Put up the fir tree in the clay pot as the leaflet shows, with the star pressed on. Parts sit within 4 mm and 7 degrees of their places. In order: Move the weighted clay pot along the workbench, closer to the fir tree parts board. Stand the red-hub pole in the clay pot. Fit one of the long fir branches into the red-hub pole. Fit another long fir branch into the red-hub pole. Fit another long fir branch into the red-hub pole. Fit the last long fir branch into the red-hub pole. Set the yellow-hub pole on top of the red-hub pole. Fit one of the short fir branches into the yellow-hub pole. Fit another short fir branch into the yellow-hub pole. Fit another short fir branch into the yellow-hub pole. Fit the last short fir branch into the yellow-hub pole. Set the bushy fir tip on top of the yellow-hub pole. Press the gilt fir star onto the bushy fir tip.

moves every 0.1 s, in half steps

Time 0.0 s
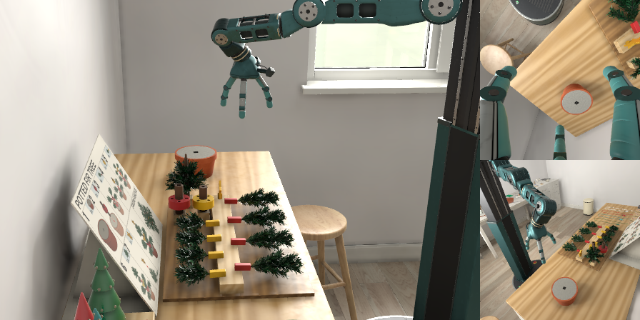C520 R506629713500600500408500460148t500416653i573542653m427542653e550552688

hold
hold
R495504496497496501500
R489512490494488504500
R484518486488480506500
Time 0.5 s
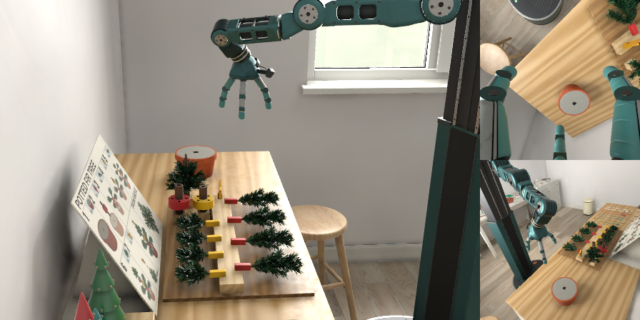C520 R505630712499600498410498457148t500416653i573542653m427542653e550554688

R481524480483472508500
R476530475481464511500
R472534471481456513500e507534494
R473534467480450515500e507550494
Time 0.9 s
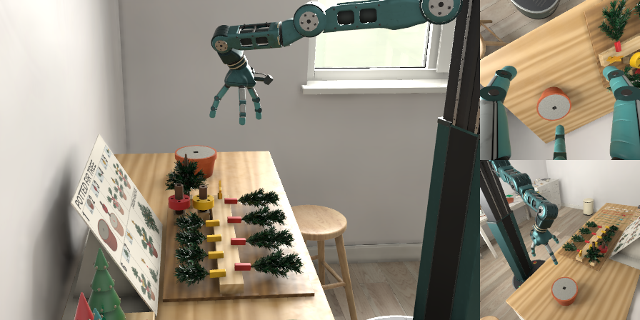C520 R500636706495598483425485435148t500416653i573542653m427542653e551561687

R474536466480444515500e512554493
R478536467482438516500
R483538470483432516500
R487536472487428518500
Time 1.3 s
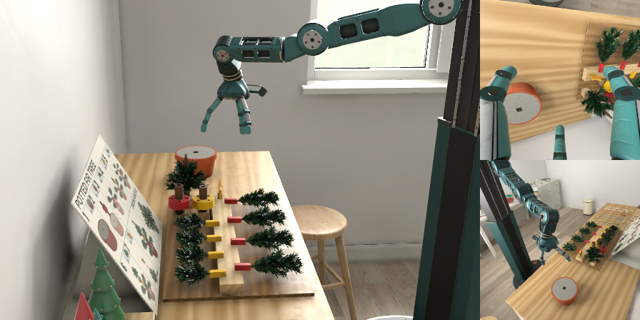C520 R495644698496594466465467412148t500416653i573542653m427542653e554573686

R493538477493424519500
R497536483500424518500
R500534491505424518500
R503532499508428517500
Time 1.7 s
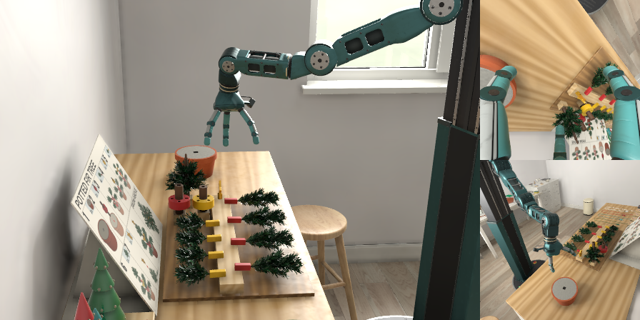C520 R494652694504594465523465409148t500416653i573542653m427542653e560586683

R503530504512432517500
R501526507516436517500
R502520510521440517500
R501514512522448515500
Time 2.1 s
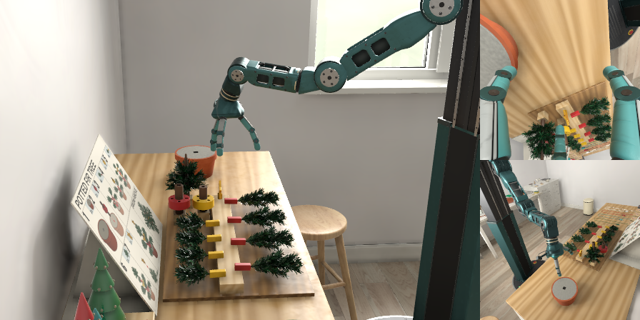C520 R495658696507598480568481429148t500416653i573542653m427542653e567598680

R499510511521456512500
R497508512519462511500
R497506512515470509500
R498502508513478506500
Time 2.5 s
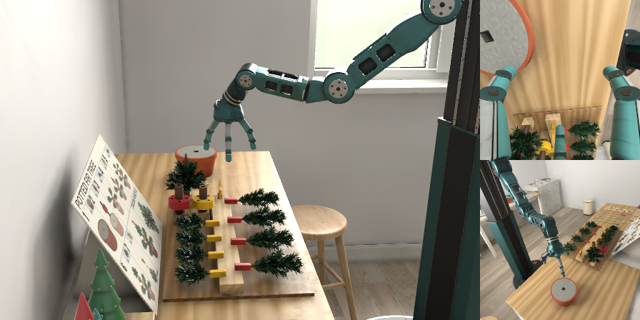C520 R494660699503600494586495448148t500416653i573542653m427542653e573604679

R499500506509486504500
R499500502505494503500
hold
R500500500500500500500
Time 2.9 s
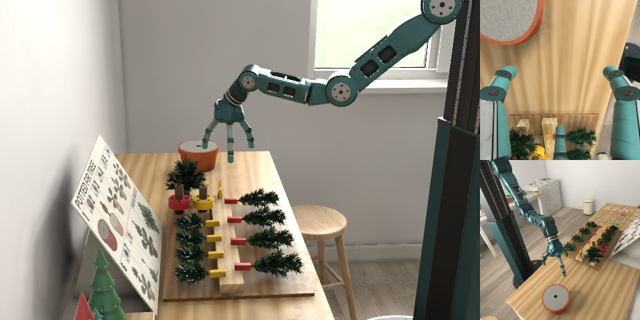C520 R494660700500600500590500456148t500416653i573542653m427542653e574606678

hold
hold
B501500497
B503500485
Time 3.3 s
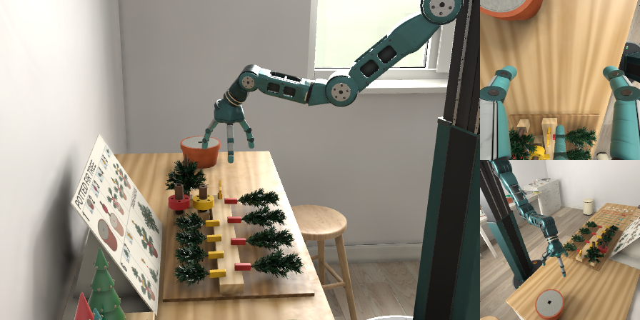C520 R494660700500600500590500456148t500416653i573542653m427542653e574606678

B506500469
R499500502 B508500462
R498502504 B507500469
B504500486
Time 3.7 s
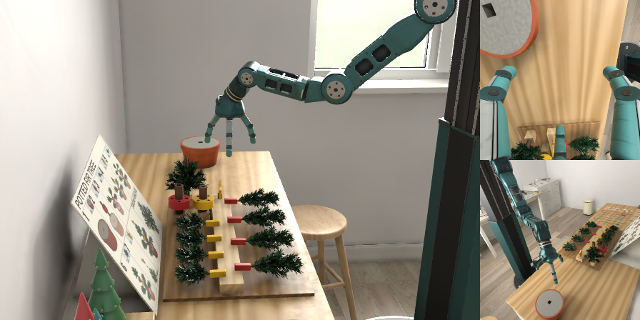C520 R494660713500600500586500448148t500416653i573542653m427542653e572606685

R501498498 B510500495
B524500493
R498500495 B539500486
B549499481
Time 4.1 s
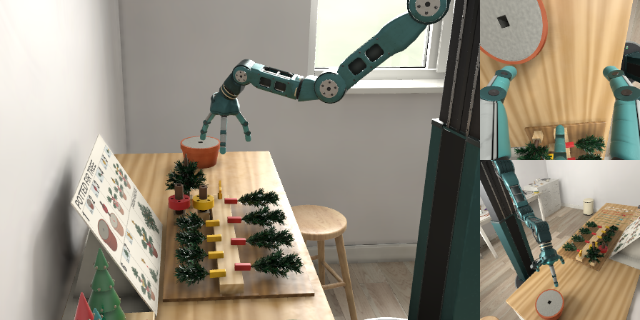C520 R488658715499600500584501445148t500416653i573542653m427542653e563606684

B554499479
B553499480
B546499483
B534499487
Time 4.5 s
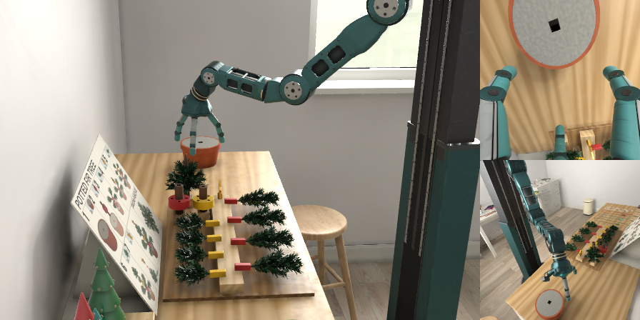C520 R466660719501600500580500440148t500416653i573542653m427542653e542606682

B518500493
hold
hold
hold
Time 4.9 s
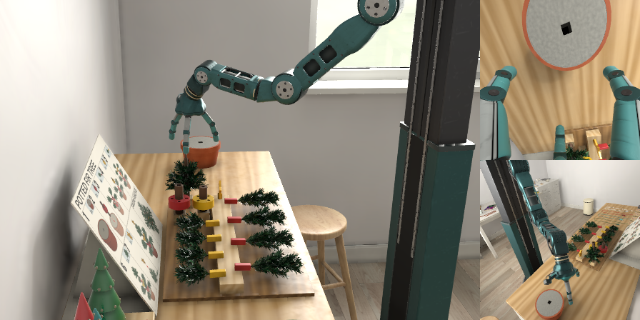C520 R463660720500600500580500439148t500416653i573542653m427542653e538606682

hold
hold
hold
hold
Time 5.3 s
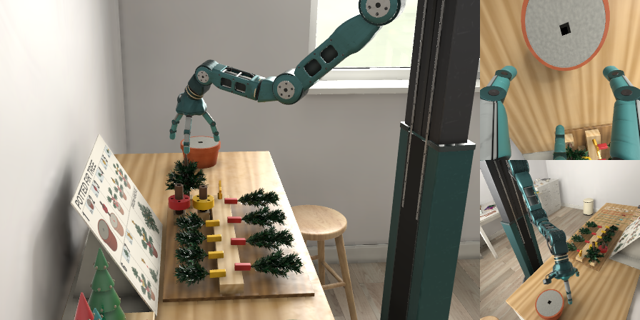C520 R464660720500600500580500439148t500416653i573542653m427542653e538606682

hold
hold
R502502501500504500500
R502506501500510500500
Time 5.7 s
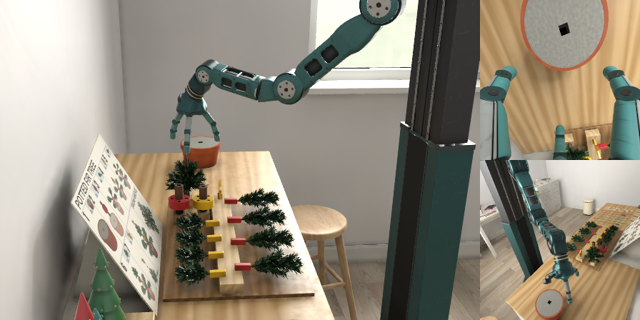C520 R464660720500600500579500439148t500416653i573542653m427542653e538606682

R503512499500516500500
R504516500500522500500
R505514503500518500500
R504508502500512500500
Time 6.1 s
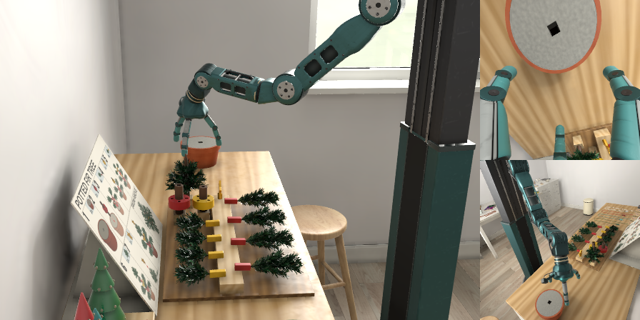C520 R465663720500600500570500429148t500416653i573542653m427542653e538606682

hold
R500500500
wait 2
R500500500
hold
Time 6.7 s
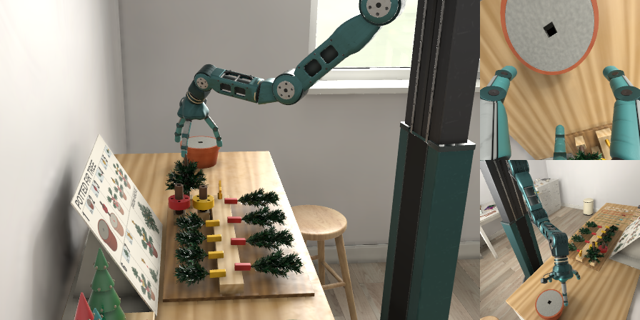C520 R465663720500600500568500427148t500416653i573542653m427542653e538606681

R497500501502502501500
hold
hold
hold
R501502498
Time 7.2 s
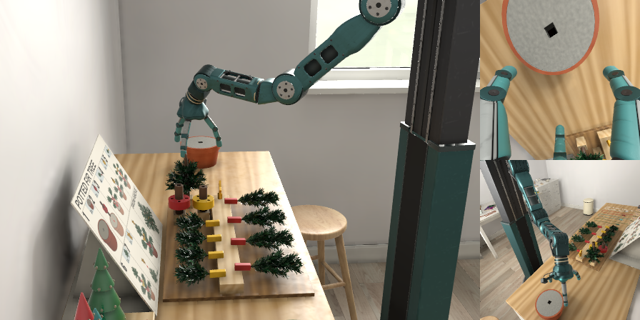C520 R465663720500600501568501426148t500416653i573542653m427542653e538606681

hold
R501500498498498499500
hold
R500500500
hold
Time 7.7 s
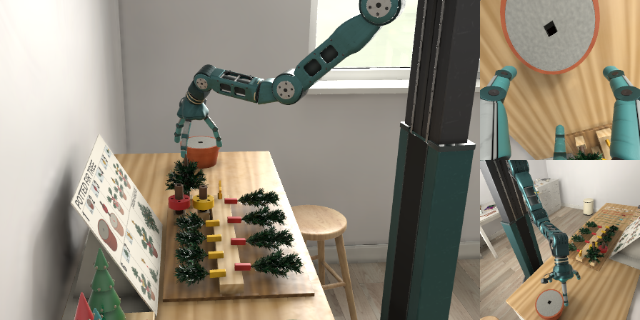C520 R465663720500600500568500427148t500416653i573542653m427542653e538606681

hold
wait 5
R504494506503502504500
R508492515505502509500
R517496530509502513500
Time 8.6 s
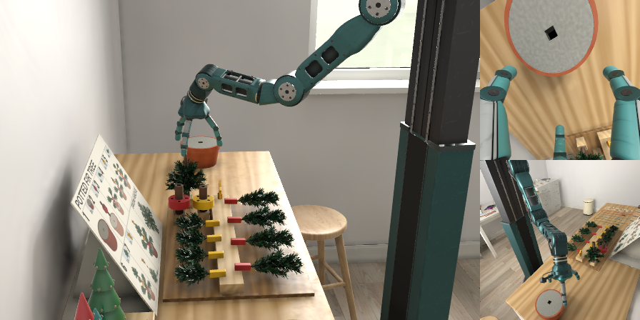C520 R466663721497600502568503426148t500416653i573542653m427542653e540607681

R525500545514502518500
R523502564515502516500
R514504578515504511500
R503506574512504508500
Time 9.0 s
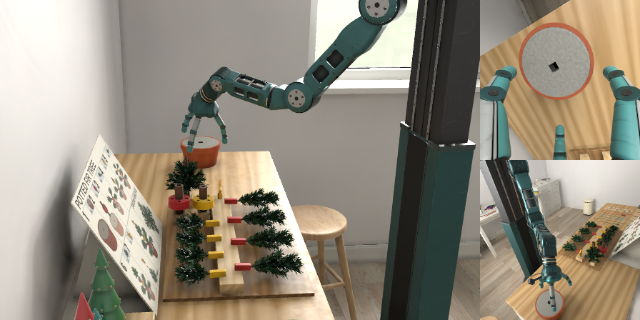C520 R470663735486598512565518426148t500416653i573542653m427542653e547612683

R495510562508502502500
R493512543
R495512524
R498508510
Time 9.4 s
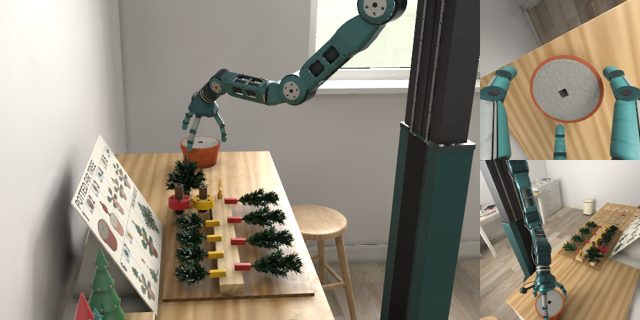C520 R468665745486598516564521426148t500416653i573542653m427542653e544608689

hold
R500498500
hold
hold
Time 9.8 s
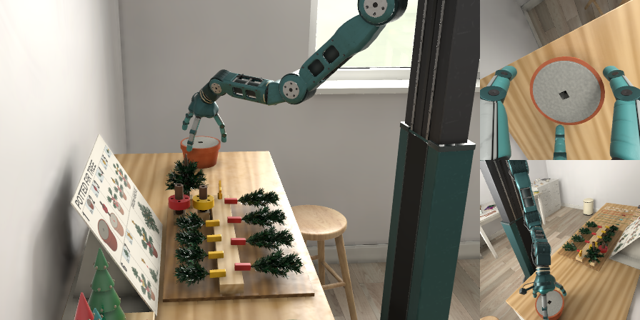C520 R468666746486598516564521426148t500416653i573542653m427542653e544607689

R500508500
R501518498501500498500t500503500i498499500m502499500
R501532498t500505500i496498500m504498500
R498542499t500507500i494496500m506496500
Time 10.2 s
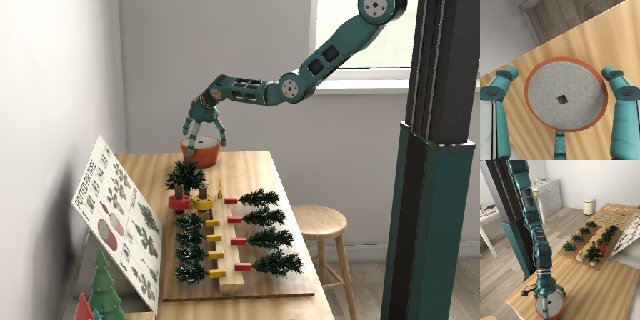C520 R468671746486598516564521426144t500420653i570540653m430540653e543607689

R500538500t500510500i491495500m509495500
R501524498t500510500i490494500m510494500
R501512498t500508500i491495500m509495500
Rt500506500i501501500m498501500
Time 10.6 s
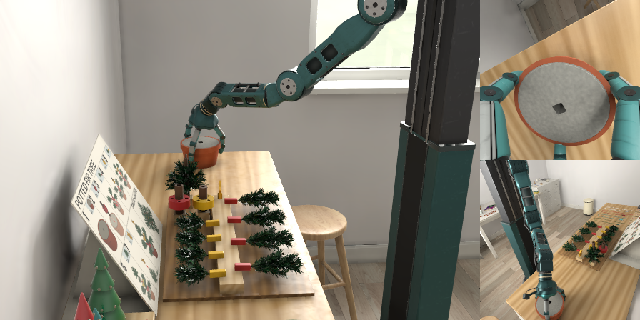C520 R468676745486598516564521426124t500431653i561535652m439535652e542605690

Rt500505500
Rt500506500i502501500
Rt500499500i492495501m508495501
Rt500511501i476486501m524486501
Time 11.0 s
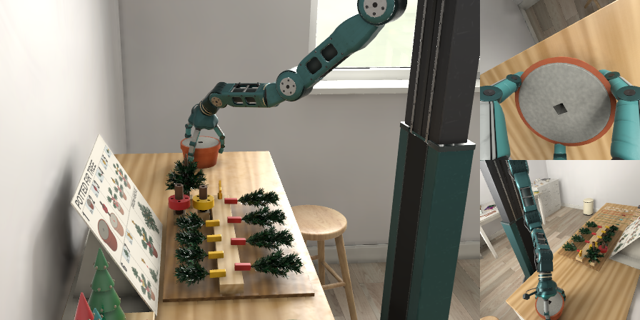C520 R468676746486598516564521426122t500434653i562536653m438536653e542605690

Rt500522500i463478498m538478498
Rt500527499i461477497m539477497
hold
hold
R500488500i462477497m538477497
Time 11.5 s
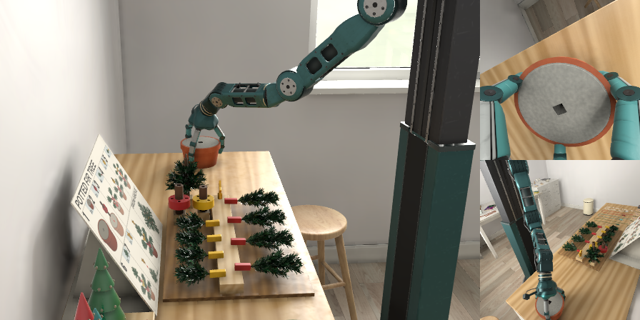C520 R468676746486598516564521426118t500436653i560534653m440534653e542605690

R501480498i462477497m538477497
R504472495500504500500
R509464491i462477497m538477497
R517458482502508501500i462477497m538476497
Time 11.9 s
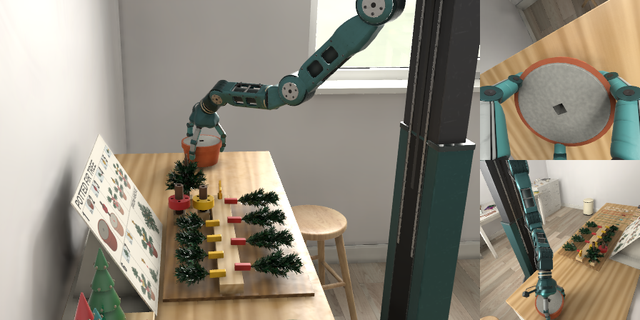C520 R470673744487598516563520425118t500436653i560534653m440535653e544608688

R531452468502512501500i463476497m538476497
R546462455502516501500i463476497m537476497
R550474451501518503500i463476497m537476497
R554484446500520500500i463476497m537476497
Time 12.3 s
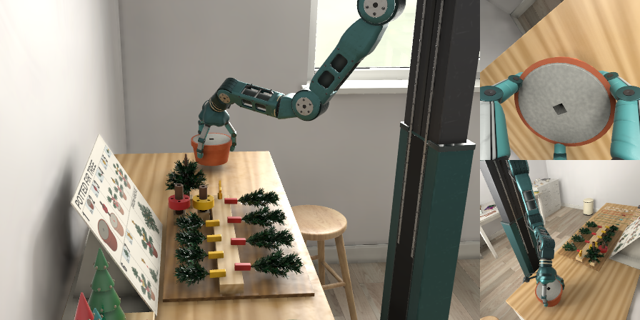C520 R480669734489598518552521417118t500436653i560534653m440535653e553617680

R554484446500522500500i463476497m537476497
R554484446500522500500i463476497m537475497
R557486445500520500500i463475497m537475497
R557486445500520500500i463475497m537475497
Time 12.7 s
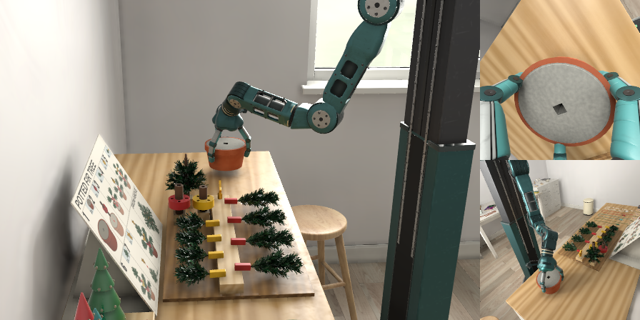C520 R492669723492598519538521410118t500436653i560534653m440535653e563623671

R553486448500520500500i463475497m537475497
R545486457500518500500i463475497m537475497
R536488466500514500500i463475497m537475497
R525488476500508500500i463475497m537474497
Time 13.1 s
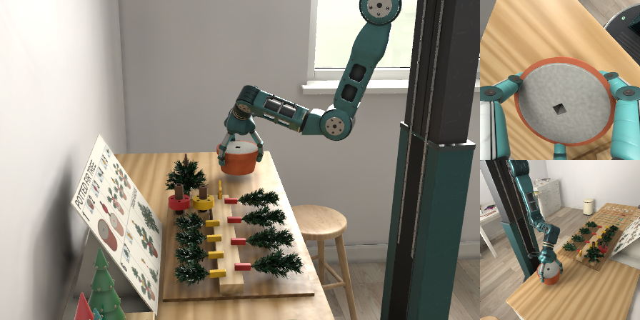C520 R500669715494598520528521406118t500436653i560534653m440535653e571627666

R514488484500504500500i464474497m537474497
R505488494i464474497m536474497
R504490497498502499500i464474497m536474497
Ri464474497m536474497
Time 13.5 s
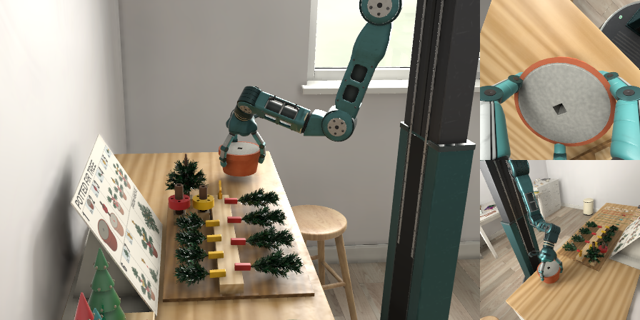C520 R502669713495598520526521406118t500436653i560534653m440535653e572627665

R503488499500500500500i464474497m536474497
Ri464474497m536474497
R504494497i464474497m536473497
R502502496i464473497m536473497
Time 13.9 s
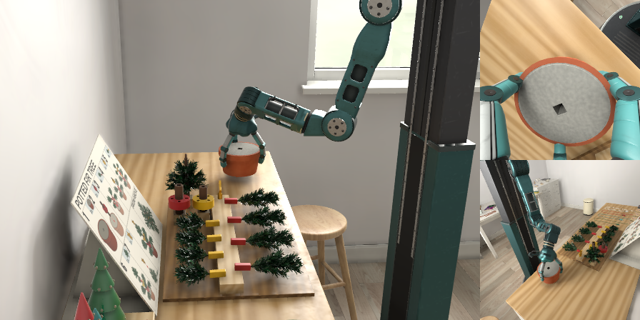C520 R502670713495598520526521406118t500436653i560534653m440535653e572627665

R502510496i464473497m536473497
R501510498
R503508499
R503502499
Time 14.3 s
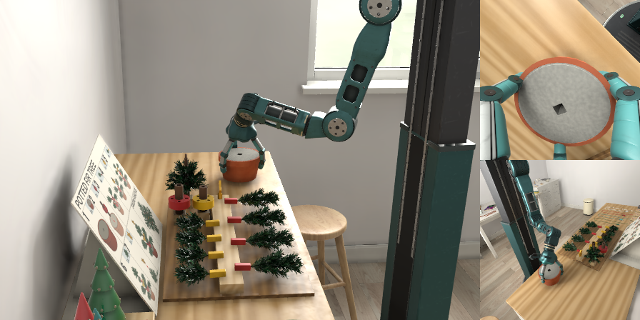C520 R502675713495598520526521406118t500436653i560534653m440535653e572627665

R504500497
R503508499t500519500i470483499m530483499
Rt500506500i490494501m510494501
R504500497t500499500i500500501m499500500
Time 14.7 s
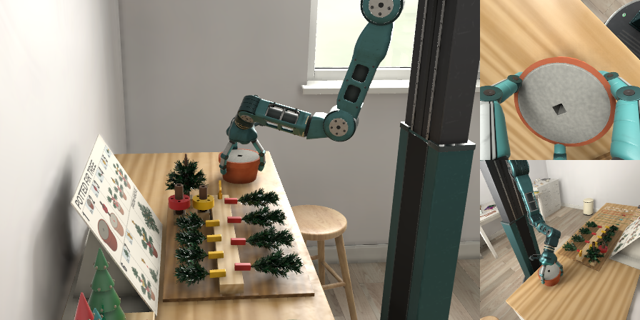C520 R502676713494598521526521406119t500435653i560535653m440535653e573627665

Rt500499500i501501500m499501500
Rt500499500i501501500m499501500
Rt500499500i501501500m499501500
Rt500493500i504502500m495503500
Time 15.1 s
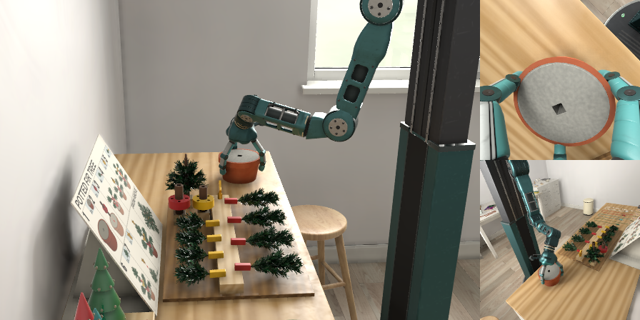C520 R502676713495598520526521406125t500432653i563536653m437536653e573627665

Rt500486500i510506500m489506500
R501500498t500484500
R500492500t500492500
R500480500t500496500i502501500
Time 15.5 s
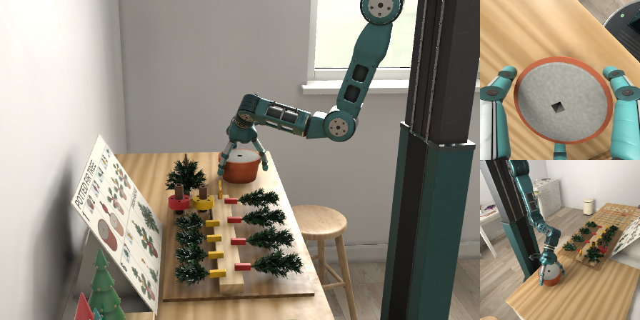C520 R502675713495598520526521406148t500416653i572542652m427542653e573627665

R500466500
R500454500t500499500
R500456500
R500464500
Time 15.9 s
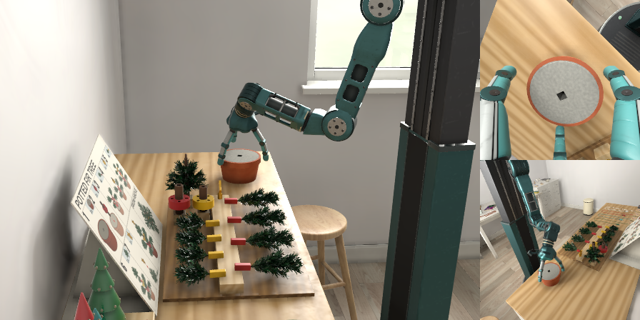C520 R502666713495598520526521406148t500415653i573542652m427542653e572627665

R500478500
hold
hold
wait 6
R494494493t500506500i495497500m505497500
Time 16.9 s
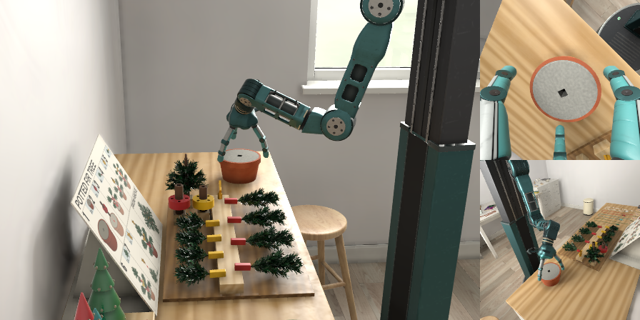C520 R502664713495598520526521406148t500415653i573542652m427542653e571627665

R490486484497500501500t500512500i490494500m510494500
R480472468493498501500t500511500i490494500m510494500
R469462454490496502500t500509499i490494499m509495499
R458448438488496501500t500506500i490494500m509495500
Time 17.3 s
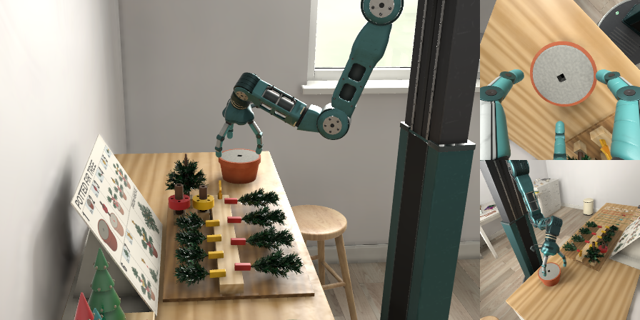C520 R498658706494599516527517405126t500428653i561535653m438536653e567626665

R450440423485496499500t500505500i490494500m509495500
R447440415484496497500t500505500i489494500m510494500
R450448419486498493500t500507500i490494500m510494500
R460460430488498492500t500508500i490494500m510494500
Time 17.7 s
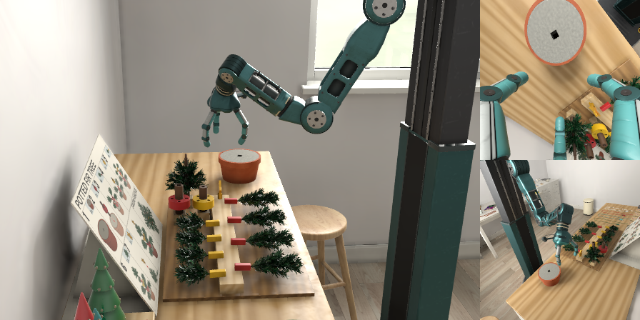C520 R489647691495600507529508405106t500434653i550529652m448530653e553620662

R469470443490498493500t500508500i489494500m510494500
R480484462494498495500t500508500i490494500m510494500
R490494480t500509500i490494500m510494500
R495498491498500499500t500509500i490494500m511494500
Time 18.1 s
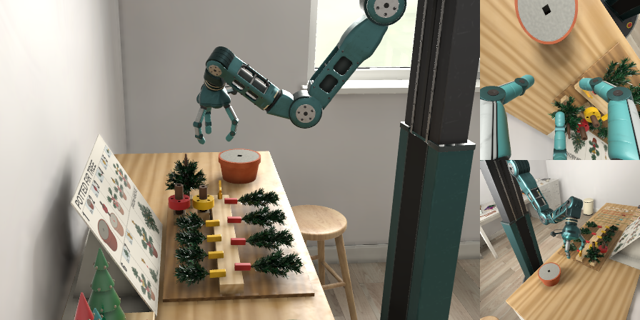C520 R483642679500600501531501405081t500444653i538522652m460523653e546616660

Rt500510500i490494500m511494500
Rt500512500i491495500m511494500
Rt500512500i496497500m505497500
Rt500513500i497498500m504498500
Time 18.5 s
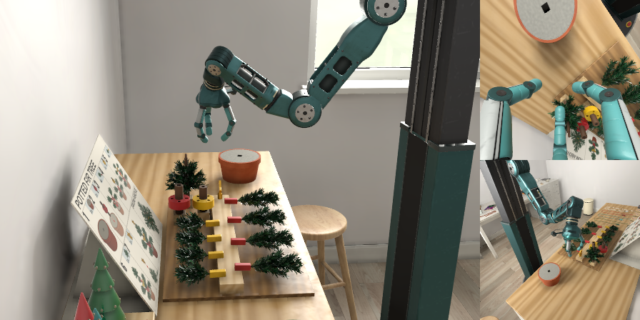C520 R482642679500600500531500405054t500458653i527516653m472516653e546616660

Rt500507499m503499499 B499500502
Rt500508497i487493495m513492495 B496500509
Rt500504500i499499500m501499500 B491500521
R503500499t500505499i494497498m505497498 B485500535
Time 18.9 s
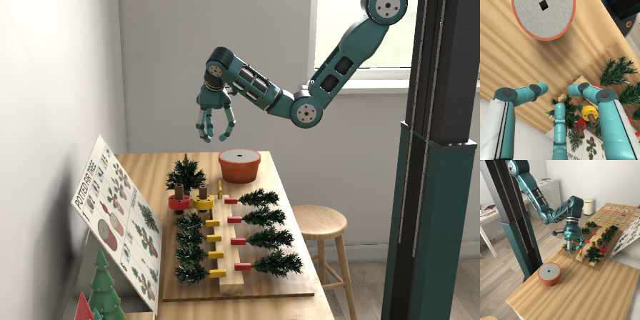C520 R483642677500600500532500405035t500469651i521512651m480512651e548616659

R504498497t500498501i505503502m494503502 B479499547
Rt500500501 B475499557
Rt500500501 B472498564
R503498499 B469498571
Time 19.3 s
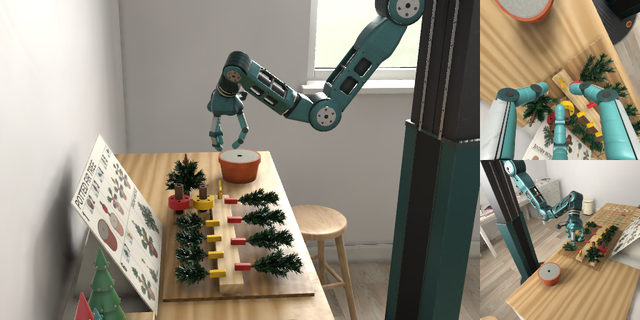C520 R493642658500600500548500412040t500470652i524514652m476514652e559616651

B467497575
B466497577
B466497577
B467497573
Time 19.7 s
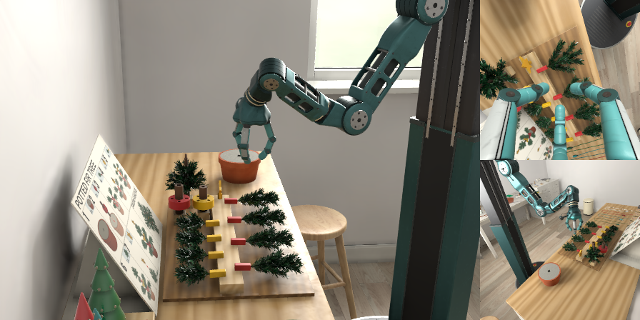C520 R512642635500600500567501426040t500471652i524514652m475514652e577616643

B469497569
B471498563
B475498554
R497502501 B479498545
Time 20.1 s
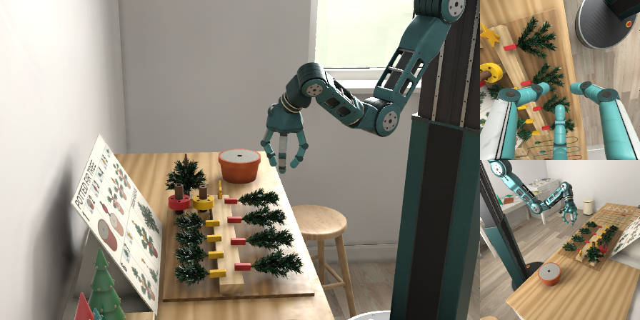C520 R532641619499600500580501440040t500471652i524514652m475514652e594616641

B484499535
B489499522
R496502500 B495499511
B504499507
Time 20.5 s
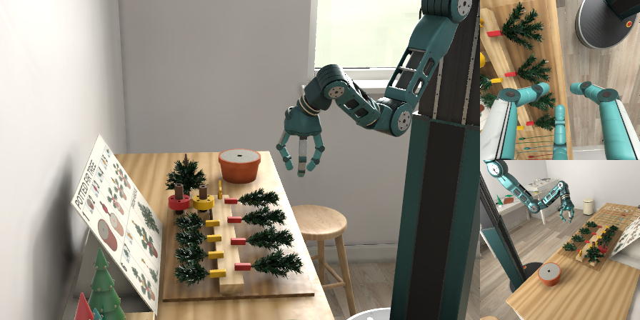C520 R540642615499600500584501446040t500471652i524514652m475514652e601616641

B515499513
B528500526
B539501540
R498504490 B549502549
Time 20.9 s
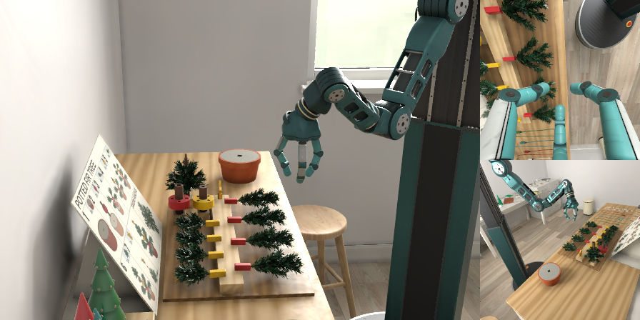C520 R538641600499600500588500452040t500471652i524514652m475514652e597616629

R500502491 B556502553
B561503557
B562503559
B561504558
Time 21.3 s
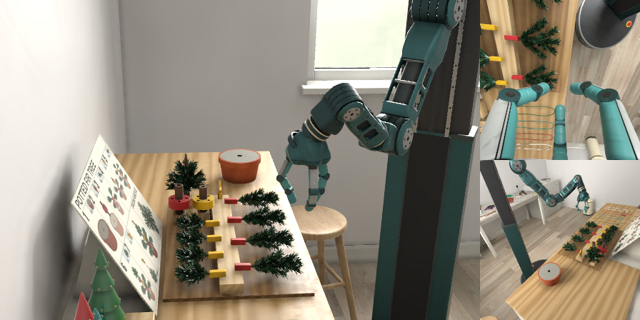C520 R538642566500600500594500465040t500471652i524514652m475514652e592616600

B557503554
B551503547
B542502539
B531502529
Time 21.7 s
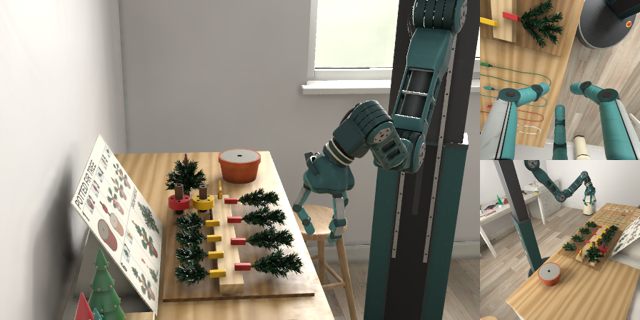C520 R545642529500600500598500480040t500471652i524514652m475514652e593616573

B519501516
R500496509
R499496511498500499500 B500501492
B500501482
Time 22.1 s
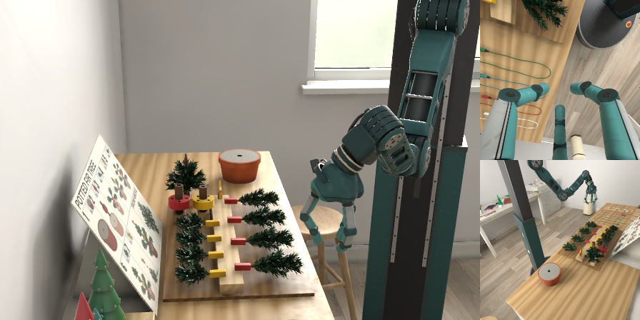C520 R547642519500600501599500484040t500471652i524514652m475514652e593616568

B501501472
R497502496 B502501463
B503501455
B504501447
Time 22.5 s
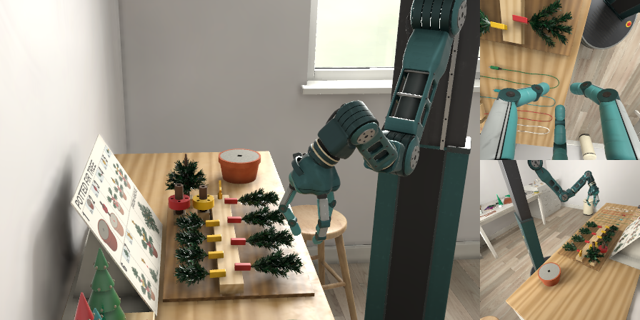C520 R535642528500600500596500473040t500471652i524514652m475514652e586616571

B504501440
R498498504 B504501434
B504501429
B504501424
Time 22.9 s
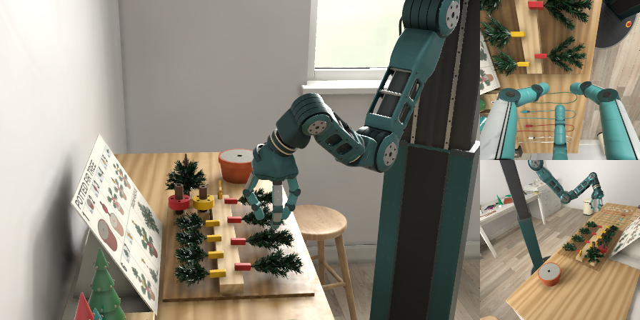C520 R516642546500600500589500455040t500471652i524514652m475514652e575616577

B504501422
R500500500 B505501421
B505501419
B505501419
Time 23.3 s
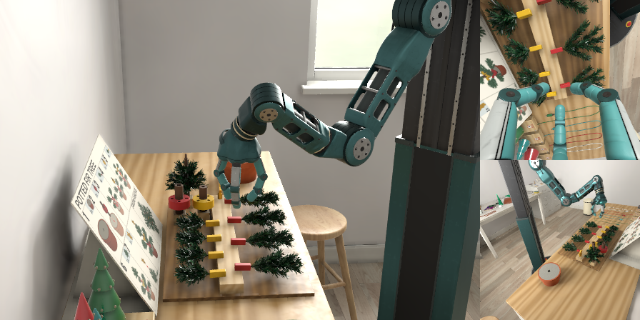C520 R499642572500600500576500435040t500471652i524514652m475514652e563616588

B505501422
B505501426
B505501430
B504501436
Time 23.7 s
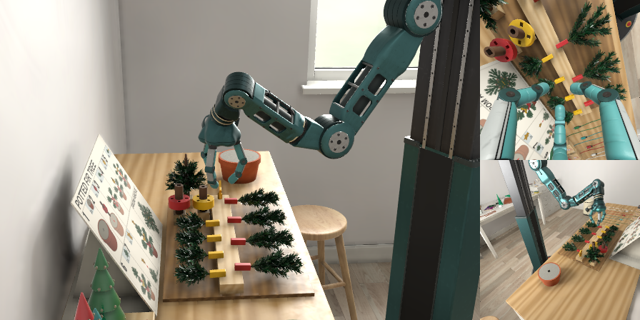C520 R489642599500600500559500419040t500471652i524514652m475514652e555616601

B504501443
B504501451
R501500498 B503501460
B502501469
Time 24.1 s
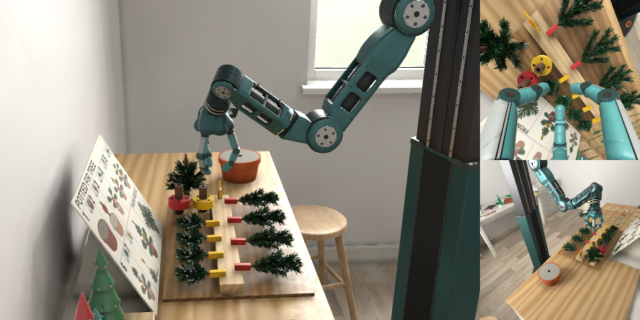C520 R485642618500600500546500411040t500471652i524514652m475514652e551616610

B502501479
B501501490
R501500498
hold
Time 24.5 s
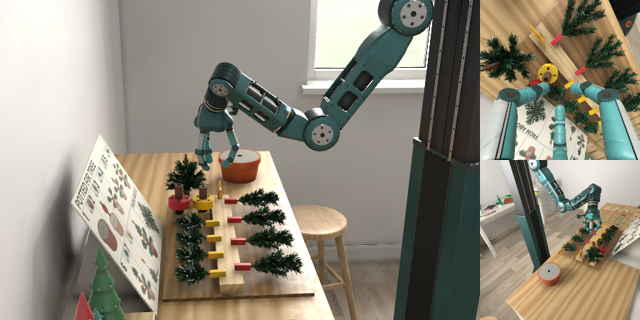C520 R485642624500600500542500409040t500471652i524514652m475514652e550616613

hold
hold
hold
hold
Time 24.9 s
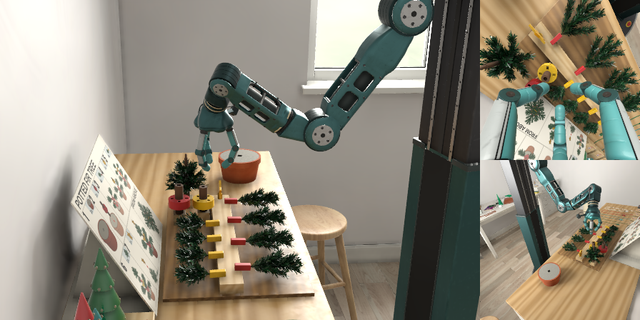C520 R485642623500600500543500409040t500471652i524514652m475514652e550616612

R493502501500502500500 B500500500
R484506501500504500500
R468512503500506500500
R452520504500510500500
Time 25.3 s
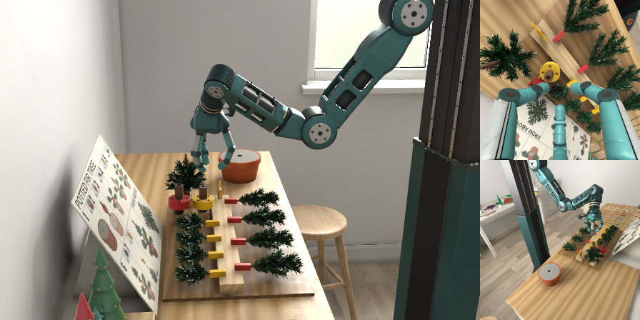C520 R481643623500600500540500408040t500471652i524514652m475514652e547614612

R435528507500514500500
R426534507500516500500
R430532507499514502500
R445528505501510503500
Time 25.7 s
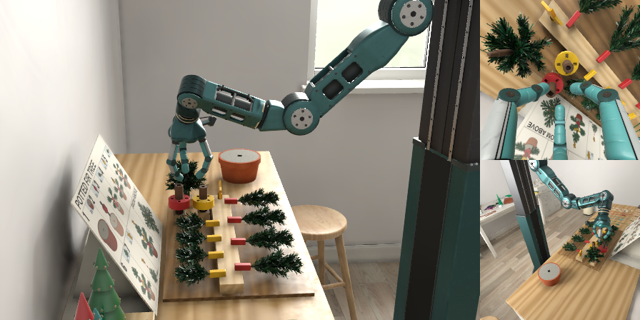C520 R466650625501600500530499405040t500471652i524514652m475514652e536604612

R463520504501506503500
R477510502499504502500
R488504501
hold
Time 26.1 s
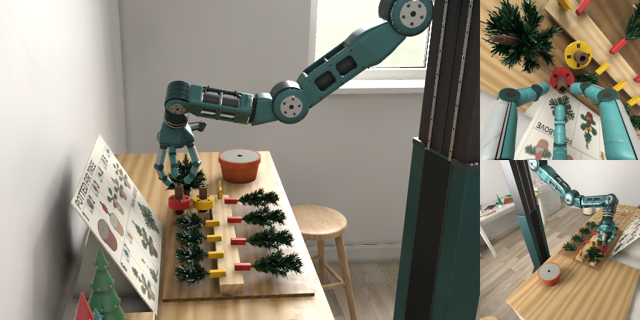C520 R460653625500600500527500404040t500471652i524514652m475514652e531598612

hold
hold
R505510498
R508520497503500499500
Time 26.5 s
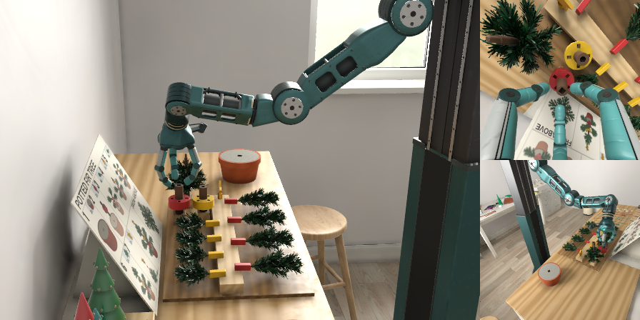C520 R461655625500600500527500404040t500471652i524514652m475514652e531599612

R507534499
R505544498500502500500t500503500i498499500m502499500
R505540498t500508500i493496500m507496500
R503526499t500512500i490494500m510494500
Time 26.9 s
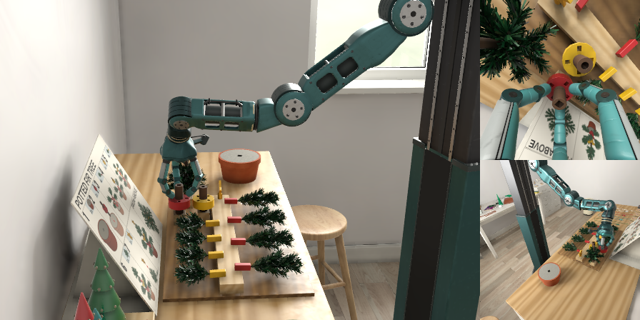C520 R462663625500600500526500403032t500476652i521512652m479512652e532600612

R500512500t500512500i490494500m510494500
Rt500506500i495497500m505497500
Rt500506497i492495496m509495496
Rt500513492i483490489m518489488
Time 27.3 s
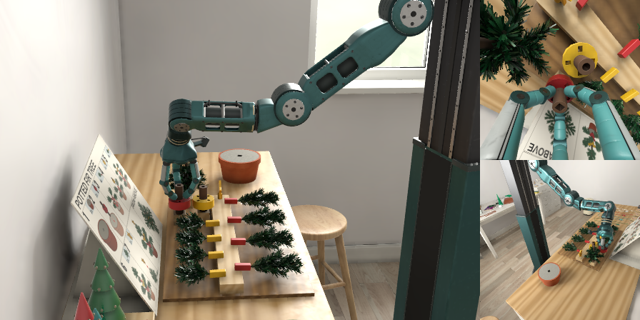C520 R462664625500600500526500403018t500483652i514508652m484509653e532600612

Rt500517489i479488485m523487484
Rt500516491i480489487
Rm521488486
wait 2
R500492500
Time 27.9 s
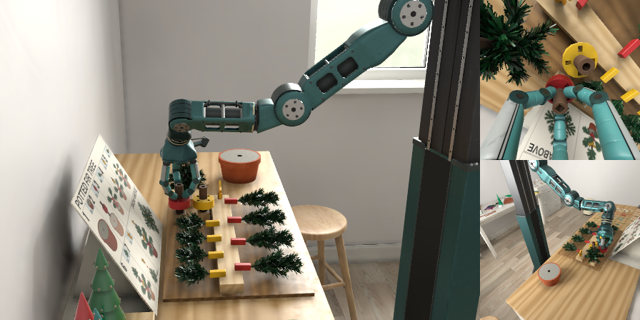C520 R462664625500600500526500403016t500484651i513508651m485509652e532600612

R500482500
R500466500
R502452501
R503434504t500518491i478487485m524486484
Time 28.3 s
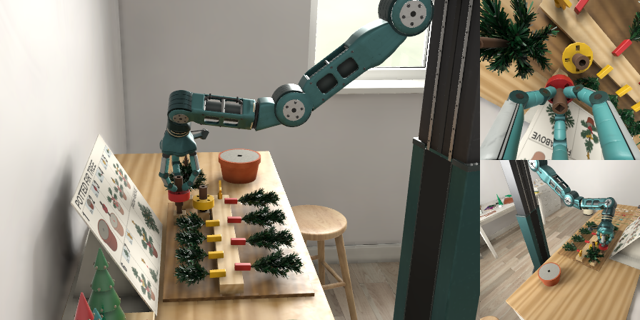C520 R462657625500600500526500403015t500484651i513508651m485509652e532600612

R505418509500502500500t500520489i475486482m527484481
R511410523498508499500t500522487i472484479m529483478
R521412541496512500500
R530422563493518501500
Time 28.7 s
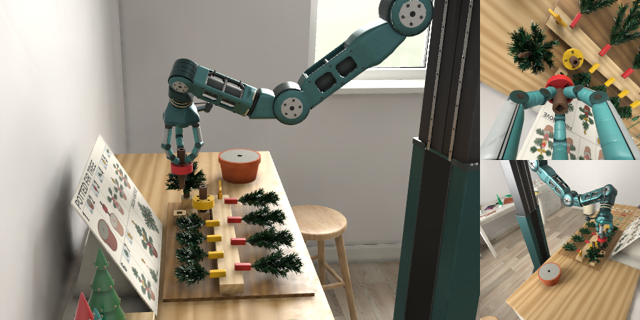C520 R464638630499600499521499402015t500485651i513508651m485509651e532600615

R540436583493522501500
R548458600494522499500
R552478611494522499500
R552494615496520500500
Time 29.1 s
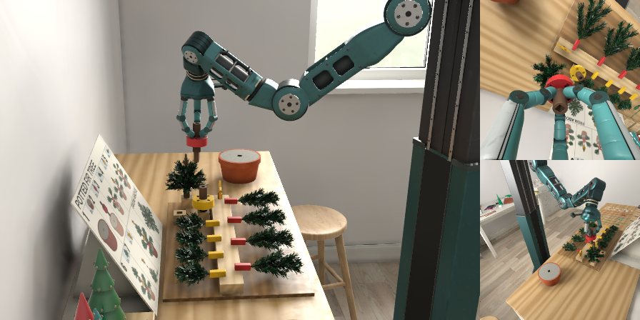C520 R474628651498600494504494400015t500485651i513508651m485509651e534601627

R550506614498518499500
R548516613503514499500
R546522613504510500500
R545528610505508498500
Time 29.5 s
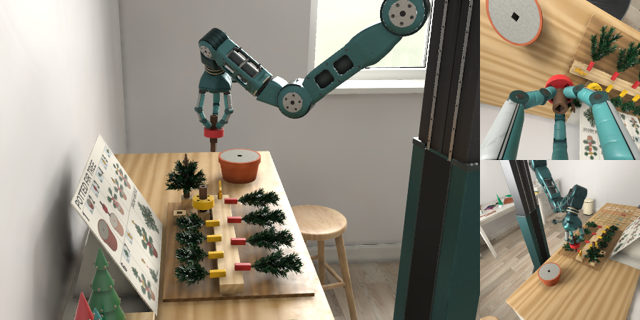C520 R485631676497600494493494400015t500485651i513508651m485509651e539603640

R545532610505506498500
R543536606507504499500
R540538598508500497500
R534534582
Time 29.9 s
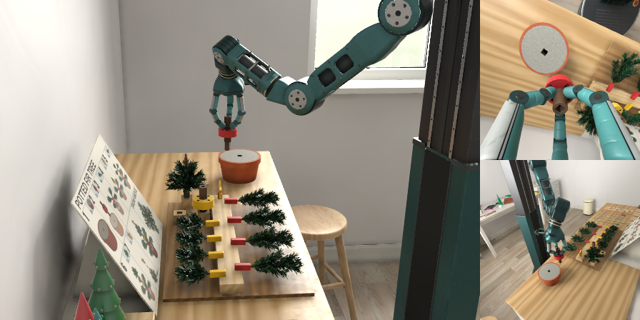C520 R493638697499600497490497401015t500485651i513508651m485509651e545604650

R527528564505500498500
R518520542
R510512525503498499500i472485479m529483477
R504504511
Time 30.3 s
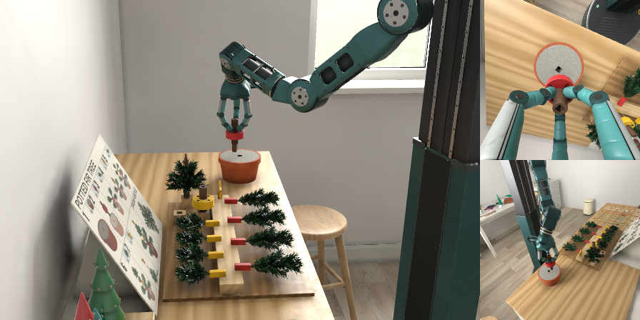C520 R499644710500600500491500400015t500485651i513508651m485509651e548603654

hold
hold
R502500501
R505502503
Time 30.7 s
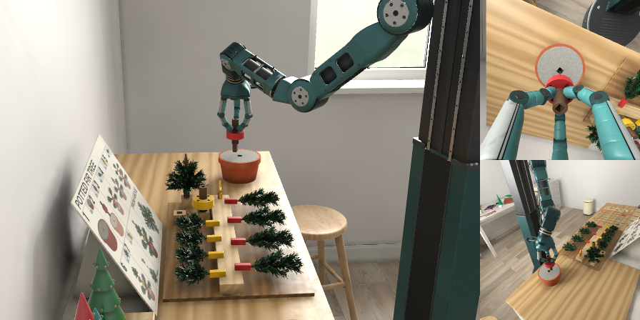C520 R499644711500600500491500400015t500485651i513508651m485508651e548603654

R507504503
R507504503
R510504502
R510506502500502500500
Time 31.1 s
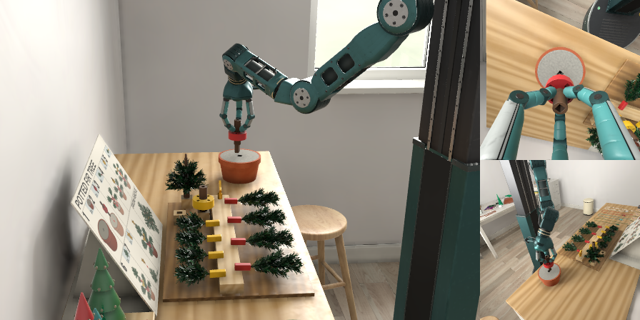C520 R501645712500600500491500400015t500485651i513508651m485508651e549604654

R507506503
R507504503
R506504501
R504504502
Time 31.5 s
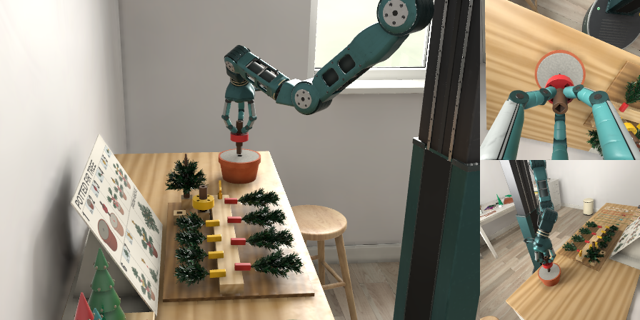C520 R502646712500600500490500400015t500485651i513508651m485508651e550605654

R504506502
R502508501
R500510500
R500510500
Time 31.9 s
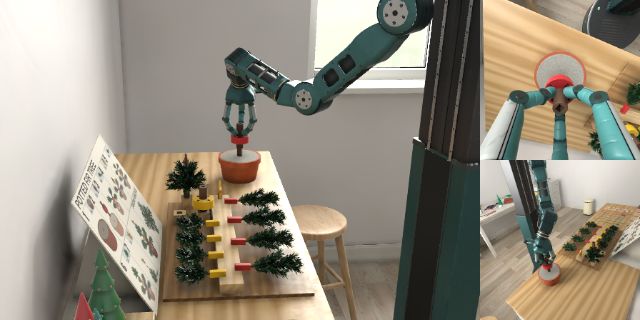C520 R502649713500600500490500400015t500485651i513508651m485508651e551606654

R500510500
R501510498
R501510498
R500510500
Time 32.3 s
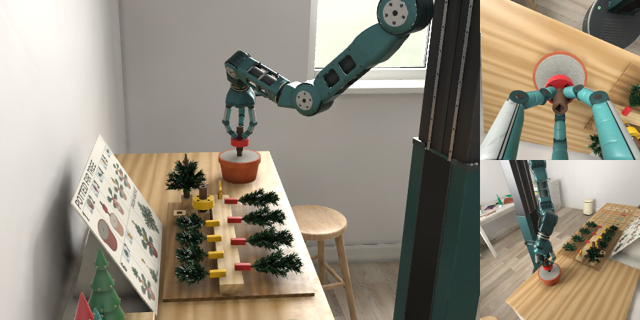C520 R502651712500600500490500400015t500485651i513508651m485508651e551606654

R500510500
R500510500
R500510500
R500510500
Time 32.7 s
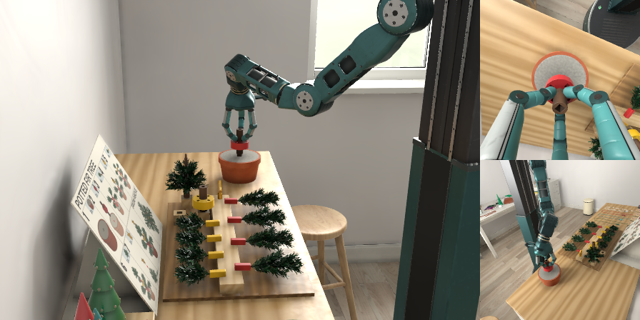C520 R502653712500600500490500400015t500485651i513508651m485508651e551606654

R500510500
R500510500
R500508500
hold
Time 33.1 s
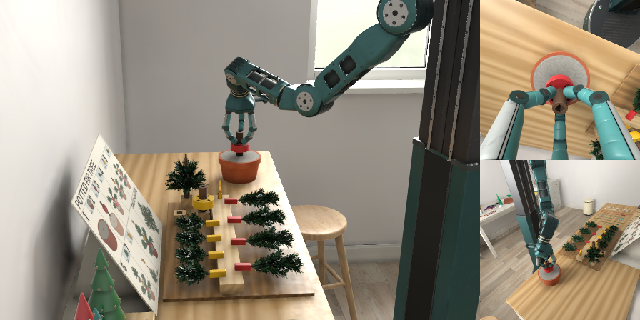C520 R502655712500600500490500400015t500485651i513508651m485508651e551607654

hold
Rt500517491i478488486m523486484
Rt500506497i492496496m508495496
R500498500t500499500i501500500m499500500
Rt500499500
R500500500t500499500i501501500m499501500
Rt500498500i501501500m499501500
Rt500494500i505503500m496503500
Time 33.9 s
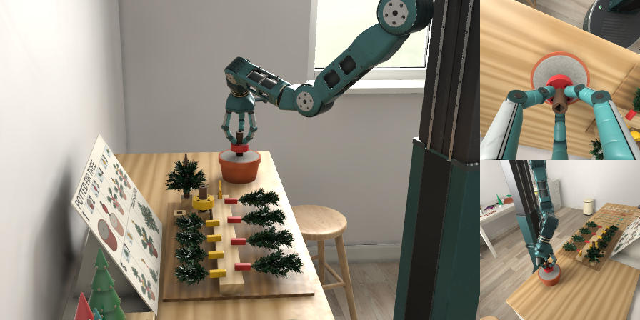C520 R502655712500600500490500400021t500482652i516509651m483510652e551607654

Rt500491500i509505500m492504500
Rt500492501i508504501m494503501
hold
R500498500t500500501i500500501m501500501
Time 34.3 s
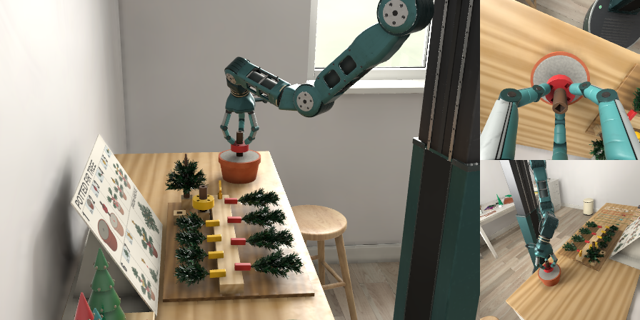C520 R502655712500600500490500400037t500473652i523513652m476514652e551607654

R500490500m501499500
R500478500
R500464500
R500454496
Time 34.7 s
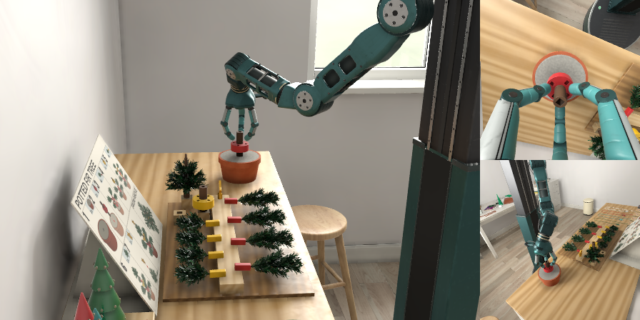C520 R502651712500600500490500400035t500474653i522513653m477513653e551606654

R497446488500498500500
R494452475
R492468456500496500500
R490488433500496500500
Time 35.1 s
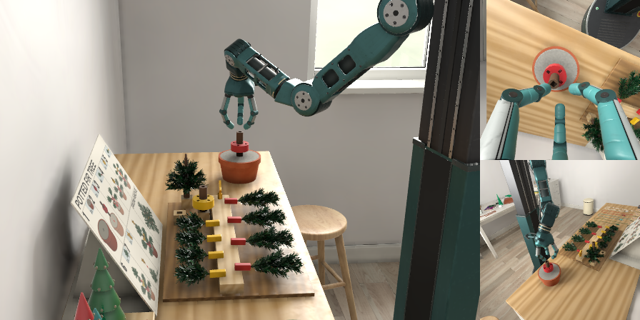C520 R501641707500600501492501400035t500474653i522513653m477513653e550606652

R489508411500494500500
R490522396500492500500
R492530386499492502500
R495534380499492502500
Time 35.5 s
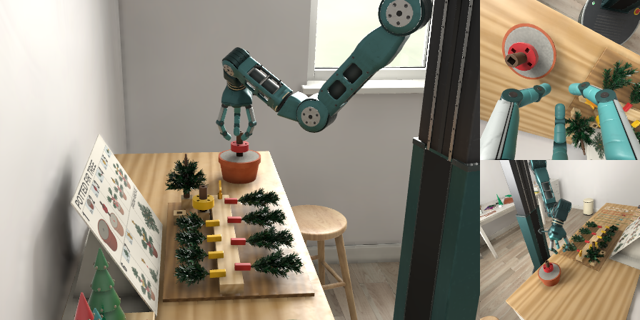C520 R499644688499600501497501400035t500474653i522513653m477513653e553614639

R496544378498492499500
R497554379498492499500
R497562384499492502500
R497562395498492504500
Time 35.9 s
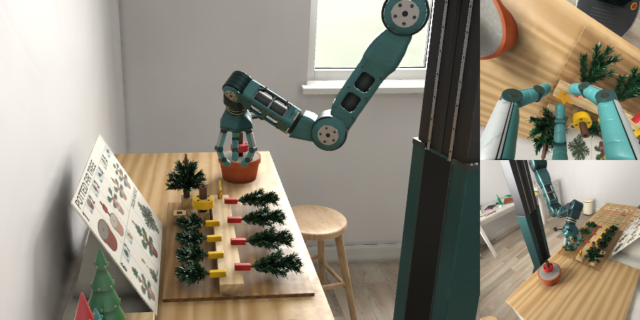C520 R499656658498600501503501400035t500474653i522513653m477513653e561621625

R495552413498494504500
R495538436499494502500
R497526459499496502500
R497514479
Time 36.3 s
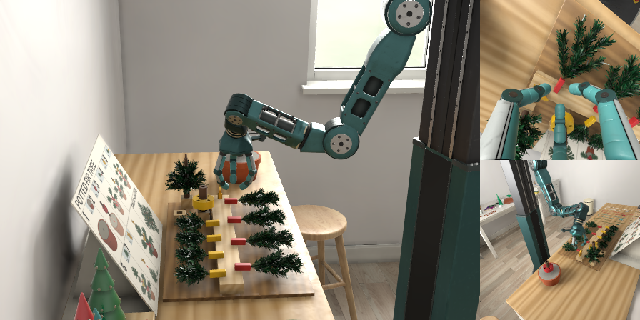C520 R498665643496600501508501400035t500474653i522513653m477513653e565624619

R500504491
R501500498
hold
hold
R500506500
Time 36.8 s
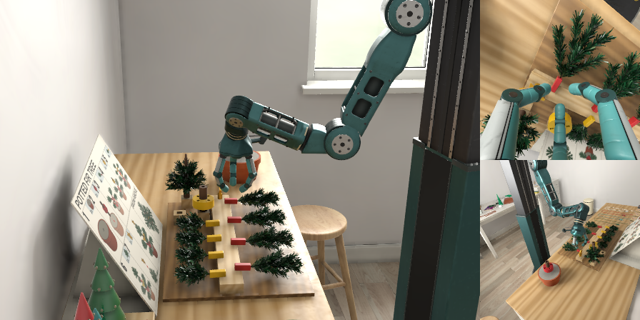C520 R498666642496600501508501400035t500474653i522513653m477513653e565624619

R498512499498498499500
R498524499
R499532502497498501500
R499536502499498502500
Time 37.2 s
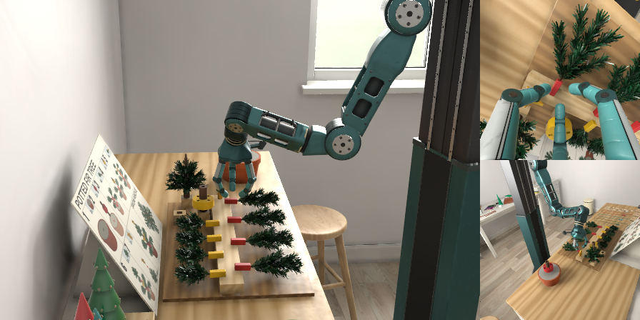C520 R498671642496600499509499400035t500474653i522513653m477513653e566624619

R500534500t500503500i497499500m503498500
R500526500t500509500i493496500m507496500
R500516500t500513500i489494500m511494500
R500508500t500509500i492495500m508495500
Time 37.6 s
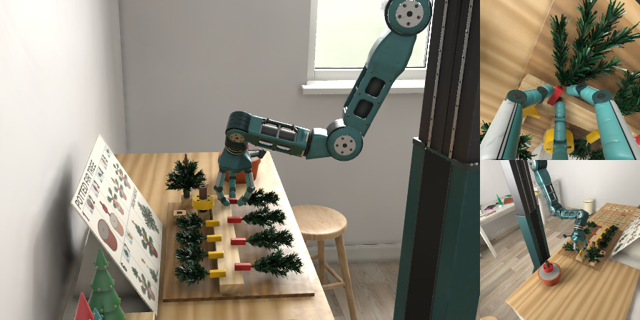C520 R497676642496600499509500400022t500481653i517510653m483510653e567624619

Rt500506496i493496495m507496495
Rt500513491i484491488m515491489
Rt500522485i475486480m524486481
Rt500524486
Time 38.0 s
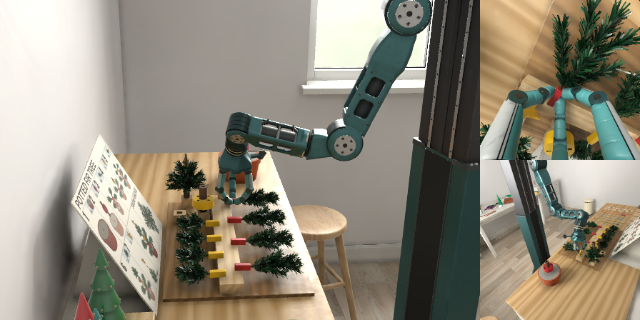C520 R497677642496600499509500400008t500482652i508505648m492505648e567624619

Rt500527484i481488486m519489487
Rt500527485i484489489m516490489
Ri484489489m515489489
R502498501t500527484i485489488m515489488
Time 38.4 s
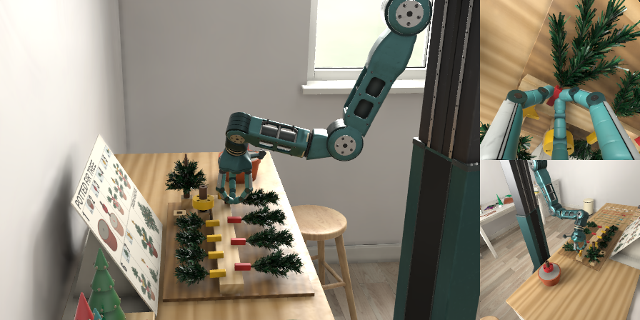C520 R497677642496600499510500400006t500481652i506504648m494504648e567624619

R500492500i485488488m515489488
R500484500t500528484i485488488m514488488
R502466501i486487488m514488488
R500450500i486487488m514487488
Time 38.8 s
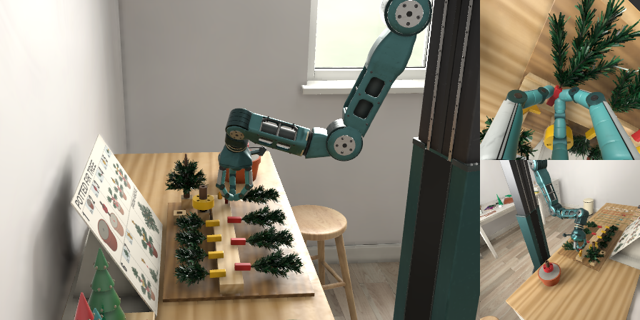C520 R498673642496600499509500400006t500481652i506504648m494504648e567624619

R497440501498504504500i487486488m513487488
R495436502494512508500t500528483i487486488m513487488
R492444503491522515500i487486488m513486488
R489454504488532521500i488486489m512486489
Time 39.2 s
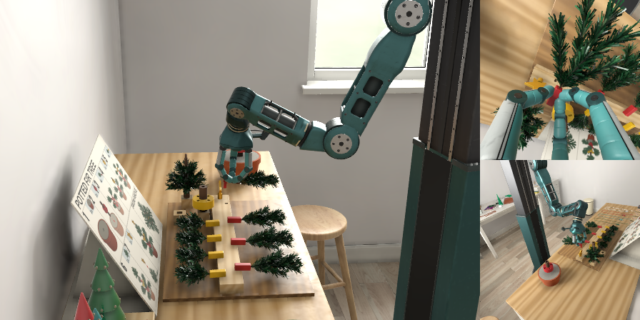C520 R496660642488599496500496400006t500481652i506504648m494504648e565624620

R487466509485544528500t500529483i488485489m512486489
R482474516482554534500i488485489m511486489
R481476522480558537500i489485489m511486489
R480474528480560537500t500529482i489485489m511485489
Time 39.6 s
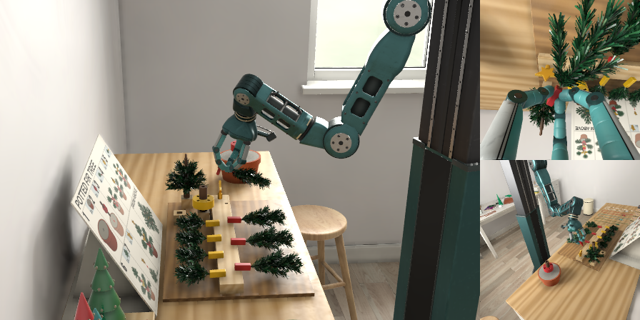C520 R492653645462592493466479408006t500481652i506504648m494504648e566624622

R481472535481562535500i489485489m510485490
R480470542481562535500i490485490m510485490
R482468547481560535500i490484490m509485490
R484464552483560536500i491484490m509485491
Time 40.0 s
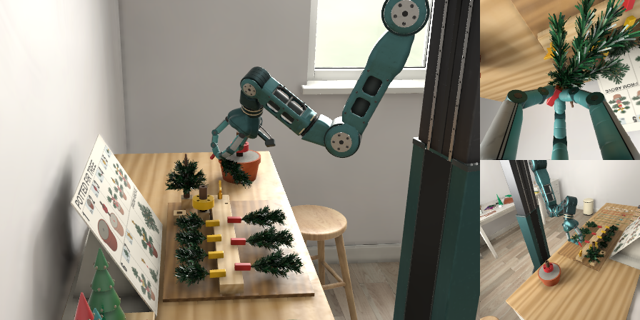C520 R487646655437578504438453437006t500481652i506504648m494504648e568624625

R488464558483562536500i491484491m509485491
R492464563483562536500t500530481i491484490m508485491
R498466565482560534500i492484491m508485491
R501468567483562532500i492484491m507484491
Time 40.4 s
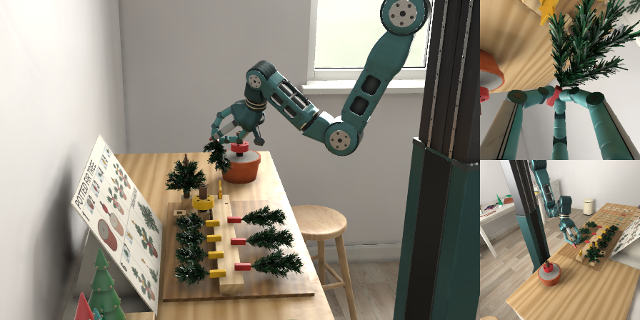C520 R485639667426563524432432471006t500481652i506504648m494504648e568624628

R509470566481562531500i493483491m507484492
R515476567479562530500i493483491m507484492
R523480568479564530500i493483491m506484492
R527484566478564527500i494483492m506484492
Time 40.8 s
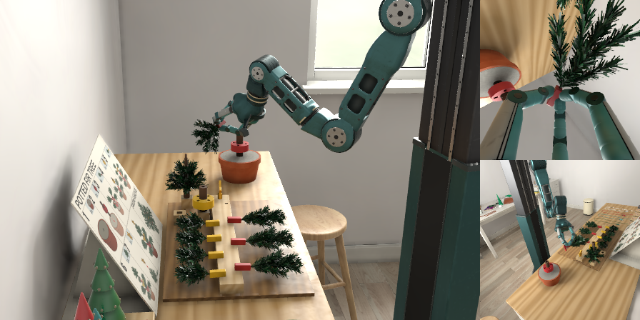C520 R488632684432551553449415517006t500481652i506504648m494504648e568623632

R530488563476564526500t500530480i494483491m505484492
R534492560475564526500i495483492m505484492
R536496559476564526500i495483492m505483492
R534498558476564526500i495483492m505483492
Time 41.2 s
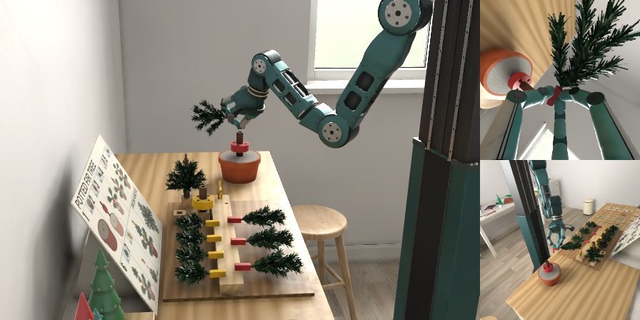C520 R496630699453551572483415550006t500481652i507504648m493504648e566622636

R533500556474564527500i495483493m505483493
R533502551474564527500i495483493m505483493
R532506544474564527500t500531480i495483492m504483493
R532510540472562527500i495483492m505483493
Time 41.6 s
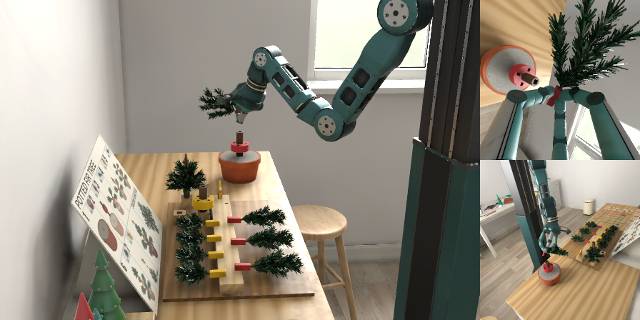C520 R503631710479559578528428563006t500481651i507504648m493504648e564619642

R529512536470562526500i495483492m505483493
R525514532469562528500i495483493m505483493
R520516527467562527500i495483493m504483493
R518516524466562526500i495483493m504483493
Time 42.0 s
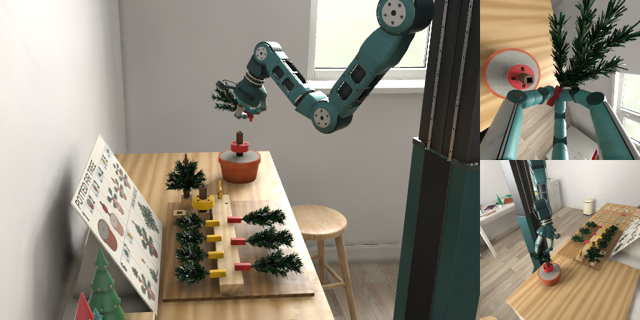C520 R510634717501575566569452554006t500481651i507504648m493504648e563616649

R512516521466560526500i495483493m504483493
R507516519463560527500i495483493m504483493
R501514516461560526500i495483493m504483493
R496512514461558526500i495483493m504483493
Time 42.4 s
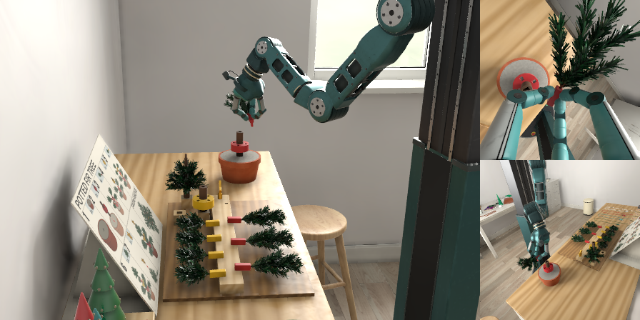C520 R511638721510591539595480524006t500481651i507504648m493504648e562611657

R492514512462556524500i495483493m504483493
R489518510462552524500i495483493m504483493
R487528509468544520500i495483493m504483493
R489534508475534515500i495483493m504483493
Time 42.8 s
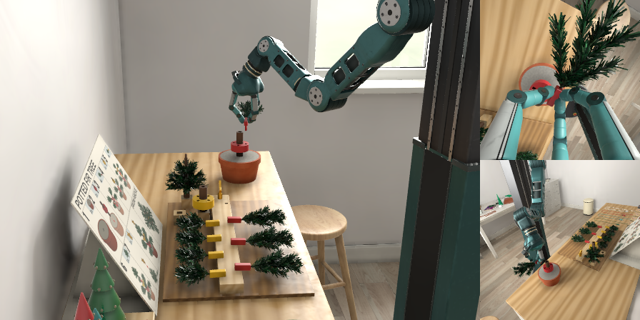C520 R509643722503600509599498489006t500481651i507504648m493504648e562606664

R491530505483522512500i495483493m504483493
R494518504490514506500i495483493m504483493
R497508501496506503500i495483493m504483493
Ri495483493m504483493
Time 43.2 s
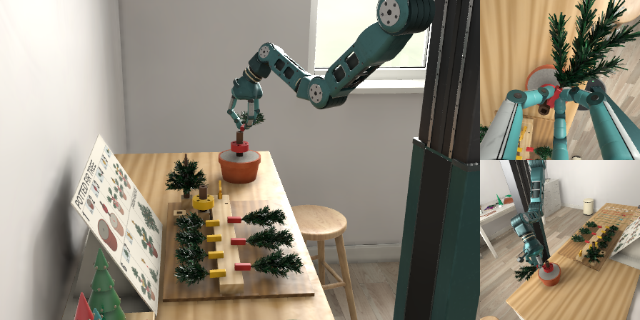C520 R507648723498600500597502476006t500481651i507504648m493504648e562605666

R501500498500500500500i495483493m504483493
Ri495483493m504483493
R500500500i495483493m504483493
R499504497i495483493m504483493
R498506495i495483493m504483493
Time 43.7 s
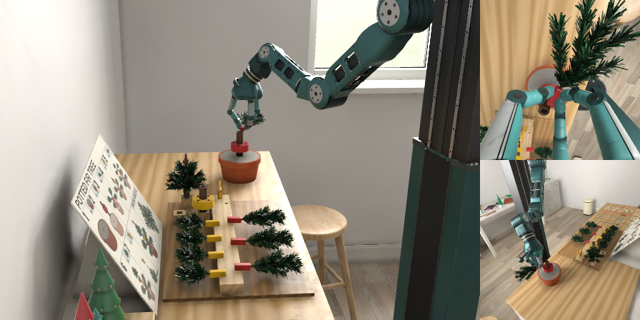C520 R507648723498600500597502476006t500481651i507504648m493504648e563605666

R499506493499500502500i495483493m504483493
R500506491i495483493m504483493
R499506493i495483493m504483493
R498506495i495483493m504483493
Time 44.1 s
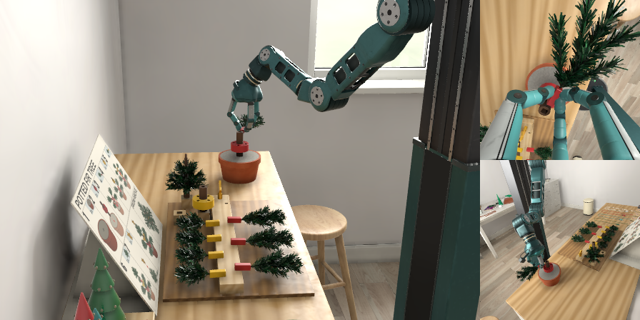C520 R507650721497600499597503476006t500481651i507504648m493504648e563606665

R499508497498500499500i495483493m504483493
R501510498i495483493m504483493
R500510500i495483493m504483493
R500512500i495483493m504483493
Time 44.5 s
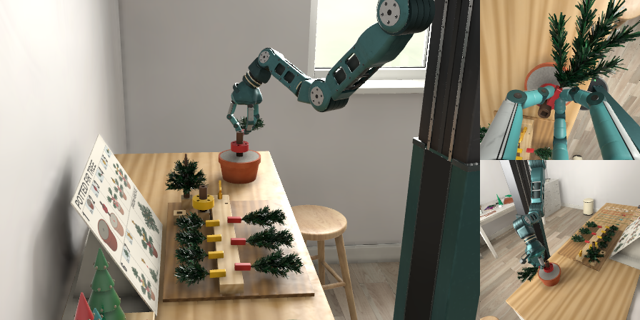C520 R507652721497600498597502476006t500481651i507504648m493504648e563607665

R500512500i495483493m504483493
R500510500i495483493m504483493
R500510500i495483493m504483493
R500512500i495483493m504483493
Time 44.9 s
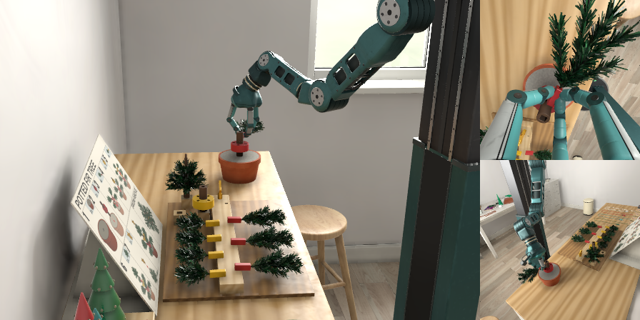C520 R507654721497600498597502476006t500481651i507504648m493504648e563607664

R500512500i495483493m504483493
R500510500i495483493m504483493
Ri495483493m504483493
R501502498500498500500i495483492m504483493
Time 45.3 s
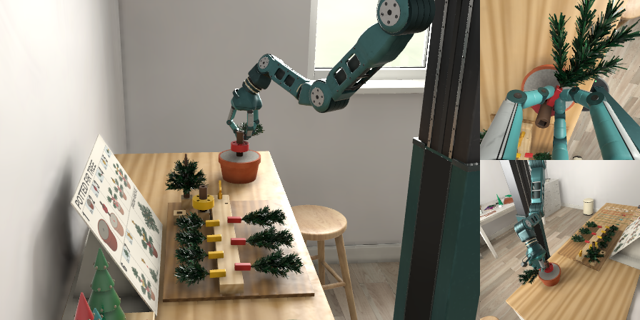C520 R507656721497600498597502476006t500481651i507504648m493504648e563607664

Ri495483492m504483493
Ri495483492m504483493
Rt500530481i496484493m503484494
Rt500528483i497485495m502486495
R500500500t500521489i496493497m504494497
Rt500507497i499496499m500496499
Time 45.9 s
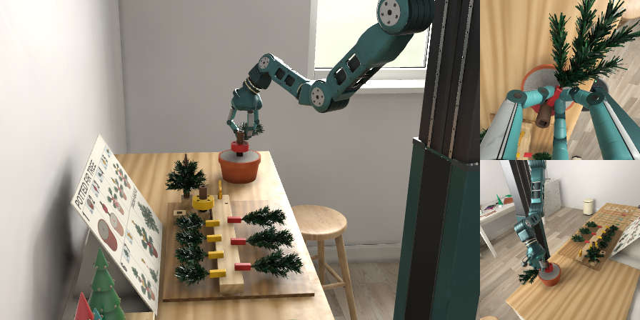C520 R507656721497600498597502477006t500481652i507504648m493504648e563607664

Rt500499500i501500500m499500500
Rt500499500
Rt500499499i502501500m498501500
Rt500499499i502501500m498501500
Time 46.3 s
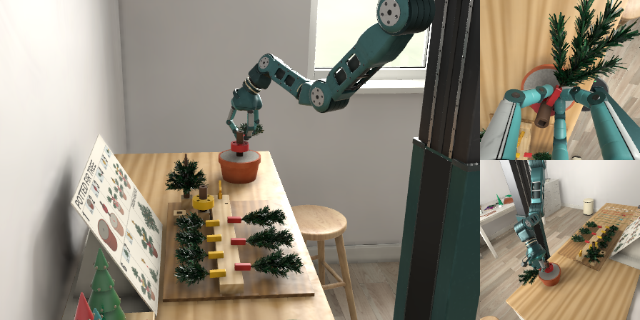C520 R507656721497600498597502477011t500478652i508505648m492505648e563607664

Rt500497499i504502500m496502500
Ri504503500m496502500
Rt500498500i503502500
Rt500500501i506503502m494503502
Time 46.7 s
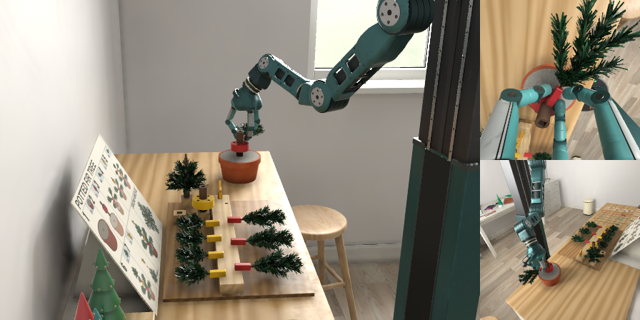C520 R507656721497600498597502477018t500475651i512507648m488507648e563607664

Ri507504503m493504503
Ri507504504m493504504
Ri505503503m494503503
Rm495503502
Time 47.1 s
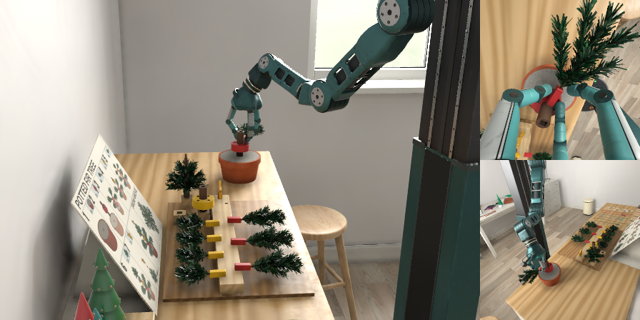C520 R507656721497600499597502477028t500476652i519511652m483510651e563607664

Rm495503502
R498498499
R498494499m496503502
R500484500
R500476500m499500500
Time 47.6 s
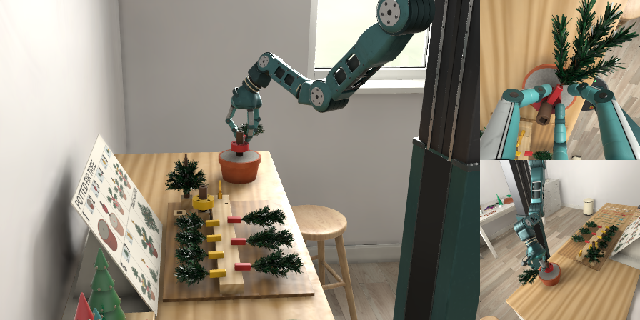C520 R506654721497600498597502477032t500476652i520512652m478513653e563607665

R500474500i501501500m501499499
R501474498
R501480498
R500486500
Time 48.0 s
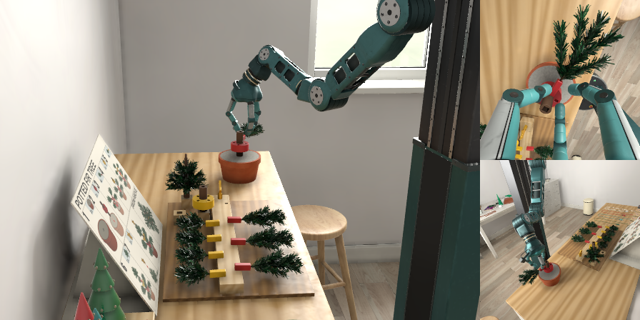C520 R507649721497600499597502477032t500476652i521512652m478512652e563606665

hold
hold
hold
R500492500t500499500i501501500m499500500
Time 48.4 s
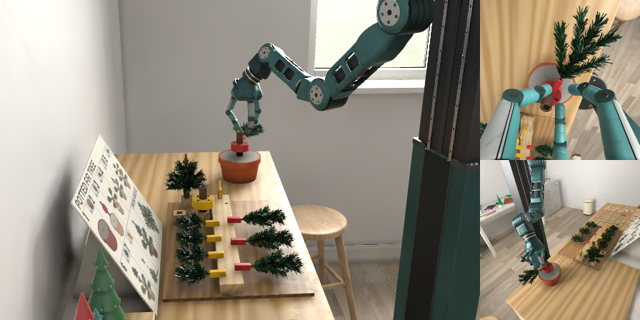C520 R507648721497600498597502477032t500476652i521512652m478512652e563606665

R500482496
R495474482502496501500
R488474464503490499500t500499500
R482484440503482499500
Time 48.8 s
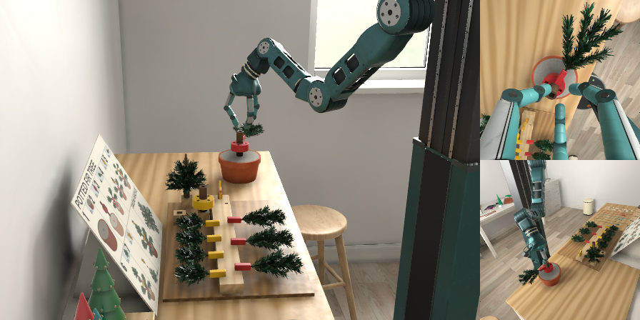C520 R505643716497600500598503482034t500474652i522513652m478513652e562607664

R479494417503476499500
R479502395503470499500
R481506381504466497500
R485506373504462497500
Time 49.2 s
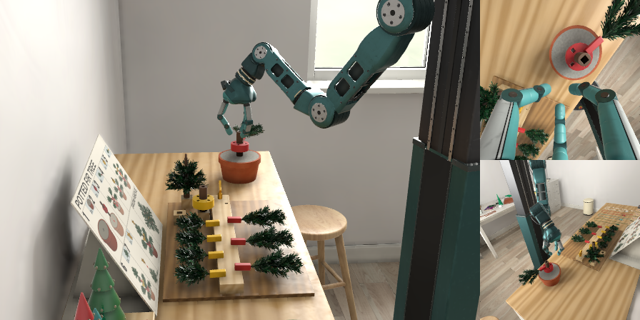C520 R501643695498600502600502503035t500474652i522513652m478513652e562614652

R490506371502460496500
R496508372502460496500
R501508372502460496500
R505508372501458494500
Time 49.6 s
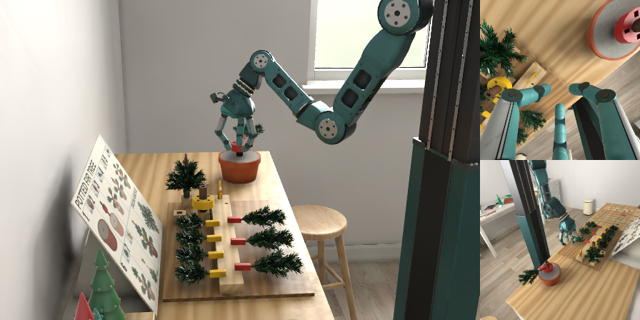C520 R500645667499600505594499533035t500474652i522513652m478513652e565620638

R509508374501456494500
R511508375500456496500
R512508377500454496500
R512506377500452496500
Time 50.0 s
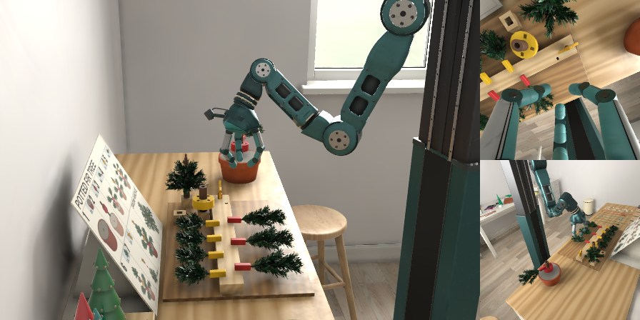C520 R503647636502600507575494566035t500474652i522513652m478513652e568624627

R512506375499450497500
R510504376501452498500
R505504376498452499500
R502504375497452501500
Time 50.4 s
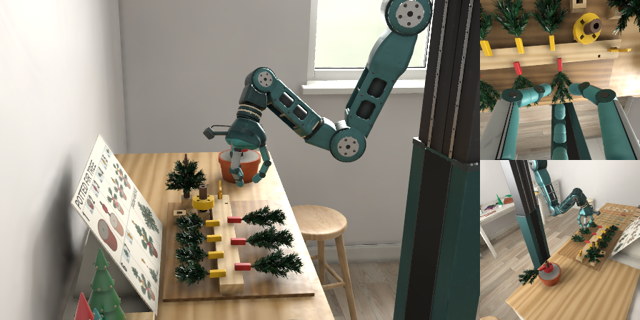C520 R505648608500600508545493589035t500474652i522513652m478513652e569625619

R497504375497454501500
R495512374495456502500
R495524374493458501500
R495542374493462501500
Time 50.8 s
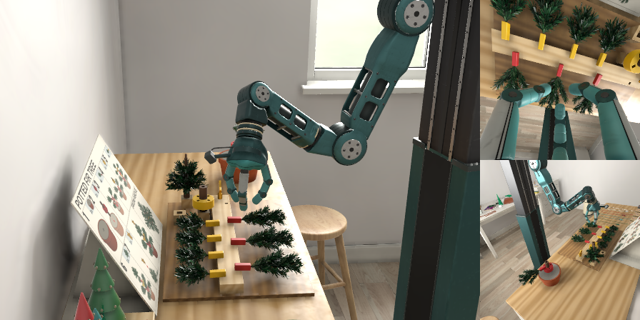C520 R505651580497600505513496599035t500474652i522513652m478513652e566624610

R495554380493466501500
R497558399493474501500
R498554420493480501500
R500540445496488500500
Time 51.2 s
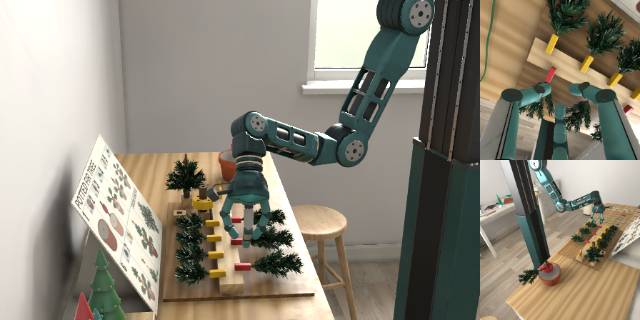C520 R505662561496600501495499600035t500474652i522513652m478513652e565622603

R500524467497494501500
R498510486497496501500
hold
R499500502
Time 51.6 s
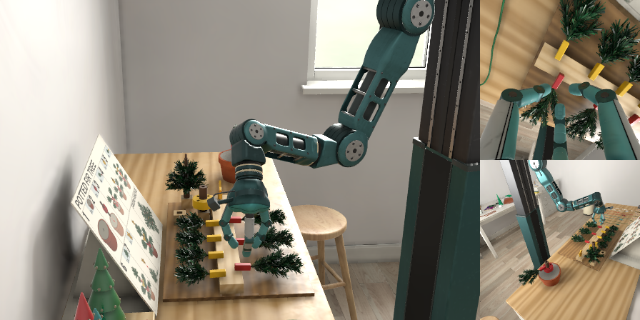C520 R505666556496600500492500600035t500474652i522513652m478513652e564622601

hold
hold
hold
R500506500
R498514499500498500500
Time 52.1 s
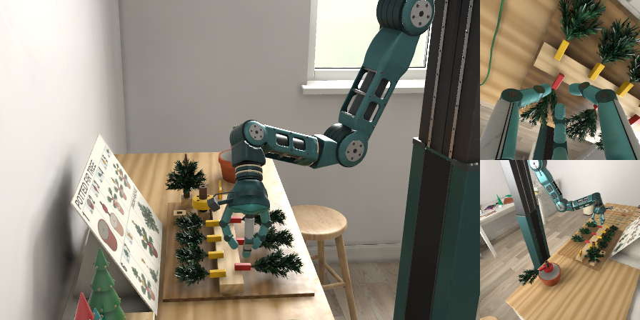C520 R505667556496600500492500600035t500474652i522513652m478513652e564622601

R497524501500496500500
R497530501500496500500
R500536500
R500536500t500503500i498499500m502499500
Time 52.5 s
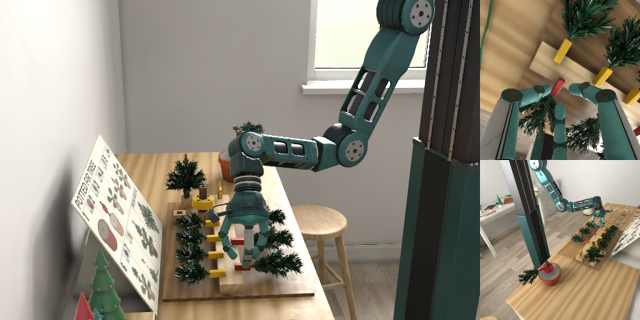C520 R505674556496600500489500599035t500474652i522513652m478513652e564622602

R500526500t500508500i493496500m506496500
R500516500t500512500i490494500m510494500
Rt500511500i489494500m510494500
Rt500502498i498499498m502499498
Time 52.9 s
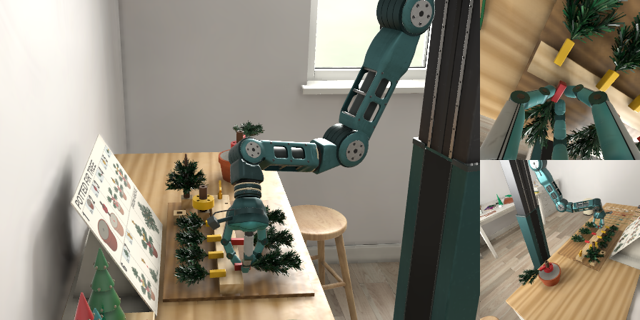C520 R504676556496600499489500599016t500482654i513508653m486508653e565622602

Rt500510493i488493491m511494492
Rt500519487i479488483m521488483
Rt500524486i477486482m524486481
Ri482489486m520488485
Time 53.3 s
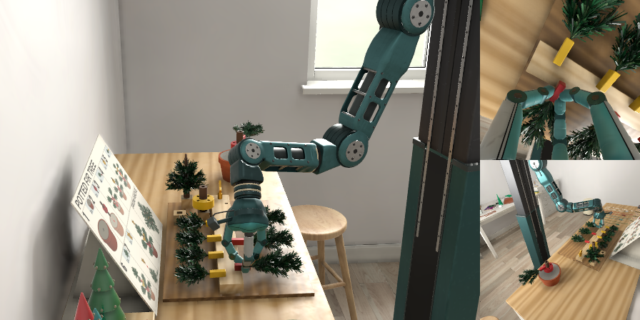C520 R504677556496600500489500599006t500481652i506504647m493504646e565622602

Rt500528484i483490488m516490489
Rt500526485i480489485m519489486
hold
R500492500
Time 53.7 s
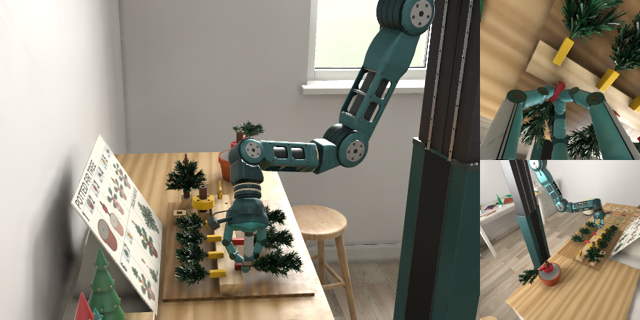C520 R504677556496600500489500599005t500481652i506504647m494504647e565622602

R500482500
R500466500
R500450504
R499440517500506500500
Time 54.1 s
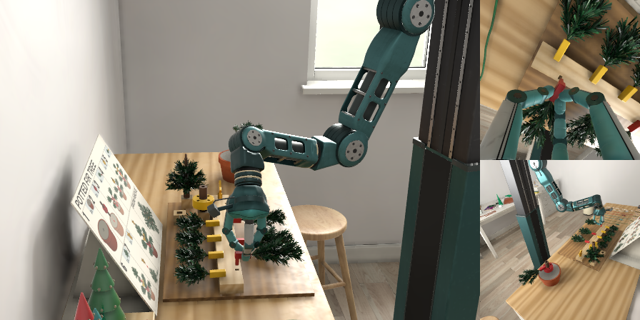C520 R505670557496600499489500599005t500481652i506503647m494504647e564622602

R496436536502512501500
R498446561503518499500
R498460583504524500500
R499476601504532500500
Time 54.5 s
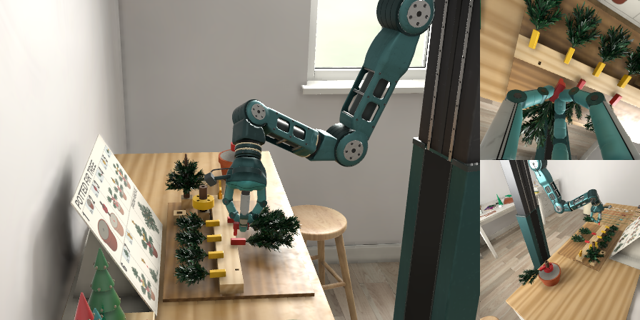C520 R504657572495600502506498600005t500481652i506503647m494504647e565623606

R501486615505540498500
R502492623505546498500
R500492622505548498500
R499492619505550498500
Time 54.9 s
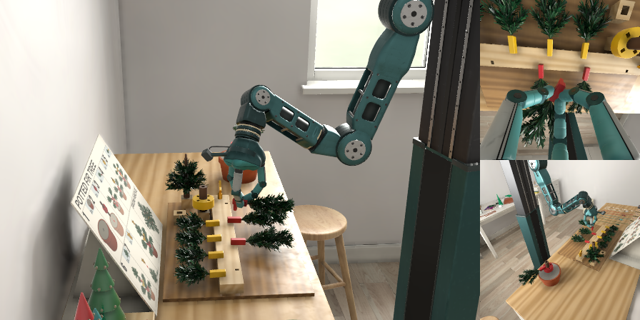C520 R504655599498600506540495592005t500481652i506503647m494504647e571626614

R499492619504552497500
R495492617503552499500
R493492618502554501500
R491490617500554500500
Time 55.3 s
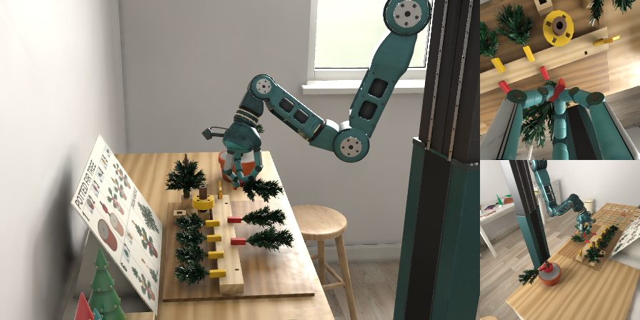C520 R503653622501600507569495572005t500481652i506503647m494504647e572626621

R489490617499554502500
R488492618500552504500
R489492621501552503500
R489490621500550504500
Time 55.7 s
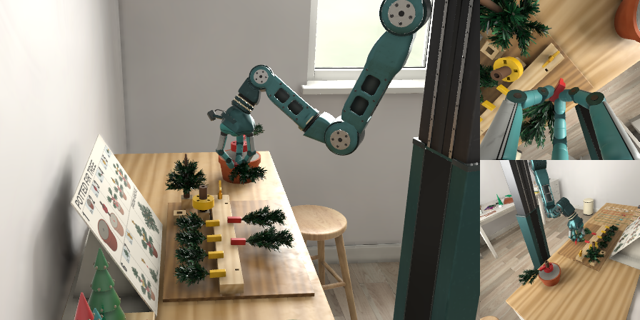C520 R500651651502600504594497534005t500481652i506503647m494504647e569624629

R491490622500548504500
R494492621498546504500
R497492623498544504500
R503492621500542504500
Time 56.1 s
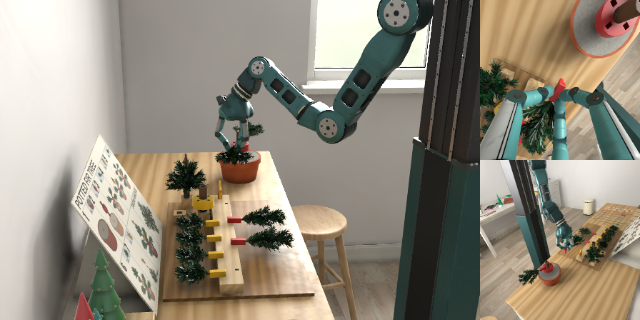C520 R499650675500600502600500504005t500481652i506503647m494504647e565620640

R505494615500540504500
R508494596500532504500
R509496575499524502500
R507498550499516502500
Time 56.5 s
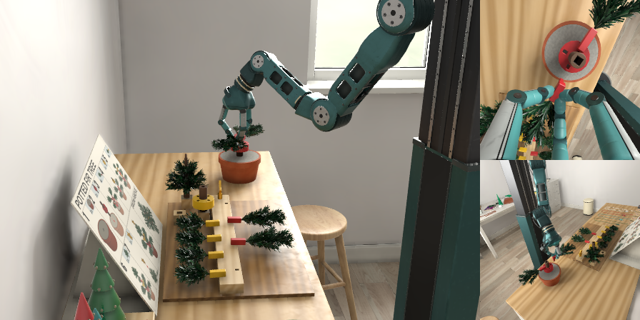C520 R501648698498600501597502477005t500481652i506503647m494504647e563616650

R503498530501510503500
R503498512502506501500
hold
R499500497
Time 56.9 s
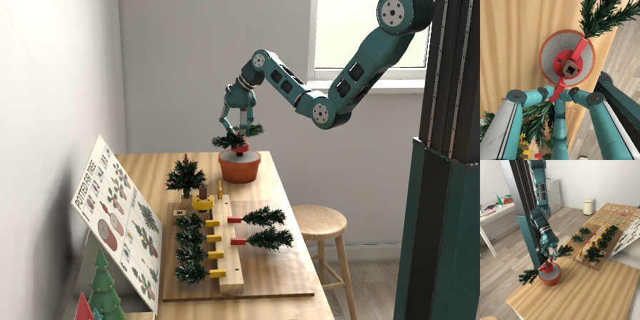C520 R501648701497600501596503473005t500481652i506503647m494504647e563615652

hold
hold
hold
R501502503
R502504505500498500500
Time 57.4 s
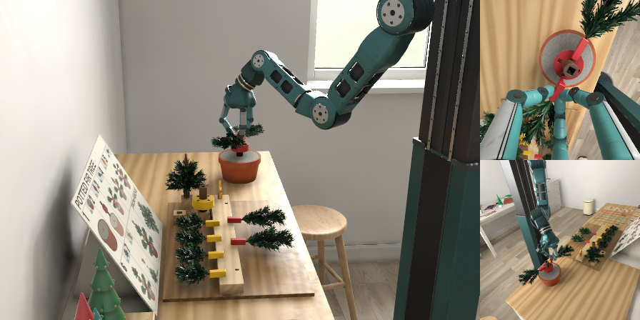C520 R501649701498600501596503473005t500481652i506503647m494504647e563615652

R503504508
R503504508
R502506505503500499500
R502506505
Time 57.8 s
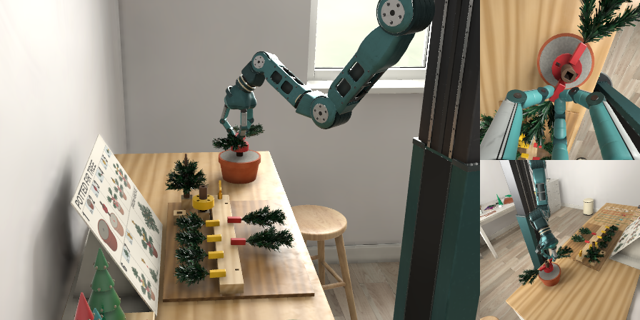C520 R502650703498600502597503474005t500481652i506503647m494504647e563614652

R501506503
R502508501
R500512500
R500512500
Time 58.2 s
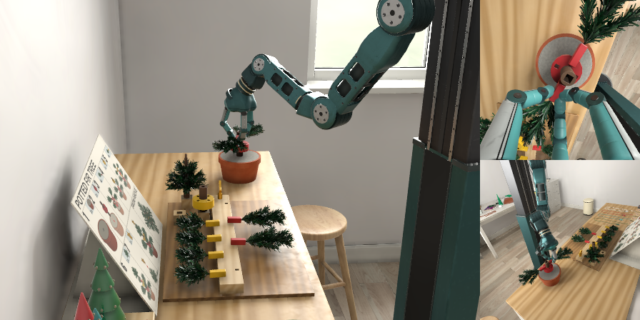C520 R502652703498600502597502474005t500481652i506503647m494504647e563615652

R500510500500498500500
R500510500
R500512500
R500512500
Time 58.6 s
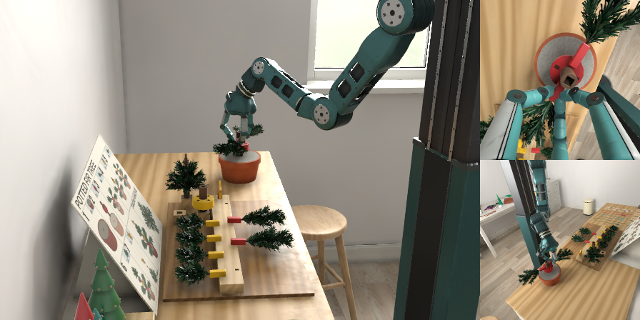C520 R502654703498600502597502475005t500481652i506503647m494504647e564615651

R500510500
R500510500
R500508500
R502504501
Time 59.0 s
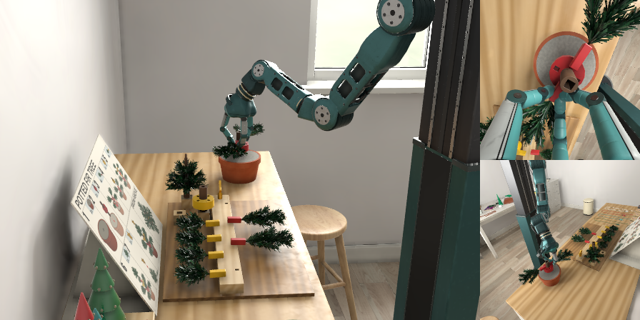C520 R502656703498600502597503475005t500481652i506503647m494504647e564615651

hold
hold
Rt500526486i482489485m517490486
Rt500519491i487492490m513493491
Rt500507497i495497497m505497497
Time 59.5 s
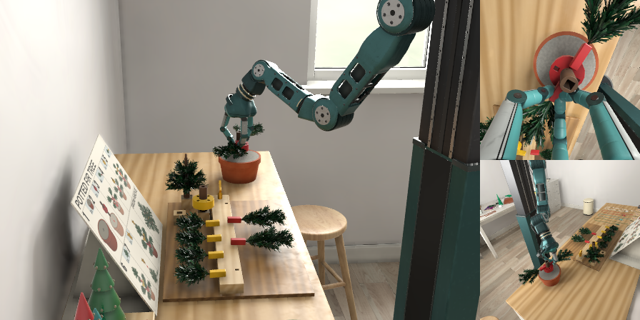C520 R502656703498600502597503475006t500480652i506503647m494504647e564616651

Rt500499500i501500500m499500500
Rt500499500i501501500
R502502501t500499500i502501500m498501500
Rt500498499i502501500m498501500
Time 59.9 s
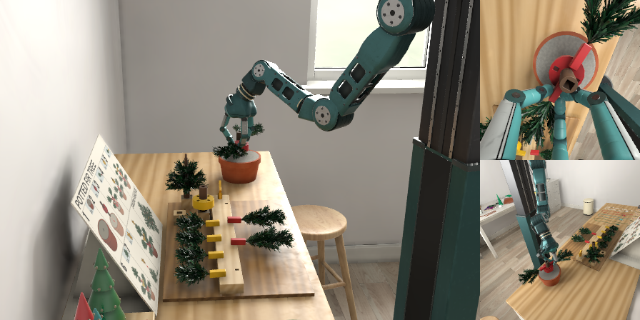C520 R502656703498600502597503475010t500478652i508504648m492504647e564616651

R499500502t500496499i504502500m496502500
hold
Rt500499500i502501500
Rt500501500i506503502m495503502
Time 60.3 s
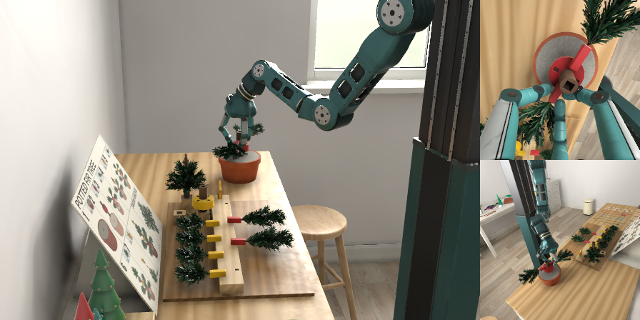C520 R502656703498600502597502475017t500475652i511506648m489507647e564616651

Rt500501501i508504504m493504504
Ri508505504m492505504
Ri506504503m494504503
Ri506503502
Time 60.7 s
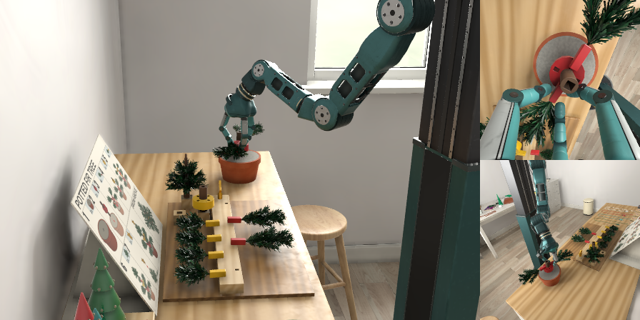C520 R502656703498600502597503475028t500475652i517510650m481511651e564615651

Ri506503502
R500498500i506503503
R500494500i506503503
R500486500
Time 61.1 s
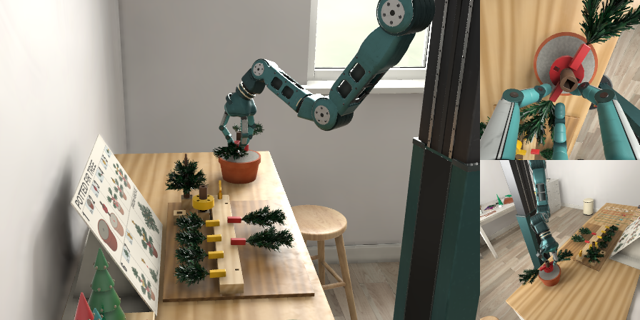C520 R502655703498600502597502475033t500475653i523513653m480512652e564615651

R500478500
R500472500i499499499
R501474498i498499499m499501501
R501480498
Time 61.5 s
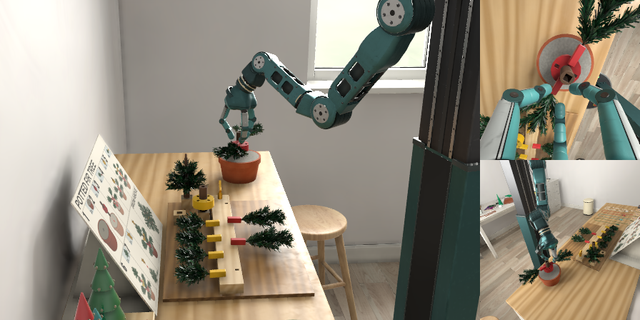C520 R502649703498600503597503475033t500475653i522513653m479512652e563615652

R500486500
hold
hold
hold
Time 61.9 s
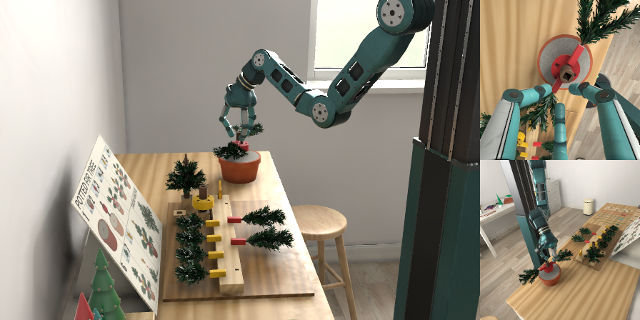C520 R502648703498600502597502475033t500475653i522513653m479512653e563614653

R500492500t500499500m499501500
R500484496500498500500
R499474484500496500500
R497470468500492500500
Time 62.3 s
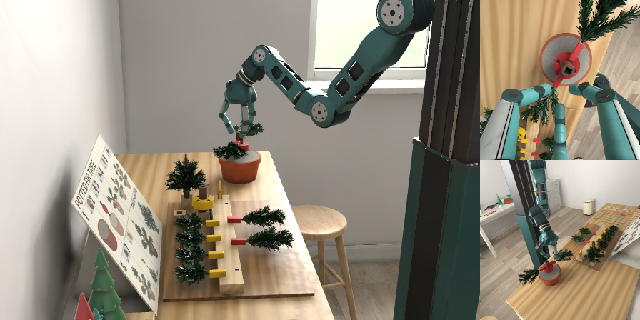C520 R502644701498600503597503477034t500474653i522513653m478513653e562614653

R498480444499486497500
R500490420500480496500
R501496399500476496500
R502500384500472496500
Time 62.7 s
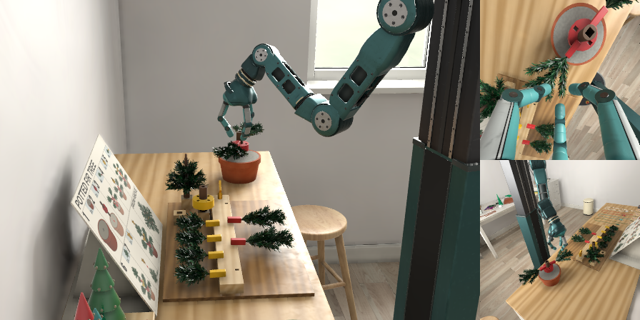C520 R502642682500600503600500493035t500474653i522513653m478513653e563618645

R505502376498468495500
R508504375498466495500
R507506377500464496500
R505510376499464497500
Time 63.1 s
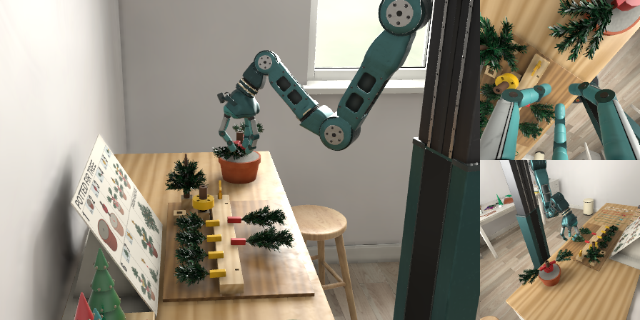C520 R504643655502600504598497519035t500474653i522513653m478513653e567623633

R504524376498464499500
R501538377497464501500
R495556380496464503500
R489570388496468505500
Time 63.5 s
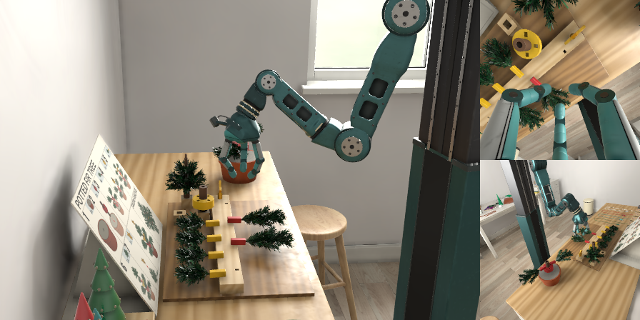C520 R503653628501600503589498545035t500474653i522513653m478513653e574627623

R485572405495474506500
R484564426495480506500
R487546452496488505500
R491528472496494505500
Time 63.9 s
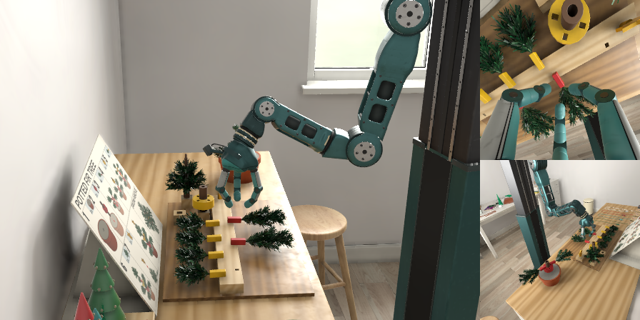C520 R501665613497600501582502557035t500474653i522513653m477513653e579628618

R494512488
hold
hold
R500506500
R500512500
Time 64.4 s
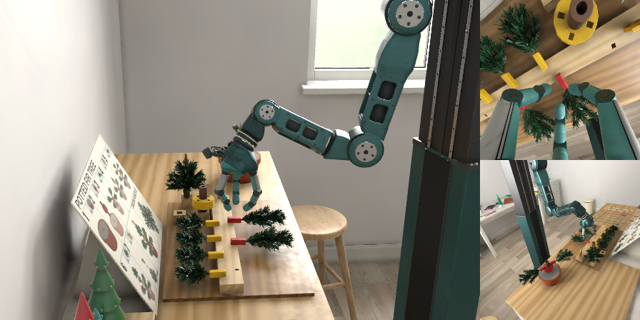C520 R500666612496600499582504557035t500474653i522513653m477513653e580628618

R500522500
R499532502
R500538500
R500536500t500503500i497498500m503498500
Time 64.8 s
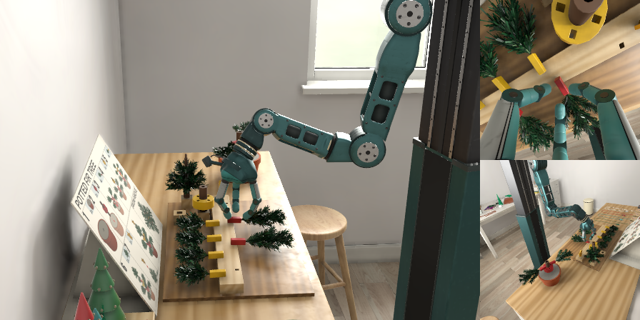C520 R500673612496600499582504557035t500474653i522513653m477513653e581628618

R500526500t500509500i492496500m508496500
R500514500t500512500i489494500m511494500
R500506500t500507500i495497500m506497500
Rt500505497i491495495m508495495
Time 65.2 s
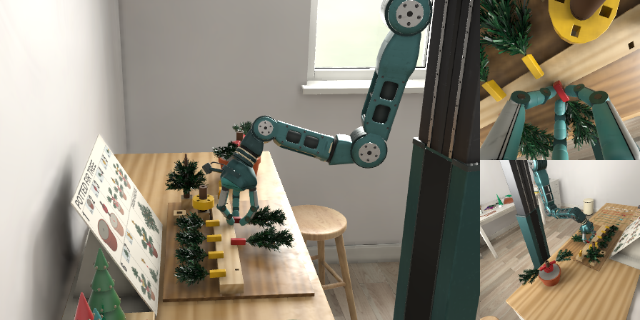C520 R500676612496600500582504557017t500485653i516509654m486508653e582629618

Rt500511492i481489487m516491488
Rt500516490i476486483m521488485
Rt500511493i479488486m516491489
Rt500510495i475486484m515492491
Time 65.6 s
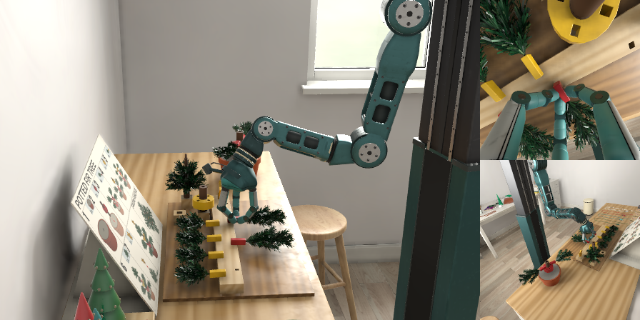C520 R500677612496600499582504557008t500491648i516509652m492505648e582629618

Rt500510495i476486485m515491490
hold
R500498500
R500492500
R500482500
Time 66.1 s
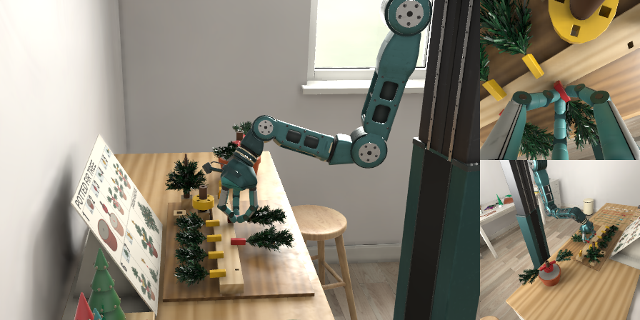C520 R500675612496600499582504557007t500492648i516509652m492504648e582629618

R500462504
R500444509
R500426524504500497500
R501414545506500496500
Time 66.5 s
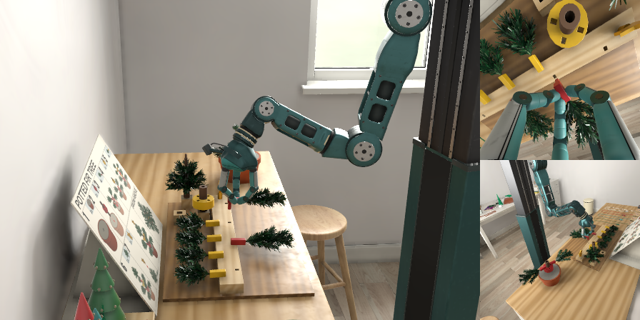C520 R500662616496600501582502557007t500492648i516509652m493504648e579628618

R501414569507502494500t500511494i473484482m517490488
R502422589508504493500t500513492i470483479m520489485
R503434605508506493500t500515490i467481476m522487482
R504446617510506494500
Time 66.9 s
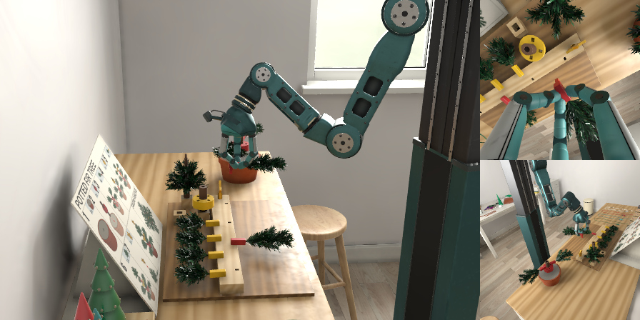C520 R501646637500600507584496554006t500493648i516509652m493504648e569625625

R509456621508508493500
R513462621505510494500
R514470624504512495500t500512492i470482478m519489485
R516478625504512495500t500507496i475486485m513492491
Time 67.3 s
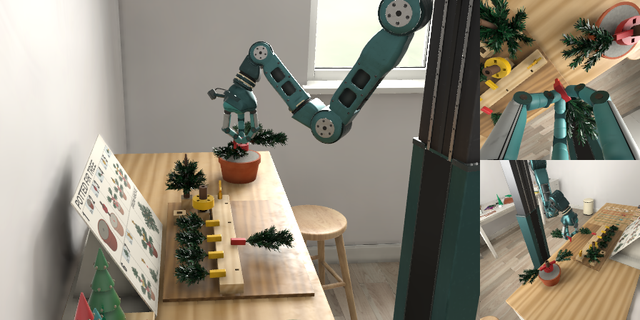C520 R503639661504599510587492548006t500493647i516509652m493504648e562619637

R520484627502514496500
R523492624500516500500t500510494i472484482m516491488
R527508621499518502500t500513492i469482478m519489485
R528526615499520502500t500515490i467481475m521488482
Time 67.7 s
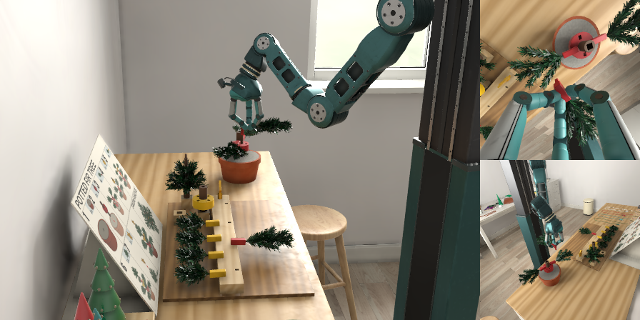C520 R509638692507599508593491536006t500493648i516509653m493504648e561614651

R525542598498518504500
R520550576498514504500
R514540551499510502500t500514491m521488483
R509526528501506503500
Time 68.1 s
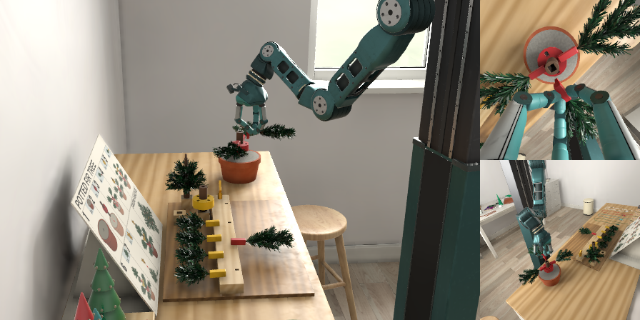C520 R513647707506600505596493526005t500493647i516510653m494504648e564611659

R503514512
Rt500509495i473484482m515491489
Rt500507496i475486484m513493491
hold
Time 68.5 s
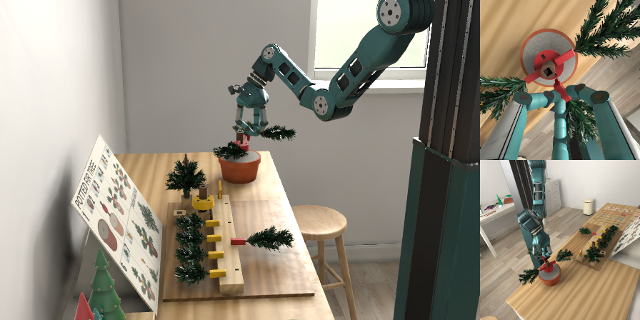C520 R513648708505600506596494526006t500493648i517510653m493504648e565611659

hold
R496502498501504498500
R494504499502506496500
R492506498502504496500
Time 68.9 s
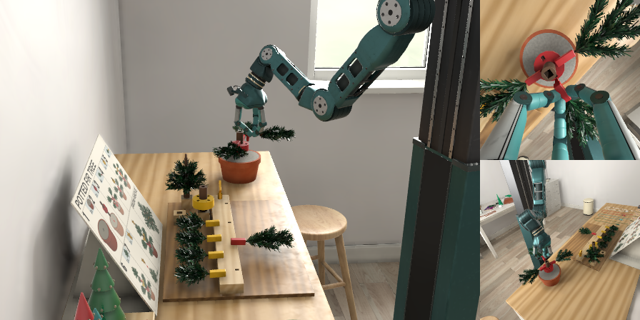C520 R512649708506600507597492523006t500493648i517510653m493504648e564611659

R491506500504504497500
R491506500503504499500
R494506499501504498500
R498508499
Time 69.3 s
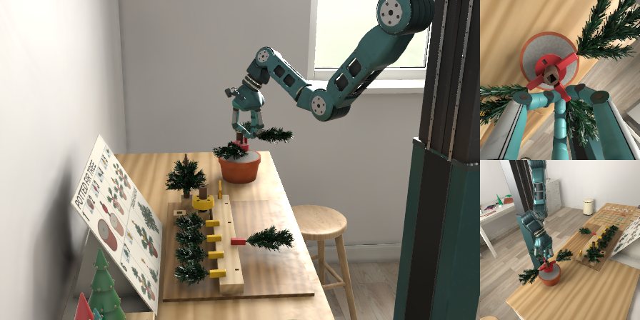C520 R511650708508599508597491521006t500493648i517510653m493504648e563611658

R500510500
R500510500
R500510500
R500510500
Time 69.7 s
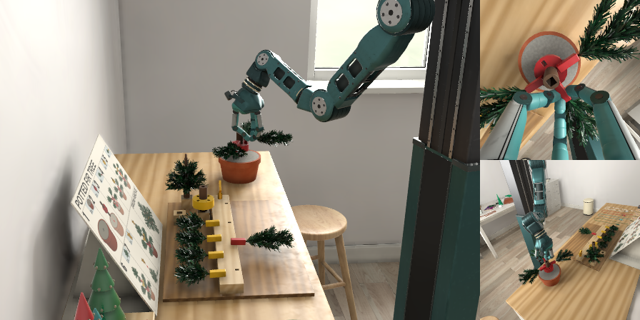C520 R510653708508599508597490520006t500493648i517510653m494504648e563611658

R500512500
R500512500
R501510498
R501510498
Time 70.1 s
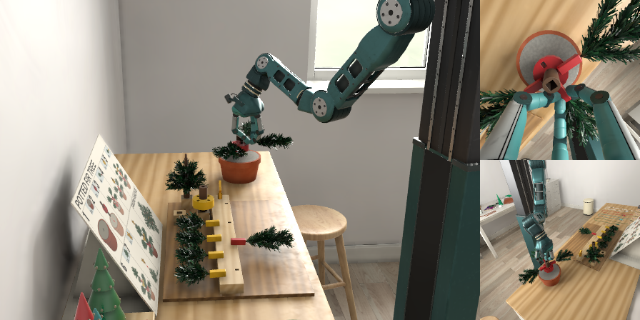C520 R510656708508599508597490520006t500493648i517510653m494504648e564612657

R500510500
R500506500
Rt500509495i473485483m515492490
Rt500511493i471483480m517490487
Rt500513491i468482476m520489484
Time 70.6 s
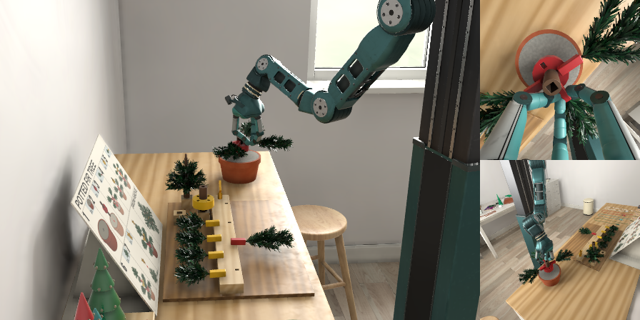C520 R511656708508599508597491520006t500493648i517510653m494504648e564612657

Rt500514491i467481475m521488483
Rt500510494i471483481m517490488
Rt500506497i477487486m511493492
R499500502t500504497i479488487m510494493
Rt500498500i486492492m502499498
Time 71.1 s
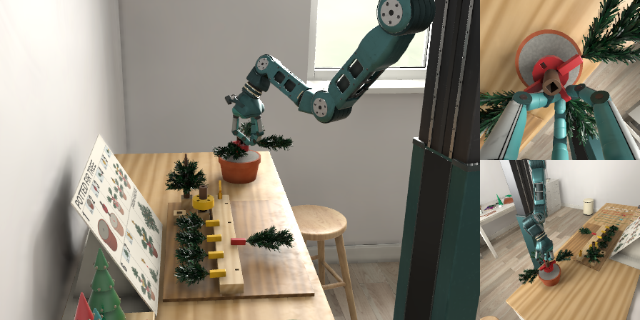C520 R511656708508599508597490520006t500492648i517510653m494504648e564612657

Rt500489504i497498498m492505503
Rt500486505i503502500m487507505
Rt500485505m486508505
Rt500485505i503502500m489506503
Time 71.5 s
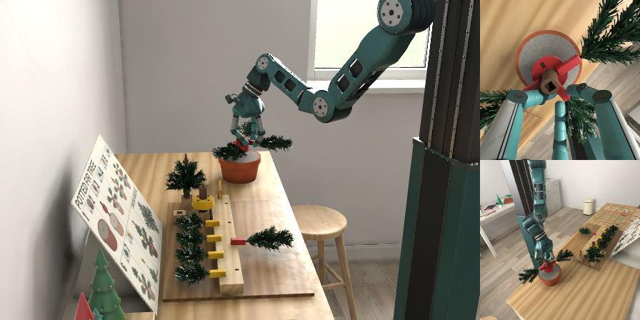C520 R511656708508599508597491520023t500484650i519511653m481511652e564612657

Rt500486504m496502501
R496506498t500487504m500500499
Rt500488504m502499500
Rt500489504
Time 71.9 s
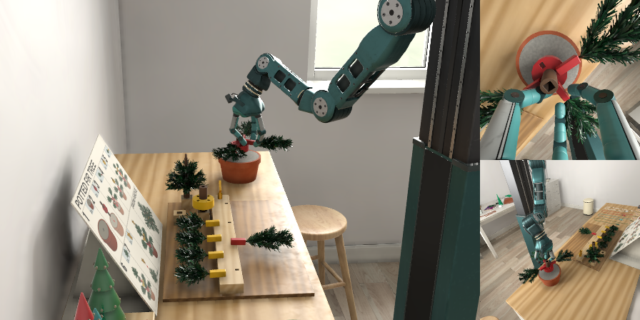C520 R511655708508599508598491520028t500479651i520512652m480511653e564612657

Rt500489504i499500500
Rt500488504
hold
R498504499t500488504
R498498499
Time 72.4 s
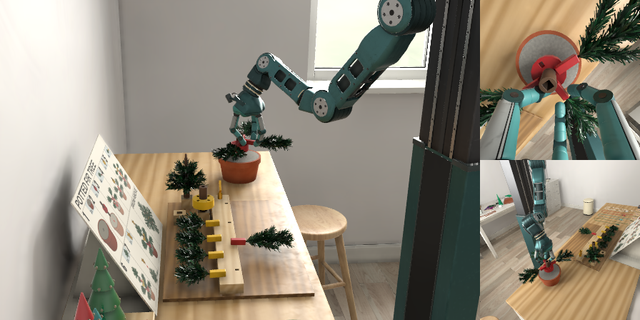C520 R511655708508599508598491520030t500475653i520511652m481511653e564612657

R496490498t500490504
R496482498
R496474498t500496502
R498474499t500499501
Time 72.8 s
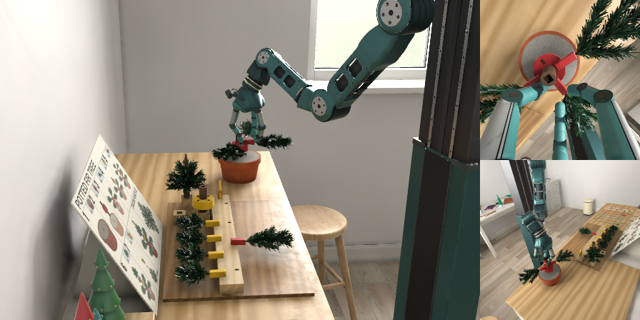C520 R511651708508599508597491520034t500469656i520511652m481511653e563611658

R497480501t500501500
R497488501t500506498
R500494500t500507497
Rt500506497
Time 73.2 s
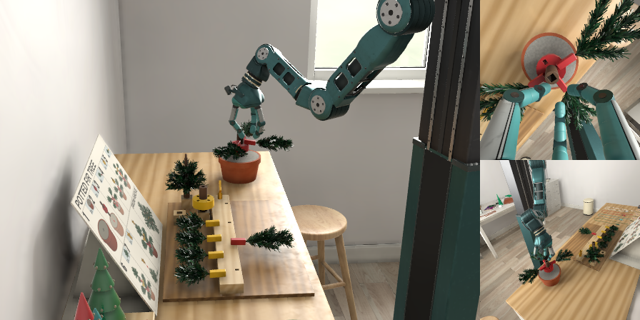C520 R510648708508599508597490520030t500475654i520511652m481511653e563611659

Rt500504498
hold
R500496500t500498500i503502500m497502500
R498490499
R498480495502498501500
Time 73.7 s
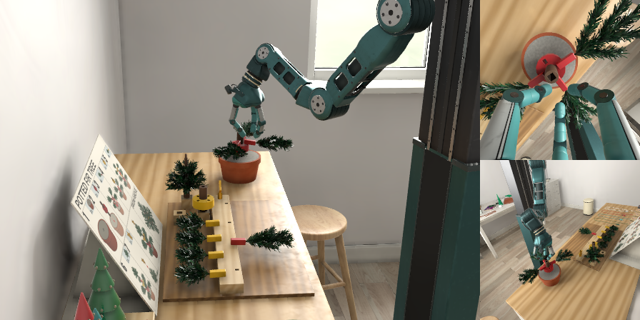C520 R510647708508599508597490520033t500475653i521512652m479512653e563610659

R495468482502494501500
R492464465500488500500
R486468445503480499500
R481480423504474500500
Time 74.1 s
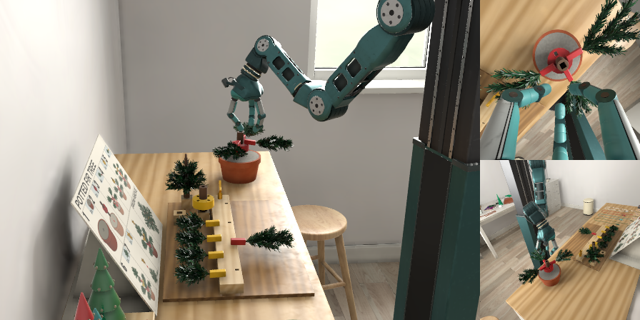C520 R509640700507599510595490529035t500474653i523513652m478513653e561611656

R479494404503468499500
R481506391503462499500
R483512386503458499500
R486514385503458499500
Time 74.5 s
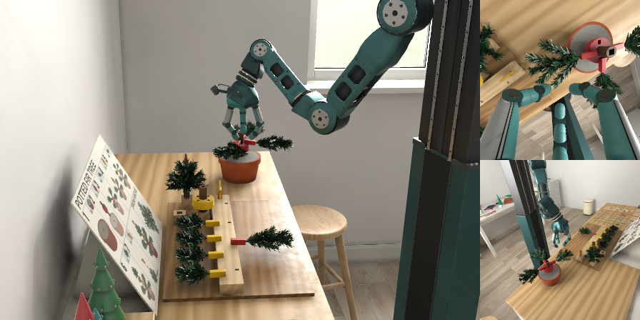C520 R504641678503599515583489554035t500474653i523513652m478513653e561617644

R487516383500458500500
R487520383499458502500
R488522384499458502500
R490522385497458501500
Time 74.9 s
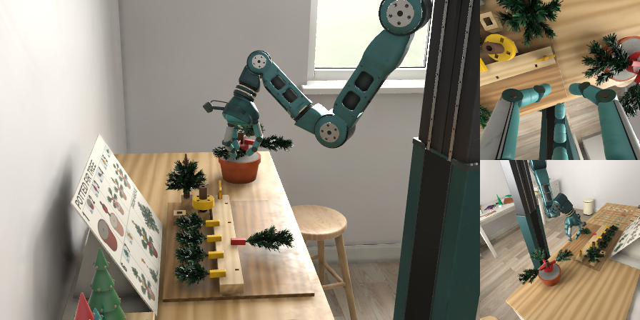C520 R501645652498599516562489578035t500474653i523513652m478513653e564622632

R494524387496458500500
R500526387494458499500
R505530387493458497500
R506532388494460495500
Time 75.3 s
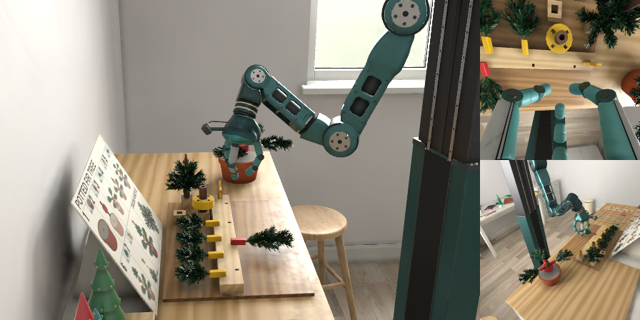C520 R501651626494599512533491594035t500474653i523513652m478513653e567624623

R506534388493462497500
R502534388490464498500
R500534392490466498500
R500532402490472498500
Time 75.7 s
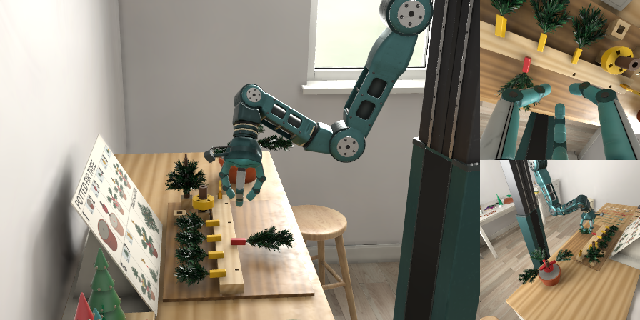C520 R502658601494600505506495600035t500474653i523513652m478513653e568625617

R500530420492478498500
R500526440494484499500
R499524460496490498500
R500518478496494498500
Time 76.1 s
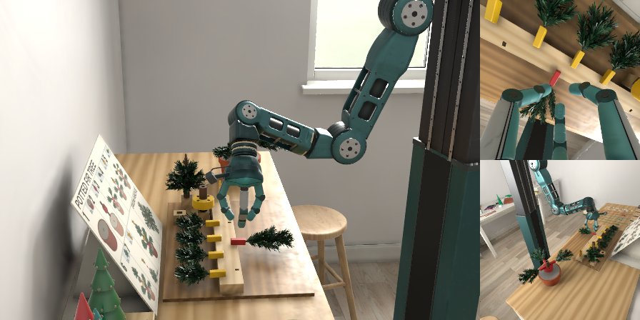C520 R502664587496600500493499600035t500474653i523513652m478513653e567624613

R499510493
hold
hold
hold
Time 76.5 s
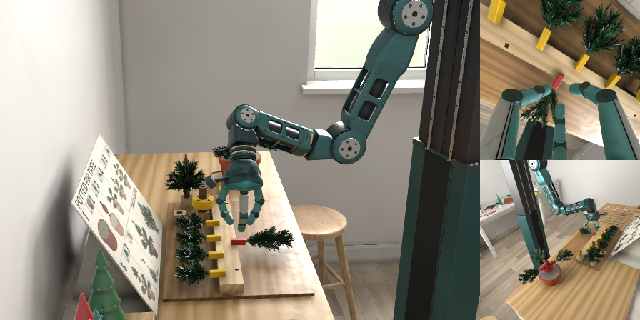C520 R502666586496600499492500600035t500474653i523513652m478513653e566624613

R500504500
R500512500
R500522500502500501500
R500532500
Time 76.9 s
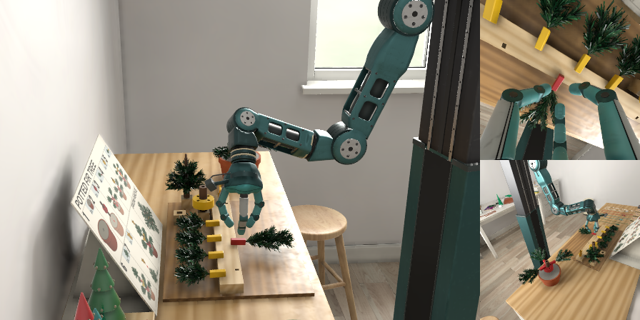C520 R502668586496600500492500600035t500474653i523513652m478513653e567624613

R500536500
R500534500t500503500i498499500m503498500
R500526500t500509500i493496500m508495500
R500516500t500512500i490494500m511494500
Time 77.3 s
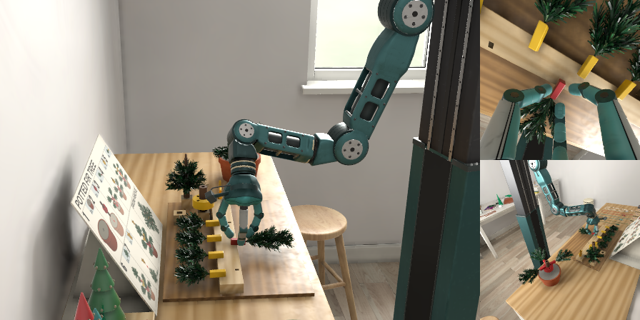C520 R502675586496600500492500600029t500478653i521512653m480511653e568625613

R500508500t500511500i489494500m510494500
Rt500499499i495497499m506497499
Rt500500499m503499499
Rt500513494i490494494m513492492
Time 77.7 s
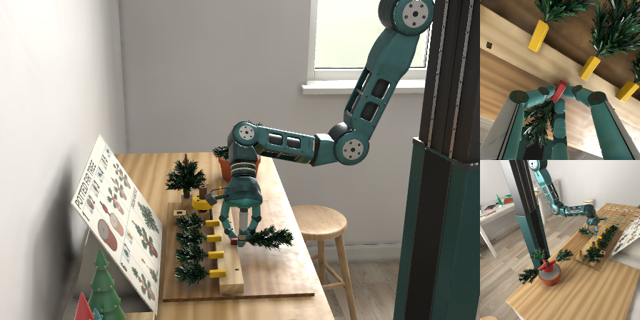C520 R502676586496600500491500600016t500481653i513507652m487507653e568625613

Rt500523490i480488487m521487486
Rt500530483i472484478m530483475
Ri476486481m527484478
Rt500528484i480488484m522487482
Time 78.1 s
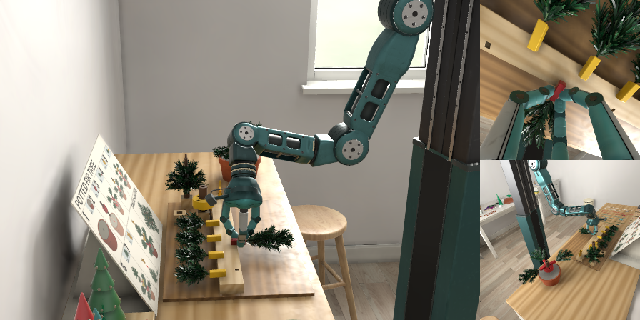C520 R502677586496600500492500600005t500481654i506504649m494504650e568625613

R500498500t500527485i483490487m519489486
R500492500i484490488m518489487
R500482500t500527486i485490489m517489487
R498466504501498503500t500526486i485490489m516489488
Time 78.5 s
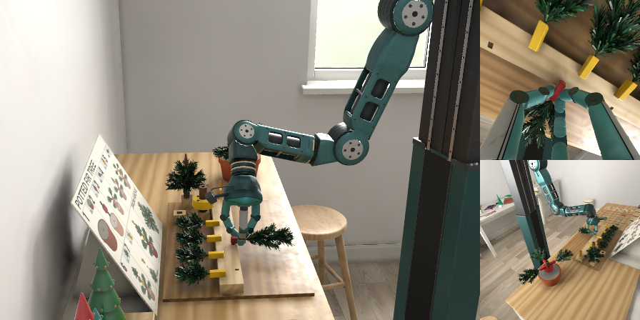C520 R502675586496600500492500600006t500481654i506504649m494504650e568625613

R497452507502498505500i486490489m516489488
R486438520504494511500i487490489m515489488
R478430532508488517500i487490490m515488489
R466432548515480525500i487489490m514488489
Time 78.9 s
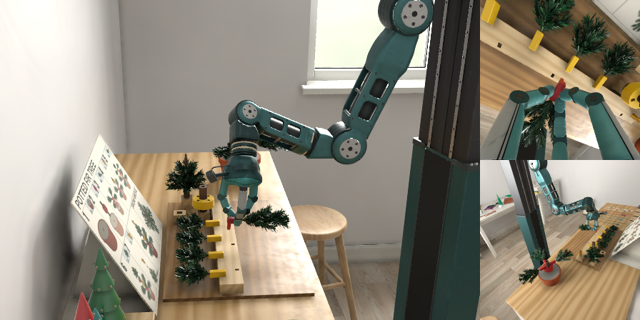C520 R499662590487599502486496599006t500481654i506504649m494504650e567624613

R456442561520476534500i488489490m514488489
R449452571524472538500i488489490m514488489
R444458575530468541500i488489491m513488490
R444462577531466541500i489489491m513488490
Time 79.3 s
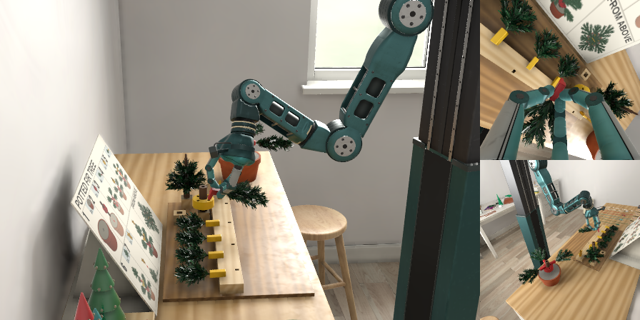C520 R489651603462592512472477593006t500481654i506504649m494504650e565624616

R444462577533464538500i489488491m513487490
R448460577537464533500i489488491m512487490
R453458577541462530500i490488491m512487490
R457460577543458525500i490488491m511487490
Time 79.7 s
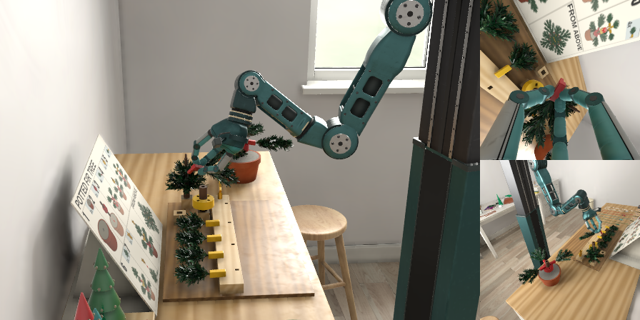C520 R475641623432571519459441569006t500481654i507504649m493504650e564623619

R461464577546456520500i490488492m511487491
R468470578549456514500i491488492m511487491
R474474578552454507500i491488492m510487491
R480480579551452500500t500526485i491488492m510487491
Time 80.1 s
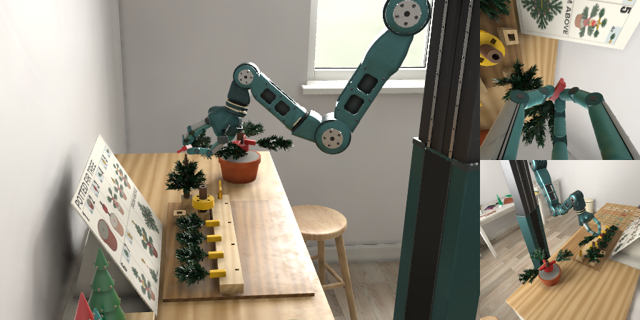C520 R467633640418556516449418527006t500481654i507504649m493504650e560621624

R485488579550450493500i492488492m510487491
R488494581550452488500i492488492m509487491
R491498584550452484500t500527485i492488492m509487491
R499506586547454476500i492487492m510486491
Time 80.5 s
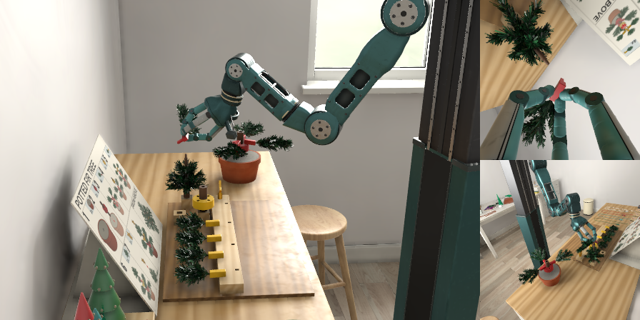C520 R464632659419558506442422476006t500481653i507504649m493504650e555617632

R506512585543454470500t500528484i491487492m510486491
R514516586540456466500i491487492m510486491
R523518588536458462500i492487492m510486491
R530520587530458459500i492487492m510486491
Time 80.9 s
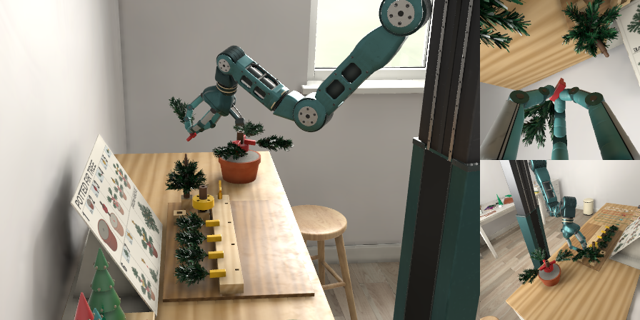C520 R467636678435576501441451436006t500481653i507504649m493504650e549611640

R537520586528460456500i492487492m509486491
R542518584524462454500t500528483i492487492m509486491
R547516584520464452500i493487492m509485491
R551514579514466451500t500529483i493487492m509485491
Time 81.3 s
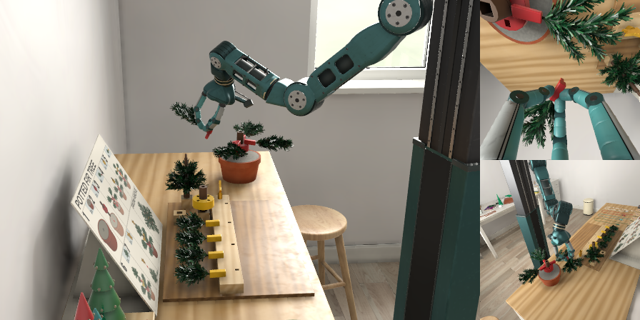C520 R477641697464593501453483413006t500481653i507504649m493504650e544603649

R554514572510468451500i492486492m509485491
R548520558506472459500t500530482i491486492m510484491
R537528544505478467500i491485491m510484490
R528526531504486478500i492485491m510484490
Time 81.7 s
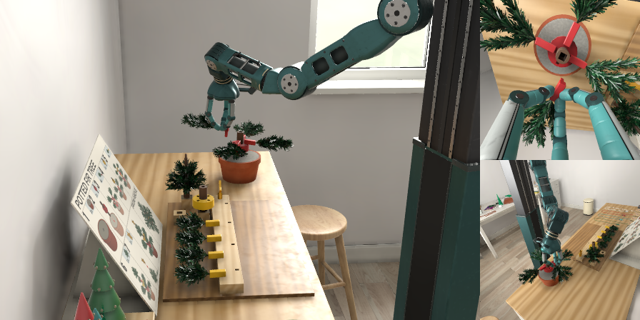C520 R488645711495600501470500405006t500482653i507504649m493504650e540594656

R516518517502492487500i492485492m509484491
R508510506i492485492m509484491
R502502501501500498500i493485492m509484491
Ri493485492m508484491
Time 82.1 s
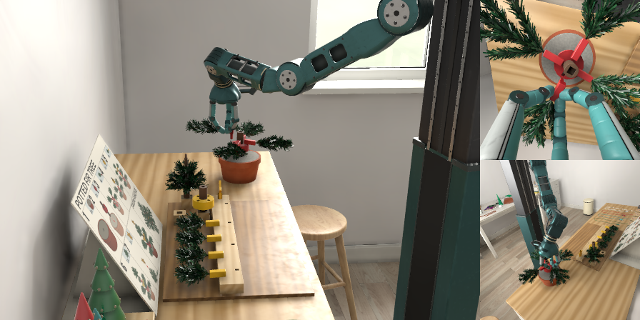C520 R491648713502600502474502404006t500482653i507504649m493504650e539593657

Ri493485493m508484492
Ri494485493m508484492
R504502497i494485493m508485492
R505504498i494485492m508485491
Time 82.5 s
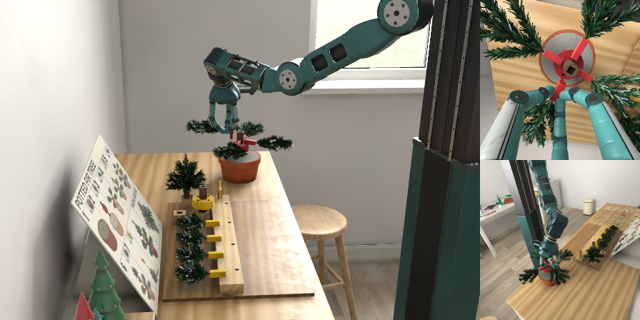C520 R491648713502600502474502404006t500482653i507504649m493504650e539593657

R506506496500498500500i494485492m508485491
R506506496i494485493m508485492
R505506498i494485493m508485492
R504506500i493485492m509484491
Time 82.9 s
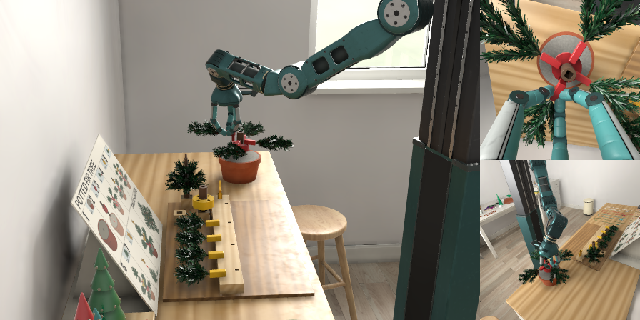C520 R492649712502600502475502403006t500482653i507504649m493504650e541595656

R503508499i493485492m509484491
R501510498i493485492m509484491
R500510500i493485492m509484491
R500510500i493485492m509484491
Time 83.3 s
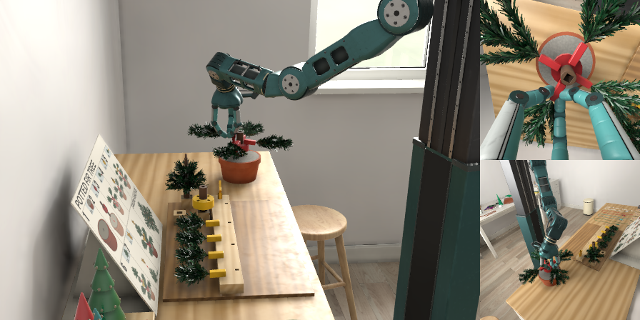C520 R493651712502600502475502403006t500482653i507504649m493504650e541596656

R500510500i493485492m509484491
R500510500i493485492m509484491
R500510500500498500500i493485492m509484491
R500512500i493485492m509484491
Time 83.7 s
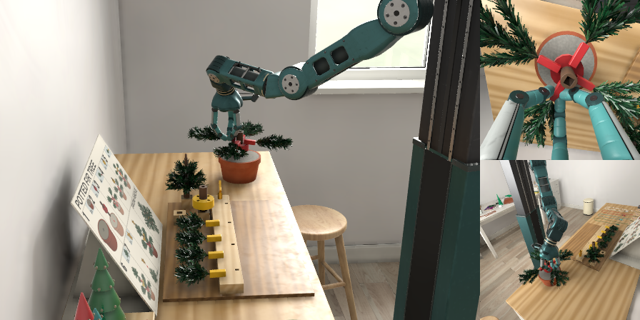C520 R493654713502600502475502403006t500482653i507504649m493504650e541596656

R501512498i493485492m509484491
R500510500i493485492m509484491
Ri493485492m509484491
Ri493485492m509484491
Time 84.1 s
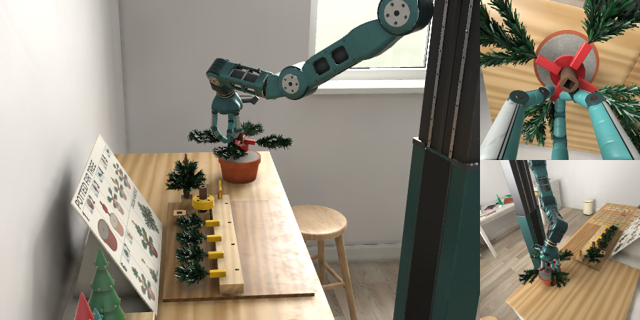C520 R492656713502600502475502403006t500482653i507504649m493504650e541595656

Ri493485492m509484491
Ri493485492m509484491
Rt500524487i493492495m509491494
R501502498t500508496i498496498m502496498
Rt500499500i501500500m499500500
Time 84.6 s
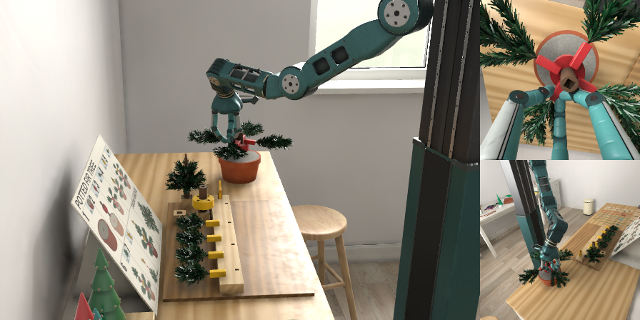C520 R493656712502600502475502403007t500480653i507504649m493504651e541596656

Rt500499500i501501500m499501500
Rt500499500i502501500m498501500
Rt500499499i503501500m498501500
R500500500t500496499i507504501m493504500
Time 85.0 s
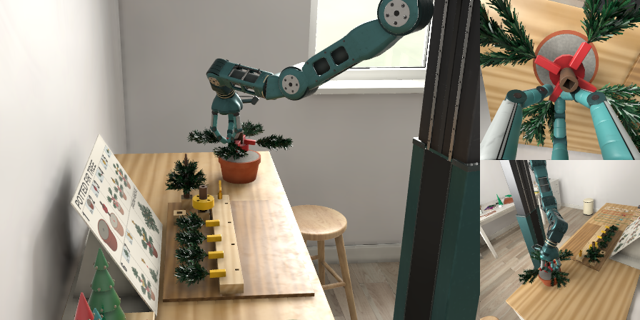C520 R493656712502600502475502403012t500478653i509505649m491505650e541596656

Rt500496499i511506502m488507501
Ri509505502m490506501
Rt500501500i506504503m494503502
Rt500503500i505503503
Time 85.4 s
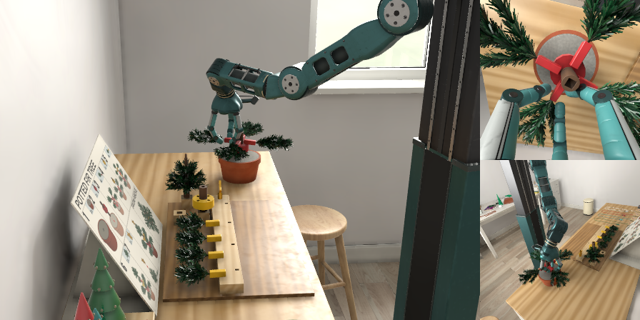C520 R492656712502600502475502403027t500475653i517510651m481511652e541596656

R500496500i505503503
R500492500i505503502
R500486500i505503502
R500478500i503502501
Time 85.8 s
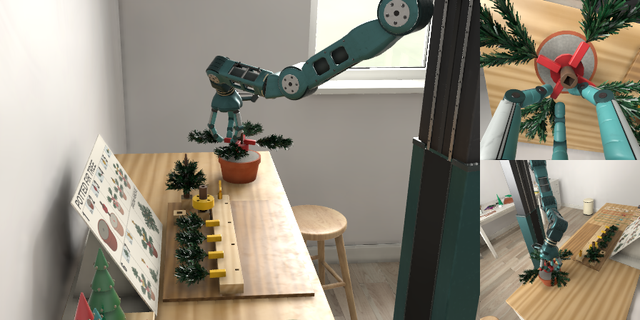C520 R492653712502600502475502403030t500477653i522513654m480511652e541596656

R501474498i499500500
R500474500i498499499
R500480500
R500486500
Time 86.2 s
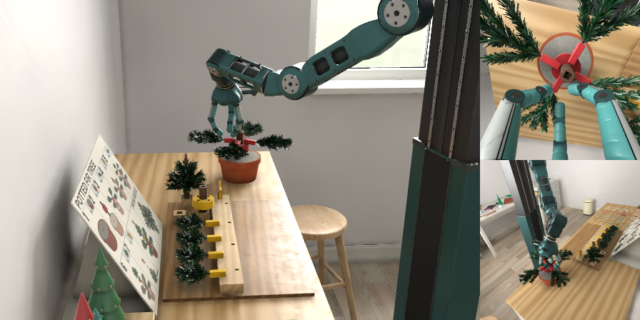C520 R492648712502600502475502403029t500477653i521512653m480511652e541596656

R500492500
hold
hold
hold
R500494500t500495500i504502500m495503500
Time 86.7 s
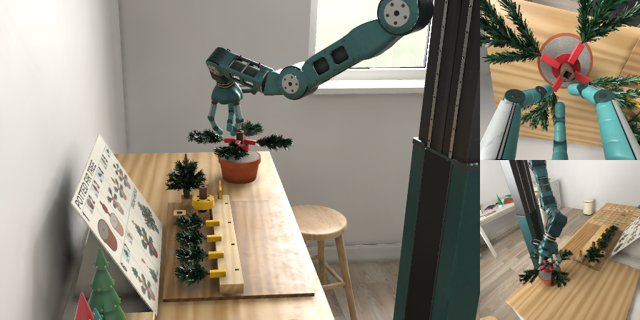C520 R493648712502600502475502403029t500477653i521512653m480511652e541595656

R499486497t500494500
R497474488i504502500m495503500
R493466472
R487470452499502502500
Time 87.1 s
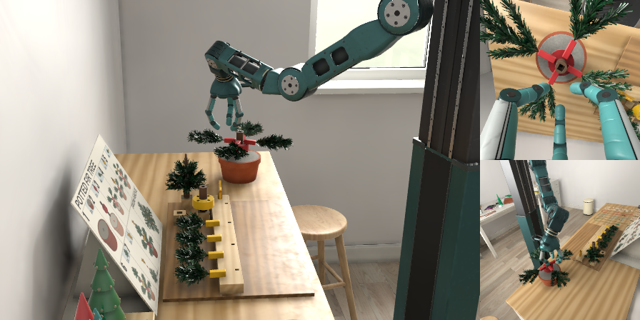C520 R491642708501600502475502403040t500471653i524514653m475514653e540596655

R483482432
R480494411497500501500
R479504395495500502500
R479508386495498502500
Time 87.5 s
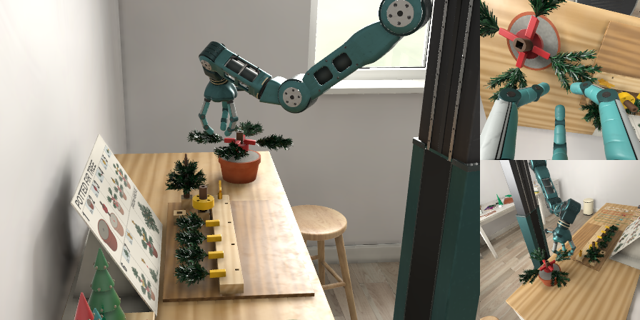C520 R487641688500600500475500403041t500471653i525514653m475515653e540601645

R480510384
R482510383498496499500
R482510383497494501500
R482510383497490501500
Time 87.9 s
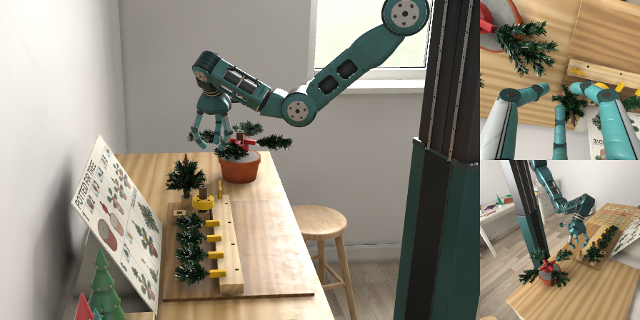C520 R483643662499600499479499402041t500471653i525514653m475515653e540607632

R482512383500488500500
R480518387502488501500
R482528394500488500500
R485538411501490498500
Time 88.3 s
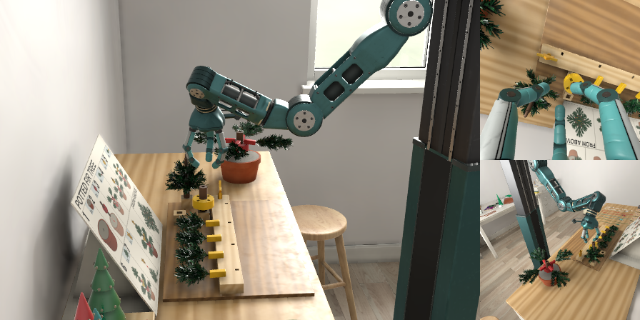C520 R480647640499600500487500401041t500471653i525514653m475515653e541609619

R488542432501492498500
R492534456
R494522475498498499500
R496510489
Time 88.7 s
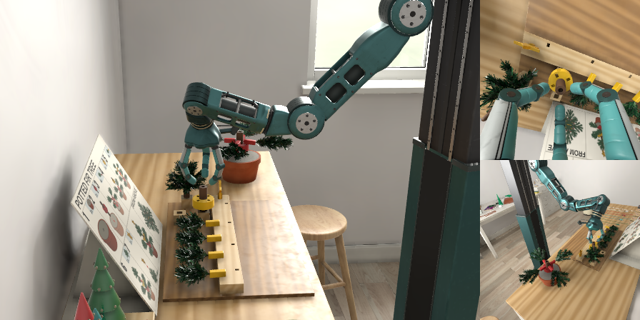C520 R478654629500600500490500400041t500471653i525514653m475515653e541609614

R499502497
hold
hold
R500508500
R500520500
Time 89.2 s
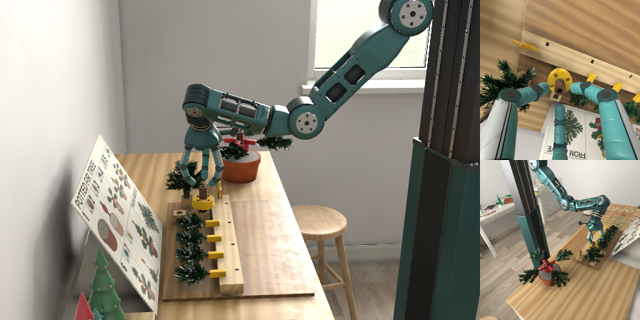C520 R478656628500600500490500400041t500471653i525514653m475515653e541609614

R502534501500498500500
R502544501t500503500i497498500m503498500
R500538500t500509500i492495500m507496500
R500526500t500513500i489494500m511494500
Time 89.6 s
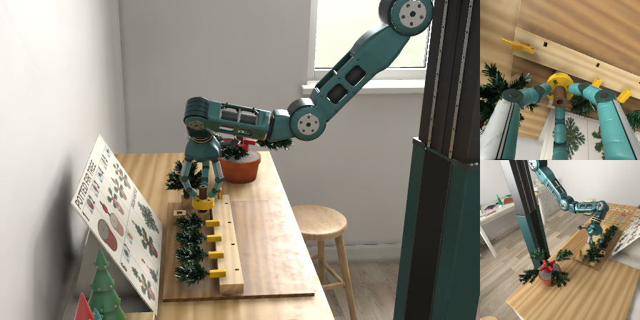C520 R478664629500600500491500400031t500477653i520512653m479512653e542610614

R500512500t500513500i488493500m511494500
Rt500506500i494497500m507496500
R500500500t500502499i498499499m502499499
Rt500510494i486492491m513492492
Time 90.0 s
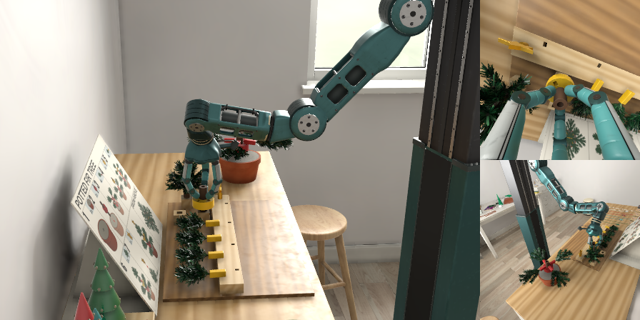C520 R478665629500600500491500400018t500483653i515509654m484509653e542610614

Rt500518490i477487484m523487485
Rt500521488i474485482m526485482
Rt500522487i472484479m528484479
Rt500523486i470483478m530483478
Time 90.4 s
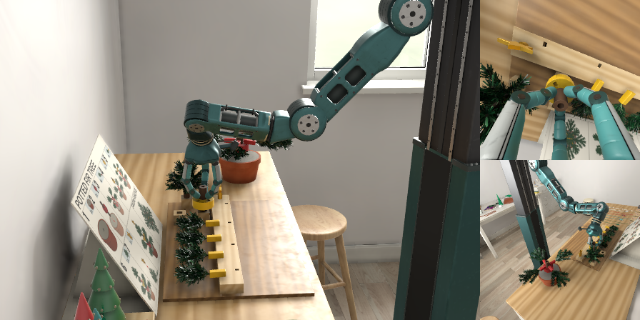C520 R478665629500600500491500400015t500486652i514508652m485509652e542610614

Rt500524486i469482477m530482477
Ri469482476m531482477
R500498500t500524485m531482476
R500492500i468482475
R500484500
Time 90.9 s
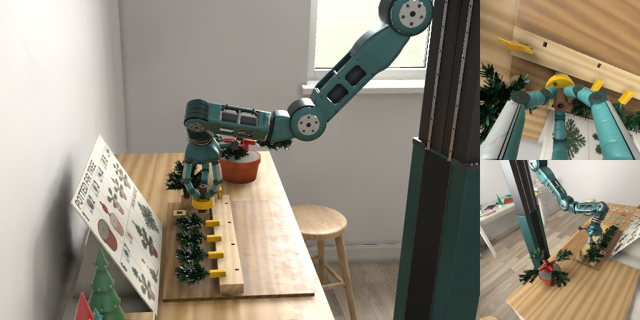C520 R478664629500600500491500400015t500486651i514508652m485509652e542610614

R500470500
R503454504501500503500
R509434513503498508500
R517420526507496514500
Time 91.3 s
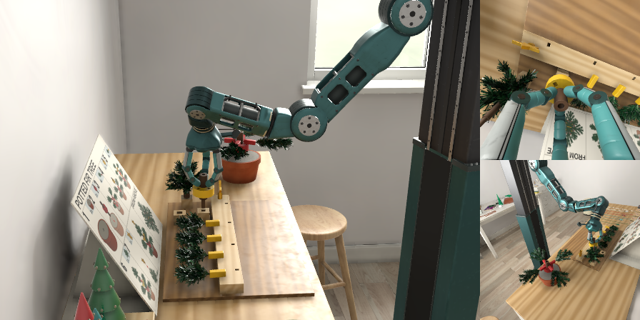C520 R478655630497600501492501400015t500486651i514508652m485509652e543611614

R524412547508498521500
R533410566506502525500
R538416584504506524500
R540428598504512520500
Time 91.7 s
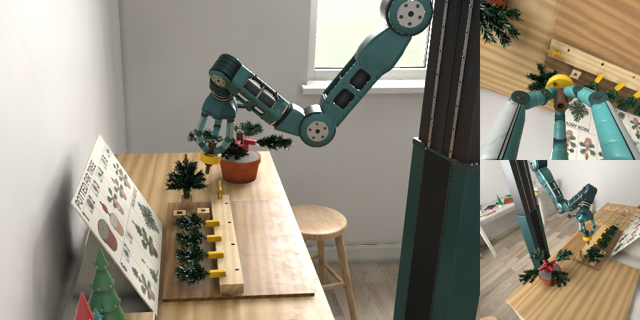C520 R484635644479598506490504401015t500486651i514508652m485509652e550616620

R537446608503516512500
R533462613500518504500
R528472615498520499500
R522480617496520494500
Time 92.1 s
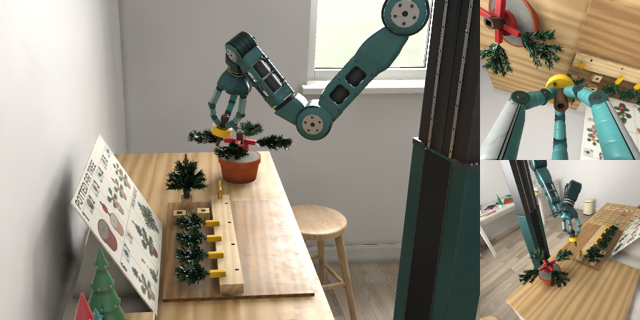C520 R492626668475597509477503403015t500486651i514508652m485509652e549614632

R520486618493520486500
R520488618491518482500
R514490615493514481500
R510490606495510482500
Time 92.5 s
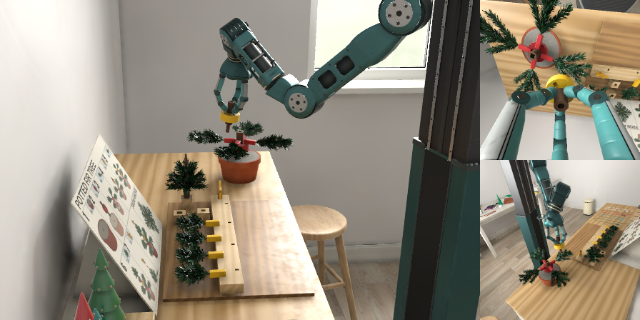C520 R496623694488599505465500406015t500486651i514508652m485509652e544604648

R509498588494506484500
R510508569495504487500
R507512545497502492500
R506510525498500495500
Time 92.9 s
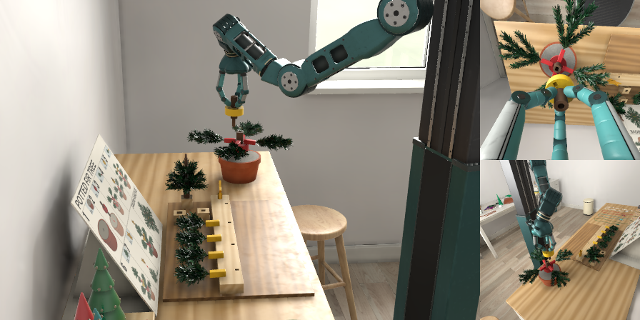C520 R498625710499600500461500408015t500486651i514508652m485509652e541594658

R504508511
hold
Rt500523486i468483475m532483475
Ri468483475m532483476
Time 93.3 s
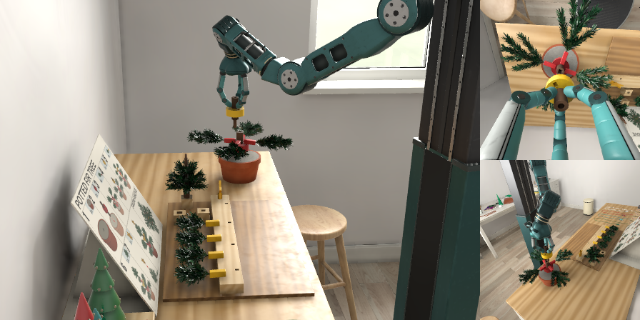C520 R499626712500600500461500408015t500486651i514508652m485509652e541593659

Ri468483475m532483476
R504500500500502500500i468483475m532483476
R508502502i468483475m532483475
R510504502497502501500i468483475m532483475
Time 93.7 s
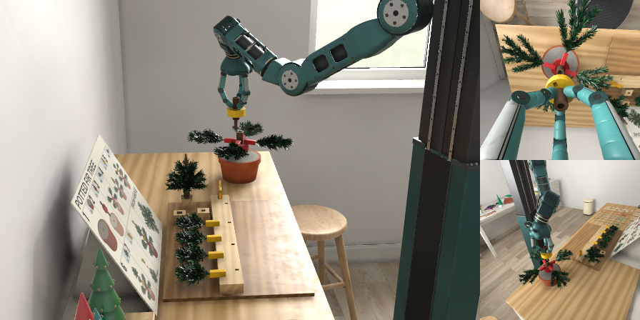C520 R500626712500600500461500408015t500486651i514508652m485509652e541594659

R509506500i468483475m532483476
R511506501498502499500i467483475m532483476
R510506502498502499500i467483475m532483476
R508504502i467483475m532483476
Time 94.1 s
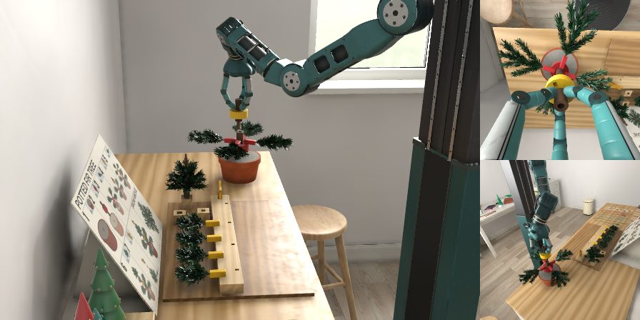C520 R502627712500600498459498409015t500486651i514508652m485509652e542594659

R506504501i467483475m532483476
R504506500499502502500i467483475m532483476
R503508499i467483475m532483476
R500510500i467483475m532483476
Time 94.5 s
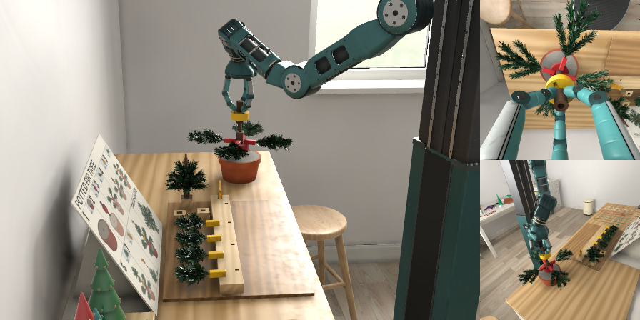C520 R502629712499600498459498409015t500486651i514508652m485509652e543596659

R500510500i467483475m532483476
R500510500500504500500i467483475m532483476
R500510500500508500500t500523487i467483475m532483476
R501510498501510498500i467483475m532483476
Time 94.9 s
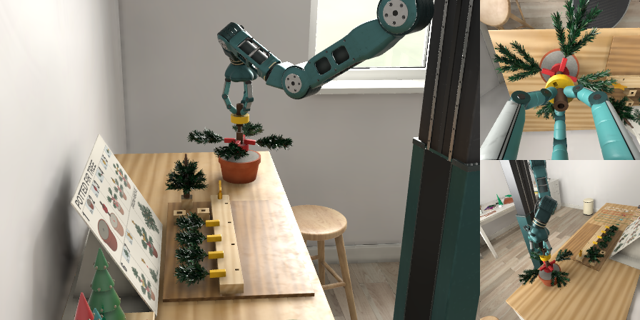C520 R502631713499600498456498410015t500486651i514508652m485509652e544596659

R501510498500510500500i467483475m532483476
R500510500i467483475m532483476
R500510500500500500500i467483475m532483476
R500510500500494500500i467484474m532483475
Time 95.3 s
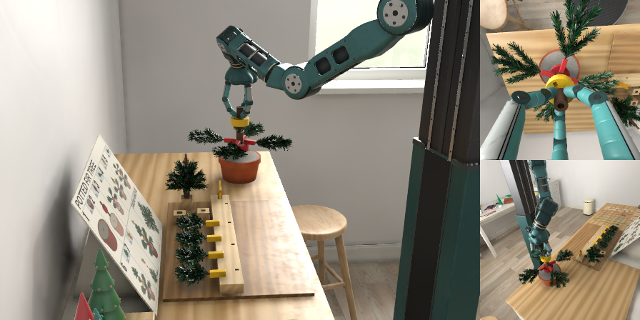C520 R502634713499600498453498412015t500486652i514508652m485509652e544596659

R500510500500492500500i467484475m532483476
R500510500500494500500i467484475m532483476
R501510498i467484475m533483475
R501508498i467484475m533483475
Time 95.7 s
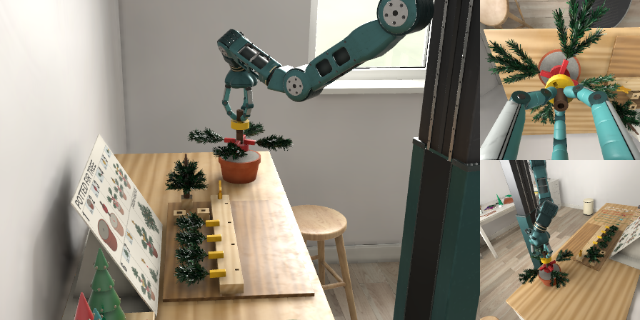C520 R503636712499600498456498410015t500486652i514508652m485509652e544597659

Ri467484475m533483475
Ri467484475m532483475
Ri467484475m533483475
Ri467484475m533483475
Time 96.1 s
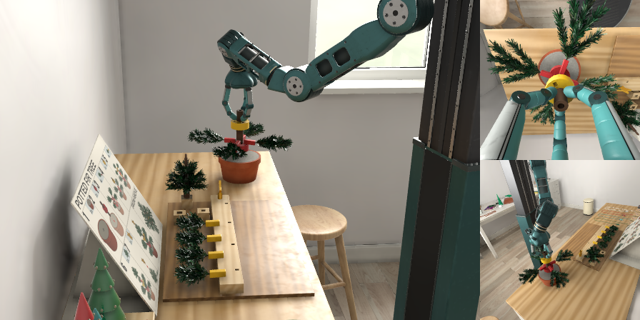C520 R502636712499600498456498410015t500486652i514508652m485509652e545598658

Rt500513493i480490488m520490488
R500500500t500501499i498499499m502499499
Rt500499500i501500500m499500500
R500500500t500499500i501501500m499501500
Rt500499500i501501500m499501500
Rt500498500i502501500m499501500
Rt500491500i507504500m493504500
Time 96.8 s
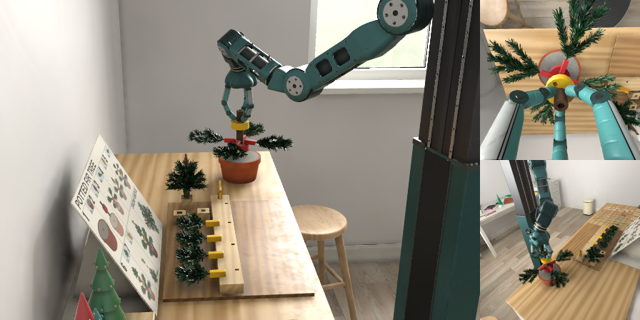C520 R502636712499600498456498410021t500483652i516510653m483510653e545597658

Rt500489500i508505500m492505500
Rm494503500
hold
Rt500500501i499500500m501500500
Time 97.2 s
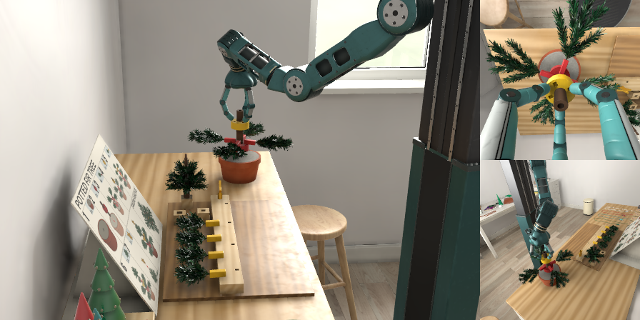C520 R502636712499600498456498410039t500472652i524514653m476514653e545597658

R500494500t500502500i496498499m503498499
R500488500t500506498i490495496m509495497
R500474500t500503499i497498499m503498499
R500460500t500500501i502501501m499501501
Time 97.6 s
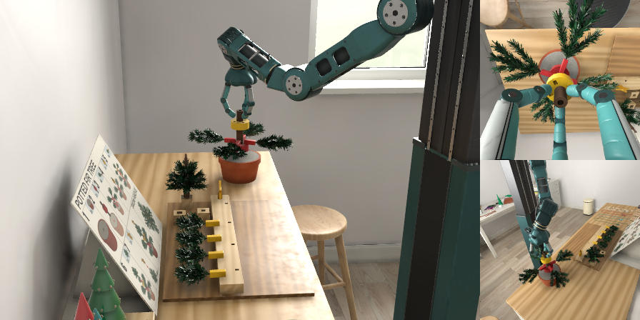C520 R502633712499600498456498410027t500476651i518510650m481511651e544597659

R498452495t500498501
R495452487500498500500
R486464473500496500500
R479484455500494500500
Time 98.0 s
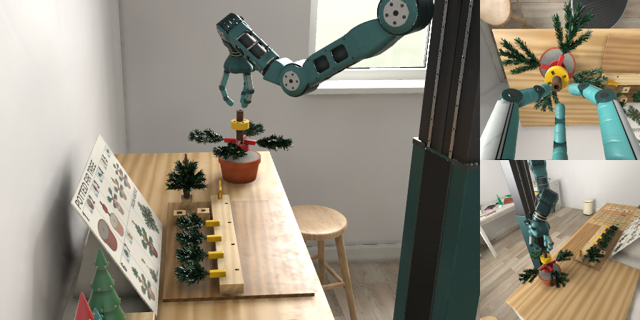C520 R501624709499600498457498410034t500474652i522513653m478513652e541594659

R473506434500492500500
R468524414500490500500
R463534401499486502500
R463538392499484502500
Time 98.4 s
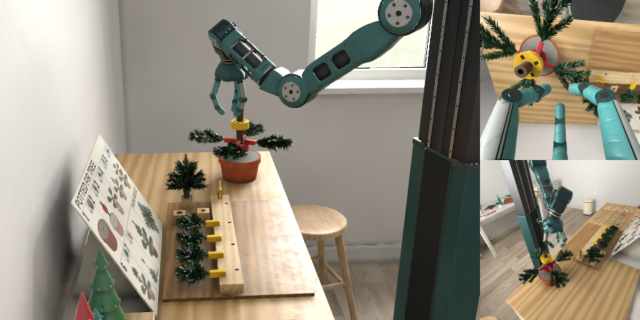C520 R494628692499600498465498406034t500474652i522513653m478513653e540600648

R464536388502482501500
R467534387504480502500
R472532387503480504500
R475532384501480503500
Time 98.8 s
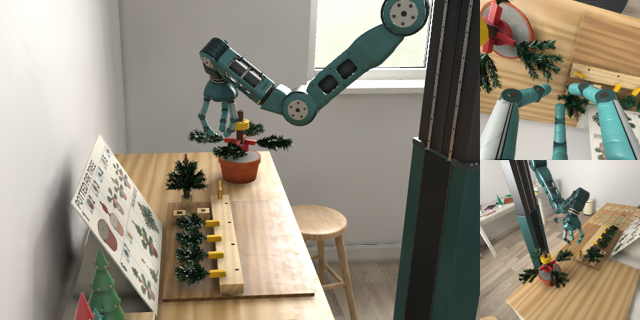C520 R487636667497600500479500402034t500474652i522513653m478513653e542607633

R480530384502478501500
R483530381502478501500
R488540381501480498500
R490552380501482498500
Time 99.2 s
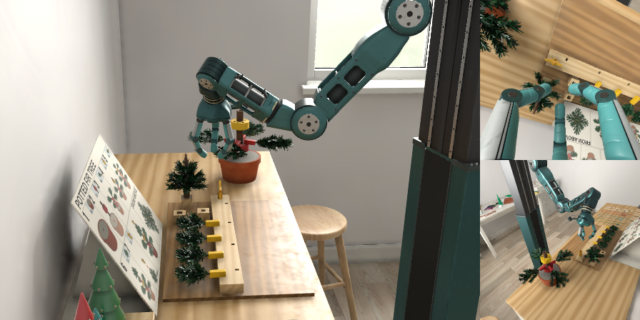C520 R483643641497600502495502400034t500474652i522513653m478513653e545612619

R494564382500484496500
R498572386499488493500
R500572401497490492500
R501562419496492494500
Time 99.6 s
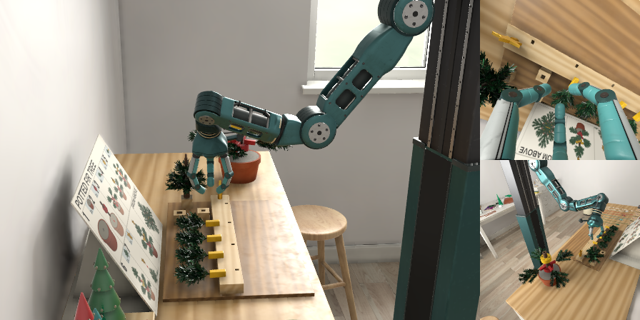C520 R483658616502600502505502400034t500474652i522513653m478513653e547613608

R501544443497496496500
R499528464499496497500
R500514482
hold
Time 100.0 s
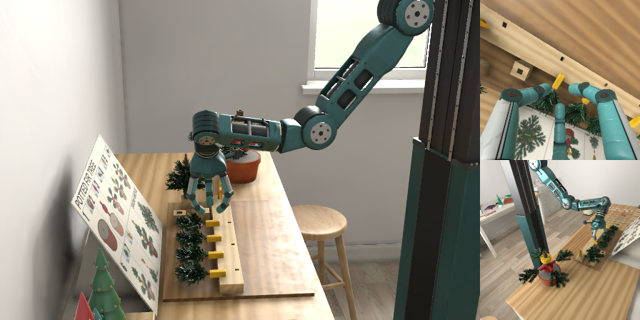C520 R483665607504600501508501400034t500474652i522513653m478513653e546612604

hold
R500500500
R500506500
R500512500497500501500
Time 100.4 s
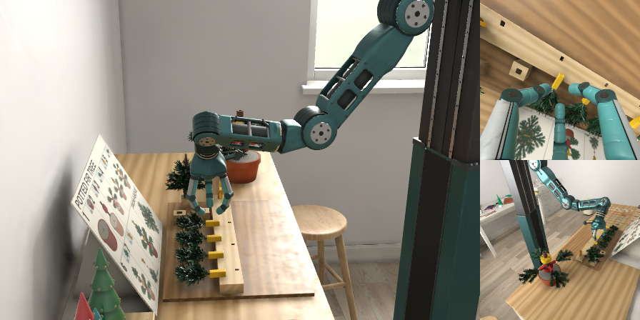C520 R483666607504600501508500400034t500474652i522513653m478513653e546612604

R502522501
R501532503498502499500
R499536502500502500500
R500534500t500502500i497499500m503499500
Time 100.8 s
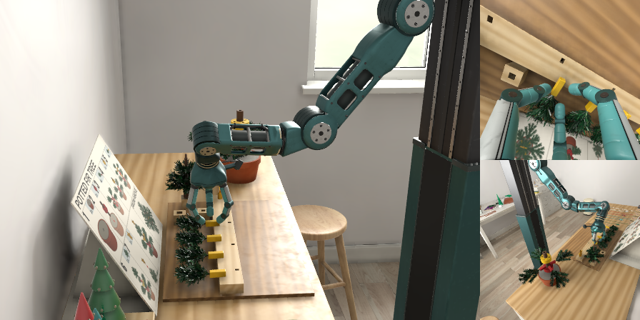C520 R483673607504600500507500400034t500474652i522513653m478513653e546612605

R500526500t500508500i493496500m507496500
R500516500t500511500i489494500m511494500
R500508500t500512500i490494500m510494500
Rt500503498i495497497m505497497
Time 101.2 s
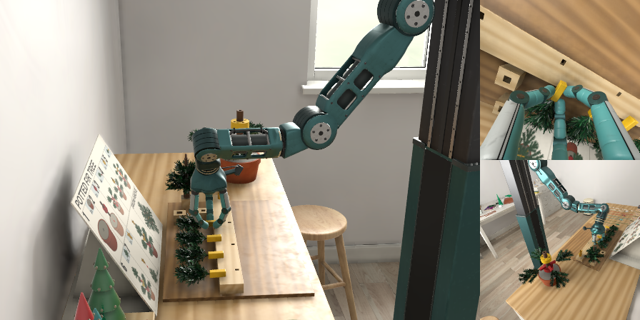C520 R483676607504600500507500400016t500482653i513508653m487508653e546612605

Rt500510493i487493490m513493490
Rt500519487i478487481m523487481
Rt500515491i486492490m515491489
Rt500517491i491494494m510494494
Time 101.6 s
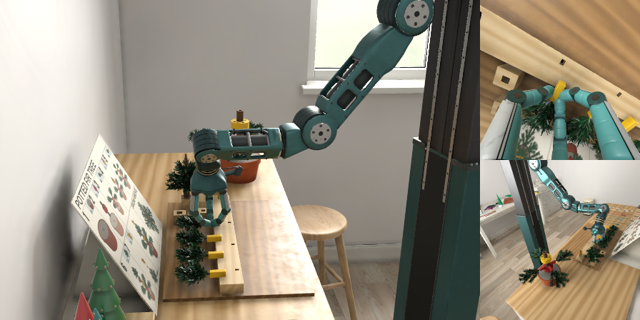C520 R483677607504600500507500400007t500481651i507504647m493504647e546612604

Rt500518490i493495495m507495495
Rt500519490i493495495m507494495
R500498500i493494495m507494495
R500490500i494494496m507493495
R499482502i494493496m506493495
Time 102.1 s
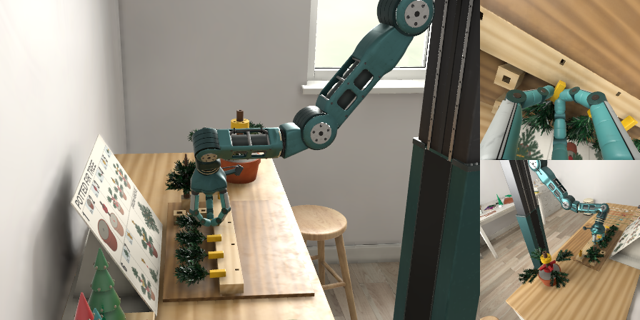C520 R483676607504600500507500400007t500481651i507504647m493504647e546612604

R500466504499498502500i494493496m506493495
R501448512499496502500t500516492i488493492m512493492
R505430531497492505500t500518491i487492491m513492491
R508414553496488509500t500517492i488493492m512493492
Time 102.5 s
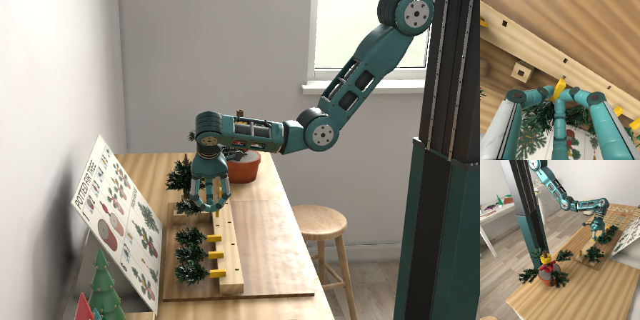C520 R483665610501600499511499401007t500481651i507504648m493504647e549614607

R511406576496484509500t500518491i487493491m513493491
R511408598495480506500t500521489i485491488m515491488
R511418613495480506500t500523487i482490486m518490486
R509430621497480505500t500524486i481489484m519489484
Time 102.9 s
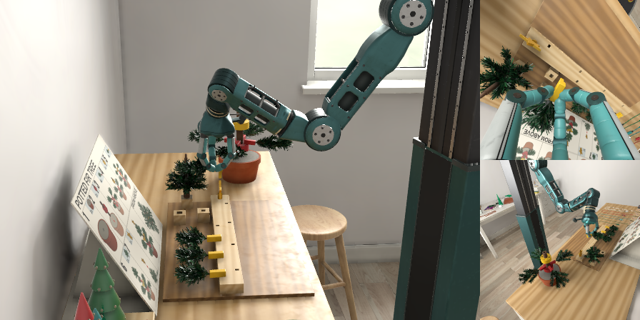C520 R485645630495600494524495403006t500481652i506504647m494504647e551617617

R509446626501482503500t500522488i484491488m516491488
R507462625503484499500t500519491i489493492m511493492
R507472625503484499500t500517491i490494493m510494493
R509476626504486500500
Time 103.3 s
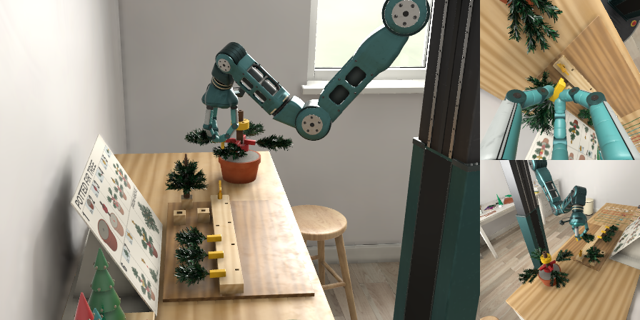C520 R487635658495600494537496407006t500480652i506504647m494504647e549614630

R512478625507488499500t500520490i487492491m512492491
R513478623508488497500t500523488i485491488m516491488
R516478620508488497500t500521489i486491490m515491489
R518480612507490499500t500522488i485491489m516491488
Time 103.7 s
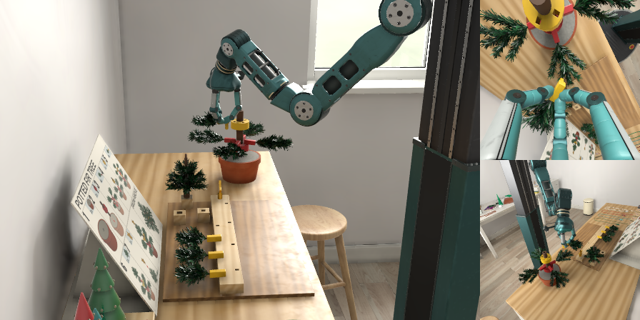C520 R490631686498600498546499411006t500480652i506504647m494504647e548609644

R517484594505494498500t500521489m515492489
R515490576505496498500t500518491i488493491m512493491
R511500552504496500500t500517492i489494493m510494493
R506506529
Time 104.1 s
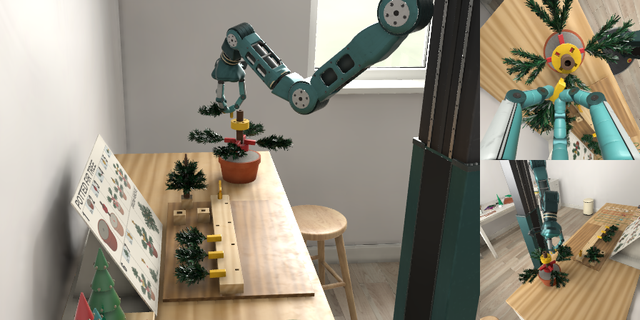C520 R493629703499600501549501413006t500480652i506504647m494504647e548604653

R504506511i489494492
hold
hold
R500500500
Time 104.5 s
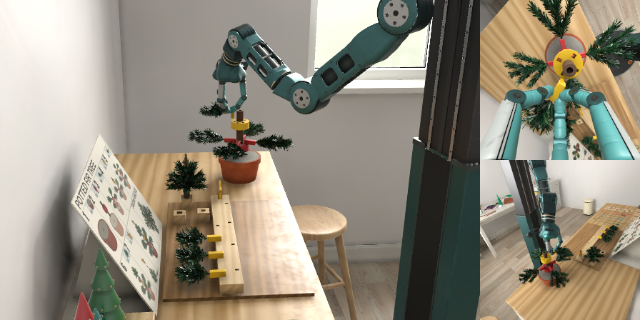C520 R493629705499600502549502413006t500480652i506504647m494504647e549605653

hold
R502502501501500498500
R505504503
R505506503503500499500
R505506503
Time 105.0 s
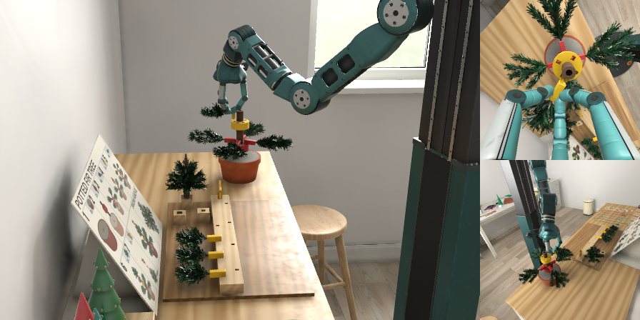C520 R494630705500600503549503413006t500480652i506504647m494504647e549605653

R505506503
R504506502502502501500
R502508501
R500510500
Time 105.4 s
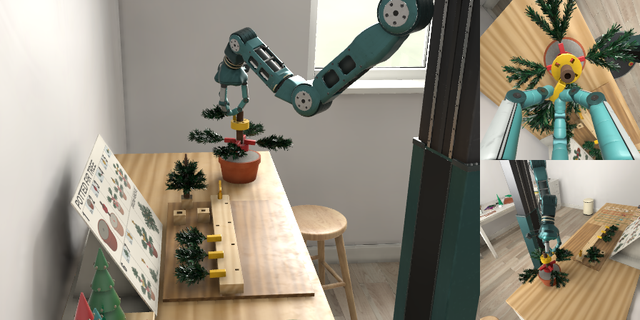C520 R495632706499600504549504413006t500480652i506504647m494504647e550606653

R500512500
R500512500
R500512500
R500510500500498500500
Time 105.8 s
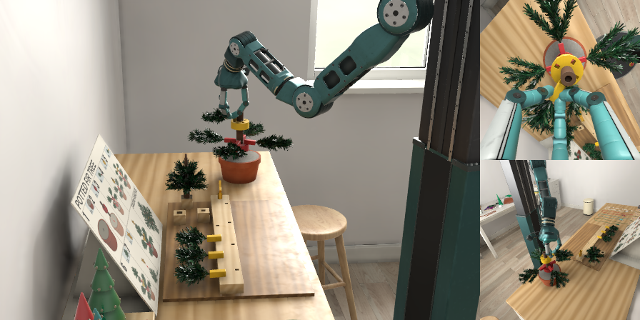C520 R495635706500600504549504413006t500480652i506504647m494504647e551607652

R501510498
R501510498500498500500
R500510500
R500510500
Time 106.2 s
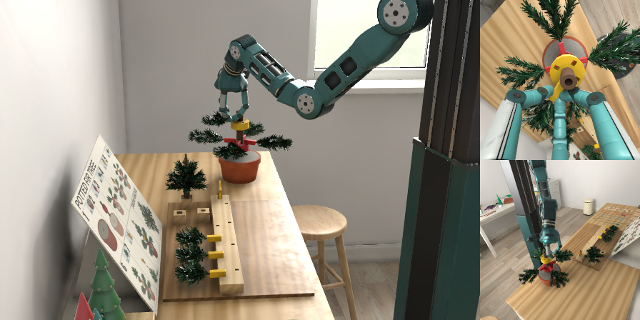C520 R495637706500600504550503414006t500480652i506504647m494504647e552608652

hold
R500502500
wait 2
Rt500516492i490494493
R500500500t500512494i493496495m507496495
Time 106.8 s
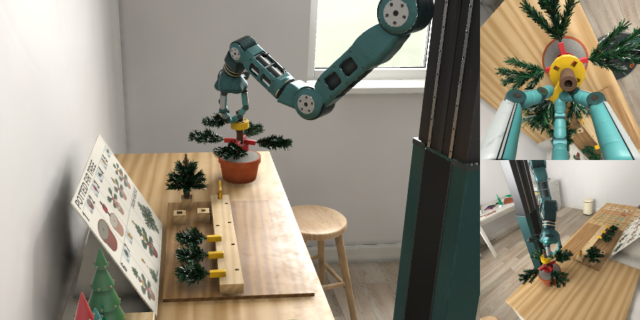C520 R495638706500600504550504413006t500480652i506504647m494504647e552608652

Rt500504498i498499498m502499498
Rt500499500i501500500m499500500
Rt500499500m499501500
Rt500498500i502501500m498501500
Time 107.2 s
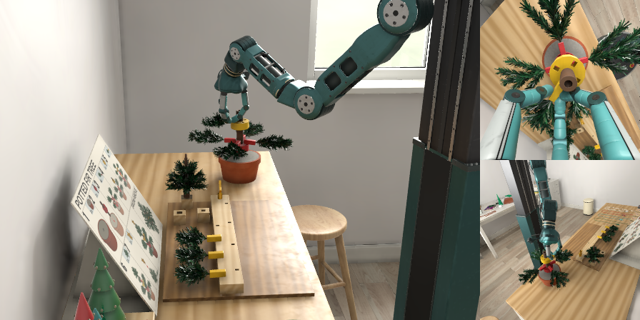C520 R495638706500600504550504413009t500478652i507504647m492504647e552608652

Rt500498500i502501500m498501500
Rt500496500i504502501m497502501
Ri503502501
Rt500499500i507504502m494504502
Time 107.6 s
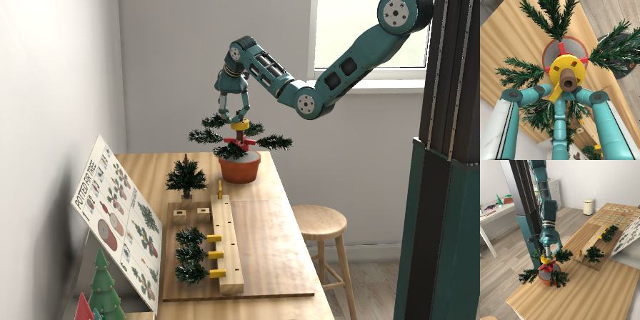C520 R495638706500600504550503413015t500475652i510506648m490506648e552608652

Ri508505503m492505503
Ri509505503m491505503
Ri507504503m493504503
hold
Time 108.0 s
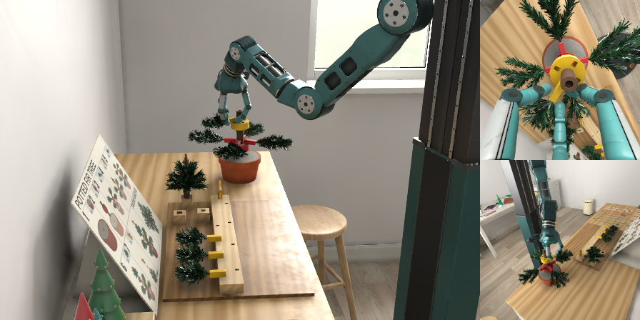C520 R495637706500600504550504413029t500475652i518510650m481511651e552608652

Ri505503502
Ri505503502
R500498500
R502494501i504503502
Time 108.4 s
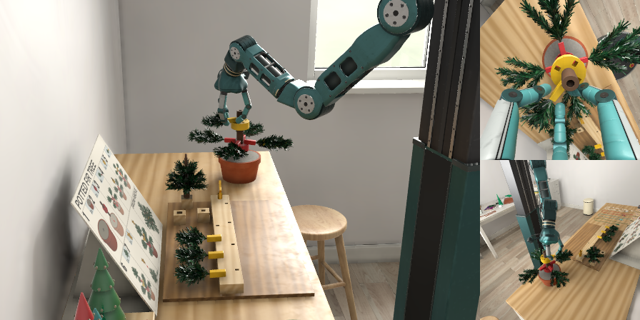C520 R495637706500600504550503413032t500475652i521512652m479512652e552608652

R500484500i503502502
R500476500i500500501
R500474500i499499499m499501500
R500474500i498499499
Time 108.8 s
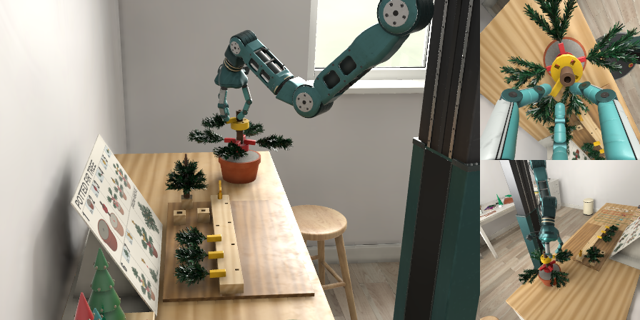C520 R495634706500600504550504414034t500475652i524514653m479512652e551607653

R500478500
R500486500
hold
R500498500
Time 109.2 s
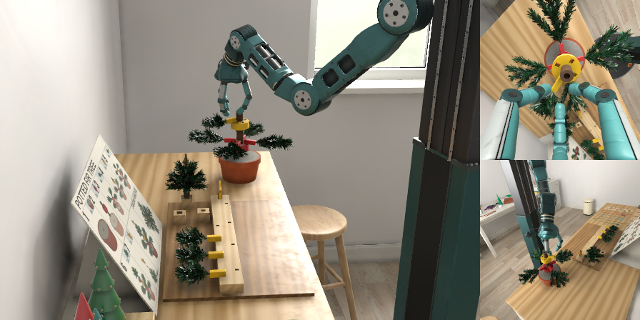C520 R495630706500600504550504413034t500475652i522513652m478513652e550605653

hold
hold
R501492498
R500482496
R497474483
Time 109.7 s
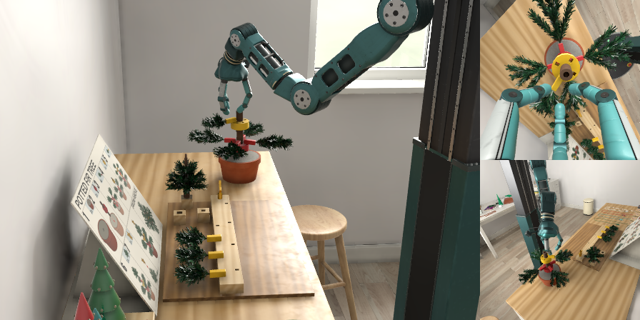C520 R495628705499600504550504413034t500475652i522513652m478513652e549605653

R494472466497502501500
R492482443493504501500
R488496422491506500500
R490512400491508500500
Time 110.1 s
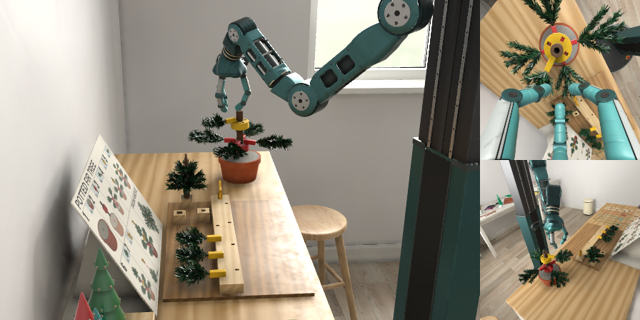C520 R493624693499600500548500412034t500475652i522513652m478513652e547606649

R490520385490508502500
R492524377488510501500
R495526376487510498500
R497528375489510499500
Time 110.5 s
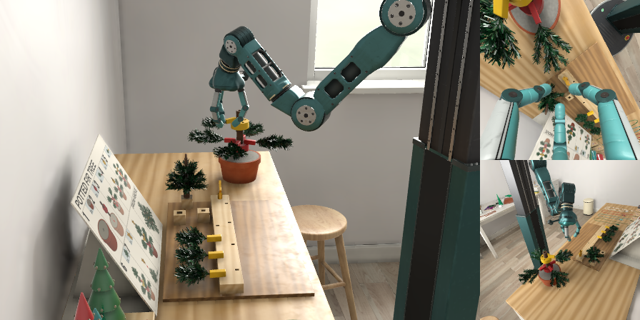C520 R492628670497600493542495409034t500475652i522513652m478513652e548612636

R498528377491512500500
R496528377491512500500
R495528376493512501500
R489528378498510504500
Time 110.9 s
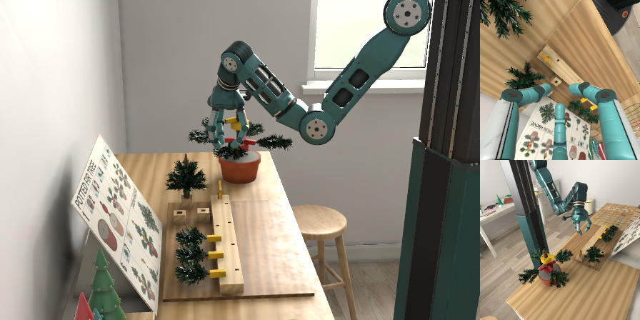C520 R491635639496599487533489406034t500475652i522513652m478513652e551616623

R485532378502510505500
R481542376503512504500
R483554377504514500500
R485570378508516493500
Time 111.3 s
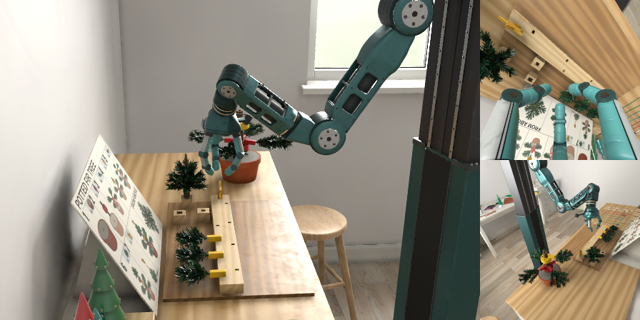C520 R488645612493599491524493403034t500475652i522513652m478513652e553618609

R486582385510518489500
R487580401509518486500
R490570422507516486500
R493548448504510491500
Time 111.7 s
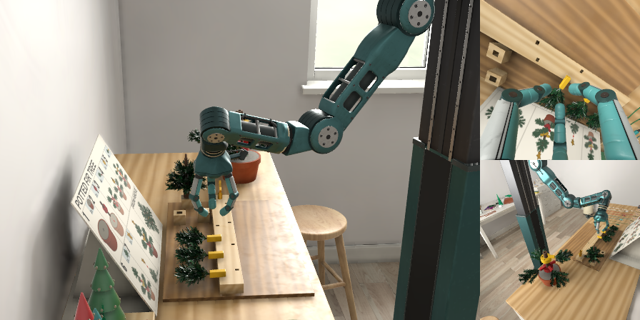C520 R485662590502600499511499401034t500475652i522513652m478513652e547611597

R497528470503506495500
R500514487
hold
hold
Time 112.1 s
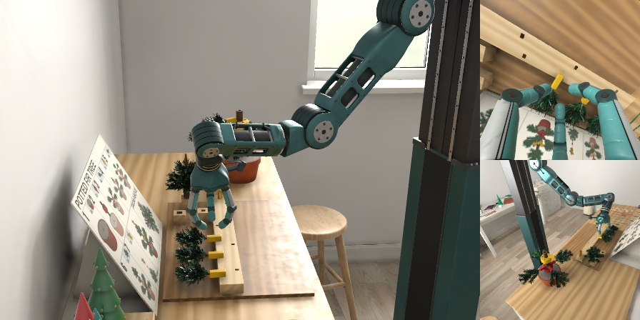C520 R485666586505600500508500400034t500475652i522513652m478513652e545608594

hold
R499506502
R499512502
R499522502502500501500
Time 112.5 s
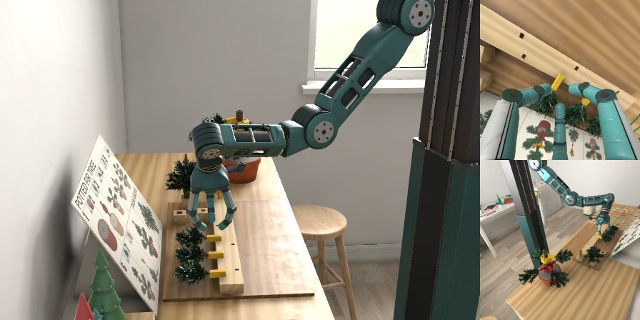C520 R485667586505600500508500400034t500475652i522513652m478513652e545608594

R499532502
R500536500
R500534500t500502500i498499500m501499500
R500526500t500507500i493496500m506496500
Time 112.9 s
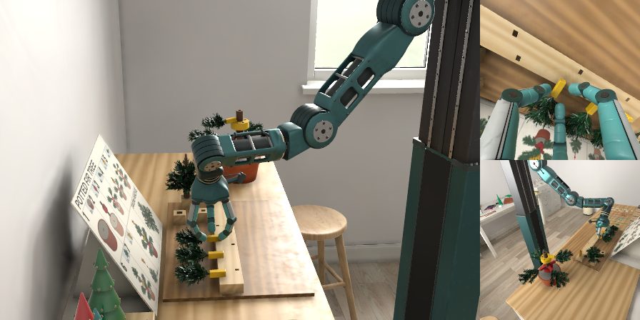C520 R485674586504600501508500400033t500475652i522513652m478513652e544608594

R500516500t500511500i490494500m509495500
Rt500511500i490494500m510494500
Rt500502499i496498498m503498498
Rt500509494i488493491m511493492
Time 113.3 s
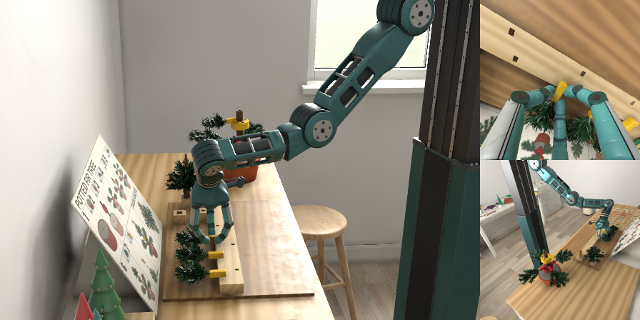C520 R485676586504600501508500400016t500482653i514508653m486508652e544607594

Rt500518488i478487482m521488483
Rt500516491i484491489m516491489
Rt500519490i487492492m512493493
R499500502t500521489i491494495m508494496
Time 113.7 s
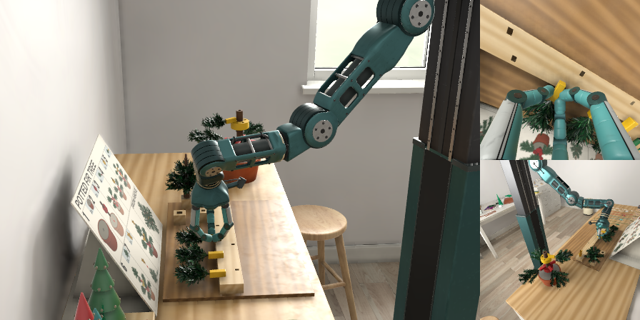C520 R485676586504600501508500400007t500481652i507504647m493504647e544607594

Ri491493495m508494496
Rt500522489i491493495m507494496
R499498502t500525486i487490491m512491492
R499492502t500528484i485488488m514489489
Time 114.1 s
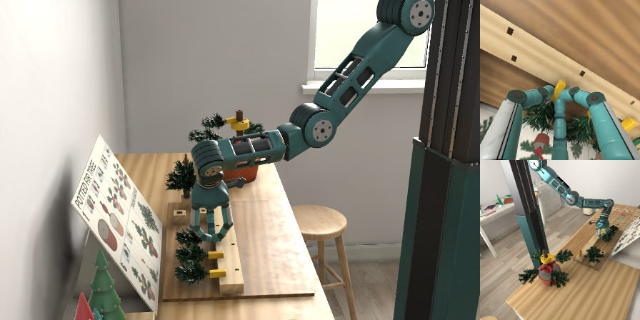C520 R485676586504600501508500400007t500481652i507504648m493504648e544607594

R499484502499500502500t500527485i486488489m513489490
R499468502498502504500t500528484i485487488m513488489
R500454504497502505500i484486487m515487488
R498444510493506514500i485486487m514486488
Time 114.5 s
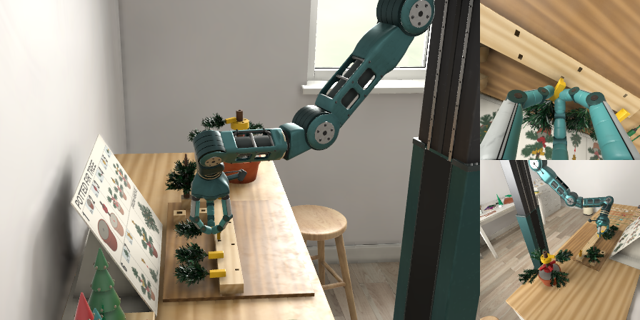C520 R485670587502600499507499400006t500481652i507504648m493504648e546609595

R494440517488514525500t500525486i488487490m511488491
R492448527483524532500t500528483i486485487m513486488
R487460536477534535500i486485487m513486488
R483470545471546537500t500526485i489486490m510487491
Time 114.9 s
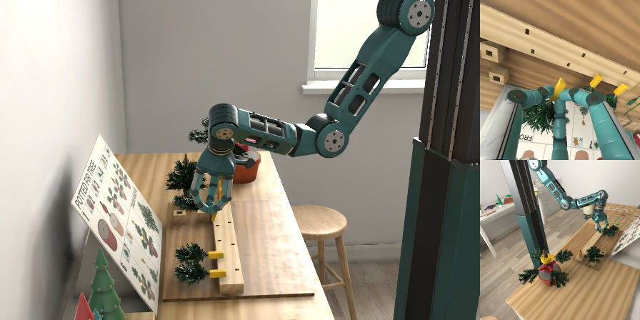C520 R482658592478597488491486401006t500481652i507504648m493504648e554617602

R482474551471552537500t500521489i496490495m503490496
R484474557470556535500i496489495m503490496
R486472558469556534500t500527484i493488493m506488494
R490470564469558532500t500526485i495488494m504489495
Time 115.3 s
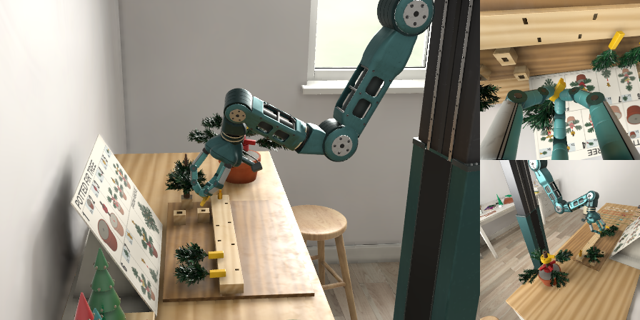C520 R478653602450585483464462415007t500481652i507504648m493504648e561622610

R493468567471558528500t500526484i495488494m504488495
R496466569472558527500t500525485i495488494m504488495
R498464570470558526500t500527484i493486492m506487493
R503464574468558525500t500525485i494487493m505487494
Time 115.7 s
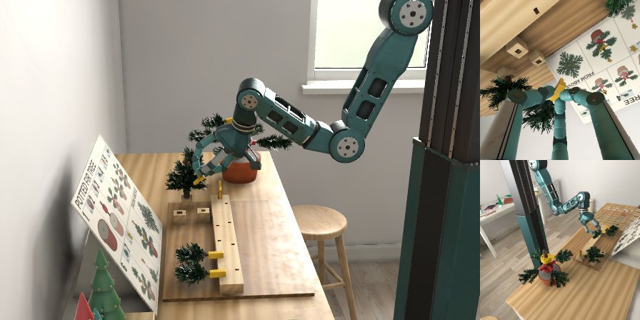C520 R476644619425566495443432454006t500481652i507504648m493504648e567624616

R504464575468558525500t500526485i493486493m506486494
R509466575469558523500t500523487i499488496m501489496
R512468577470560521500t500525485i496486494m503487495
R514470578468560520500t500524486i499488496m500489497
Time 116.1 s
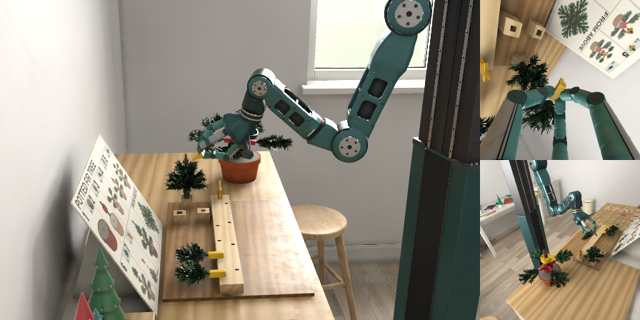C520 R477636637417554517445416498007t500481652i507504648m493504648e571626620

R517470577466558520500t500525485i499488496m500489497
R521472578465558517500i499488496m500489497
R521474576465558517500i498488497m501488497
R524478576465558517500t500524486i498488497m501488497
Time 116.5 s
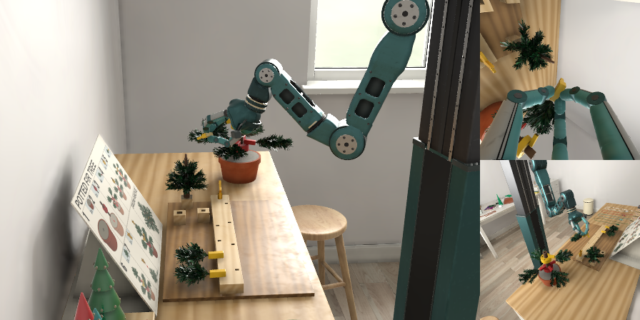C520 R481630652421550536462415536007t500482652i507504648m492504648e571625624

R525480574464558516500i498488497m501488497
R527480575460558514500t500525485i498488496m501488497
R528484573460558514500i498488496m501488497
R529488569459558512500i498488496m501488497
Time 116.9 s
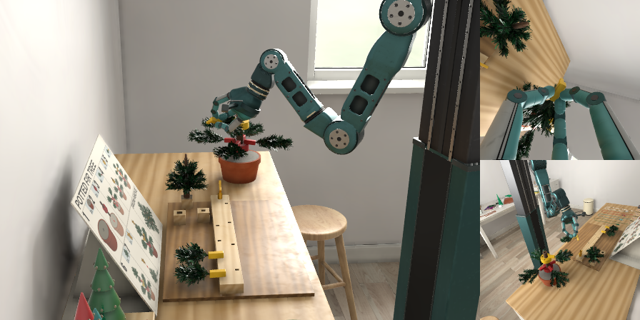C520 R488626671438556555500431572007t500482652i507504649m492504648e569624631

R531488566457556511500i498488496m501488497
R530490563456556508500i498488496m501488497
R531490561453556506500i498488496m501488497
R531490557451554506500i498488496m501488496
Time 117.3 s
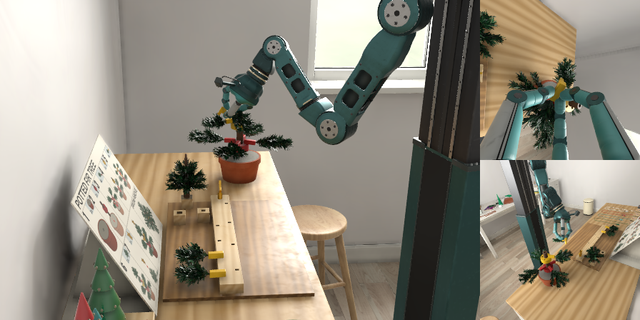C520 R495624685458572555538459583007t500482652i507504649m492504648e565620640

R532492555450554503500i498488496m501488496
R532492550449552500500i498488496m501488497
R531494548448550498500i498488496m501488497
R530502543446546492500i498488496m501488497
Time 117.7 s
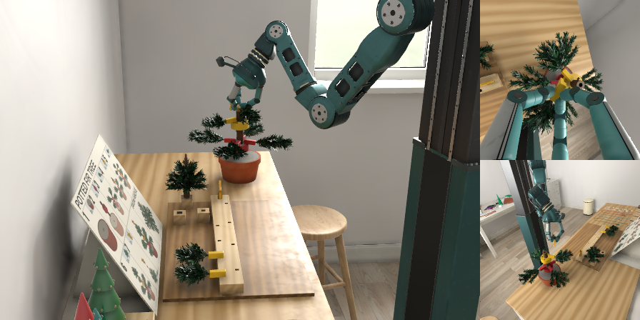C520 R502623696476590536570490571007t500482652i507504649m492504648e562613653

R530514539448540489500i498488496m501488497
R526524530455530483500i498488496m501488497
R519528520464522483500i498488496m501488497
R512522512476514486500i498488496m501488496
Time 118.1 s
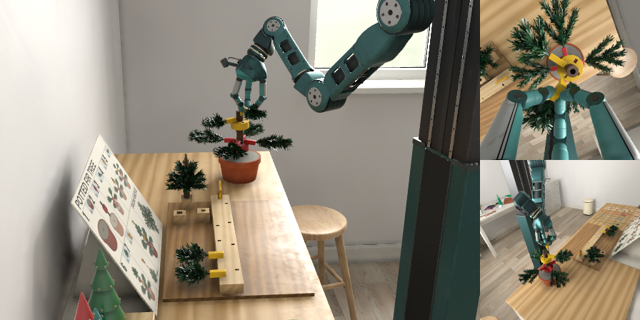C520 R508627703493600506585503553007t500482652i507504649m492504648e561606664

R508514506486508491500i498488496m501488496
R504506502495504496500i498488496m501488497
R502502501498502499500i498488496m501488497
Ri498488496m501488497
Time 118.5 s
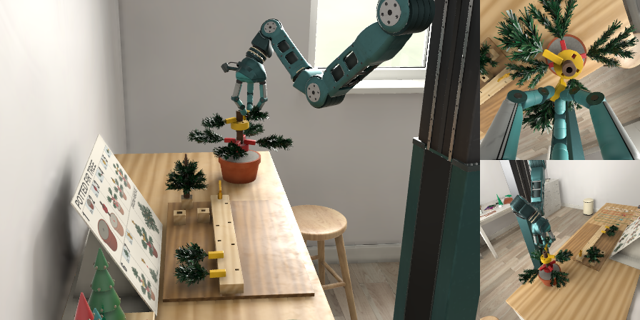C520 R509629703498600499587503549007t500482652i507504649m492504648e561604666

Ri498488496m501488497
Ri498488496m501488497
R497502501i498488496m501488497
R496506503503498499500i498488496m501488496
R496506505i498488496m501488496
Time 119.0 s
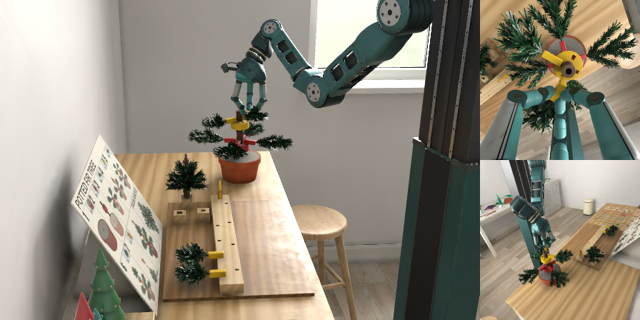C520 R509630704498600500587502549007t500482652i507504649m492504648e560604666

R496506505502498501500i498488496m501488497
R498506504502498501500i498488496m501488497
R498506504i498488496m501488497
R499508502i498488496m501488497
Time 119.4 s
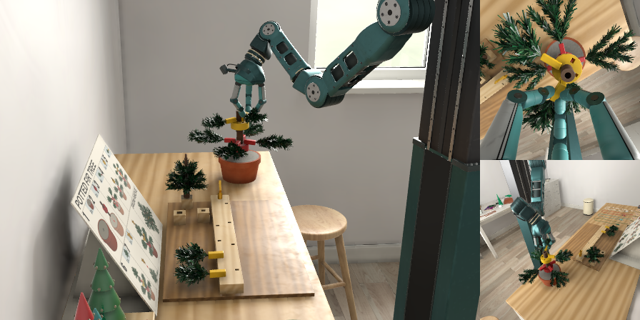C520 R508631705497600501586502550007t500482652i507504649m492504648e560604666

R500510500i498488496m501488497
R500512500i498488496m501488497
R500510500i498488496m501488496
R501510498i498488496m501488496
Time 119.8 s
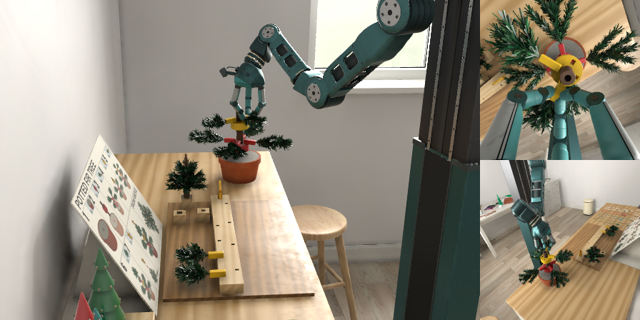C520 R508633705497600501586502550007t500482652i507504649m492504648e561605666

R501512498500498500500i498488496m501488497
R500512500i498488496m501488497
R500510500i498488496m501488497
R500510500i498488496m501488497
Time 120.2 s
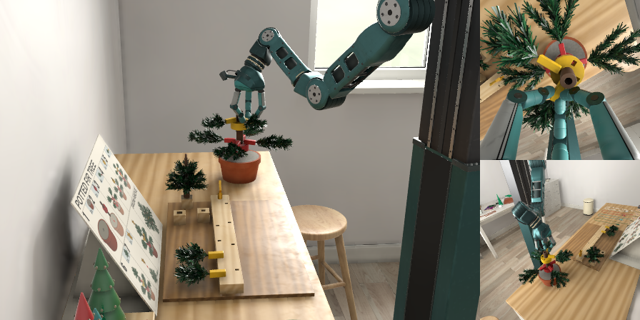C520 R508636705497600501586502551007t500482652i507504649m492504648e561605665

R500510500i498488496m501488497
Ri498488496m501488497
Ri497487495m502487495
Rt500528483i494485493m505486493
Rt500530481i491484491m508484491
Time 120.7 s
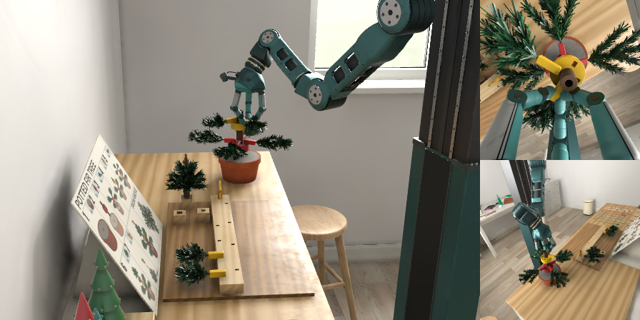C520 R508637705497600501586502551007t500482652i507504648m493504648e561606665

Rt500528482i492484491m507484492
Rt500526483i495485493m504485494
Rt500520489i495493496m505493497
Rt500507497i499496499m501496499
Rt500499500i501500500m499500500
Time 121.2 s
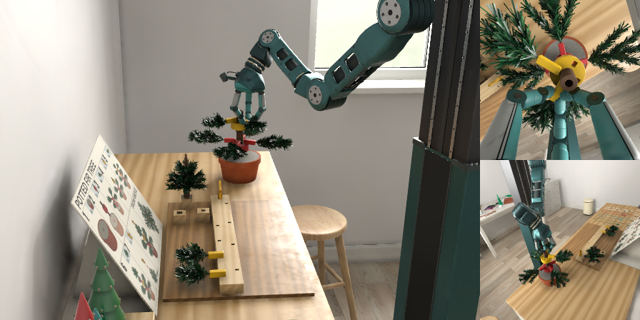C520 R508637705497600501586502551008t500480652i507504648m493504648e561606665

Rt500499500i501501500m499501500
R500500500t500499499i502501500m498501500
Rt500499499i503502500m497502500
Rt500497500i504503501m496503501
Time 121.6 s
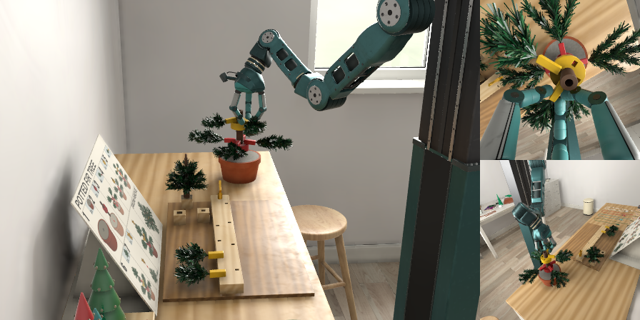C520 R508637705497600501586502551013t500478651i509505648m490506648e561606665

Rt500497500i505503501
Rt500498501m497502501
Rt500500501i506504502m494503502
Ri506504503m493504503
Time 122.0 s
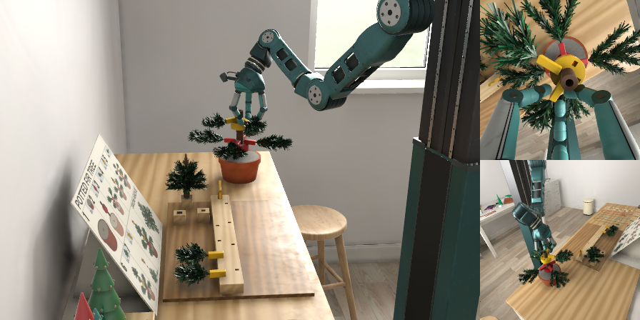C520 R508637705497600501586502551023t500476652i515509650m485508650e561606665

Ri506504503m493504503
hold
Ri504502501
Ri504502501
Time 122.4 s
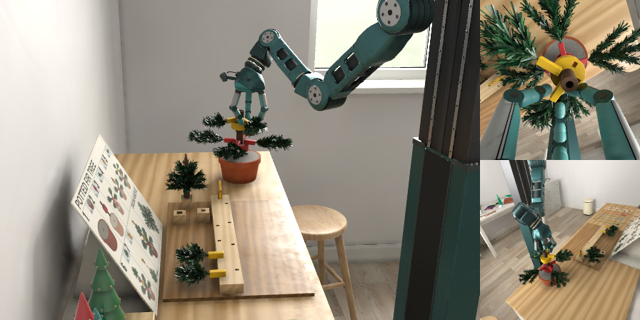C520 R508637705497600501586502551029t500476653i519511652m480511652e561606665

R500498500
R500494500i503502501
R500484500
R500476500i499500500
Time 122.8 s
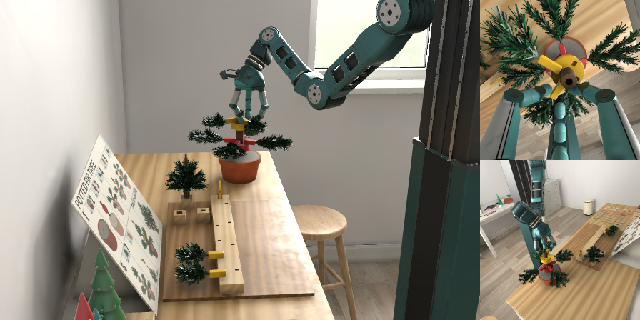C520 R508635705497600501586502551032t500476653i522513653m480512652e561605665

R500474500
R500474500m499501500
R500480500
R500486500
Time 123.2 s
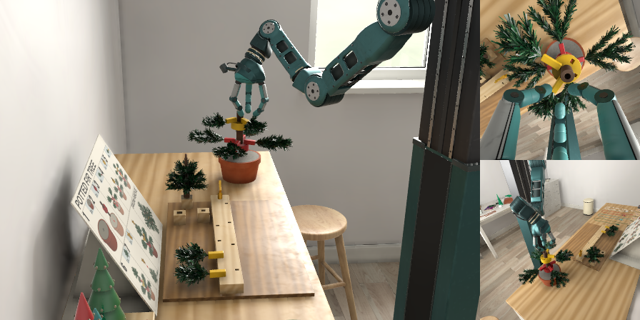C520 R508630705497600501586502551032t500476653i521512652m479512652e560603666

hold
hold
hold
R499492497t500498500i501501500m499501500
R497482496
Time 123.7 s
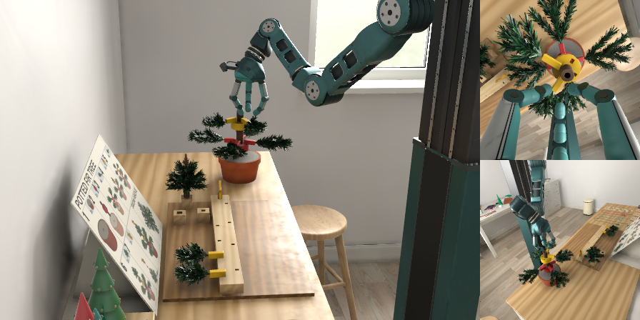C520 R508629705497600501586502551032t500476653i521512652m479512652e560603667

R493472486502500505500
R488468470505498509500
R477478450506494510500
R467490429506490510500
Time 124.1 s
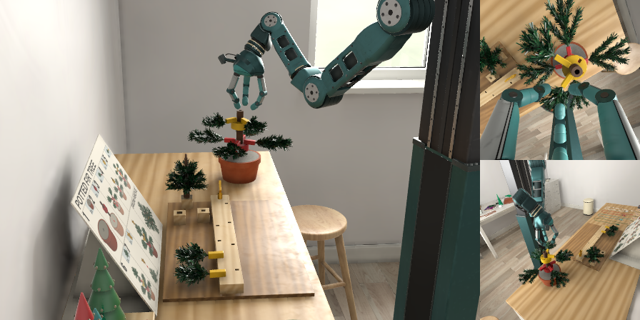C520 R505623699492600504585505553035t500474653i522513652m478513652e559605664

R461508409505482504500
R459522394504476502500
R461528386503474499500
R464528384501472498500
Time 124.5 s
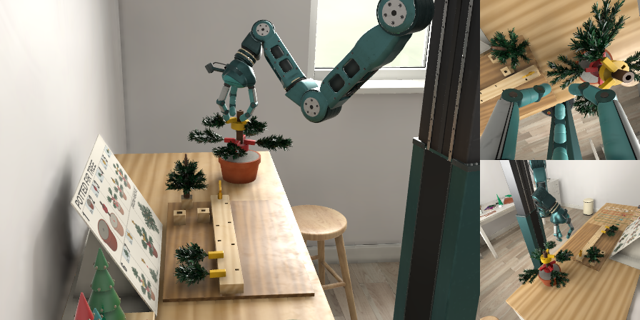C520 R497627676489599506575504566035t500474653i522513652m478513652e556611651

R471526383501472498500
R477526381499472497500
R480526378500470496500
R483526377500470496500
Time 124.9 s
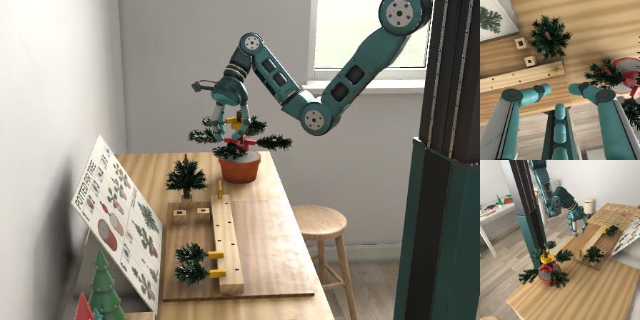C520 R491632650490599504558502581035t500474653i522513652m478513652e554615638

R488526379499470493500
R491524379499468493500
R496524378500468491500
R498522377500468491500
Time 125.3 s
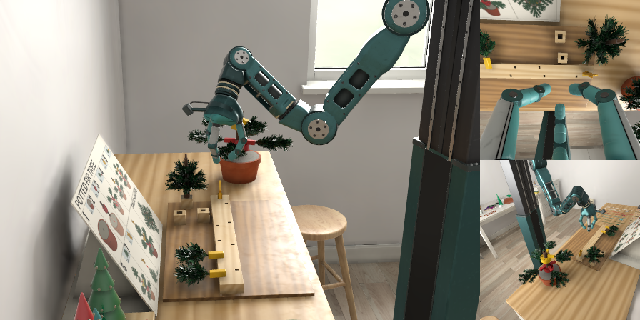C520 R490638623495600503538499593035t500474653i522513652m478513652e553617626

R496518377500468491500
R494516378499470493500
R492516377497474496500
R489520378496478498500
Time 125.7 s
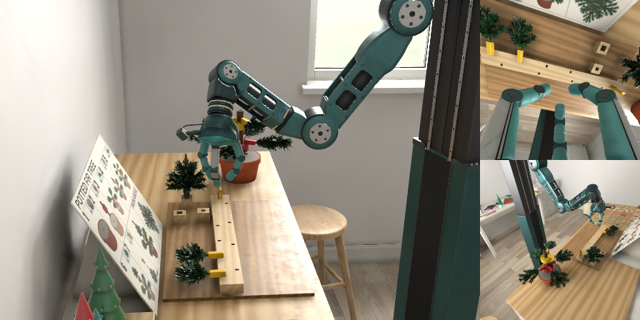C520 R489642595500600503516497599035t500474653i522513652m478513652e549615614

R487530377496480498500
R491546374496480498500
R496560378496482498500
R499570385496484498500
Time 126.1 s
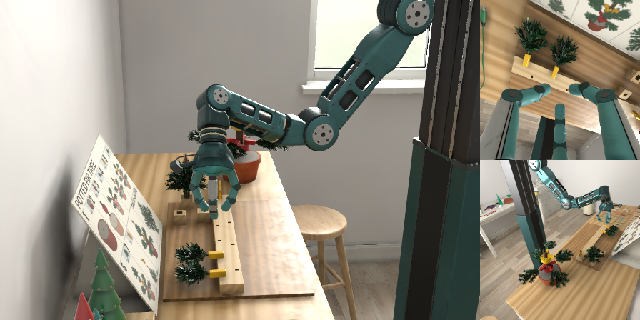C520 R487652568502600502500498600035t500474653i522513652m478513652e547612602

R500566402496486498500
R503556424496490498500
R502538450
R500524471497498501500
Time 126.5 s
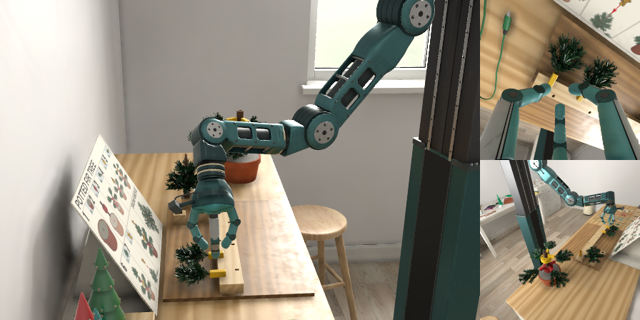C520 R488664550504600501493499600035t500474653i522513652m478513652e545608594

R502510487
R501502498500498500500
hold
hold
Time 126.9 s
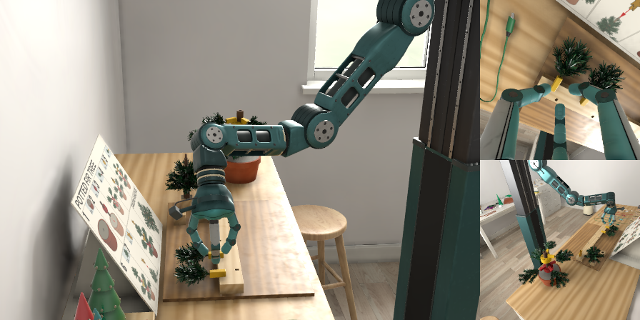C520 R488665548504600501491500600035t500474653i522513652m478513652e544607593

R500506500500502500500
R500514500
R500524500498504499500
R498530499497504501500
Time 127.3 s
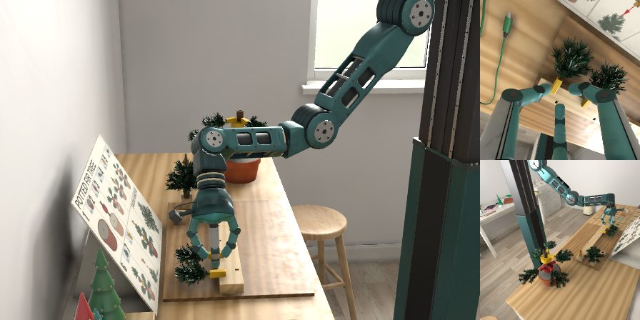C520 R488668548504600500493500600035t500474653i522513652m478513652e544608593

R497536501
R499536502500502500500t500503500i498499500m502499500
R500526500t500509500i493496500m507496500
R500516500t500513500i490494500m510494500
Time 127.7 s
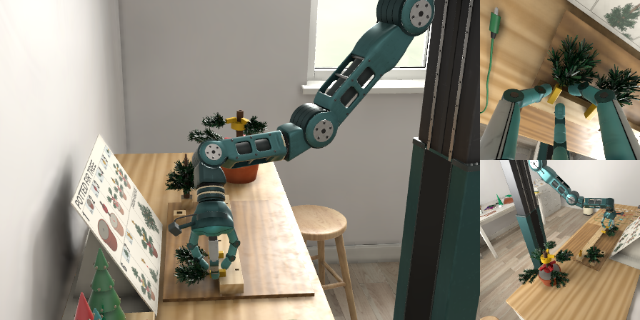C520 R488676548504600500495500600030t500477653i520512652m480512652e544607593

Rt500511500i490494500m510494500
Rt500505497i495497497m504498497
Rt500513491i487492490m514492490
Rt500522485i477487481m523487481
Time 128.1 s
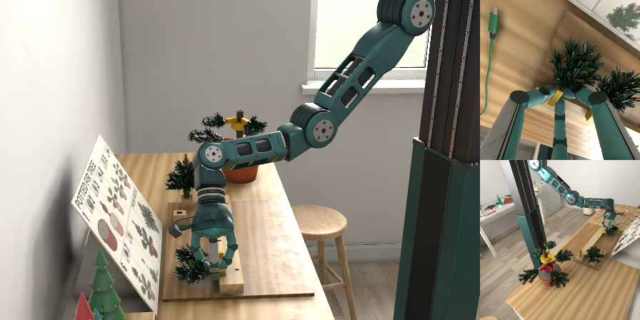C520 R488676548504600500495501600015t500482653i512507652m487508652e544607593

Rt500516491i486492490m515492490
Rt500518490i489493493m509494494
Rt500520489i493495495m506496496
Ri493494495m506495496
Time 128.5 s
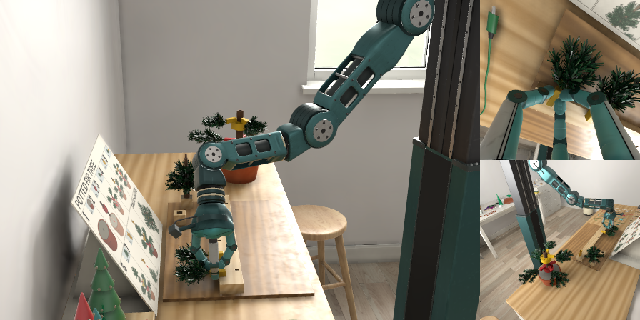C520 R488676548504600500495500600007t500481652i507504647m493504647e544607593

Ri493494495m506495496
R500492500i493493495m506494496
R500482500t500521489i494493495m505494496
R499468502i494493495m505494496
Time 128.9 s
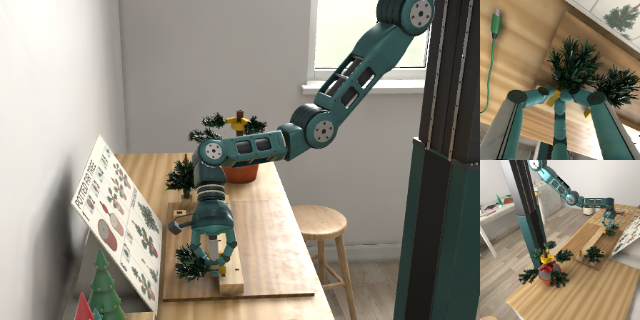C520 R488674548504600500495501600007t500481652i507504647m493504647e544607593

R497452505i494492495m505493496
R491428518502502501500i494492495m505493496
R482410534i495492495m504493496
R474402554502504501500t500524486i492490493m507491494
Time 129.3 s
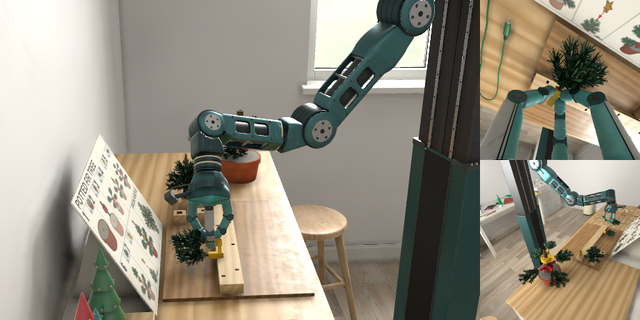C520 R485657554503600500496500600007t500481652i507504647m493504647e544608595

R468402573502508501500t500526484i489488490m510489492
R461410592504510502500t500529482i487486488m512487490
R459422606504512502500t500528483i487486488m512487490
R460440612504514500500t500527484i487486489m512487490
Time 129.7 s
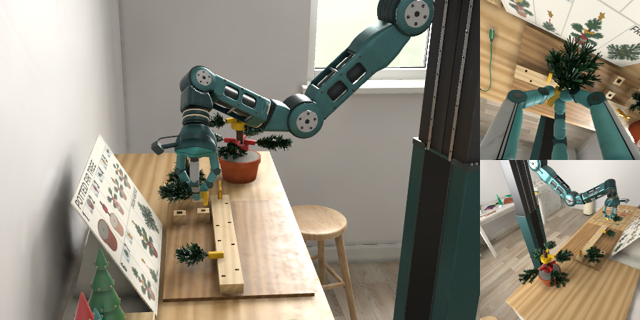C520 R476638575501600502505498600007t500481652i507504647m493504647e538604603

R466456614504514500500i487486489m511487491
R471466617504514502500t500525485i490487491m508488493
R475470619504514502500t500520489i497490496m501492497
R479472619504516502500i497490496m501491497
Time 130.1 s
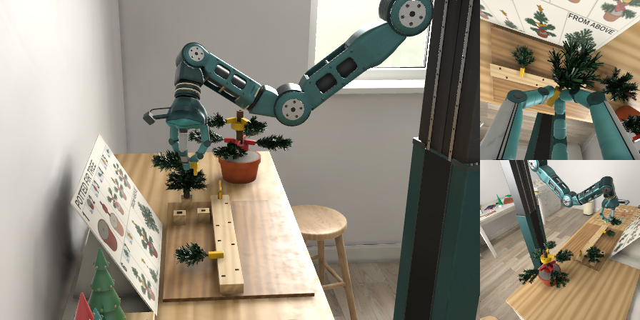C520 R470631601501600504516496599007t500481652i507504648m493504647e533601615

R483474620504518502500t500523487i498490496m501491498
R485474621503520504500t500524486i498489496m501491498
R485474621503522504500i498489496m501491498
R491478622501522503500t500525486i498489496m501491497
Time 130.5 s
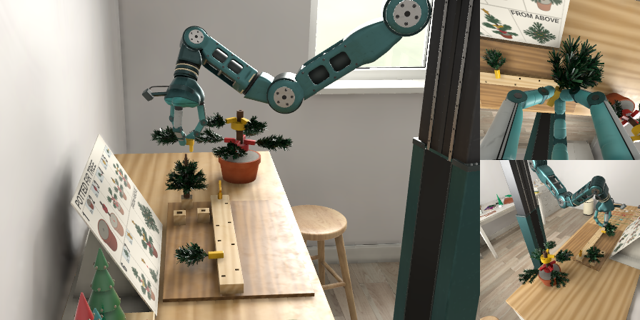C520 R466625628499600505531495595007t500482652i507504648m492504648e530597628

R497480623500522504500t500524486i498489496m500491497
R504482622500522504500i498489496m500490497
R512482621501522503500i499489496m500490498
R522486621500522500500i499489496m499490498
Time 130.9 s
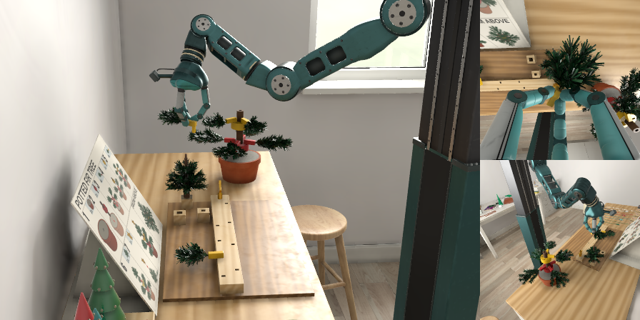C520 R468621655498600505547497588007t500482652i508504648m492505648e531593643

R529488620500522500500i499488496m499490498
R536490616498522499500i499488497m499490498
R541492615499522497500i499488497m499490498
R545494616499524497500i499488497m499490498
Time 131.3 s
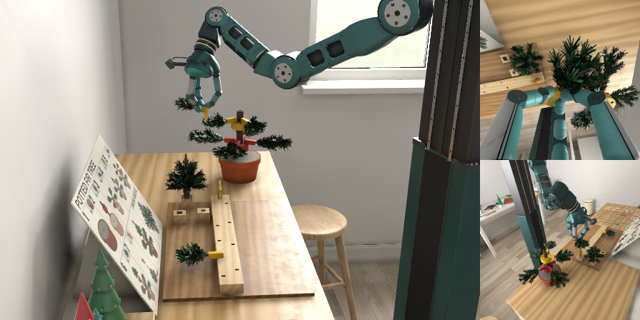C520 R476619681500600503561497579008t500482652i508504648m492505648e536588657

R547494615497524501500t500525485i499488496m499490498
R551494612496526503500i499488496m499490498
R554496610496528503500i499488496m499490498
R555500603497528501500t500523486i499488496m499490498
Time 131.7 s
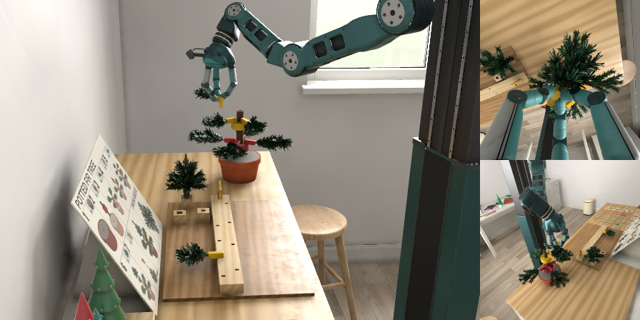C520 R487619706499600500576501565008t500482651i508504648m492505648e543583671

R555504595499526502500i499488496m499490498
R548514576499522502500t500524486i499488497m499490498
R537526557497518501500i499488497m499490498
R523538535499512502500i499488497m499490498
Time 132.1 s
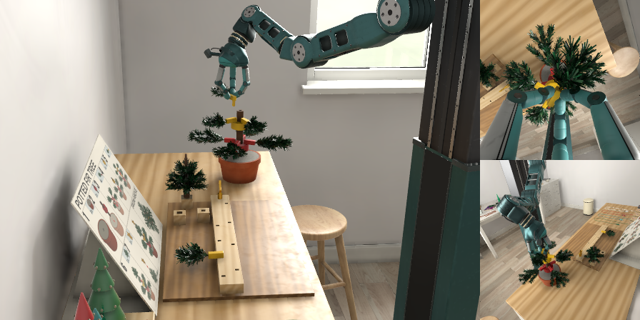C520 R497623722498600498585503552008t500482651i508504648m492505648e551579679

R514542518i499488496m499490498
R506534505500502500500i499488496m499490498
R500522500i499488496m499490498
Ri499488497m499490498
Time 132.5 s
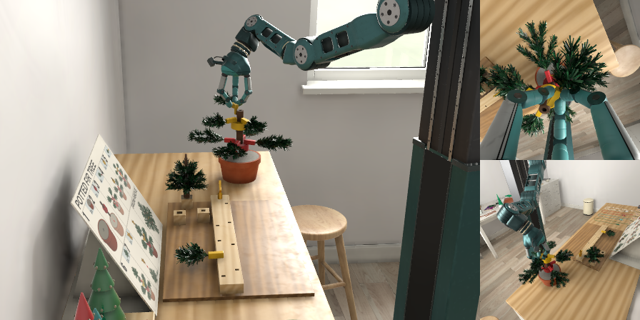C520 R498629723498600498586503551008t500482651i508504648m492505648e552581680

R500502500i499488497m499490498
Ri499488497m499490498
Ri499488496m499490498
Ri499488496m499490498
R502502496i499488496m499490498
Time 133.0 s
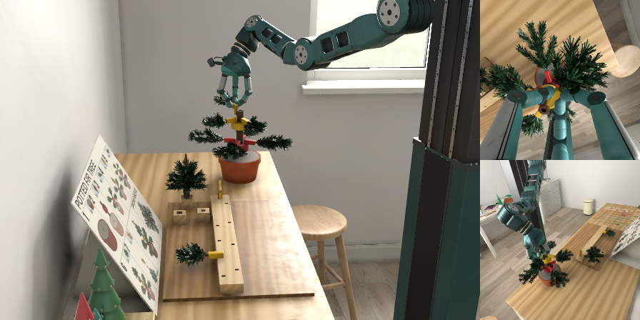C520 R498629723498600498586503551008t500482651i508504648m492505648e552581680

R503504493i499488497m499490498
R503506493498498499500i499488497m499490498
R503506493i499488497m499490498
R503504495i499488496m499490498
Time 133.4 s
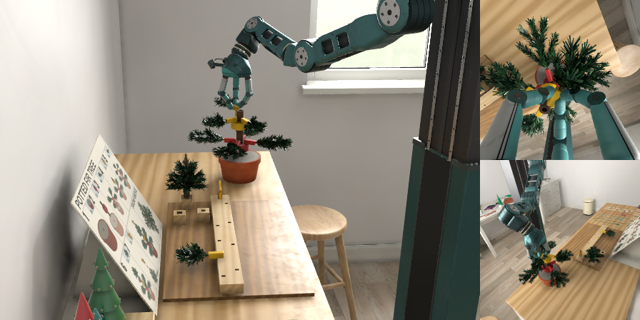C520 R499630722498600497586503551008t500482651i508504648m492505648e553583679

R503506495501500498500i499488496m499490498
R502508496i499488496m499490498
R501510498i499488497m499490498
R500510500i499488497m499490498
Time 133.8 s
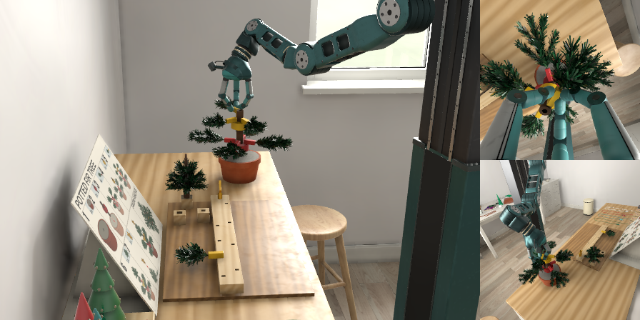C520 R499632721499600498586502551008t500482651i508504648m492505648e553584678

R500512500i499488497m499490498
R500512500i499488496m499490498
R500510500i499488496m499490498
R500510500i499488496m499490498
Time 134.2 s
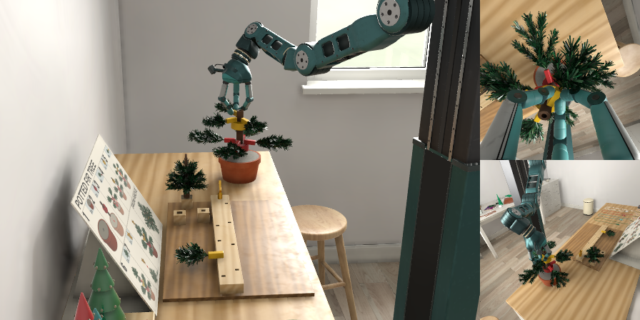C520 R499635721499600498586502551008t500482651i508504648m492505648e553584678

R500510500i499488497m499490498
R500512500i499488497m499490498
R500510500i499488497m499490498
R501506498i499488496m499490498
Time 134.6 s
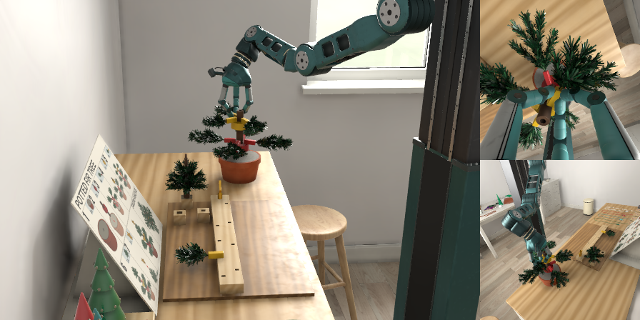C520 R499637721499600498586502551007t500482651i508504648m492505648e553585678

Ri499488496m499490498
Ri499488496m499490498
Rt500523486i499488496m499490498
R500502500i499488496m499490498
Rt500524485i495486494m502488496
R500500500t500526484i493485493m504487495
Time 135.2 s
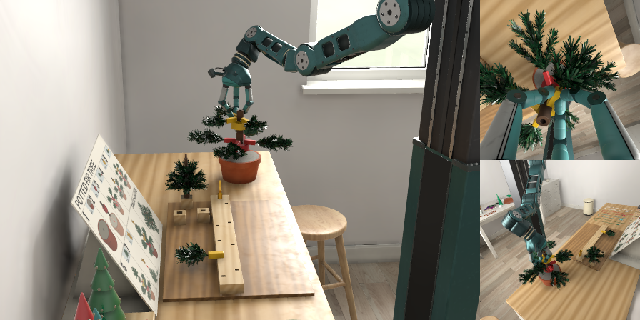C520 R499637721499600498586502551007t500482651i508504648m492505647e553585678

Rt500517491i496491496m504494497
Rt500503499i499498500m500499500
Rt500499500i501501500m499501500
Rt500499500i502501500m498501500
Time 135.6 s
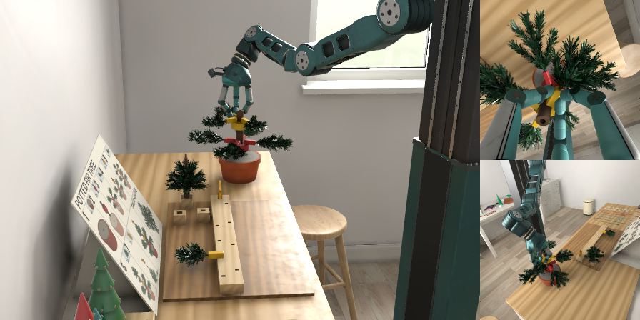C520 R499637721499600498586502551010t500479652i508505648m492505647e553585678

Rt500499499i503502500m497502500
Rt500499499i503502500
Rt500497500i504502501m496502501
Rt500497500
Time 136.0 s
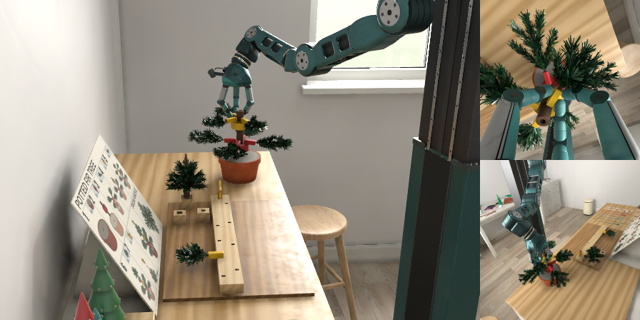C520 R499637721499600498586502551017t500477651i512507648m488507648e553585678

Rt500498500i505503501m495503501
Rt500499501i507504503m493504503
Ri507504503m493504503
Ri506503503m494503503
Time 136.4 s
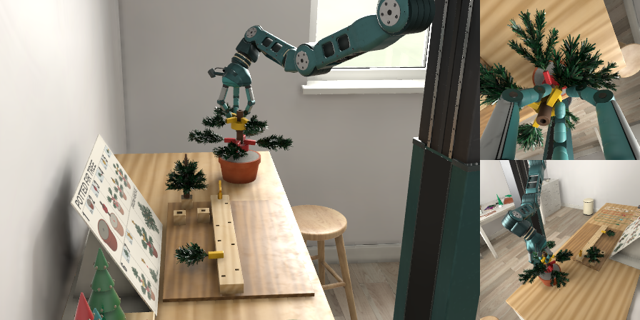C520 R499637721499600498586502551028t500475652i518511651m482511650e553585678

hold
Rm497502502
R500498500m497502502
R500496500
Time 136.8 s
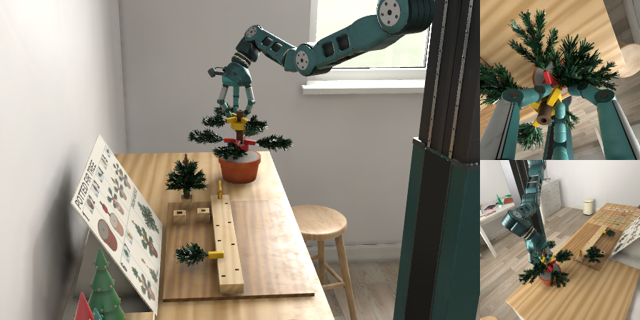C520 R499637721499600498586502551031t500475652i520512652m480512652e553585678

R501490498m497502501
R501482498m498501500
R500476500t500499500i501501500m500500499
R500472500
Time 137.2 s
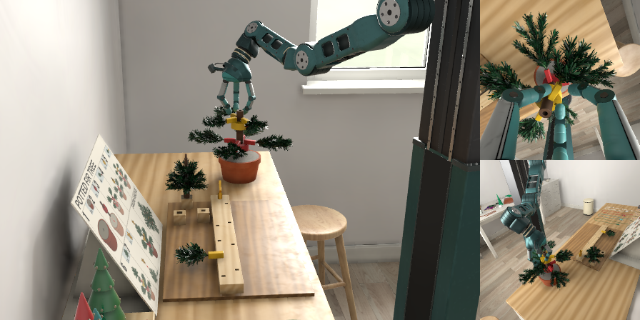C520 R499633721499600498586502551033t500475652i521512652m478513652e553584678

R500474500
R500482500m500500501
R500488500
hold
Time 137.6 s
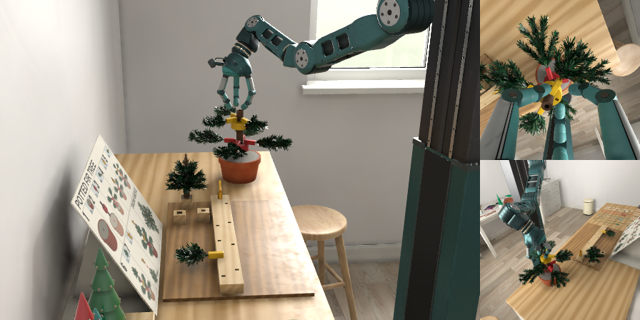C520 R499629721499600498586502551034t500474652i522512652m478513653e553584679

hold
hold
R500492500
R497484496500498500500
R491472487
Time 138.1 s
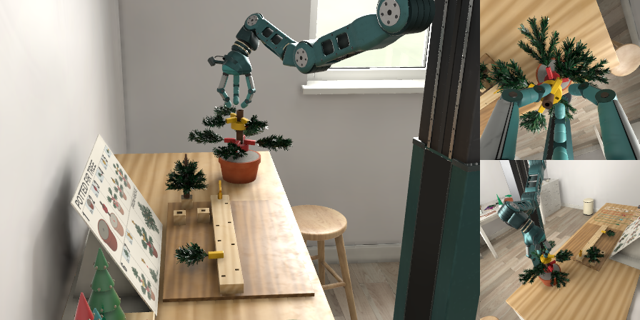C520 R499628721499600498586502552034t500474652i522512652m478513653e552583679

R482464472503496499500
R471470449506496496500
R462482427509494495500
R455498408509494495500
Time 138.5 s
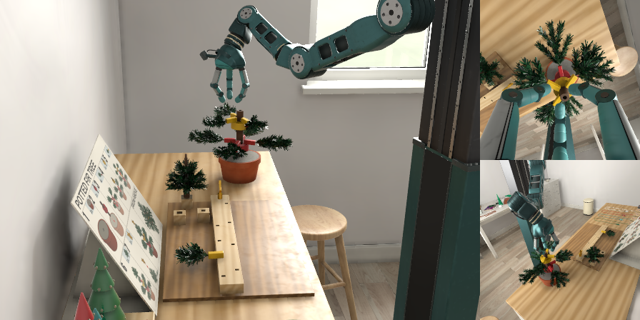C520 R493621711501600502584498555034t500474652i522512652m478513653e548587673

R454510392507494494500
R456514382504494495500
R460516379504496495500
R467518378504498495500
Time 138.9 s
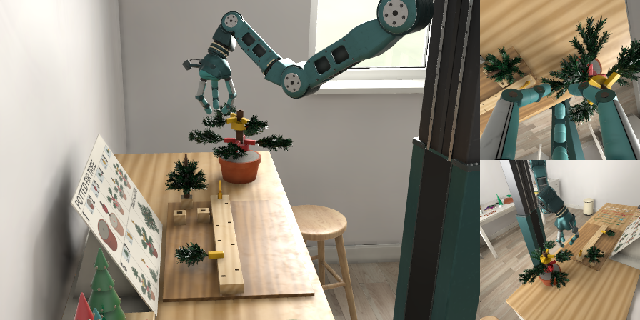C520 R484624686504600507581493558034t500474652i522512652m478513653e542596657

R471518378502498496500
R476518378501498498500
R481518376501500498500
R486520376
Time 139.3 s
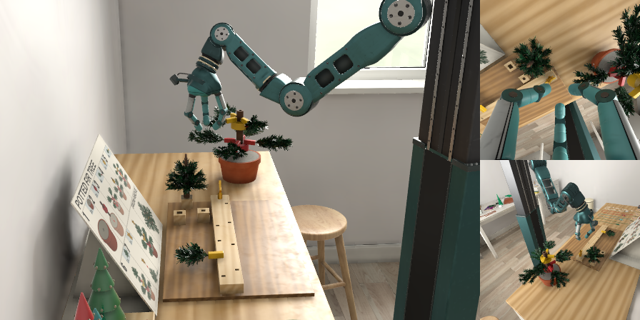C520 R479628658506599509581490558034t500474652i522512652m478513653e541604641

R490522376499500497500
R494524378
R496524377498502499500
R501524377497502501500
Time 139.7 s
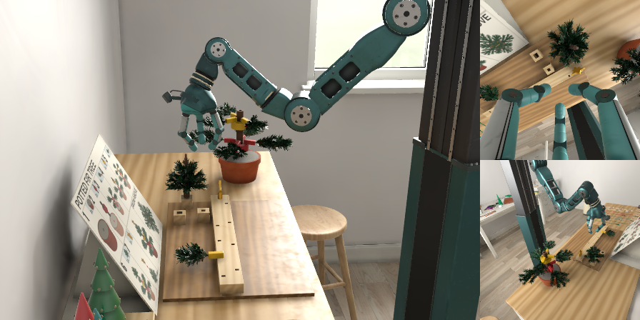C520 R477633631508599509581489558034t500474652i522512652m478513653e542609626

R505526376496502500500
R510528376496502500500
R512530377495502502500
R515538379
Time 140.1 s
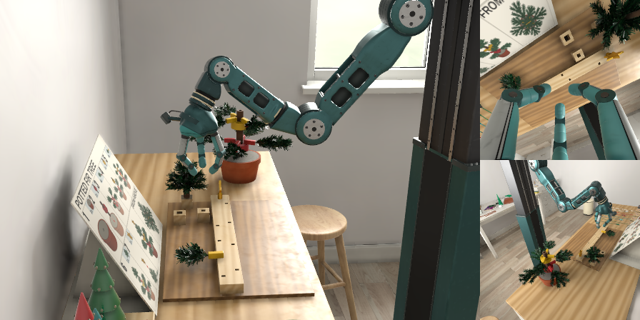C520 R479639603507600506582491557034t500474652i522512652m478513653e546613614

R519548381495500502500
R522564384494500504500
R521578390494500504500
R519580407
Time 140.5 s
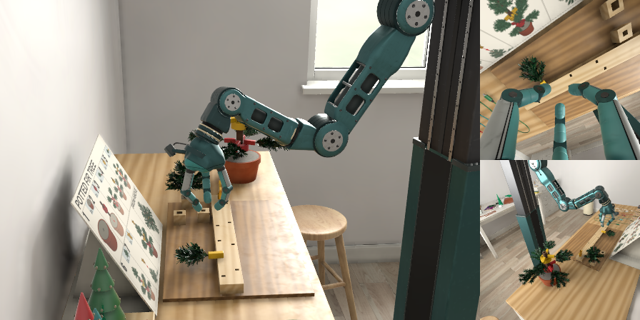C520 R483653578506600503582494557034t500474652i522512652m478513653e554617604

R517572426496500503500
R511552452496500505500
R507532472496500503500
R503514488
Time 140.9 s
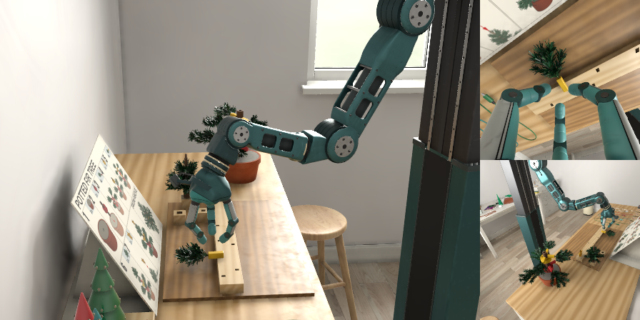C520 R486665566504600501582496557034t500474652i522512652m478513653e558619600

hold
hold
R500506500
R500512500
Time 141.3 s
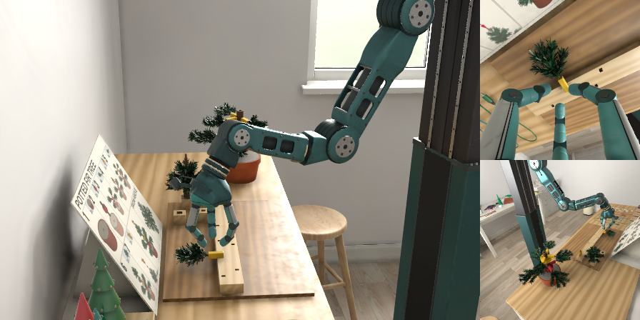C520 R486666565504600500582497557034t500474652i522512652m478513653e559619600

R502522501
R502532501
R500536500
R500536500t500503500i499499501m503498500
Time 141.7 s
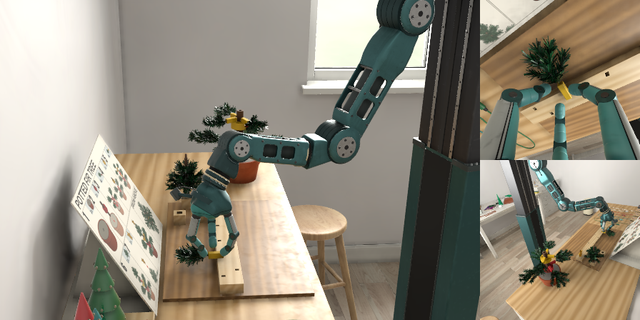C520 R487673565504600500582496557034t500474652i522512652m478513653e559620601

R500526500t500508500i494496501m508495500
R500516500t500512500i490494500m511493499
Rm508496499
Rt500505497i491495495m508495495
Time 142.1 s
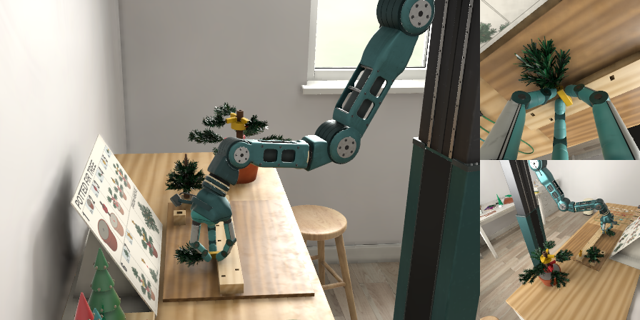C520 R487676566504600500582497557015t500485653i516509654m487507652e560620601

R500502500t500511492i481489487m516491488
Rt500515489i476486482m521488484
hold
Rt500509495i479488486m515491490
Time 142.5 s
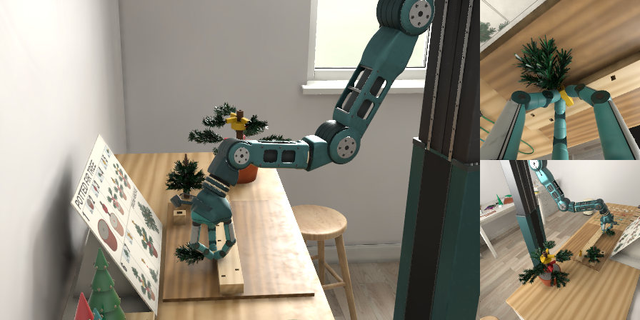C520 R487677565504600500582497557006t500492646i517510652m493504647e560620601

Rt500508496i475485483m516491489
Rt500507496i476486484m514492490
Rt500507496
Rt500509495i473484482m517490488
R499494502t500512492i469482477m521488483
R499488502
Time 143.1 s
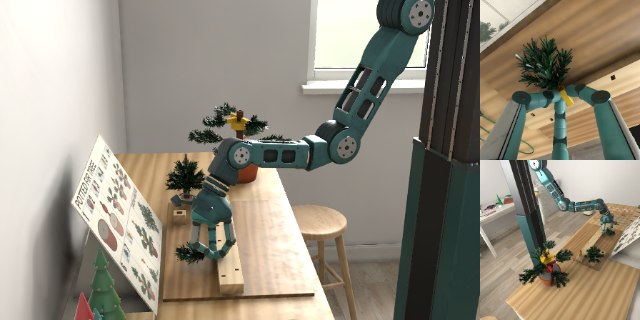C520 R487676565504600500582497557006t500493647i517510652m494504648e560620601

R499474502
R498458504
R497440512504496500500
R494424526512492499500t500509494i472484480m518490486
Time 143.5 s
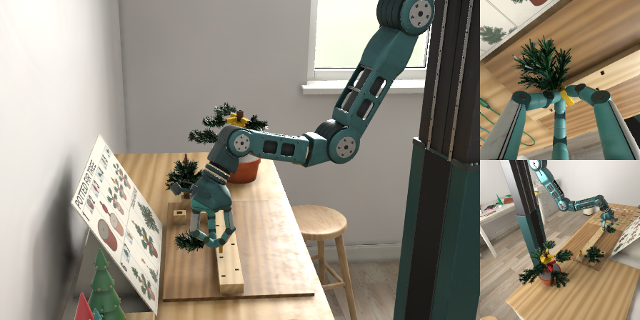C520 R486667567504600502581496558005t500493646i517510652m494504647e559619601

R489410546519488498500t500506497i476486484m513492490
R486404567526482497500t500508496i473484482m516491488
R484404585534476494500t500510494i470483479m519489485
R481408602539470492500t500512492i469482477m520488483
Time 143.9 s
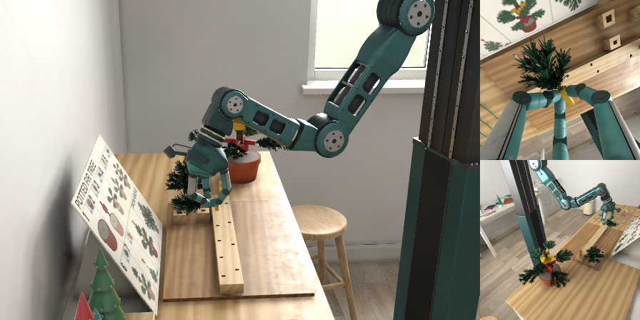C520 R483647581504598521573483566006t500493647i517510652m494504647e551615601

R479420610540466490500
R478434611540462486500m520488484
R471446608537460487500t500511493
R460456603533460491500
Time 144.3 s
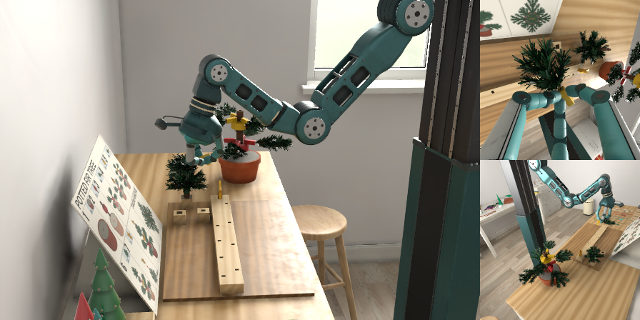C520 R478631606501588548550458575005t500493646i517510652m494503647e541608604

R451462599531460495500t500509494i472484480m518490486
R444462595529458498500t500504498i477487486m512493492
R441460592529456500500
R444460591529456500500
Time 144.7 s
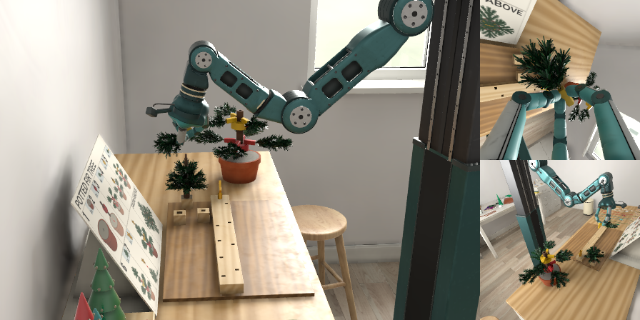C520 R466623628485575565525440576006t500492647i517510652m494504647e535603610

R446460592530454497500
R447460594532452493500
R451460594531450490500
R456462592530448488500
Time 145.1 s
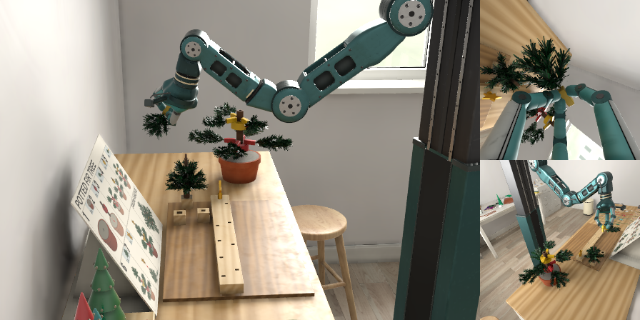C520 R453613648463560571497423564006t500492647i517510652m494504648e531598618

R464466591532446484500
R471470590532446480500
R478474589532444475500
R488482587530442470500
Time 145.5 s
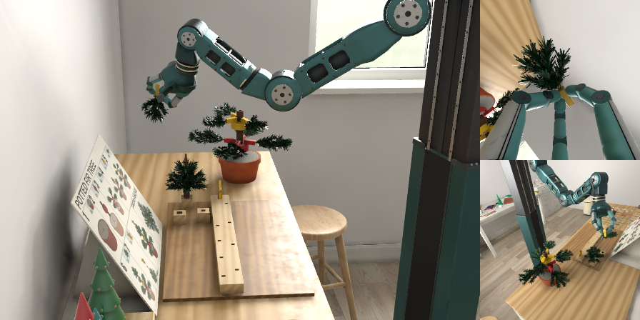C520 R446607666446552566467415540006t500492647i517510652m494504648e529594628

R497490585527442466500t500507496i476486484m514492490
R510496582524442463500t500509495i473484482m516491488
R523502577521442461500t500511493i470483479m519489485
R536510573518442458500t500512492i469482477m520488483
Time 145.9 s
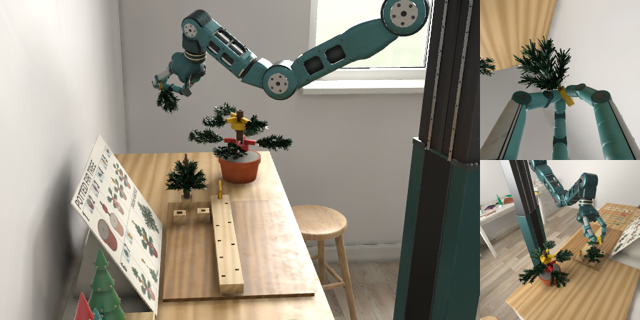C520 R447606686433558547433426497006t500493647i517510652m494503647e529590640

R550516568516444457500
R560520564512446457500
R571522560508450455500
R580522555504452453500
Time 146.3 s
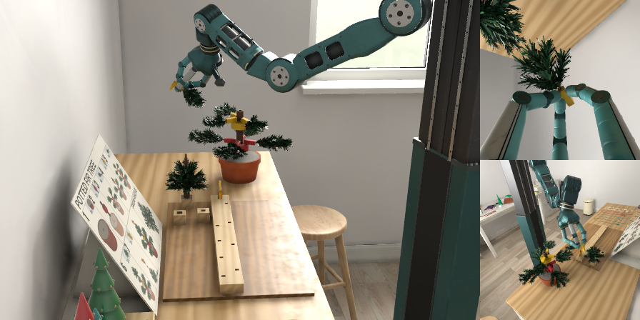C520 R461610701441576526421452461005t500493646i517510652m494503647e532589651

R587520550502452454500
R593518546498454457500
R599518543495458455500
R604516538494460457500
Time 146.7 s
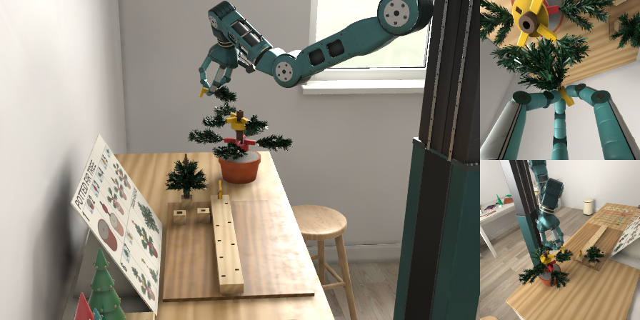C520 R482615711464593508428477435005t500493646i517510652m494503647e537588660

R604512533490462460500
R599512529489466462500
R586516525491472467500
R568528519492478474500
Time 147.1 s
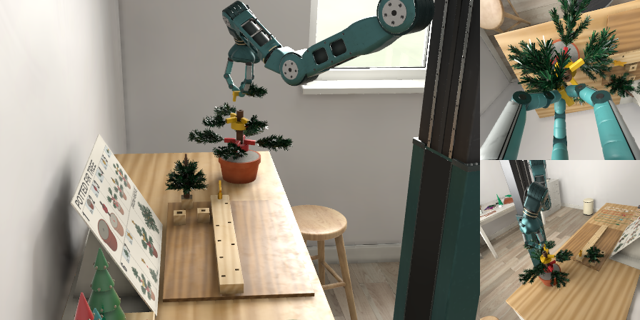C520 R504618718490599495442490419005t500493646i517510652m494503647e543589666

R547538513495484482500t500509494i472484480m517490486
R526546510500490491500t500504498i477487486m512493492
R510542507502494496500
R504530502
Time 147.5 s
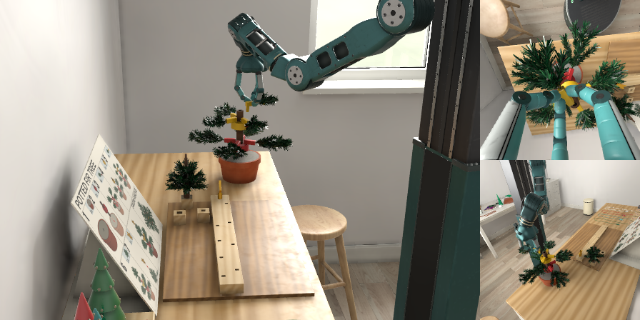C520 R511627720499600493449494414006t500492647i517510652m494504648e546593666

R500516500
hold
hold
hold
R499502497500502500500
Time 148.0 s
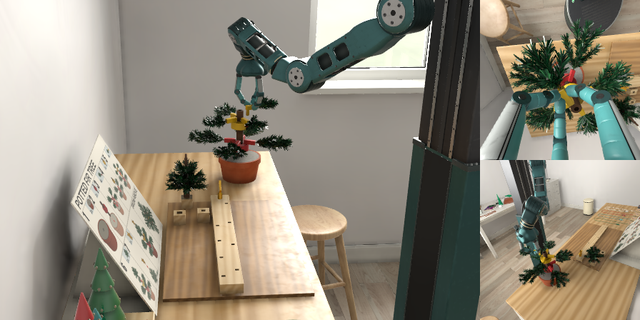C520 R511630720499600493449494414006t500492647i517510652m494504648e547593666

R497504496
R495506496497504501500
R494506495497506501500
R495506496
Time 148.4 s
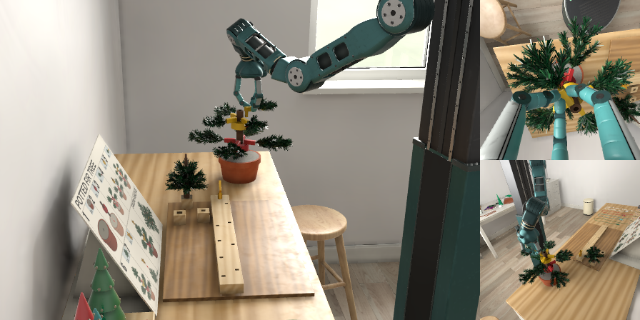C520 R510631719499600492446493416006t500492647i517510652m494504648e546593666

R497506496500504500500
R497506496
R499508497
R501510498
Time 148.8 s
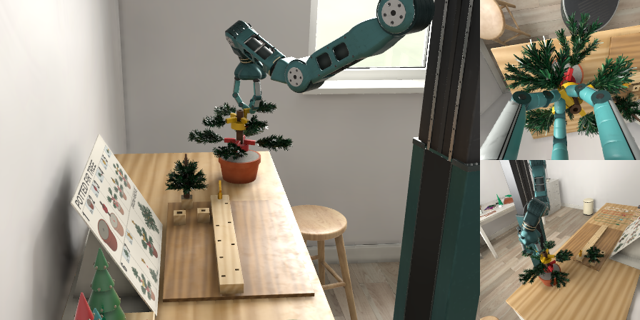C520 R510632719499600492445493417006t500492647i517510652m494504648e546593665

R500512500
R500512500
R501510498499502502500
R501510498
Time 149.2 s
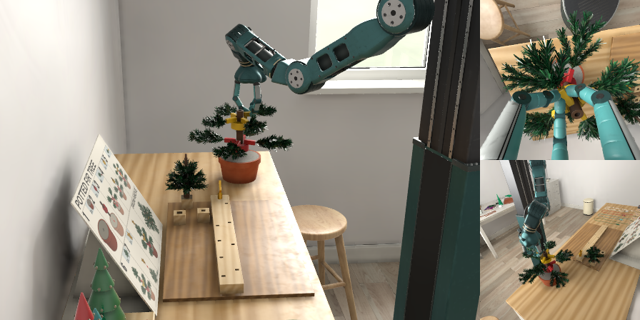C520 R510635719498600492444492417006t500492647i517510652m494504648e547594665

R500512500500502500500
R500512500
R500510500
R501508498
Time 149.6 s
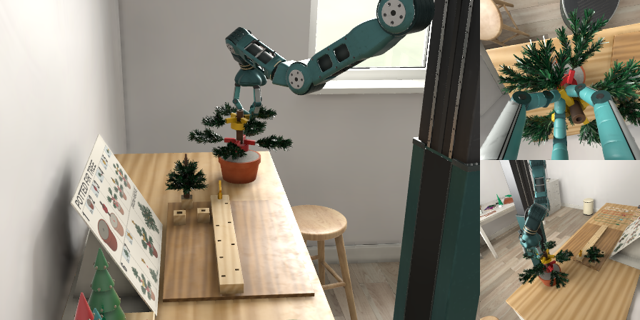C520 R510637719498600492444492418006t500492647i517510652m494504648e547595665

hold
Rt500507496i476486484m513492490
Rt500509495i473484482m516491488
Rt500511493i470483479m519489485
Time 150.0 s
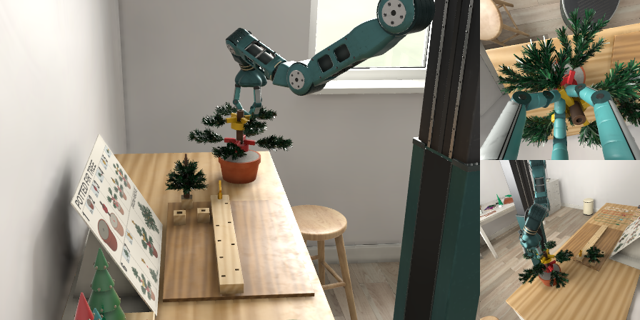C520 R510638719498600492444492418006t500493647i517510652m494503647e547595665

Rt500509494i472484481m517490487
Rt500506496i475486484m514492490
R500500500t500504497i478487486m511493492
Rt500496501i488493493m501499498
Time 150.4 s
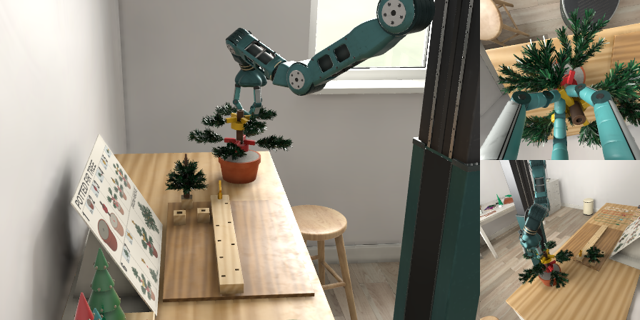C520 R510638719498600492444492418006t500492647i517510652m494504647e547595665

Rt500487505i500500499m490506504
Rt500484505i504502500m485508505
Rt500485505i505503501m484509506
Rt500489503
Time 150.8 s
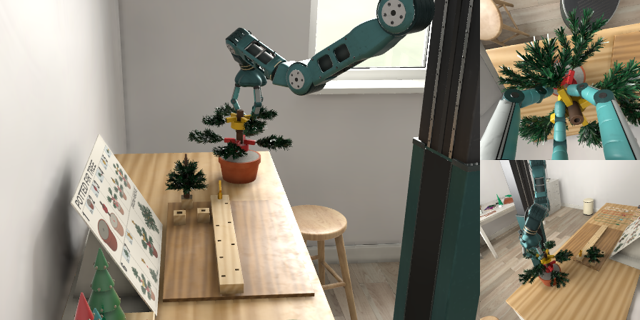C520 R510637719498600492444492418028t500477652i520512652m483510651e547595665

Rt500492503i502501501m491505503
Rm492505502
hold
Rt500499500m492504502
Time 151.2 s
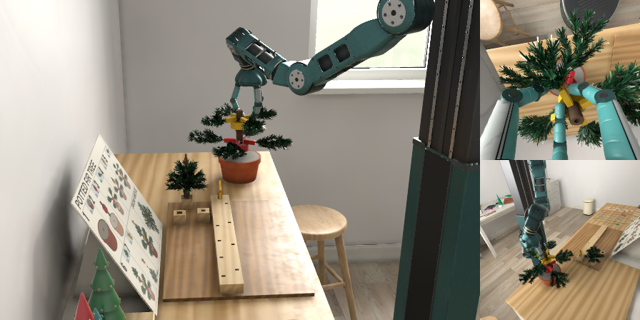C520 R510637719498600492444492418034t500472654i522512653m480512652e547595665

hold
Rt500501500
R499502497t500501500
R499498497m494503503
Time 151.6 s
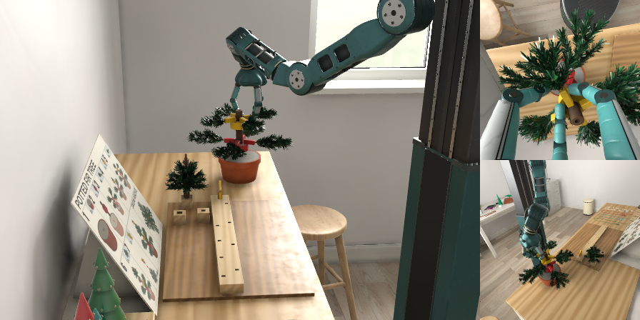C520 R510637719498600492444492418034t500474653i521512653m478513652e547595665

R498492499t500501500
R500482500t500501499
R500476500m498501501
R500472500m503498499
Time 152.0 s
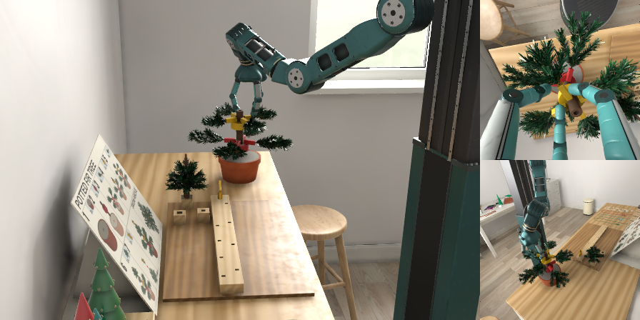C520 R510633719498600492444492418037t500475652i522512653m474515655e547594665

R500476500t500501500m505497498
R500482500
R500490500
R500496500
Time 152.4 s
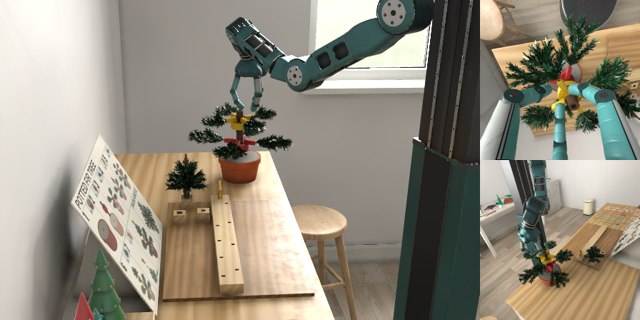C520 R510630719498600492444492418032t500476652i522512653m479512653e546592666

hold
hold
R500492500i499499500m501499500
R499484497
R488480492502496501500
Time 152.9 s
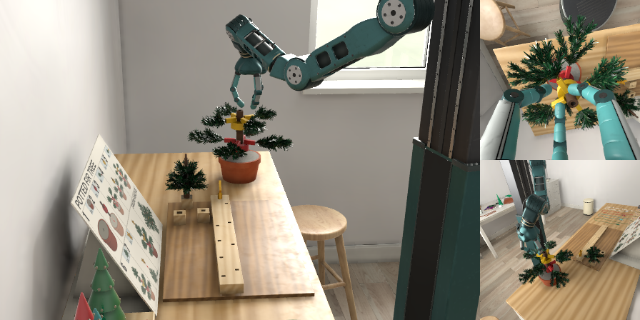C520 R509627718498600492444492418031t500476652i521512653m479512653e546592666

R476480484503488504500
R461482470505480504500
R447486457506472505500
R431490441506464507500
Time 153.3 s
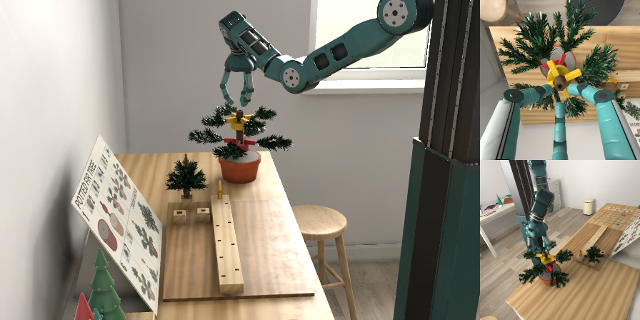C520 R500624711495600495460494409031t500476652i520512653m480512653e542593662

R421492427506456507500
R421492419506452505500
R426496412506452505500
R430502405505452503500
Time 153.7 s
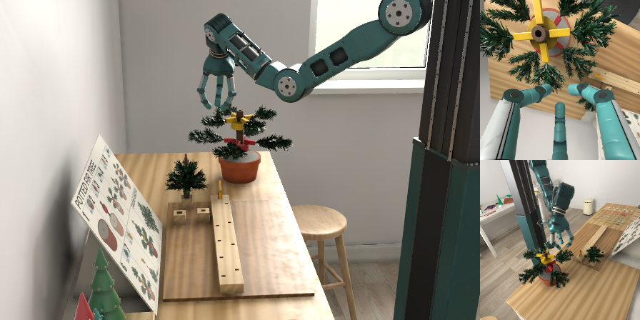C520 R483623693493600498495497400031t500476652i520512653m480512653e537596650

R435506403504452500500
R443510400504454500500
R449516396503454499500
R456530397502454496500
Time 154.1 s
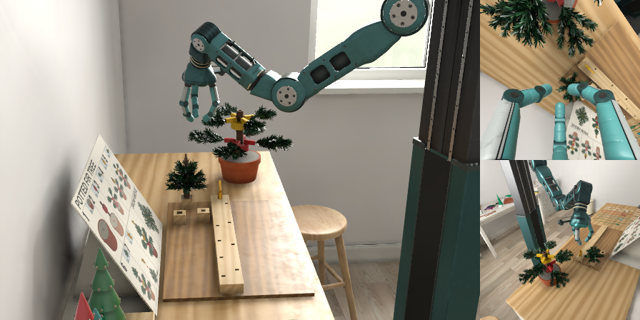C520 R472625673495600499526500404031t500476652i520512653m480512653e534599638

R464544403503458495500
R473554416503464495500
R482558434502472496500
R489546457501482498500
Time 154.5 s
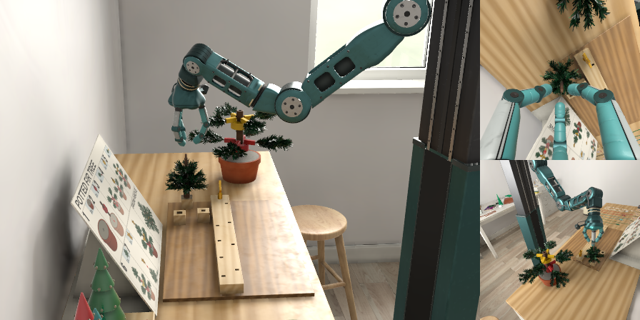C520 R465636654499600500552501415031t500476652i520512653m480512653e535603628

R494530475500488500500
R497514488
hold
hold
hold
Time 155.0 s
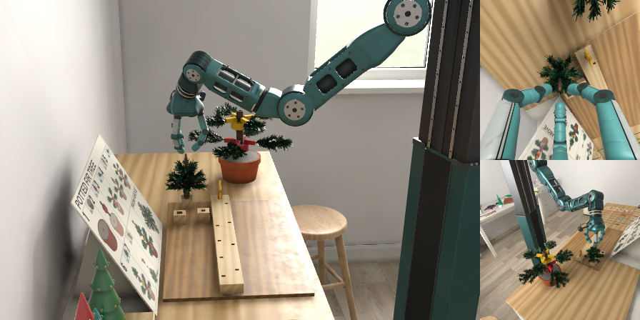C520 R465640651499600500557501418031t500476652i520512653m480512653e537604626

R501508503
R501518503499500497500
R500532500
R500538500t500503500i497498500m503498500
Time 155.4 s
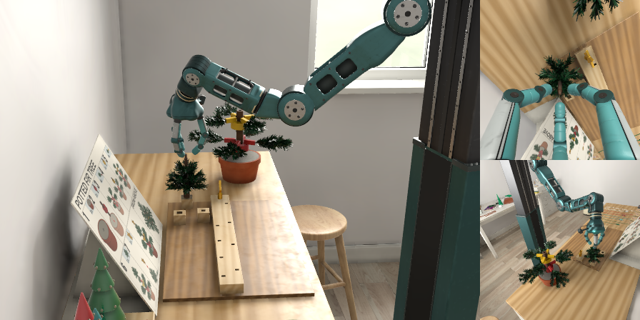C520 R465644651501600500556499417031t500476652i520512653m480512653e537605626

R500534500t500505500i495497500m505497500
R500522500t500505500i495497500
R500510500t500505500i495497500m505497500
R500504500t500505500i495497500m505497500
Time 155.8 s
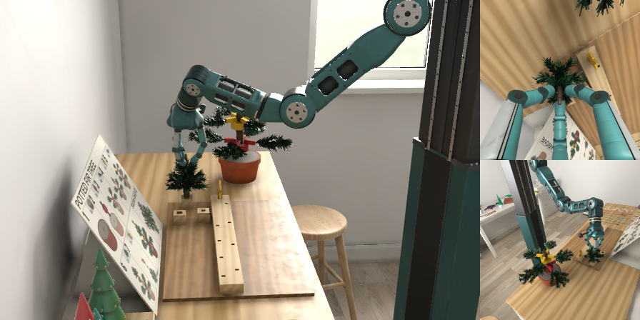C520 R465650651501600500556499417019t500482652i515509653m484509653e538606626

Rt500505500i495497500m505497500
Rt500505500i494497499m505497499
Rt500505500
Rt500503499i495497498m505497498
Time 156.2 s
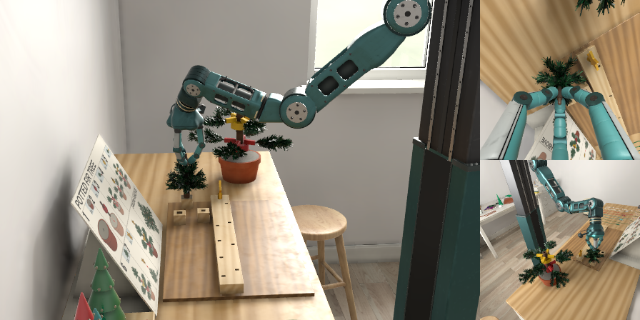C520 R465650651501600500556500417007t500488653i510506653m490506653e538606626

Rt500507496i489494494m511494494
Rt500511493i484491490m516491490
Rt500510494i486492491m514492491
hold
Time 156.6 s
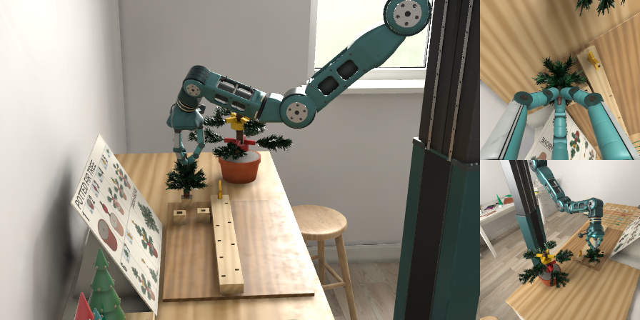C520 R465650651501600500557500417004t500489651i508505652m491505652e538606626

R500498500t500511494i484491490m515491490
R500492500t500512493i483490488m516490489
R500484500t500513493
R500470500
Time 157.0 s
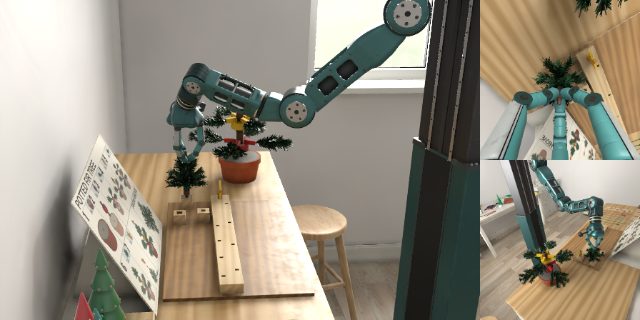C520 R465647651501600500557500418003t500489651i508505652m492505651e538605626

R501456503m517490488
R501438507
R501424516500502500500
R504410533501504498500i483490488
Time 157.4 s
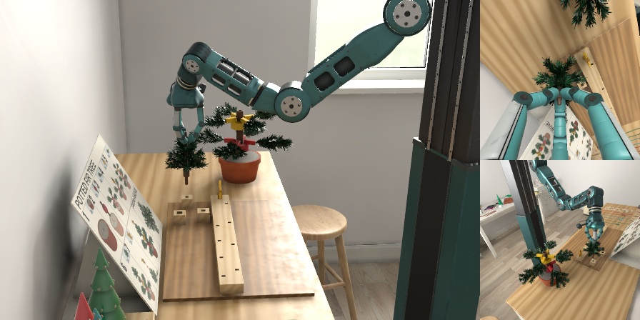C520 R465633654500600500556500417003t500489651i508505652m492505651e535602628

R509402551499508497500
R518396570499512497500i483489488
R526394585499512497500
R533392593499512497500
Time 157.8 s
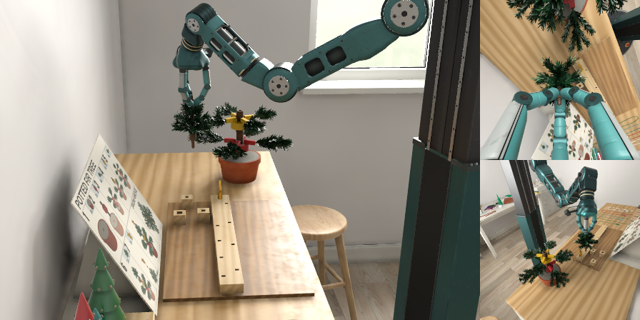C520 R469610670502600499549499413003t500489651i508505652m492505651e529592637

R540394594501514498500
R548406591501516498500
R553420589500514500500
R559438585502514501500
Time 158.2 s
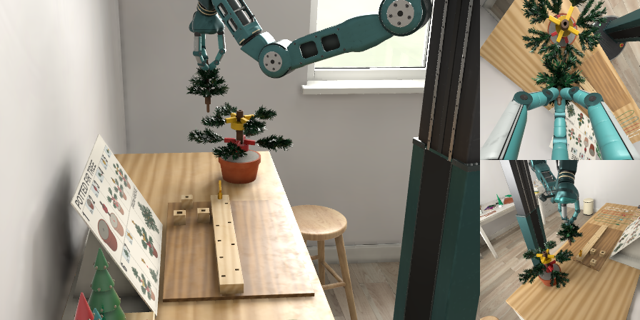C520 R480590690502600499539499408003t500489651i508505652m492505651e527580651

R566456584504514502500
R570484577502514501500
R570508571501514503500
R562526556499514502500
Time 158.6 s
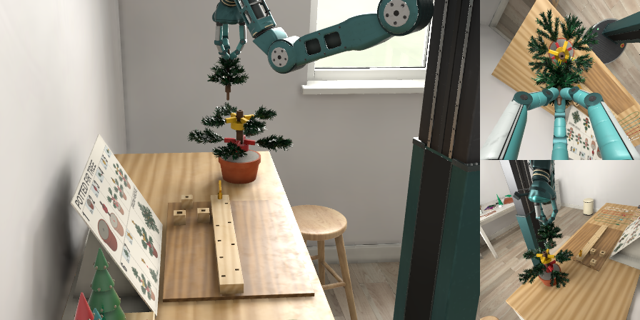C520 R495588707500600500528500404003t500489651i508505652m492505651e534579663

R553534543500510500500
R536528526501506498500
R522518515501504498500
R509508504
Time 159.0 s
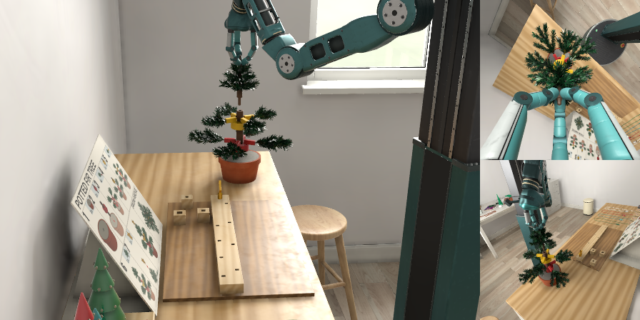C520 R502593712501600500524500403003t500489651i508505652m492505651e540584666

hold
R500500500i483489488m517489489
Ri483489488m517489489
R500500500i483489488m517489489
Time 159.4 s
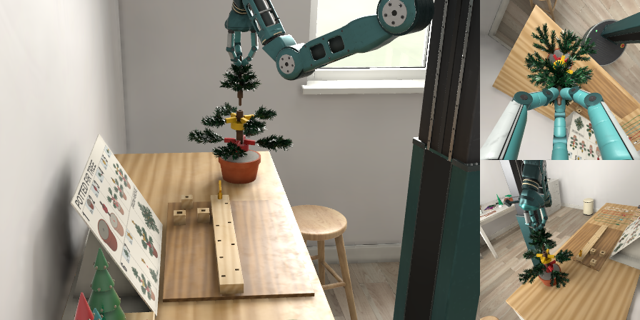C520 R502594713501600500524500403003t500489651i508505652m492505652e540585666

R501504498500502500500i483489488m517489488
R499508497i483489488m517489488
R499510497i483489488m516489488
R499510497i484489488m516489488
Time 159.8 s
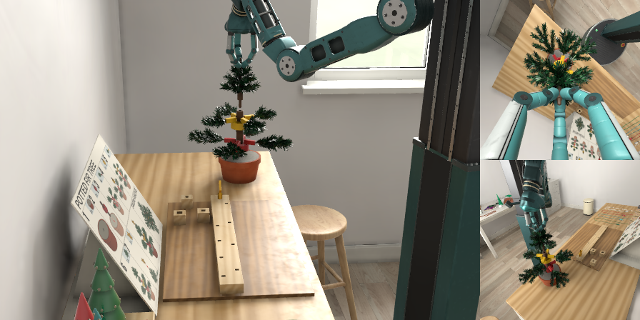C520 R502595712501600500523500403003t500489651i508505652m492505651e540586666

R500510500i484489488m516489489
R500510500i484489488m516489489
R500510500i483489488m516489489
R500508500i483488488m516489489
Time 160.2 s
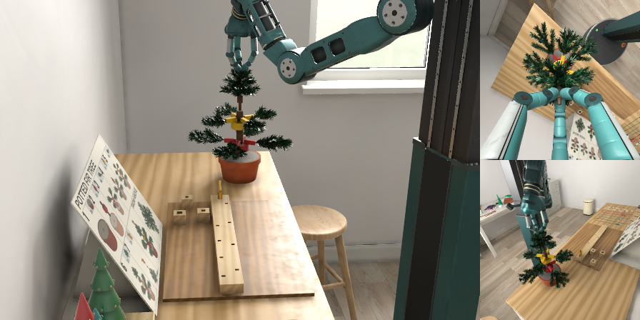C520 R502598712501600500523500403003t500489651i508505652m492505651e541587665

R500510500i483488488m516489489
R500510500i484488488m516489488
R500510500i484488488m516489488
R501510498i484488488m516489489
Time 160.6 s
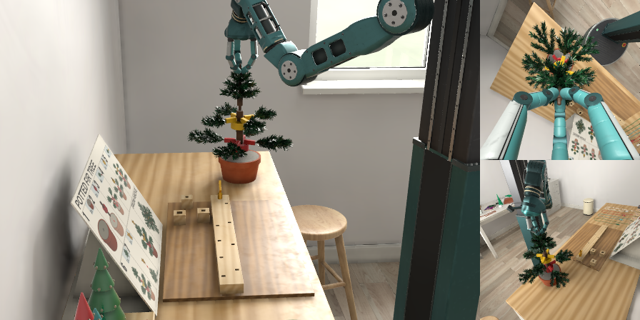C520 R502600712501600500523500403003t500489651i508505652m492505651e541588664

R501510498i484488488m516489489
R500508500i483488488m516488489
R500510500i483488488m516488488
R500510500i484488488m516488488
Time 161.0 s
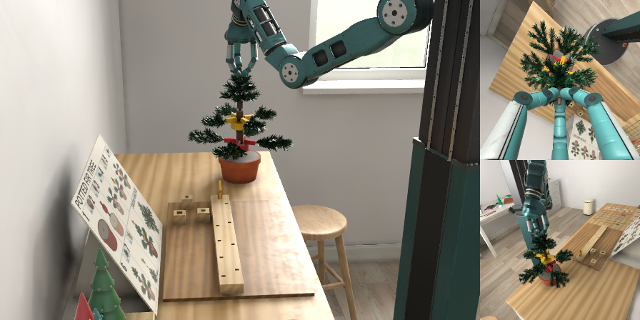C520 R502602712501600500523500403003t500489651i508505652m492505651e542590664

R500510500i484488488m516488488
R500508500i484488488m516488488
R500506500i484488488m516488488
Ri484488488m516488488
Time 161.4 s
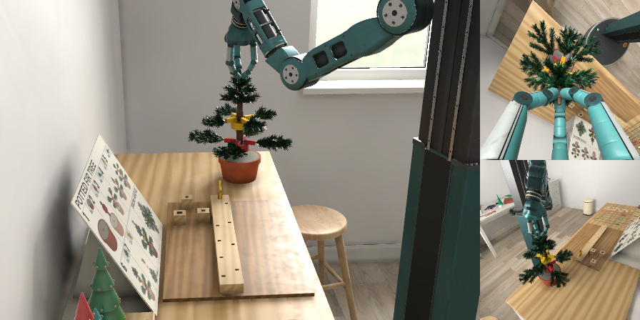C520 R502604712501600500523500403003t500489651i508505652m492505651e543591663

Ri484488488m516488489
Ri484488488m516488488
Rt500510495i487491491m512491492
R500500500t500503499i496497498m504497498
R500498500t500499500i501500500m499500500
Rt500499500
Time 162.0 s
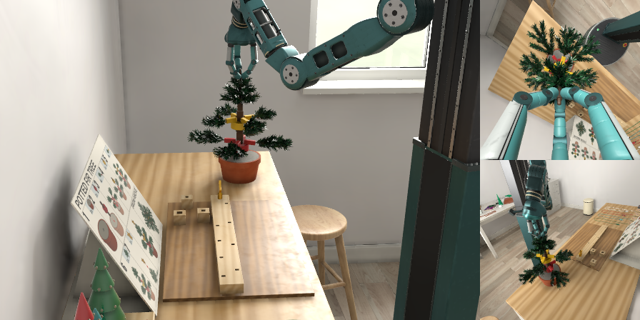C520 R502603712501600500523500403005t500488652i509505652m491505652e542591664

Rt500498499i501501499m499501499
Rt500498499i502501499m498501499
Rt500494500i506504500m494503500
Rt500490501i511506501m490506501
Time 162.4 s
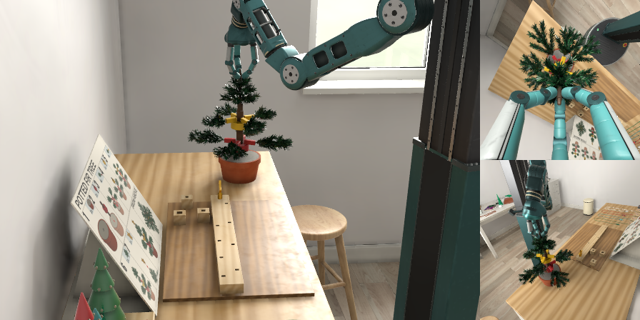C520 R502603712501600500523500403009t500486651i510506651m489506651e542591664

hold
hold
hold
R501492498t500499500i502501500m498501500
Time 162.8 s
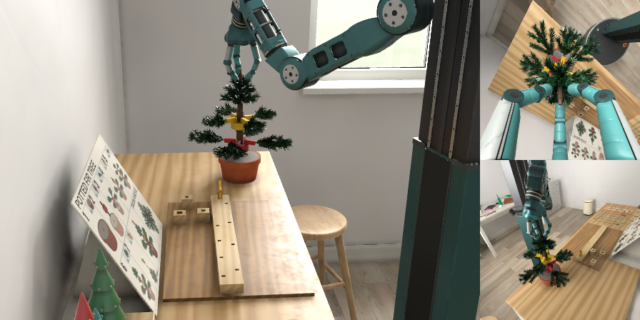C520 R502603712501600500523500403030t500476652i521512652m480512652e542591664

R501482498t500499500
R500468500
R498458499
R494458493
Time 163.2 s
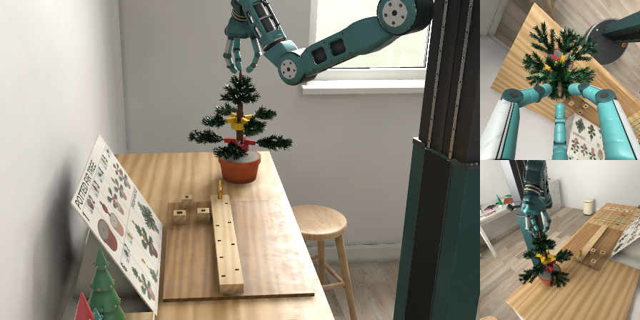C520 R502597712501600500523500403033t500475652i522513652m479512652e541587665

R485470484500498500500
R475498473500494500500
R466528460500492500500
R458556445500490500500
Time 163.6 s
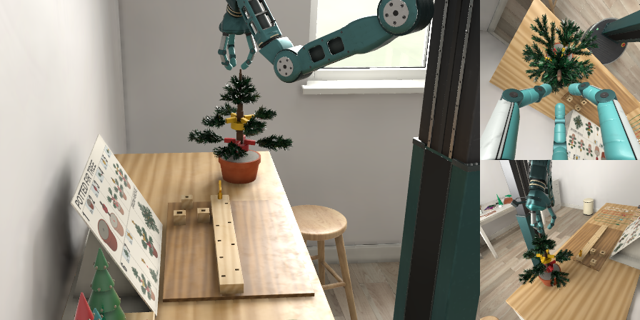C520 R497596706501600500527500404033t500475652i522513652m479512652e538586662

R453574431500488500500
R454582423501486503500
R461584418501484503500
R469584415499484502500
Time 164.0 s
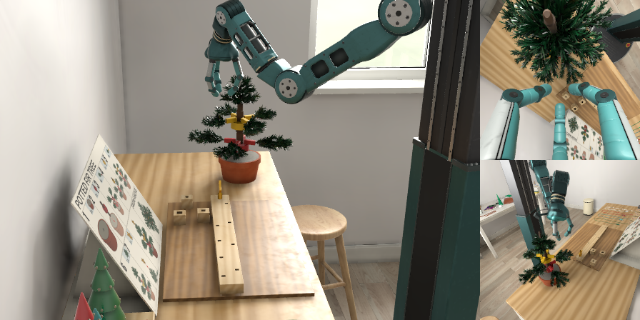C520 R488614690500600501537501407033t500475652i522513652m479512652e539598649

R475584413499486502500
R485586411500486500500
R492590410500484500500
R500598411499484502500
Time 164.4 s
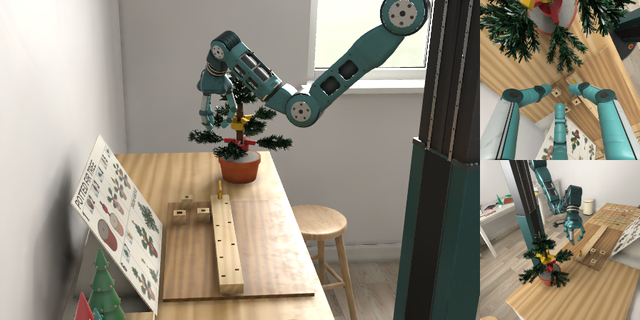C520 R484633670500600501547501412033t500475652i522513652m479512652e545610635

R508604418499486502500
R513602431498488499500
R514594447498490499500
R510570465
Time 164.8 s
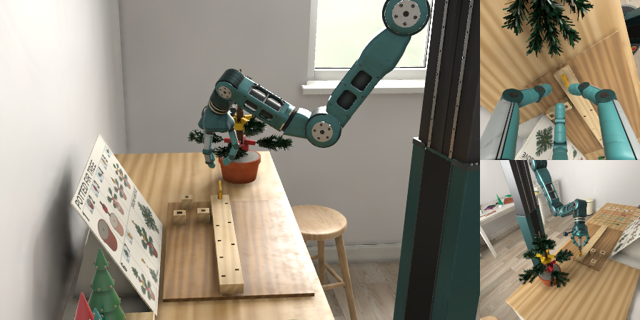C520 R486655655500600500555500417033t500475652i522513652m478512652e557619626

R506542478500498500500
R502518490500498500500
hold
R500500500
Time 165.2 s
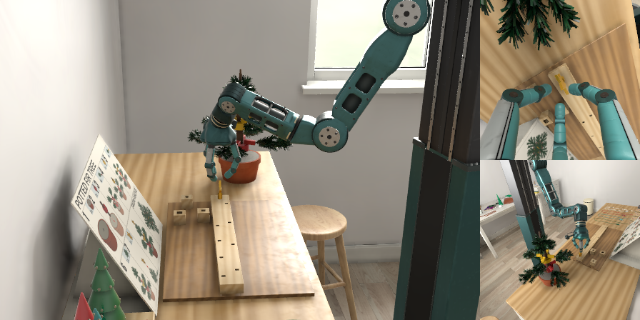C520 R487661652500600500557500418033t500475652i522513652m478512652e559621624

hold
hold
R500504500
R500512500
R500524500
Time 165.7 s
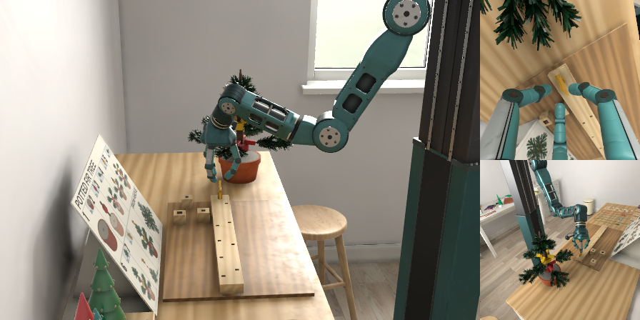C520 R487662652500600500557500418033t500475652i522513652m478512652e560621624

R502534501
R502538501
R500536500t500502500i498499500m502499500
R500526500t500504500i496498500m504498500
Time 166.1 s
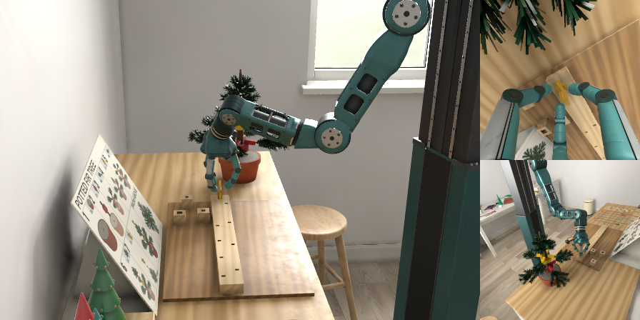C520 R487669652500600500557500418033t500475652i522513652m479512652e561622624

R500516500t500504500
R500508500t500504500i496498500m504498500
Rt500504500i496498500m504498500
R500500500t500504500i496498500m504498500
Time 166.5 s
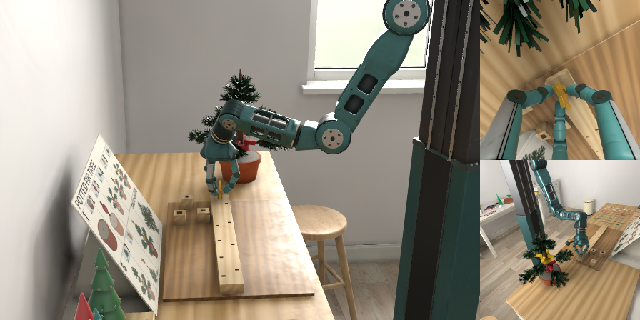C520 R487672652500600500557500418023t500480652i518510652m483510652e561622624

Rt500504500i496497500m504498500
Rt500504500i496497500m504498500
Rt500504500i496497500m504498500
Rt500504500i495497500m504498500
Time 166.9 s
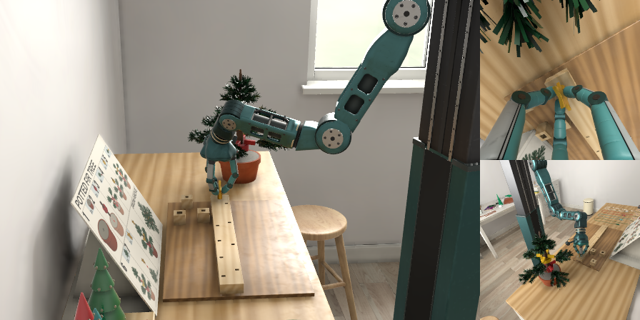C520 R487672652500600500557500418012t500486652i513507653m487507653e561622624

Rt500504500i495497500m504497500
Rt500499500i500500499m505497500
Rt500499500m506497500
Rm506496499
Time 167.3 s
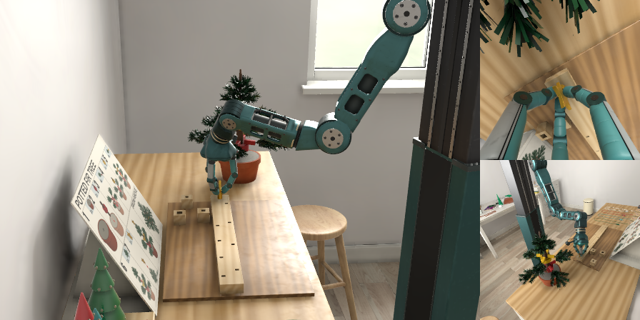C520 R487672652500600500557500418009t500486653i513507653m491505654e561622624

Rt500507498i490494496m508495495
Rt500517492i477487487m519489486
R500492500t500524485i468481476m528484475
R500482500t500523484i466480472m529483473
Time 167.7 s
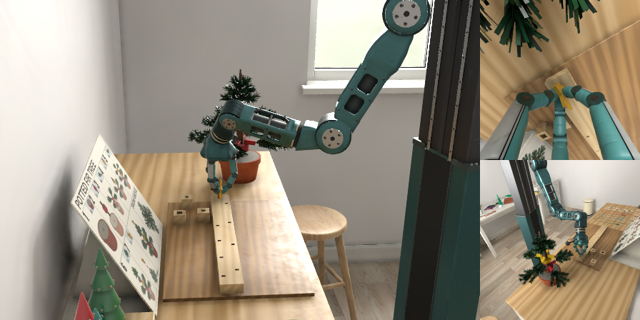C520 R487672652500600500557500418002t500492651i512507653m494503652e561622624

R500468500
R500454500m528484475
R500436500t500520487
R500422500
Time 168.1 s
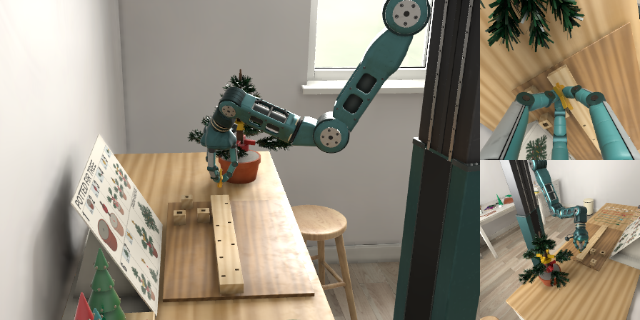C520 R487662652500600500557500418001t500493650i512507653m495503651e560621624

R500412500
R500410500
R501410503499502497500
R500408509
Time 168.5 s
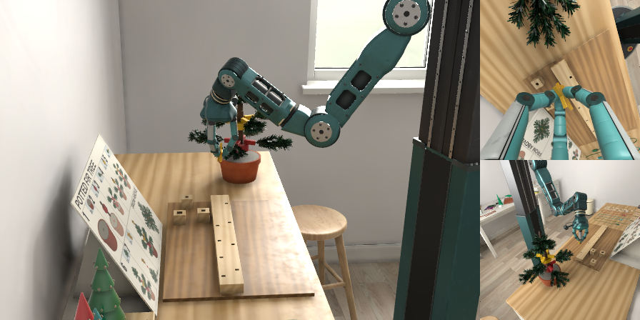C520 R487642652500600500556500417001t500493650i511507653m495503651e553617626

R501402525499506497500
R504398544497510496500
R502400565496512498500
R503402583500514500500
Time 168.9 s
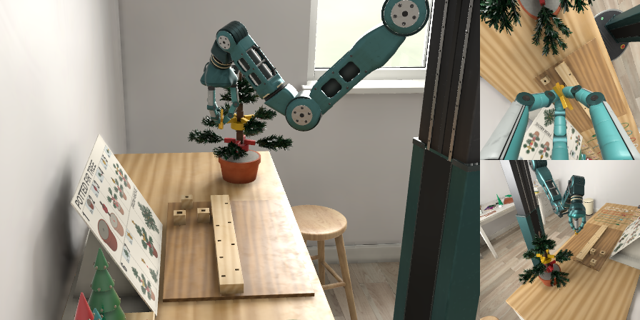C520 R488620661501600498551498414001t500493650i511507653m495503651e542607633

R507412598500516500500
R513422608500518500500
R519430609502520501500
R525438607502518501500
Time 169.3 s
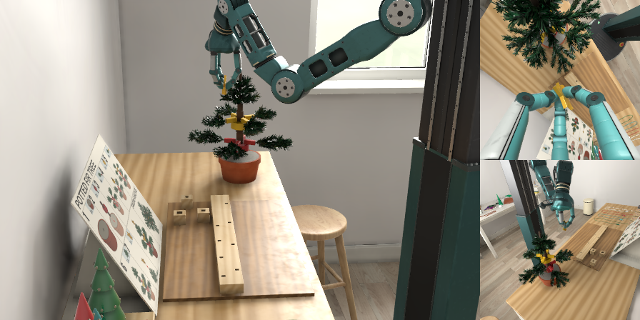C520 R490602684500600498538498408001t500493650i511507653m495503651e535594649

R530444600500516500500
R533446593500516500500
R532456577503514499500
R525468560503510499500
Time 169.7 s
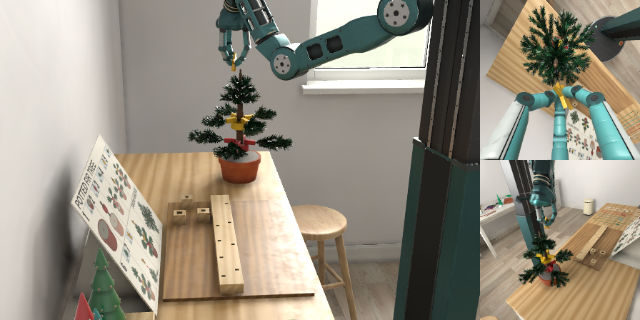C520 R497591705501600498527498404001t500493650i511507653m495503651e536583663

R514484540502506501500
R507498523504502502500
R505504509
R502502501
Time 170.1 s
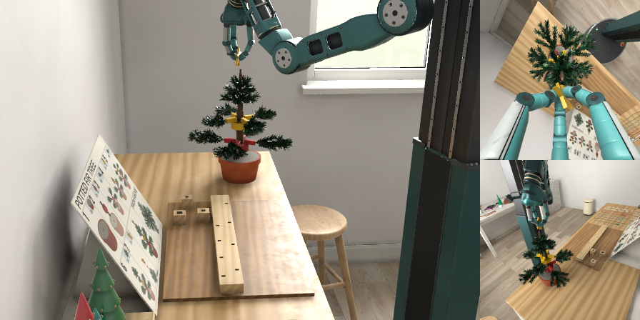C520 R499589711500600500525500403001t500493650i511507653m495503651e537581666

hold
hold
R500500500500502500500
R503502504497504496500
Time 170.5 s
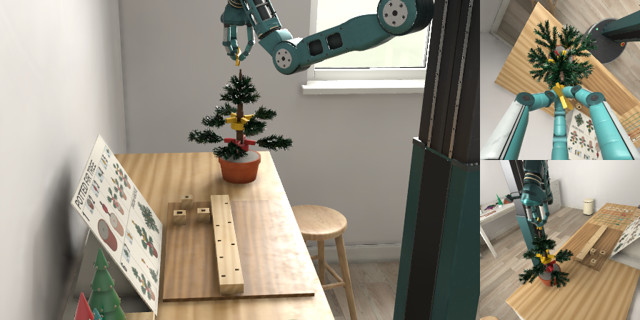C520 R499589711500600500524500403001t500493650i511507653m495503651e537581666

R505504504496504494500
R506506507494506493500
R506506507494506495500
R506504507495506496500
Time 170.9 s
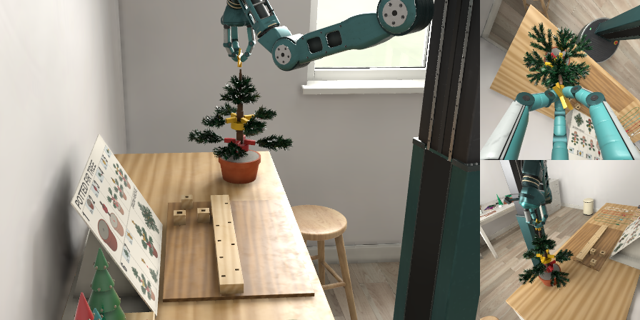C520 R500590712504600496520495402001t500493650i511507653m495503651e537578667

R505506504497504496500
R502508501
R500508500
R500508500
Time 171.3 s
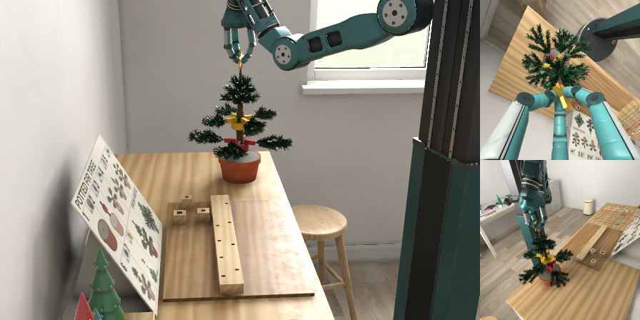C520 R501592713506600494518493402001t500493650i511507653m495503651e537578668

R500510500
R500510500
R500508500
R501508498
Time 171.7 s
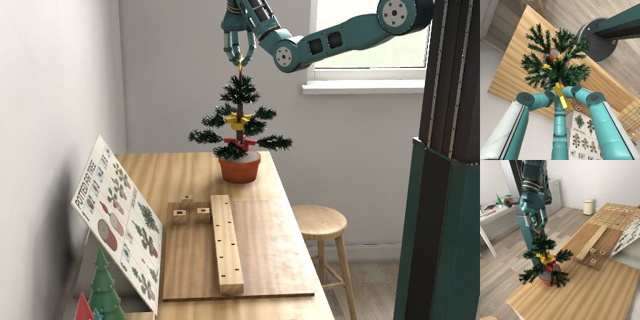C520 R501594713506600494518493402001t500493650i511507653m495503651e538580667

R501508498
R498506499
hold
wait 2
R500504500
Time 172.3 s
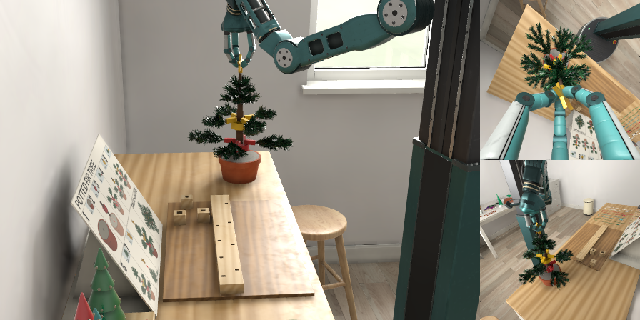C520 R501595713506600495518494402001t500493650i511507653m495503651e538580667

R500508500
R500514500
R500518500
R500520500
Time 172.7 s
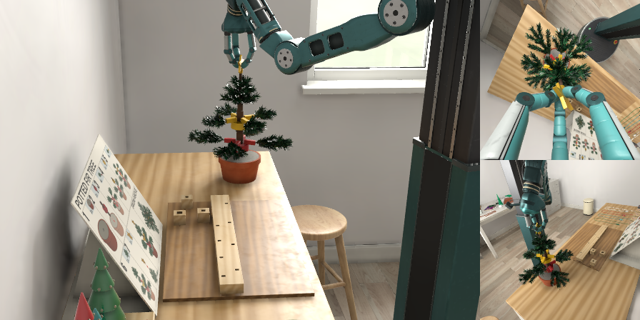C520 R501595713505600495518494402001t500493650i512507653m495503651e538581667

R500526500
R497530501
R496504505500500500500
R496502503499500497500
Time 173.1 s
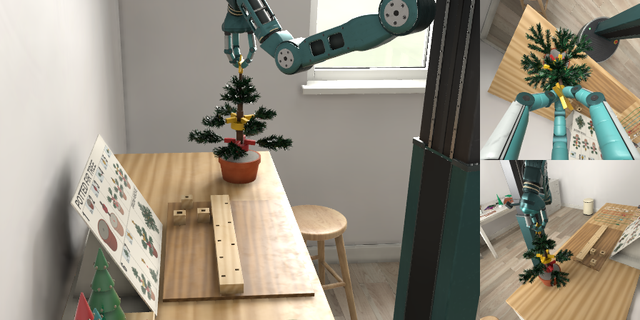C520 R501595713505600495518494402001t500493650i512507653m495503651e538581667

hold
hold
hold
hold
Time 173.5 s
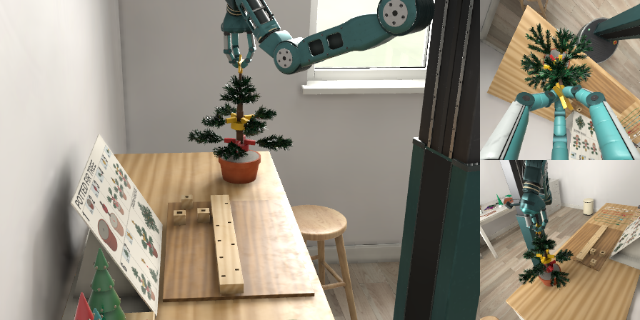C520 R501595713506600495518494402001t500493650i512507653m495503651e538581667

R501500498498500499500
R500496500
R499492502
R500490500
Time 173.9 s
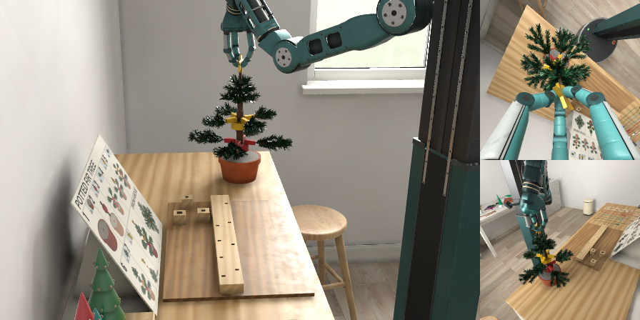C520 R501594713507600494518493402001t500493650i512507653m495503651e538580667

hold
R501496498
hold
hold
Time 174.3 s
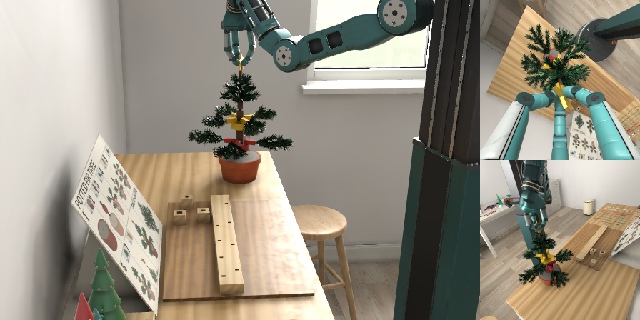C520 R501594713507600494518493402001t500493650i512507653m495503651e538579667

R500504500
R500506500
R500506500
R500506500
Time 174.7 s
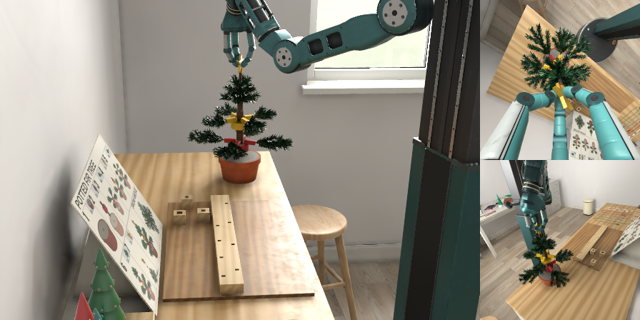C520 R501595713507600494518493402001t500493650i512507653m495503651e538580667

hold
R500502500
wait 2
Rt500517489i470483477m524486479
R501500498t500503496i485491489m509495491
Rt500488501i503502497m491505499
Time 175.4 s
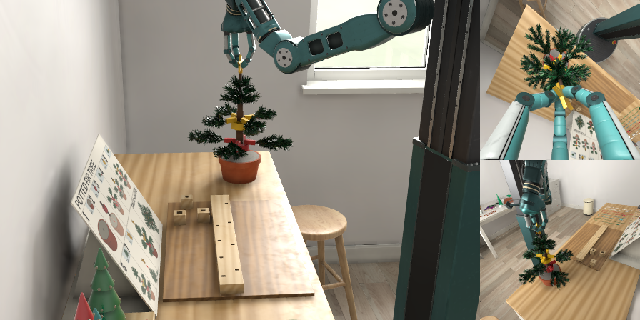C520 R501595713507600494518493402001t500493650i512507653m495503651e538580667

Rt500482503i510506500m484509502
R498498499t500481504i511506501m482510503
Rt500489502i509505502
Rt500497501i504502501m495503501
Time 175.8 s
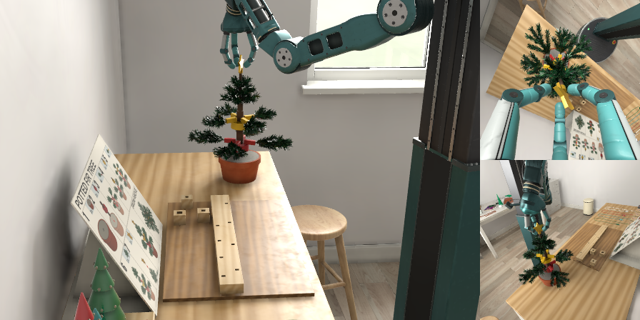C520 R501595713507600494518493402034t500474653i521512652m478513653e538580667

Rt500501500m499500500
Rt500498500i502501500m498501500
R502494501t500492500i507504500m493504500
R502484501t500491500i508504500
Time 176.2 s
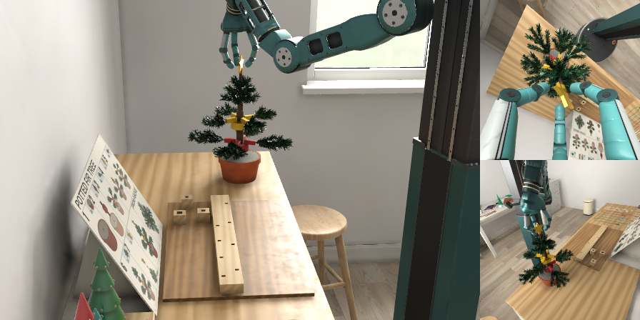C520 R501595713507600494518493402040t500471653i524514653m475514653e538580667

R500468500
R498456499499498502500
R496444494503496504500
R493440488509494504500
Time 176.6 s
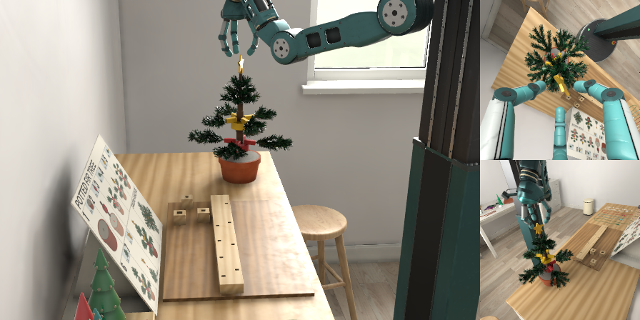C520 R500584712505600496520495402053t500465653i530517653m470517653e536574668

R482450474516490508500
R470466457519486511500
R454486438516480512500
R445500425514476509500
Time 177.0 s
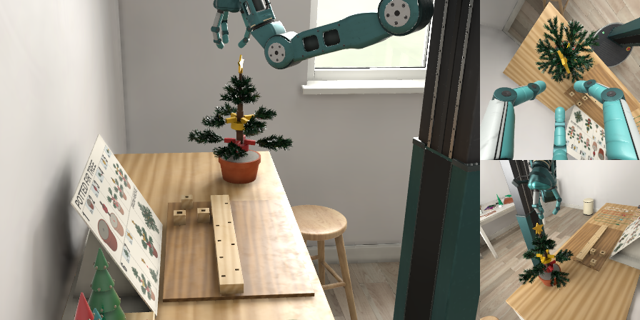C520 R492578702496600509532510406053t500465653i530518653m470517653e531576662

R440506416509476504500
R438504415507476503500
R446502426505478504500
R460504439503484504500
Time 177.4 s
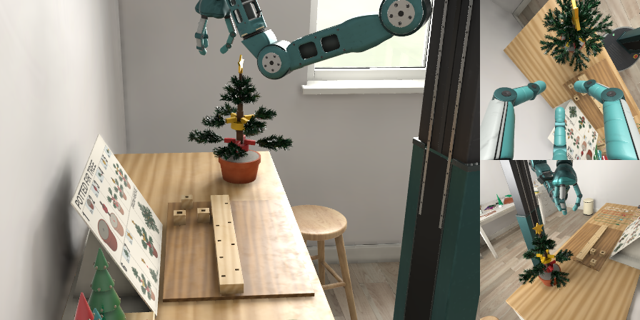C520 R480579685491599513547516413053t500465653i530518653m470517653e526580649

R475506459502490501500
R484510477500494500500
R494508490500496500500
R498502499
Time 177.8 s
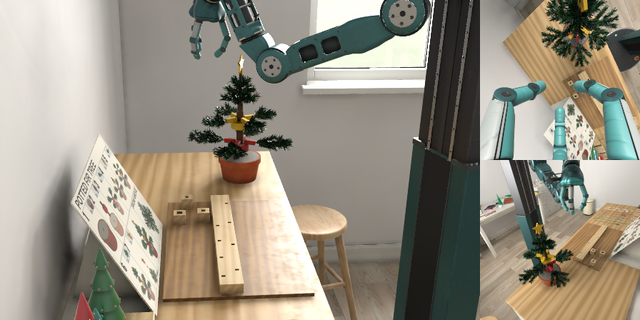C520 R477580680491599514551517416053t500465653i530518653m470517653e525581644

hold
hold
hold
hold
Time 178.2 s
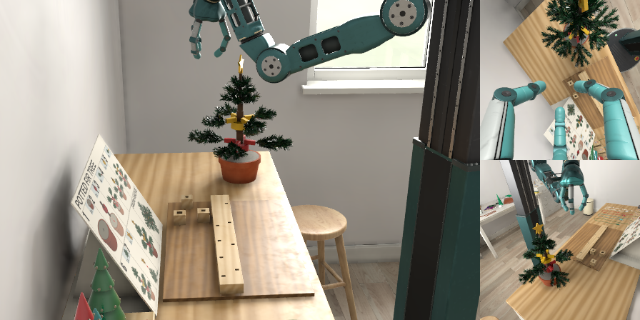C520 R477580680491599514551517416053t500465653i530518653m470517653e525581644

hold
hold
hold
hold
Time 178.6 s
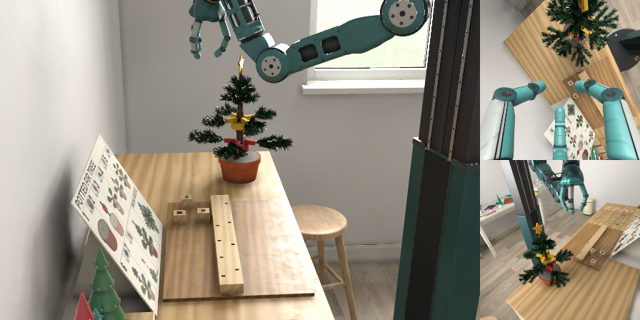C520 R477580680491599514551517416053t500465653i530518653m470517653e525581644

done
